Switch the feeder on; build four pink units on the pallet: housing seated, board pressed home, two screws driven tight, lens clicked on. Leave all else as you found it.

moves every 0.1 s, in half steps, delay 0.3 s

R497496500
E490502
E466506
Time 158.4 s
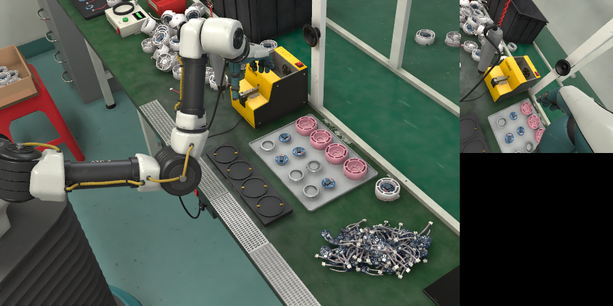C545 R491702514500600500547500588096t515488623i521606624m504606625r487607622l472604602e448717458

R496496499 E432512
E402517
E383520
E382520
E398517
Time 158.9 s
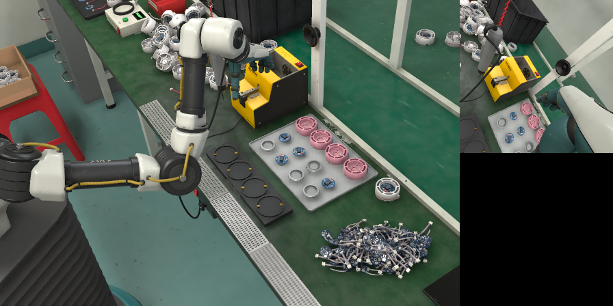C545 R491702514500600500547500588096t515488623i521606624m504606625r487607622l472604602e448717458

E430512
hold
hold
hold
hold
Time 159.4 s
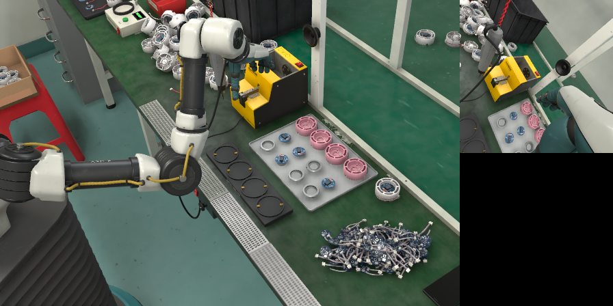C545 R491702514500600500547500588096t515488623i521606624m504606625r487607622l472604602e448717458

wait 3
R498492498
R496482498e498488498
R496470498e496474498
R496460498e494462498
R496454498e492456500
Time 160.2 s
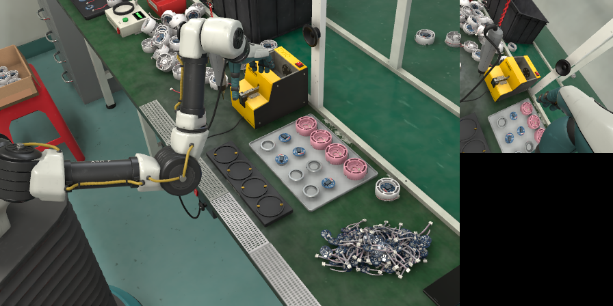C545 R491702513500600500547500588096t515488623i521606624m504606625r487607622l472604602e448716458

R496444498500500498500e492448504
R496438500e492444508
R496444500e492446506
R498450500500500500500e492450502
R498456500e494454498
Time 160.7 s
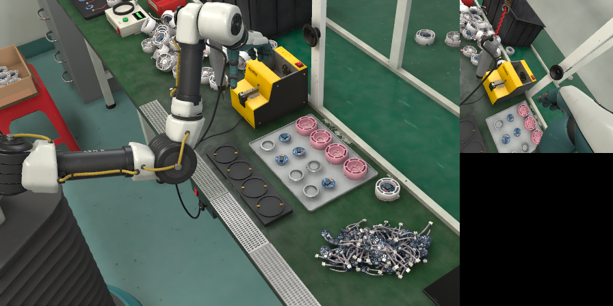C545 R491690513500600500547500588096t515488623i521606624m504606625r487607622l472604602e446704460

R498454500e494454498
R496454500e494454498
R496456500e494454498
R496454500e494454498
R498452500e496452498
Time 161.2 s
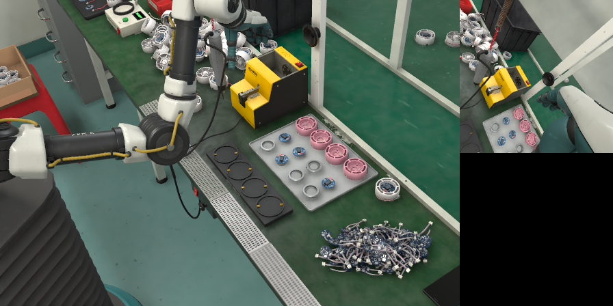C545 R491678513500600500547500588096t515488623i521606624m504606625r487607622l472604602e443691461

R498452500e496452498
R496456500e496454496
R496454500e496454498
R496458500e496456496
R496456500e498454496
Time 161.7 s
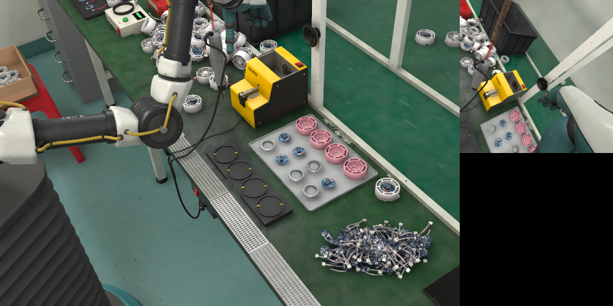C545 R491667513500600500547500588096t515488623i521606624m504606625r487607622l472604602e442679461

R498454500e498452498
R498454500e498454498
R496458500e498458496
R496460500e500458496
R496462500500500500500e500462494
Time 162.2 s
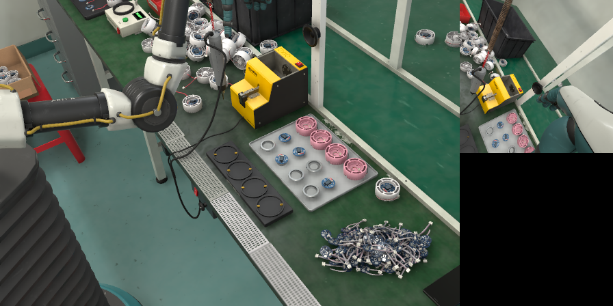C545 R491656513500600500547500588096t515488623i521606624m504606625r487607622l472604602e441667462

R496472500e500468490
R496482500e500480490
hold
hold
hold
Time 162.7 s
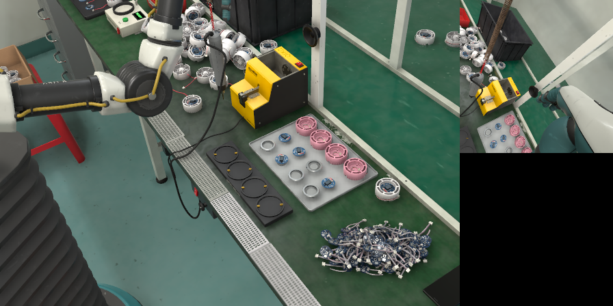C545 R491648514500600500547500588096t515488623i521606624m504606625r487607622l472604602e440659460

hold
hold
R496494498
Rt515509502i501506498m500502500
Rt545536498i502518491m500514497r499507498l499501499
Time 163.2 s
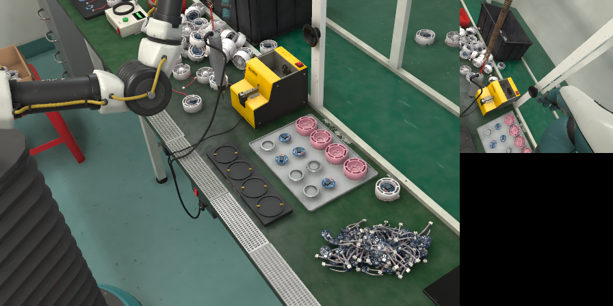C545 R491648514500600500547500588096t515488623i521606624m504606625r487607622l472604602e440659460

Rt559566481i504527484m500523494r498516493l497504498
Rt540586461i504530477m500535485r496530483l493511492
Rt501581454i503519483m501528484l490519483
Rt479553469i502510490m501521484r497520484l492513488
Rt481523488m500509492
Rt489505500i501501499m500497503r499504495
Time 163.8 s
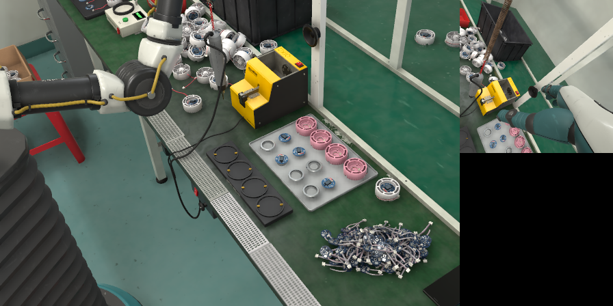C545 R491648514500600500547500588056t581565597i525635606m504638615r484631610l467611598e440659460

Rt494494509i502490508m500452523r501479515l499495504
Rt490487514i502479515m500403505r505425518l505460516
Rt483481515i503481513m501401457r507398481l514425497
Rt480485510i501482509m502441438r506423444l516428461
Rt485490504i500489505r503469447l505461450
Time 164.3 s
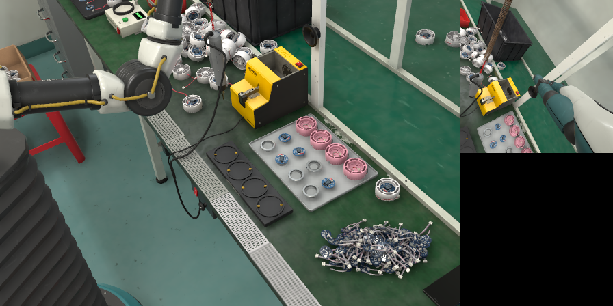C545 R491648514500600500547500588013t555598582i527632609m504621623r483630610l461615594e440659460

Rt492496501m500500486l505492470
Rt498497500m500501496r500500494l503502491
R496498498t500498501r500501495l501501496
R492520488502508498500t500498501
R487546476504516494500t500499500
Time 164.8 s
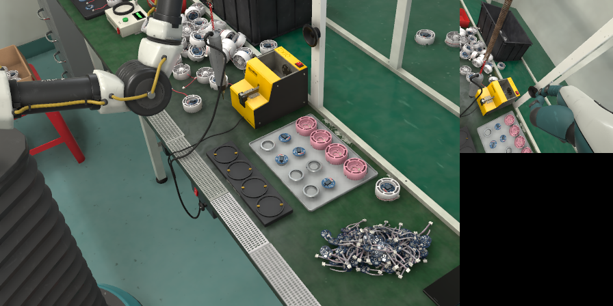C545 R491648514500600500547500588000t533580594i529610621m506540565r490537563l477537558e440659460

R483570465506524492500
R481580459508528490500
R479586457508530490500
R477586459508530490500
R477586461508528492500
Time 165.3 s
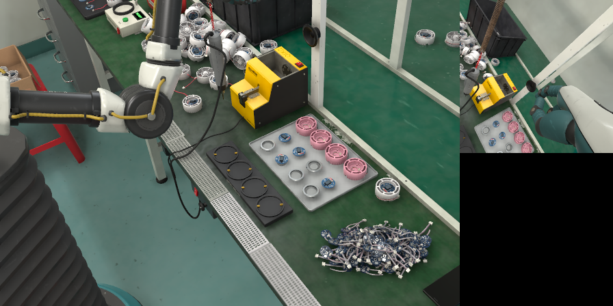C545 R489659509505600503558495581000t533578594i529610621m506540564r490538558l478538554e441672440

R477586463508528492500
R479588461508530490500
R477594461510530490500
R477598459510532490500
R477600457508534490500
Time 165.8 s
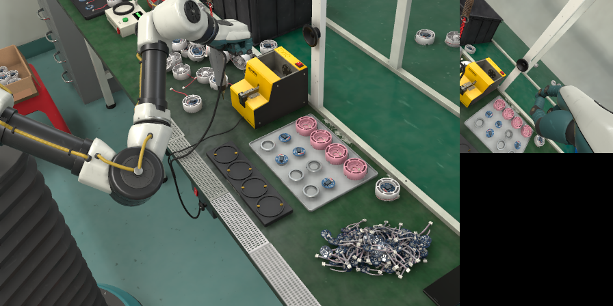C545 R485682498515599508576483563000t533578594i529610621m506540564r490538558l478538554e437673406

R479598459508534490500
R483580467506526490500
R487558476504518492500
R492532488502510496500
hold
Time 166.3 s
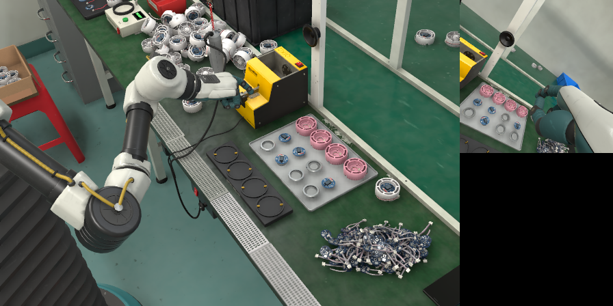C545 R480707487526596511588472537000t533578594i529610621m506540564r490538558l478538554e421689397

R498500502
hold
hold
R498496502
B500499501
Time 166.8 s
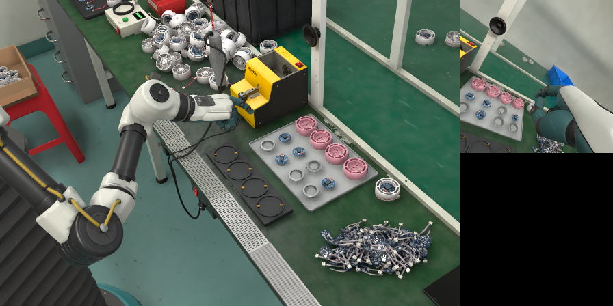C545 R479713484530595510590469531000t533578594i529610621m506540564r490538558l478538554e416693397

B500495507
B500487518
B501479530
B501472540
B502465549
B502460556
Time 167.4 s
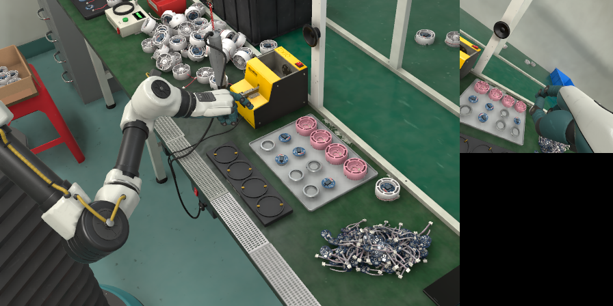C545 R481713490529595512588468536000t533578594i529610621m506540564r490538558l478538554e424692399

B503457561
B503456562
B503456561
B503458559
B502463554
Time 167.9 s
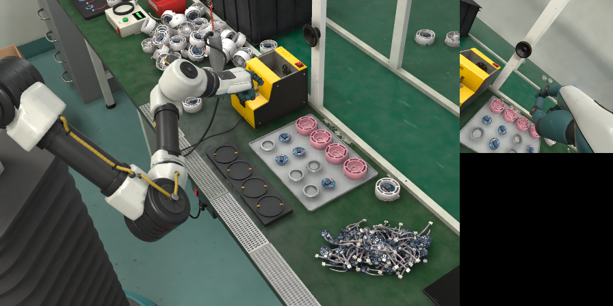C545 R490713514526595518578469554000t533578594i529610621m506540564r490538558l478538554e452692413

B501468547
B501475536
B501481526
B500490514
hold
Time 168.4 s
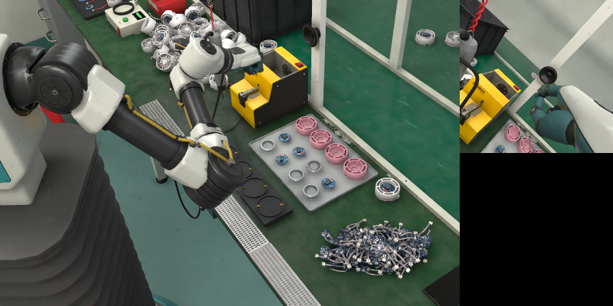C545 R493713536522595522567469568000t533578594i529610621m506540564r490538558l478538554e474693431

hold
hold
hold
hold
hold
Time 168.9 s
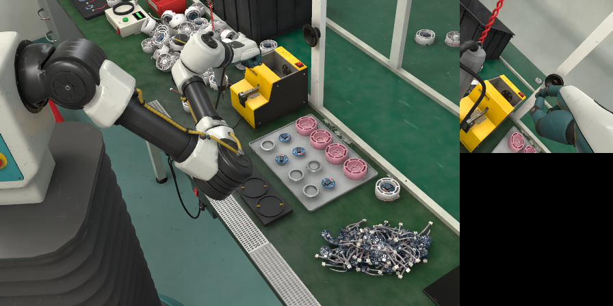C545 R491713539522595523565468569000t533578594i529610621m506540564r490538558l478538554e477693433

hold
hold
hold
R513514505
R531534510500502500500
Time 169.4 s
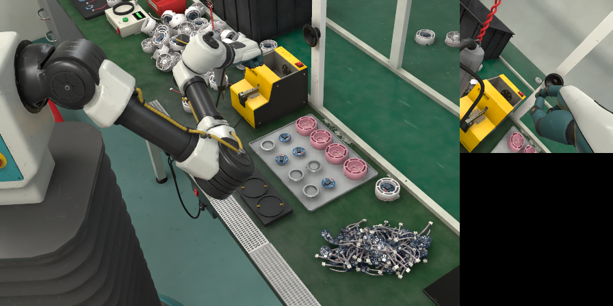C545 R492713539521595523565469569000t533578594i529610621m506540564r490538558l478538554e477692433

R548554513500504500500
R556564518500504500500
R562568521500504500500
R559564529500504500500
R554554547501504498500
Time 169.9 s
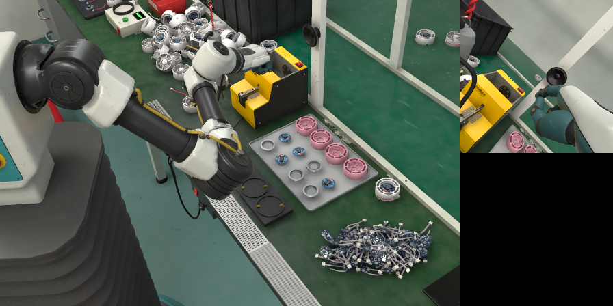C545 R501724542522595522567469568000t533578594i529610621m506540564r490538558l478538554e476694434

R548540566
R541526583
R533514588
R526508576
R518502554
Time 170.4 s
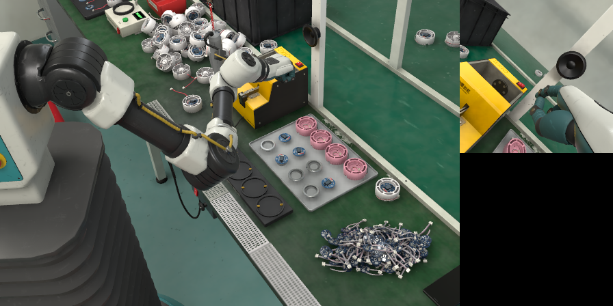C545 R516737555522595521568469566000t533578594i529610621m506540564r490538558l478538554e467700450

R508498527
R501494510
hold
hold
R497496498
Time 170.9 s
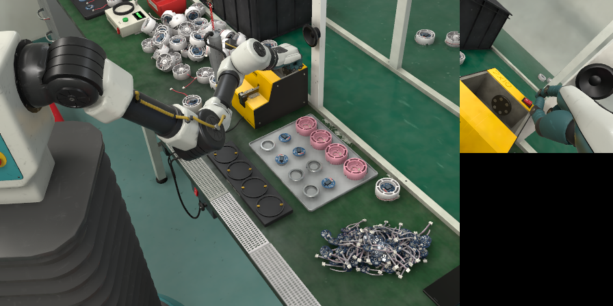C545 R520739567522595522568469566000t533578594i529610621m506540564r490538558l478538554e462699466

hold
hold
R495494497
hold
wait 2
R502512501
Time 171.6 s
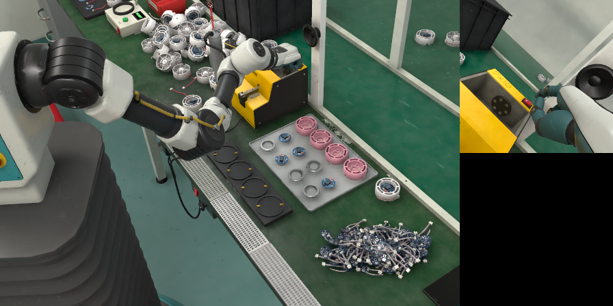C545 R520739567523595522568469566000t533578594i529610621m506540564r490538558l478538554e462699465

R505528503500502500500
R503530502
R502520501
R500512500
R498510499
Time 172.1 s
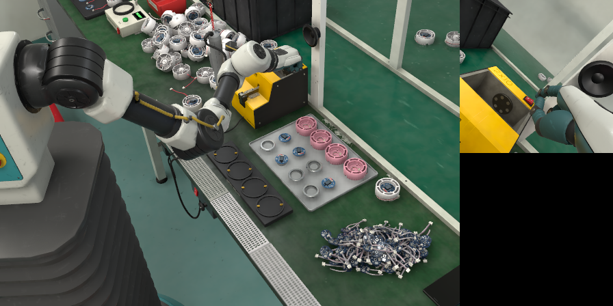C545 R521743567523595521569469566000t533578594i529610621m506540564r490538558l478538554e460699467

hold
R497498496
R494478485
R487454470
R475450438
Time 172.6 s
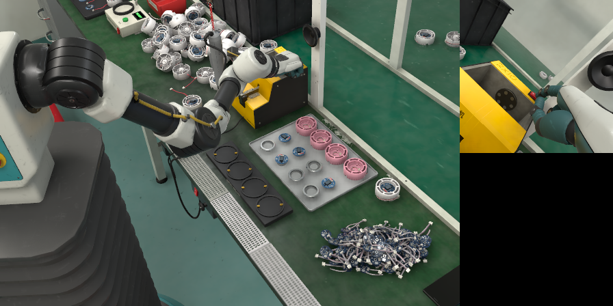C545 R521746568523595522569468566000t533578594i528611621m506540564r490538558l478538554e460699468

R466460410499500502500
R473464402492500509500
R486462414486498517500
R506468448478498522500
R523474476472498525500
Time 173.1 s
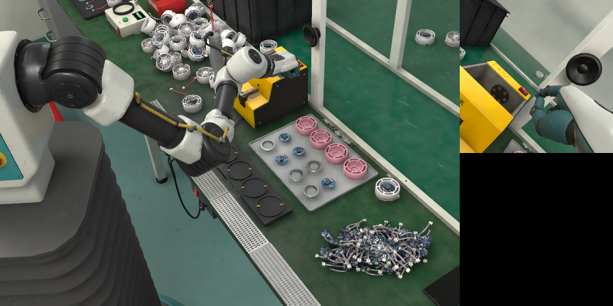C545 R516737554522595521569469566000t533578594i529610621m506540564r490538558l478538554e470698446

R528476495475498525500
R522480498480498519500
R510488499490498510500
hold
hold
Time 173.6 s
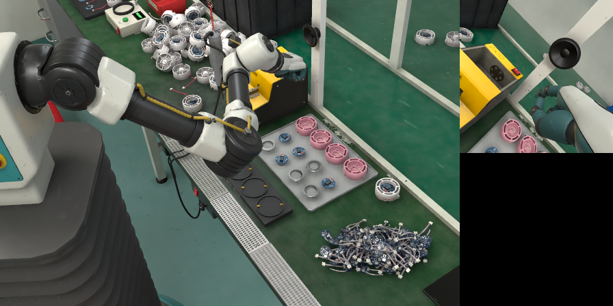C545 R519731543503600503571496570000t533578594i529610621m506540564r490538558l478538554e484685445

hold
hold
hold
hold
R499498502
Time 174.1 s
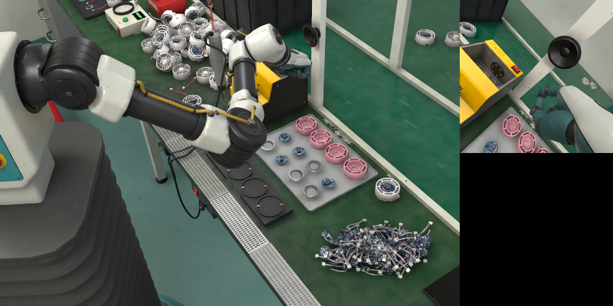C545 R520730543500600500571500571000t533578594i529610621m506540564r490538558l478538554e484685446

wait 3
R498496499t500498502m500500501
Rt498484515i499499501m500497511r500500501
Rt493456531i497496503m499510541r500500502l500500501
Rt489433529i496497503m500541557r500501505l501501503
Rt487434515i496495502m500565546
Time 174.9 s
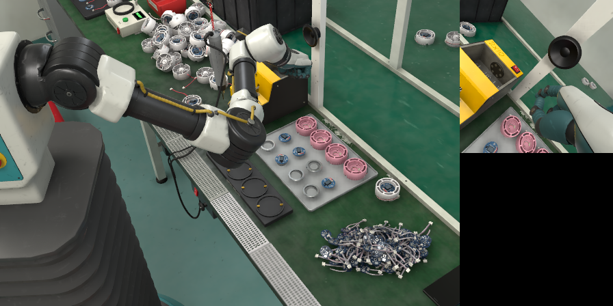C545 R520730543500600500571500571000t533575598i528610622m506539567r490538558l478538554e484685446

Rt489456501i498498501m501555520r500501504l501501504
Rt492474496r500501502
Rt496486496m501510499
Rr500501501
R506502494500502500500t499506501i500489501m500490500r500501502
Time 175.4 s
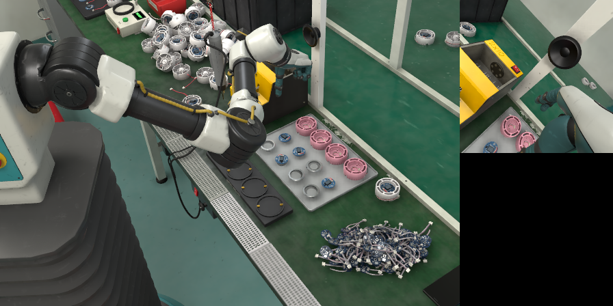C545 R520730543500600500571500571092t517496625i524604625m506602626r490539564l479539559e484685446

R519514479500508500500t500509501i500488501
R536528461500512500500t500509501i500490500m500489500
R550540448500516500500
R558546441500518500500i500501500m500499500
R560548438500520500500t500510501i500496501m500496500r500500498l500500499
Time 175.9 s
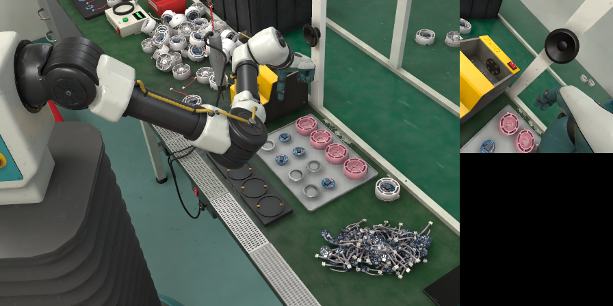C545 R524734539500600500574500567081t515498625i524593626m506594626r490540566l479539559e485683443

R560546438501520498500t500503500i500498500m500499499r500500499l500501500
R560548438501520498500t500509501i500495500m500496500r500500498l500500499
R560548438500520500500t500497499i500502499m500502500r500500501l500500501
R560548438500520500500
R559548439500520500500
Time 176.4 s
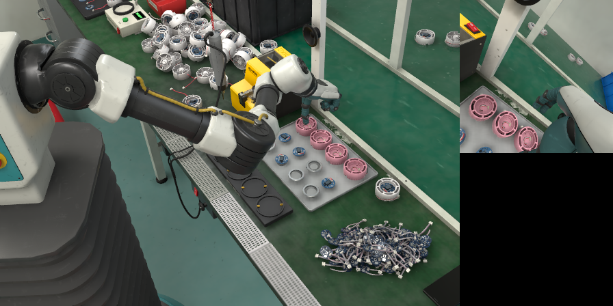C545 R540747523500600500584500554070t515505625i524589626m506590625r490540565l479539559e488680437

R559548439498520499500
R554542445499518497500t500499500
R543534456501514498500
R528520470501510498500
R512506486
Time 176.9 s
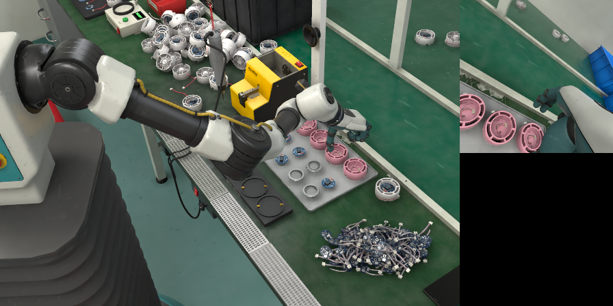C545 R556760508500600500593500538075t515502624i524592625m506592625r490540566l479539560e485684438

R500498496
hold
hold
hold
hold
hold
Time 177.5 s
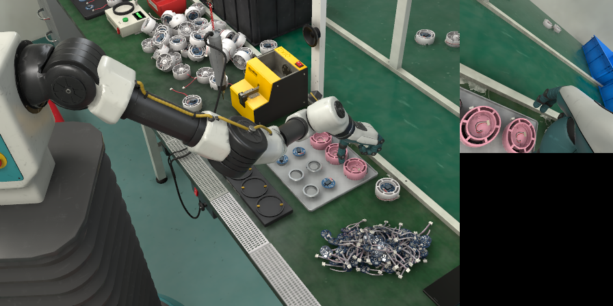C545 R561763504500600501594500534076t515501624i524592625m506592625r490540566l479539560e484685440

R496494500
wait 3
R497518498
R495542497t500507500i500493500m500494500
R495552497t500513500i500487500m500488500
R496542500m500488500
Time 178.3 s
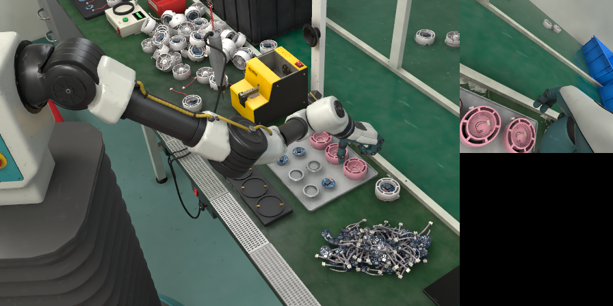C545 R561764504500600501594499534076t515501624i524592625m506592625r490540566l479539560e483686441

R496522500498500499500t500505500i500498500m500498499r500500499l500500499
Rt501507500i500498500m500500499r500500498l500500498
Rt501510500i499496500m500498500r500500497l501500497
R497496498500500500500t501510500i499494500m500495500r500500497
Rt501511499i499493500r500500497l501501497
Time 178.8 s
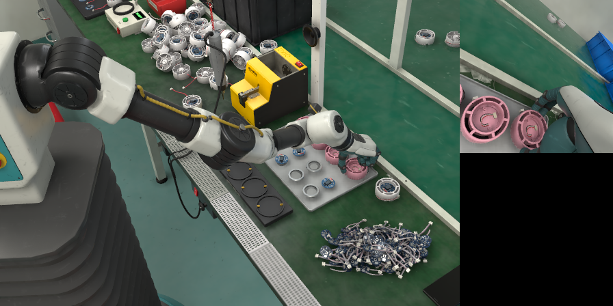C545 R560773504500600500594500534058t515510624i524583625m506584625r490540565l478539559e478691451

Rt501512499i499492500m500494499r500500497
R496482500t501514498i499491499m500494499l500500498
R497458498t501515498m500493499r499501498l500500498
R483444493500504500500t501516498i499490499r499501498
R458450481500510500500t501518498m500493499r500501498l500501498
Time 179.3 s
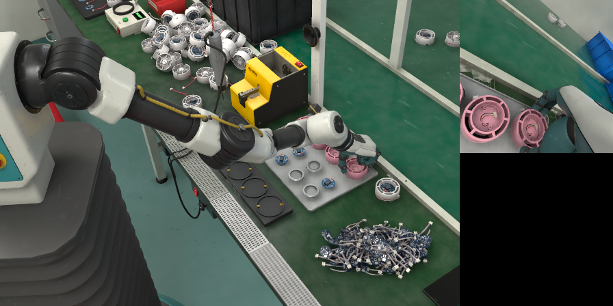C545 R560773503500600500594500534056t515512624i524582625m506582625r491540561l479540555e478690450

R433464469500514500500
R416480462500518500500i499490499m500492499r500501498l500501498
R404490458499522502500
R403496457501524503500
R403498457501524503500r500501499l500501499
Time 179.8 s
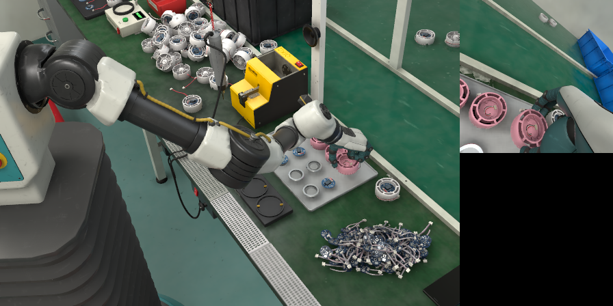C545 R549763498501600500597499525055t515512624i524582625m506582625r490541558l479541552e486682428

R404498458499524502500
R402498458499524502500
R402498458500524500500
R403498457500524500500
R404498458499524502500
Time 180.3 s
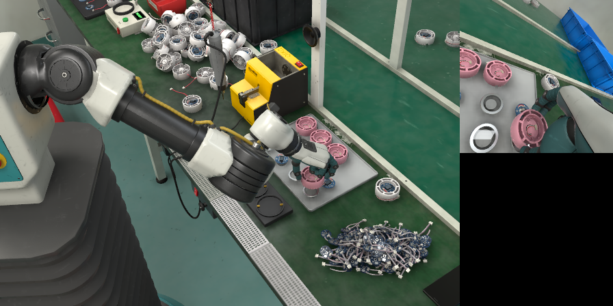C545 R524763487500600500600500504055t515512624i524582625m506582625r490542556l478542551e486676415

R411500462499522502500
R431510472499518502500
R456516484499512502500
R478512494
hold
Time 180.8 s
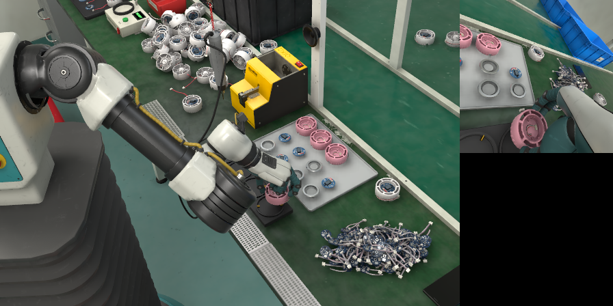C545 R502764476500600501599500485055t515512624i524582625m506582625r490542556l478542551e474685405

hold
hold
hold
hold
hold
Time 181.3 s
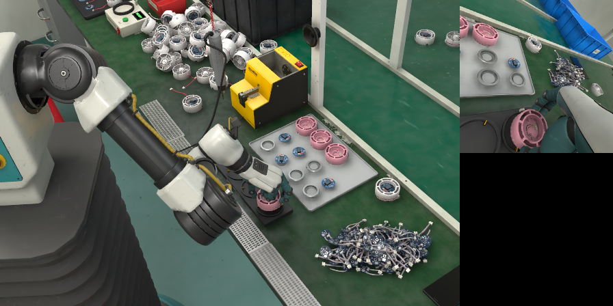C545 R500766475499600500598501482055t515512624i524582625m506582625r490542556l478542551e471688404

R500498504
hold
hold
R497498501
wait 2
R499504502499498497500
R501512503497494496500
R501514503
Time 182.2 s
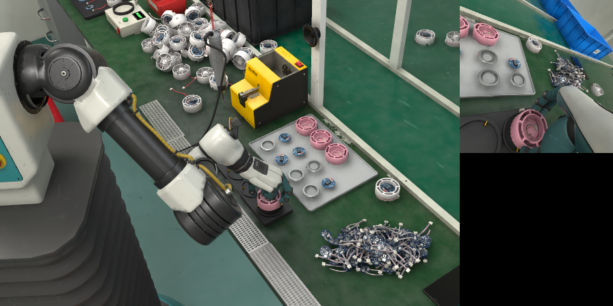C545 R500766476499600500598501482055t515512624i524582625m506582625r490542556l478542551e471688404

R499514502
R498512503
R496510503
R497506501
hold
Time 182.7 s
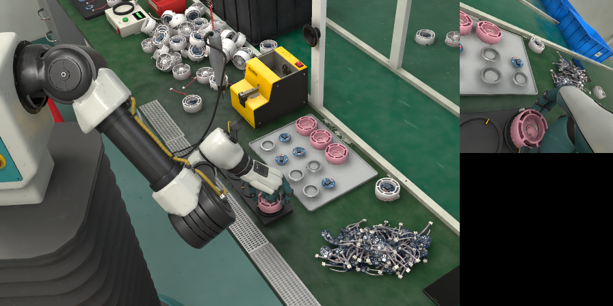C545 R500769476501600499599499485055t515512624i524582625m506582625r490542556l478542551e466692405

hold
Rt501516498i499491499m500493499r499501499
Rt500507500i500496500m500497500
Rt500499500i500501500m500501500r500499500
Rt500497500i500503500m500503500r501499501
Rt500496500i500505500m500505500
Rt500492500i500508500m500508500r500500503l500499501
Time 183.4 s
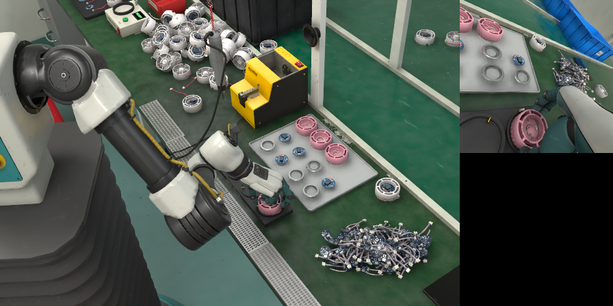C545 R500771476501600499599499485057t515511624i524583625m506582626r490543556l478542551e466693405

Rt500494500i500505500m500506500r500499504l501498505
Rm500503500l500498504
Rr500499506l501498506
R502480505500496500500
R508456511500494500500t500498500i500502500m500502500r499499504l501500504
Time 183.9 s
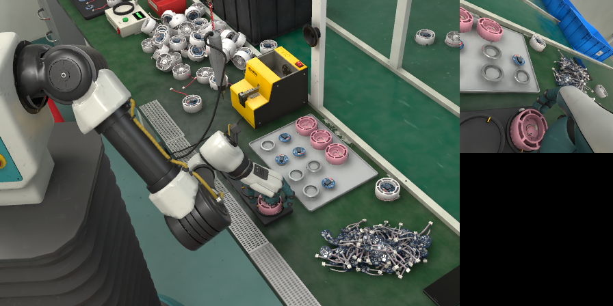C545 R500771476501600499599499485072t515503624i524590625m506590625r491541560l478540554e465693405

R526456524500484500500l500500502
R545476542500474500500t500499500r500500501
R557492553500466500500
R559494558500464500500
R560494557500462500500
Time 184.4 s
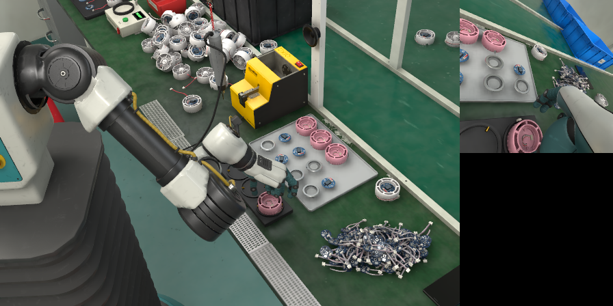C545 R505765480501600500600499496076t515501624i524592625m506592626r490540565l479539559e475685406

R561494555501462498500
R559494554501464498500
R557494553500464500500
R559494554500462500500
R559496554501462498500
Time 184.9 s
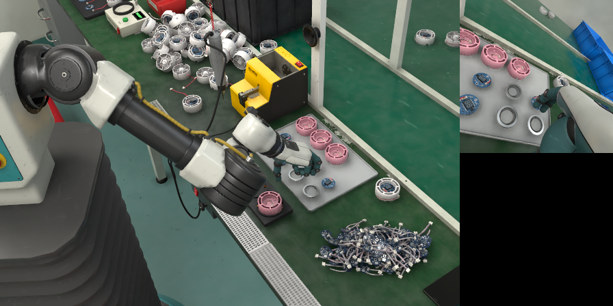C545 R521764494501600500596499528076t515501624i524592625m506592626r490540566l479539559e483680415

R559496554501464498500
R557496553501464498500
R557494553502464501500
R554496551500466500500
R550496546501470498500
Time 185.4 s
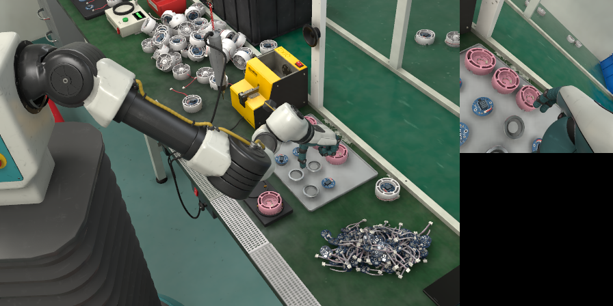C545 R537764508501600500581500558076t515501624i524592625m506592626r490540566l479539559e485682426

R538496538501476498500
R526494526501482498500
hold
R499496502
hold
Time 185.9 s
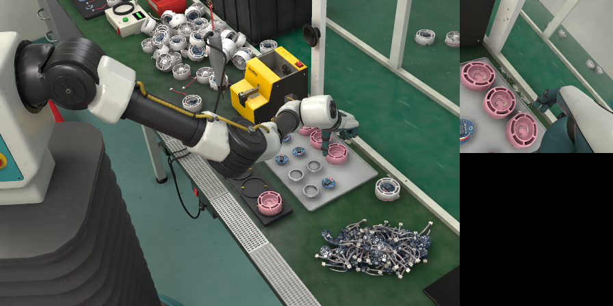C545 R549763519500600501565499576076t515501624i524592625m506592626r490540566l479539559e484685443

hold
hold
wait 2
R495494497
hold
hold
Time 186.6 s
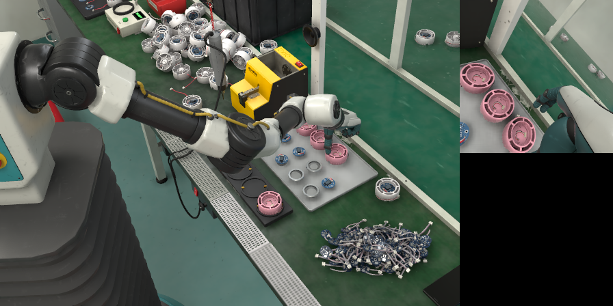C545 R550763519501600501564499577076t515501624i524592625m506592626r490540566l479539559e483686444

hold
R498518499
R497540501499500502500t500506500i500494500m500494500
R495550502t500512500i500488500m500488500
R496542503t500512500i500489500m500488500
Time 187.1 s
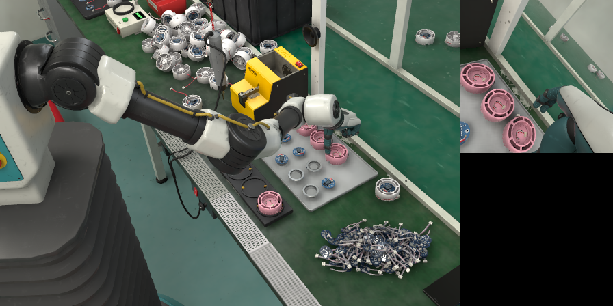C545 R550764519501600501564499577076t515501624i524592625m506592625r490540566l479539559e483686444

R496524500498500499500t500504500i500498500m500499499
Rt500507500i499498500m500499499r500500498l500500498
Rt500509500m500498499r500500497
Rt501510500i500495500m500495500l501500497
Rt501510499i500493500m500493500r500500497
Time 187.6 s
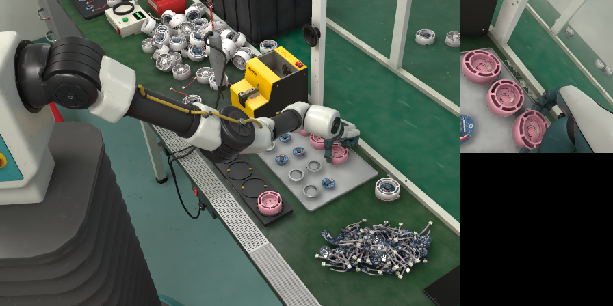C545 R549774519500600500564500577058t515510624i524583625m506584625r490540565l479539559e478690454

Rt501511499i500492500r500500497l501501498
Rt500513499m500492499l500500498
R497474498t500516498i499492499m500492498r500500497l500500498
R495446497t501517498i499491499m500491498l500500498
R478440490500506500500t501518498r500501498l500501498
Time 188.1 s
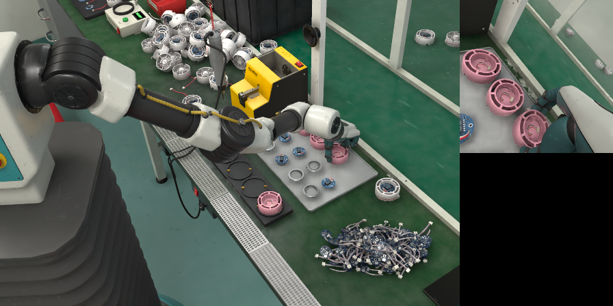C545 R550774519500600500564500577055t515512625i524582626m506582625r491540561l479540555e478690454

R451462477500516500500
R434480470500520500500t501519497r499501498l500501498
R422486468500524500500
R412492464502530501500
R402496458502534501500i499491499r500501499l500501499
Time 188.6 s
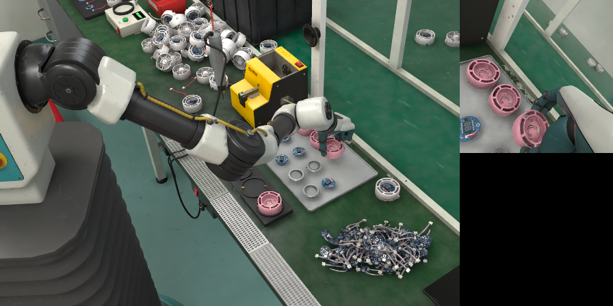C545 R542765515500600499570500571055t515512625i524581625m506582625r490541558l479540552e483686435

R397498456499534502500
R393500454499536502500
R391500453499538502500t501518498r500501499
R393498454499538502500
R392498455499536502500
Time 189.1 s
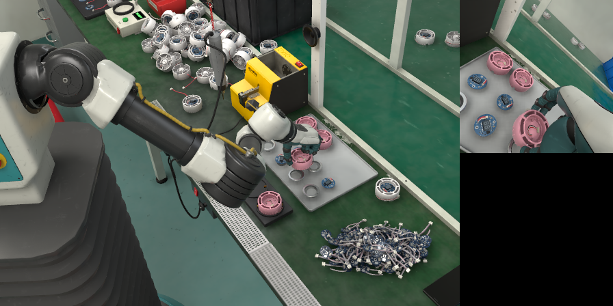C545 R517764505500600500588500548055t515512624i524581625m506582625r490542556l478542551e481685418

R401504460499532502500
R424514471499524502500
R452518482499516502500
R479512493
R493502501
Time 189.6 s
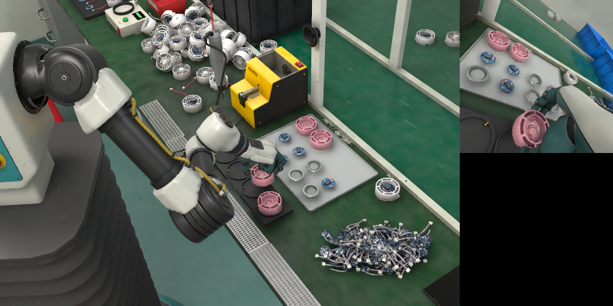C545 R493765494500600501598500521055t515512624i524581625m506582625r490543556l478542551e463697409

hold
hold
R497498501
hold
R499500502
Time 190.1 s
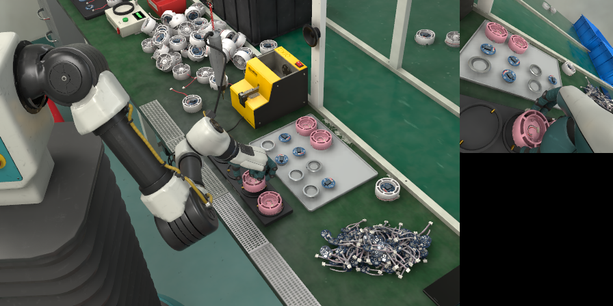C545 R490766492500600500598500518055t515512624i524581625m506582625r490543556l478542551e459700409

hold
hold
R499498502
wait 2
R497508505499504497500
R496518507499506497500
R494522506500504500500
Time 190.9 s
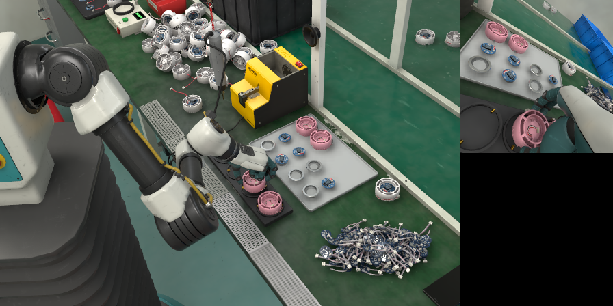C545 R491767492499600500598500518055t515512624i524581625m506582625r490543556l478542551e459700409

R496518503
R499510502
hold
hold
Rt501513499i499494500m500494500
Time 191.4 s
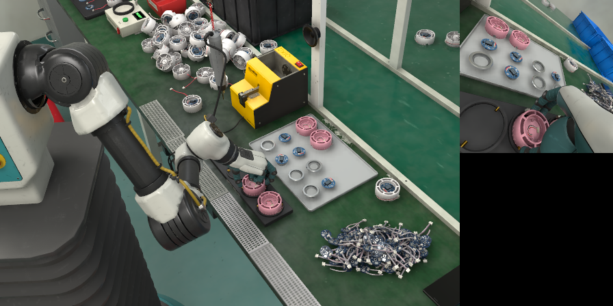C545 R490771493500600500599500515055t515512624i524581625m506582625r490543556l478542551e455703411

Rt500505500i500498500m500498500
Rt500499500i500501500m500501500
Rt500497500i500503500m500503500
Rt500495500i500505500m500505500
Rt500492500i500509500m500508500r500500503l500499504
Rt500494500i500506500m500505500r500499503l500499503
Rt500497500r500498507l501498505
R498492503r500499504l500500503
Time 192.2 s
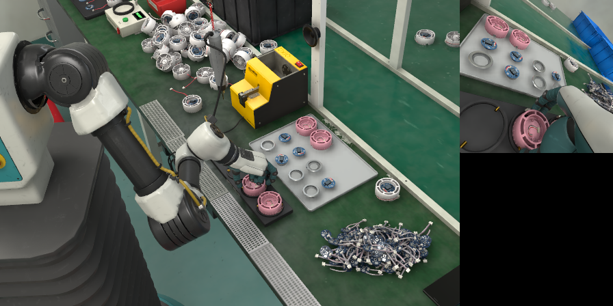C545 R490772493500600500599500515064t515507624i524585626m506586625r490543556l478542551e455703411

R502472505t500501500r500500504l500500503
R512452511500496500500t500499500i500502500m500502500r500500502l500500503
R539458533500486500500r500500502l500500502
R566478558498478499500r500500502
R582492571498474499500r500500502l501500501
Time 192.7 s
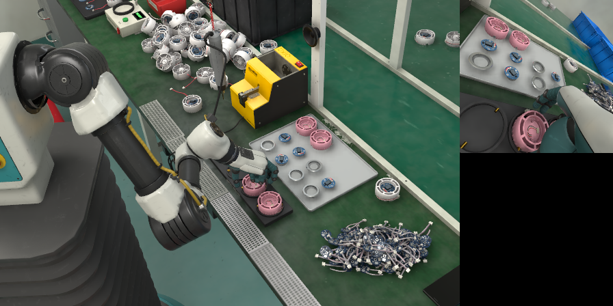C545 R491768494500600501599500516072t515503624i524590626m506590625r490541563l478540557e459701411

R583494572500474500500
R582494571500474500500r500499501
R583492572501472498500l500499501
R583494572501472498500
R583494569501474498500
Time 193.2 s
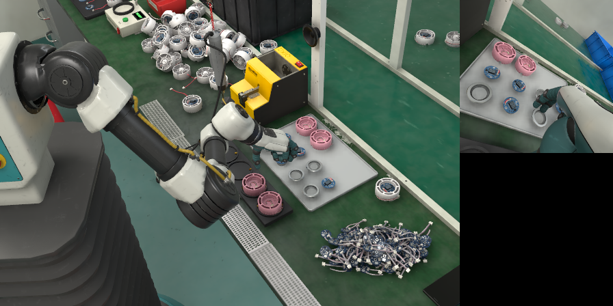C545 R509764509500600500594500535075t514502624i524592626m506592625r490541566l479540559e472695424

R580494570501474498500
R578494569501474498500
R566496558501478498500
R549496544501484498500
R524496523501490498500
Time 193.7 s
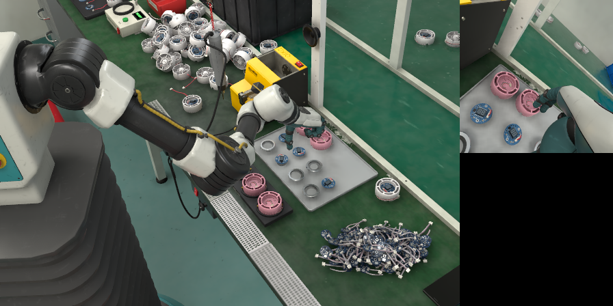C545 R531764527500600500583500556075t514501624i524592626m506592625r490540566l478539560e475695445

R505496507
hold
hold
hold
hold
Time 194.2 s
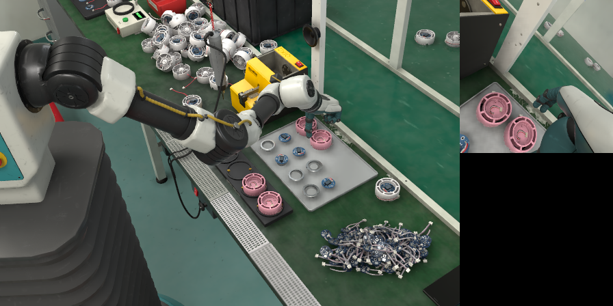C545 R540763535500600500576500565075t514501624i524592626m506592625r490540566l478539560e474693456

R497496498
hold
hold
hold
R500518500
R503540499t501505500i500495500m500494500
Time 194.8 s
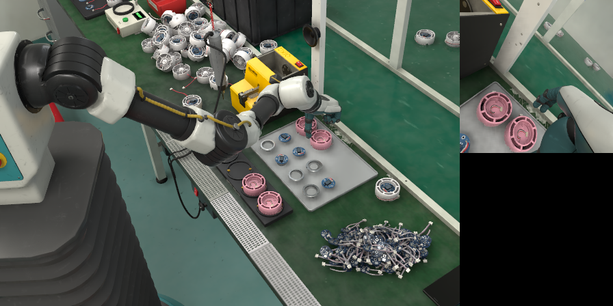C545 R540763534500600500576500564075t514501624i524592626m506592625r490540566l478539560e474693455

R500548500t501511500i500489500m500488500
R499538502t500511500i500489500m500489500
R497522501t500503500i499500500m500499500l500500499
Rt500507500i499499500m500498500r500500498l500500498
Rt500508500m500497499r500500497l501500497
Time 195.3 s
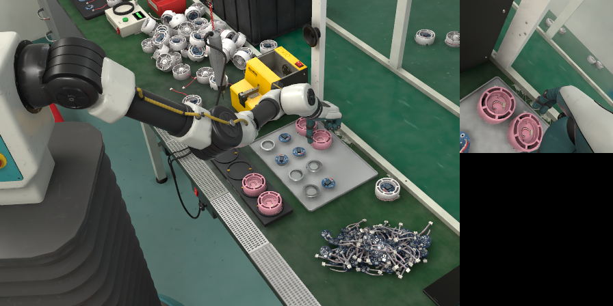C545 R541771535500600500576500564060t515508625i524584626m506584625r490540566l478539560e470694464

Rt500509500i500495500m500494499r500500497
Rt500510499i500494500m500492499r500500497l501501497
R497496498t500512499m500492499r500500497
R497490498t501513498i500494499m500491498r500500497l500500498
R497466498t501515498i499493499r500501497l500500498
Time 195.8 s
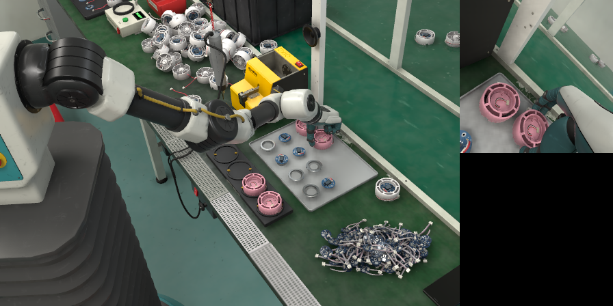C545 R541774535500600500576500564056t515511625i523583626m506583625r490540563l479539557e469694466

R491442495500502500500t501517498m500490498l500501498
R463446484500506500500
R432464471500514500500t501518498i500493500r499501498l500501498
R408482460500518500500
R397490458502520501500
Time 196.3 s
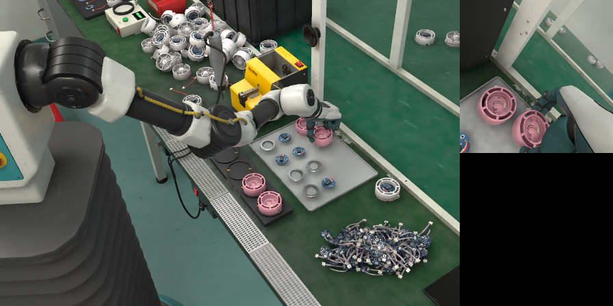C545 R540767534501600500577499564055t515511624i523581625m506582625r490541559l479540553e473694455

R391496457501522503500r500501499l500501499
R389498456499524502500
R389500456499524502500
R389500456499522502500
R389500456499522502500
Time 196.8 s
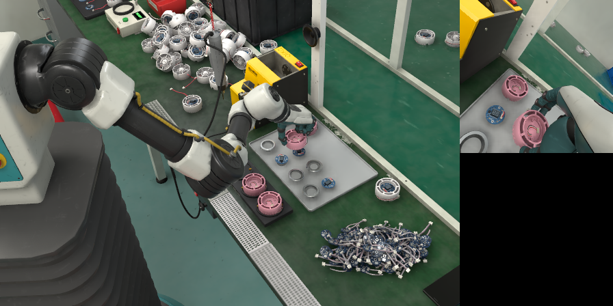C545 R515763524501600501587499550055t515512624i524581626m506582625r490542557l478542551e469699434

R391500457499522502500
R408506464499520502500
R430516474497514501500
R458516485498508499500
hold
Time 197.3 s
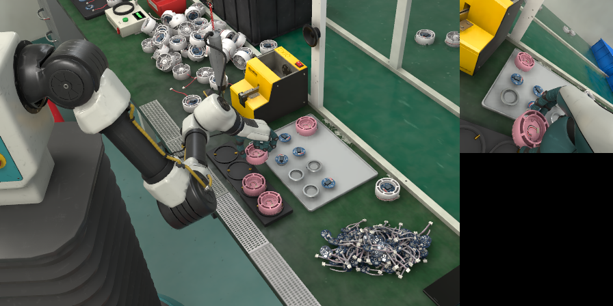C545 R488764513500600501595499531055t515512624i524581626m506582625r490542557l478542551e451708424

R496500500
R499498502499500502500
R497498501
hold
hold
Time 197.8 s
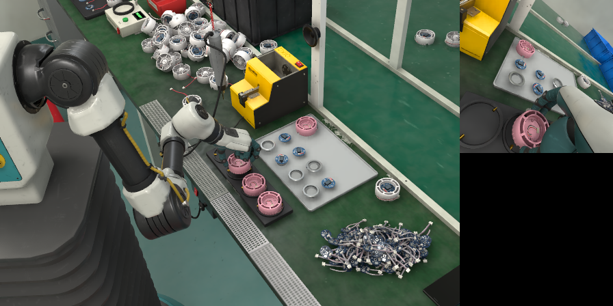C545 R481766510501600500596499526055t515512624i524581626m506582625r490542557l478542551e445711423

Rt502518498i499492499r500501499
R499498502
R500500504
hold
R499498502
hold
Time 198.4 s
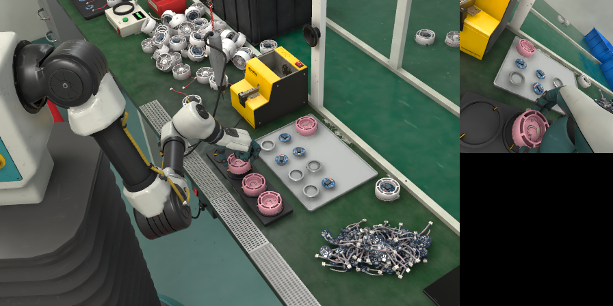C545 R481766510500600500596500526055t516511624i524581626m506582625r490543556l478542551e445711424

hold
R497504501502504501500
R496510500502506501500
R495514502502506501500
R496512503500506500500
R499512502
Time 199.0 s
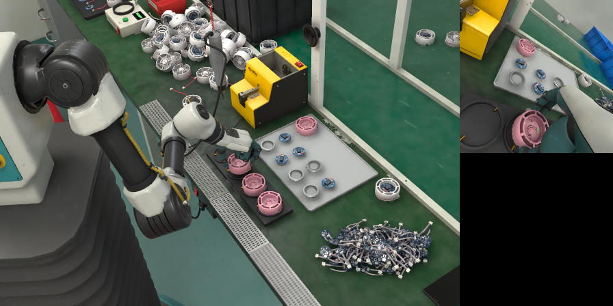C545 R481768510500600501597500524055t516511624i524581626m506582625r490543556l478542551e444711424

R499512502
hold
Rt500518498
hold
hold
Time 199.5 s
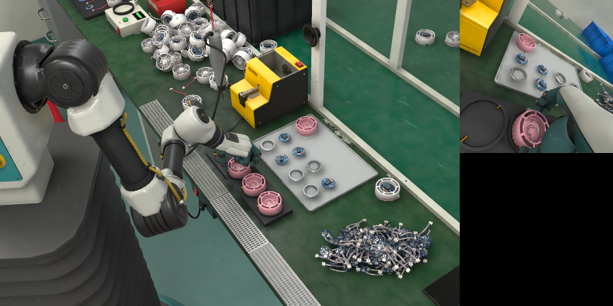C545 R481771510500600501598500522055t516511624i524581625m506582625r490543556l478542551e442712425

Rt500509500i499496500m500495500
Rt501500500i500500501m500499500
R498500499t500498500i500502500m500502500
Rt500496500i500504500m500504500
Rt500493500i500509499m500508500r500499502l500499501
Rt499493500r500497503l501498505
Rt499496500i500504500m500504500r500498506l500499503
Rt499499500r500499504l501498504
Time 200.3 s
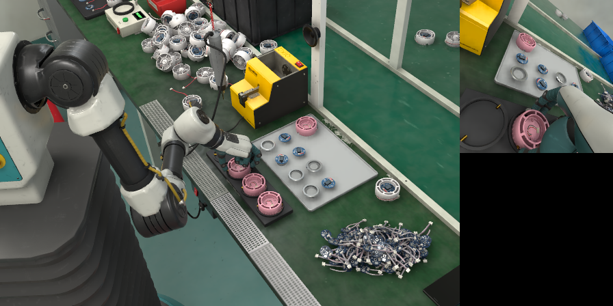C545 R481772510500600501598500522065t516507625i524586626m506586625r490543556l478542551e442712425

R499484502l501498503
R499464502t500501500r500500502
R499450502r500500502l500500502
R497448501r500500502
R497460501500500500500r500500502l500500501
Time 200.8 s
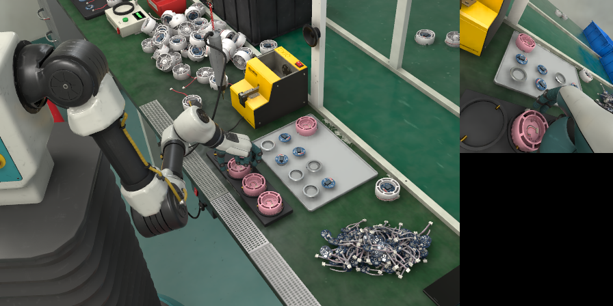C545 R481769510499600501598500522073t515503625i524590626m506590625r490540562l479538557e443711425

R497478501r500500502l500500501
Rr500500502l500500501
hold
hold
R498498499
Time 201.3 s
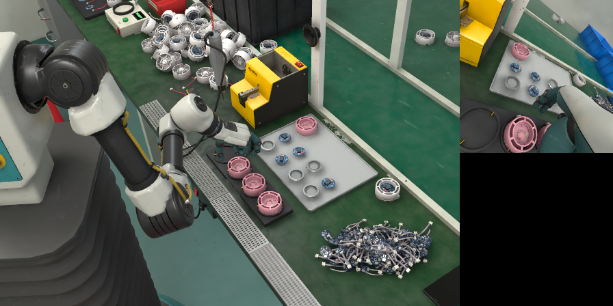C545 R480761510499600501598500522072t515503625i524590626m506590625r490540566l478539559e446710424

R498498492 B504499500
R495498484 B508498501
R494498483 B510497501
R494498483 B511497501
R494498478 B511497501
R493498480 B509498501
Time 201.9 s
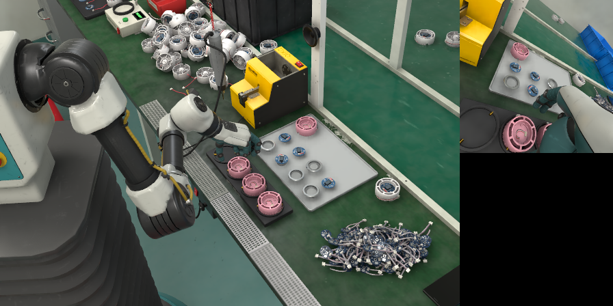C545 R480761510500600501598500522072t515503625i524590626m506590625r490540566l478539559e447710424

R493498484 B507498501
hold
R498496496
hold
hold
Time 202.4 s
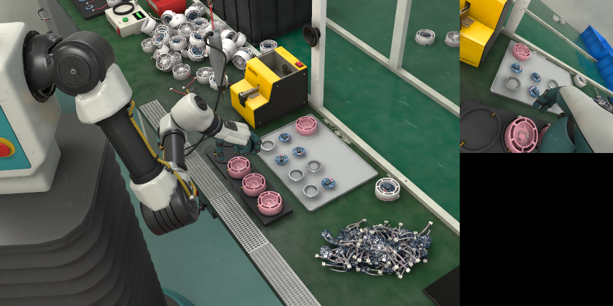C545 R480761511500600501597500522072t515503625i524590626m506590625r490540566l478539559e448708424

R499498502
hold
hold
hold
hold
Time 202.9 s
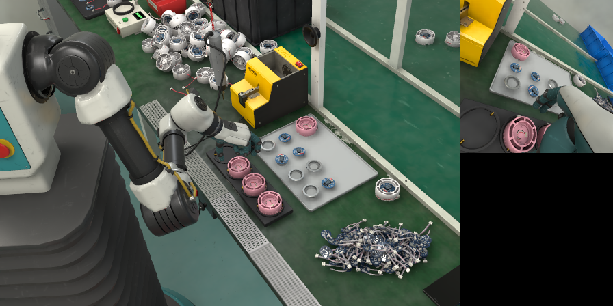C545 R481761510499600501598500522072t515503625i524590626m506590625r490540566l478539559e449708424

R518498517500492500500t500498500i500502500m500502500
R539500533500486500500
R561500551500478500500
R572502559500472500500
R577500562501470498500
R579500563499470497500
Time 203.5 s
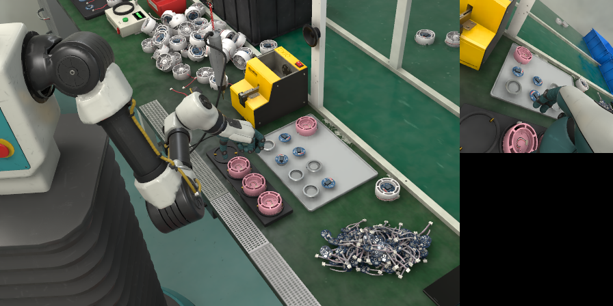C545 R486761514499600501596500529075t515502625i524592626m506592625r490540566l478539559e457706427

R578500565499470497500
R578500565500470500500
R577500562500470500500
R577498562501470498500
R577500562501470498500
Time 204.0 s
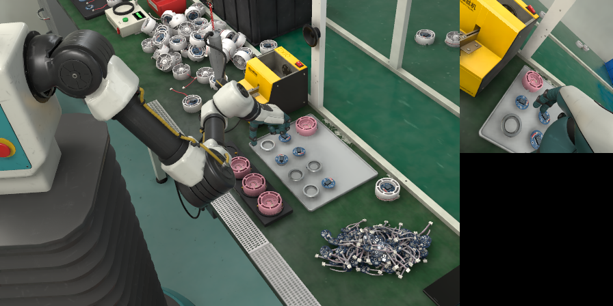C545 R506762531500600500585500553076t515501625i524592626m506592625r490540566l478539559e470700441

R576500561501472498500
R563498552501476498500
R543498538501482498500
R521498519
hold
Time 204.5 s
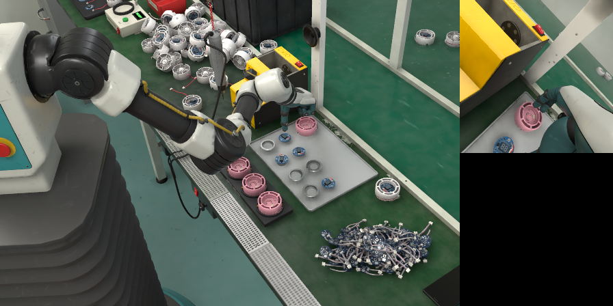C545 R527763547499600500569501573076t515501625i524592626m506592625r490540566l478539559e473696461

hold
R497496498
hold
R497508501
R497530501
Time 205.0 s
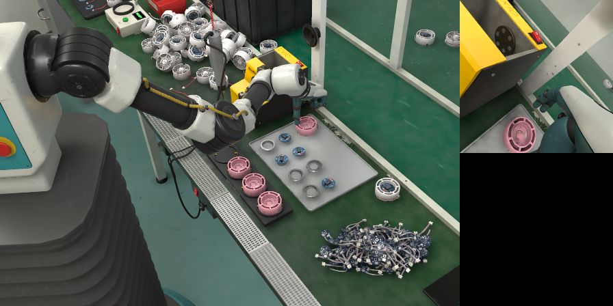C545 R532763550500600500564500577076t515501625i524592626m506592625r490540566l478539559e473695466

R496544500t500511500i500489500m500488500
R497546498
R498532499501498498500t500511500i500490500m500490500
R497514498t500498500
Rt500502500i500499500m500498500
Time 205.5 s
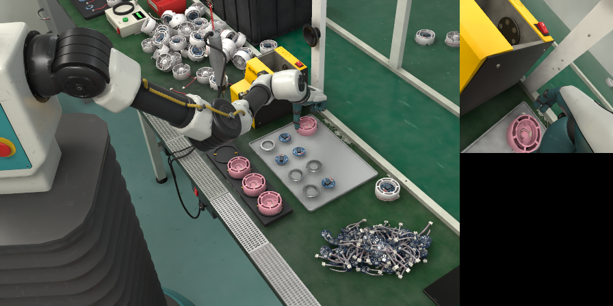C545 R531770550500600500564500577064t515507625i524586626m506586625r490540566l478539559e469696471

Rt500510499i499497499m500495499r500500498l501501498
Rt501518498i499494499m500493498r500500497
Rt501517498i499493499l501501497
Rt501518498i499490499m500489498r500500497
R497494498r500500497l500500498
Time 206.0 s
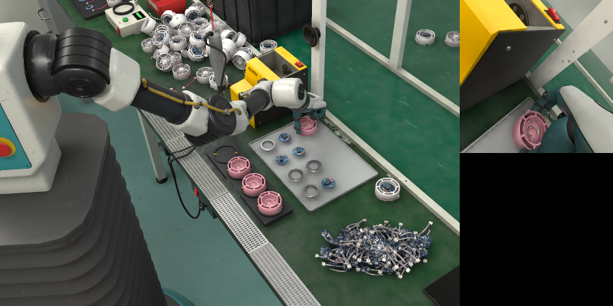C545 R531774550500600500564500577056t515510624i524581625m506582625r490540565l479539558e468696473

Rt500518498r500500497l500500498
R498492496r500500497l500500498
hold
Rt500518498r500501497l500501498
hold
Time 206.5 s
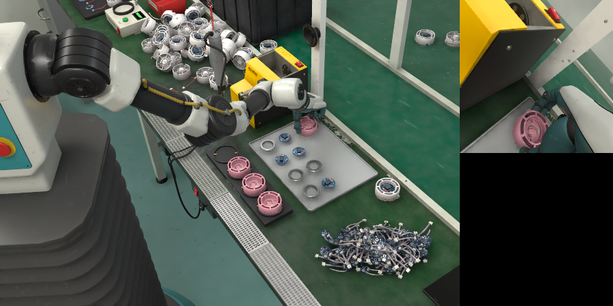C545 R531774550500600500564500577055t515511624i524580625m506581625r490540560l479540554e469696472

R498492499
R498466499t501517498i500492499m500490498r499501499l500501498
R490440497500504500500
R457442482500512500500
R421464469502522501500r500501499
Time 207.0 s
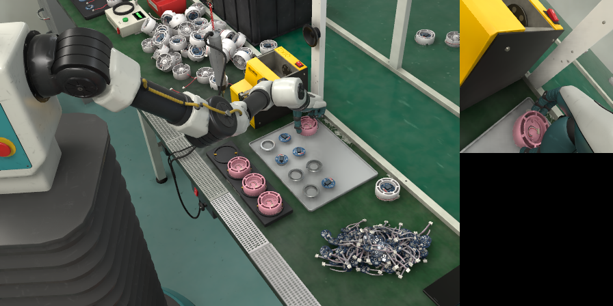C545 R531772550500600500564500577055t515511624i524580625m506581625r490541557l478541552e470696470

R396484459502528501500t501516498
R390494458500530500500r500501499
R389498457499532502500m499491499
R388500459499532502500
R388500459499532502500
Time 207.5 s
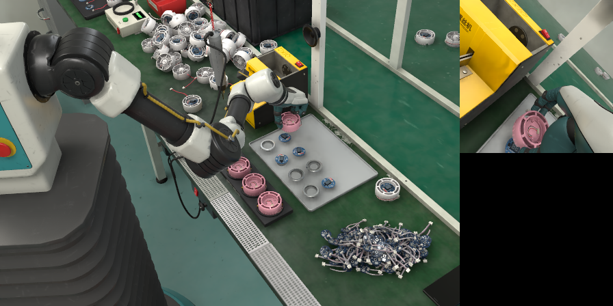C545 R513763543501600501577499564055t515510624i524579625m507581625r490543556l478542551e468702451

R388500459499532502500
R388500459499532502500
R389500460499530502500
R410508467497524501500t501515499i499494500m500492498
R435518477498518499500
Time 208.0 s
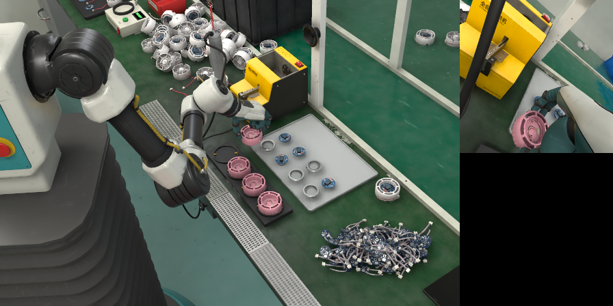C545 R485763532501600501592499540055t515510624i524579625m506581626r490543556l478542551e448712441

R465514489500510500500
R486506497i499493499
R497500501499500502500
Rt501516498
hold
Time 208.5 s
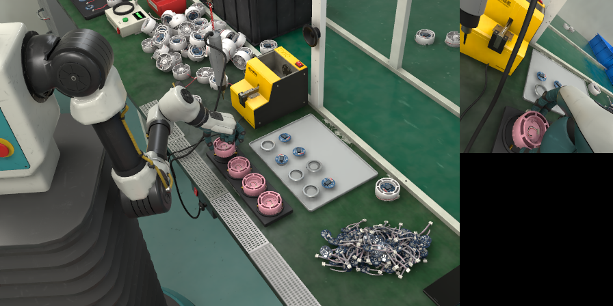C545 R471766527501600501596499527055t515510624i524579626m506581625r490543556l478542551e433715440

Rt500517498m500491498
hold
R499498502
hold
R499500502
hold
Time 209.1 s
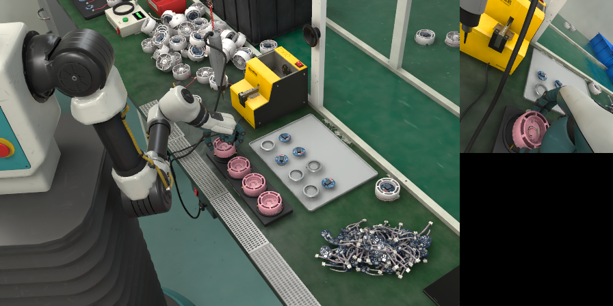C545 R471766527500600501596500527055t515510624i524579625m506581625r490543556l478542551e433715440

hold
hold
R498502503500504500500
R498508503500510500500
R497512505500510500500
R498514503498508499500
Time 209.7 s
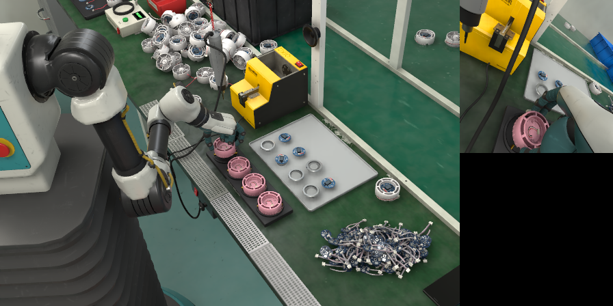C545 R471766527500600501596500527055t515510624i524579625m506581625r490543556l478542551e433715441

R498514503t501516499m501492499
R499514502500502500500
hold
R498502499
hold
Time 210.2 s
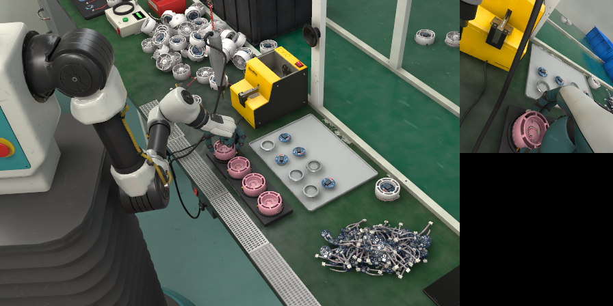C545 R471770528500600500598500520055t515510624i524579625m506581625r490543556l478542551e432715443

hold
Rt501508500i500497500m500495499
Rt500499500i500499500m500499500
Rt500498500i500502500m500502500
Rt500496500i500504500m500504500
Rt500492500i500511500m500509500r500499502l500499501
Rt500494500m500508500r500497503l501498505
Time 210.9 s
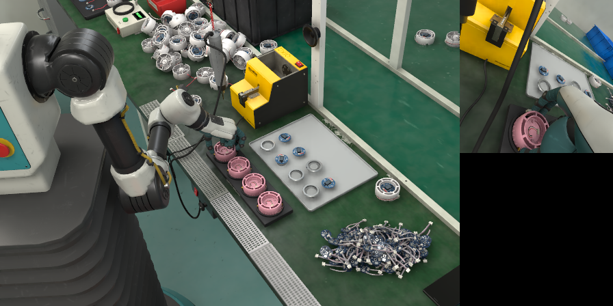C545 R471771528500600500598500520057t514509624i524580625m507582626r490543556l478542551e432715443

Rt501498500i500506500m500505500r500498506l500499504
Ri500501500r500499504l501498504
R499488502l500499504
R499472502r500500502l501499504
R497458501r500500502
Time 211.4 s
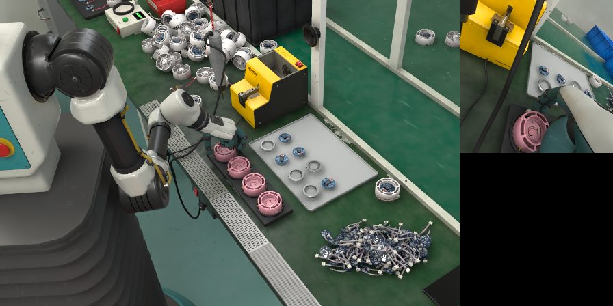C545 R471771528500600500598500520073t515502624i524591625m507591626r490540561l478540555e432715443

R498456499r500500502
R498466499r500500502l500500501
Rr500500502
R499494502r500500502
hold
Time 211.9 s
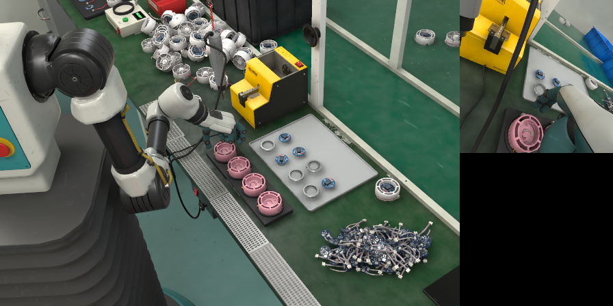C545 R471764528500600500598500520072t515503624i524591625m507591626r490540564l479539559e433715443

hold
hold
Rt500498500i499502500m499494499
Rt500494500i496507500m498477491
Rt500489499i494512499m499458469
Rt500487498i493512498m500462455
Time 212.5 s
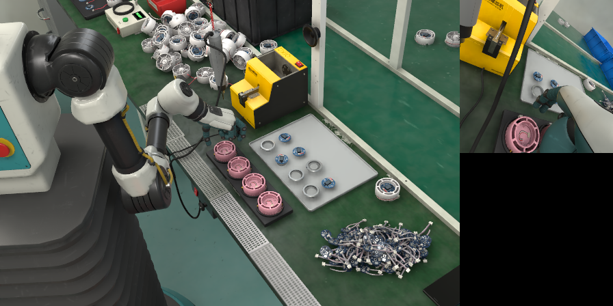C545 R471763528500600500598500520072t515503624i524591625m506589625r490540566l478539560e433715443

hold
Rt500495499m501494483
Rt500498500m501498493
Rm500500495
R502498501t500508502i500493502
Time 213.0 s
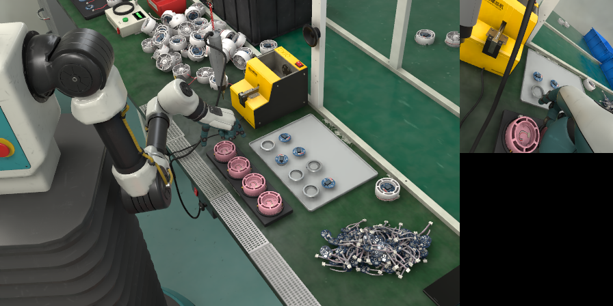C545 R471763528500600500598500520071t515488623i516605624m506544579r490540566l478539560e433715443

R524498507500492500500t500517500i499482497
R551498515500482500500
R578500524500474500500t500511494i500487490
R596502529500468500500t500510488i501488485
R606500533501464498500t501511485i502489488
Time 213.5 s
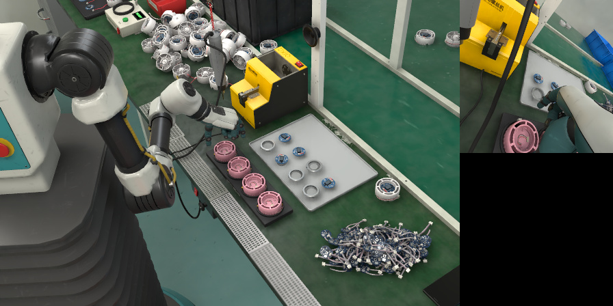C545 R476763529500600500597500526049t515502624i515588622m506544574r490540566l478539560e439714443

R607498531501462498500t501512488i501490493
R607498531500462500500t501512494i501491499
R602502531500464500500t501509498i502488500
R580514525501474498500t501510499i501495500
R548526516503484499500i501494500
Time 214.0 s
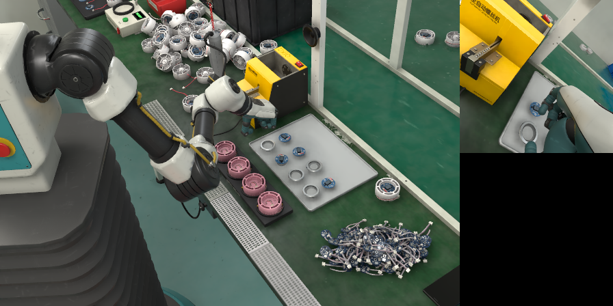C545 R503764537500600500584500554023t516520607i517571608m506544574r490540566l479539560e463705445

R519522506503492499500t500505500
Rt500497500i500498499
Rt500499499i501495498m500500499r500500499l500501499
Rt500502500i499499500m501500500r500500501l501500500
Rr500500501
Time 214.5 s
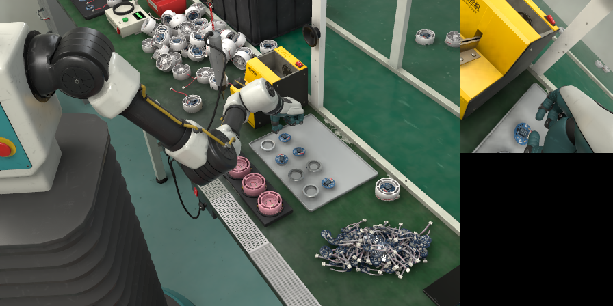C545 R515768541500600501575500566009t517529607i518563608m506544574r490540566l478539560e468702450

R500508500t500501500i499500500m500500501r500500501
R500530500498502499500t500502500i500501500
R499544502
R497548501
R497534501500500500500
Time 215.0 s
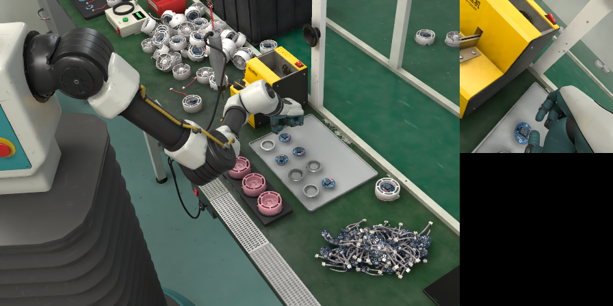C545 R515771541500600500576499565007t517531606i518561608m506543574r490540567l479539560e466703452

R498516499
R498502499
hold
Rt500504500i500495500
hold
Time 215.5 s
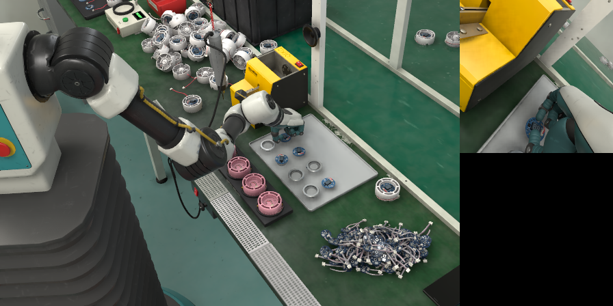C545 R515779541500600500576500565006t517532607i518562608m506544574r490540567l479539560e463704456

Rt500501500
Rt500498499i500495500
hold
Rt500498500i500495500
Rt500502499i500500499m500500499r500500499
Rt501505498i501499498m500500497r500500497l500500498
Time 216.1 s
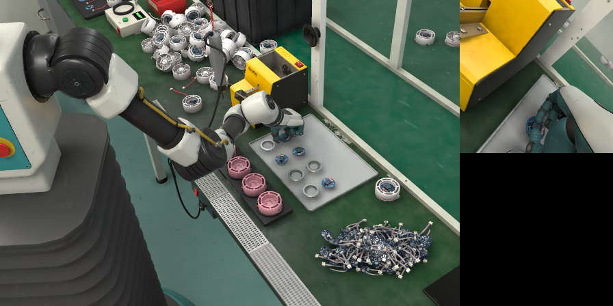C545 R515779541500600500576500565002t517533606i519556608m506543574r490540567l479539560e463704456

Rl500500497
Ri501496499m500500497r500500497
Rt500503499m500500497r500500497l501500497
Rm500500497r500500497
Ri500496498m500500497r500500497l501501498
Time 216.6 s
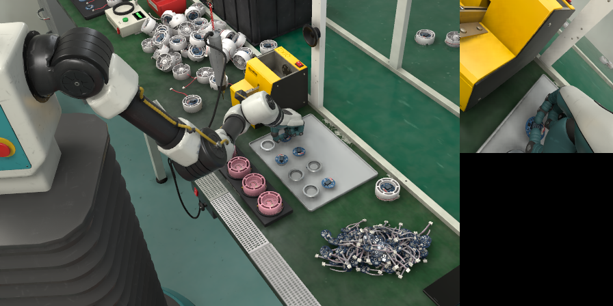C545 R515779541500600500576500565001t518534606i519556607m506543571r490540564l479539557e463704456

R498496499
R498476499m500500497r500501498l500501498
R496450500
R474440492500504500500
R445448483500506500500m500501499r499501498l500501499
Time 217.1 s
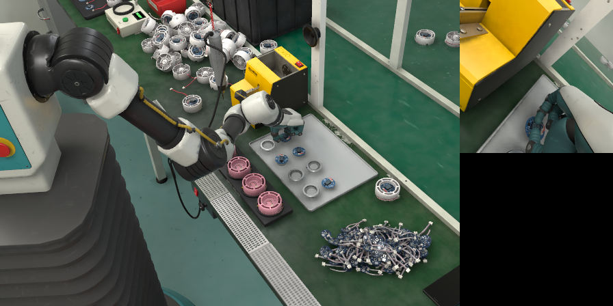C545 R515779541500600500576500565001t518534606i519556608m506544567r490540560l479540554e463704455

R418470474500510500500
R404488471500512500500
R398498469499512502500
R398502469499512502500
R398502469500512500500
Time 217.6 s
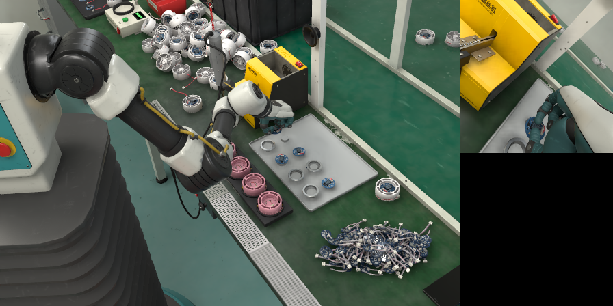C545 R503768537501600500579499561001t518534606i519556608m506544565r490541558l479541552e461706443

R401502471500510500500
R417500476499508502500
R436500482497508501500
R464500491
R486498497
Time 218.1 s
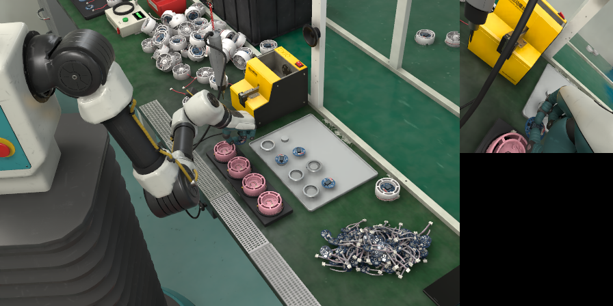C545 R478769529500600501585499553001t518534606i519556608m506545565r490541558l478541552e442713436

hold
hold
hold
R496506502t500502499r500501500
R494512503i501497498
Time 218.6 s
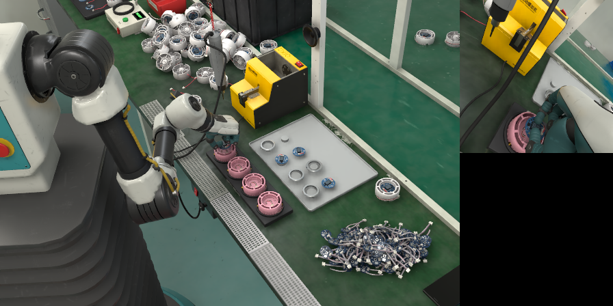C545 R472769527500600499587500550001t518534606i519556608m506545565r490541558l478541552e438714435

R494514503t499501499m500500502r500500501l500499501
R496512500i500498499r500500502l500499502
R498506499m500499503r500500503
Ri500499500r500500501
Rt501500500m500500499r500500499l500500499
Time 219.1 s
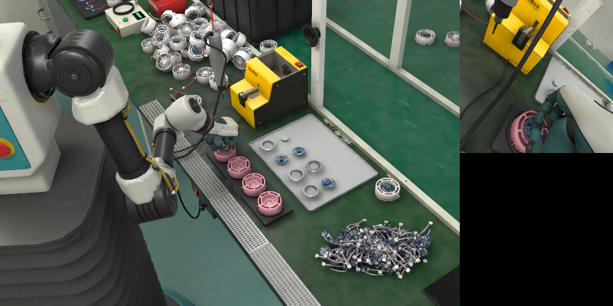C545 R471771527500600499587500550001t517534606i519556608m506544566r490542558l478541553e436714436

Rt500499500i500501499
Rt500496501i500503499
Rt500497500i500503500
Rt500499500i499504500m500500502r500500502l500500502
Rm500500506r500500503l501499504
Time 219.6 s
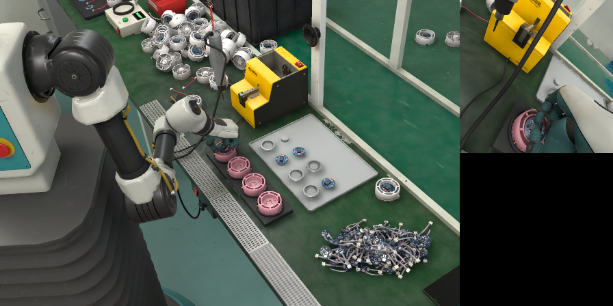C545 R471772527500600499587500550002t517534606i519556607m506544566r490541559l478540553e436714436

R497490501i499502500m500500506r500500504l501500503
R500478500500502500500m500500505l500500503
R511462501500504500500r500500502l500500502
R528456500500508500500i500501500m500500502r500500502
R561468498500514500500l501500501
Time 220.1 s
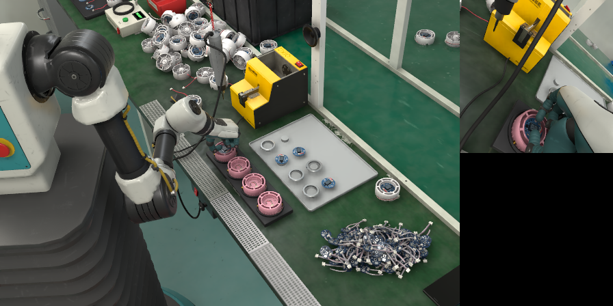C545 R471771527500600499587500550006t517532606i518561608m506544571r490541562l479540556e437714435

R592486497500522500500r500500502l501500501
R610496496500526500500r500499501
R612496497500526500500r500499501
R610496496501526498500
R608496497501526498500
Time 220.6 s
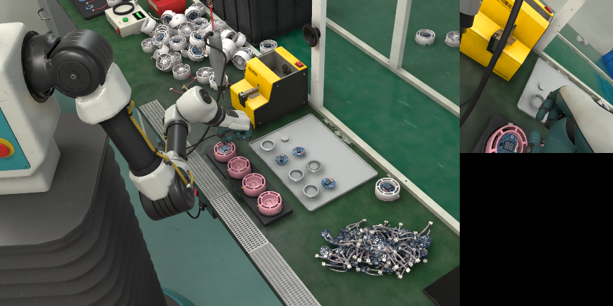C545 R486765526500600500592500539006t517532606i518562608m506544574r490541565l479540559e453709437

R609496495501526498500
R603498497501524498500
R578512496500518500500
R548524497500512500500
R519520499
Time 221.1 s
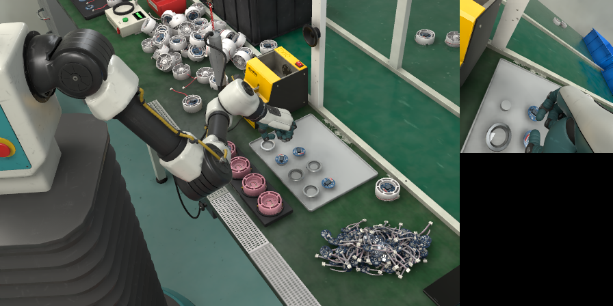C545 R515765525500600501599500517006t517532606i518562608m506544574r490540566l479540559e469701444

R503506499499502497500
hold
hold
hold
R500520500
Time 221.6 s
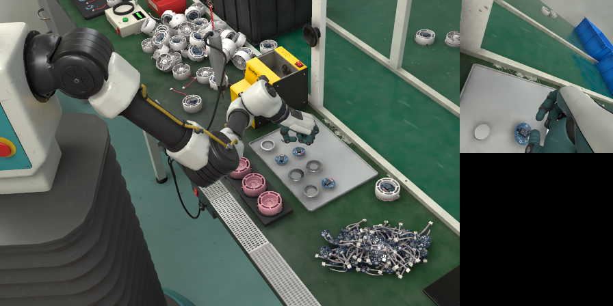C545 R524769525500600501600500509006t517532606i518562608m506544574r490540566l479540559e469701449

R502542501
R499550502
R497542501500498500500
R496524500
R498506499
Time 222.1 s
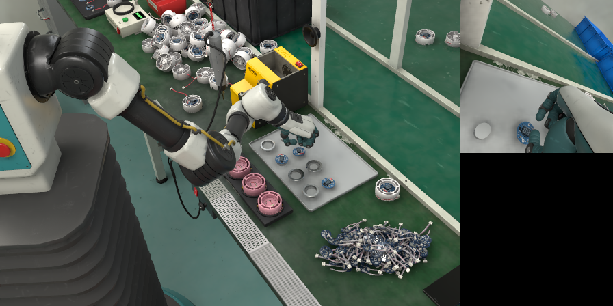C545 R525774525500600500600500509006t517532606i518562608m506544574r490540566l479540559e465703452

hold
Rt500505500i500496500
R498498499
Rt500499500i500496500
Ri500496501
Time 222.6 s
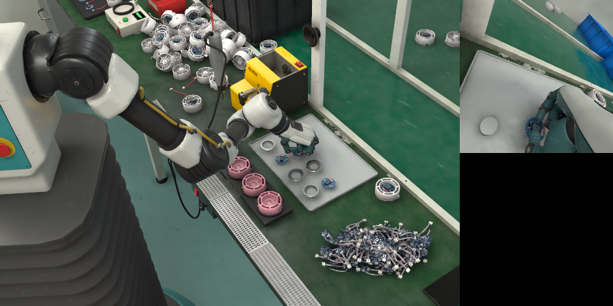C545 R524779525500600500600500510005t517532606i518562607m506544574r490540566l479540559e464704454

Ri500496501
Ri500495500
Ri500495500
Rt500501499i500499499
Rt501504498i501498498m500500498r500500498l500500499
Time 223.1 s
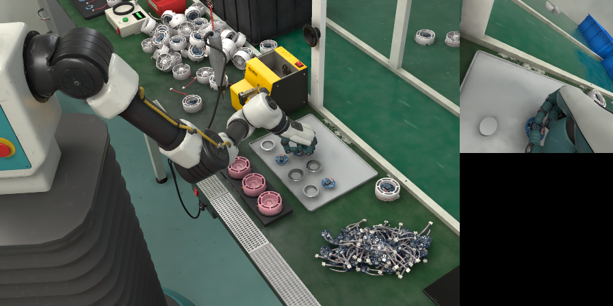C545 R525779525500600500600500510003t517532606i519555608m506544574r490540566l479540559e464704454

Rt501505498m500500497r500500497l500500497
Rm500500497
Rm500500497r500500497l501500498
Ri500496498m500500497r500500497l501501498
Rm500500497l500501498
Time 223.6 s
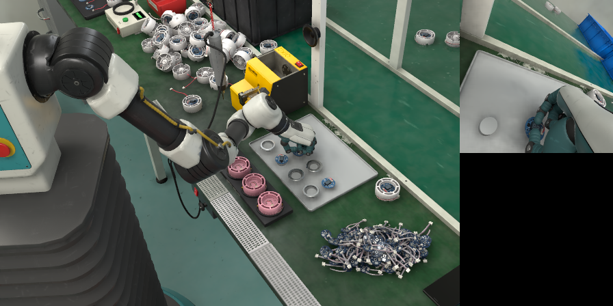C545 R524779525500600500600500510001t518534606i519556608m506544571r490540563l479540556e464704454

Rm500500497r500500497l500500498
Rm500500497l500500498
R498486499
R498460499m500501498r500501499l500501499
R486442497500496500500
R459444488500488500500
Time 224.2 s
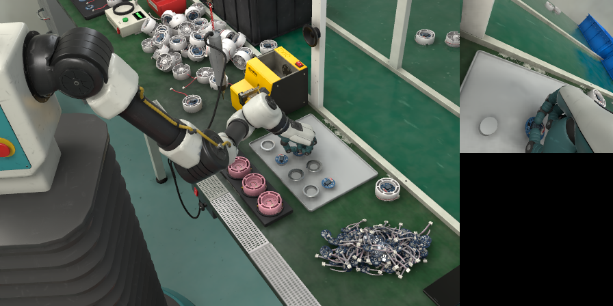C545 R524779525500600500600500510001t518534606i519556608m507544566r490540559l479540553e464704453

R429460476500480500500t499502499i501495498r499501499
R410480467500476500500
R401494464500472500500
R397502467500470500500
R399502468500470500500
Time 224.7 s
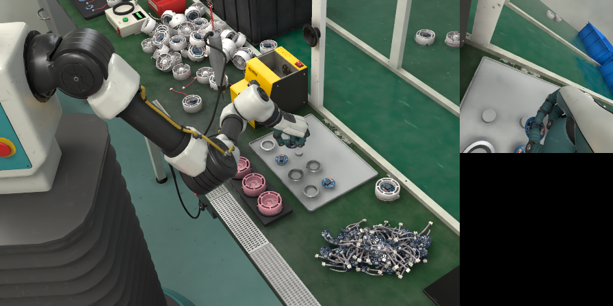C545 R515768521500600501598499519001t518534606i519556608m507545564r490542558l478541553e467702438

R400500469499472502500
R410500472499476502500
R428500477500480500500
R455500486500486500500
R478500494
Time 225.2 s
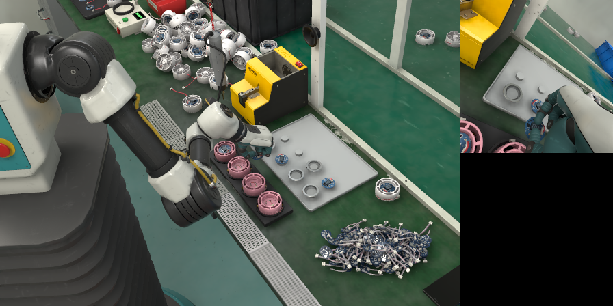C545 R489768513500600500590499543001t517534607i519555608m507545564r490542558l478541552e456704421

R495498501
hold
hold
R497500501500504500500r500501500
R496504502500508500500t500501498i500497498m500499501
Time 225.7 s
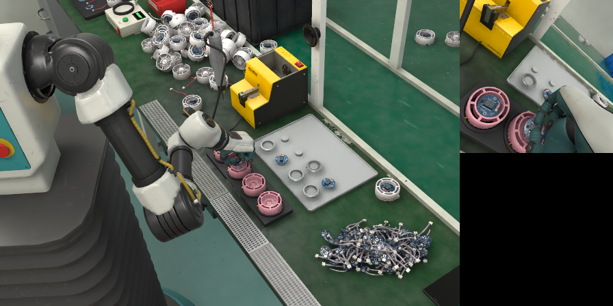C545 R481769510500600501586499550001t517534607i519555608m507545564r490542558l478541552e452705418

R495504504500512500500t500501499m500499502r500500501l501500501
R497504505500512500500t500500499i500498499m500499503r500499502l501499502
R498510503r500499502
R499514502500504500500m500500502r500499502l500499502
R497508501m500500502r500500502
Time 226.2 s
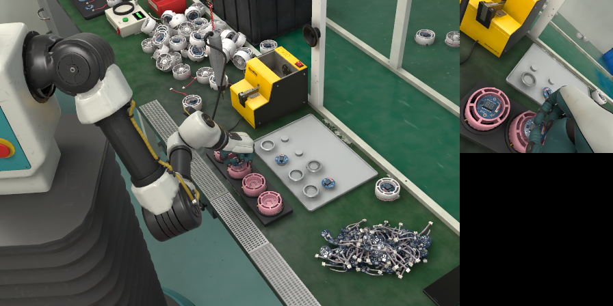C545 R481770510500600501589500545001t517534607i519555608m507544566r490542558l479541553e449707420

Ri500499499
Rm500500499r500500499
Rt500499500i500501500l500500499
R499498502t500497500i500503500
hold
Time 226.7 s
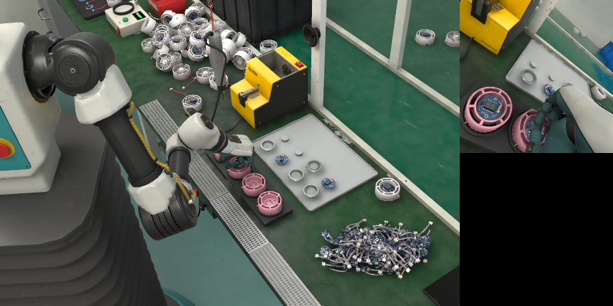C545 R481772510500600501590500543001t517533606i519555608m507543569r490541561l478540555e448707421

Rt500500501i499505500m500500502r500500502l501500502
R499496502t500502500i499504500m500500505r500499504l501499502
R499488502m500500505r500499504l501499503
R499478502m500500502r500499503
R505466503500504500500m500500502r500500502l500500502
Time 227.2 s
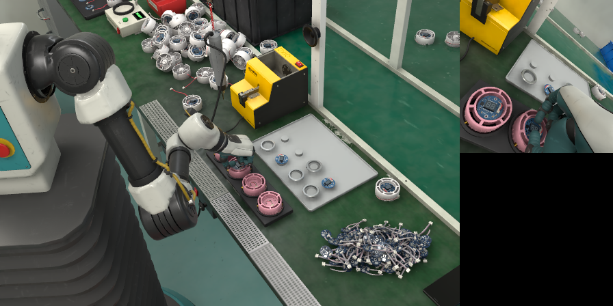C545 R481772510500600501590500543005t517531607i518560608m507543568r490541561l478540556e448707421

R513458505500510500500t500499500i500501500m500500502r500500502
R535468511498520499500l500500501
R553484516497530501500l500500501
R563496519499536502500
R563498519500538500500
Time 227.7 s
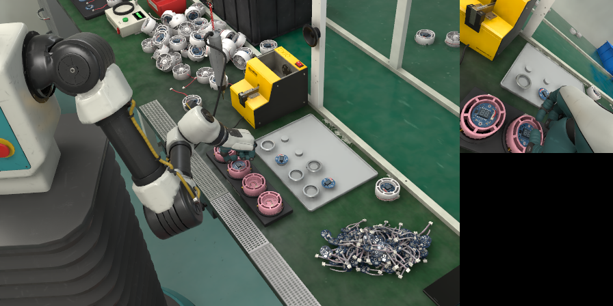C545 R483765511500600501592499538005t517532606i518562608m507543573r490540566l478539559e454706422

R563496519500536500500
R561496519498536499500
R562496517498536499500
R559500518500534500500
R545512514500526500500
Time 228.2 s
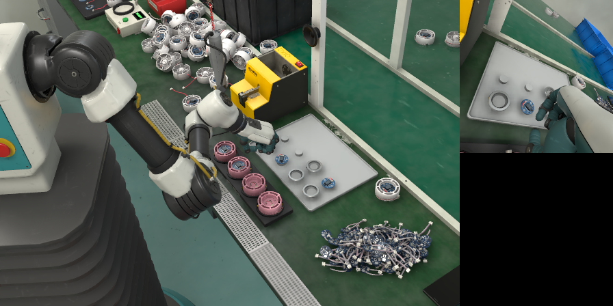C545 R500764515499600501600501508006t517532606i518563608m507543574r490540566l478539559e462705435

R526526508498516499500
R510520503499508497500
R502506501
hold
R498498499500500500500
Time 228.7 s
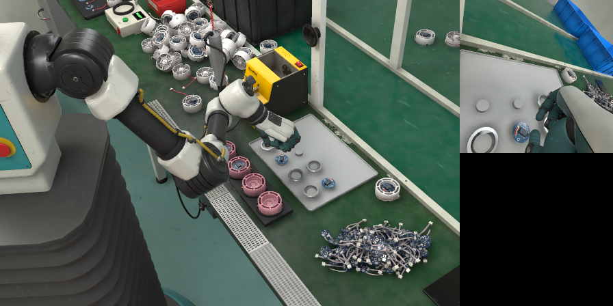C545 R511768518499600500599501485006t517532606i518563608m507543574r490540566l478539559e463705446

hold
R497496501
R497508501
R498530499
R498546499
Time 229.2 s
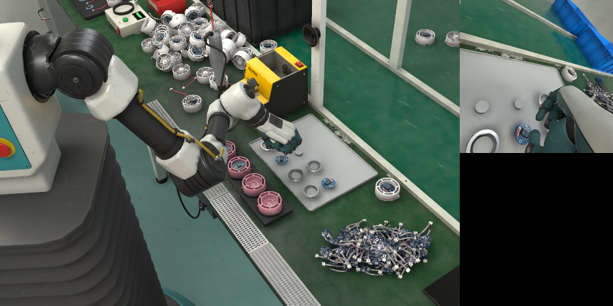C545 R511769518500600500599500484006t517532606i518563608m507543574r490540566l478539559e462705446

R497546501
R497532501
R497514501
hold
hold
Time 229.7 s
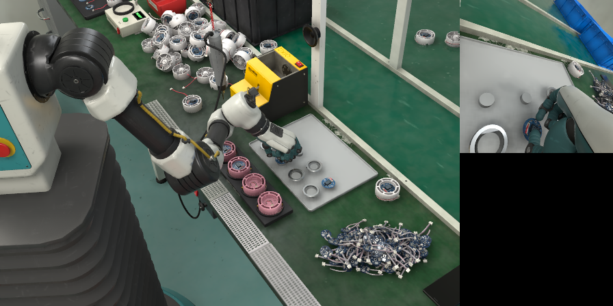C545 R511779518500600500599500484006t517532606i518563608m507543574r490540566l478539559e458707449

Rt500505500i500495500
hold
hold
Rt501498500i501495500
Ri500499500
Rt500500499i500498499r500500499l501500499
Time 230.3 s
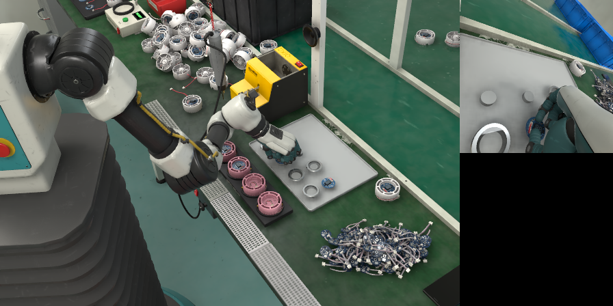C545 R511779518500600500599500484001t517535606i518558608m507543574r490540566l478539559e458708450

Rt500503498i500498498m500500497r500500497l501500497
hold
Rt500503499i500497499m500500497r500500497l501500497
Rm500500497r500500497l501501497
Rm500500497
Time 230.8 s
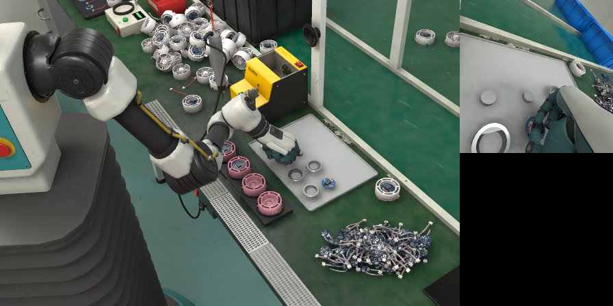C545 R511779518500600500599500484001t518534606i519557607m507543572r490540564l479539558e458708450

Ri501496499m500500497r500500497l500501498
hold
R498494499t501504499m500500497r500501498l500501499
R498472499
R497448498500498500500
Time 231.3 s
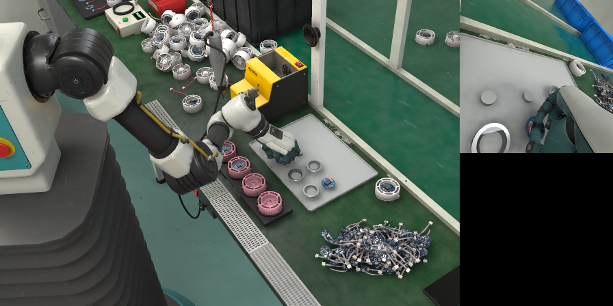C545 R511779518500600500599500484001t518534606i519556608m507543568r490540560l479540554e458708450

R489442487500488500500t500504498i500495498m500501499r499501499l500501499
R476452473500478500500
R467472461500470500500
R463488456500466500500r500501499
R461498455500464500500
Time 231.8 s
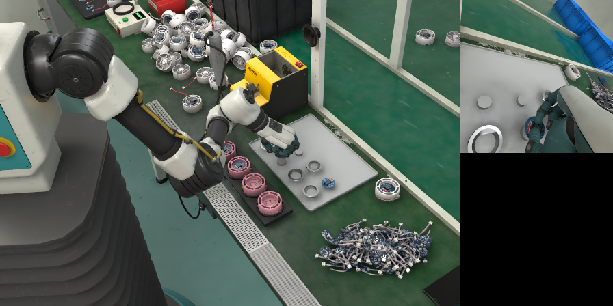C545 R510770517500600500599500489001t518534607i518556608m507544565r490541558l479541552e463705440

R461500455500464500500
R461500455500464500500
R463500456500464500500
R462500458500464500500
R462500458500466500500
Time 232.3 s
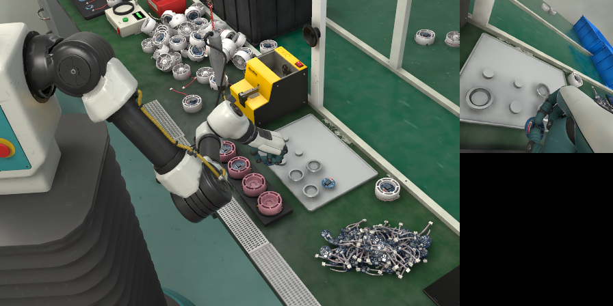C545 R501768505500600500598500520001t518534607i519556608m507544564r490542557l478542552e466698420

R468500463500472500500
R475498474500478500500
R486498488
R493498496499496502500
hold
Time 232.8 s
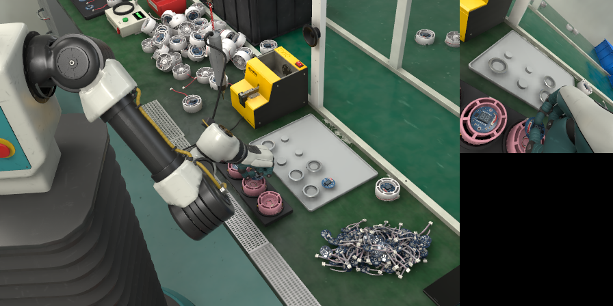C545 R492769494501600500588499547001t518534607i519556608m507544564r490542557l478542552e468690407

R498498503
hold
R499500502500502500500i501496497
R497502501500506500500t500503499i501497498m500500501r500500501l500499501
R496504502500508500500m500500502r500500502l500499502
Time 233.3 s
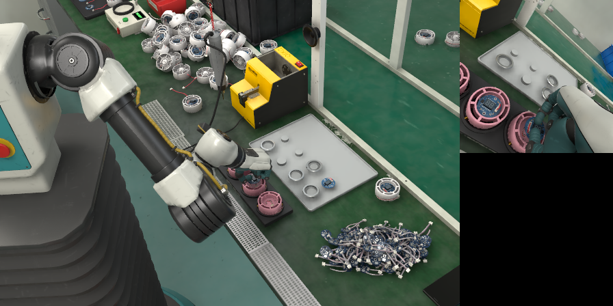C545 R491769493500600500586500550001t518534607i519556608m507544564r490542557l478542552e468689406

R496506502500508500500t500502499i500498498m500500503
R497508501500508500500m500499503r500499502l501499502
R497510501i500498499r500499502l501499502
R497508501m499500502r500499502
R499504502
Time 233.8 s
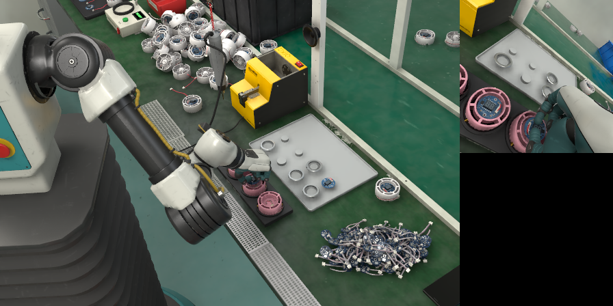C545 R491770493500600500589500546001t518534607i519556608m507544567r490542559l478541554e465692407

Rt500501500i500499500m500500501
Rt500499500i500500499m501500499r500500499l500500499
Rt500498500i500502500
Rt500497500i500503500
Rt500499500i499505500m500500502r500500501l500500501
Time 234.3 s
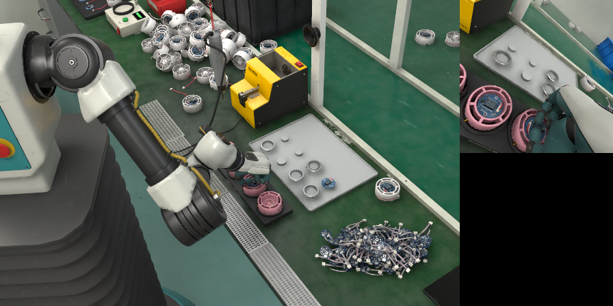C545 R491772493500600500590500544001t518534607i519556608m506544569r490541562l479540556e464693407

Rm499500504r500500502l500500502
R499492502m499500505r500501503l500500504
R497484501m499500502r500500502l501499503
R502472501500502500500m500500502r500500502l501500502
R508458502500506500500r500500502
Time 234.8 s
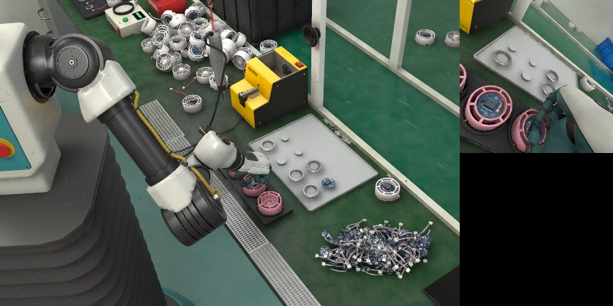C545 R491772493500600500590500544005t518532607i518561607m507544571r490541562l478540556e464693407

R517460503500516500500i500501500m500500502r500500502l500500501
R531476502498526499500
R540492502498534499500r500499501
R545498502500536500500
R545498502500538500500
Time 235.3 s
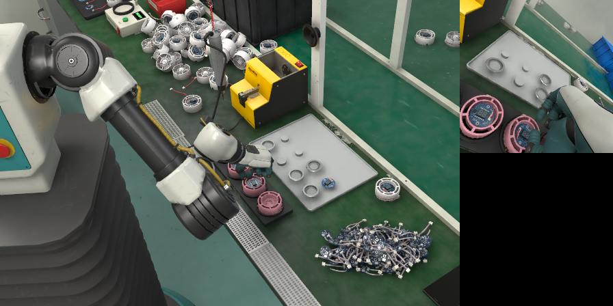C545 R494765493500600501593500537005t517532607i518562608m506543574r490541565l479539559e472687408

R543498501498538499500
R541496500498536499500
R541496500500536500500
R541496500500538500500
R542498503498538499500
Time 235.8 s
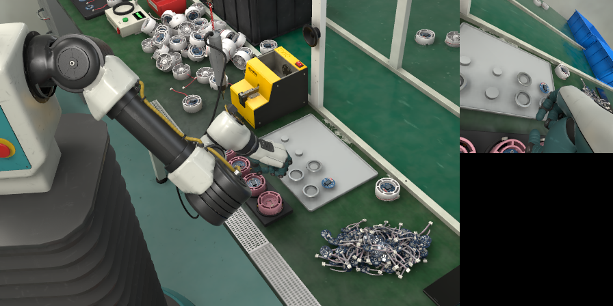C545 R505765493500600500600500505006t518532607i518563608m506543574r490540566l479539560e476688416

R540498502498536499500
R540496502500536500500
R541496500501536498500
R543496501498536499500
R541498500498536499500
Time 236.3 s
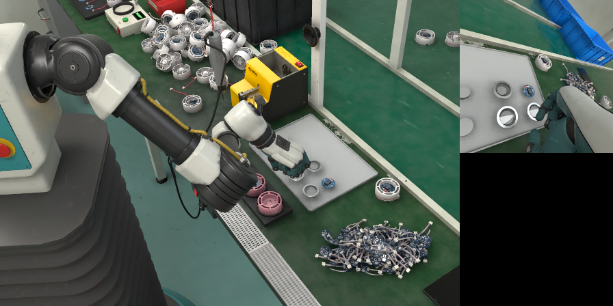C545 R517765493500600500596500472006t518532607i518563608m506543574r490540566l479539560e479689425

R542496503500538500500
R543496501500538500500
R545496502498536499500
R543496501498536499500
R544496500501538498500
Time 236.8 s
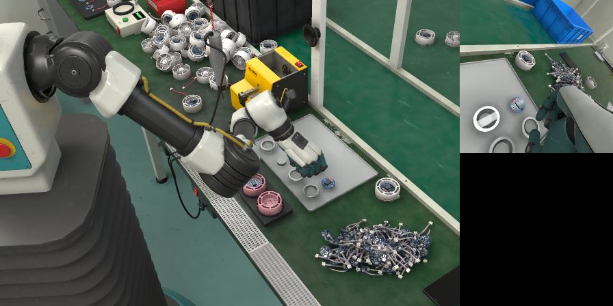C545 R528765493500600501582501442006t518532607i518563608m506543574r490540566l479539560e481690436

R538504501501532498500
R525520500500520500500
R512524500498510499500
R503514499498504499500
hold
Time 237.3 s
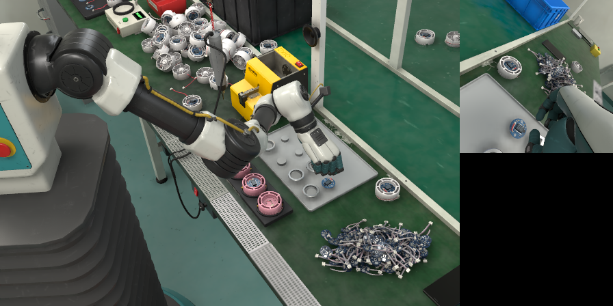C545 R539766493500600501560501420006t518532607i518563608m506543574r490540566l479539560e479693450

hold
R498496499501500498500
hold
R497496501
hold
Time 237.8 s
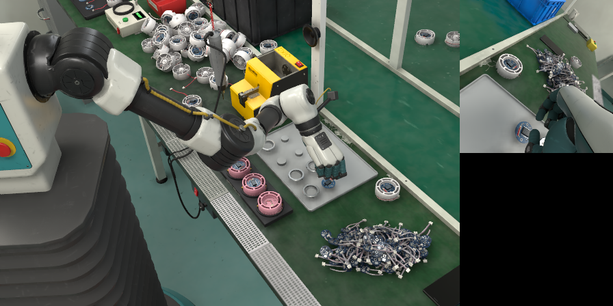C545 R541769493500600500558500418006t518532607i518563608m506543574r490540566l479539560e477694453

hold
hold
R496494500
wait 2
R498496499
hold
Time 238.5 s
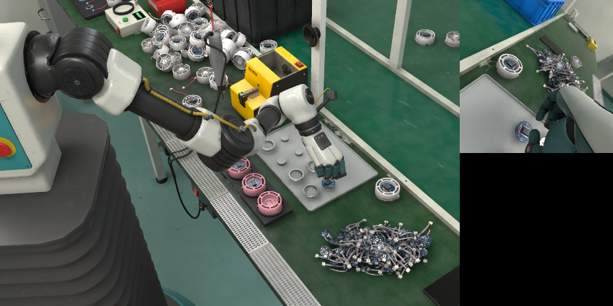C545 R540769493501600500558500418006t518532607i518563608m506543574r490540566l479539560e477694452

R498500499
R499518497
R500540496
R500546496
R498540499
R497522501500500500500
R496506500
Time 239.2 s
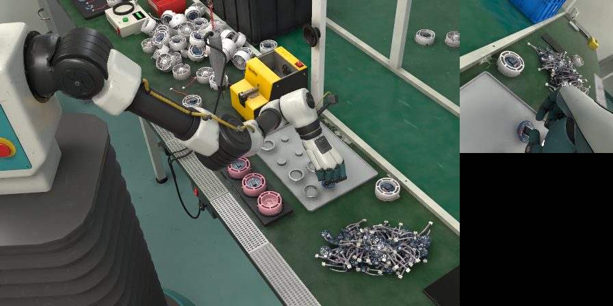C545 R541775492500600500558500418006t518532607i518563608m506543574r490540566l479539560e474696458

hold
R497498498t500505500i500496501
hold
Rt500499500i500495501
Ri500495500
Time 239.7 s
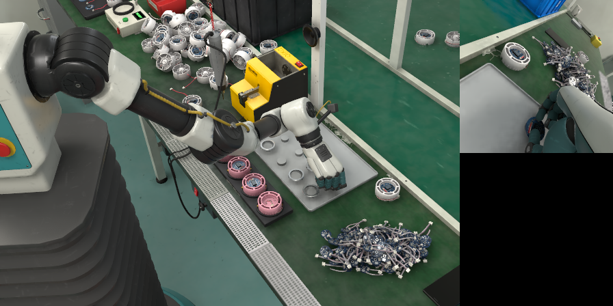C545 R541779492500600500558500418005t518532606i518562607m506543574r490540566l479539560e472697461

Ri500495500
Ri501495500
Ri500498500
Rt500503499i500499499m500500499r500500499l500500499
Rt500505498i500498498m500500497r500500497l501500497
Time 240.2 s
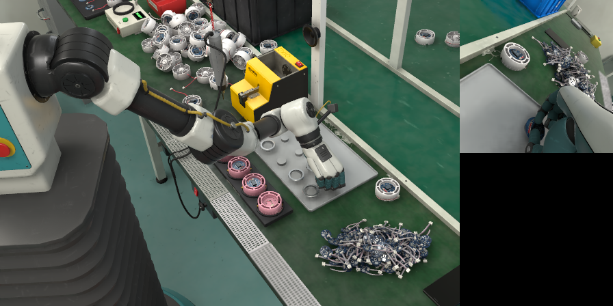C545 R541779492500600500558500418002t517532606i519555608m506543574r490540566l479539560e472697461

hold
Rm500500497r500500497l501501497
Rm500500497r500500497l501500497
Rm500500497r500500497l500500498
Rm500500497r500500497l500500498
R498482499
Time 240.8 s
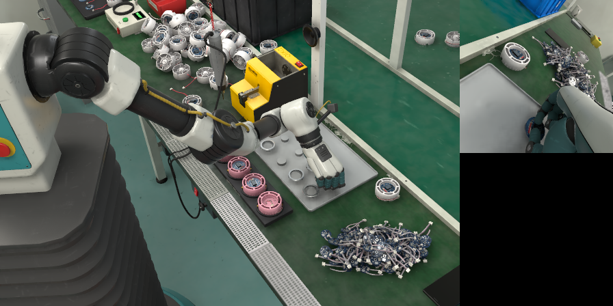C545 R541779492500600500558500418001t517534606i519556607m506543571r490540563l479539556e472697461

R498454499m500500497r500501498l500501498
R493438496500492500500
R478444490500480500500
R465464485500470500500t500502499i501496498m500501499r499501499l500501499
R459482483500464500500
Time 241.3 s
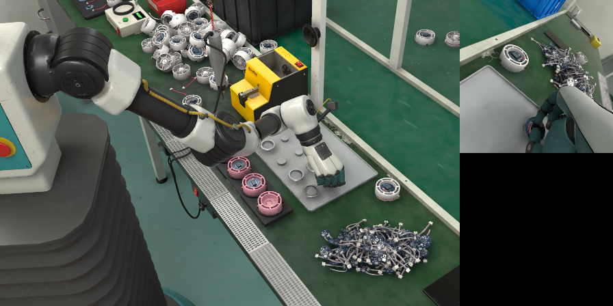C545 R541774493500600500558500419001t517534606i519556608m506544566r490540559l479540553e476695453

R459492483499460502500
R460498486499460502500
R461498487500460500500
R462498485500460500500
R462498485500460500500
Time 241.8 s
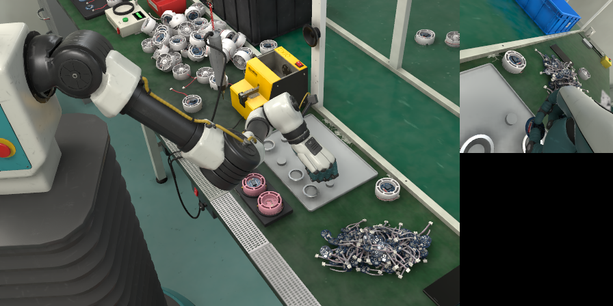C545 R532768489500600500579500439001t518534606i519556608m506544565r490541558l478541552e481690433

R462498485502462501500
R463498488502462501500
R463498488500460500500
R463498488500460500500
R462498485500460500500
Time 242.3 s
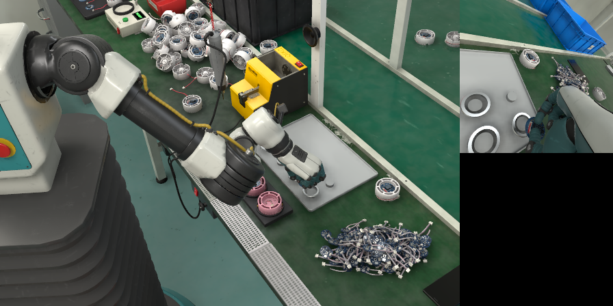C545 R523768485500600500595500470001t518534606i519556608m506544565r490541558l478541552e482683420

R462498485500460500500
R464498486500462500500
R461498487500462500500
R461500487500460500500
R461500487500460500500
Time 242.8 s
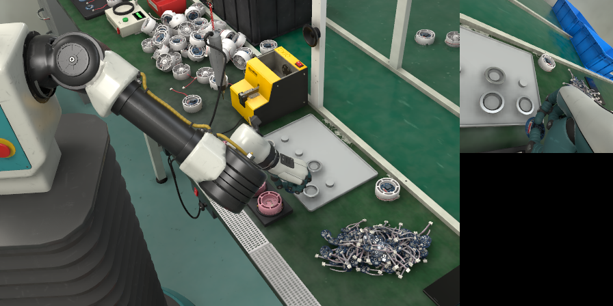C545 R514768481501600500600499506001t518534606i519556608m506544565r490541558l478541552e483676410

R461498484500462500500
R464498486500464500500
R469498489499470502500
R480498495499480502500
R489498499
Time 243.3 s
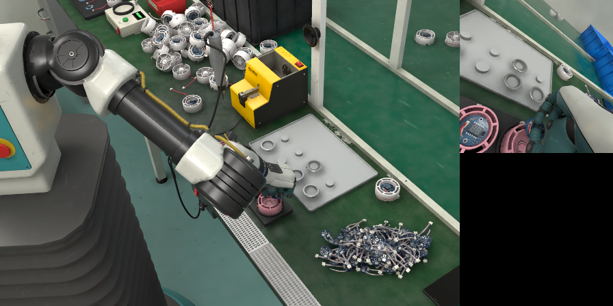C545 R504769477501600500592499540001t518534606i519556608m506544565r490541558l478541552e482670403

hold
hold
hold
hold
hold
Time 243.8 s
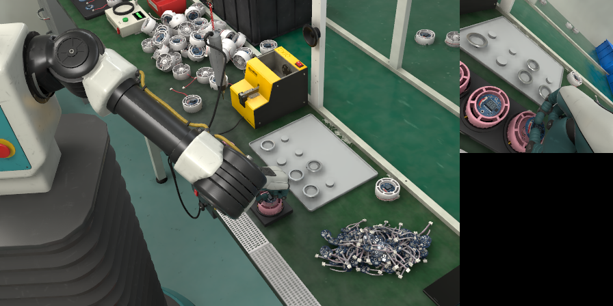C545 R501769476500600500586500550001t518534606i519556608m506544565r490541558l478541552e482668402

R500498504
hold
hold
R499498502
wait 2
R496504502501498498500t500501499r500501500l500500501
R494510503501496498500t500500499i500497498m500500501r500501501
R494514503500496500500m500500502r500500502l501499502
R496512502i500498499m500499503l501499502
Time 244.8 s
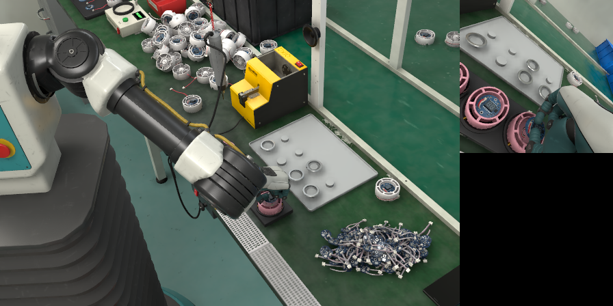C545 R501769476500600500586500550001t518534606i519556608m506544565r490541558l478541552e482669402

Rr500499502l501499502
Rt500500501i500499499l500500501
Rt500500501i500499499m500501499r500500499l500500499
Rt500499500i500501500
Ri499505500m500500501r500500501l500500501
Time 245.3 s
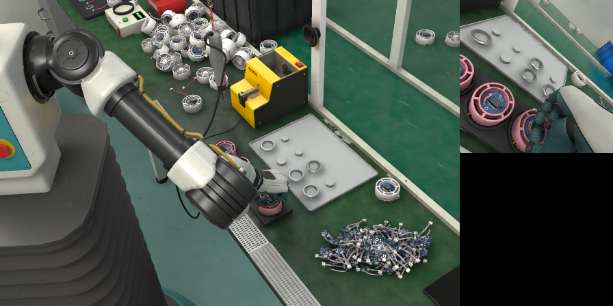C545 R501772476500600500585500552001t518533606i519556608m506543568r490541560l479540555e478673401

Rm500499503l500499503
Rm500499504l501499504
Ri500502500m500499504r500500502l501499504
R499488502r500500502l501500502
R499480502m500500502r500500502l500500502
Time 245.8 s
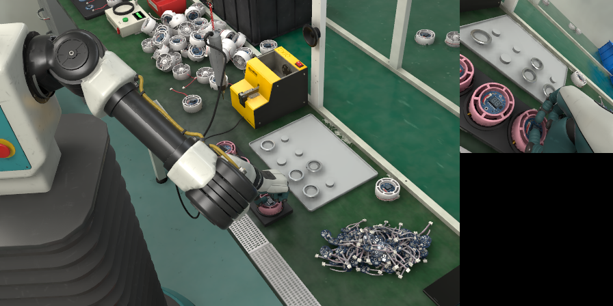C545 R501772476500600500585500552004t518532606i518560607m507543569r490541561l478539556e478673401

R499474502m500501502r500500502
R497470501r500500502
R497470501
R497474501m500500501r500499501
R498484503r500499501
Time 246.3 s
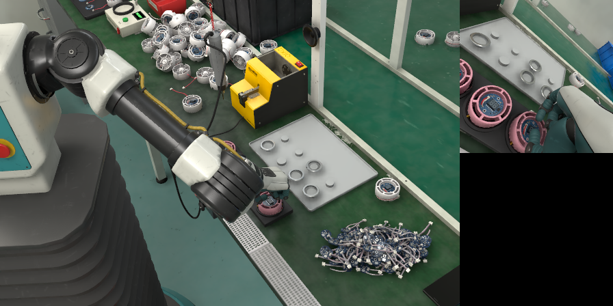C545 R501768476500600500585500552005t518532606i518561607m507543573r490541564l478539559e484666403

hold
hold
hold
Rt500499502i499502503
Rt500493508i497510511
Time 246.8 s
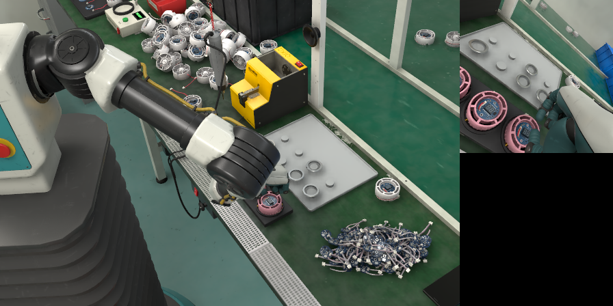C545 R501764476500600500585500552005t518532606i518561607m507543574r490540566l478539560e489661406

Rt501480517i497526518
Rt498464515i497535513
Rt500464508i500529504
Rt498476500i501517498
Rt498490498i501508498
Rt498497499
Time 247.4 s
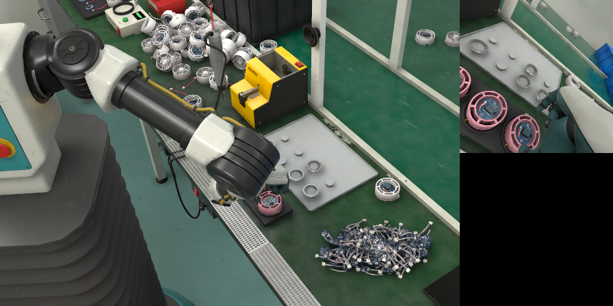C545 R501765476500600500585500552058t517498625i514598625m507543574r490540566l478539560e489661406

hold
R492498509t500515502i500484502
R479498532500498500500t500517502i500482502
R465498558t500515501i500485501
R454498580500498500500t500510500i500488500
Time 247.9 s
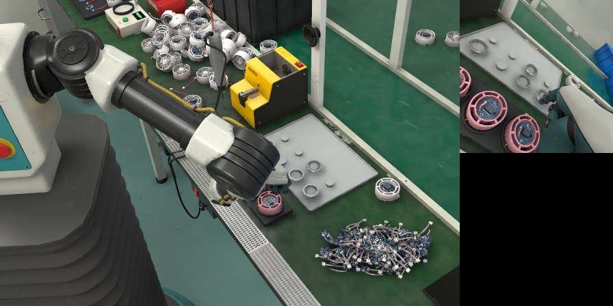C545 R500765477500600500585500552067t515491624i515602624m507543574r490540566l478539560e488661406

R445498593t500510500i500488500
R442498598500496500500t500512500i500488500
R443498596t500510500i500488500
R443498596t500509500i500488500
R443498596500496500500t500509500i500488500
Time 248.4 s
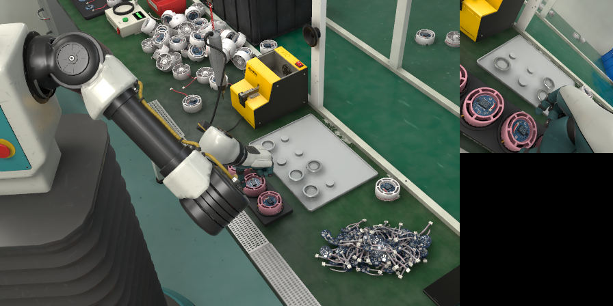C545 R489765496500600500584500554032t515513625i515577626m507543574r490540566l478539560e469688407

R443498596t500510500i501489500
R447498589t500512500i500494500
R456498574501498498500t500503499i500496499
R471498550t500502499i500496499m500500499r500500499l500500499
R485498526500498500500t500501500i500499500m499500500r500500501l501500500
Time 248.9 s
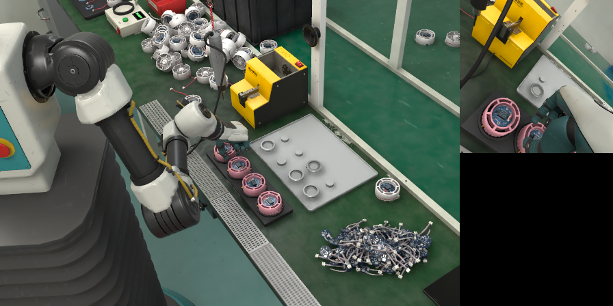C545 R475765520500600500583500556009t515528625i516561626m507543574r490540566l478539560e445710426

Rt500504500i500499500m500500499r500500499l501500499
Rm500500499
Rt500503500i500501500m500500501r500500501l500500501
Ri500499500m500500501r500500501l500501500
Rt500502500i500501500l500500501
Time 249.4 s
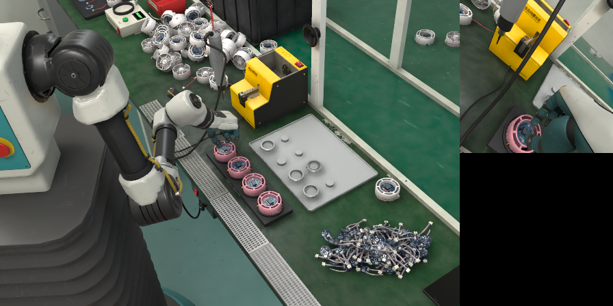C545 R471765527500600500582500557003t515532624i516558625m506543573r490540565l479539559e440713433

R497502501
R498512499
R498518499
R497516501
R499512502500504500500
R499504502501510498500
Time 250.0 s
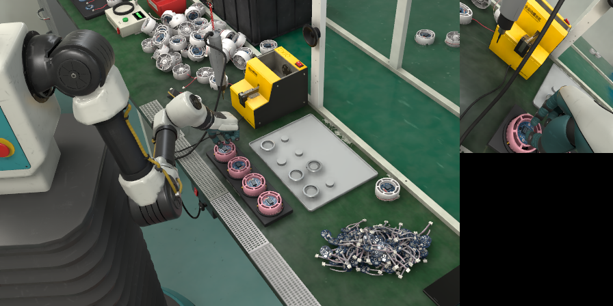C545 R471767527500600500582500557001t516535624i516559625m506543574r490540566l479539560e439713433

R497500501501514498500
R497498501500516500500
R497498501500514500500
Rt500499500
hold
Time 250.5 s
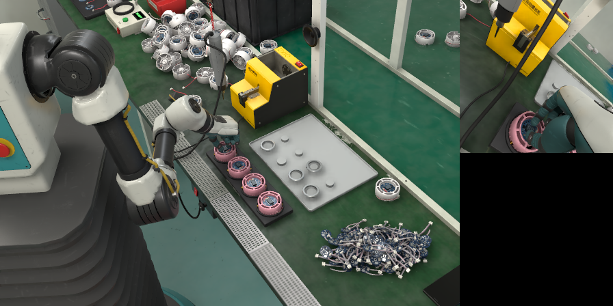C545 R471769527501600501586499551001t515535624i516559625m506543574r490540566l479539560e437714435

R500498500
hold
hold
hold
hold
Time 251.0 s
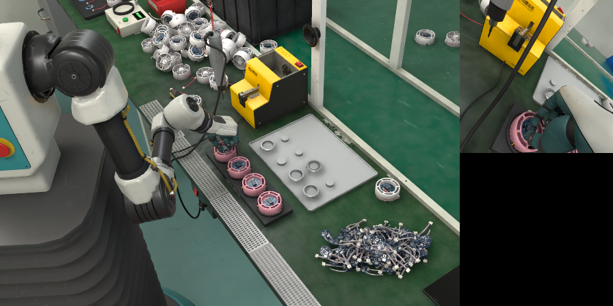C545 R471769527501600501588499547001t515535624i516559625m506543574r490540566l479539560e436714435

R498498499
hold
hold
hold
R497498501500506500500
R497498501500512500500
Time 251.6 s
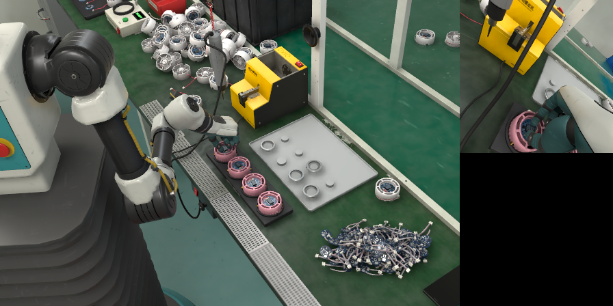C545 R471769527501600501588499547001t515535624i516559625m506543574r490540566l479539560e436714435

R497498501498510499500t499500500
hold
hold
R499506502500500500500
R499514502
R498522499
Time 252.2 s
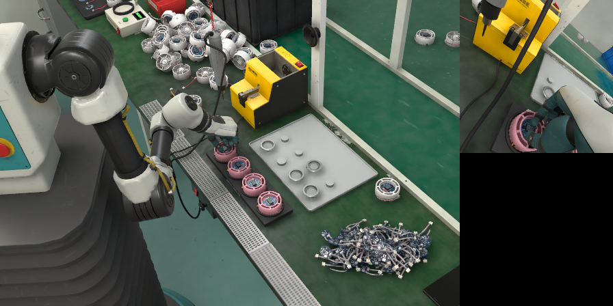C545 R471769527501600500591499542001t515535624i516559625m506543574r490540566l479539560e435715437

R498528499t501501500
Rt501502500m500500499r500500499l500500499
Rm500500498r500500498l500500498
R499528497t502502500
Rm500500498
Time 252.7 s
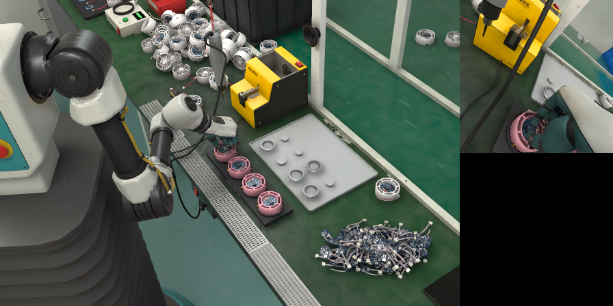C545 R471770527501600501591498542001t513535624i516558625m506543574r490540566l479539560e435714437

hold
R499522497
R499510497
R498500499
R498490499
R502480492i500499500r500501499l500501499
R510472478501496498500t501499500i500500501m500500502r500500502l500500502
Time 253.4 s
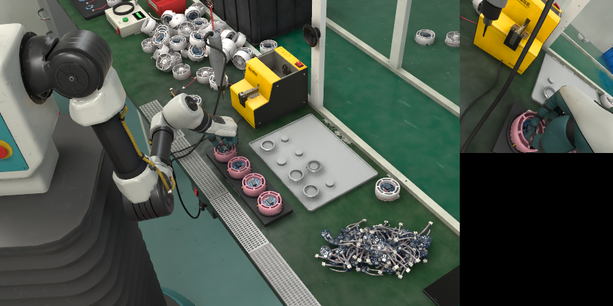C545 R471770527500600501591500542001t513535624i516558625m506544572r490540564l479539558e435715437

R523476456500492500500t500497500i500502500
R536486433500488500500r500500502
R539494428500488500500t500499500i499500500m500500501
R534498441500490500500t500501500
R521498463500492500500i500499500
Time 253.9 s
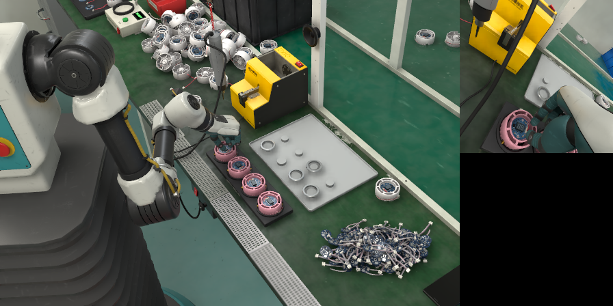C545 R474765521500600500589500545002t515535624i516559625m507544573r490540566l478539560e444711427

hold
R499498497
hold
hold
R499508502
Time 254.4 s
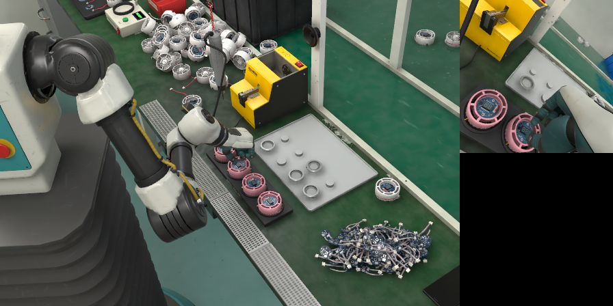C545 R481765510500600500586499551001t515535624i516559625m507544574r490540566l478539560e453704417

R498518503500502500500
R498524503
R498524503
R497524501
R498528499499500502500
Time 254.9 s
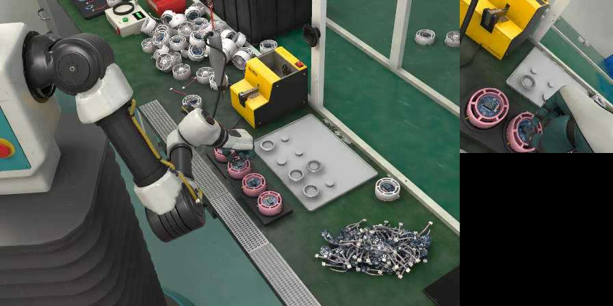C545 R481768510500600500586499550001t515535624i516559625m507544574r490540566l478539560e451705418

R499528497t501501500i500499500m500500499r500500499l501500499
Rm500500498r500500498l501500498
hold
Rm500500498r500500498
hold
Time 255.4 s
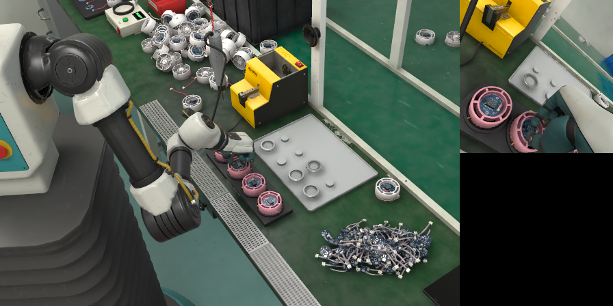C545 R481770510501600502586499551001t514535624i516558625m507544574r490540566l479539559e451706419

R498522496
R497510498
R498500499
R498490499
R502480492498502499500t501502500l500501499
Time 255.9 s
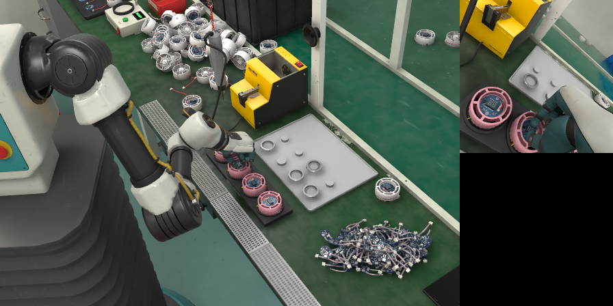C545 R481770510500600501586499551001t514534624i516557625m507544572r490540564l479539558e451706419

R510472478501506498500t500500501i500502500m500500502r500500502l500500502
R523476456500512500500t500497500i499504500l500500502
R535486435500518500500
R537494431500518500500t500500499i500500501m500500501r500500501
R531498442500516500500t500501500
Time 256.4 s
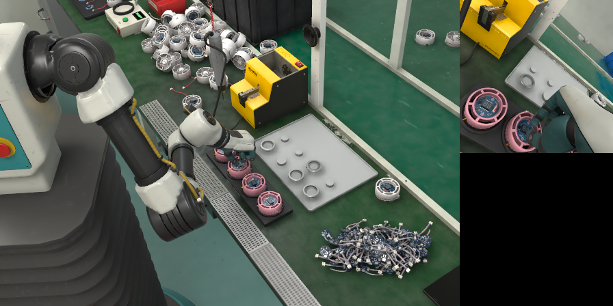C545 R483766507500600501588500548001t515535625i516558625m507544573r490540565l479539559e457701414

R521498463498512499500
R508498486
hold
R497498501
hold
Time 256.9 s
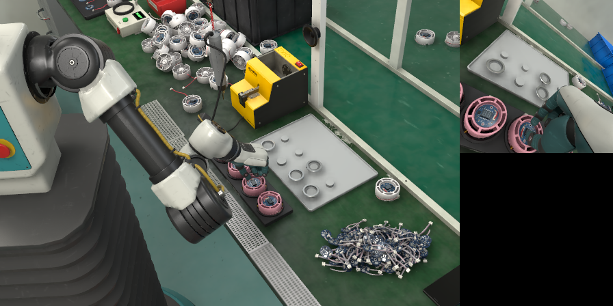C545 R491765493500600500593500536002t515534624i516559626m507544574r490540566l479539560e467691407

hold
R499508502
R499518502500500500500
R499518502
R497512501
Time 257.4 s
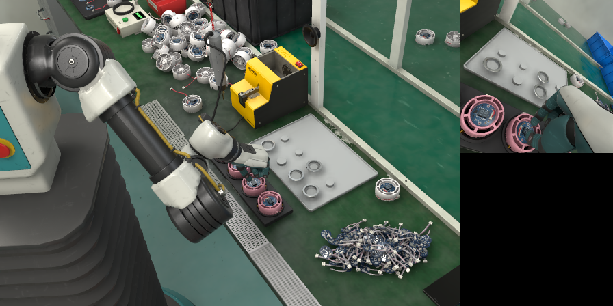C545 R491766493500600500593500536002t515535624i516559626m507544574r490540566l479539560e466691407

R496506502500492500500
R498502503500484500500
R499500502500480500500
R499500502500478500500
R497500501500478500500
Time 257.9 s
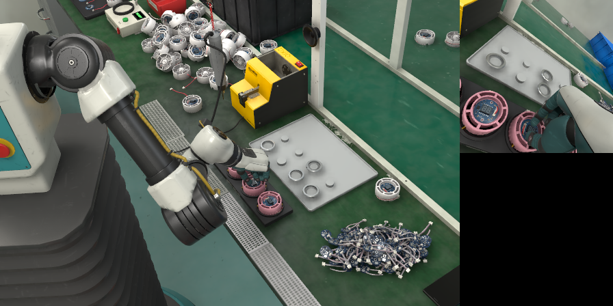C545 R491769493500600500591500540001t515535624i516558626m507544574r490540566l479539560e465692407

R497500501500482500500i500501499
hold
R499500502500496500500
hold
Rt500501500m500500499r500500499l500500499
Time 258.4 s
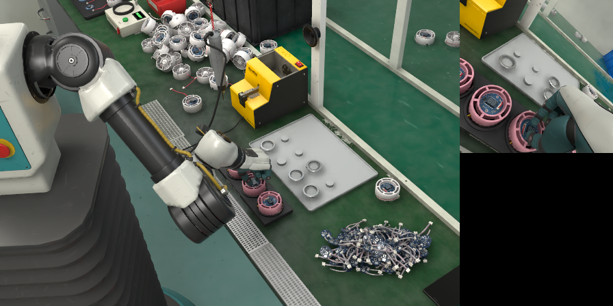C545 R491769493500600501584500554001t515535624i516559625m507544574r490540566l479539560e468688405

Ri500499500m500500498r500500498
R500502500l500500498
R499510502
R497518501
R498524499m500500499r500501499
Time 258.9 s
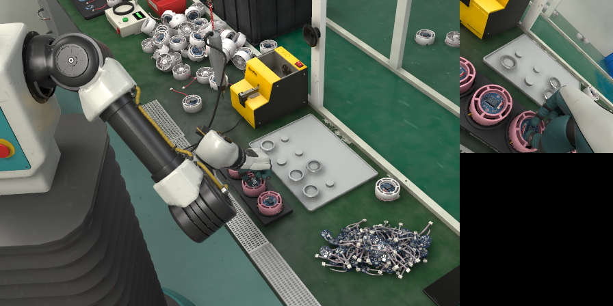C545 R491769493500600501584500555001t515535624i516558625m507544572r490540564l479539558e468688405

R500528500t501501500
hold
hold
hold
R502516497
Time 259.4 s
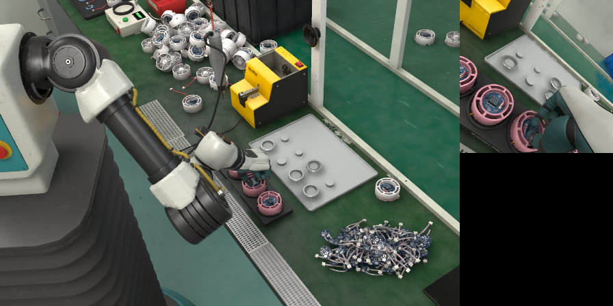C545 R490770493500600501583499555000t513536624i516558624m507544571r490541563l479539557e467689406

R501504498
R498494499
R498486496
R503476486501502498500
R515470469t500497500i499503501m499500502r500500502l500500502
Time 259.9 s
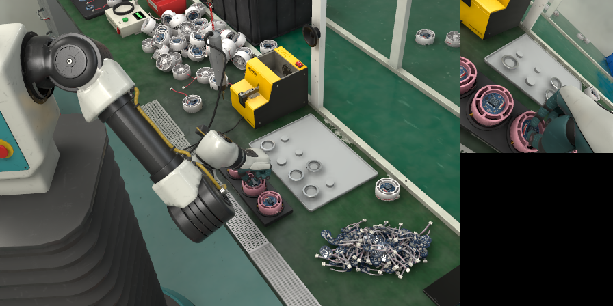C545 R491769493499600500584500555000t514535624i516557625m507544571r490541563l479539557e468688406

R529480445500504500500
R540492430500506500500t501500500i500502500m500500503r500499502
R538498434500506500500t500503500i500499500m500499500l501500500
R528498451500504500500t500499500i500500501m500500501l501500500
R514498476t500501500i500498500m500500499
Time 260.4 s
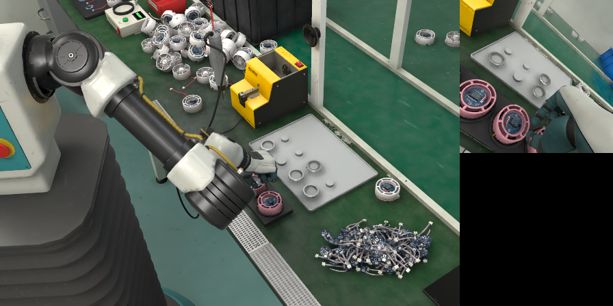C545 R496765483500600501585499552003t515534624i516560625m506544574r490541565l478539559e481671403

R504496493t500499501i500499500m500500501
hold
hold
hold
R499508502498502499500
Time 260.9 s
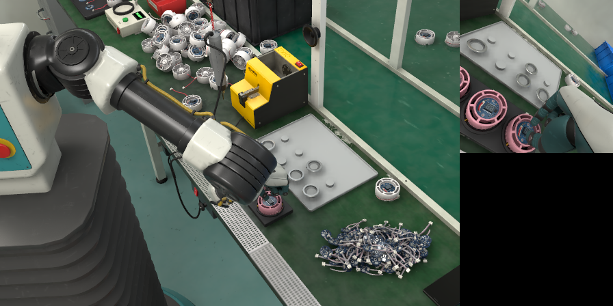C545 R500765476500600501586499551001t515535625i516559626m506543574r490540566l479539559e487662405

R498520503
R498524503
R497524501
R499524502
R499528502t501500499i500501500
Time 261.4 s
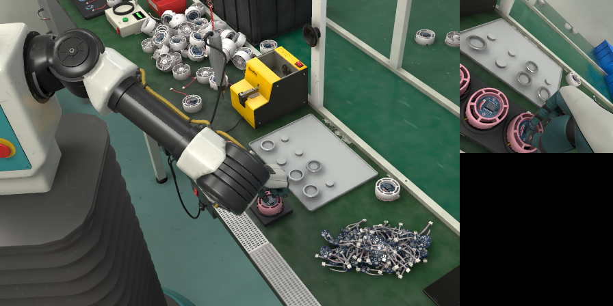C545 R501769476500600500587500550001t515535625i516559626m506543574r490540566l479539559e482669402

R500530500
R502530501498502503500
hold
R502500504500500500500t501501500i500499500m500500499
Rm500500498r500500499l500500499
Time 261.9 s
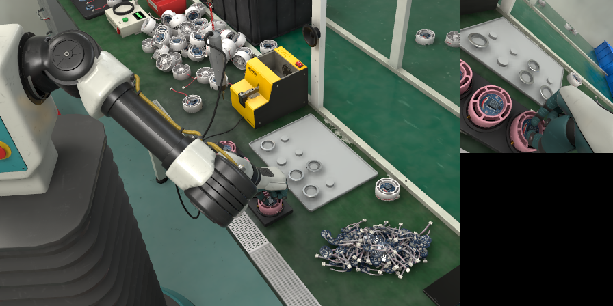C545 R500769476501600500587499550001t514535624i516559625m506544575r490540566l479539559e480672402

Rr500501498
Rm500500498l500500498
hold
R497500501
R497498501m500500499
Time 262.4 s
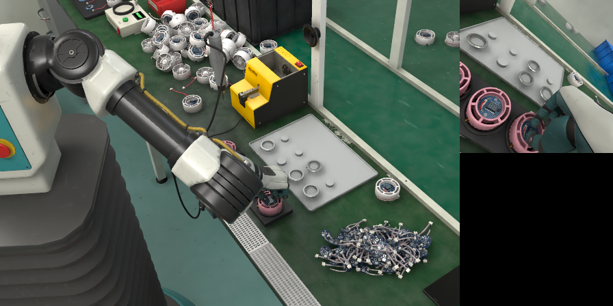C545 R501769477501600500587499550001t514535624i516557625m506544573r490541564l479539558e481671402

R497496501
hold
hold
R497494501
R497488501
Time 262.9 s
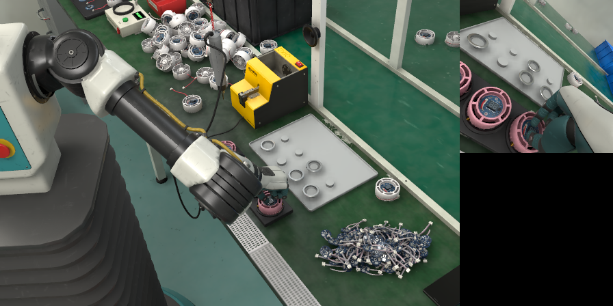C545 R501769477501600500587499550001t514535624i516558625m506544571r490541564l479539557e481671402

R498482503
R500474512
R503468520t500499501i500501501m500500502r500500502l500500502
R504470525
R503478527i500501500m500500502
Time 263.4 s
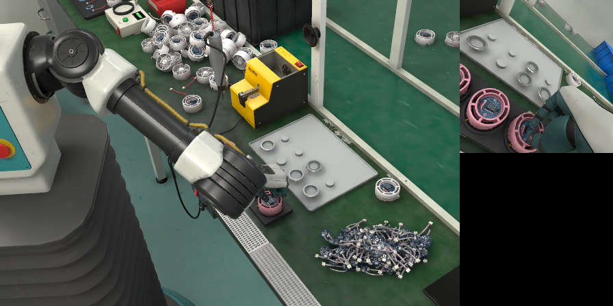C545 R501766477501600500587499550000t515536624i516558625m506544571r490541564l479539557e484666403

R503486520l500500501
Rm500500501
hold
hold
hold
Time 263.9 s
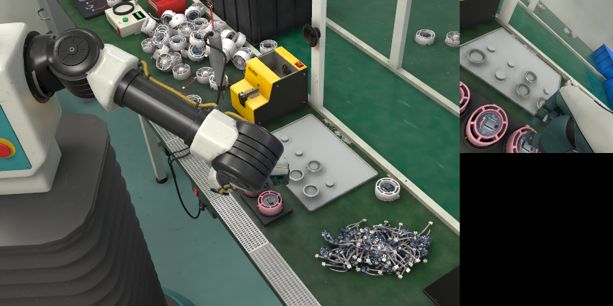C545 R502762482501600500587499550002t515535625i516559625m506544574r490541566l479539560e491661410

hold
R498500503
hold
hold
hold
hold
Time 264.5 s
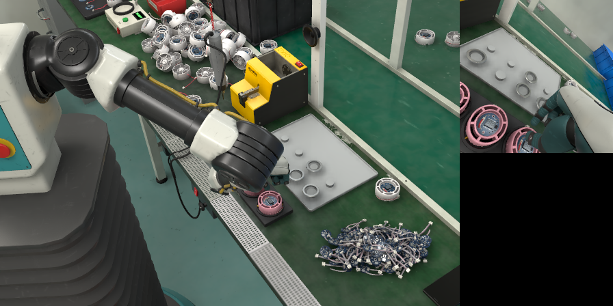C545 R502762482501600500587499550002t515535625i516559625m506544574r490541566l479539560e490662409

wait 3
Rt500499500i500502501m500500501r500499500
Rt500489502i500511502m499500510r500499504l500500501
Rt500476502i499529502m498514534r499502526l501498514
Rt501467501i503537500m497536546r497527550l499510538
Rt501470498i502530497m499557537r495559549l494542546
Rt501479497i505517497m500549516r498558528l492564527
Rt500485497i503509498r500540505
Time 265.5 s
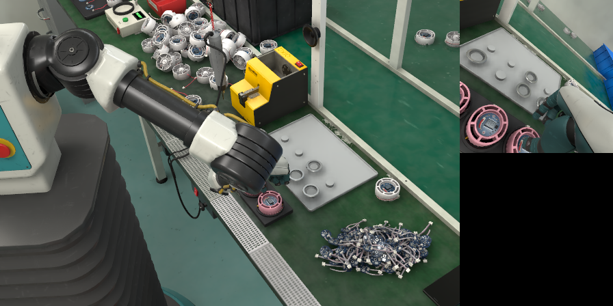C545 R502762482501600500587499550044t515513627i516587628m504556609r489543595l480537577e490661409

Ri503507498m500510499l499524494
Rr501507499l500509495
R497488510497502498500t500511501i500490500m500488500r500490499l501490504
R491468520489504491500t500511501i500488501r500489500l500489505
R486446533480506486500t500514501i500487500m500488500r500489499l500488503
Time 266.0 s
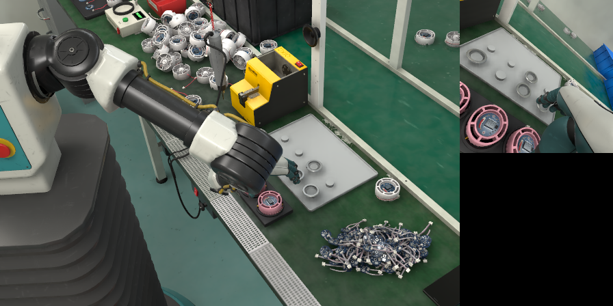C545 R502762482501600500587499550096t515488623i521605625m504606625r487605622l472600605e490661409

R481428542471508481500t499512500i500489500m500488500r500488500
R480420546469510478500t500502500i500499500m500499500r500493500l500501500
R479420545469510478500t500502500i500499500m500498500r500493500l499500500
R477424544468510479500m500499500l500499500
R472436549467508481500t500503500i500497500
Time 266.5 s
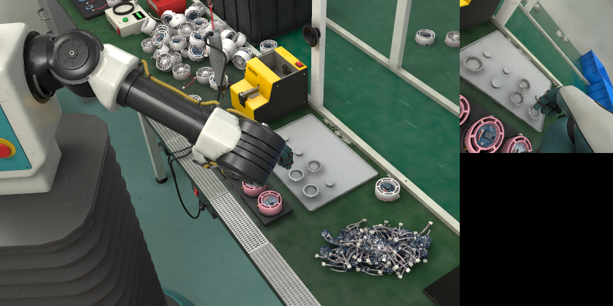C545 R499748489513598483589496545066t515506625i521587626m504588625r487587622l473587609e489669415

R466448552468506484500
R450470559468502487500
R436492567469496489500
R422506576467492493500t500501500m500499500
R415512581466492492500t500503500i500497500m500497500
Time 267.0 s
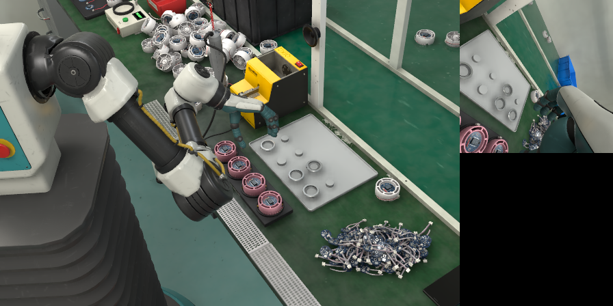C545 R492733500525586457591494541065t515507625i521586626m504587625r487584621l473586609e458706433

R410516585463490493500t500502500i500499500m500499500
R410516585463490493500t500502500i500498500m500498500
R412516586465490494500t500502500
R411514583465490494500t500499500i500501500m499500500
R414514578466490495500t500502500i500499500m500499500
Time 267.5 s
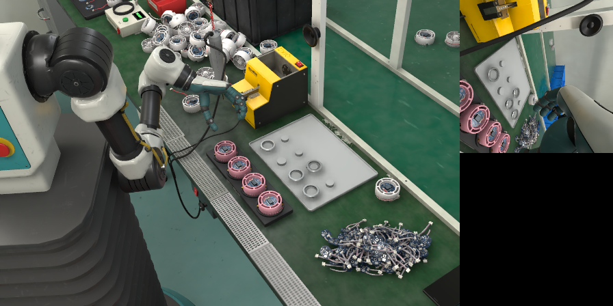C545 R471736520535567434587502548060t515509625i521584626m504585625r487584621l473586609e424714463

R420514572468490496500t500501500
R429514568472490496500t500501500
R440510565473486494500
R453508563476482493500
R473502556480474491500
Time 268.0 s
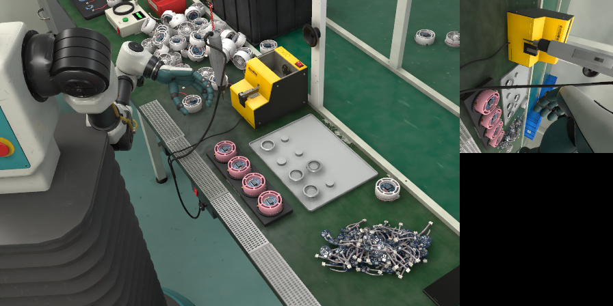C545 R451739540544542421583513554058t515511625i521583626m504584625r487584621l473586609e408704487

R494496552484468491500
R507494545487464490500
R510492543490464490500
R511492541488464489500
R510492543487464490500
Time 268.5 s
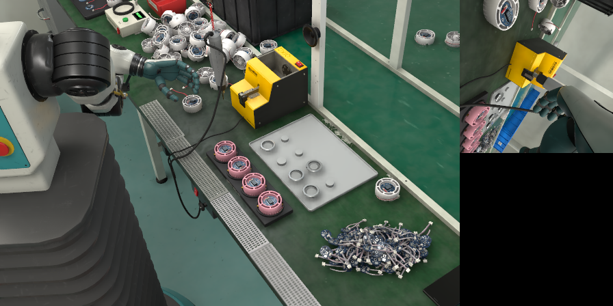C545 R446739556565524428570517569058t515511625i521583626m504583625r487584621l473586609e405694500

R510492543487462490500
R511492541487462490500
R511490541488464489500
R513490542488464489500
R511492536489468491500
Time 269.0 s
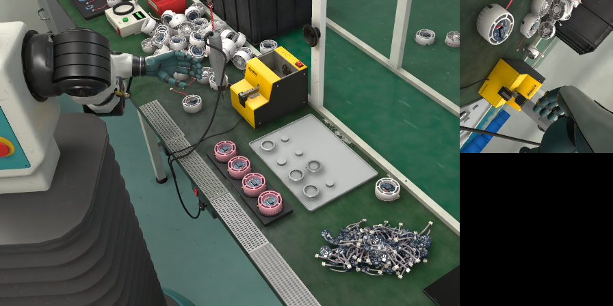C545 R450737568587510452546521586058t515511625i521583626m504583625r487584621l473586609e407696499

R509494528492474493500
R504492516496484495500
R500496504
hold
hold
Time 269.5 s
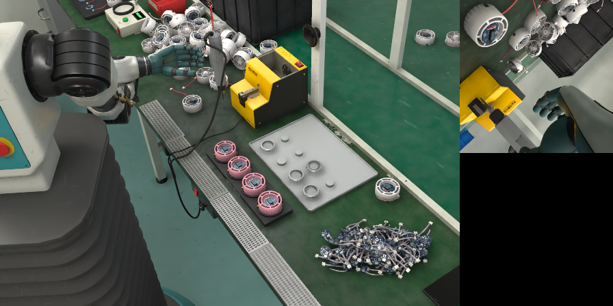C545 R453735578597500474525526593058t515511625i521583626m504583625r487584621l473586609e409699496

hold
hold
R499496497
R499496495
R499496493
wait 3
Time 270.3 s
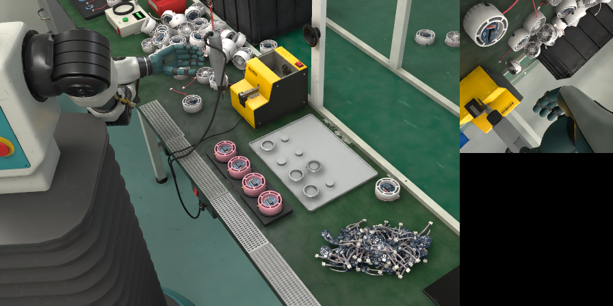C545 R453736577597500474525526593058t515511625i521583626m504583625r487584621l473586609e409699495

R520496493
R541496484
R556498479
R558496480
R558496480
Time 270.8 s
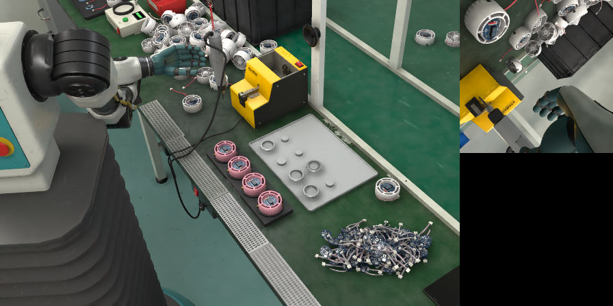C545 R458735576597500474525526593058t515511625i521583626m504583625r487584621l473586609e411701493

R558496480
R558496480
R558496480
R553496480
R547498483
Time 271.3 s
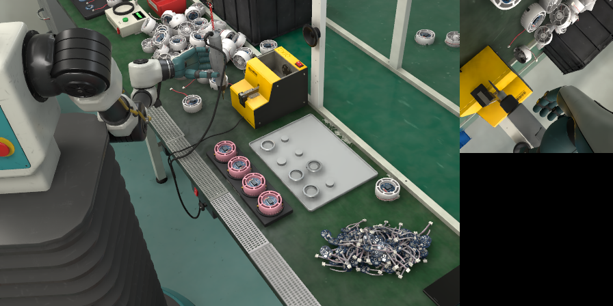C545 R473735571597500474525526593058t515511625i521583626m504583625r487584621l473586609e420706486

R528496488
hold
R498496499
hold
hold
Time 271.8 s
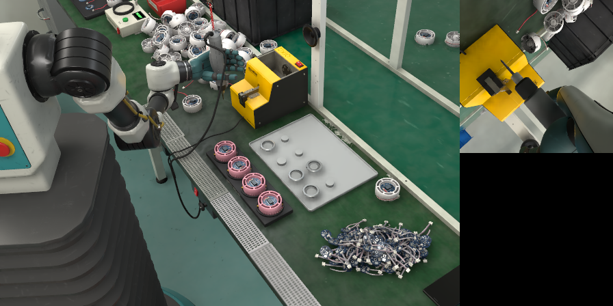C545 R483736568597500474525526593058t515511625i521583626m504583625r487584621l473586609e425708483

hold
Ri500501500
Rt516507501i501510499m500504501r500501500
Rt543530493i502528494m500517502r499510500l499503499
Rt553553477i504547482m500541497r498532496l495513495
Rt536569460i505546475m500555484r496550484l491523489
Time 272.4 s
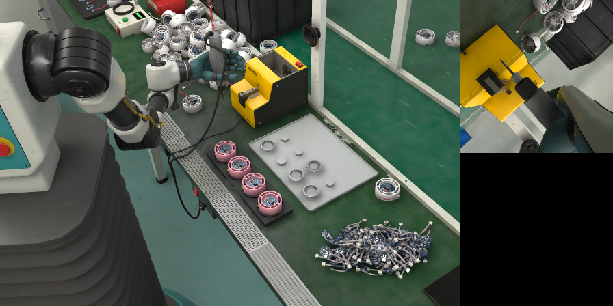C545 R483736568597500474525526593058t516511625i521584626m504583625r487584621l473586609e425707483

Rt498567456i504530479m500545479r496542481l490527483
Rt484544469i502513488r498523486l493523482
Rt482523485i501502497m500510491r499510491l497510492
Rt485513497i501483513m500498502r500504496l499504496
Rt480506505i498431520m500451521r501476515l500491507
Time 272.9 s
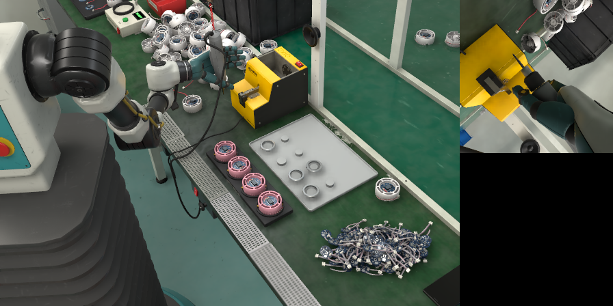C545 R483735568597500474525526593045t577583585i525642599m504644611r483636606l463613595e425707483

Rt474496514i497403489m501402501r505421513l506457516
Rt462486517i499421453m501404458r507400474l514424494
Rt466486511i499465450m501444442r505429444l515430461
Rt474496502i500495473r503476446l517466450
Rt487498499i500501486m500499488l506496472
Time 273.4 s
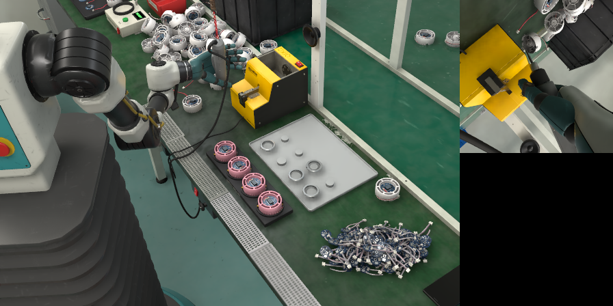C545 R483736568597500474525527593000t566577595i522558605m505571621r486585620l463591604e425707483

Rt493496501i500503487m500500490r500502481l501500481
Rt497497499i500504486m500501489r500503480l501502478
R499490502497500501500t499497499i500506487m500501488r500504479l501501479
R503480506490502506500t499498499i500506485m500502487r500505478l500502478
R518460501489508507500i500507485m500502486r499506477l500503476
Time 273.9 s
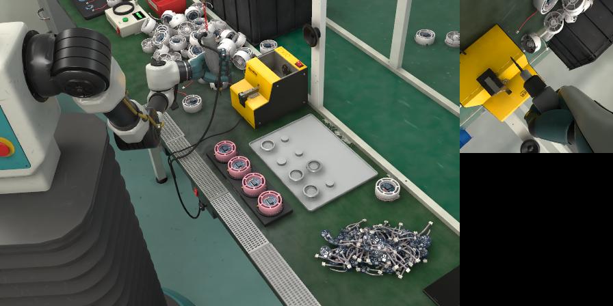C545 R483736568597500474525526593000t533566602i521539574m505538576r490536575l477537574e425707483

R536440489493516505500i500508485m500503485r499507478
R553438475497524501500t499503498i500507485m501504487r499509484l501504484
R560452467500530500500t499504497m501504487r500508481
R556472467500528500500t499505497m501505486r500508483l501505482
R542488475500522500500t499505497i501506484r500508481l501505481
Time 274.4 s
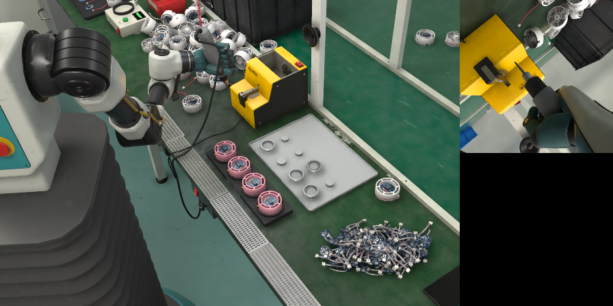C545 R488727567594502467530533589000t534561602i520540572m505538571r490535568l476535564e428706486

R523504483500514500500t499506497r500508482
R509516492i501506484m502505486r500508480
R500516496t499506497i501506483m502505485r500508481l502506481
Rt499507498
R499498497i501505482m501504485
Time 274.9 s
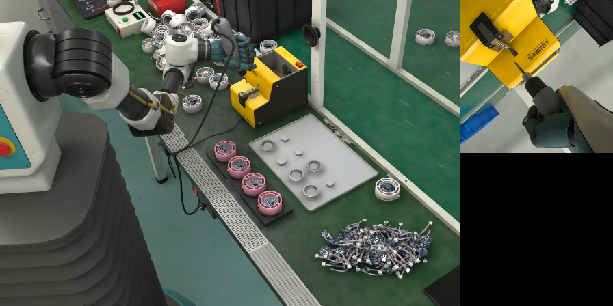C545 R499724561586502450547534582000t536562601i520540572m505538570r490534568l476535563e434703490

Rt499507498m501504484r500508480
Rt499505499
R498496499502500501500t499506498
R497500498500500504500i501506482l502507481
R497504498498502508500t498508497l503507482
R497506498497502510500t498509496i501505481m502504483l503507481
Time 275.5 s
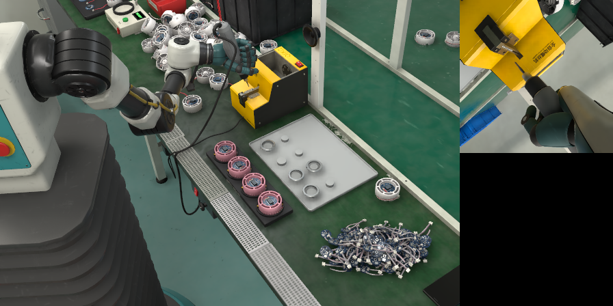C545 R500726561586502450547534582000t538560604i520539571m505537570r491534567l477535563e434703490

R497506498498502512500l503507482
R497504498498500512500t497510494r499509480l502506481
R497504498498500512500t497511493i501505480l503507482
R498504496498502512500t497512493l503506481
R499502497499502511500t497512493l503507482
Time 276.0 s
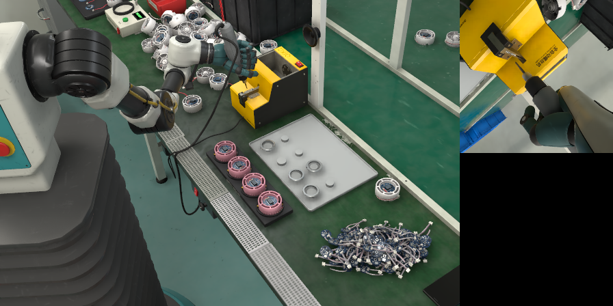C545 R499729561585508449545540580000t539560605i520539571m506537570r491534567l478535563e433702491

R498500499t496512493m501504483r499509479l502506481
Rt496513492l501506482
Rl500505481
Rt496513491l500506483
Rt496514491m501505482l500505481
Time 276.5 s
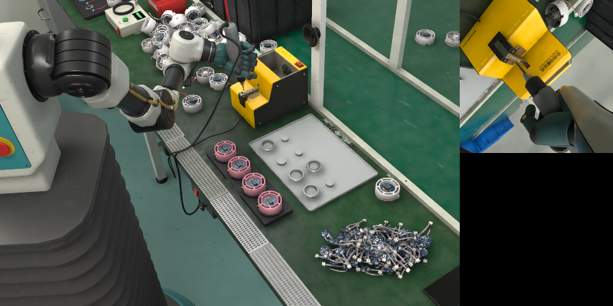C545 R499731560584514448542545579000t539562603i520538571m506537570r491533567l478536563e434702491

R496498495t496514491l501506483
R492504493t496514491i500506480
R491508492l500505481
R494510494l499505482
Rt495514491l500505482
R498500499l500505483
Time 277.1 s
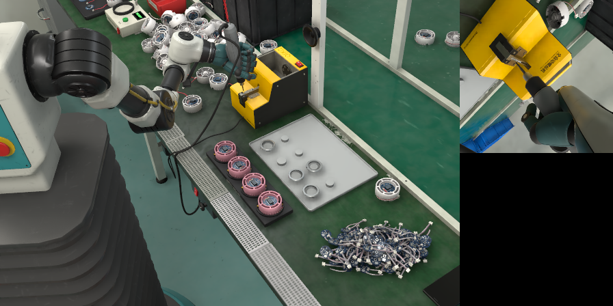C545 R498732560584514448542544579000t539564602i520538571m505537570r491533567l478536563e433702491

R498494499
R498488499r499509479l499505482
R498478499500500500500
R499468497
R496464486499502502500l498504482
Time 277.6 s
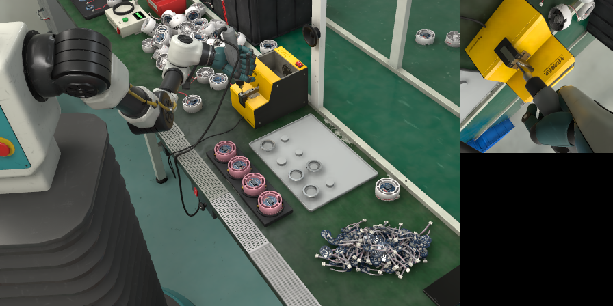C545 R498733560584514448542545579000t538564602i520538571m505537570r491533567l478536562e433702491

R490462469499506506500t496513491i501506480m501504482
R479474444499510506500
R465490420501514503500
R455512405500516500500t496513492
R454526403498518499500
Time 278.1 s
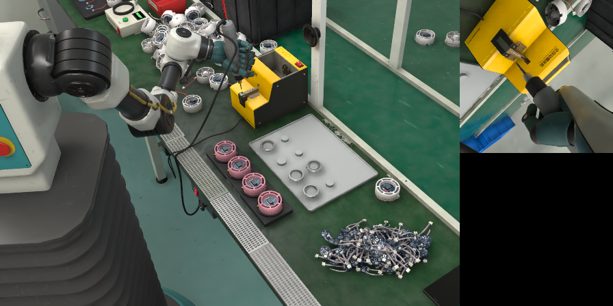C545 R497726556583516446542546578000t538564602i520538571m505536570r491533567l476535562e433705486

R455538405498518499500m502505482l500505483
R456542408500516500500t495512493
R456542408500516500500
R457540409500516500500
R465536427500514500500
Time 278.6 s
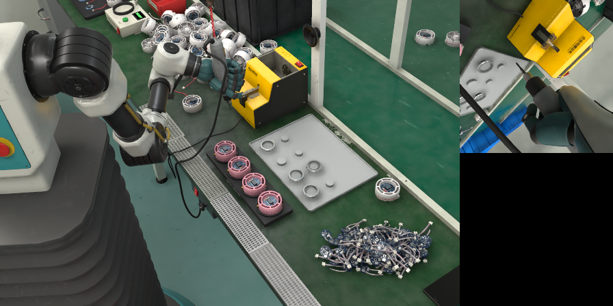C545 R486732532574516435552547571000t538564602i520538571m505536570r491533567l476535562e428713468

R477530452
R488528477500504500500l501505483
R493530492
R498522499
R498510499501500498500
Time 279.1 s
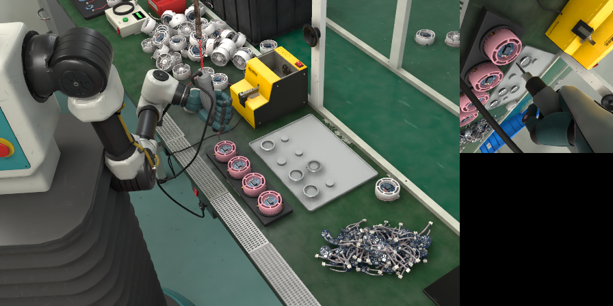C545 R478741514568516428559547566000t537564602i520538571m505536570r491533567l476535562e423716457

Rt496512493
Rl501505482
hold
R500496500l502505482
R504480509
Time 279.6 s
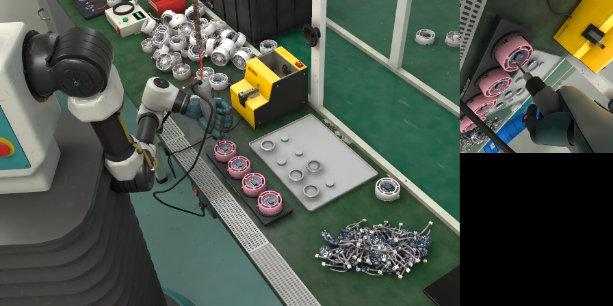C545 R477745514567516427559547565000t537563602i520538571m505536570r491533567l476535562e423715457

R509462521501496498500t496512492
R520452546501492498500
R529450570501488498500
R538450584502486501500
R538452586502484501500l502506482
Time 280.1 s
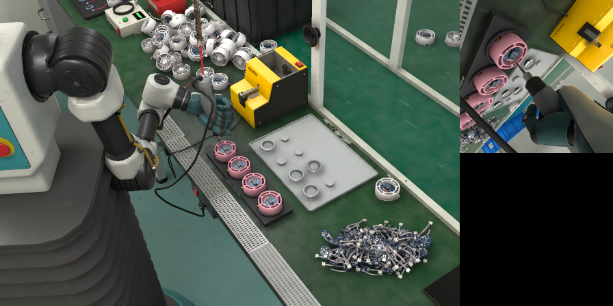C545 R479741517568516428558547566000t538563602i520538571m505536570r491533567l476535562e424715460

R538452586503484499500t497511493m502504481
R538452586501484498500l503506482
R538460586501484498500t496511494
R537468588502482501500r498509479
R533482579502484501500
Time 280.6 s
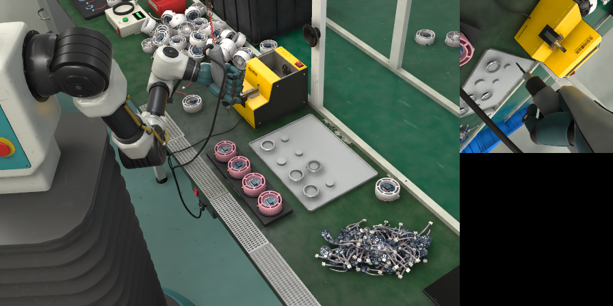C545 R489729539576516437550547572000t538564602i520538571m506536570r491533567l476535562e430709477

R528494564502488501500t496511494
R516508537502492501500
R505518515
R499516502
hold
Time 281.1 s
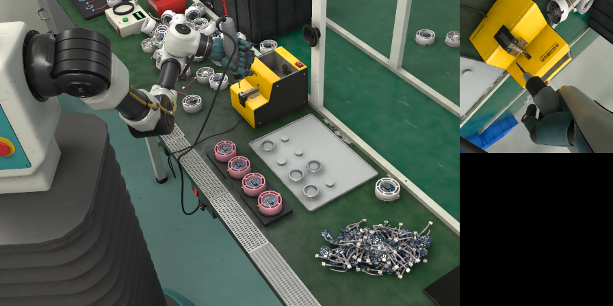C545 R498725559583515446542548577000t538563603i520538571m506536570r491533567l476535562e434702491

R498498499502498501500m501505482
hold
hold
R501506498501500503500
R503514499500500504500
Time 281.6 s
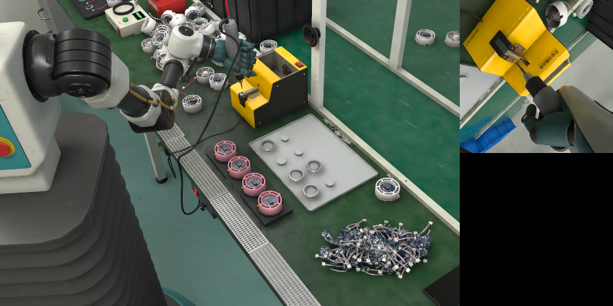C545 R498728560584516447540547578000t538563603i520538571m506536570r491533567l476535562e434702491

R501510498l504506482
hold
hold
hold
R498504499r499509479
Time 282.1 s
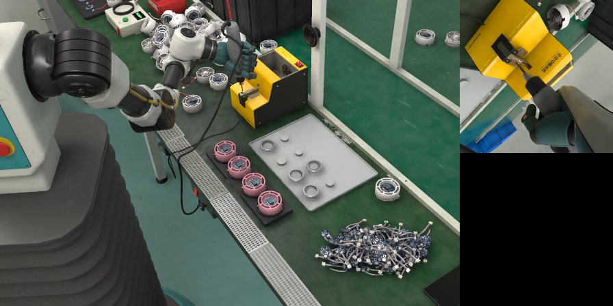C545 R499731560583517447540548578000t538563603i520538571m505536570r491533567l477536562e434702491

R500510500
R500510500
R498508499
hold
Rl502505482
R498494499
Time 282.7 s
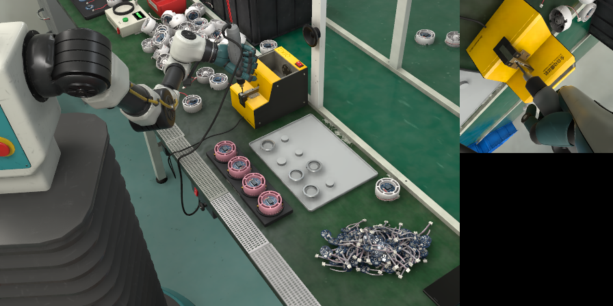C545 R499733560583517447540548578000t538563603i520538571m505536570r491533567l477536562e434701492

R498486499
R498474499
R496466495500502500500l501505482
R491462479499504502500
R483464461498506503500
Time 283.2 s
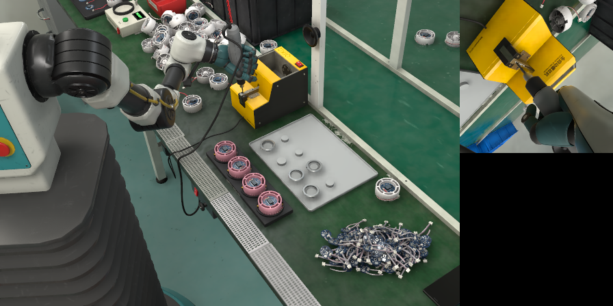C545 R499732560583517447539548578000t538563603i520538571m505536570r491533567l477536562e434701492

R471478433501512503500
R460496413500516500500
R455518401500516500500
R454532403500516500500
R456540404499518502500l500505482
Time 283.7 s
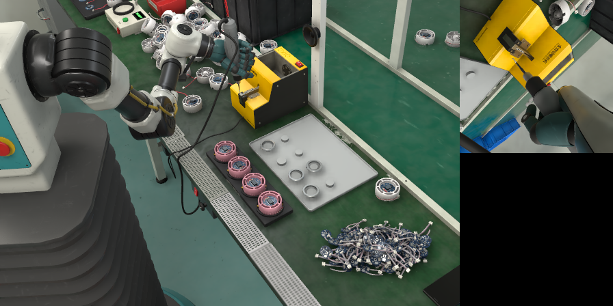C545 R495726551580518443543549576000t538563603i520538571m505536570r491533567l477536562e433707482

R457542406498518499500
R457542409498518499500
R459540414500516500500
R469534437500512500500
R482530460
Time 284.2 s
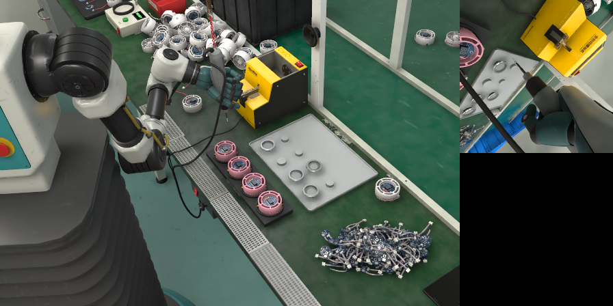C545 R484735526571518432553549569000t538563603i520538571m505536570r490533567l477536562e427714464

R492528482
R497528494r500509479l499504482
R498516499
hold
hold
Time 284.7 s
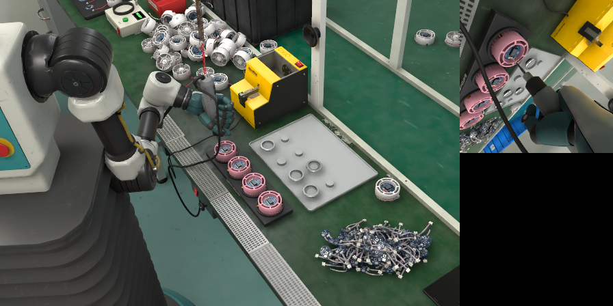C545 R478744514566518427558550565000t538563603i520538571m505536569r490533567l477536562e424715457

R497502498l500505483
R497506498
R497506498t495511494
R498504499
R498502499
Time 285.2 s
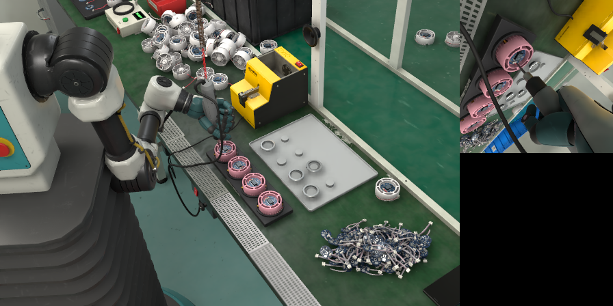C545 R478746514566518427558550565000t538563603i520538571m505536570r491533567l476535562e424715457

hold
Rt496511493
R498498499501500498500
hold
hold
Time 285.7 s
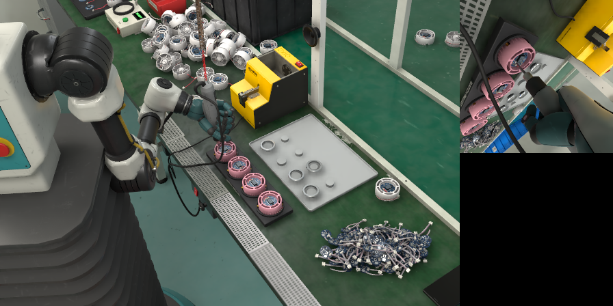C545 R478747514566518427558550565000t538563603i520538571m505536570r490533567l476535562e424715457

R498496499
R498494499l501505483
R501494498
R503496499
hold
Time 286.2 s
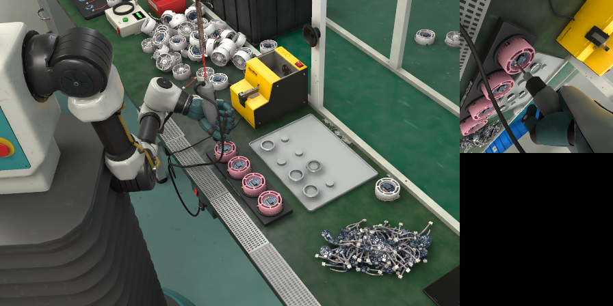C545 R478747514566518427558550565000t538563603i520538571m505536570r491533567l476535562e424715457

R498500499m502505482
R499502497
R499504497l501505482
R499504497
R498506496
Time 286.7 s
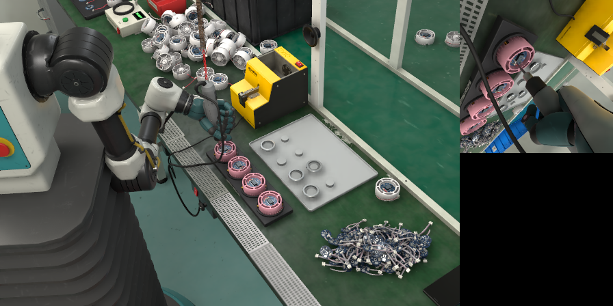C545 R479747514566518427558550565000t538563603i520538571m506536570r491533567l476535562e424715458

R498506496r501510479
R499508497
R499506497
hold
hold
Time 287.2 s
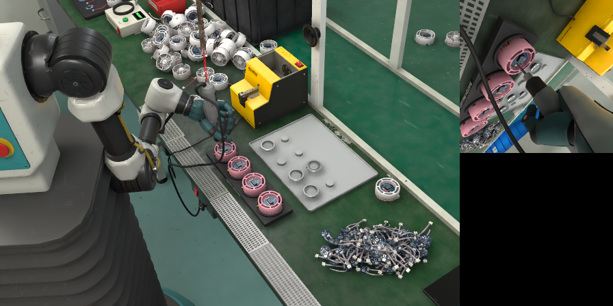C545 R479748514566519427558549565000t538563603i520538571m506536570r491533567l476535562e424715457

R498504496l502505482
R498506496
R498508499
R498508499
R499508497
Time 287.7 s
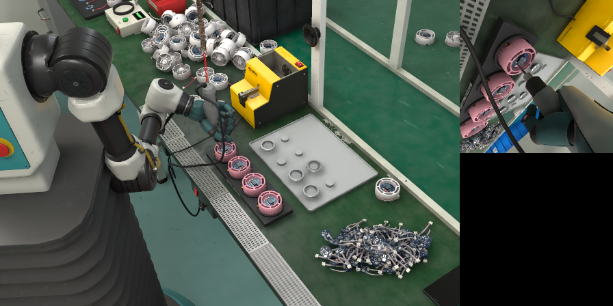C545 R479748513566519427558549565000t538563603i520538571m506536570r491533567l476535562e424715457

R498508496m501505482
R498508496
R498508496
R499508497
R499508497
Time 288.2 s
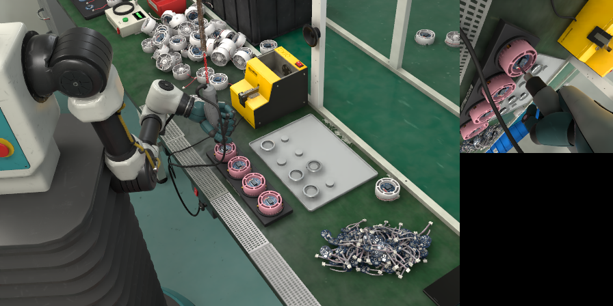C545 R479750514566519427558549565000t538563603i520538571m505536569r491533567l476535562e424715457

R498508496t497511494
R498510496
hold
R499508495
hold
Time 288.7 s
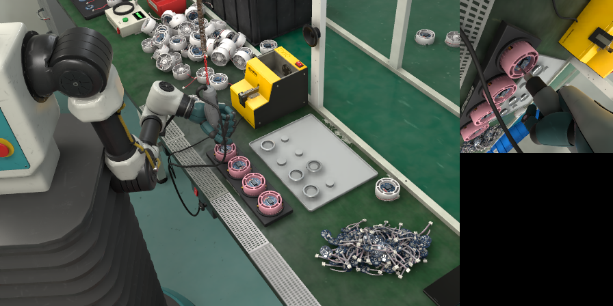C545 R479751513566519427558549565000t539563603i520538571m505536569r491533567l476535562e424715457

hold
R498498499
R496490502t495511493
R496482502
R498474503
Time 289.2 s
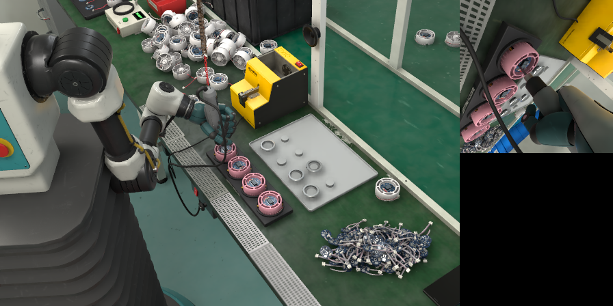C545 R479751513566520427557549566000t539563603i520538571m505536569r491533567l476535562e424715457

R505460512500498500500
R515450527501496503500
R526448552501492503500
R532448573500488500500m501505483
R535450584501486498500
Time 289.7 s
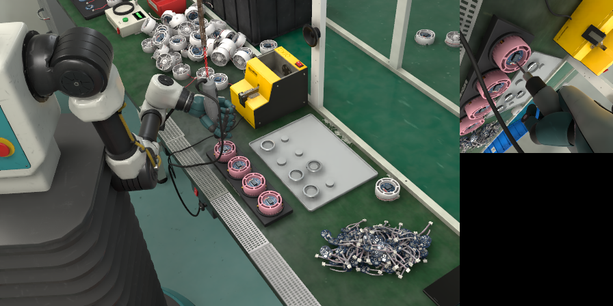C545 R480743517567519428556550565000t538563602i520538571m505536569r491533567l476535562e425715459

R536448587501484498500
R537448585503484499500
R537450585503484499500
R537458588502484501500i500506480
R536470590502484501500
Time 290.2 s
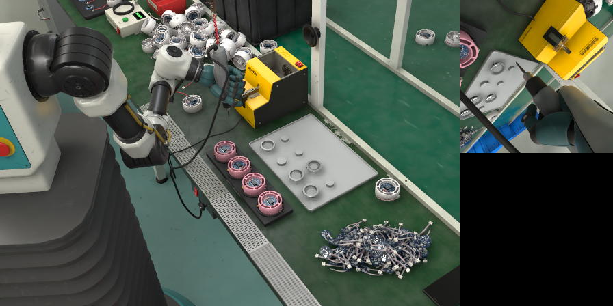C545 R490731538575519436548551571000t538563602i520538571m505536570r491533567l476535562e431710476

R533486576502486501500
R525498558502488501500
R512512532
R503518511
R500514500
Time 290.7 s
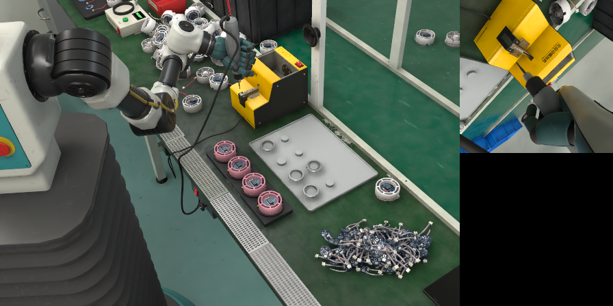C545 R499726559581518445540551576000t538563602i520538571m505536569r491533567l476535562e435701492

R499504497502498501500
R499498497502498501500
hold
R498496499
hold
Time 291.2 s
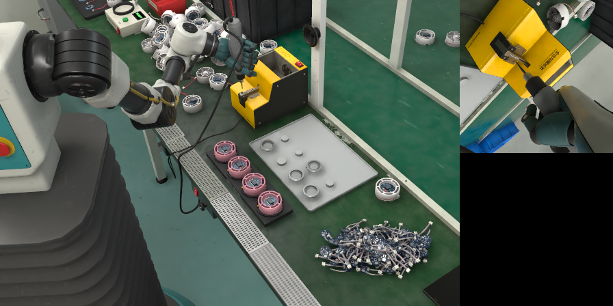C545 R500729560582519447539550577000t538563602i520538571m505536569r491533567l476535562e435701492

R498498499
R498508499
R498520499l502506482
R499522497
R499516497
R498506499
hold
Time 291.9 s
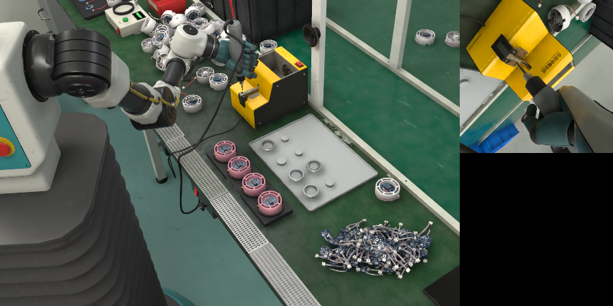C545 R500732561582519447538550577000t538563602i520538571m505536569r491533567l476535562e434700493

R497494498i501506480
R497486498
R498474499
R498466496
R495462481499504502500
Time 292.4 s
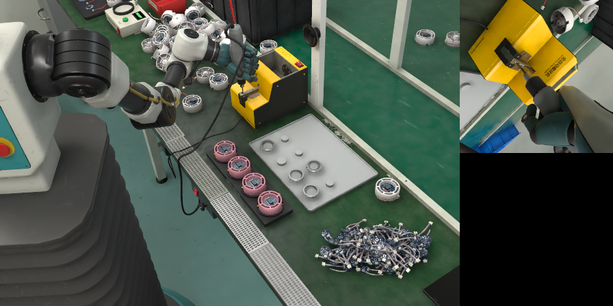C545 R500733560582519447538550577000t538563602i520538571m505536569r491533567l476535562e434701493

R489464464499506502500
R481476436499512502500r500509479
R472494415502516501500
R467518405500518500500
R466534407499518502500
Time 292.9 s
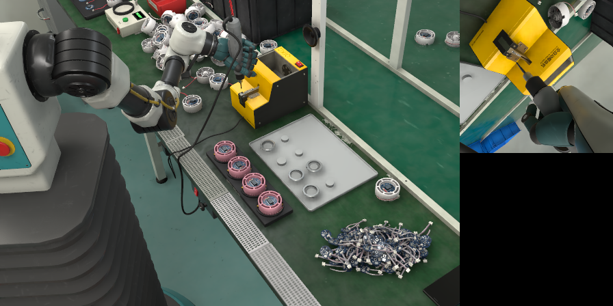C545 R498726556581519445540551576000t538563602i520538571m505536569r491533567l476535562e435704487

R467544408499518502500
R470546411500518500500
R471546414498516499500
R473542422500514500500
R480536442500510500500
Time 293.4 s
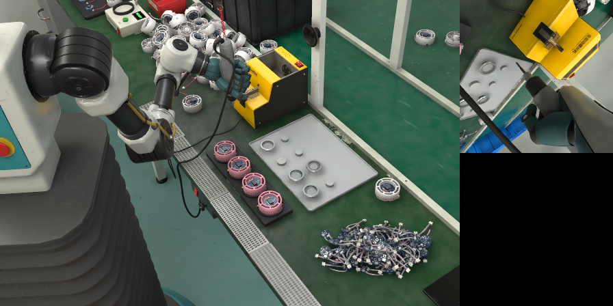C545 R490733532572520434550551570000t538563602i520538571m505536569r491533567l476535562e432712470

R488530468500508500500
R494526487
R496526495
R498516499
hold
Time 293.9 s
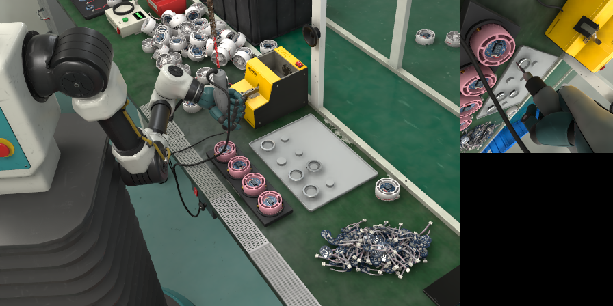C545 R485743518565520427557551565000t538563602i520538571m505536569r491533567l476535562e430714461

hold
hold
R504474514501496498500
R511452534501492498500
R520438562503488499500
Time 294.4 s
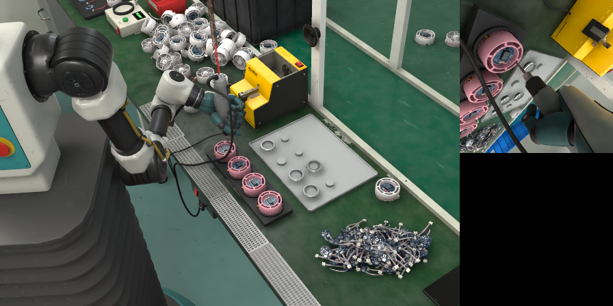C545 R485747517565520427557552564000t538563602i520538571m505536569r491533567l476535562e429714462

R525438581502486501500
R530438593502484501500
R529440595501482498500i500506480
R530448597501480498500m502505483
R530460597503480499500
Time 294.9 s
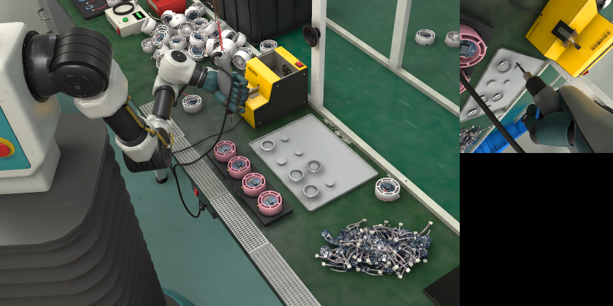C545 R491733534572520433550551570000t538563602i520538571m505536569r491533567l476535562e433711474

R527476589502482501500
R523492573502486501500
R513508542502490501500m501505483
R504518516
R499516502
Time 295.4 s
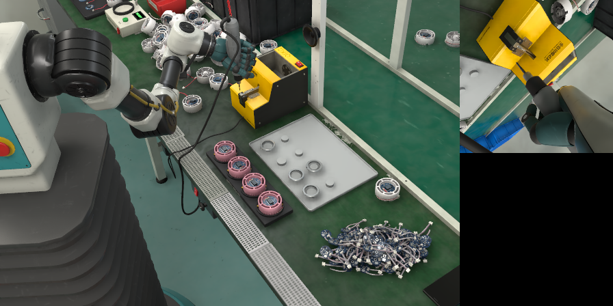C545 R499726558581519444540551576000t538563602i520538571m506536570r491533567l476535562e435701491

hold
hold
hold
R499508497501500503500
R499516497
R499512497
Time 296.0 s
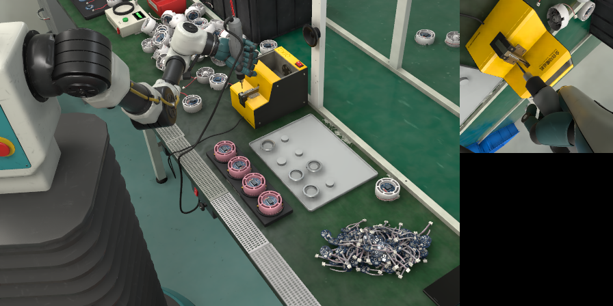C545 R500729561582519446538551577000t538563602i520538571m506536569r491533567l476535562e435700493

hold
hold
R499502497
R502506497
R502508497
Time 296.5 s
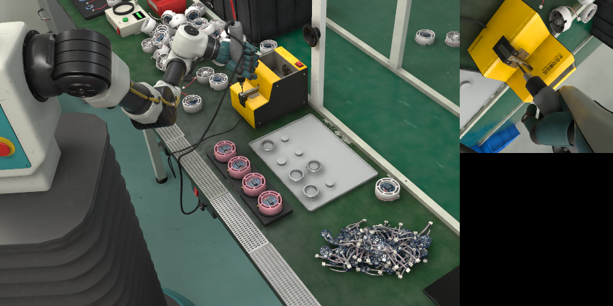C545 R500732561582520447538551577000t538563602i520538571m506536569r491533567l476535562e435700493

R501506498
R498504499
R498498499
R498494499
R498486499
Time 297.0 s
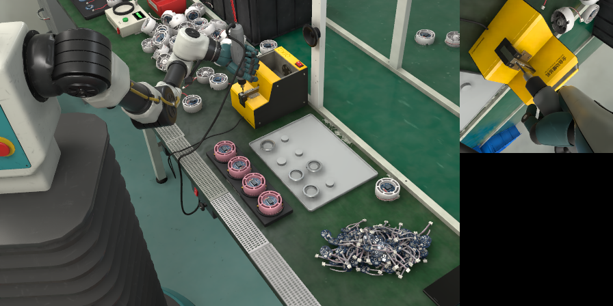C545 R500734560582520447538551577000t538563602i520538571m506536569r491533567l476535562e435700493

R497474498i501506480
R496466495
R492460482500504500500
R489462464500506500500
R481476436500512500500
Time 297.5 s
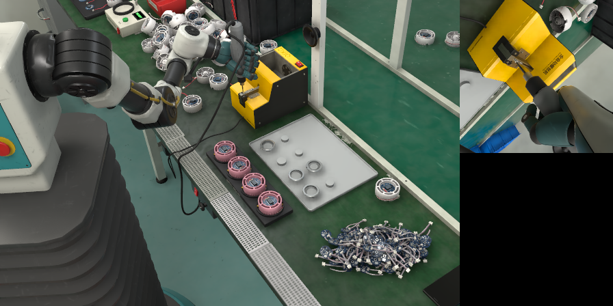C545 R500730560582520447538551577000t538563602i520538571m506536569r491533567l476535562e435701492

R472496415499516502500
R467518405499518502500
R467534405500518500500
R466544410500518500500m500505483
R468546410499516502500
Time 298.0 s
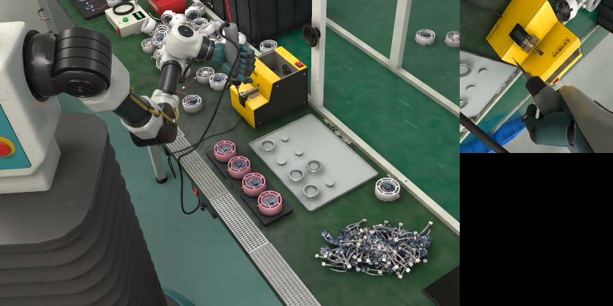C545 R495728544576520439545551573000t538563602i520538571m506536569r491533567l476535562e434708480

R471544414498516499500
R473542422498516499500m501505483
R479536444500512500500
R487530467t496511494
R495528485
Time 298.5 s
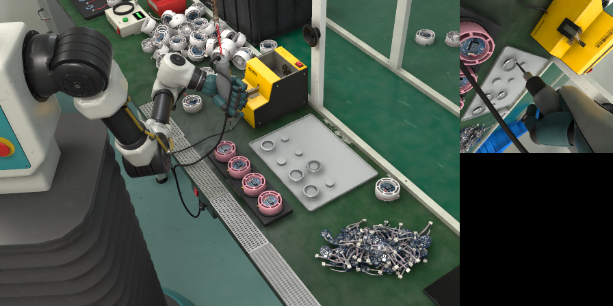C545 R487739522567520429555551566000t538563602i520538571m505536569r491533567l476535562e431714464

R496526495
R498516499r499509479
R498506499
hold
hold
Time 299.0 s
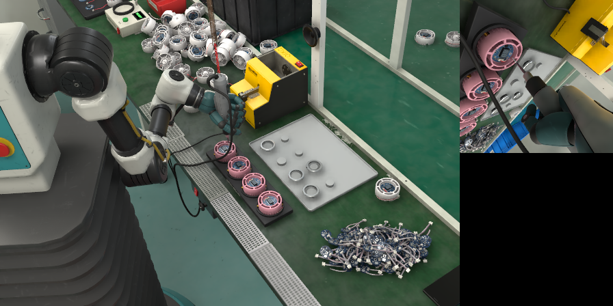C545 R485746517565520427556552564000t538563603i520538571m505536569r491533567l476535562e430714461

hold
R498498499
R497502501m502505483
hold
R498502499
R499502497
R500504496
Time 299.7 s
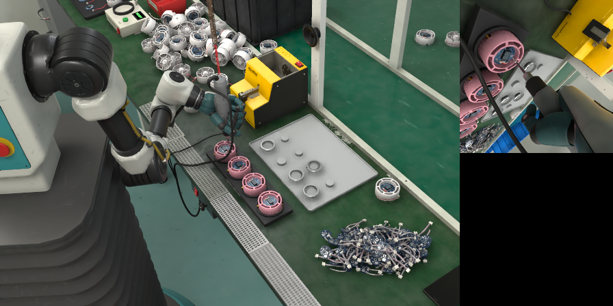C545 R485747517565520427556552565000t538563603i520538571m505536569r491533567l476535562e429714461

R500504496m501505483
R499506495
R498506496i500506481
R498506496
Rr500509479
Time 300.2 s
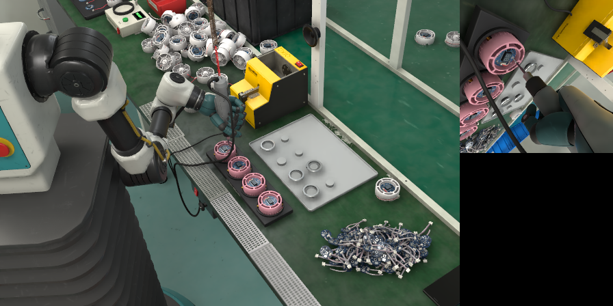C545 R486748517565520427556551565000t538563603i520538571m506536569r491533567l476535562e430714461

hold
hold
R499504497
hold
R497506498
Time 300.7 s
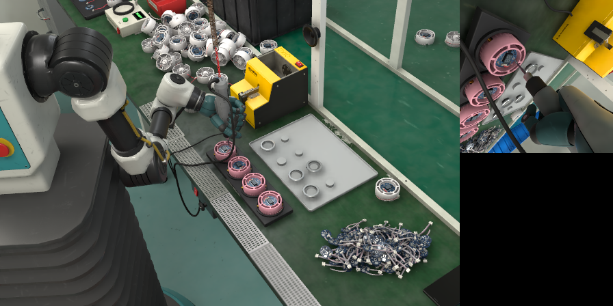C545 R485748517565521427556551565000t538563603i520538571m505536569r491533567l476535562e430714461

R497506498
R497508498
hold
R499506497
R499506497
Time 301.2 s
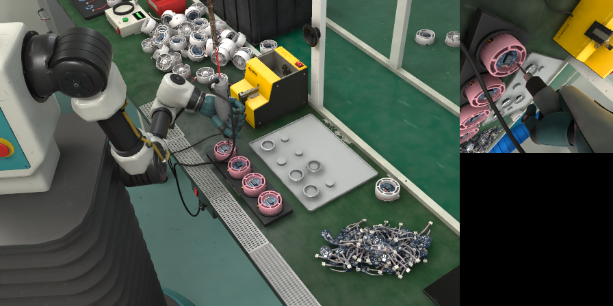C545 R485749517565521427556551565000t538563603i520538571m505536569r491533567l476535562e430714461

R498508496
R497508498
R497508498
hold
R498508496
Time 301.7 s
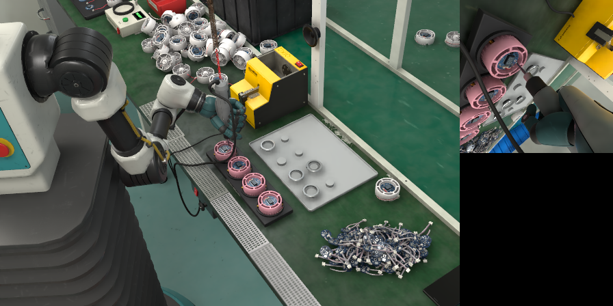C545 R485750517565521427556551565000t538563603i520538571m505536569r491533567l476535562e430714461

R499508495i501506480
R499508495
R499508495
hold
hold
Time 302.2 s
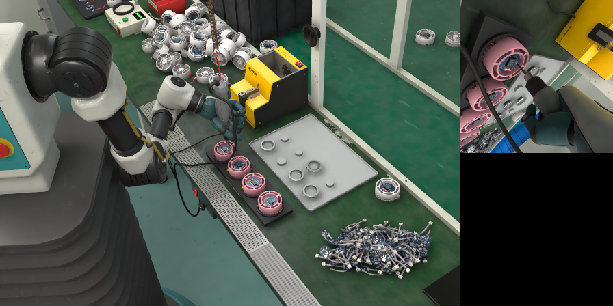C545 R486751517565522427556551565000t538563603i520538571m505536569r491533567l476535562e430714461

R498504496
R497498501
R496488502
R496480502
R498472503
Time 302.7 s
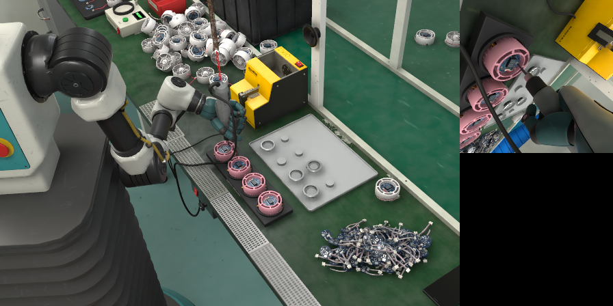C545 R486751517565522427556551566000t538563603i520538571m505536569r491533567l476535562e430714461

R503458515499498497500
R510446531499494497500
R519438559501490498500
R527436582501486498500
R529436595501482498500
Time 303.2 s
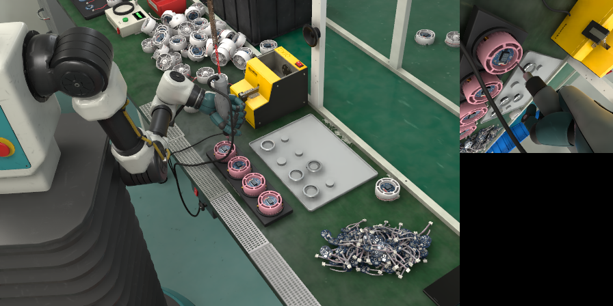C545 R486744519566520428556552565000t538563603i520538571m505536569r491533567l476535562e430714464

R529438595500482500500
R531444596502482501500
R533454599503482499500
R528476588503482499500
R523492573502484501500
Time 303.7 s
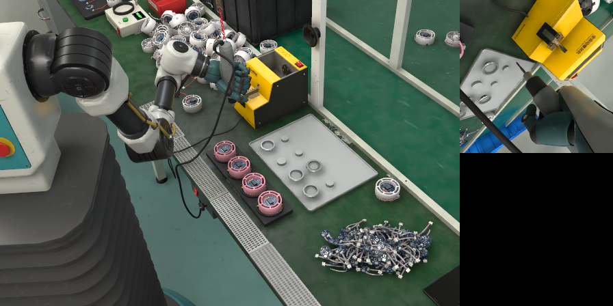C545 R494729542575519437547552571000t538563603i520538571m505536569r491533567l476535562e434707481

R512510544
R504520516
R500518500
R499504497502498501500t495511494
R499498497502498501500
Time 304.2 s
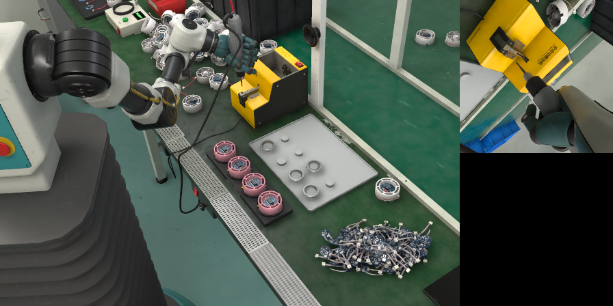C545 R500727560581519445540551576000t538563603i520538571m505536569r491533567l476535562e435700493

R498496499
hold
R497496498501500503500
R497498498
R499510497
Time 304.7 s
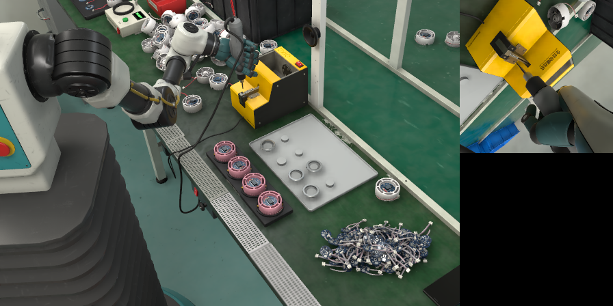C545 R500729560582519446538551577000t538563603i520538571m505536569r491533567l476535562e435700493

R499522497
R498522499
R498514499
R498506499t496511493
hold
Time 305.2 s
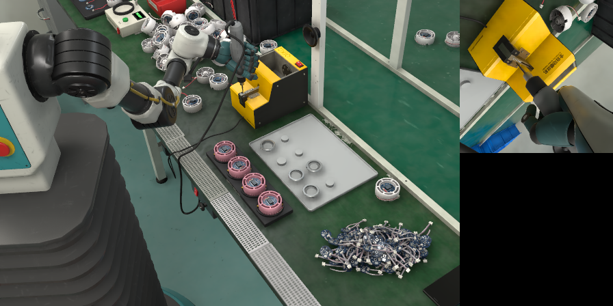C545 R500733560582520446538551577000t538563603i520538571m505536569r491533567l476535562e435700493

R498494499
R498486499
R498474499
R497466494i500506481
R494462478500502500500
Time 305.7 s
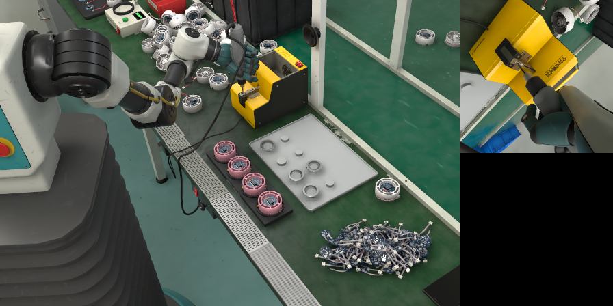C545 R500733560582520446538551577000t539563602i520538571m505536569r491533567l476535562e435700493

R492462458499506502500
R489476427499510502500
R484494403500512500500
R480514390500514500500
R480524390499514502500
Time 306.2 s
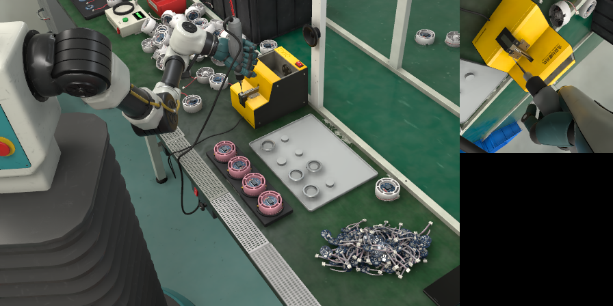C545 R499726553580520444540551576000t539563602i520538571m505536569r491533567l476535562e436704486

R481530392499514502500l502505482
R481532392500514500500
R479534391498516499500
R478532393498514499500
R479530396500514500500
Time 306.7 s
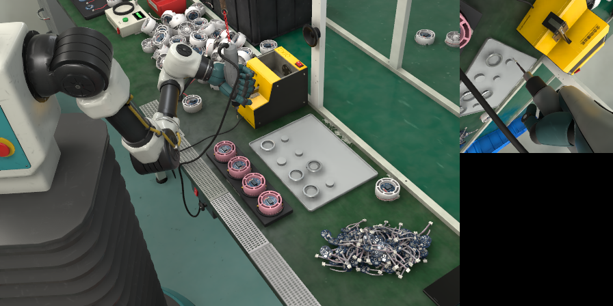C545 R494732525574521436548551571000t539563602i520538571m505536569r491533567l476535562e436713463

R482530402500514500500
R487528426500510500500
R492528454500506500500
R496528479
R497528494
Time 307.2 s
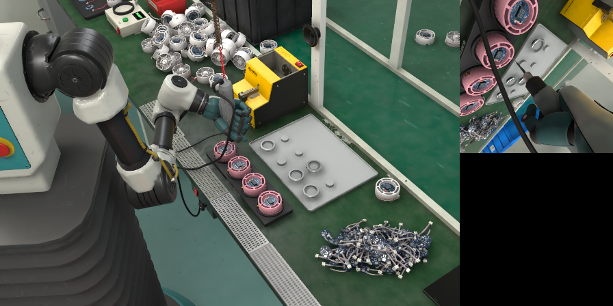C545 R489741500566520428556552565000t539563602i520538571m505536569r491533567l476535562e436715443

R498516499
R497504501
hold
R498498499t495511494
hold
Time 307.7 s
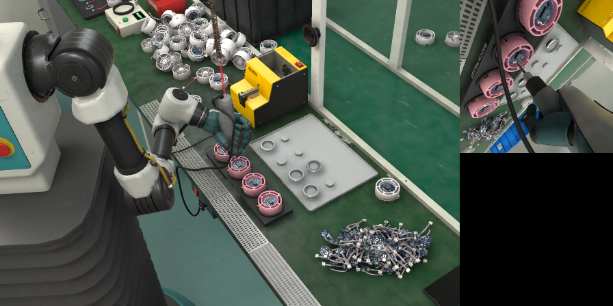C545 R489746497565520427556552564000t539563602i520538571m505536569r491533567l476535562e435715441

R499500497r499509479
R501506498
R502508497i501506481
R501506498
R499502497
R499502497
R499504497
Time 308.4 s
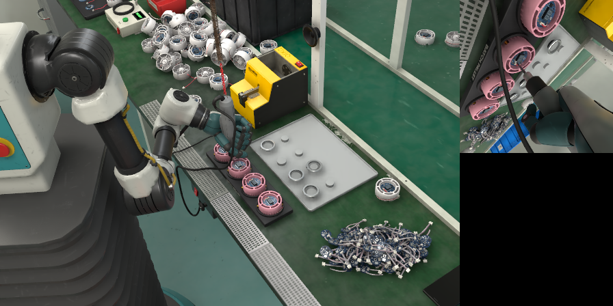C545 R489747497565520427556552564000t538563603i520538571m505536569r491533567l476535562e435715441

R499506497
R498506496
R499506495
R499506495m501505484
R499504497499500497500
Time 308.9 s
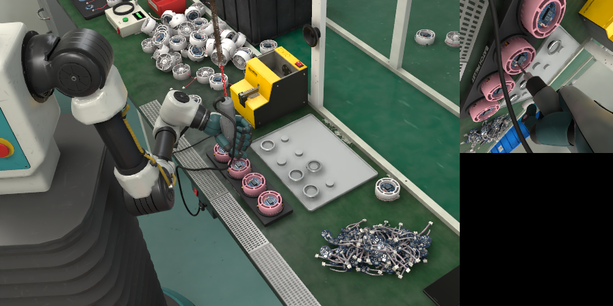C545 R489748497565521427556552565000t538563603i520538571m505536569r491533567l476535562e435715441

R499504497
hold
hold
hold
R499504497
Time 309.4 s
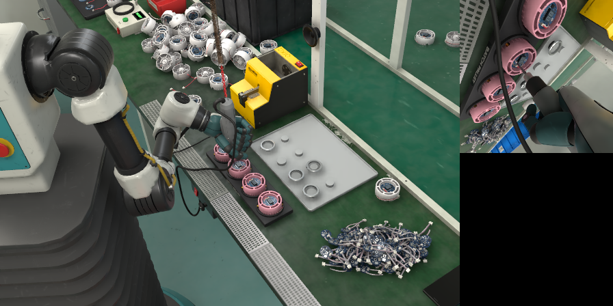C545 R489749497565521427556552565000t538563603i520538571m505536569r491533567l476535562e435715441

R499506497t496511494
R498508499
hold
R499506497
R498508496
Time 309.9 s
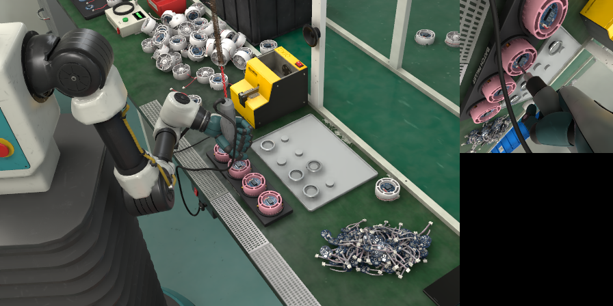C545 R489749497565521427556552565000t539563603i520538571m505536569r491533567l476535562e435715441

R498508496r500509479
R499508497
R499508497
R499508497
R498508496
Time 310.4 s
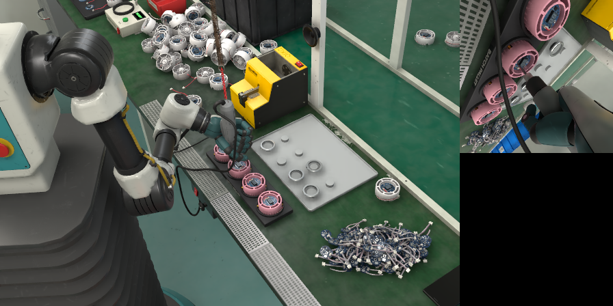C545 R489750497565521427556551565000t539563603i520538571m505536569r491533567l476535562e435715441

R498508496
R499508495t495511493
hold
hold
hold
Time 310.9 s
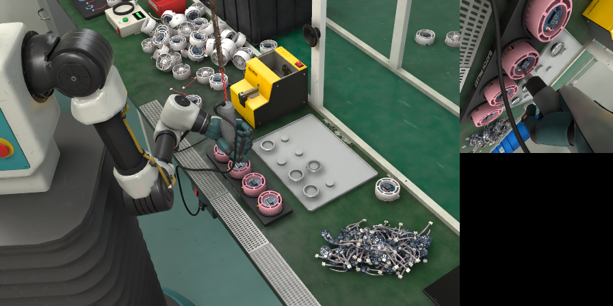C545 R489751496565521427556551565000t539563603i520538571m505536569r491533567l476535562e435715441

R498500499
R496490502
R496480502
R498474503
R501462514499498497500
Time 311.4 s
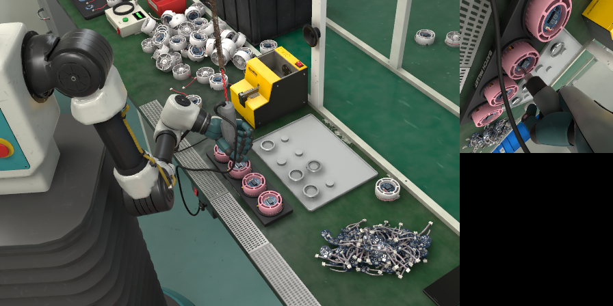C545 R489750497565521427556551565000t538563602i520538571m505536569r491533567l476535562e435715441

R503454532501496498500
R507454561501492498500
R512456588501488498500
R515458598501488498500
R516460601502488501500
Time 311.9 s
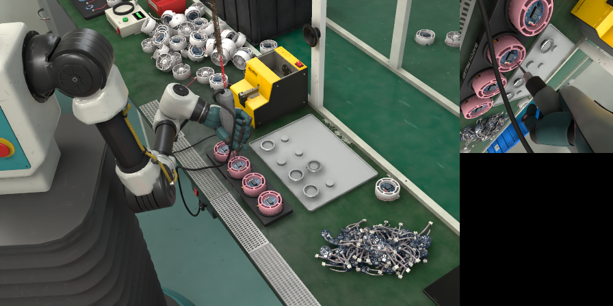C545 R490742503567520428555552566000t538563602i520538571m505536569r491533567l476535562e435715446

R516460601502486501500
R514458600503486499500i500506481
R515458598503486499500
R515460598502486501500
R516466601502486501500
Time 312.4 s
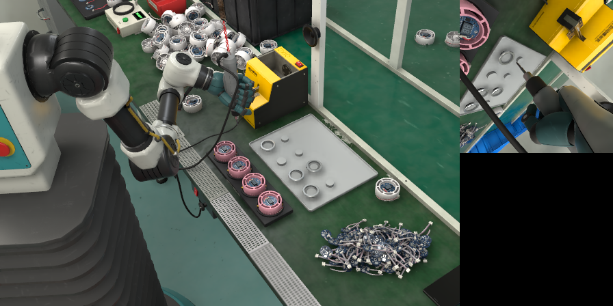C545 R495732530574519436548552571000t538563602i520538571m505536569r491533567l476535562e436712468

R516474601502486501500
R512486588502488501500
R508496567504490500500
R504510537t496510494
R501518514502496501500
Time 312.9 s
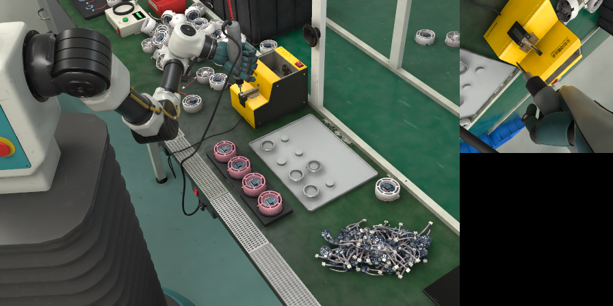C545 R499726555580518444541552575000t538563602i520538571m505536569r491533567l476535562e435703489

R500514500
hold
hold
R498496499
R498496499501500503500
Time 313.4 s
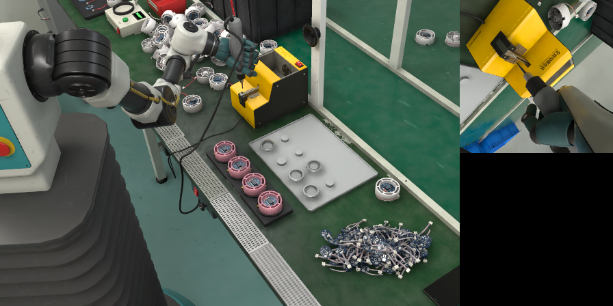C545 R500729560582519446539551577000t539564602i520538571m505536569r491533567l476535562e435700493

hold
hold
R498508499
R498522499
R498524499
R498516499
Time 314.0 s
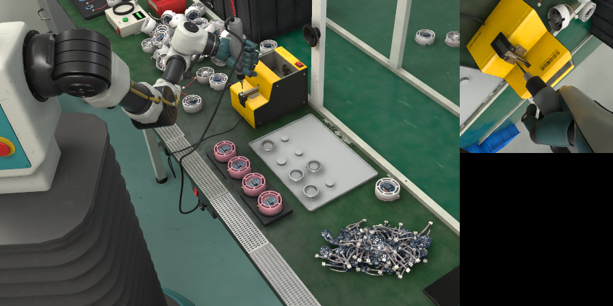C545 R500730561582520446538552577000t539564602i520538571m505536569r491533567l476535562e435700493

hold
hold
R498494496l501505482
R498486496i501506481
R498474499
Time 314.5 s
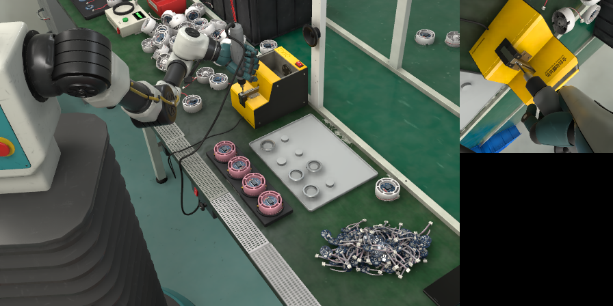C545 R500734561582520446538551577000t539564602i520538571m505536569r491533567l476535562e435700494

R498466496
R497460480500502500500
R497462461499504502500
R496476431499510502500
R493494406500514500500
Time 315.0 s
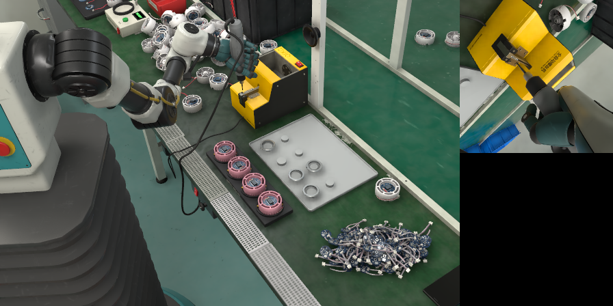C545 R500728559582520446538552577000t539564602i520538571m505536569r491533567l476535562e435701492

R492514392500514500500
R490524393499514502500
R490532396499514502500
R490534396500514500500
R491536394500516500500t495510494
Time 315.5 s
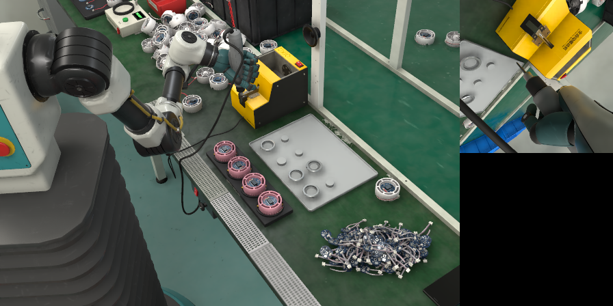C545 R498729537576520439545552573000t539564602i520538571m505536569r491533567l476535562e438710474

R490534396500516500500
R491532403500514500500
R491532410500512500500
R494528434500508500500
R496526459500506500500
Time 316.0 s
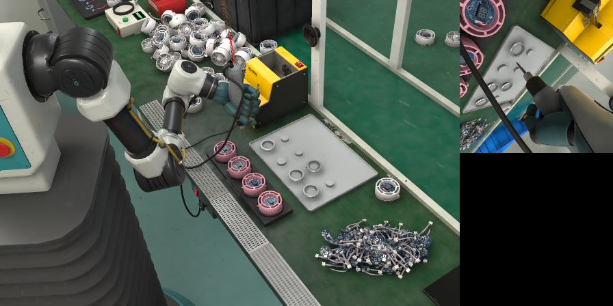C545 R496738510568520430553552567000t538564602i520538571m505536569r491533567l476535562e440714452

R496528482
R499528495
R498516499
hold
R498498499
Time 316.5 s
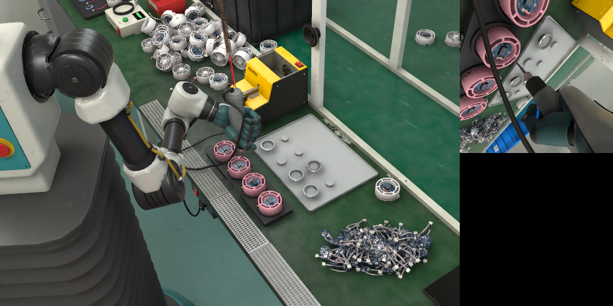C545 R495746500565520427556552564000t538564602i520538571m505536569r491533567l476535562e440714445

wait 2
R499478518501498498500
R502458540501494498500
R504448574503490499500l502505482
R506452595502488501500
R506454607502486501500
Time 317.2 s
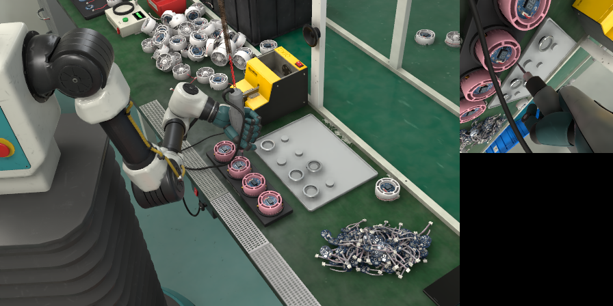C545 R496743504566519428555552565000t538564602i520538571m505536569r491533567l476535562e440714448

R505454609500484500500
R505454609503484499500
R506454607503486499500i500506481
R507460610502484501500t496510495
R507466610502484501500
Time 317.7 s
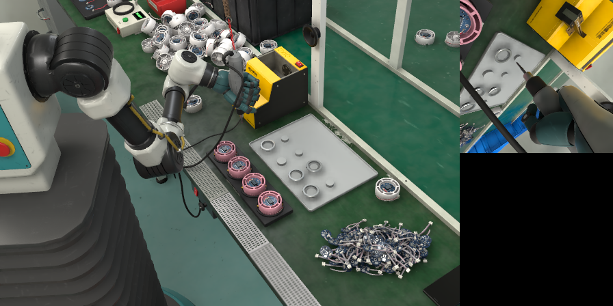C545 R498732531574519436548552571000t538564602i520538571m505536569r491533567l476535562e438711470

R504480599502486501500
R504492583502488501500
R502508549
R501518519
R499516502502496501500
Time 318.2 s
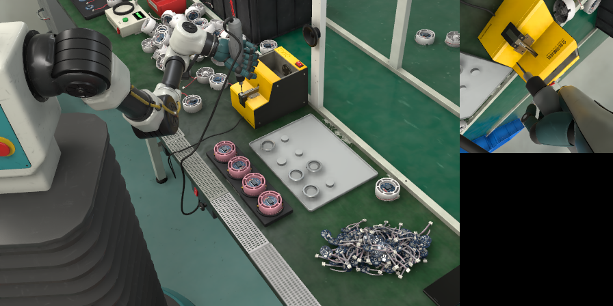C545 R499726558581519444540553575000t539563603i520538571m505536569r491533567l476535562e435701491

hold
hold
hold
R498504499501500503500r499509479l501505482
R499512497
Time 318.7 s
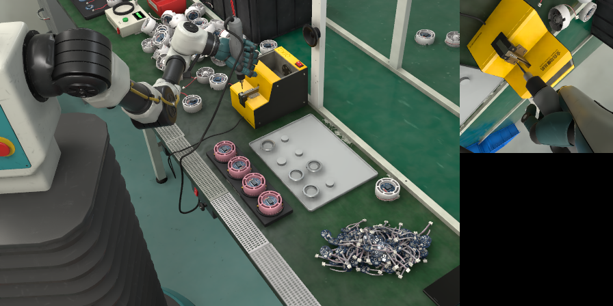C545 R500729560582519446538552577000t539563603i520538571m505536569r491533567l476535562e435700493

R499510497
R499502497
hold
hold
R499502497
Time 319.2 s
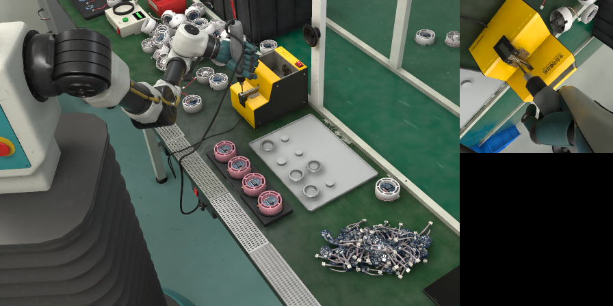C545 R500732560582520446537552577000t539563603i520538571m505536569r491533567l476535562e435700493

R501508498
R501510498
R499508497
Ri501506481
hold
R498494499
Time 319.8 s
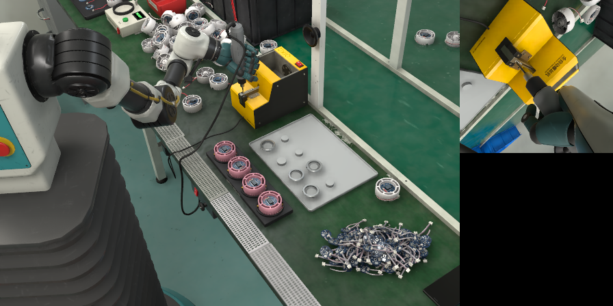C545 R500734560582520446537552577000t539563603i520538571m505536569r491533567l476535562e435700493

R498486499
R498474499
R497466494
R497460480500502500500
R497462461500506500500
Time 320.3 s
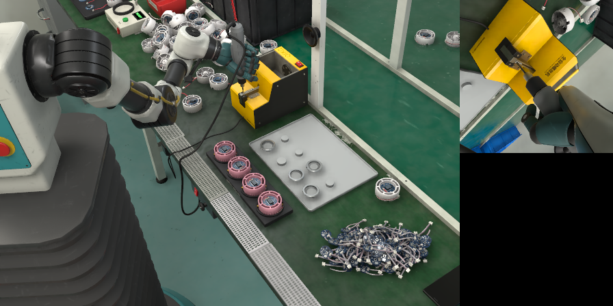C545 R500732561582520446537552577000t539563603i520538571m505536569r491533567l476535562e435700493

R495476433499510502500
R492494405499512502500
R491512394500514500500
R490524393500514500500t495511493
R489532397500514500500
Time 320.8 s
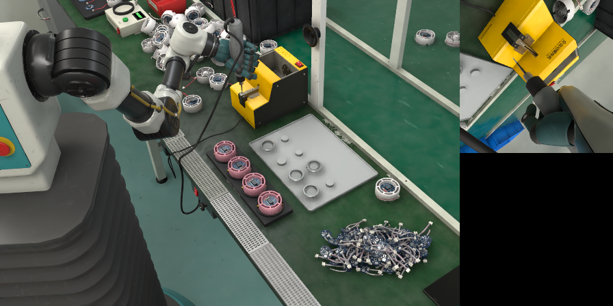C545 R499726548579520442541552575000t539563603i520538571m505536569r491533567l476535562e437706482

R489536397499516502500
R491534398497516501500
R490534396498514499500l502505482
R490534400501514498500t496510494
R491532410500512500500
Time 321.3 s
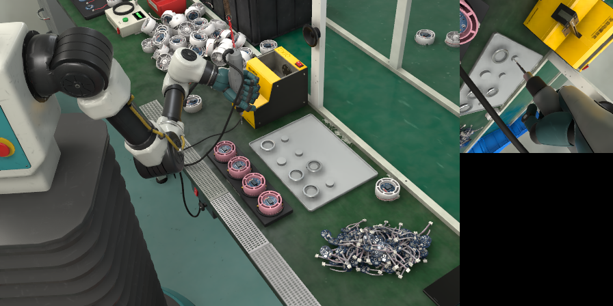C545 R497734521572520433550553569000t538564602i520538571m505536569r491533567l476535562e439713461

R494528434500510500500
R496526459m502505483
R496526482
R497526494
R497516501
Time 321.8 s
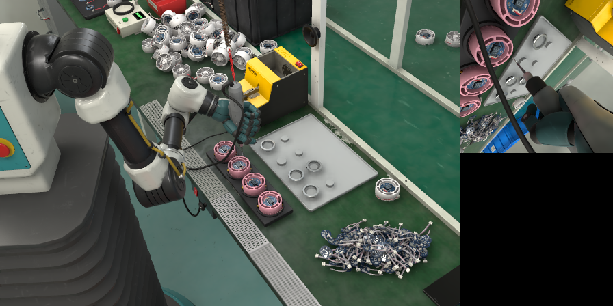C545 R495743501566520427556552564000t538564602i520538571m505536569r491533567l476535562e440714445

hold
Rr500509479
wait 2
R501500498
R503504499m501505484
R503504499
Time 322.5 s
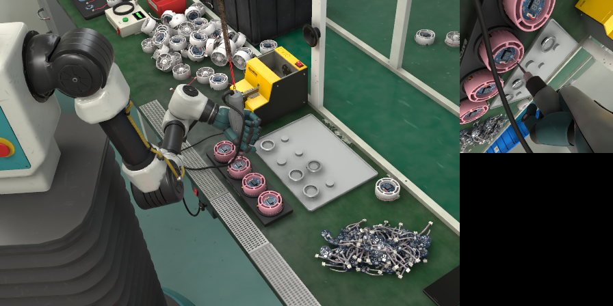C545 R495746501565519427556553564000t539564602i520538571m506536569r491533567l476535562e439714445

R500504500
R499502497
R498504496
hold
R499506497i500506481
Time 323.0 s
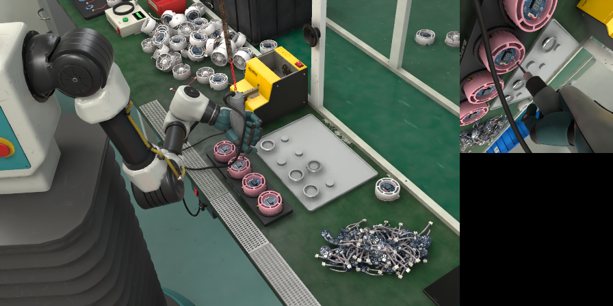C545 R496748501565520427556553564000t539564602i520538571m506536569r491533567l476535562e440714445

R499508497
hold
R499506497
R499504497t495510495l501505482
hold
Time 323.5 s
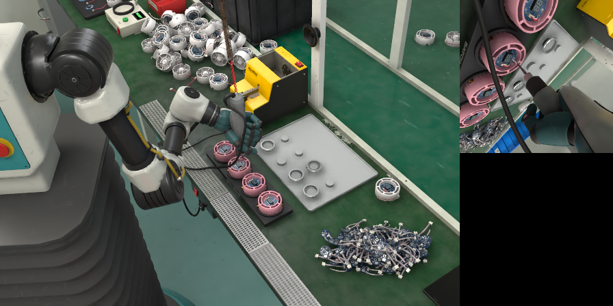C545 R496748500565521427556552565000t538564602i520538571m506536569r491533567l476535562e440714445

hold
R499504497
hold
R499506497
R499506497
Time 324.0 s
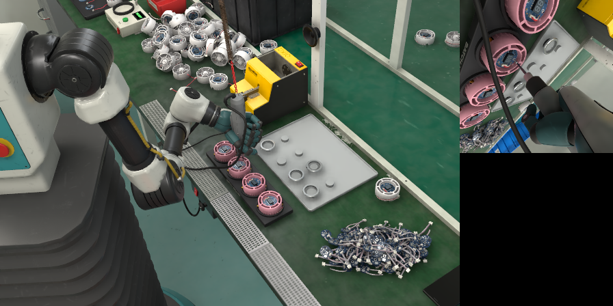C545 R496749500565521427556552565000t538563603i520538571m506536569r491533567l476535562e440714445

R498506499
R498506499m501505484
R499508497
R499508497
R498508496
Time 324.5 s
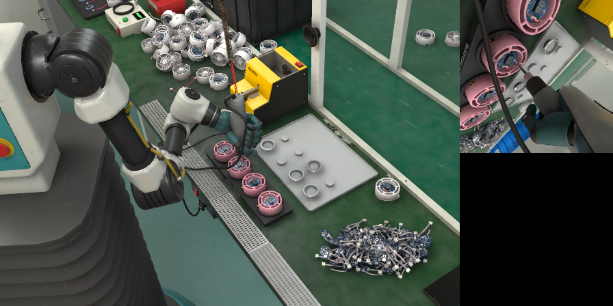C545 R496750501565521427556552565000t538563603i520538571m505536569r491533567l476535562e440714445

R498508496
R499510497t496511494i501506481
R499510497
R498508496
R499508495
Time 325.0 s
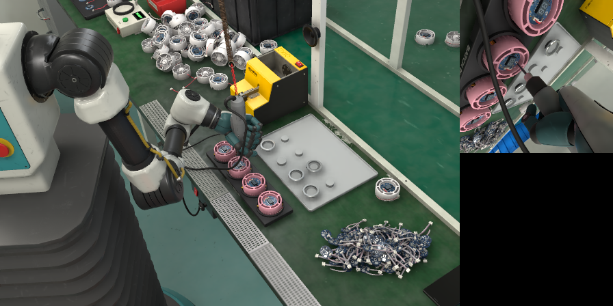C545 R496751500565521427556552565000t538563603i520538571m505536569r491533567l476535562e439714445

hold
hold
hold
R497498501
R496490502t495511493
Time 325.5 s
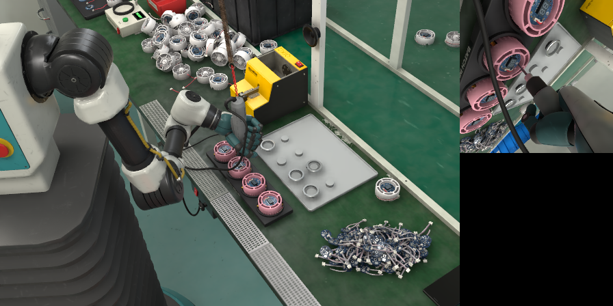C545 R496751500565522427555552565000t539563603i520538571m505536569r491533567l476535562e440714444

R496482502
R498474503l502505482
R499462513
R499454530501496498500
R502452557501492498500
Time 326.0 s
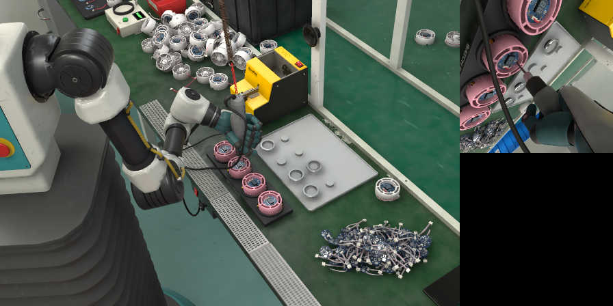C545 R496748501565520427556553564000t538564602i520538571m505536569r491533567l476535562e440714445

R505456581500490500500
R506458595502488501500
R505458597502488501500
R506458595503486499500
R504458594503486499500
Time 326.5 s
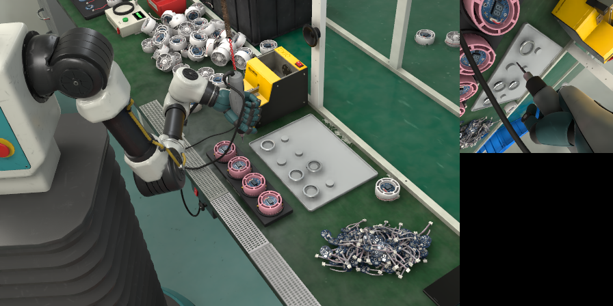C545 R497738517570520431552553567000t538564602i520538571m505536569r491533567l476535562e439713458

R504458594503486499500
R506460595502486501500
R506468595502486501500
R506476595502486501500
R503488580502488501500
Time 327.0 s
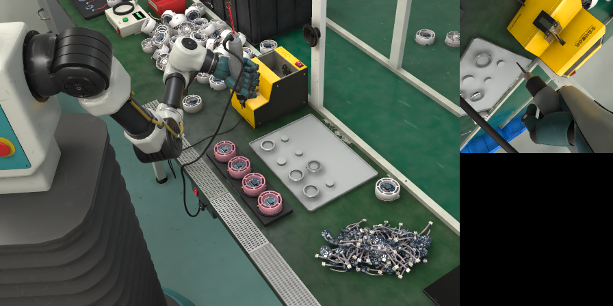C545 R499728542577519439544553573000t538564602i520538571m505536569r491533567l477535562e437708478

R501500558502490501500
R501512531
R500518512
R500514500l501505482
hold
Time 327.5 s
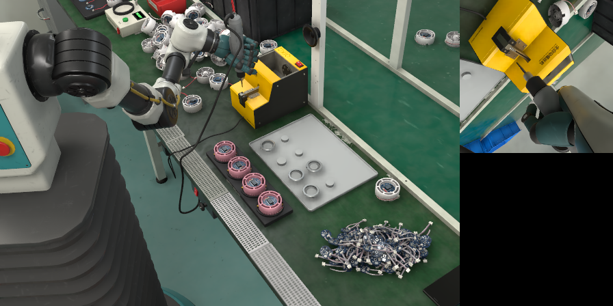C545 R500727560582519446538553576000t538564602i520538571m505536569r491533567l477535562e435700493

hold
hold
R498508499t496510494
R497520498501500503500
R497522498
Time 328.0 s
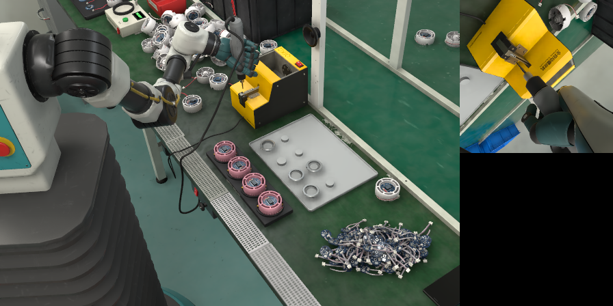C545 R500729561582519446538552576000t538564602i520538571m505536569r491533567l476535562e435700493

R497516498i500506481
R499508497
R499500497
R498492496
R497486498
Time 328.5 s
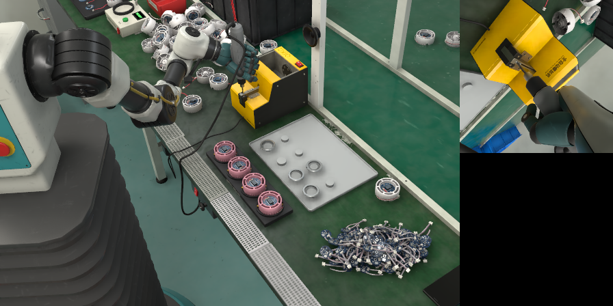C545 R500734561582520446538552577000t539564602i520538571m505536569r491533567l476535562e435700494

R497474498
R499466495
R499460477500502500500
R498462455500506500500
R496476422500510500500
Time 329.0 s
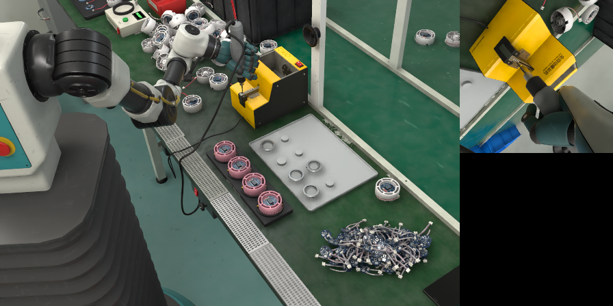C545 R500730560582520446537552577000t539564602i520538571m505536569r491533567l476535562e435700493

R497494397499514502500
R497510381499516502500
R497518381500516500500
R496524382500516500500
R495526384500516500500
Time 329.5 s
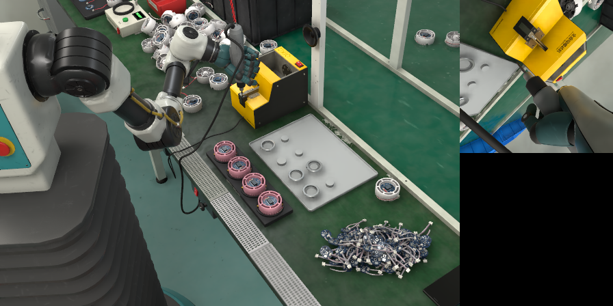C545 R499727540577521440543552573000t539564602i520538571m505536569r491533567l476535562e438708476

R496526382499516502500
R495526384500516500500t495510494
R495526384500516500500
R495526384498516499500
R495524387500516500500
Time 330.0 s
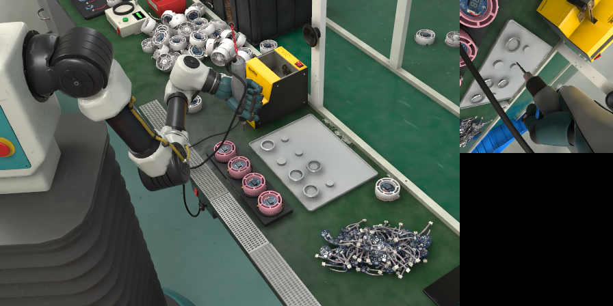C545 R498734510569521431552552567000t539564602i520538571m505536569r491533567l476535562e443713452

R496524394500514500500i501506481
R497524416500512500500
R496524442500508500500
R496526475503504499500
R498528492
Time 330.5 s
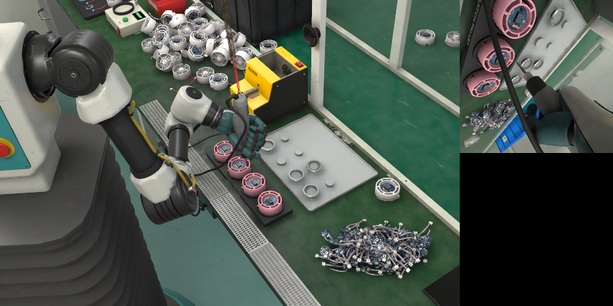C545 R497741483560520422560553560000t538564602i520538571m505536569r491533567l476535562e448710429

R500518500
R499506502
hold
hold
R499498502502492501500
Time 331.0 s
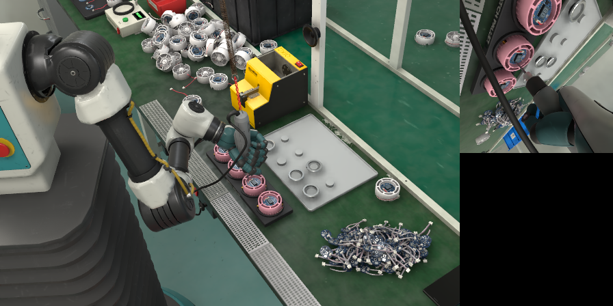C545 R497746479558520421562553559000t538564602i520538571m505536569r491533567l476535562e447710427

R502498504502486501500
R504498505502478501500
R506496506503474499500
R505496507503476499500
R504498505503482499500
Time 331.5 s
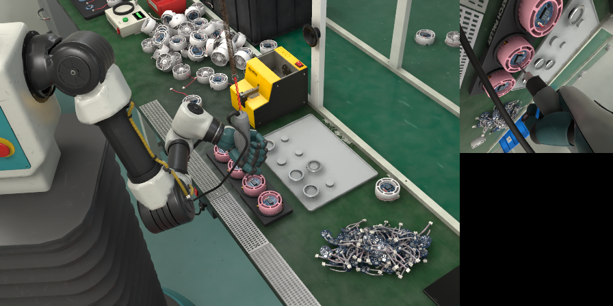C545 R498746480564520426556553563000t538564602i520538571m505536569r491533567l476535562e447709425

R502498504
hold
R499496502502498501500
hold
hold
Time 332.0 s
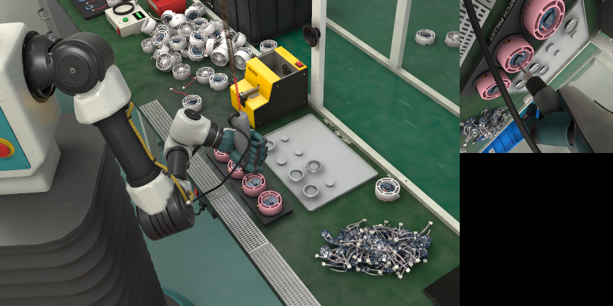C545 R500746481573520434549553570000t538564602i520538571m505536569r491533567l476535562e447708421

R499480518
R499464538503496499500r499509479
R499458571503494499500
R499464594
R498468609502494501500
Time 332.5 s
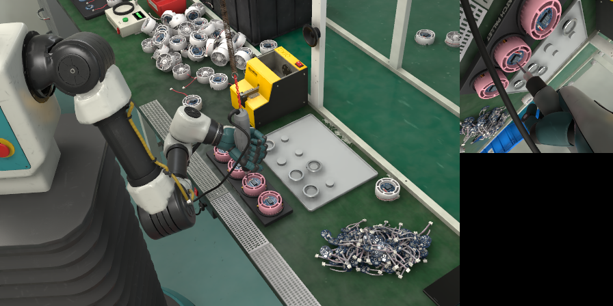C545 R500743485574520435548553570000t538564602i520538571m505536569r491533567l476535562e448709423

R498468612502494501500
R499466610503492499500
R499468607503492499500
R497468606502492501500
R499466607502494501500
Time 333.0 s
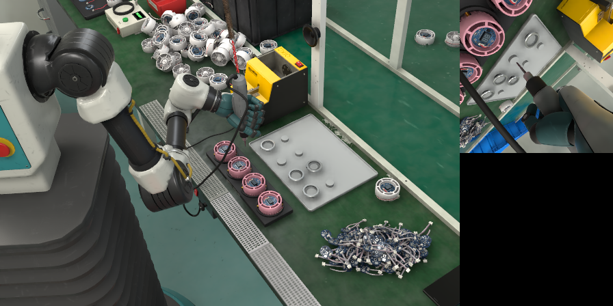C545 R500735511576520438545553572000t538564602i520538571m505536569r491533567l476535562e444713447

R498466609502492501500i500506481
R498468609502492501500
R498472609503492499500
R500476606503494499500
R499486591502494501500
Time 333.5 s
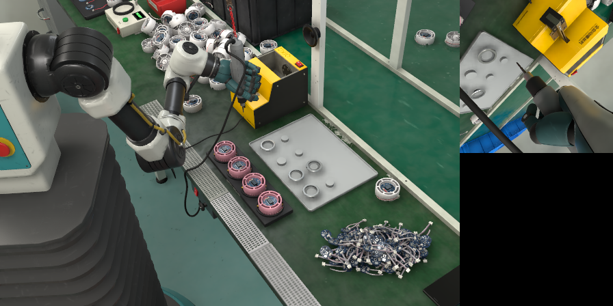C545 R500728539579520442541553574000t538564602i520538571m505536569r491533567l476535562e438709474

R499496571502494501500
R497510542
R499518518
R499514502t496510495
hold
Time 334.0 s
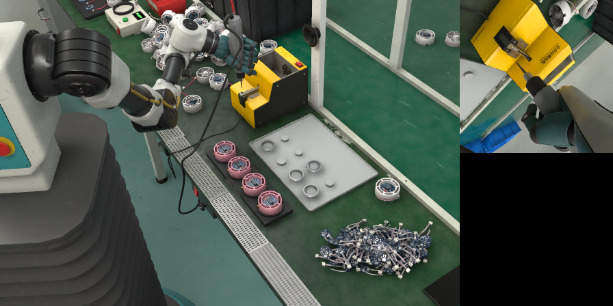C545 R500727560581519445539553576000t538564602i520538571m505536569r491533567l476535562e435700493

R499496497501498503500
R498496499
hold
R498498499
R498508499
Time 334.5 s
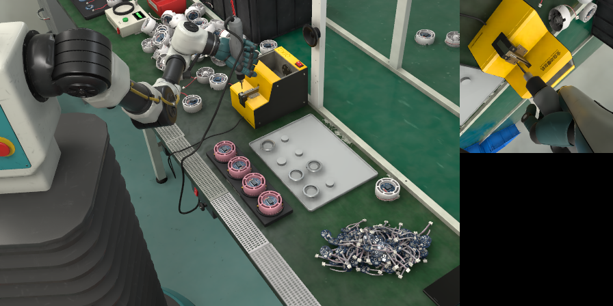C545 R500729560582520446537553576000t539563603i520538571m505536569r491533567l476535562e435700493

R499514497501500503500i501506481
R498510496
hold
hold
hold
R502500501
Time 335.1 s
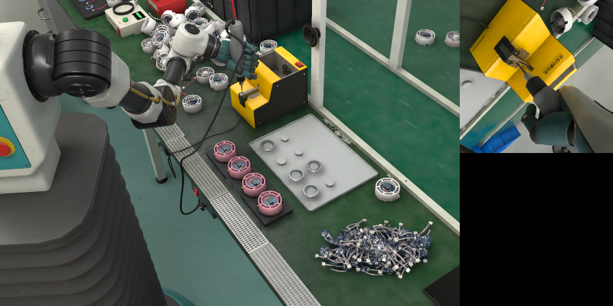C545 R500732560582521446537553577000t539563603i520538571m505536569r491533567l476535562e435700493

R504506500
R504510500
R501508498
R498502499
hold
R499492497
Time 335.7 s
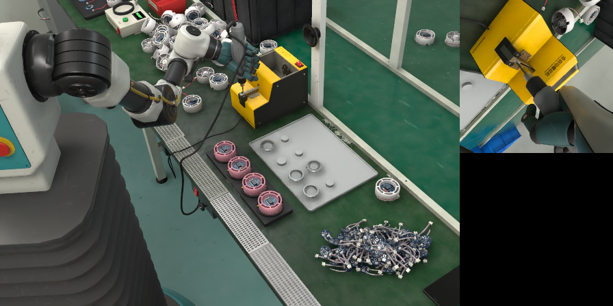C545 R501734561582521446537553577000t539563603i520538571m505536569r491533567l476535562e435700494

R499486497t495511493r500510479
R498474499
R499466495500502500500
R497460477500504500500
R496462454500506500500
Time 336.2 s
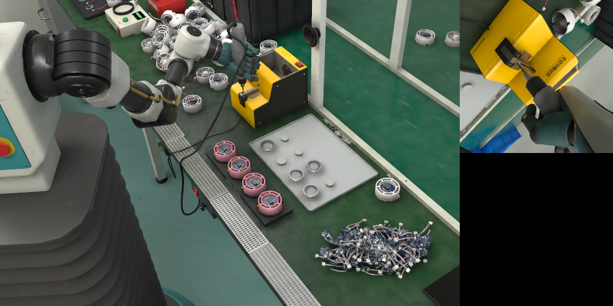C545 R501733561582521446537553577000t539563603i520538571m505536569r491533567l476535562e435700493

R496476422500510500500
R496492394500514500500
R496510382499516502500t496510495
R495520380499516502500
R495524384500516500500
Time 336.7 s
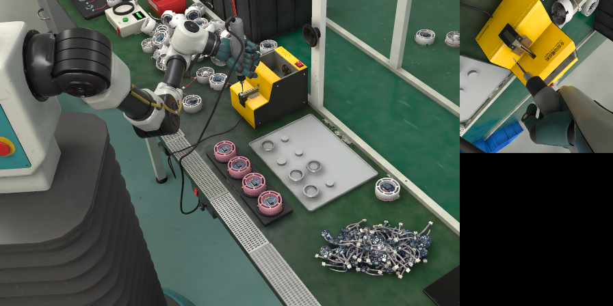C545 R500726550579521443541552575000t538564602i520538571m505536569r491533567l476535562e438706481

R495526384498516499500
R495524384498516499500
R493526383500516500500
R494526386500516500500
R495524384500516500500
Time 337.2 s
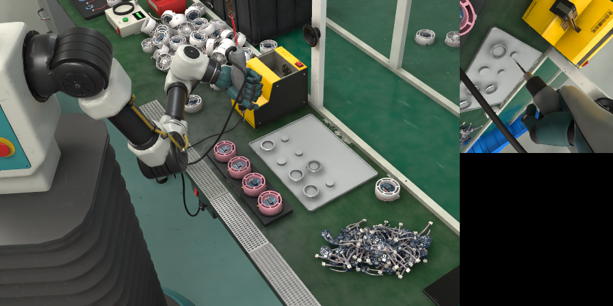C545 R499732519571520433550553569000t539563603i520538571m505536569r491533567l476535562e442713457

R495524384500516500500t495511493i500506481
R495524391500514500500
R495524416500512500500
R497524445
R499526474502504501500
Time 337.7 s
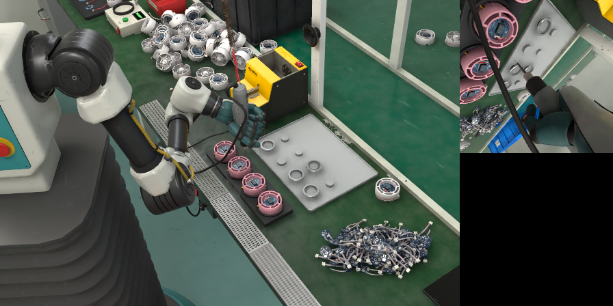C545 R498739490562520424559553562000t539563603i520538571m505536569r491533567l476535562e447711433

R498528492
R497520501
hold
hold
hold
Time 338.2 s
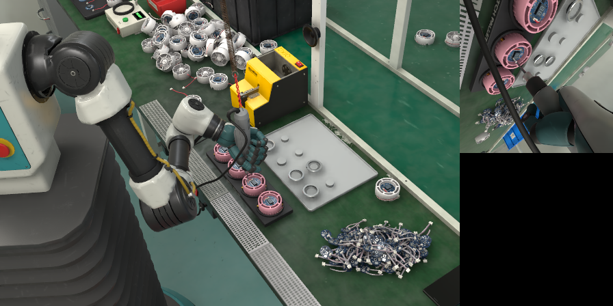C545 R497746479558520421561553558000t538564602i520538571m505536569r491533567l476535562e447710428

R501502498
R504506498
R503506499
R500504500
R498504499
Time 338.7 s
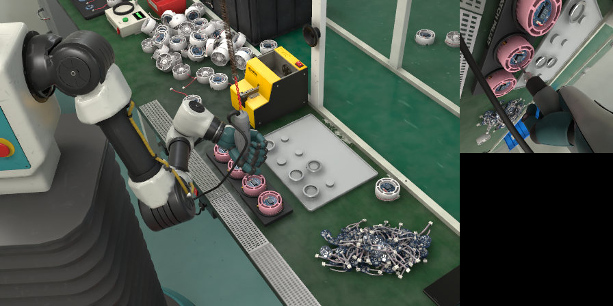C545 R497747479558520421561553558000t538564602i520538571m505536569r491533567l476535562e447710428

R499504497
R499504497
R499506497i501506481
R498506499
R498506499
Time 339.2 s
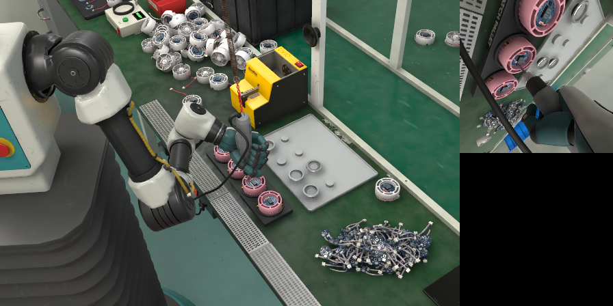C545 R498748479558520421561553559000t538564602i520538571m505536569r491533567l476535562e447710427

hold
hold
hold
R498504499
R498506499
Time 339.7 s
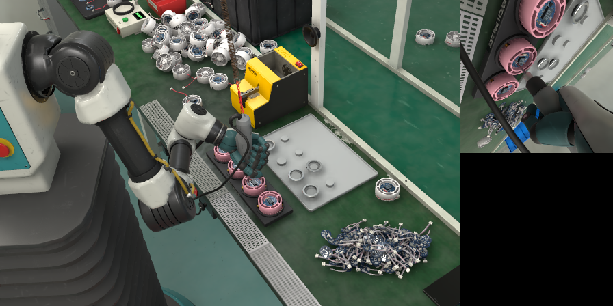C545 R498749479558521421561553559000t538564602i520538571m505536569r491533567l476535562e447710427

R498506499
R498506499
R498508499
hold
R498508499
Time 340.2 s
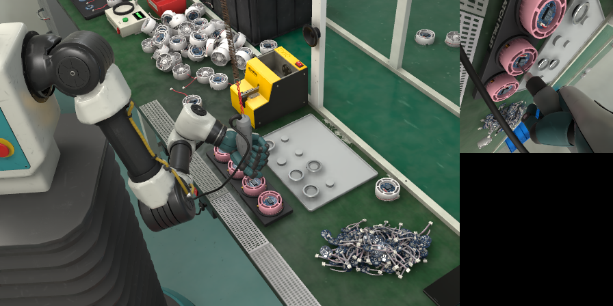C545 R498749479558521421561553559000t538564602i520538571m505536569r491533567l476535562e447710427

R498508499
R498508499
R498508499
R499510497
hold
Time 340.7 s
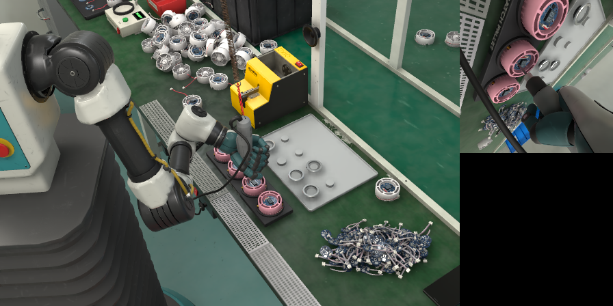C545 R498750479558521421561553559000t538564602i520538571m505536569r491533567l476535562e446710428

R498508496
R498508496
hold
hold
R497498501
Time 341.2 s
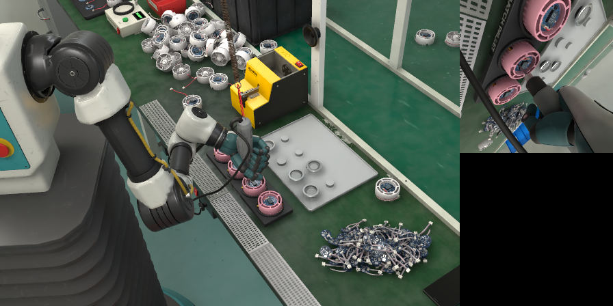C545 R498751479558522421561553559000t538564602i520538571m505536569r491533566l476535562e446710427

R498490503
R498482503
R497474505
R496462519499496497500l502505482
R499456538501494498500
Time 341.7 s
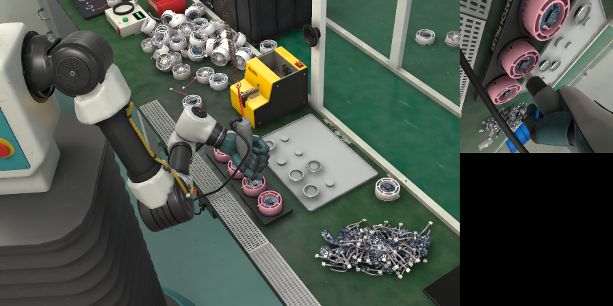C545 R498750479558521421561553559000t538564602i520538571m505536569r491533567l476535562e447710428

R500458569503492499500
R501462595503488499500
R500466608501486498500
R501468611500486500500i500506481
R501468611502484501500
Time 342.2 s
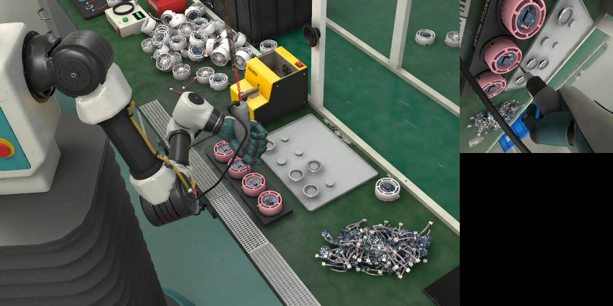C545 R498741489561520424559553561000t539564602i520538571m505536569r491533567l476535562e446712438

R501466611503484502500
R502466609503484499500
R502466609503484499500
R499466610502484501500
R500466608502486501500
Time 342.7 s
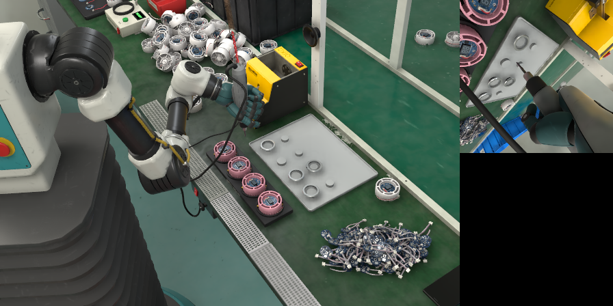C545 R499733518570520432551553568000t539564602i520538571m505536569r491533567l477535562e441712462

R501470611502484501500
R502476609504484500500
R501486595504486500500
R499496575502488501500
R499510543
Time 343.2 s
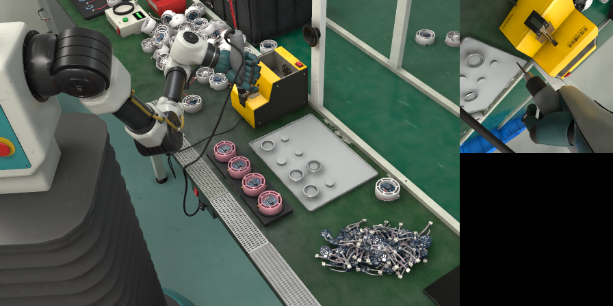C545 R500726547578519441543553573000t539564602i520538571m505536569r491533567l477535562e437705485

R500518516
R502516501
R500504500
hold
Rr499509479
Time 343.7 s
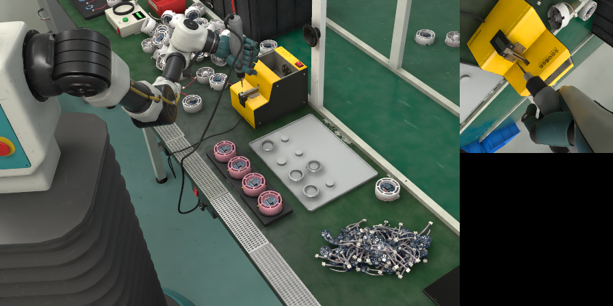C545 R500729561582519446538553576000t539564602i520538571m505536569r491533567l477535562e435700494

R498496499501500503500
Rl501505482
hold
R499502497
R499514497i501506481
R499522497
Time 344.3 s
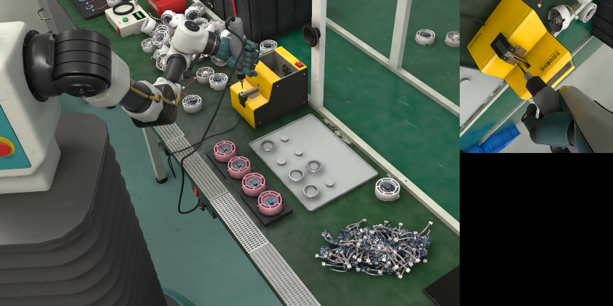C545 R500729561582520446537553576000t538564602i520538571m505536569r491533567l476535562e435700494

R499520497
R498512496
hold
R497496498
R498490499
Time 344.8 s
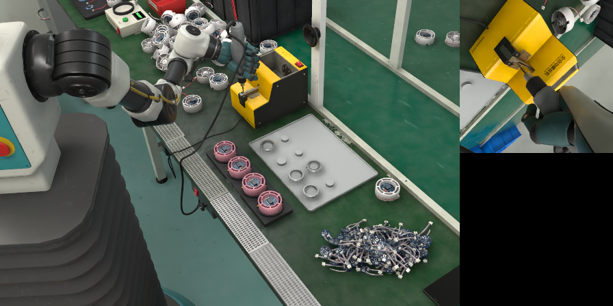C545 R500734561582520446538553576000t538564602i520538571m505536569r491533567l476535562e435700494

R498480499
R499468497
R499464486
R499460469500504500500
R501468441500508500500
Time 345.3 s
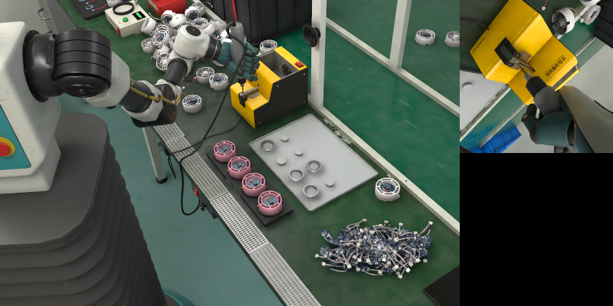C545 R500732561582520446537553576000t538564602i520538571m505536569r491533567l476535562e435700493

R504482412500512500500
R507502391499514502500
R505514386499516502500
R505524386500516500500
R504526387500516500500
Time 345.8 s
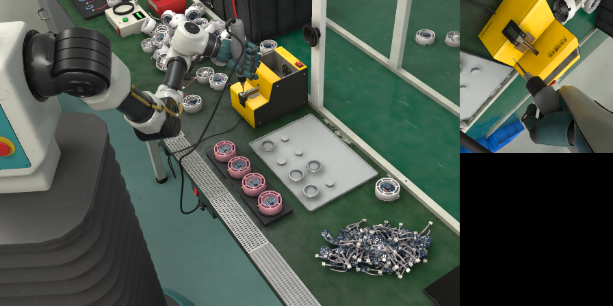C545 R501726547579520442542552574000t538564602i520538571m505536569r491533567l476535562e439707480

R504526387500516500500
R503526389500516500500
R504528385500518500500
R504526387500516500500
R505526390499516502500
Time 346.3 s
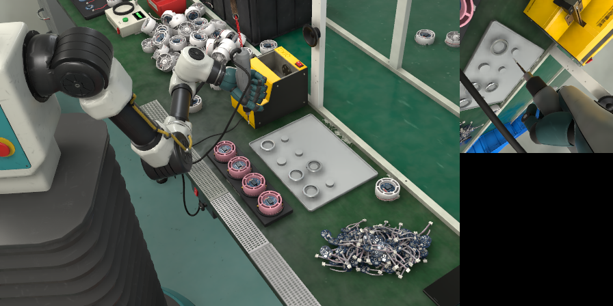C545 R502732518571521432551552569000t538564602i520538571m505536569r491533567l476535562e445712456

R505524395499516502500
R503524410500512500500
R501524434500508500500
R500526463502506501500
R499528486i500506481
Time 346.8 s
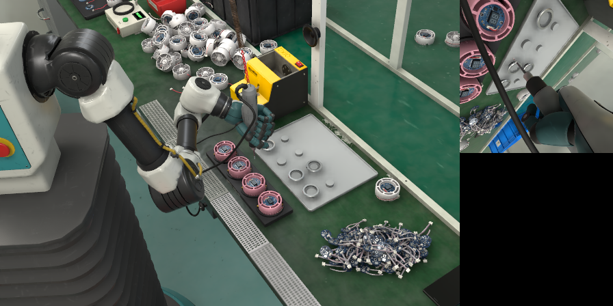C545 R504740490561520423559553561000t538564602i520538571m505536569r491533566l476535562e452709434

R498524499
hold
hold
hold
R499502497
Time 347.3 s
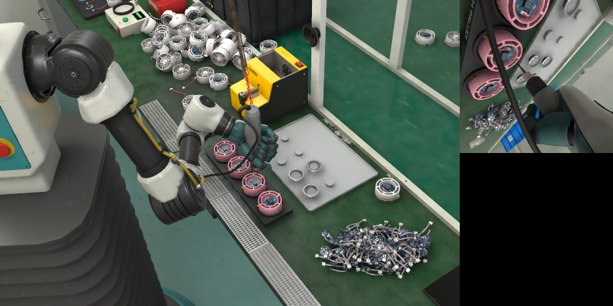C545 R504746483558520421561553558000t538564602i520538571m505536569r491533566l476535562e452709431

R499504497
R498506499
R498504499
R498504499
R499504497
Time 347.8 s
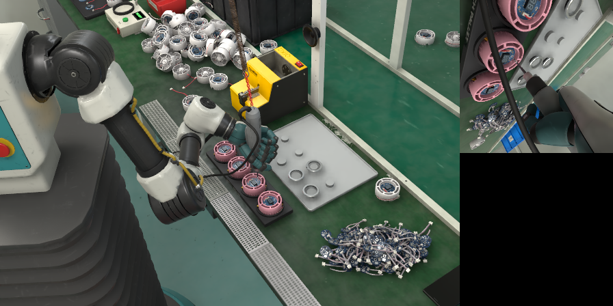C545 R504747483558520421561553558000t538564602i520538571m505536569r491533566l476535562e451709431

R499504497
R499506497
R499506497r500510479
R499506497i501506481
hold
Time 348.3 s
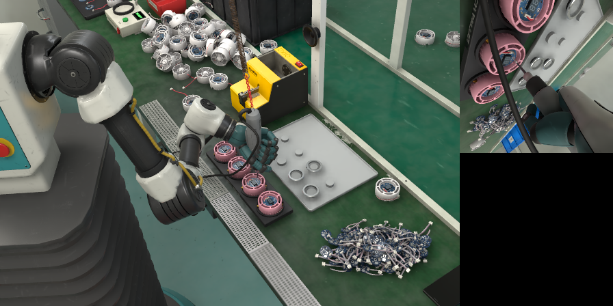C545 R504748483558521421561553559000t538564602i520538571m505536569r491533566l476535562e452709431

hold
hold
R498504499
R498506499
hold
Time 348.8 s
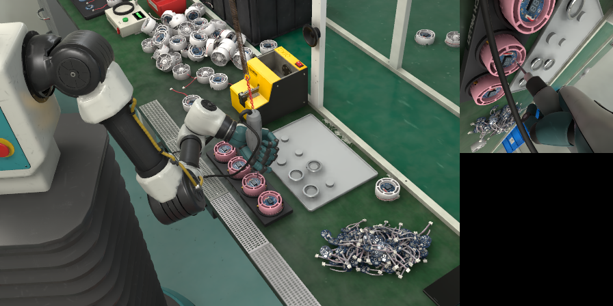C545 R504749482558521421561553559000t538564602i520538571m505536569r491533566l476535562e452709431

R497506498
R497508498
R498508499
R498508499
R498508499
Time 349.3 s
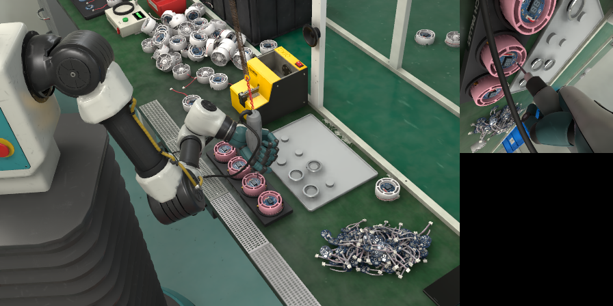C545 R504749482558521421561553559000t538564602i520538571m505536569r491533566l476535562e451709431

R497510498
hold
R498508496
R500508496
R499508495
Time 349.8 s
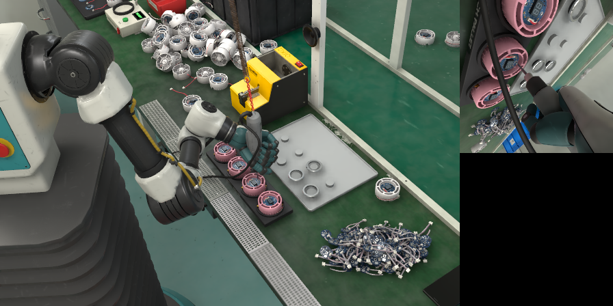C545 R504751483558522421561553559000t538564602i520538571m505536569r491533566l476535562e451709431

R499508495
hold
hold
hold
R497498501l502506482
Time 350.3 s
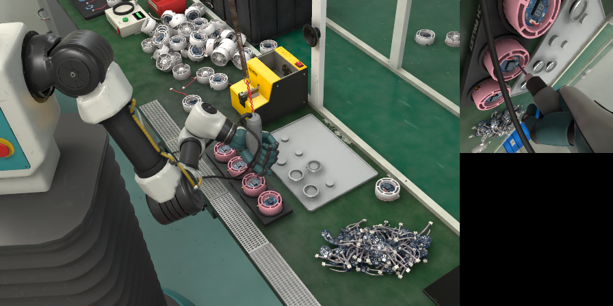C545 R504751482558522421561552560000t538564602i520538571m505536569r491533566l476535562e451709431

R496490502
R496480502
R497474505m501505485
R497462517499496497500
R496456535501494498500
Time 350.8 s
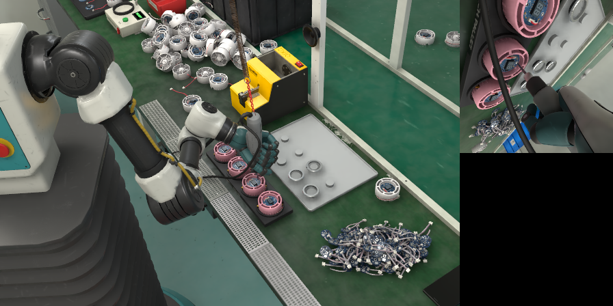C545 R504750482558522421561553559000t539564602i520538571m505536569r491533566l477535562e451709431

R495458566502490501500
R493464593502488501500
R491466605500486500500
R491466608501486498500
R492466606503486499500
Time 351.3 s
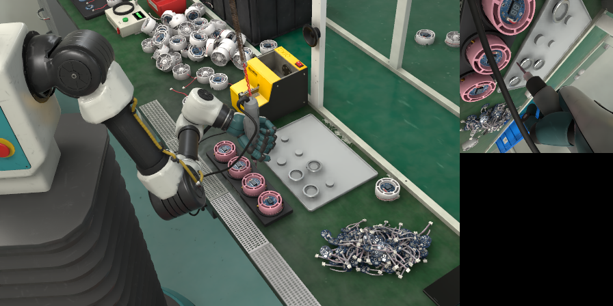C545 R503741492562520424558553562000t539564602i520538571m505536569r491533567l477535562e450711440

R493466604503484499500
R493466604502484501500
R492466606502484501500i500506481
R492464606504484500500
R492466606504484500500
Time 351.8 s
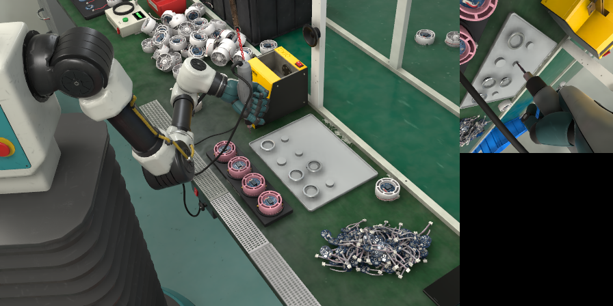C545 R502733520570519432551553568000t539564602i520538571m505536569r491533567l477535562e443711463

R492470606502486501500
R493478604502486501500
R493488588502486501500
R495498569502488501500l501505483
R496510539
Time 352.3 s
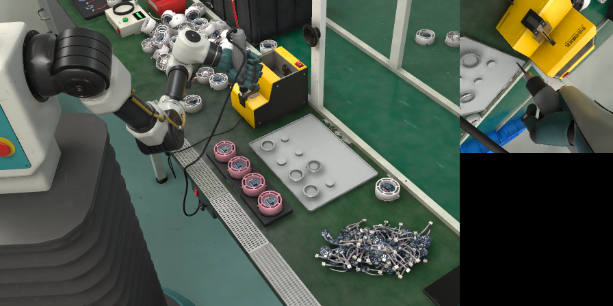C545 R501726548578520441543553573000t539564602i520538571m505536569r491533567l477535562e437704486

R498518515
R499514502
hold
R498498499502498501500
hold
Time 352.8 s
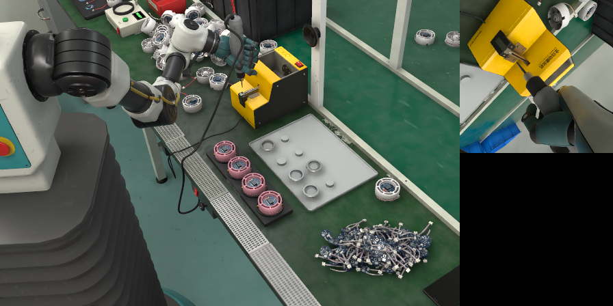C545 R500729560581520445538553576000t539564602i520538571m505536569r491533567l477535562e435700494

hold
R499508497
R499522497
R499524497
R499516497
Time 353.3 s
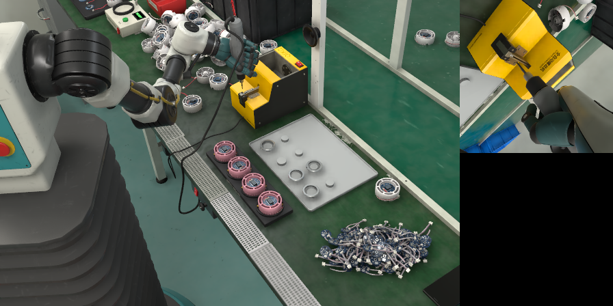C545 R500730561582520446537552577000t539564602i520538571m505536569r491533567l477535562e435700493

hold
Ri501506481
R498494499
R498488499
R498476499
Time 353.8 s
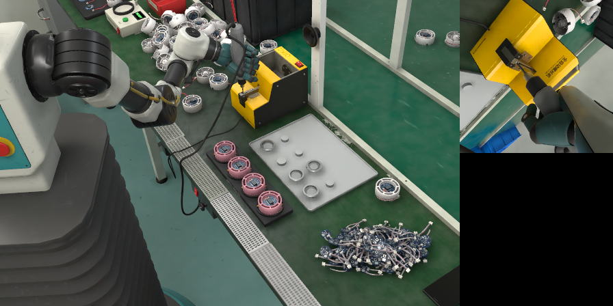C545 R500734560582521446537552577000t538564602i520538571m505536569r491533566l476535562e435700493

R499466495
R500460479
R502462460
R507474431499502502500
R511488405
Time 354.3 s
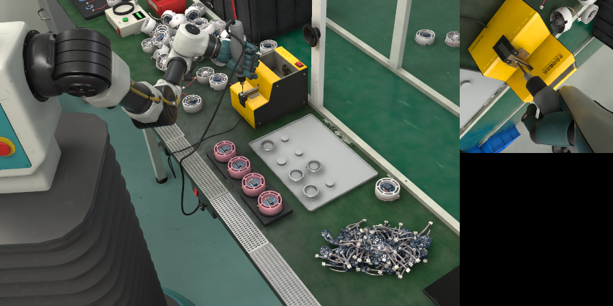C545 R500730560582520447537552577000t539564602i520538571m505536569r491533567l477535562e436701491

R510504393
R509512390
R510518390
R511518391
R510518393
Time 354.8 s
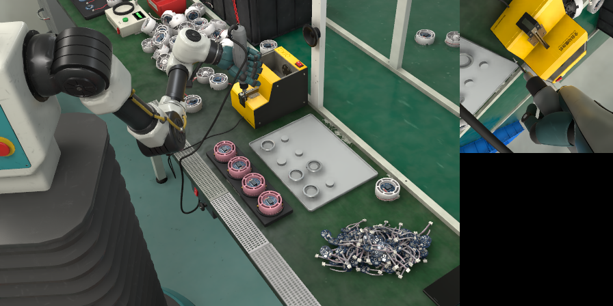C545 R503727540582521446537553577000t539564602i520538571m505536569r491533567l476535562e442710469

R510518393
R510520393
R510520393
R509518395
R510518393
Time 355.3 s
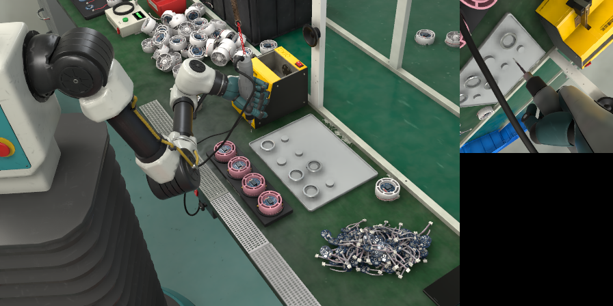C545 R506732512582520446537553576000t539564602i520538571m505536569r491533567l476535562e451710441

R510518393m501505484
R511520396
R511518400i500506481
R510518406
R506520432
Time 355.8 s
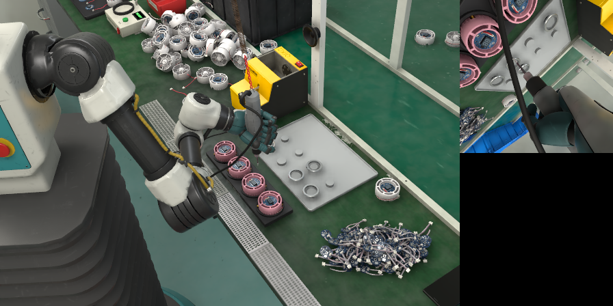C545 R509737485582520446537553576000t539564602i520538571m505536569r491533566l476535562e462698414

R502522460
R501524482
R499526493
R499518502
hold
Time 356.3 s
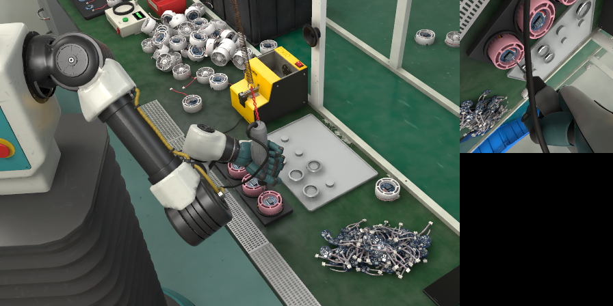C545 R511743467581520446537554576000t538564602i520538571m505536569r491533566l476535562e466689403

R499500502
hold
hold
R501504503
R501508503
R501508503
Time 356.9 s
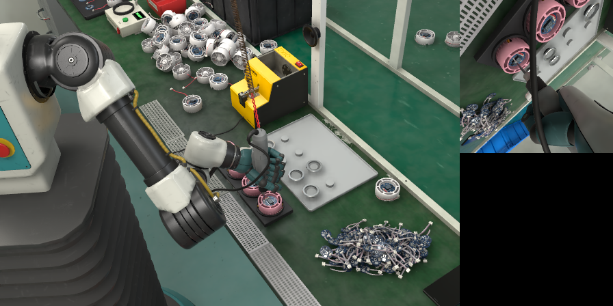C545 R511746466581520445538554575000t538564602i520538571m505536569r491533566l476535562e464690404

R502504501
R500504500
R500504500
R500506500i501506481
R501506498
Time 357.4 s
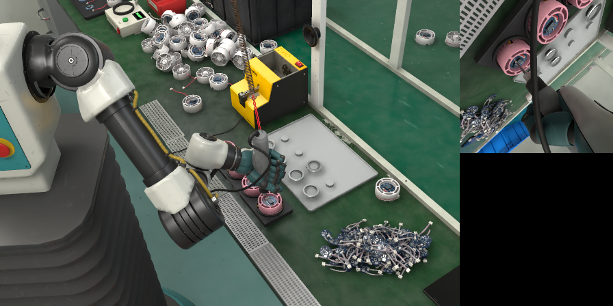C545 R511748467581520445538554575000t538564602i520538571m505536569r491533566l476535562e463691404

R501506498
R501506498
hold
hold
hold
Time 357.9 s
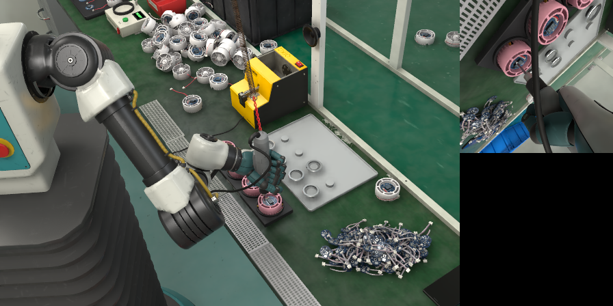C545 R511748467581521446537553576000t538564602i520538571m505536569r491533566l476535562e463691404

R498504499
R498506499
R500508500
R500508500m502505485
hold
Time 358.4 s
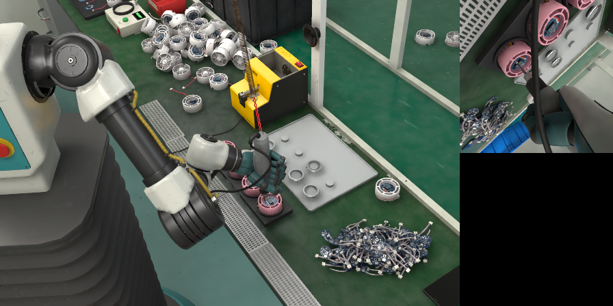C545 R511749467581521446537553576000t538564602i520538571m505536569r491533566l476535562e463691404

R498506499
R499508497
R501510498
R500510500
R500508500
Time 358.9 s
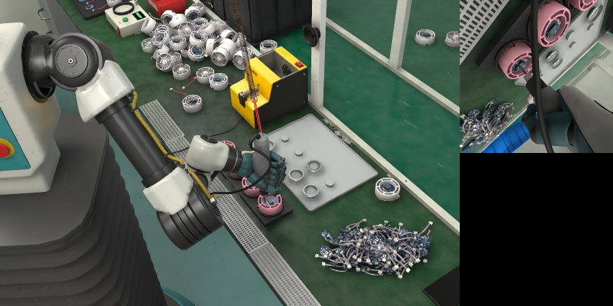C545 R511750467581521446537553576000t538564602i520538571m506536569r491533566l476535562e462692404

R499508497
R500508496
R500510496m501505484
hold
hold
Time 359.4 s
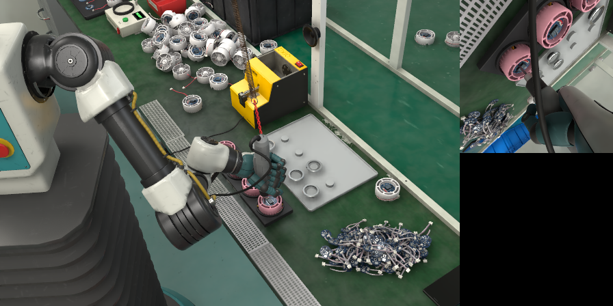C545 R511751467581522446537553576000t538564602i520538571m506536569r491533566l476535562e462692404

R500500500
R498490503
R496482502
R497474505
R496464519502498497500
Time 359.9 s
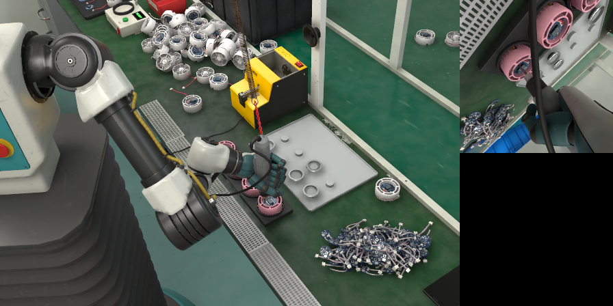C545 R511750467581522446537553576000t538564602i520538571m505536569r491533566l476535562e462692404

R493458540
R489460572
R487466600503500499500
R485472616
R485472616
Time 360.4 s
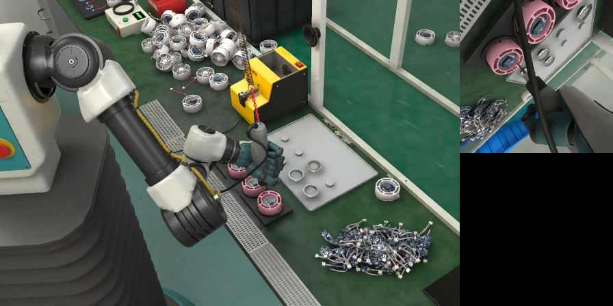C545 R510742474582520446537553576000t539564602i520538571m506536569r491533566l476535562e463694408

R486472614
R486470614
R486470614
R485470616
R485470616
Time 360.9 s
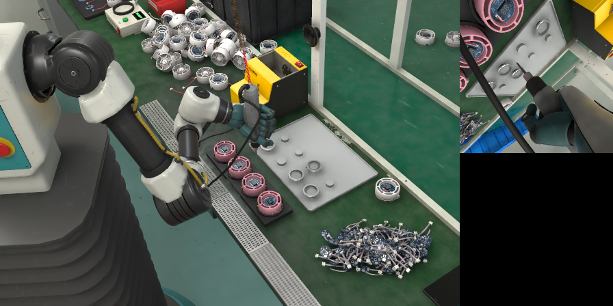C545 R507736503581520445538553576000t539564602i520538571m506536569r491533566l476535562e453709434

R486470614i500506481
R486468614
R485470616
R485472616
R485476611
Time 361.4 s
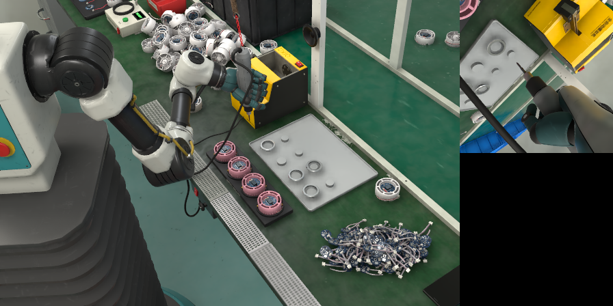C545 R503729532581520445538553576000t539564602i520538571m506536569r491533567l476535562e443711465

R488486599
R489496579
R493508544
R496516519
R499514502
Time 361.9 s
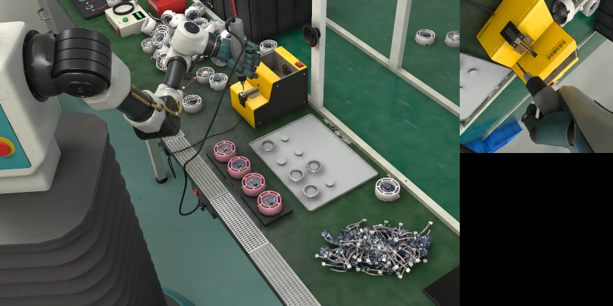C545 R500726558581520445538553576000t539564602i520538571m506536569r491533566l476535562e436701491

hold
hold
hold
hold
hold
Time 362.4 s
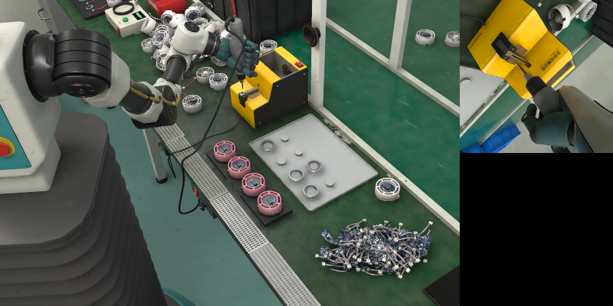C545 R500729560582520446538552577000t539564602i520538571m506536569r491533566l476535562e435700493

R498510499
R501522498
R499524497
R498514499
R498506499i501506481
hold
R499494497
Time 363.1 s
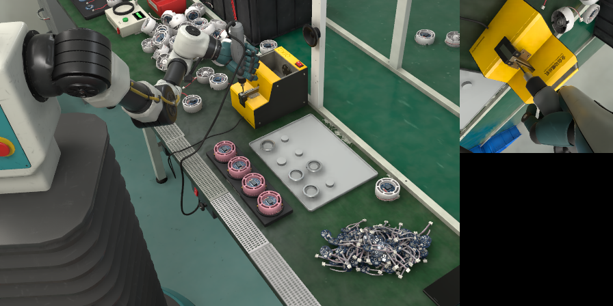C545 R500734560582520446538552577000t539564602i520538571m506536569r491533567l476535562e435700494

R499488497m501505485
R498476499
R499466495
R501460478l500505483
R507462456
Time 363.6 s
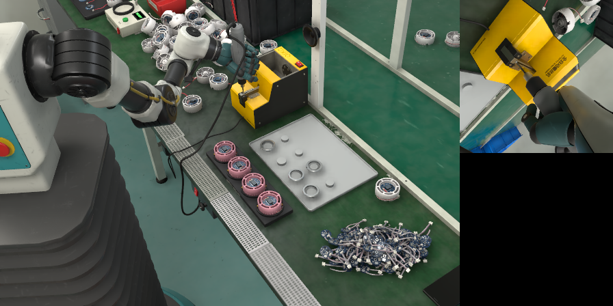C545 R500733561582521446537552577000t539564602i520538571m505536569r491533567l476535562e435700493

R514474423
R517490397
R520506385
R520516385
R519520386
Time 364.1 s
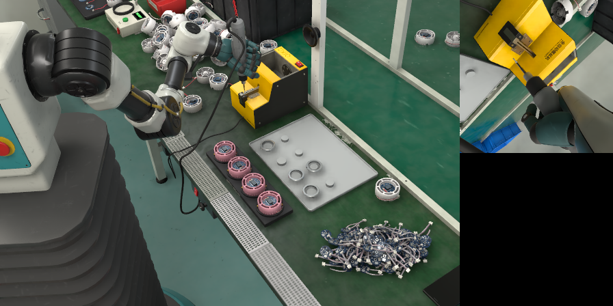C545 R502726550582521446537552577000t539564602i520538571m505536569r491533566l476535562e440707479

R519522386l501505483
R519522386
R519522386
R520522385
R520522385
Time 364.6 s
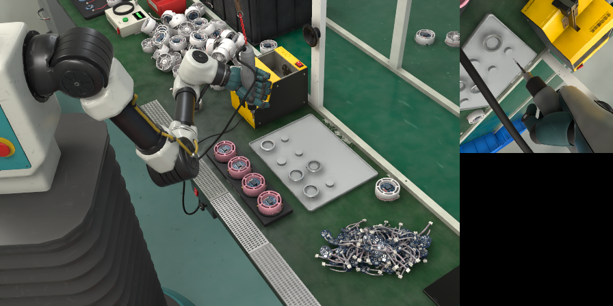C545 R508731520582520446537552577000t539564602i520538571m505536569r491533566l476535562e451711449

R520522387
R520522387
R518522391
R518522395
R513522420
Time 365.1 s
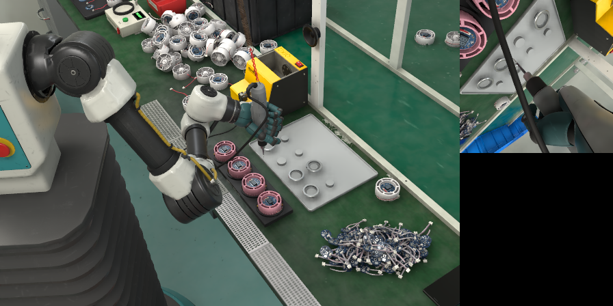C545 R513737491582520446537552577000t539564602i520538571m505536569r491533566l476535562e465699420

R509522448
R502526476
R500528491
R499518502
R499506502
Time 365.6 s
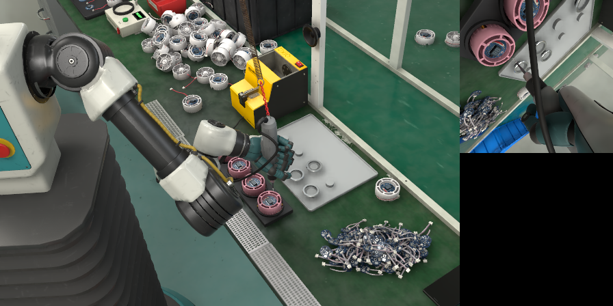C545 R517743471582520446538553576000t539564602i520538571m505536569r491533566l476535562e471688407

hold
Ri500506481
Rm501505484
R499500502
R499502502
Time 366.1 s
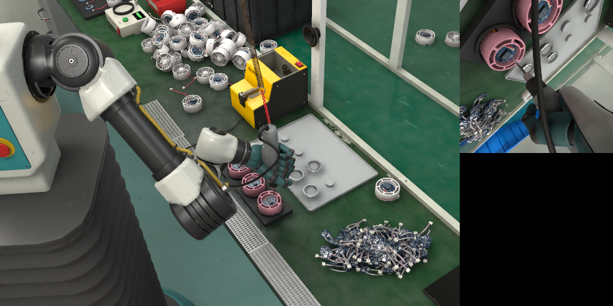C545 R517746470581520445538553576000t539564602i520538571m505536569r491533566l476535562e469689408

R499504502
R499504502
R499504502
R500504500
R500504500
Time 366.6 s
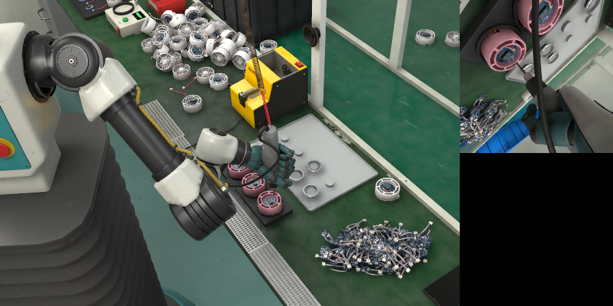C545 R517747470581520445538553576000t539564602i520538571m505536569r491533566l476535562e468690408

R500506500t495510494
R501506498
R501506498
R501506498
hold
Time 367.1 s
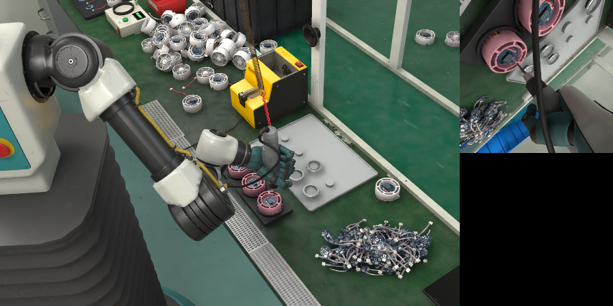C545 R517748470581520446538553576000t538564602i520538571m505536569r491533566l476535562e468690408

hold
hold
R500504500
R500506500i501506481
R498508499
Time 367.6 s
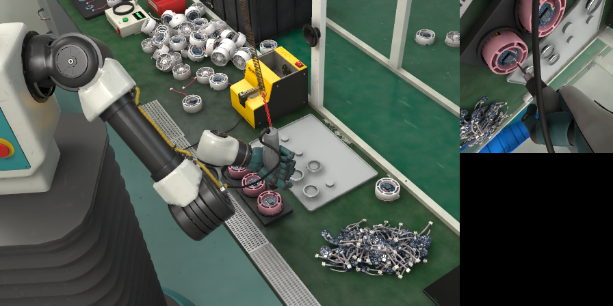C545 R517749470581521446537553576000t538564602i520538571m505536569r491533566l476535562e468690408

hold
R500506500
R500508500
hold
R498508499
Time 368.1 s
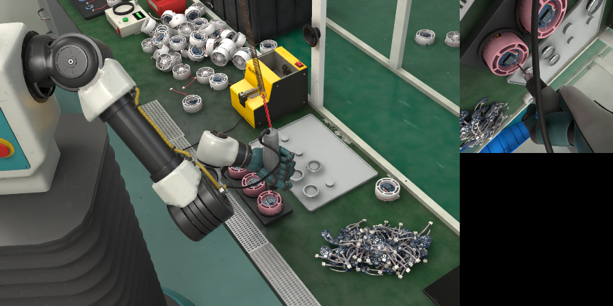C545 R517749470581521446537553576000t538564602i520538571m505536569r491533566l476535562e467691408

R501510498
R501510498t496510495
R499508497
R499508497
R501508498
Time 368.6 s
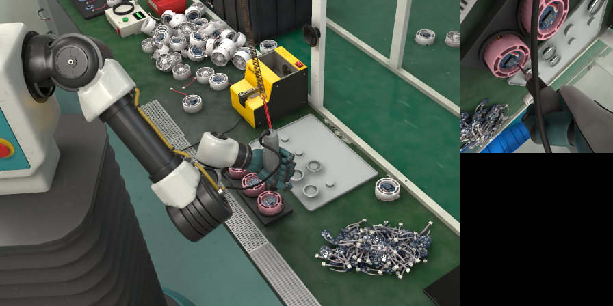C545 R517751470581521446537553576000t538564602i520538571m505536569r491533566l476535562e466692408

R501508498
hold
hold
R499500502
R498490503
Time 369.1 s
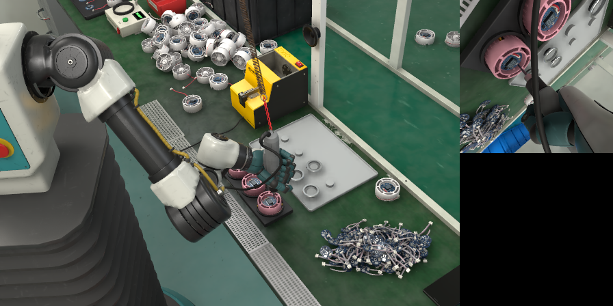C545 R517751470581522446537553577000t539563603i520538571m505536569r491532566l476535562e466692408

R498480503
R497474505
R492466518502498497500
R484464539501496498500
R475468573503494499500
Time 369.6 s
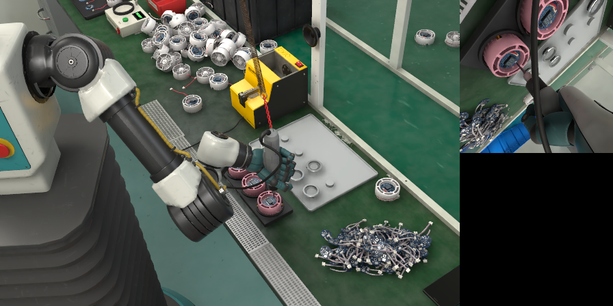C545 R517749470581521446537553576000t539563603i520538571m505536569r491533566l476535562e468690408

R467478599503492499500
R464484611503490499500t495511493
R463484613502490501500
R463484613502490501500l502505482
R463484613503490499500
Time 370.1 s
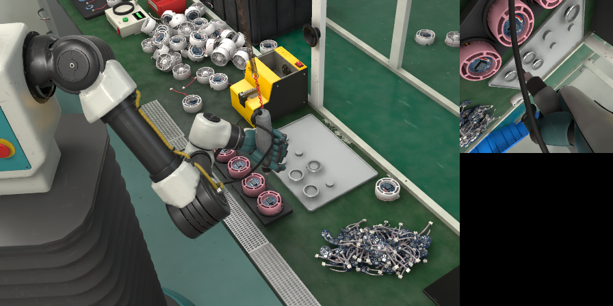C545 R512742486584520449535553578000t539563603i520538571m505536569r491533566l476535562e460701419

R464484611503490499500
R463482613502490501500
R463482613502490501500t496510495
R462482614502488501500
R462482612503488499500
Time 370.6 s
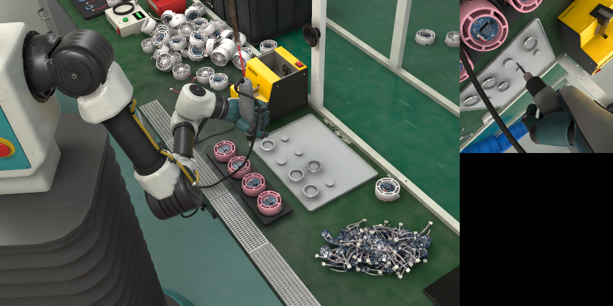C545 R503739514587520455529553580000t538564602i520538571m505536569r491533566l476535562e445713443

R463482610503490499500t495511494
R462484612502490501500l502506484
R463486613502490501500
R464500608502490501500
R466512600502490501500
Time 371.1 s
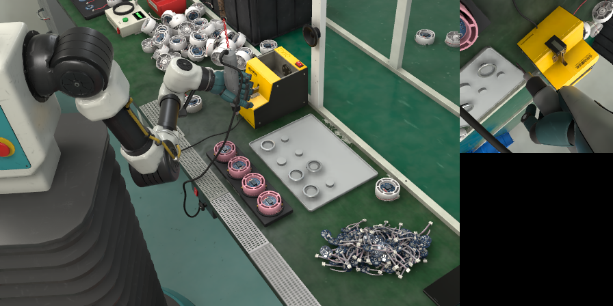C545 R495736542590520462523553582000t539563603i520538571m505536569r491532566l477535562e433712468

R473520576502490501500
R481518549m502505485
R490512522
hold
hold
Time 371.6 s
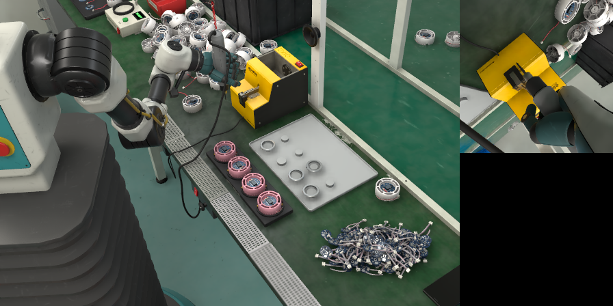C545 R487739566593520468518553583000t539563603i520538571m505536569r491533567l477535562e427705486

hold
Rt495511493
hold
R499494502
Rm501505484
hold
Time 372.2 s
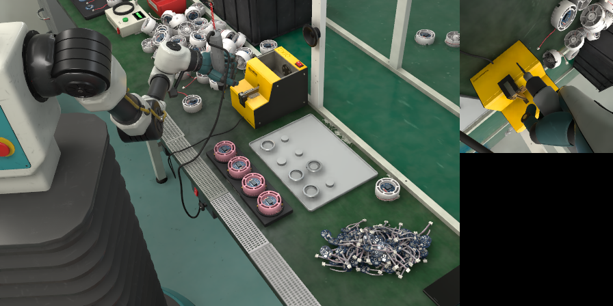C545 R486740568593521469516552584000t539563603i520538571m506536569r491533567l477535562e427705487

hold
Rt497502500i500500497m500501497r500501495l501500498
Rt498496504i500497507m500502499r500501496
Rt495481516i500505534m500504517r500500506l501499500
Rt484451522i502535552m499530546r498514537l501501522
Rt484442516i499566542m499560551r497550554l498526544
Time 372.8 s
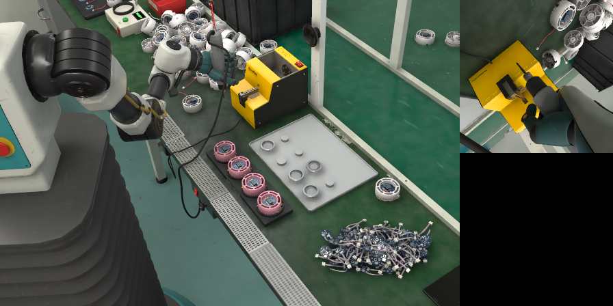C545 R487740568593521469516552584000t539561604i520538573m505536571r491533567l476535562e427705488

Rt482449504i500556518r496571543l496564538
Rt488470497i502533499m500541509r498559516l496563517
Ri501512497m500519500r501529499l499537498
Rr501510498l500512495
R496496500t499498499l499507496
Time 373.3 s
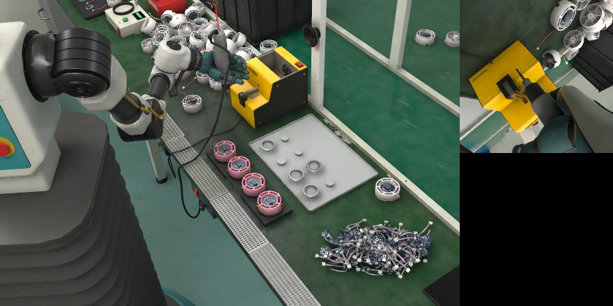C545 R487740568593521469516552584084t520497625i520597626m504593626r487589624l473578610e427705488

R479492504
R457488510
R437484517
R427480523
R422478524
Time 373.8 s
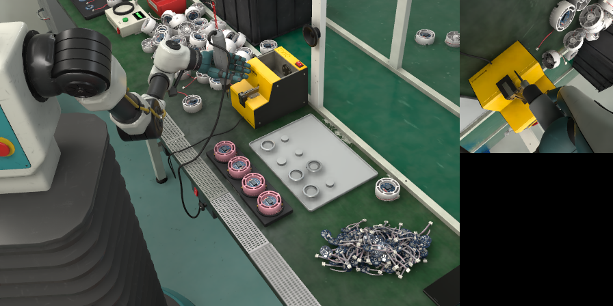C545 R484740569593521469516552584096t515488623i521606624m504606625r488607622l473601604e425704489

R422480524
R431482520
R444484517
R462492506503506502500
R475500495509512508500
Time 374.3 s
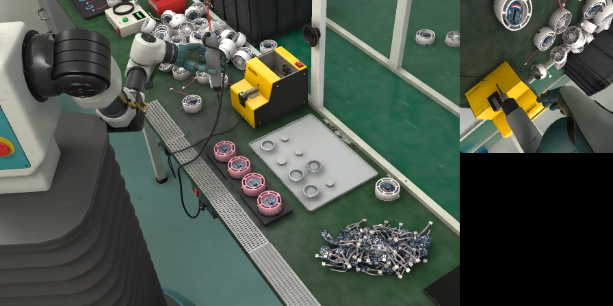C545 R465736575593521469516552584096t515488623i521606624m504606625r488607622l473601604e413700494

R480504486514518515500
R479508481517524519500
R477508480517526519500
R479508481519526520500
R479508481519528520500
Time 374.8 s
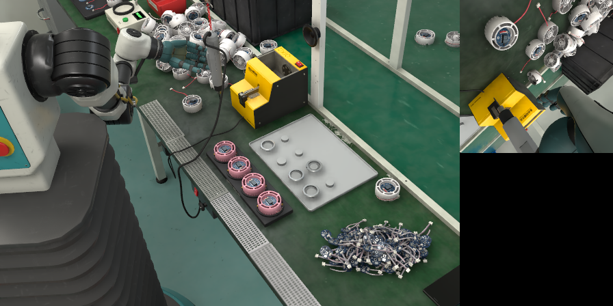C545 R457736575588530462521547586096t515488623i521606624m504606625r488607622l473601604e410698496

R479510481519528520500
R479508481519526520500
R480508479519526520500
R480508479519528520500
R480508479519528520500
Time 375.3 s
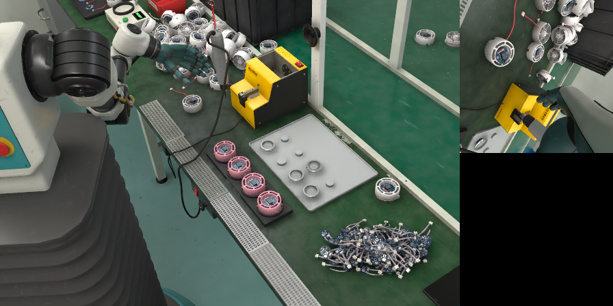C545 R451740570569551449534538586096t515488623i521606624m504606625r488607622l473602604e408699495

R478510478519526520500
R478510478519526520500
R480508479519526520500
R481510477519528520500
R483510474517528519500
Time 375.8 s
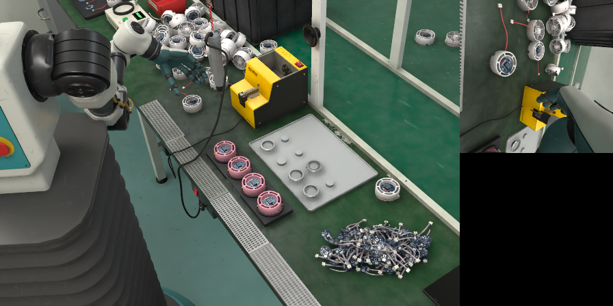C545 R445744565546571446548531582096t515488623i521606624m504606625r488607622l472602604e408701492

R487512467517528519500
R505512447517528514500
R528512422516528509500
R544510406514528503500
R553510399512528500500
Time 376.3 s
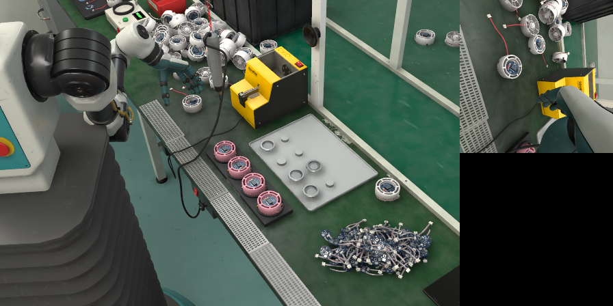C545 R441748558519585451562528573096t515488623i521606624m504607625r488607622l472602603e409706483

R555510400510526499500
R556510401510526499500
R561512408512526500500
R570514418514528499500
R582518452517526498500
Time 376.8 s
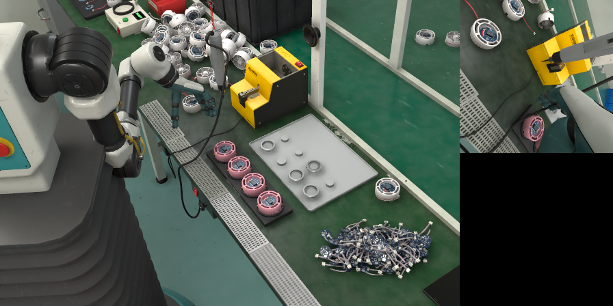C545 R453752534506591458578522559096t515488623i521606624m504607625r488607622l472602603e419715460

R595522492523524497500
R601524521525522496500m499500500
R601526532528522495500m498502499
R601526537528520495500m498505499
R599524536528520495500
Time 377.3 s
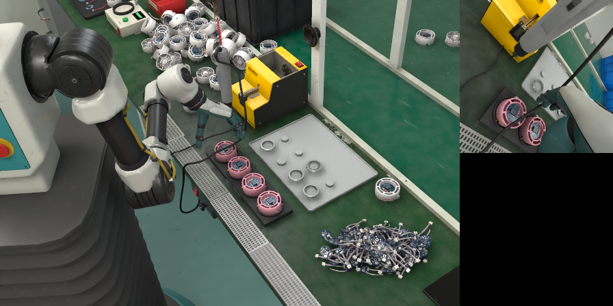C545 R473757522499596474590513543096t515488623i521606624m505603626r488607622l472602603e442713445

R585520528524518495500m499507499
R568516522519514495500m500507499
R539508513513508498500m500508499
hold
Rm500508499
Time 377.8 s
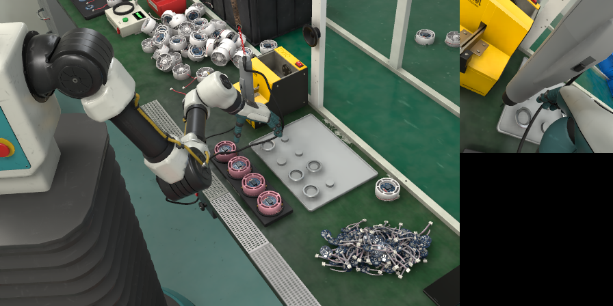C545 R498764531500600496596502528096t515488623i521606624m503603625r488607622l472603603e457708448

R498498499m500508499
hold
Rm500501500
Rr500496501
Ri501500500m501501499r499476499l501489505
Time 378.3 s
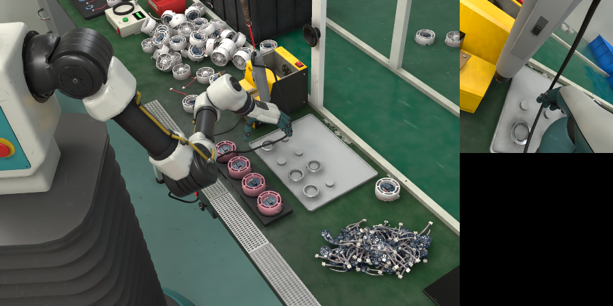C545 R501765533500600500597500526096t515488623i521606624m504606626r488607622l472603603e458708448

Ri502500500r501442481l504458503
Ri502500500m501503499r502441455l507439480
Rm501503500r502463451l505451455
Rr501489468l502480457
Rm500504500r501499489l500498478
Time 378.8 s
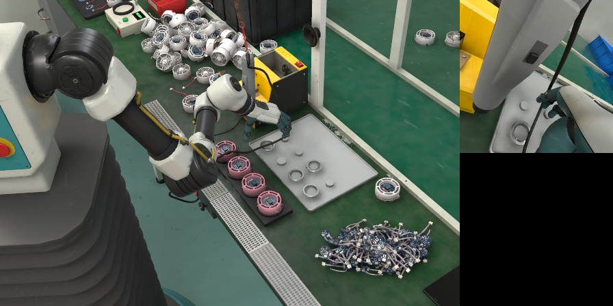C545 R501765533500600500597500526096t515488623i523605624m506603625r488562613l475573610e458708448

Rl500502493
Rm499505499r500500498l500501497
Rm499505499r500501496l501501497
Rm499506499
Rr500500498
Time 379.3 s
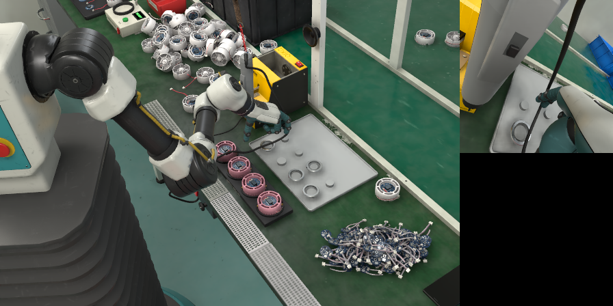C545 R501765533500600500597500526096t515488623i523606624m507604626r490540570l478539562e458708448

Rm499506499
hold
hold
hold
Rm499506499
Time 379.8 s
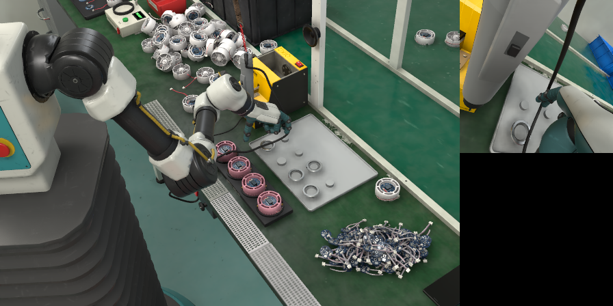C545 R501765533500600500597500526096t515488623i523606624m506605625r490540567l479539560e458708448

hold
hold
Rm500505499
hold
hold
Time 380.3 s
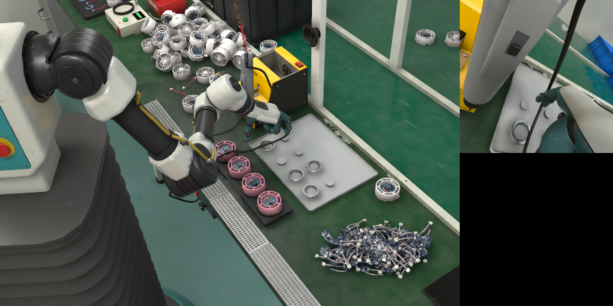C545 R501765533500600500597500526096t515488623i523606624m506606625r490540567l479539560e458708448

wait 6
R496488500
R492478498
R489472499
R488472498
R486472497
R487472495500498500500m500503500
R486472497m500502500
R484474496500496500500
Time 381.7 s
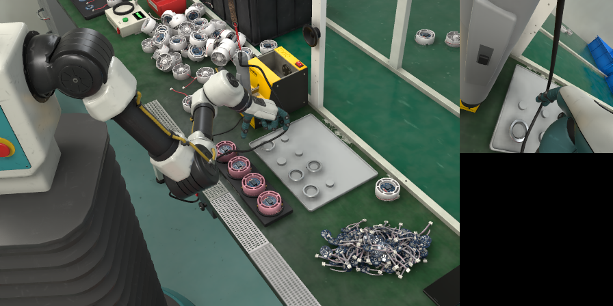C545 R499760532500600500597500526096t515488623i523606624m506608625r490540567l479539560e459707446

R481474496500494500500m499500500
R480472495500494500500
R480472495500492500500m499499500
R478474494498490499500
R476476493500490500500
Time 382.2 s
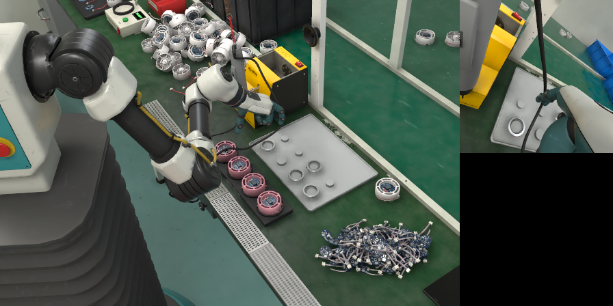C545 R495754531500600500596500529096t515488623i523606624m506609625r490540567l479539560e460707443

R476476493500490500500
R476476493500490500500m501500500
R474476492500490500500
R473476491500490500500i500501500m501499500
R468474491500488500500t500511502i500493501m500493500
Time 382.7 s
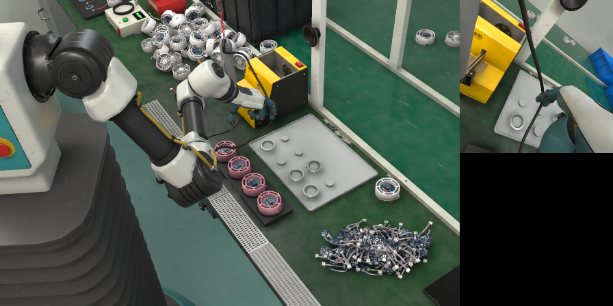C545 R490748529501600500593499537096t515488623i524605624m506608625r490540567l479539560e460706439

R463472488500486500500t500518502i500485501m500487500
R457472487500484500500m500488500
R452472484500484500500t500512500i500489500m500488500
R452472484500484500500t500504500i500491500m500488500
R452472484500482500500t500506500i500495500m500489500
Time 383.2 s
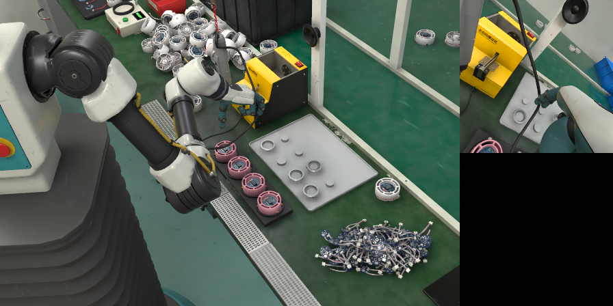C545 R482741526501600500588499547080t515501625i523593626m506598625r490540567l479539560e459706434

R453474485499482502500i500496500m500495500
R455474486499484502500i500499500r500500499
R459476488498486499500t500512499i500493500m500495499r500500497l500500498
R473486494t500503500i500498500m500497500r500500499l500499500
R487494499500496500500t500498500i500501500m500500501
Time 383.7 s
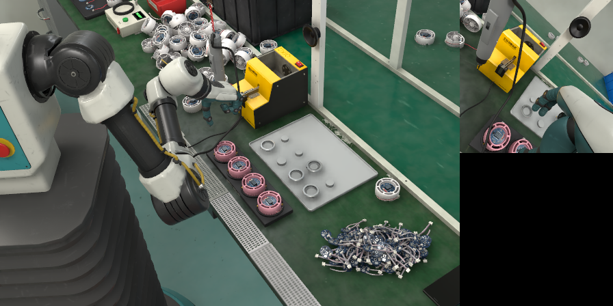C545 R470735522500600500580500560058t515511625i523583626m506583625r490540567l479539560e451709429

R497498501i500503500m500502501r500500501l500500501
hold
hold
hold
hold
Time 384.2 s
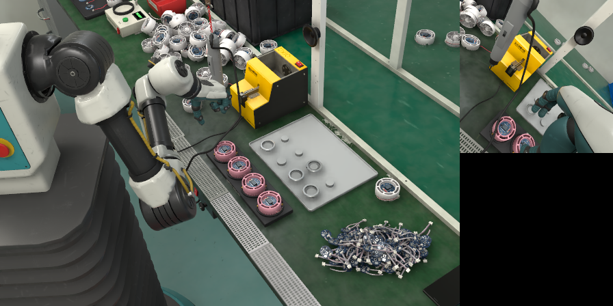C545 R466733520500600500576500565055t515512625i523582626m506582626r490540566l479539560e448710428

hold
hold
hold
hold
hold
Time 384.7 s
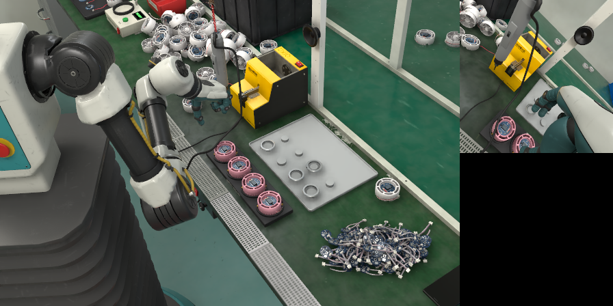C545 R466733520500600500576500564055t515512625i523582626m506582626r490540566l479539560e448710428

hold
hold
hold
hold
hold
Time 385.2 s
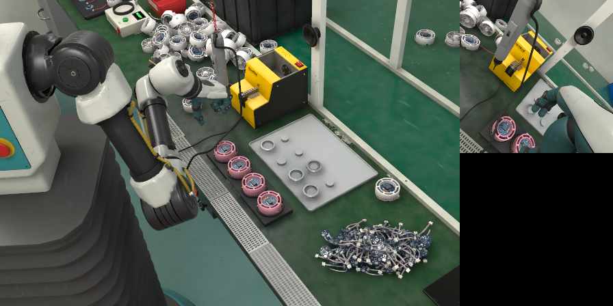C545 R466733520500600500576500564055t515512625i523582626m506582626r490540566l479539560e448710428

hold
hold
hold
R517516510
R540538518
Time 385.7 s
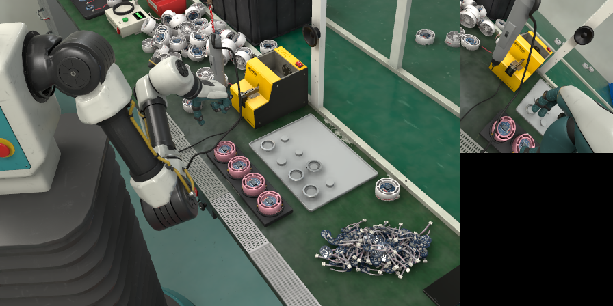C545 R466733520500600500576500564055t515512625i523582626m506582626r490540566l479539560e448710428

R562558524
R575566526
R578572528
R577572530
R577570530
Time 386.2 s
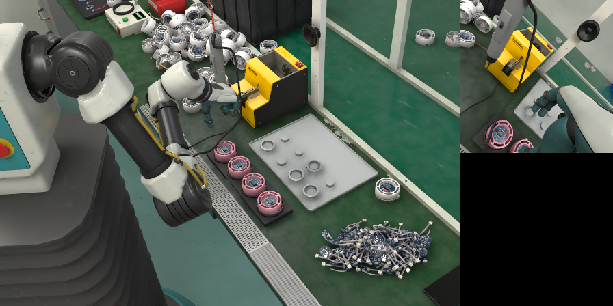C545 R476742524500600500576500564056t515511625i523582626m506582626r490540566l479539560e461704428

R575568529
R567560524
R549544519
R526522510
R507506504
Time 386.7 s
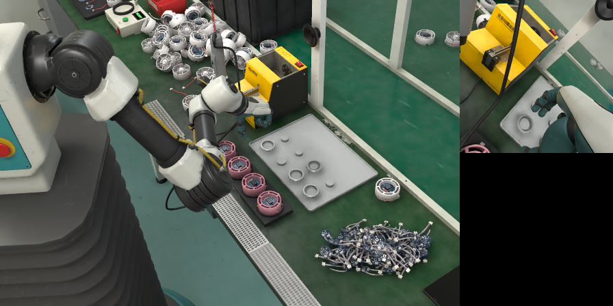C545 R496761531500600500577500564056t515511625i523582626m506582626r490540566l479539560e466702437

hold
R497496501500500500500
R497498501
hold
hold
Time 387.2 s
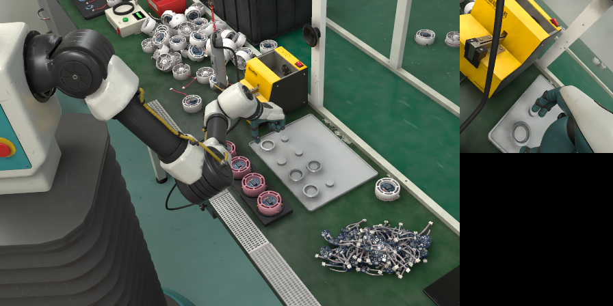C545 R502765533500600500577500564056t515511625i523582626m506582626r490540566l479539560e466703439

hold
R497498501
hold
R499498502
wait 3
R497520501
R497542501
R497548501
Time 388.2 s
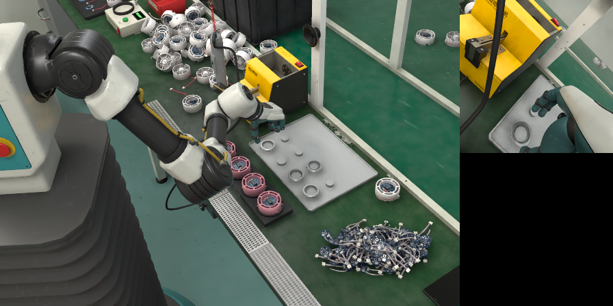C545 R502765533500600500576500564056t515511625i523582626m506582626r490540566l479539560e466703439

R497540501
R499524502
hold
R498500499
Rt500507500i500494500m500493500
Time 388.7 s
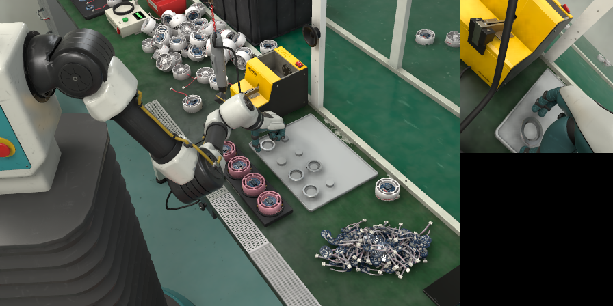C545 R502775534500600500576500564056t515511625i523582626m506582626r490540566l479539560e460706443

Rt500513500i500488500m500487500
Ri500488500
Ri500494500
Rt500501499i500500499m500497498
Rt501507499i500499499m500495498r500501498l500500498
Rt501509498i500497499r500500497l501500497
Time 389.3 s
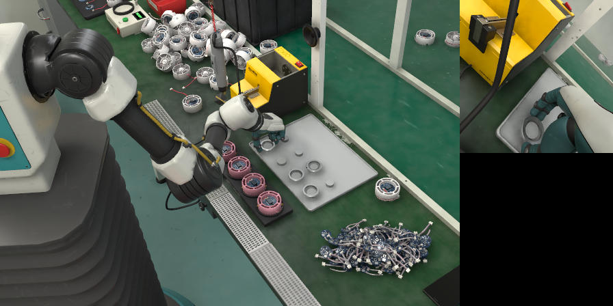C545 R502776533500600500576500564039t515518625i524571626m506573626r490540566l479539560e460706443

Rr500500497
Rt500509499m500494499r500500497l501501497
Rr500500497
Ri499497500r500500497l500500498
Rr500500497l500500498
R498486499
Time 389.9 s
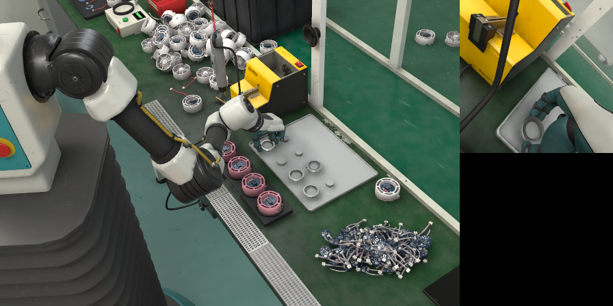C545 R502776533500600500576500564039t515518624i524571625m507573626r490540561l479540555e460706443

R500464500r500501497l500501498
R485448498
R460446493
R433462487r500501499l500501499
R415482484
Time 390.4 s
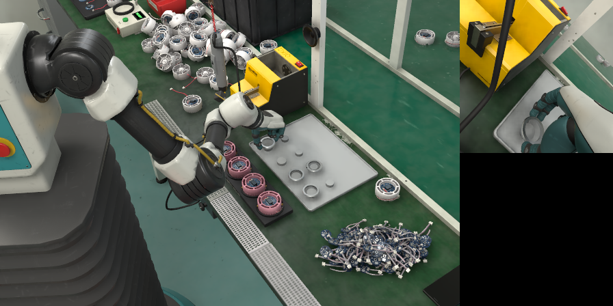C545 R501770533500600500576500564039t515518624i523571625m507573626r490541557l478541552e463705440

R406496483500500500500
R406500483r499501499
R417502485
R433500487
R457500494
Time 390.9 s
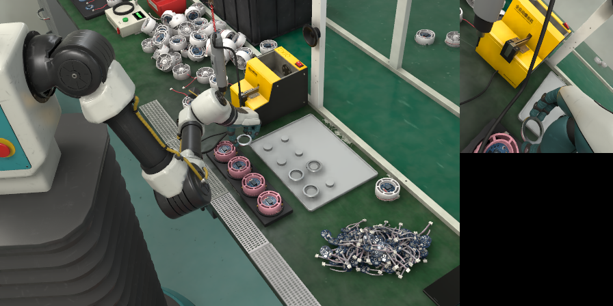C545 R480766529500600500577499564039t515518624i523571625m507573626r490542556l478542551e450710433

R479498497
hold
hold
hold
R499506502
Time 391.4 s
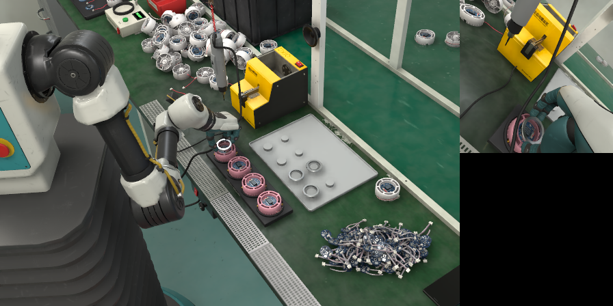C545 R471766527500600500576500564039t515518624i523571625m507573626r490542556l478542551e441712431

R498512503t499507499m500495499r500501500
R498510503t500502500i500499500m500498500r500501500
Rt500499500i500501500m500501500r500499500
Rt500497500i500504500m500504500r500499500
Rt500496500i500506500m500506500
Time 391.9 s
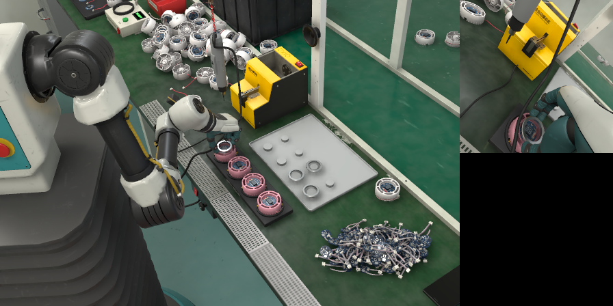C545 R471768527500600500576500564039t515517625i523571625m507572626r490543556l478542551e441713432

Rt500496500i500507500m500509500r500500503l501498502
Rt500499500m500509500r500499504l500499503
Rr500499507l500498506
R500496500t500502500m500501500
R514484496500506500500m500498500r500500504l500500503
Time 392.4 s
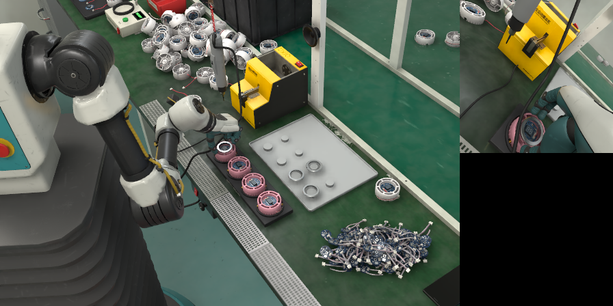C545 R471768527500600500576500564052t515513625i523579626m506580625r490541559l478540553e440713432

R535476490500512500500t500498500i500503500m499500500r500500502l501500502
R564480481500520500500m500501500r500500502
R587490473500528500500
R599498471500532500500l500500501
R599498471500534500500
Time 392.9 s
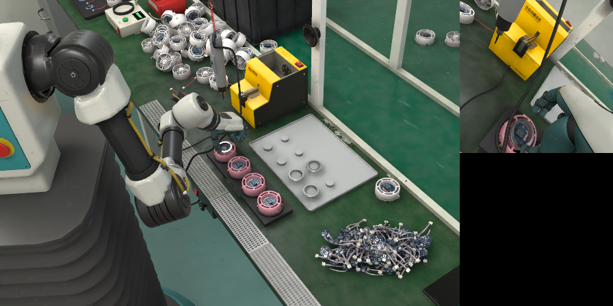C545 R478765525500600501581500558054t515512625i523581625m506582625r490541565l479539559e448710431

R597498470498534499500
R596498472498532499500
R598498473498532499500
R598496473500532500500
R598496473501532498500
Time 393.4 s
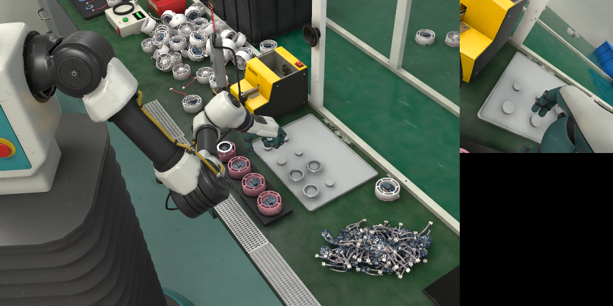C545 R504765518500600500595500532056t515511625i523582625m506582625r490541566l478539560e467700431

R596498472499532497500
R580498477498526499500
R557496484500520500500
R528496491
hold
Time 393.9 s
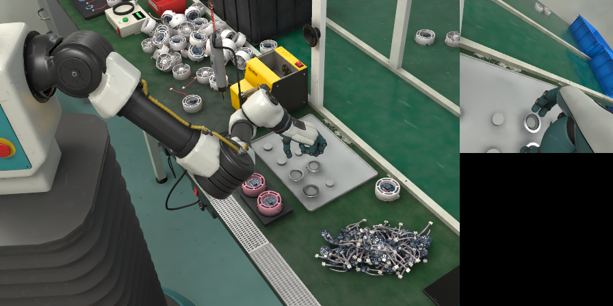C545 R529766511500600500600500505056t515511625i523582625m506582625r490541566l478539560e478692435

R498496499
hold
hold
R500520500498502499500
R500542500
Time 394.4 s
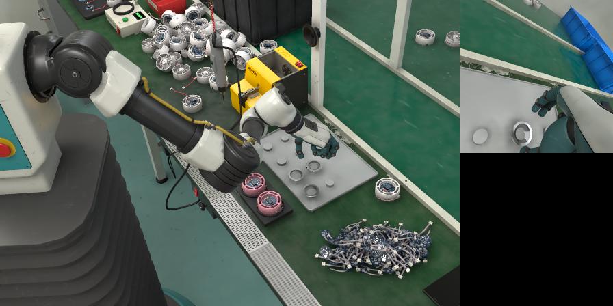C545 R533765509500600501600500501056t515511625i523582625m506582625r490541566l478539560e480691436

R497550501
R497542501
R497524501
R497506501
hold
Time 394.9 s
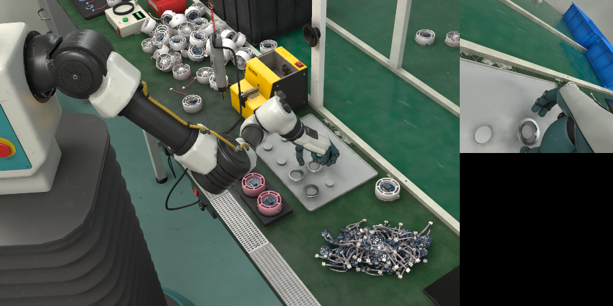C545 R533775509500600500600500500056t515511625i523582625m506582625r490541566l478539560e474697441

Rt500506500i500494500m500494500
Rt500512500i500488500m500488500
Rt500512500i500488500m500488500
Rt500503500i500498500m500499500
Rt501507498i500499499m500498498r500500498l501500498
Rt501509498r500500497
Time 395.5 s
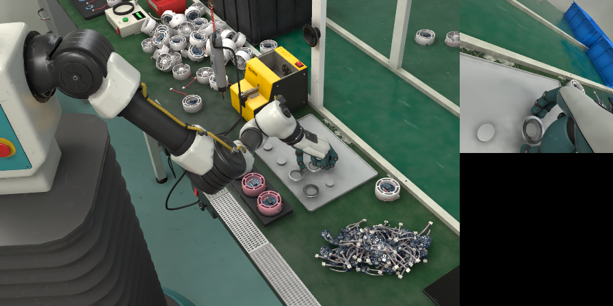C545 R533776509500600500600500500041t515518625i524574626m506575625r490541566l478539560e473698441

Rt501509498i500495499m500495499l501500497
Rt500508499r500500497
Rm500494499r500500497l501500498
Rl501500498
Rr500500497l500500498
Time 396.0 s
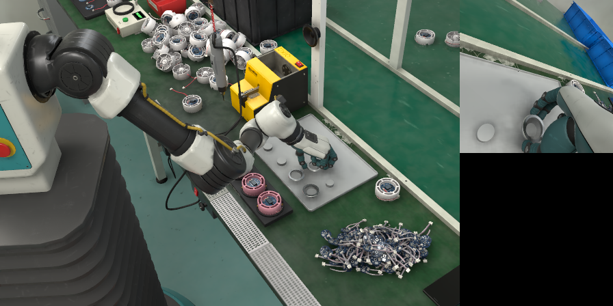C545 R533776509500600500600500500039t515520624i524574625m506575625r490540563l479539557e473698441

hold
R498482499r500501497l500500498
R498454499
R477440501
R439450502r500501498l500501499
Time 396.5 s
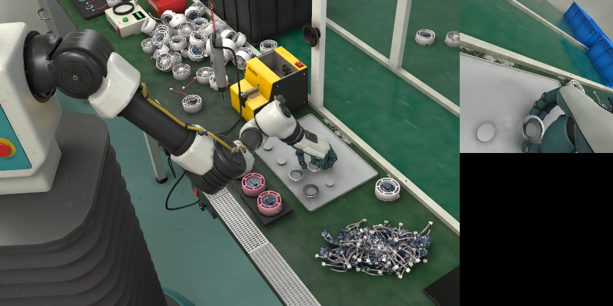C545 R533776509500600500600500500039t515519624i524573625m507574625r490540559l479539554e473698441

R407472502
R390488504
R385496504r499501499l500501499
R382500504
R385502504
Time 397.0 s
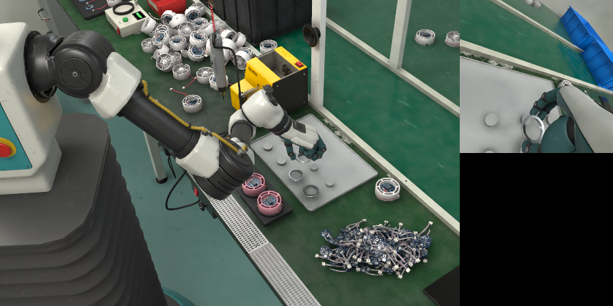C545 R520765509501600500600499500039t515519624i524573625m507574625r490542556l478540552e473697433

R387502505
R396500505
R415500504
R442500504
R474500501
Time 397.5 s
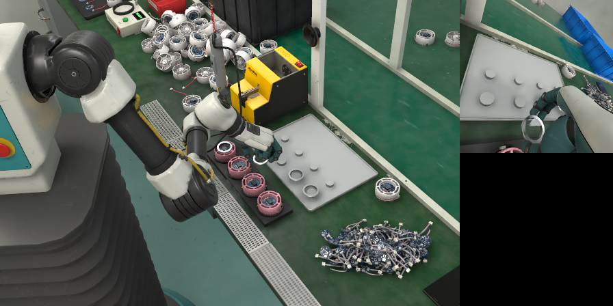C545 R490766510500600500600500500039t515519624i524573625m507574625r490542556l478541551e451709430

R493498501
hold
hold
R499504502
R497510501t501507499i499497499m500497499
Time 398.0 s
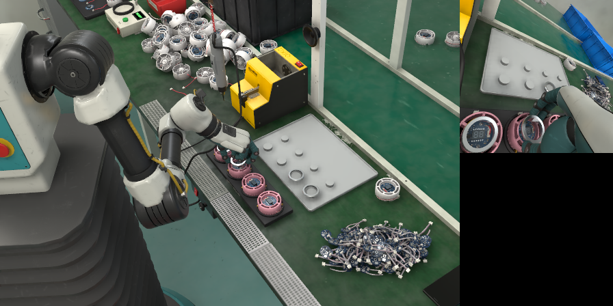C545 R481766510500600500600500500039t515519624i524573625m507574625r490542556l478541551e443712431

R496510502t500502500i500499500m500499500
Rt500499500i500501500m500501500
Rt500497500i500503500m500503500
Rt500496500i500505500m500505500
hold
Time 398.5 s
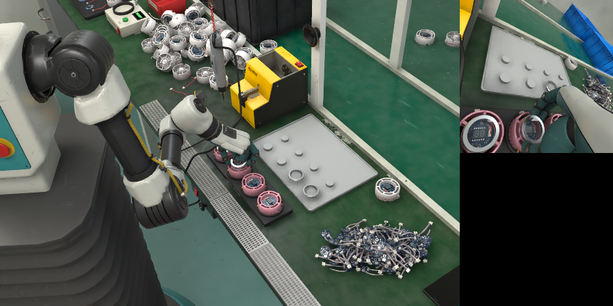C545 R481768510500600500600500500040t515519625i524573625m507574625r490542556l478541551e443712431

hold
Ri500503501m500503501
R503496499i500501500
R514486496500496500500
R531478494500492500500t500497500i500503500m500506501r500499502l500500501
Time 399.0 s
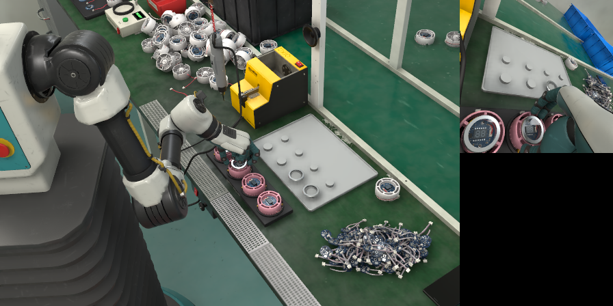C545 R481768510500600500600500500048t515515625i524578625m507578624r490542556l478541551e443712431

R559480490500488500500m500503500r500499504l500499503
R582490482500484500500m500501500r501497505
R594496480500482500500r500499506l501498505
R594498480500482500500r500500504l501500503
R593498482501482498500r500501503l500500503
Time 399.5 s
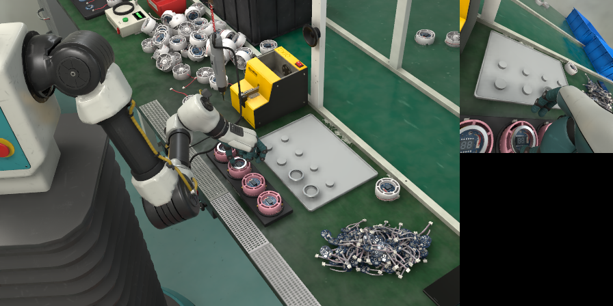C545 R490765509500600500600500506055t515512625i524581626m507583626r490541559l478541553e457705426

R589498481501482498500r500500502l500500502
R573496484500484500500r500500502
R555496488500488500500r500500502l501500501
R529496494l501500501
hold
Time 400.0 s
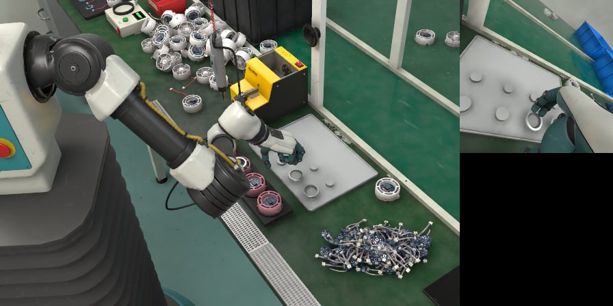C545 R514765503500600500597500522056t515511625i524582626m507582626r490540564l478540558e480687422

R498496503
hold
hold
R500520500
R502542501
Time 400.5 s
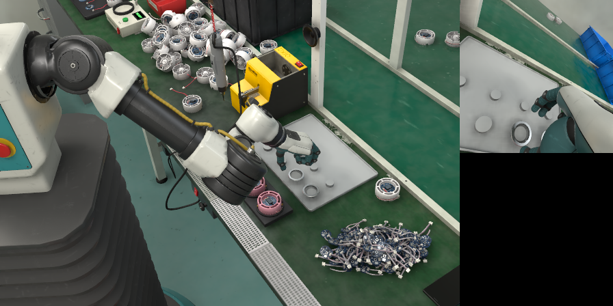C545 R519765502500600500597500526056t515511625i524582626m507582626r490541566l479539559e483684422

R500550500
R498542503
R497524501
R497508501
hold
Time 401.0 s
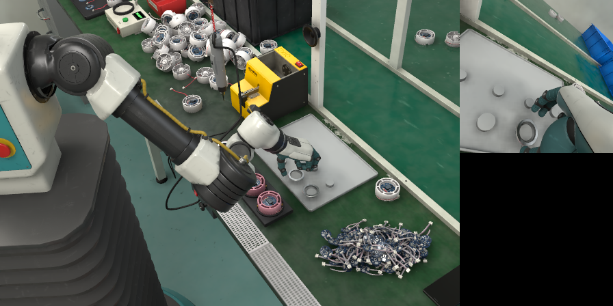C545 R520773502500600500597500526056t515511625i524582626m507582626r490541566l479539559e475693424

Rt500506500i500494500m500493500
Rt500512500i500488500m500487500
hold
Rt500505500
Ri499499500m500498499
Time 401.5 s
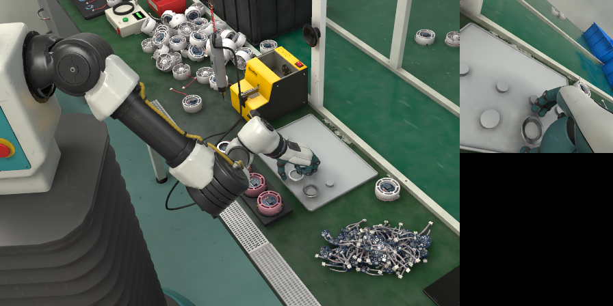C545 R520775502500600500597500526051t515513625i524579626m507579626r490541566l479539559e474693425

Rt501507498i499498499m500497498r500500498l500500499
Rt501510498i499497499m500496498r500500497l500500497
Rt501511498i500495499m500494498
Rt501509499r500500497l501501497
Rr500500497
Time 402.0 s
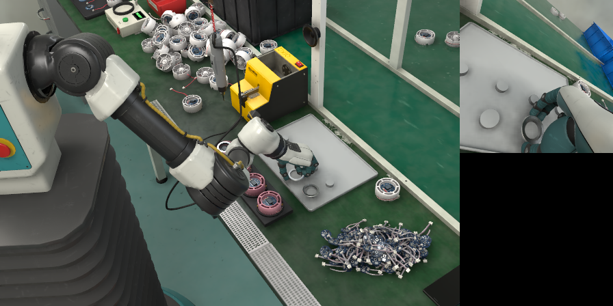C545 R520776502500600500597500526039t515518624i524573626m507573625r490541565l479539558e474694425

Rt500509499i499495499l501501498
Rr500500497l500500498
R499484502
R499462502r500501497l500500498
R486450497
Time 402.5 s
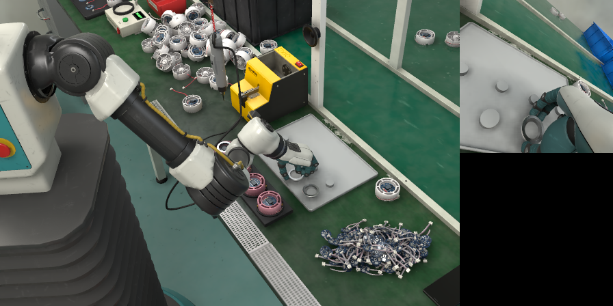C545 R520776502500600500597500526039t515518624i524572625m507572625r490541560l479541554e474694425

R462450490
R436462482m500495499r499501498l500501499
R419480477
R409496474
R408502475
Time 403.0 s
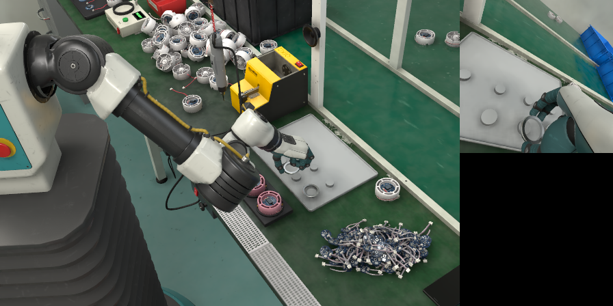C545 R513766500501600500597499526039t515518624i524572625m507572625r490542557l479541552e480686419

R420502480
R435500484
R459500491
R481500496
hold
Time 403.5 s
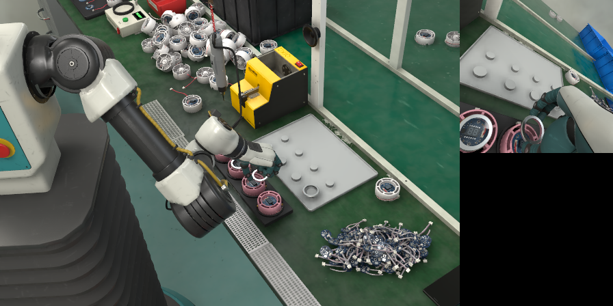C545 R493766494501600500597499526039t515518624i524572625m507572625r490542556l478541551e465694410

hold
hold
R496504502
R496510502t500507499i500497500m500497499r500501500
R498508503t500503500i500499500m500499500
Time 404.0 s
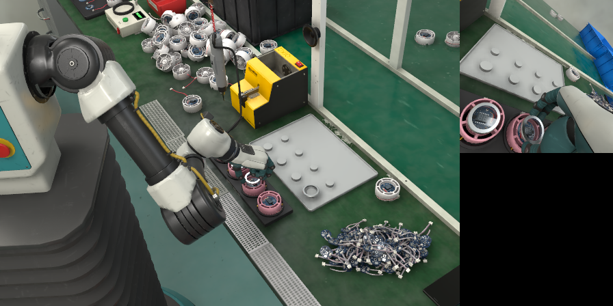C545 R491766493500600500597500526039t515518624i524572625m507572625r490542556l478541551e463695409

Rt500499500i500501500m500501500r500499500
R499500502t500497500i500504500m500503500r500499500
Rt500495500i500506500m500506500
Ri500508500m500508500r500499502l500499501
Rt500498500i500507500m500508500r500499506l500498505
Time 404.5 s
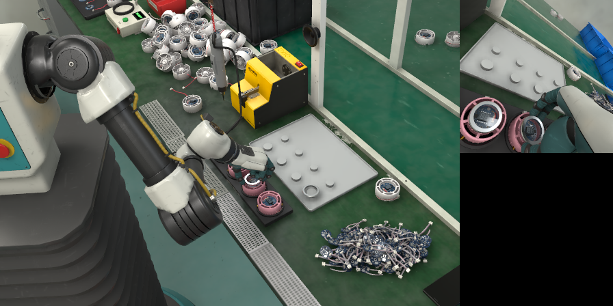C545 R490768493501600500597499526042t515516625i524573625m507573625r490542557l478541551e462696409

Rt500501500i500503500m500507501l500499504
R502496501i499500500m500503501
R514486499500506500500i500499500m500499500r500500502l501500502
R532476495500514500500t500498500i500502500m499500500r500500502
R558480491500524500500r500500502l500500502
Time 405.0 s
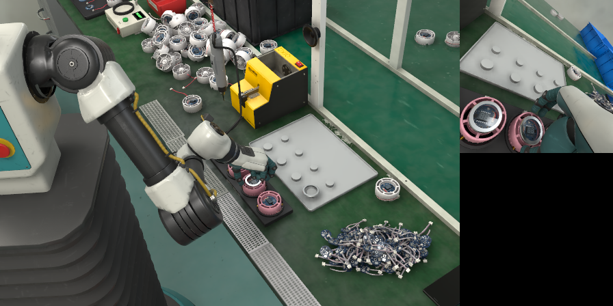C545 R491768493500600500597500526053t515513625i524580625m507583626r490541562l478540556e462696409

R578492489500530500500m500501500r500500502l500500502
R588498488500536500500r500500502
R589498486500538500500
R589496486500536500500l501500501
R586496487498534499500
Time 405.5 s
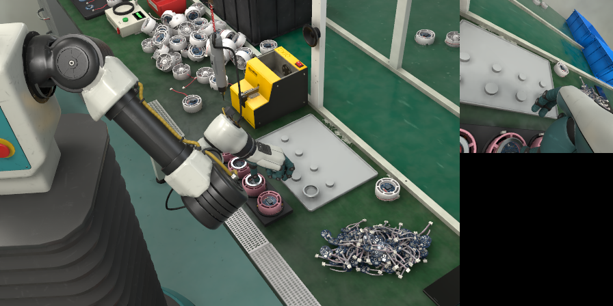C545 R506765491500600501600500505056t514512625i524582625m506582625r490540565l478540558e477686414

R570496489498530499500l500499501
R551496492500522500500
R528496495500512500500
hold
hold
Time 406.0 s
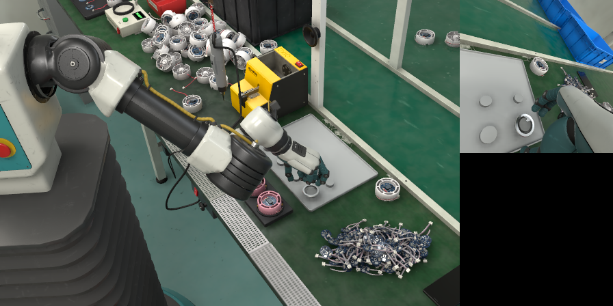C545 R526765487500600501597501477056t514511625i524582625m506582625r490540566l478539560e486679422

hold
R499510502498506499500
R501522503498512499500
R501532503498512499500
R499534502498510499500
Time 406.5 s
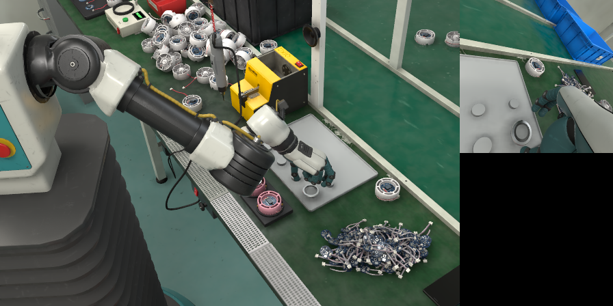C545 R528766487500600500596500473056t514511625i524582625m506582625r490540566l478539560e486680423

R497534501
R497528501501502498500
R497516501
hold
hold
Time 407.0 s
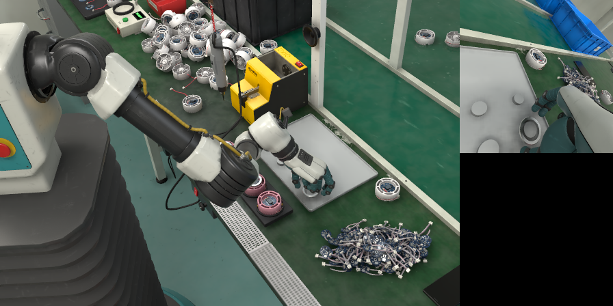C545 R528775487500600500594500466056t515511625i524582625m506582625r490540566l478539560e477691427

Rt500506500i500494500m500494500
Rt500512500i500488500m500488500
Ri500488500m500488500
Rt501503500i500498500m500498500l501500499
Rt501507498i499499499m500498498r500500498l501501498
Rt501509498r500500497l501500497
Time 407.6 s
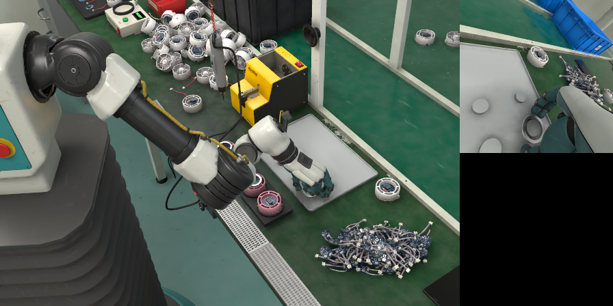C545 R528776487501600500594499466041t515518625i524574625m506575626r490540566l478539560e476692427

Rt500510498i499496499m500495498r500500497l501500497
Rt500508499i500495500r500500497l501500497
Rm500494499r500500497
Rr500500497l500500498
Rr500500497l500500498
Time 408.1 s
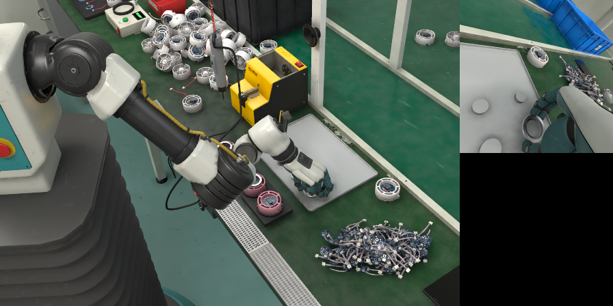C545 R528776487501600500594499466039t515520624i523574625m506575625r490540563l479539557e476692427

hold
R500480500m500496499r500501497l500501498
R500450500
R479440493500498500500
R438452479500490500500r500501499l500501499
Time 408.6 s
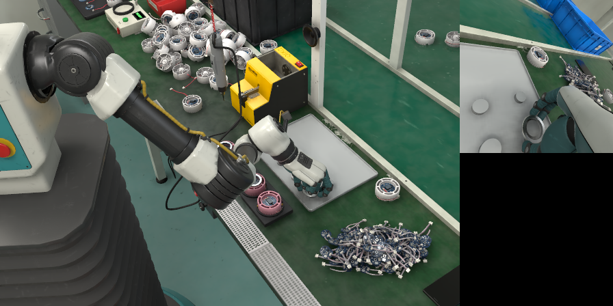C545 R528776487501600500594500466039t515519624i524573626m507574625r490540559l479539553e477691427

R407474465499484502500
R393490462499482502500
R399500463500482500500r499501499l500501499
R416502470500486500500
R444500482499490502500
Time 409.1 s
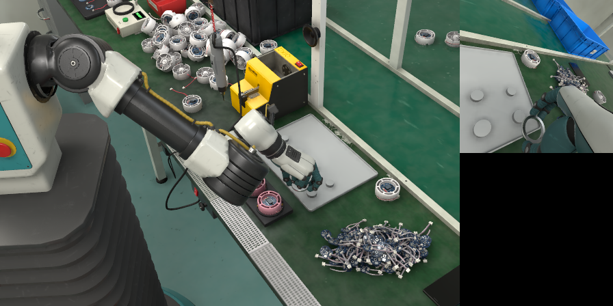C545 R515765482501600500597499474039t515519624i524573626m507574625r490542557l478541551e482681415

hold
R495498501
R499498502500500500500
hold
R497498501
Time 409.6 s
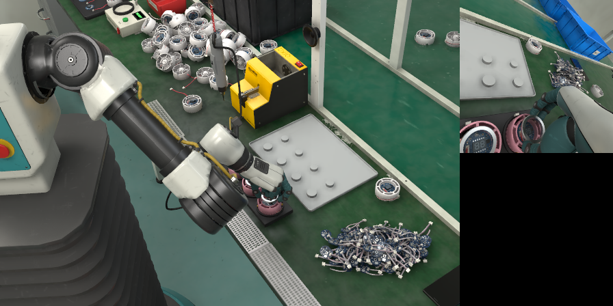C545 R500766476500600500599500483039t515519624i524573626m507574625r490542556l478542551e474684407

R496500502
R496506502
R495510504t500507499i500497499m500497499
R495508504t500502500i500499500m500499500
Rt500499500i500501500m500501500
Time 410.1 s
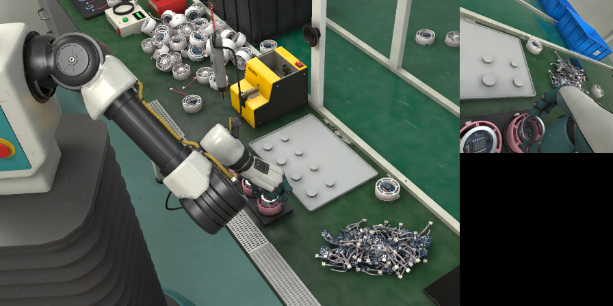C545 R500766476500600500599500483039t515519624i524573626m507574625r490542556l478542551e473685407

Rt500496500i500503500m500503500
Rt500495500i500505500m500505500
hold
Rt500498500i500504500
Rm500502500
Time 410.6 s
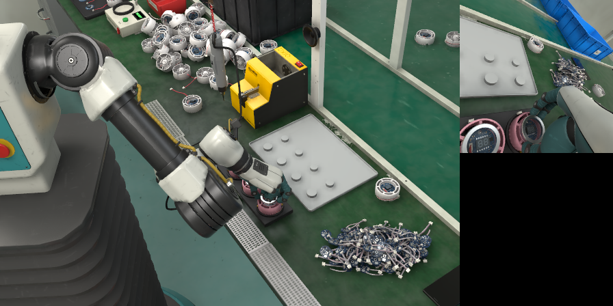C545 R500768477501600500599499483043t514517624i524574625m507576625r490542556l478542551e471687407

R500498500
R497486501m500503501
R497472501
R499464502t501500500i500501500m500500501r500498502l500499501
R499466502m500499500r500498506l501498505
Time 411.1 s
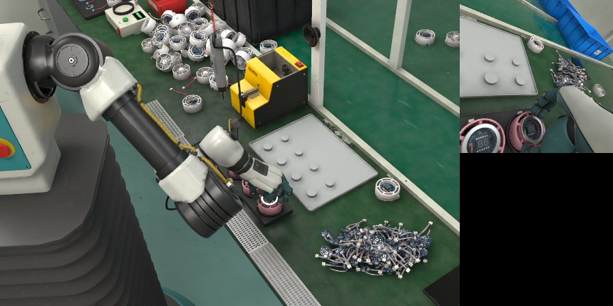C545 R500768476500600500599500483050t514514624i524579625m507579625r490542556l478542551e472686407

Rl500499504
R496490502l501498504
Rr500500502l501499504
Rr500500502l501499504
R499498502r500500502l500500502
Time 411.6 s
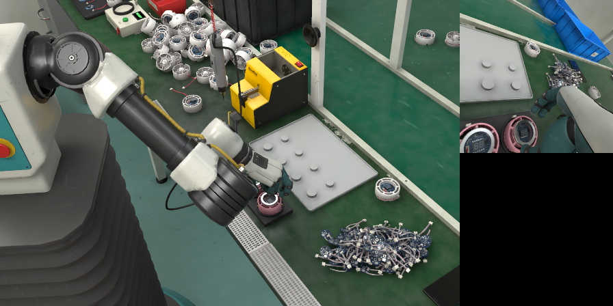C545 R500761476500600500599500483051t515514624i524580625m507580625r490540561l478540555e478679407

Rt504502501i500503500
Rt529517498i500516499m500512502r501497505l500500501
Rt550540486i502544488m499538499r499506534l500499514
Rt548560468i502553478m498558487r495547555l493521541
Rt519567456i502542475m498555477r492594535l483565538
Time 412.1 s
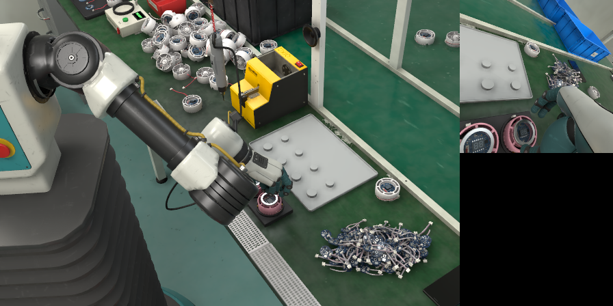C545 R500761476500600500599500483051t518515625i524582625m507580625r490540564l478539559e479679407

Rt490554462i501520484m498534479r493592502l479578513
Rt485530479i500509491r498555482l486560486
Rt493509492i499500500m500503498l496524485
Rt498493506i493478518m499483512r501495504
Rt494478513i490446530m499429519r502457517l502484510
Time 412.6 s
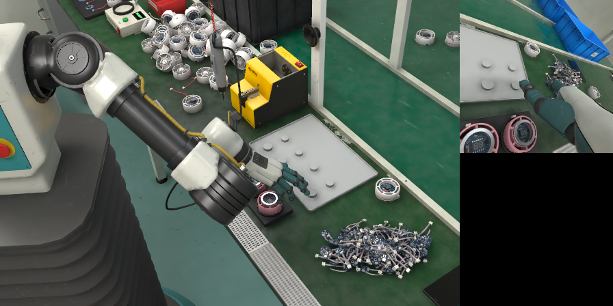C545 R500761476500600500599500483033t564597578i527641600m504650606r482631610l460607598e479679407

Rt482465512i493419522m501400486r506414498l511442512
Rt470457501i498429507m503419459r507415460l517423482
Rt473464494i500459497m502464457r505449451l514442460
Rt481479494i500486497r502487468l510478464
Rt491490496i500496499m500498493
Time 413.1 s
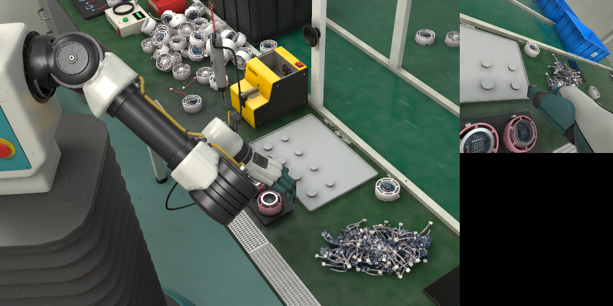C545 R500761476500600500599500483000t546576588i517575629m504561610r487569615l466579604e479679407

Rt497497499m500500495r500500494l501500495
R497500501500494500500t498498499r500500495l500500496
R498506499500484500500t498498499i500499500
R498516499500482500500l500500499
R498526499
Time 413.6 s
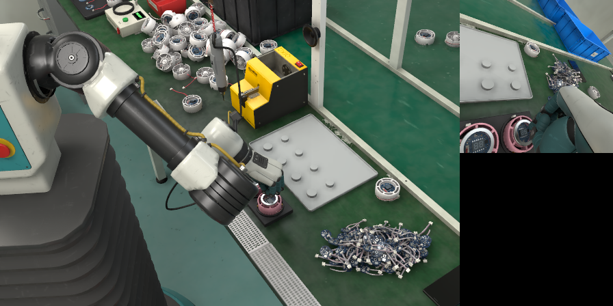C545 R500761476500600500599500483000t523546581i517549625m506544576r490540569l478539561e479679407

R497528501
R497524501
R497520501
R497528501
R497530501
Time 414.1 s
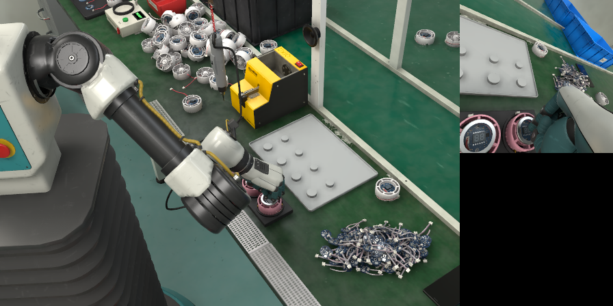C545 R500767476501600500600499492000t521544580i517547624m506544575r490540566l478539560e474683405

hold
Ri500503501
hold
R495530502
R495526502498500503500
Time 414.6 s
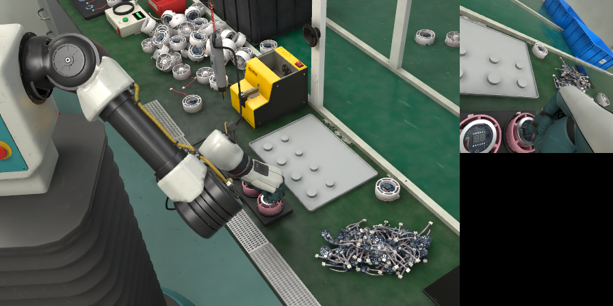C545 R501767476502600501600498493000t521544580i518546624m506544575r490540566l478539560e473684405

R495508501498492503500
R494490503500484504500
R488480516498484503500i499505501
R477474533499486502500i499503501
R461480556500482500500i499502500
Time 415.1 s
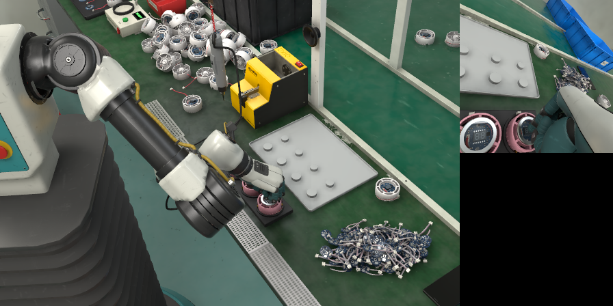C545 R500767476501600500600499498000t521544580i518547624m506544575r490540566l478539560e474682405

R453492570501480498500i500501500
R461506565500486500500i500499500
R472516549500494500500i500497499
R483520530i500498500
R492522514i500501500
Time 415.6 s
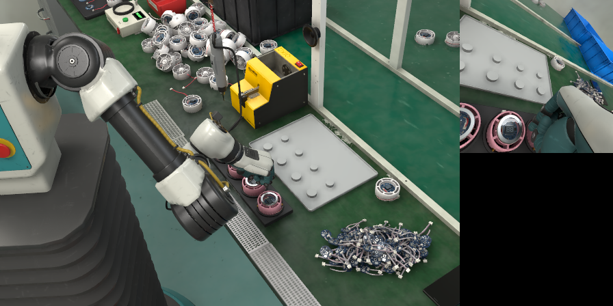C545 R492764489500600500599500512000t521544580i517549625m506544575r490540566l478539560e465693408

R497522505i500502501
R496528502i500502501
R496528502
Ri499503501
Ri499504502
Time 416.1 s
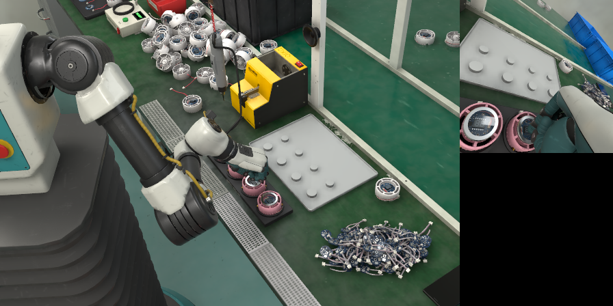C545 R490767493502600501599498513000t521544580i518544623m506544575r490540566l478539560e459698412

Ri499506502
hold
R495518502498498503500i499508503
R496498502498494503500i499509503
R491484511499490502500i499507502
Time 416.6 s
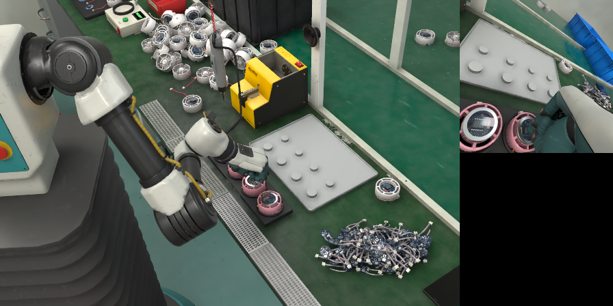C545 R491767493502600501599498513000t521543580i518544623m506544575r490540566l478539560e459698412

R484476523500488500500i499507502
R472476541500486500500i500499500
R460488562500482500500i500497499
R459500568500482500500
R467510557
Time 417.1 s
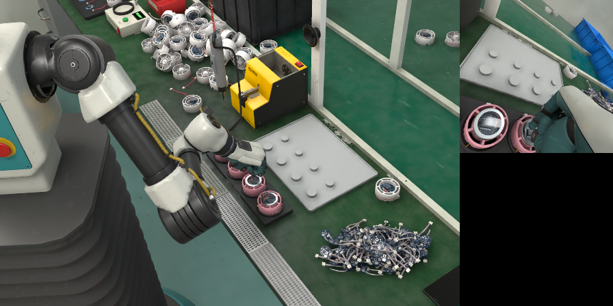C545 R488764498500600500597500522000t521544580i517552626m506544575r490540566l478539560e459699412

R480518539i500499500
R490522522i500499500
R495522509
R496528500
R496530500i500502501
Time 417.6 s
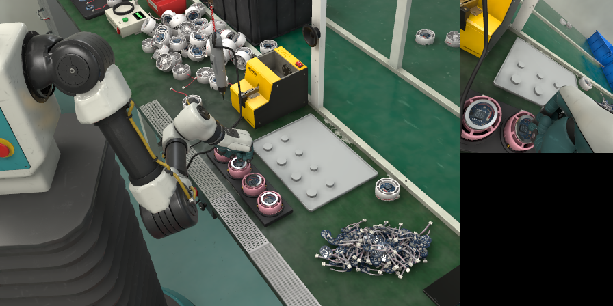C545 R481767510501600500595499530000t521544580i517547624m506544575r490540566l478539560e448708422

hold
hold
R494508499498496503500
R492490502498490503500
R487478515497488501500i499504501
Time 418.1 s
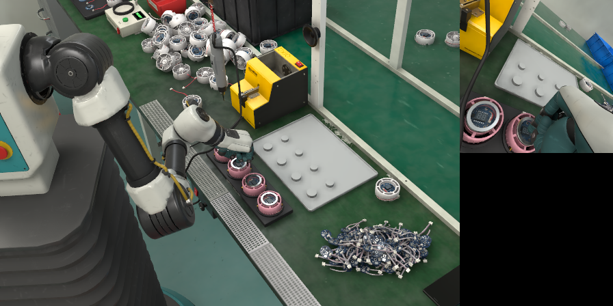C545 R481767510502600501595498530000t521544580i518545623m506544575r490540566l478539560e447709423

R478474531500488500500i499503501
R464482551500484500500i500501500
R455494567500480500500
R459506564500486500500
R470516549500494500500i500499500
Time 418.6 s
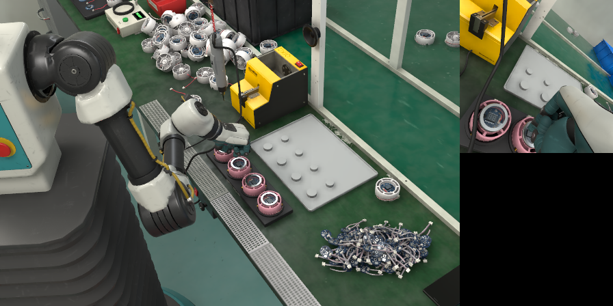C545 R477764516500600500592499540000t521544580i517548625m506544575r490540566l478539560e445710425

R483520530i500498500
R493522512i500499500
R496522502i500501500
R497530498
R495530497i499503501
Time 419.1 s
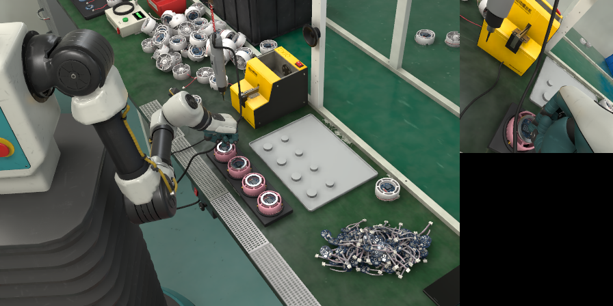C545 R471767527501600500589499546000t521544580i518545624m506544575r490540566l478539560e436714435

Ri499507502
Ri499508503
hold
hold
R492508498496496502500i499507502
R492484498496492502500i499509503
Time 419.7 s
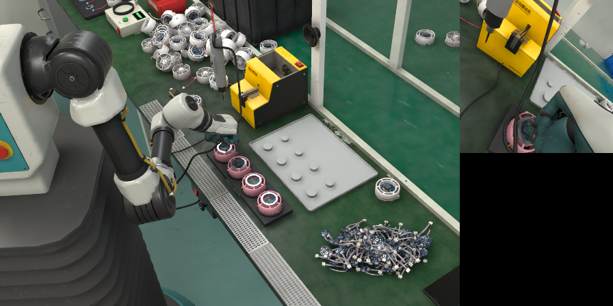C545 R471767527502600502589498546000t521543580i518543623m506544575r490540566l478539560e436714435

R498458496497492501500i499508502
R508430491500496500500i499505501
R522414473i499500500
R533408462i500499500
R535416463
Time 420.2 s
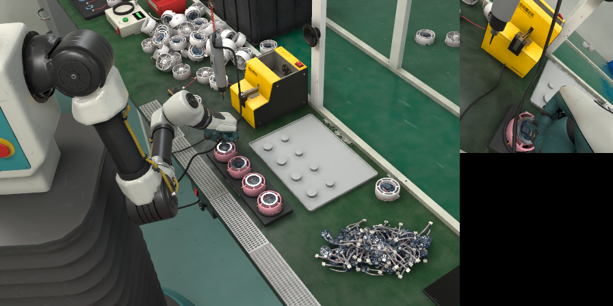C545 R471762527501600500586499550000t521544580i517549625m506544575r490540566l478539560e440713433

R527438472
R515464486
hold
hold
hold
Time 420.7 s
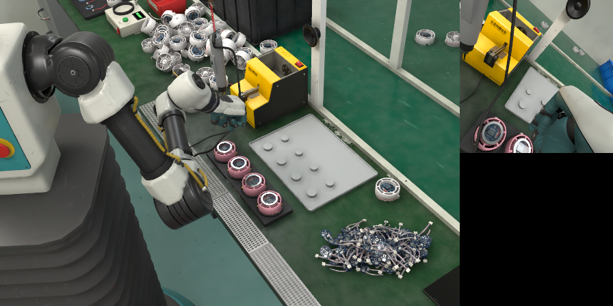C545 R479743518501600501586499550000t521544580i517548624m506544575r490540566l478539560e460703425

hold
Rt500500502i500503501
Rt499498518i499515504m500501510r500499505l500500501
Rt497481538i500537504m499510532r499502526l501497514
Rt495458540i502546500m498539547r497528550l499510539
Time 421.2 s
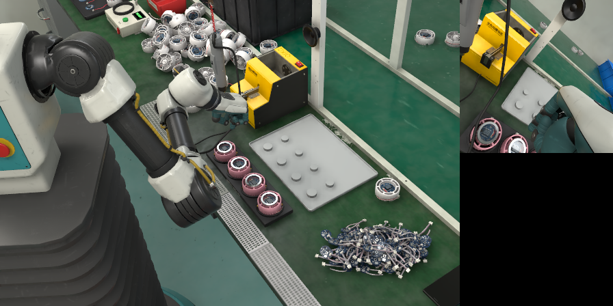C545 R479742518500600500586499550000t521544580i517548625m506544575r490540566l478539560e460703425

Rt496448523i504542496m498559537r497556548l494543546
Rt498466507i504525495m499551517r499556527l494566526
Rt499483499m500527502r500536506l496550505
Rt499494499i501507498r500515499l499526493
Rt500496499m500502500r500510498l500509496
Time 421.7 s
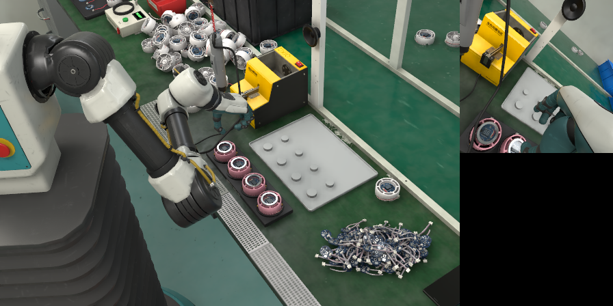C545 R479743518500600500586499550079t516500625i519597627m504590625r487578622l475563607e460703425

Rt500497499
hold
hold
hold
hold
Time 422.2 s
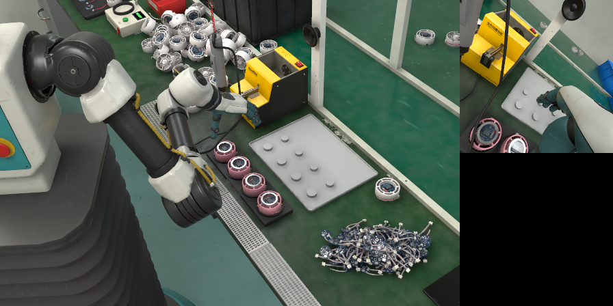C545 R479742518500600500586499550096t515488623i521606624m504606625r488606621l472603603e460703425

hold
hold
hold
hold
hold
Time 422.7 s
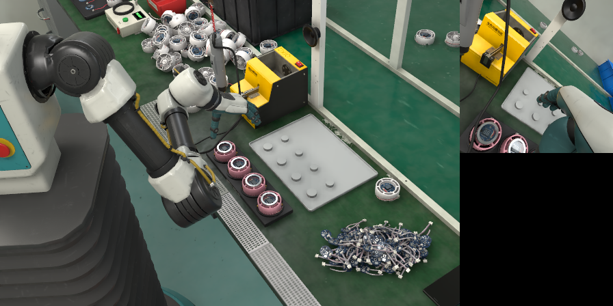C545 R479742518500600500586499550096t515488623i521606624m504606626r488606621l472603603e460703425

hold
hold
hold
hold
hold
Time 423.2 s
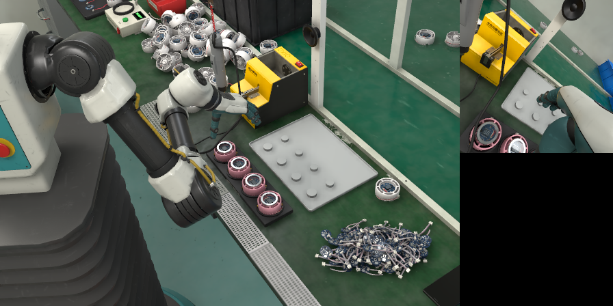C545 R479743518500600500586499550096t515488623i521606624m504606626r488606621l472603603e460703425

done
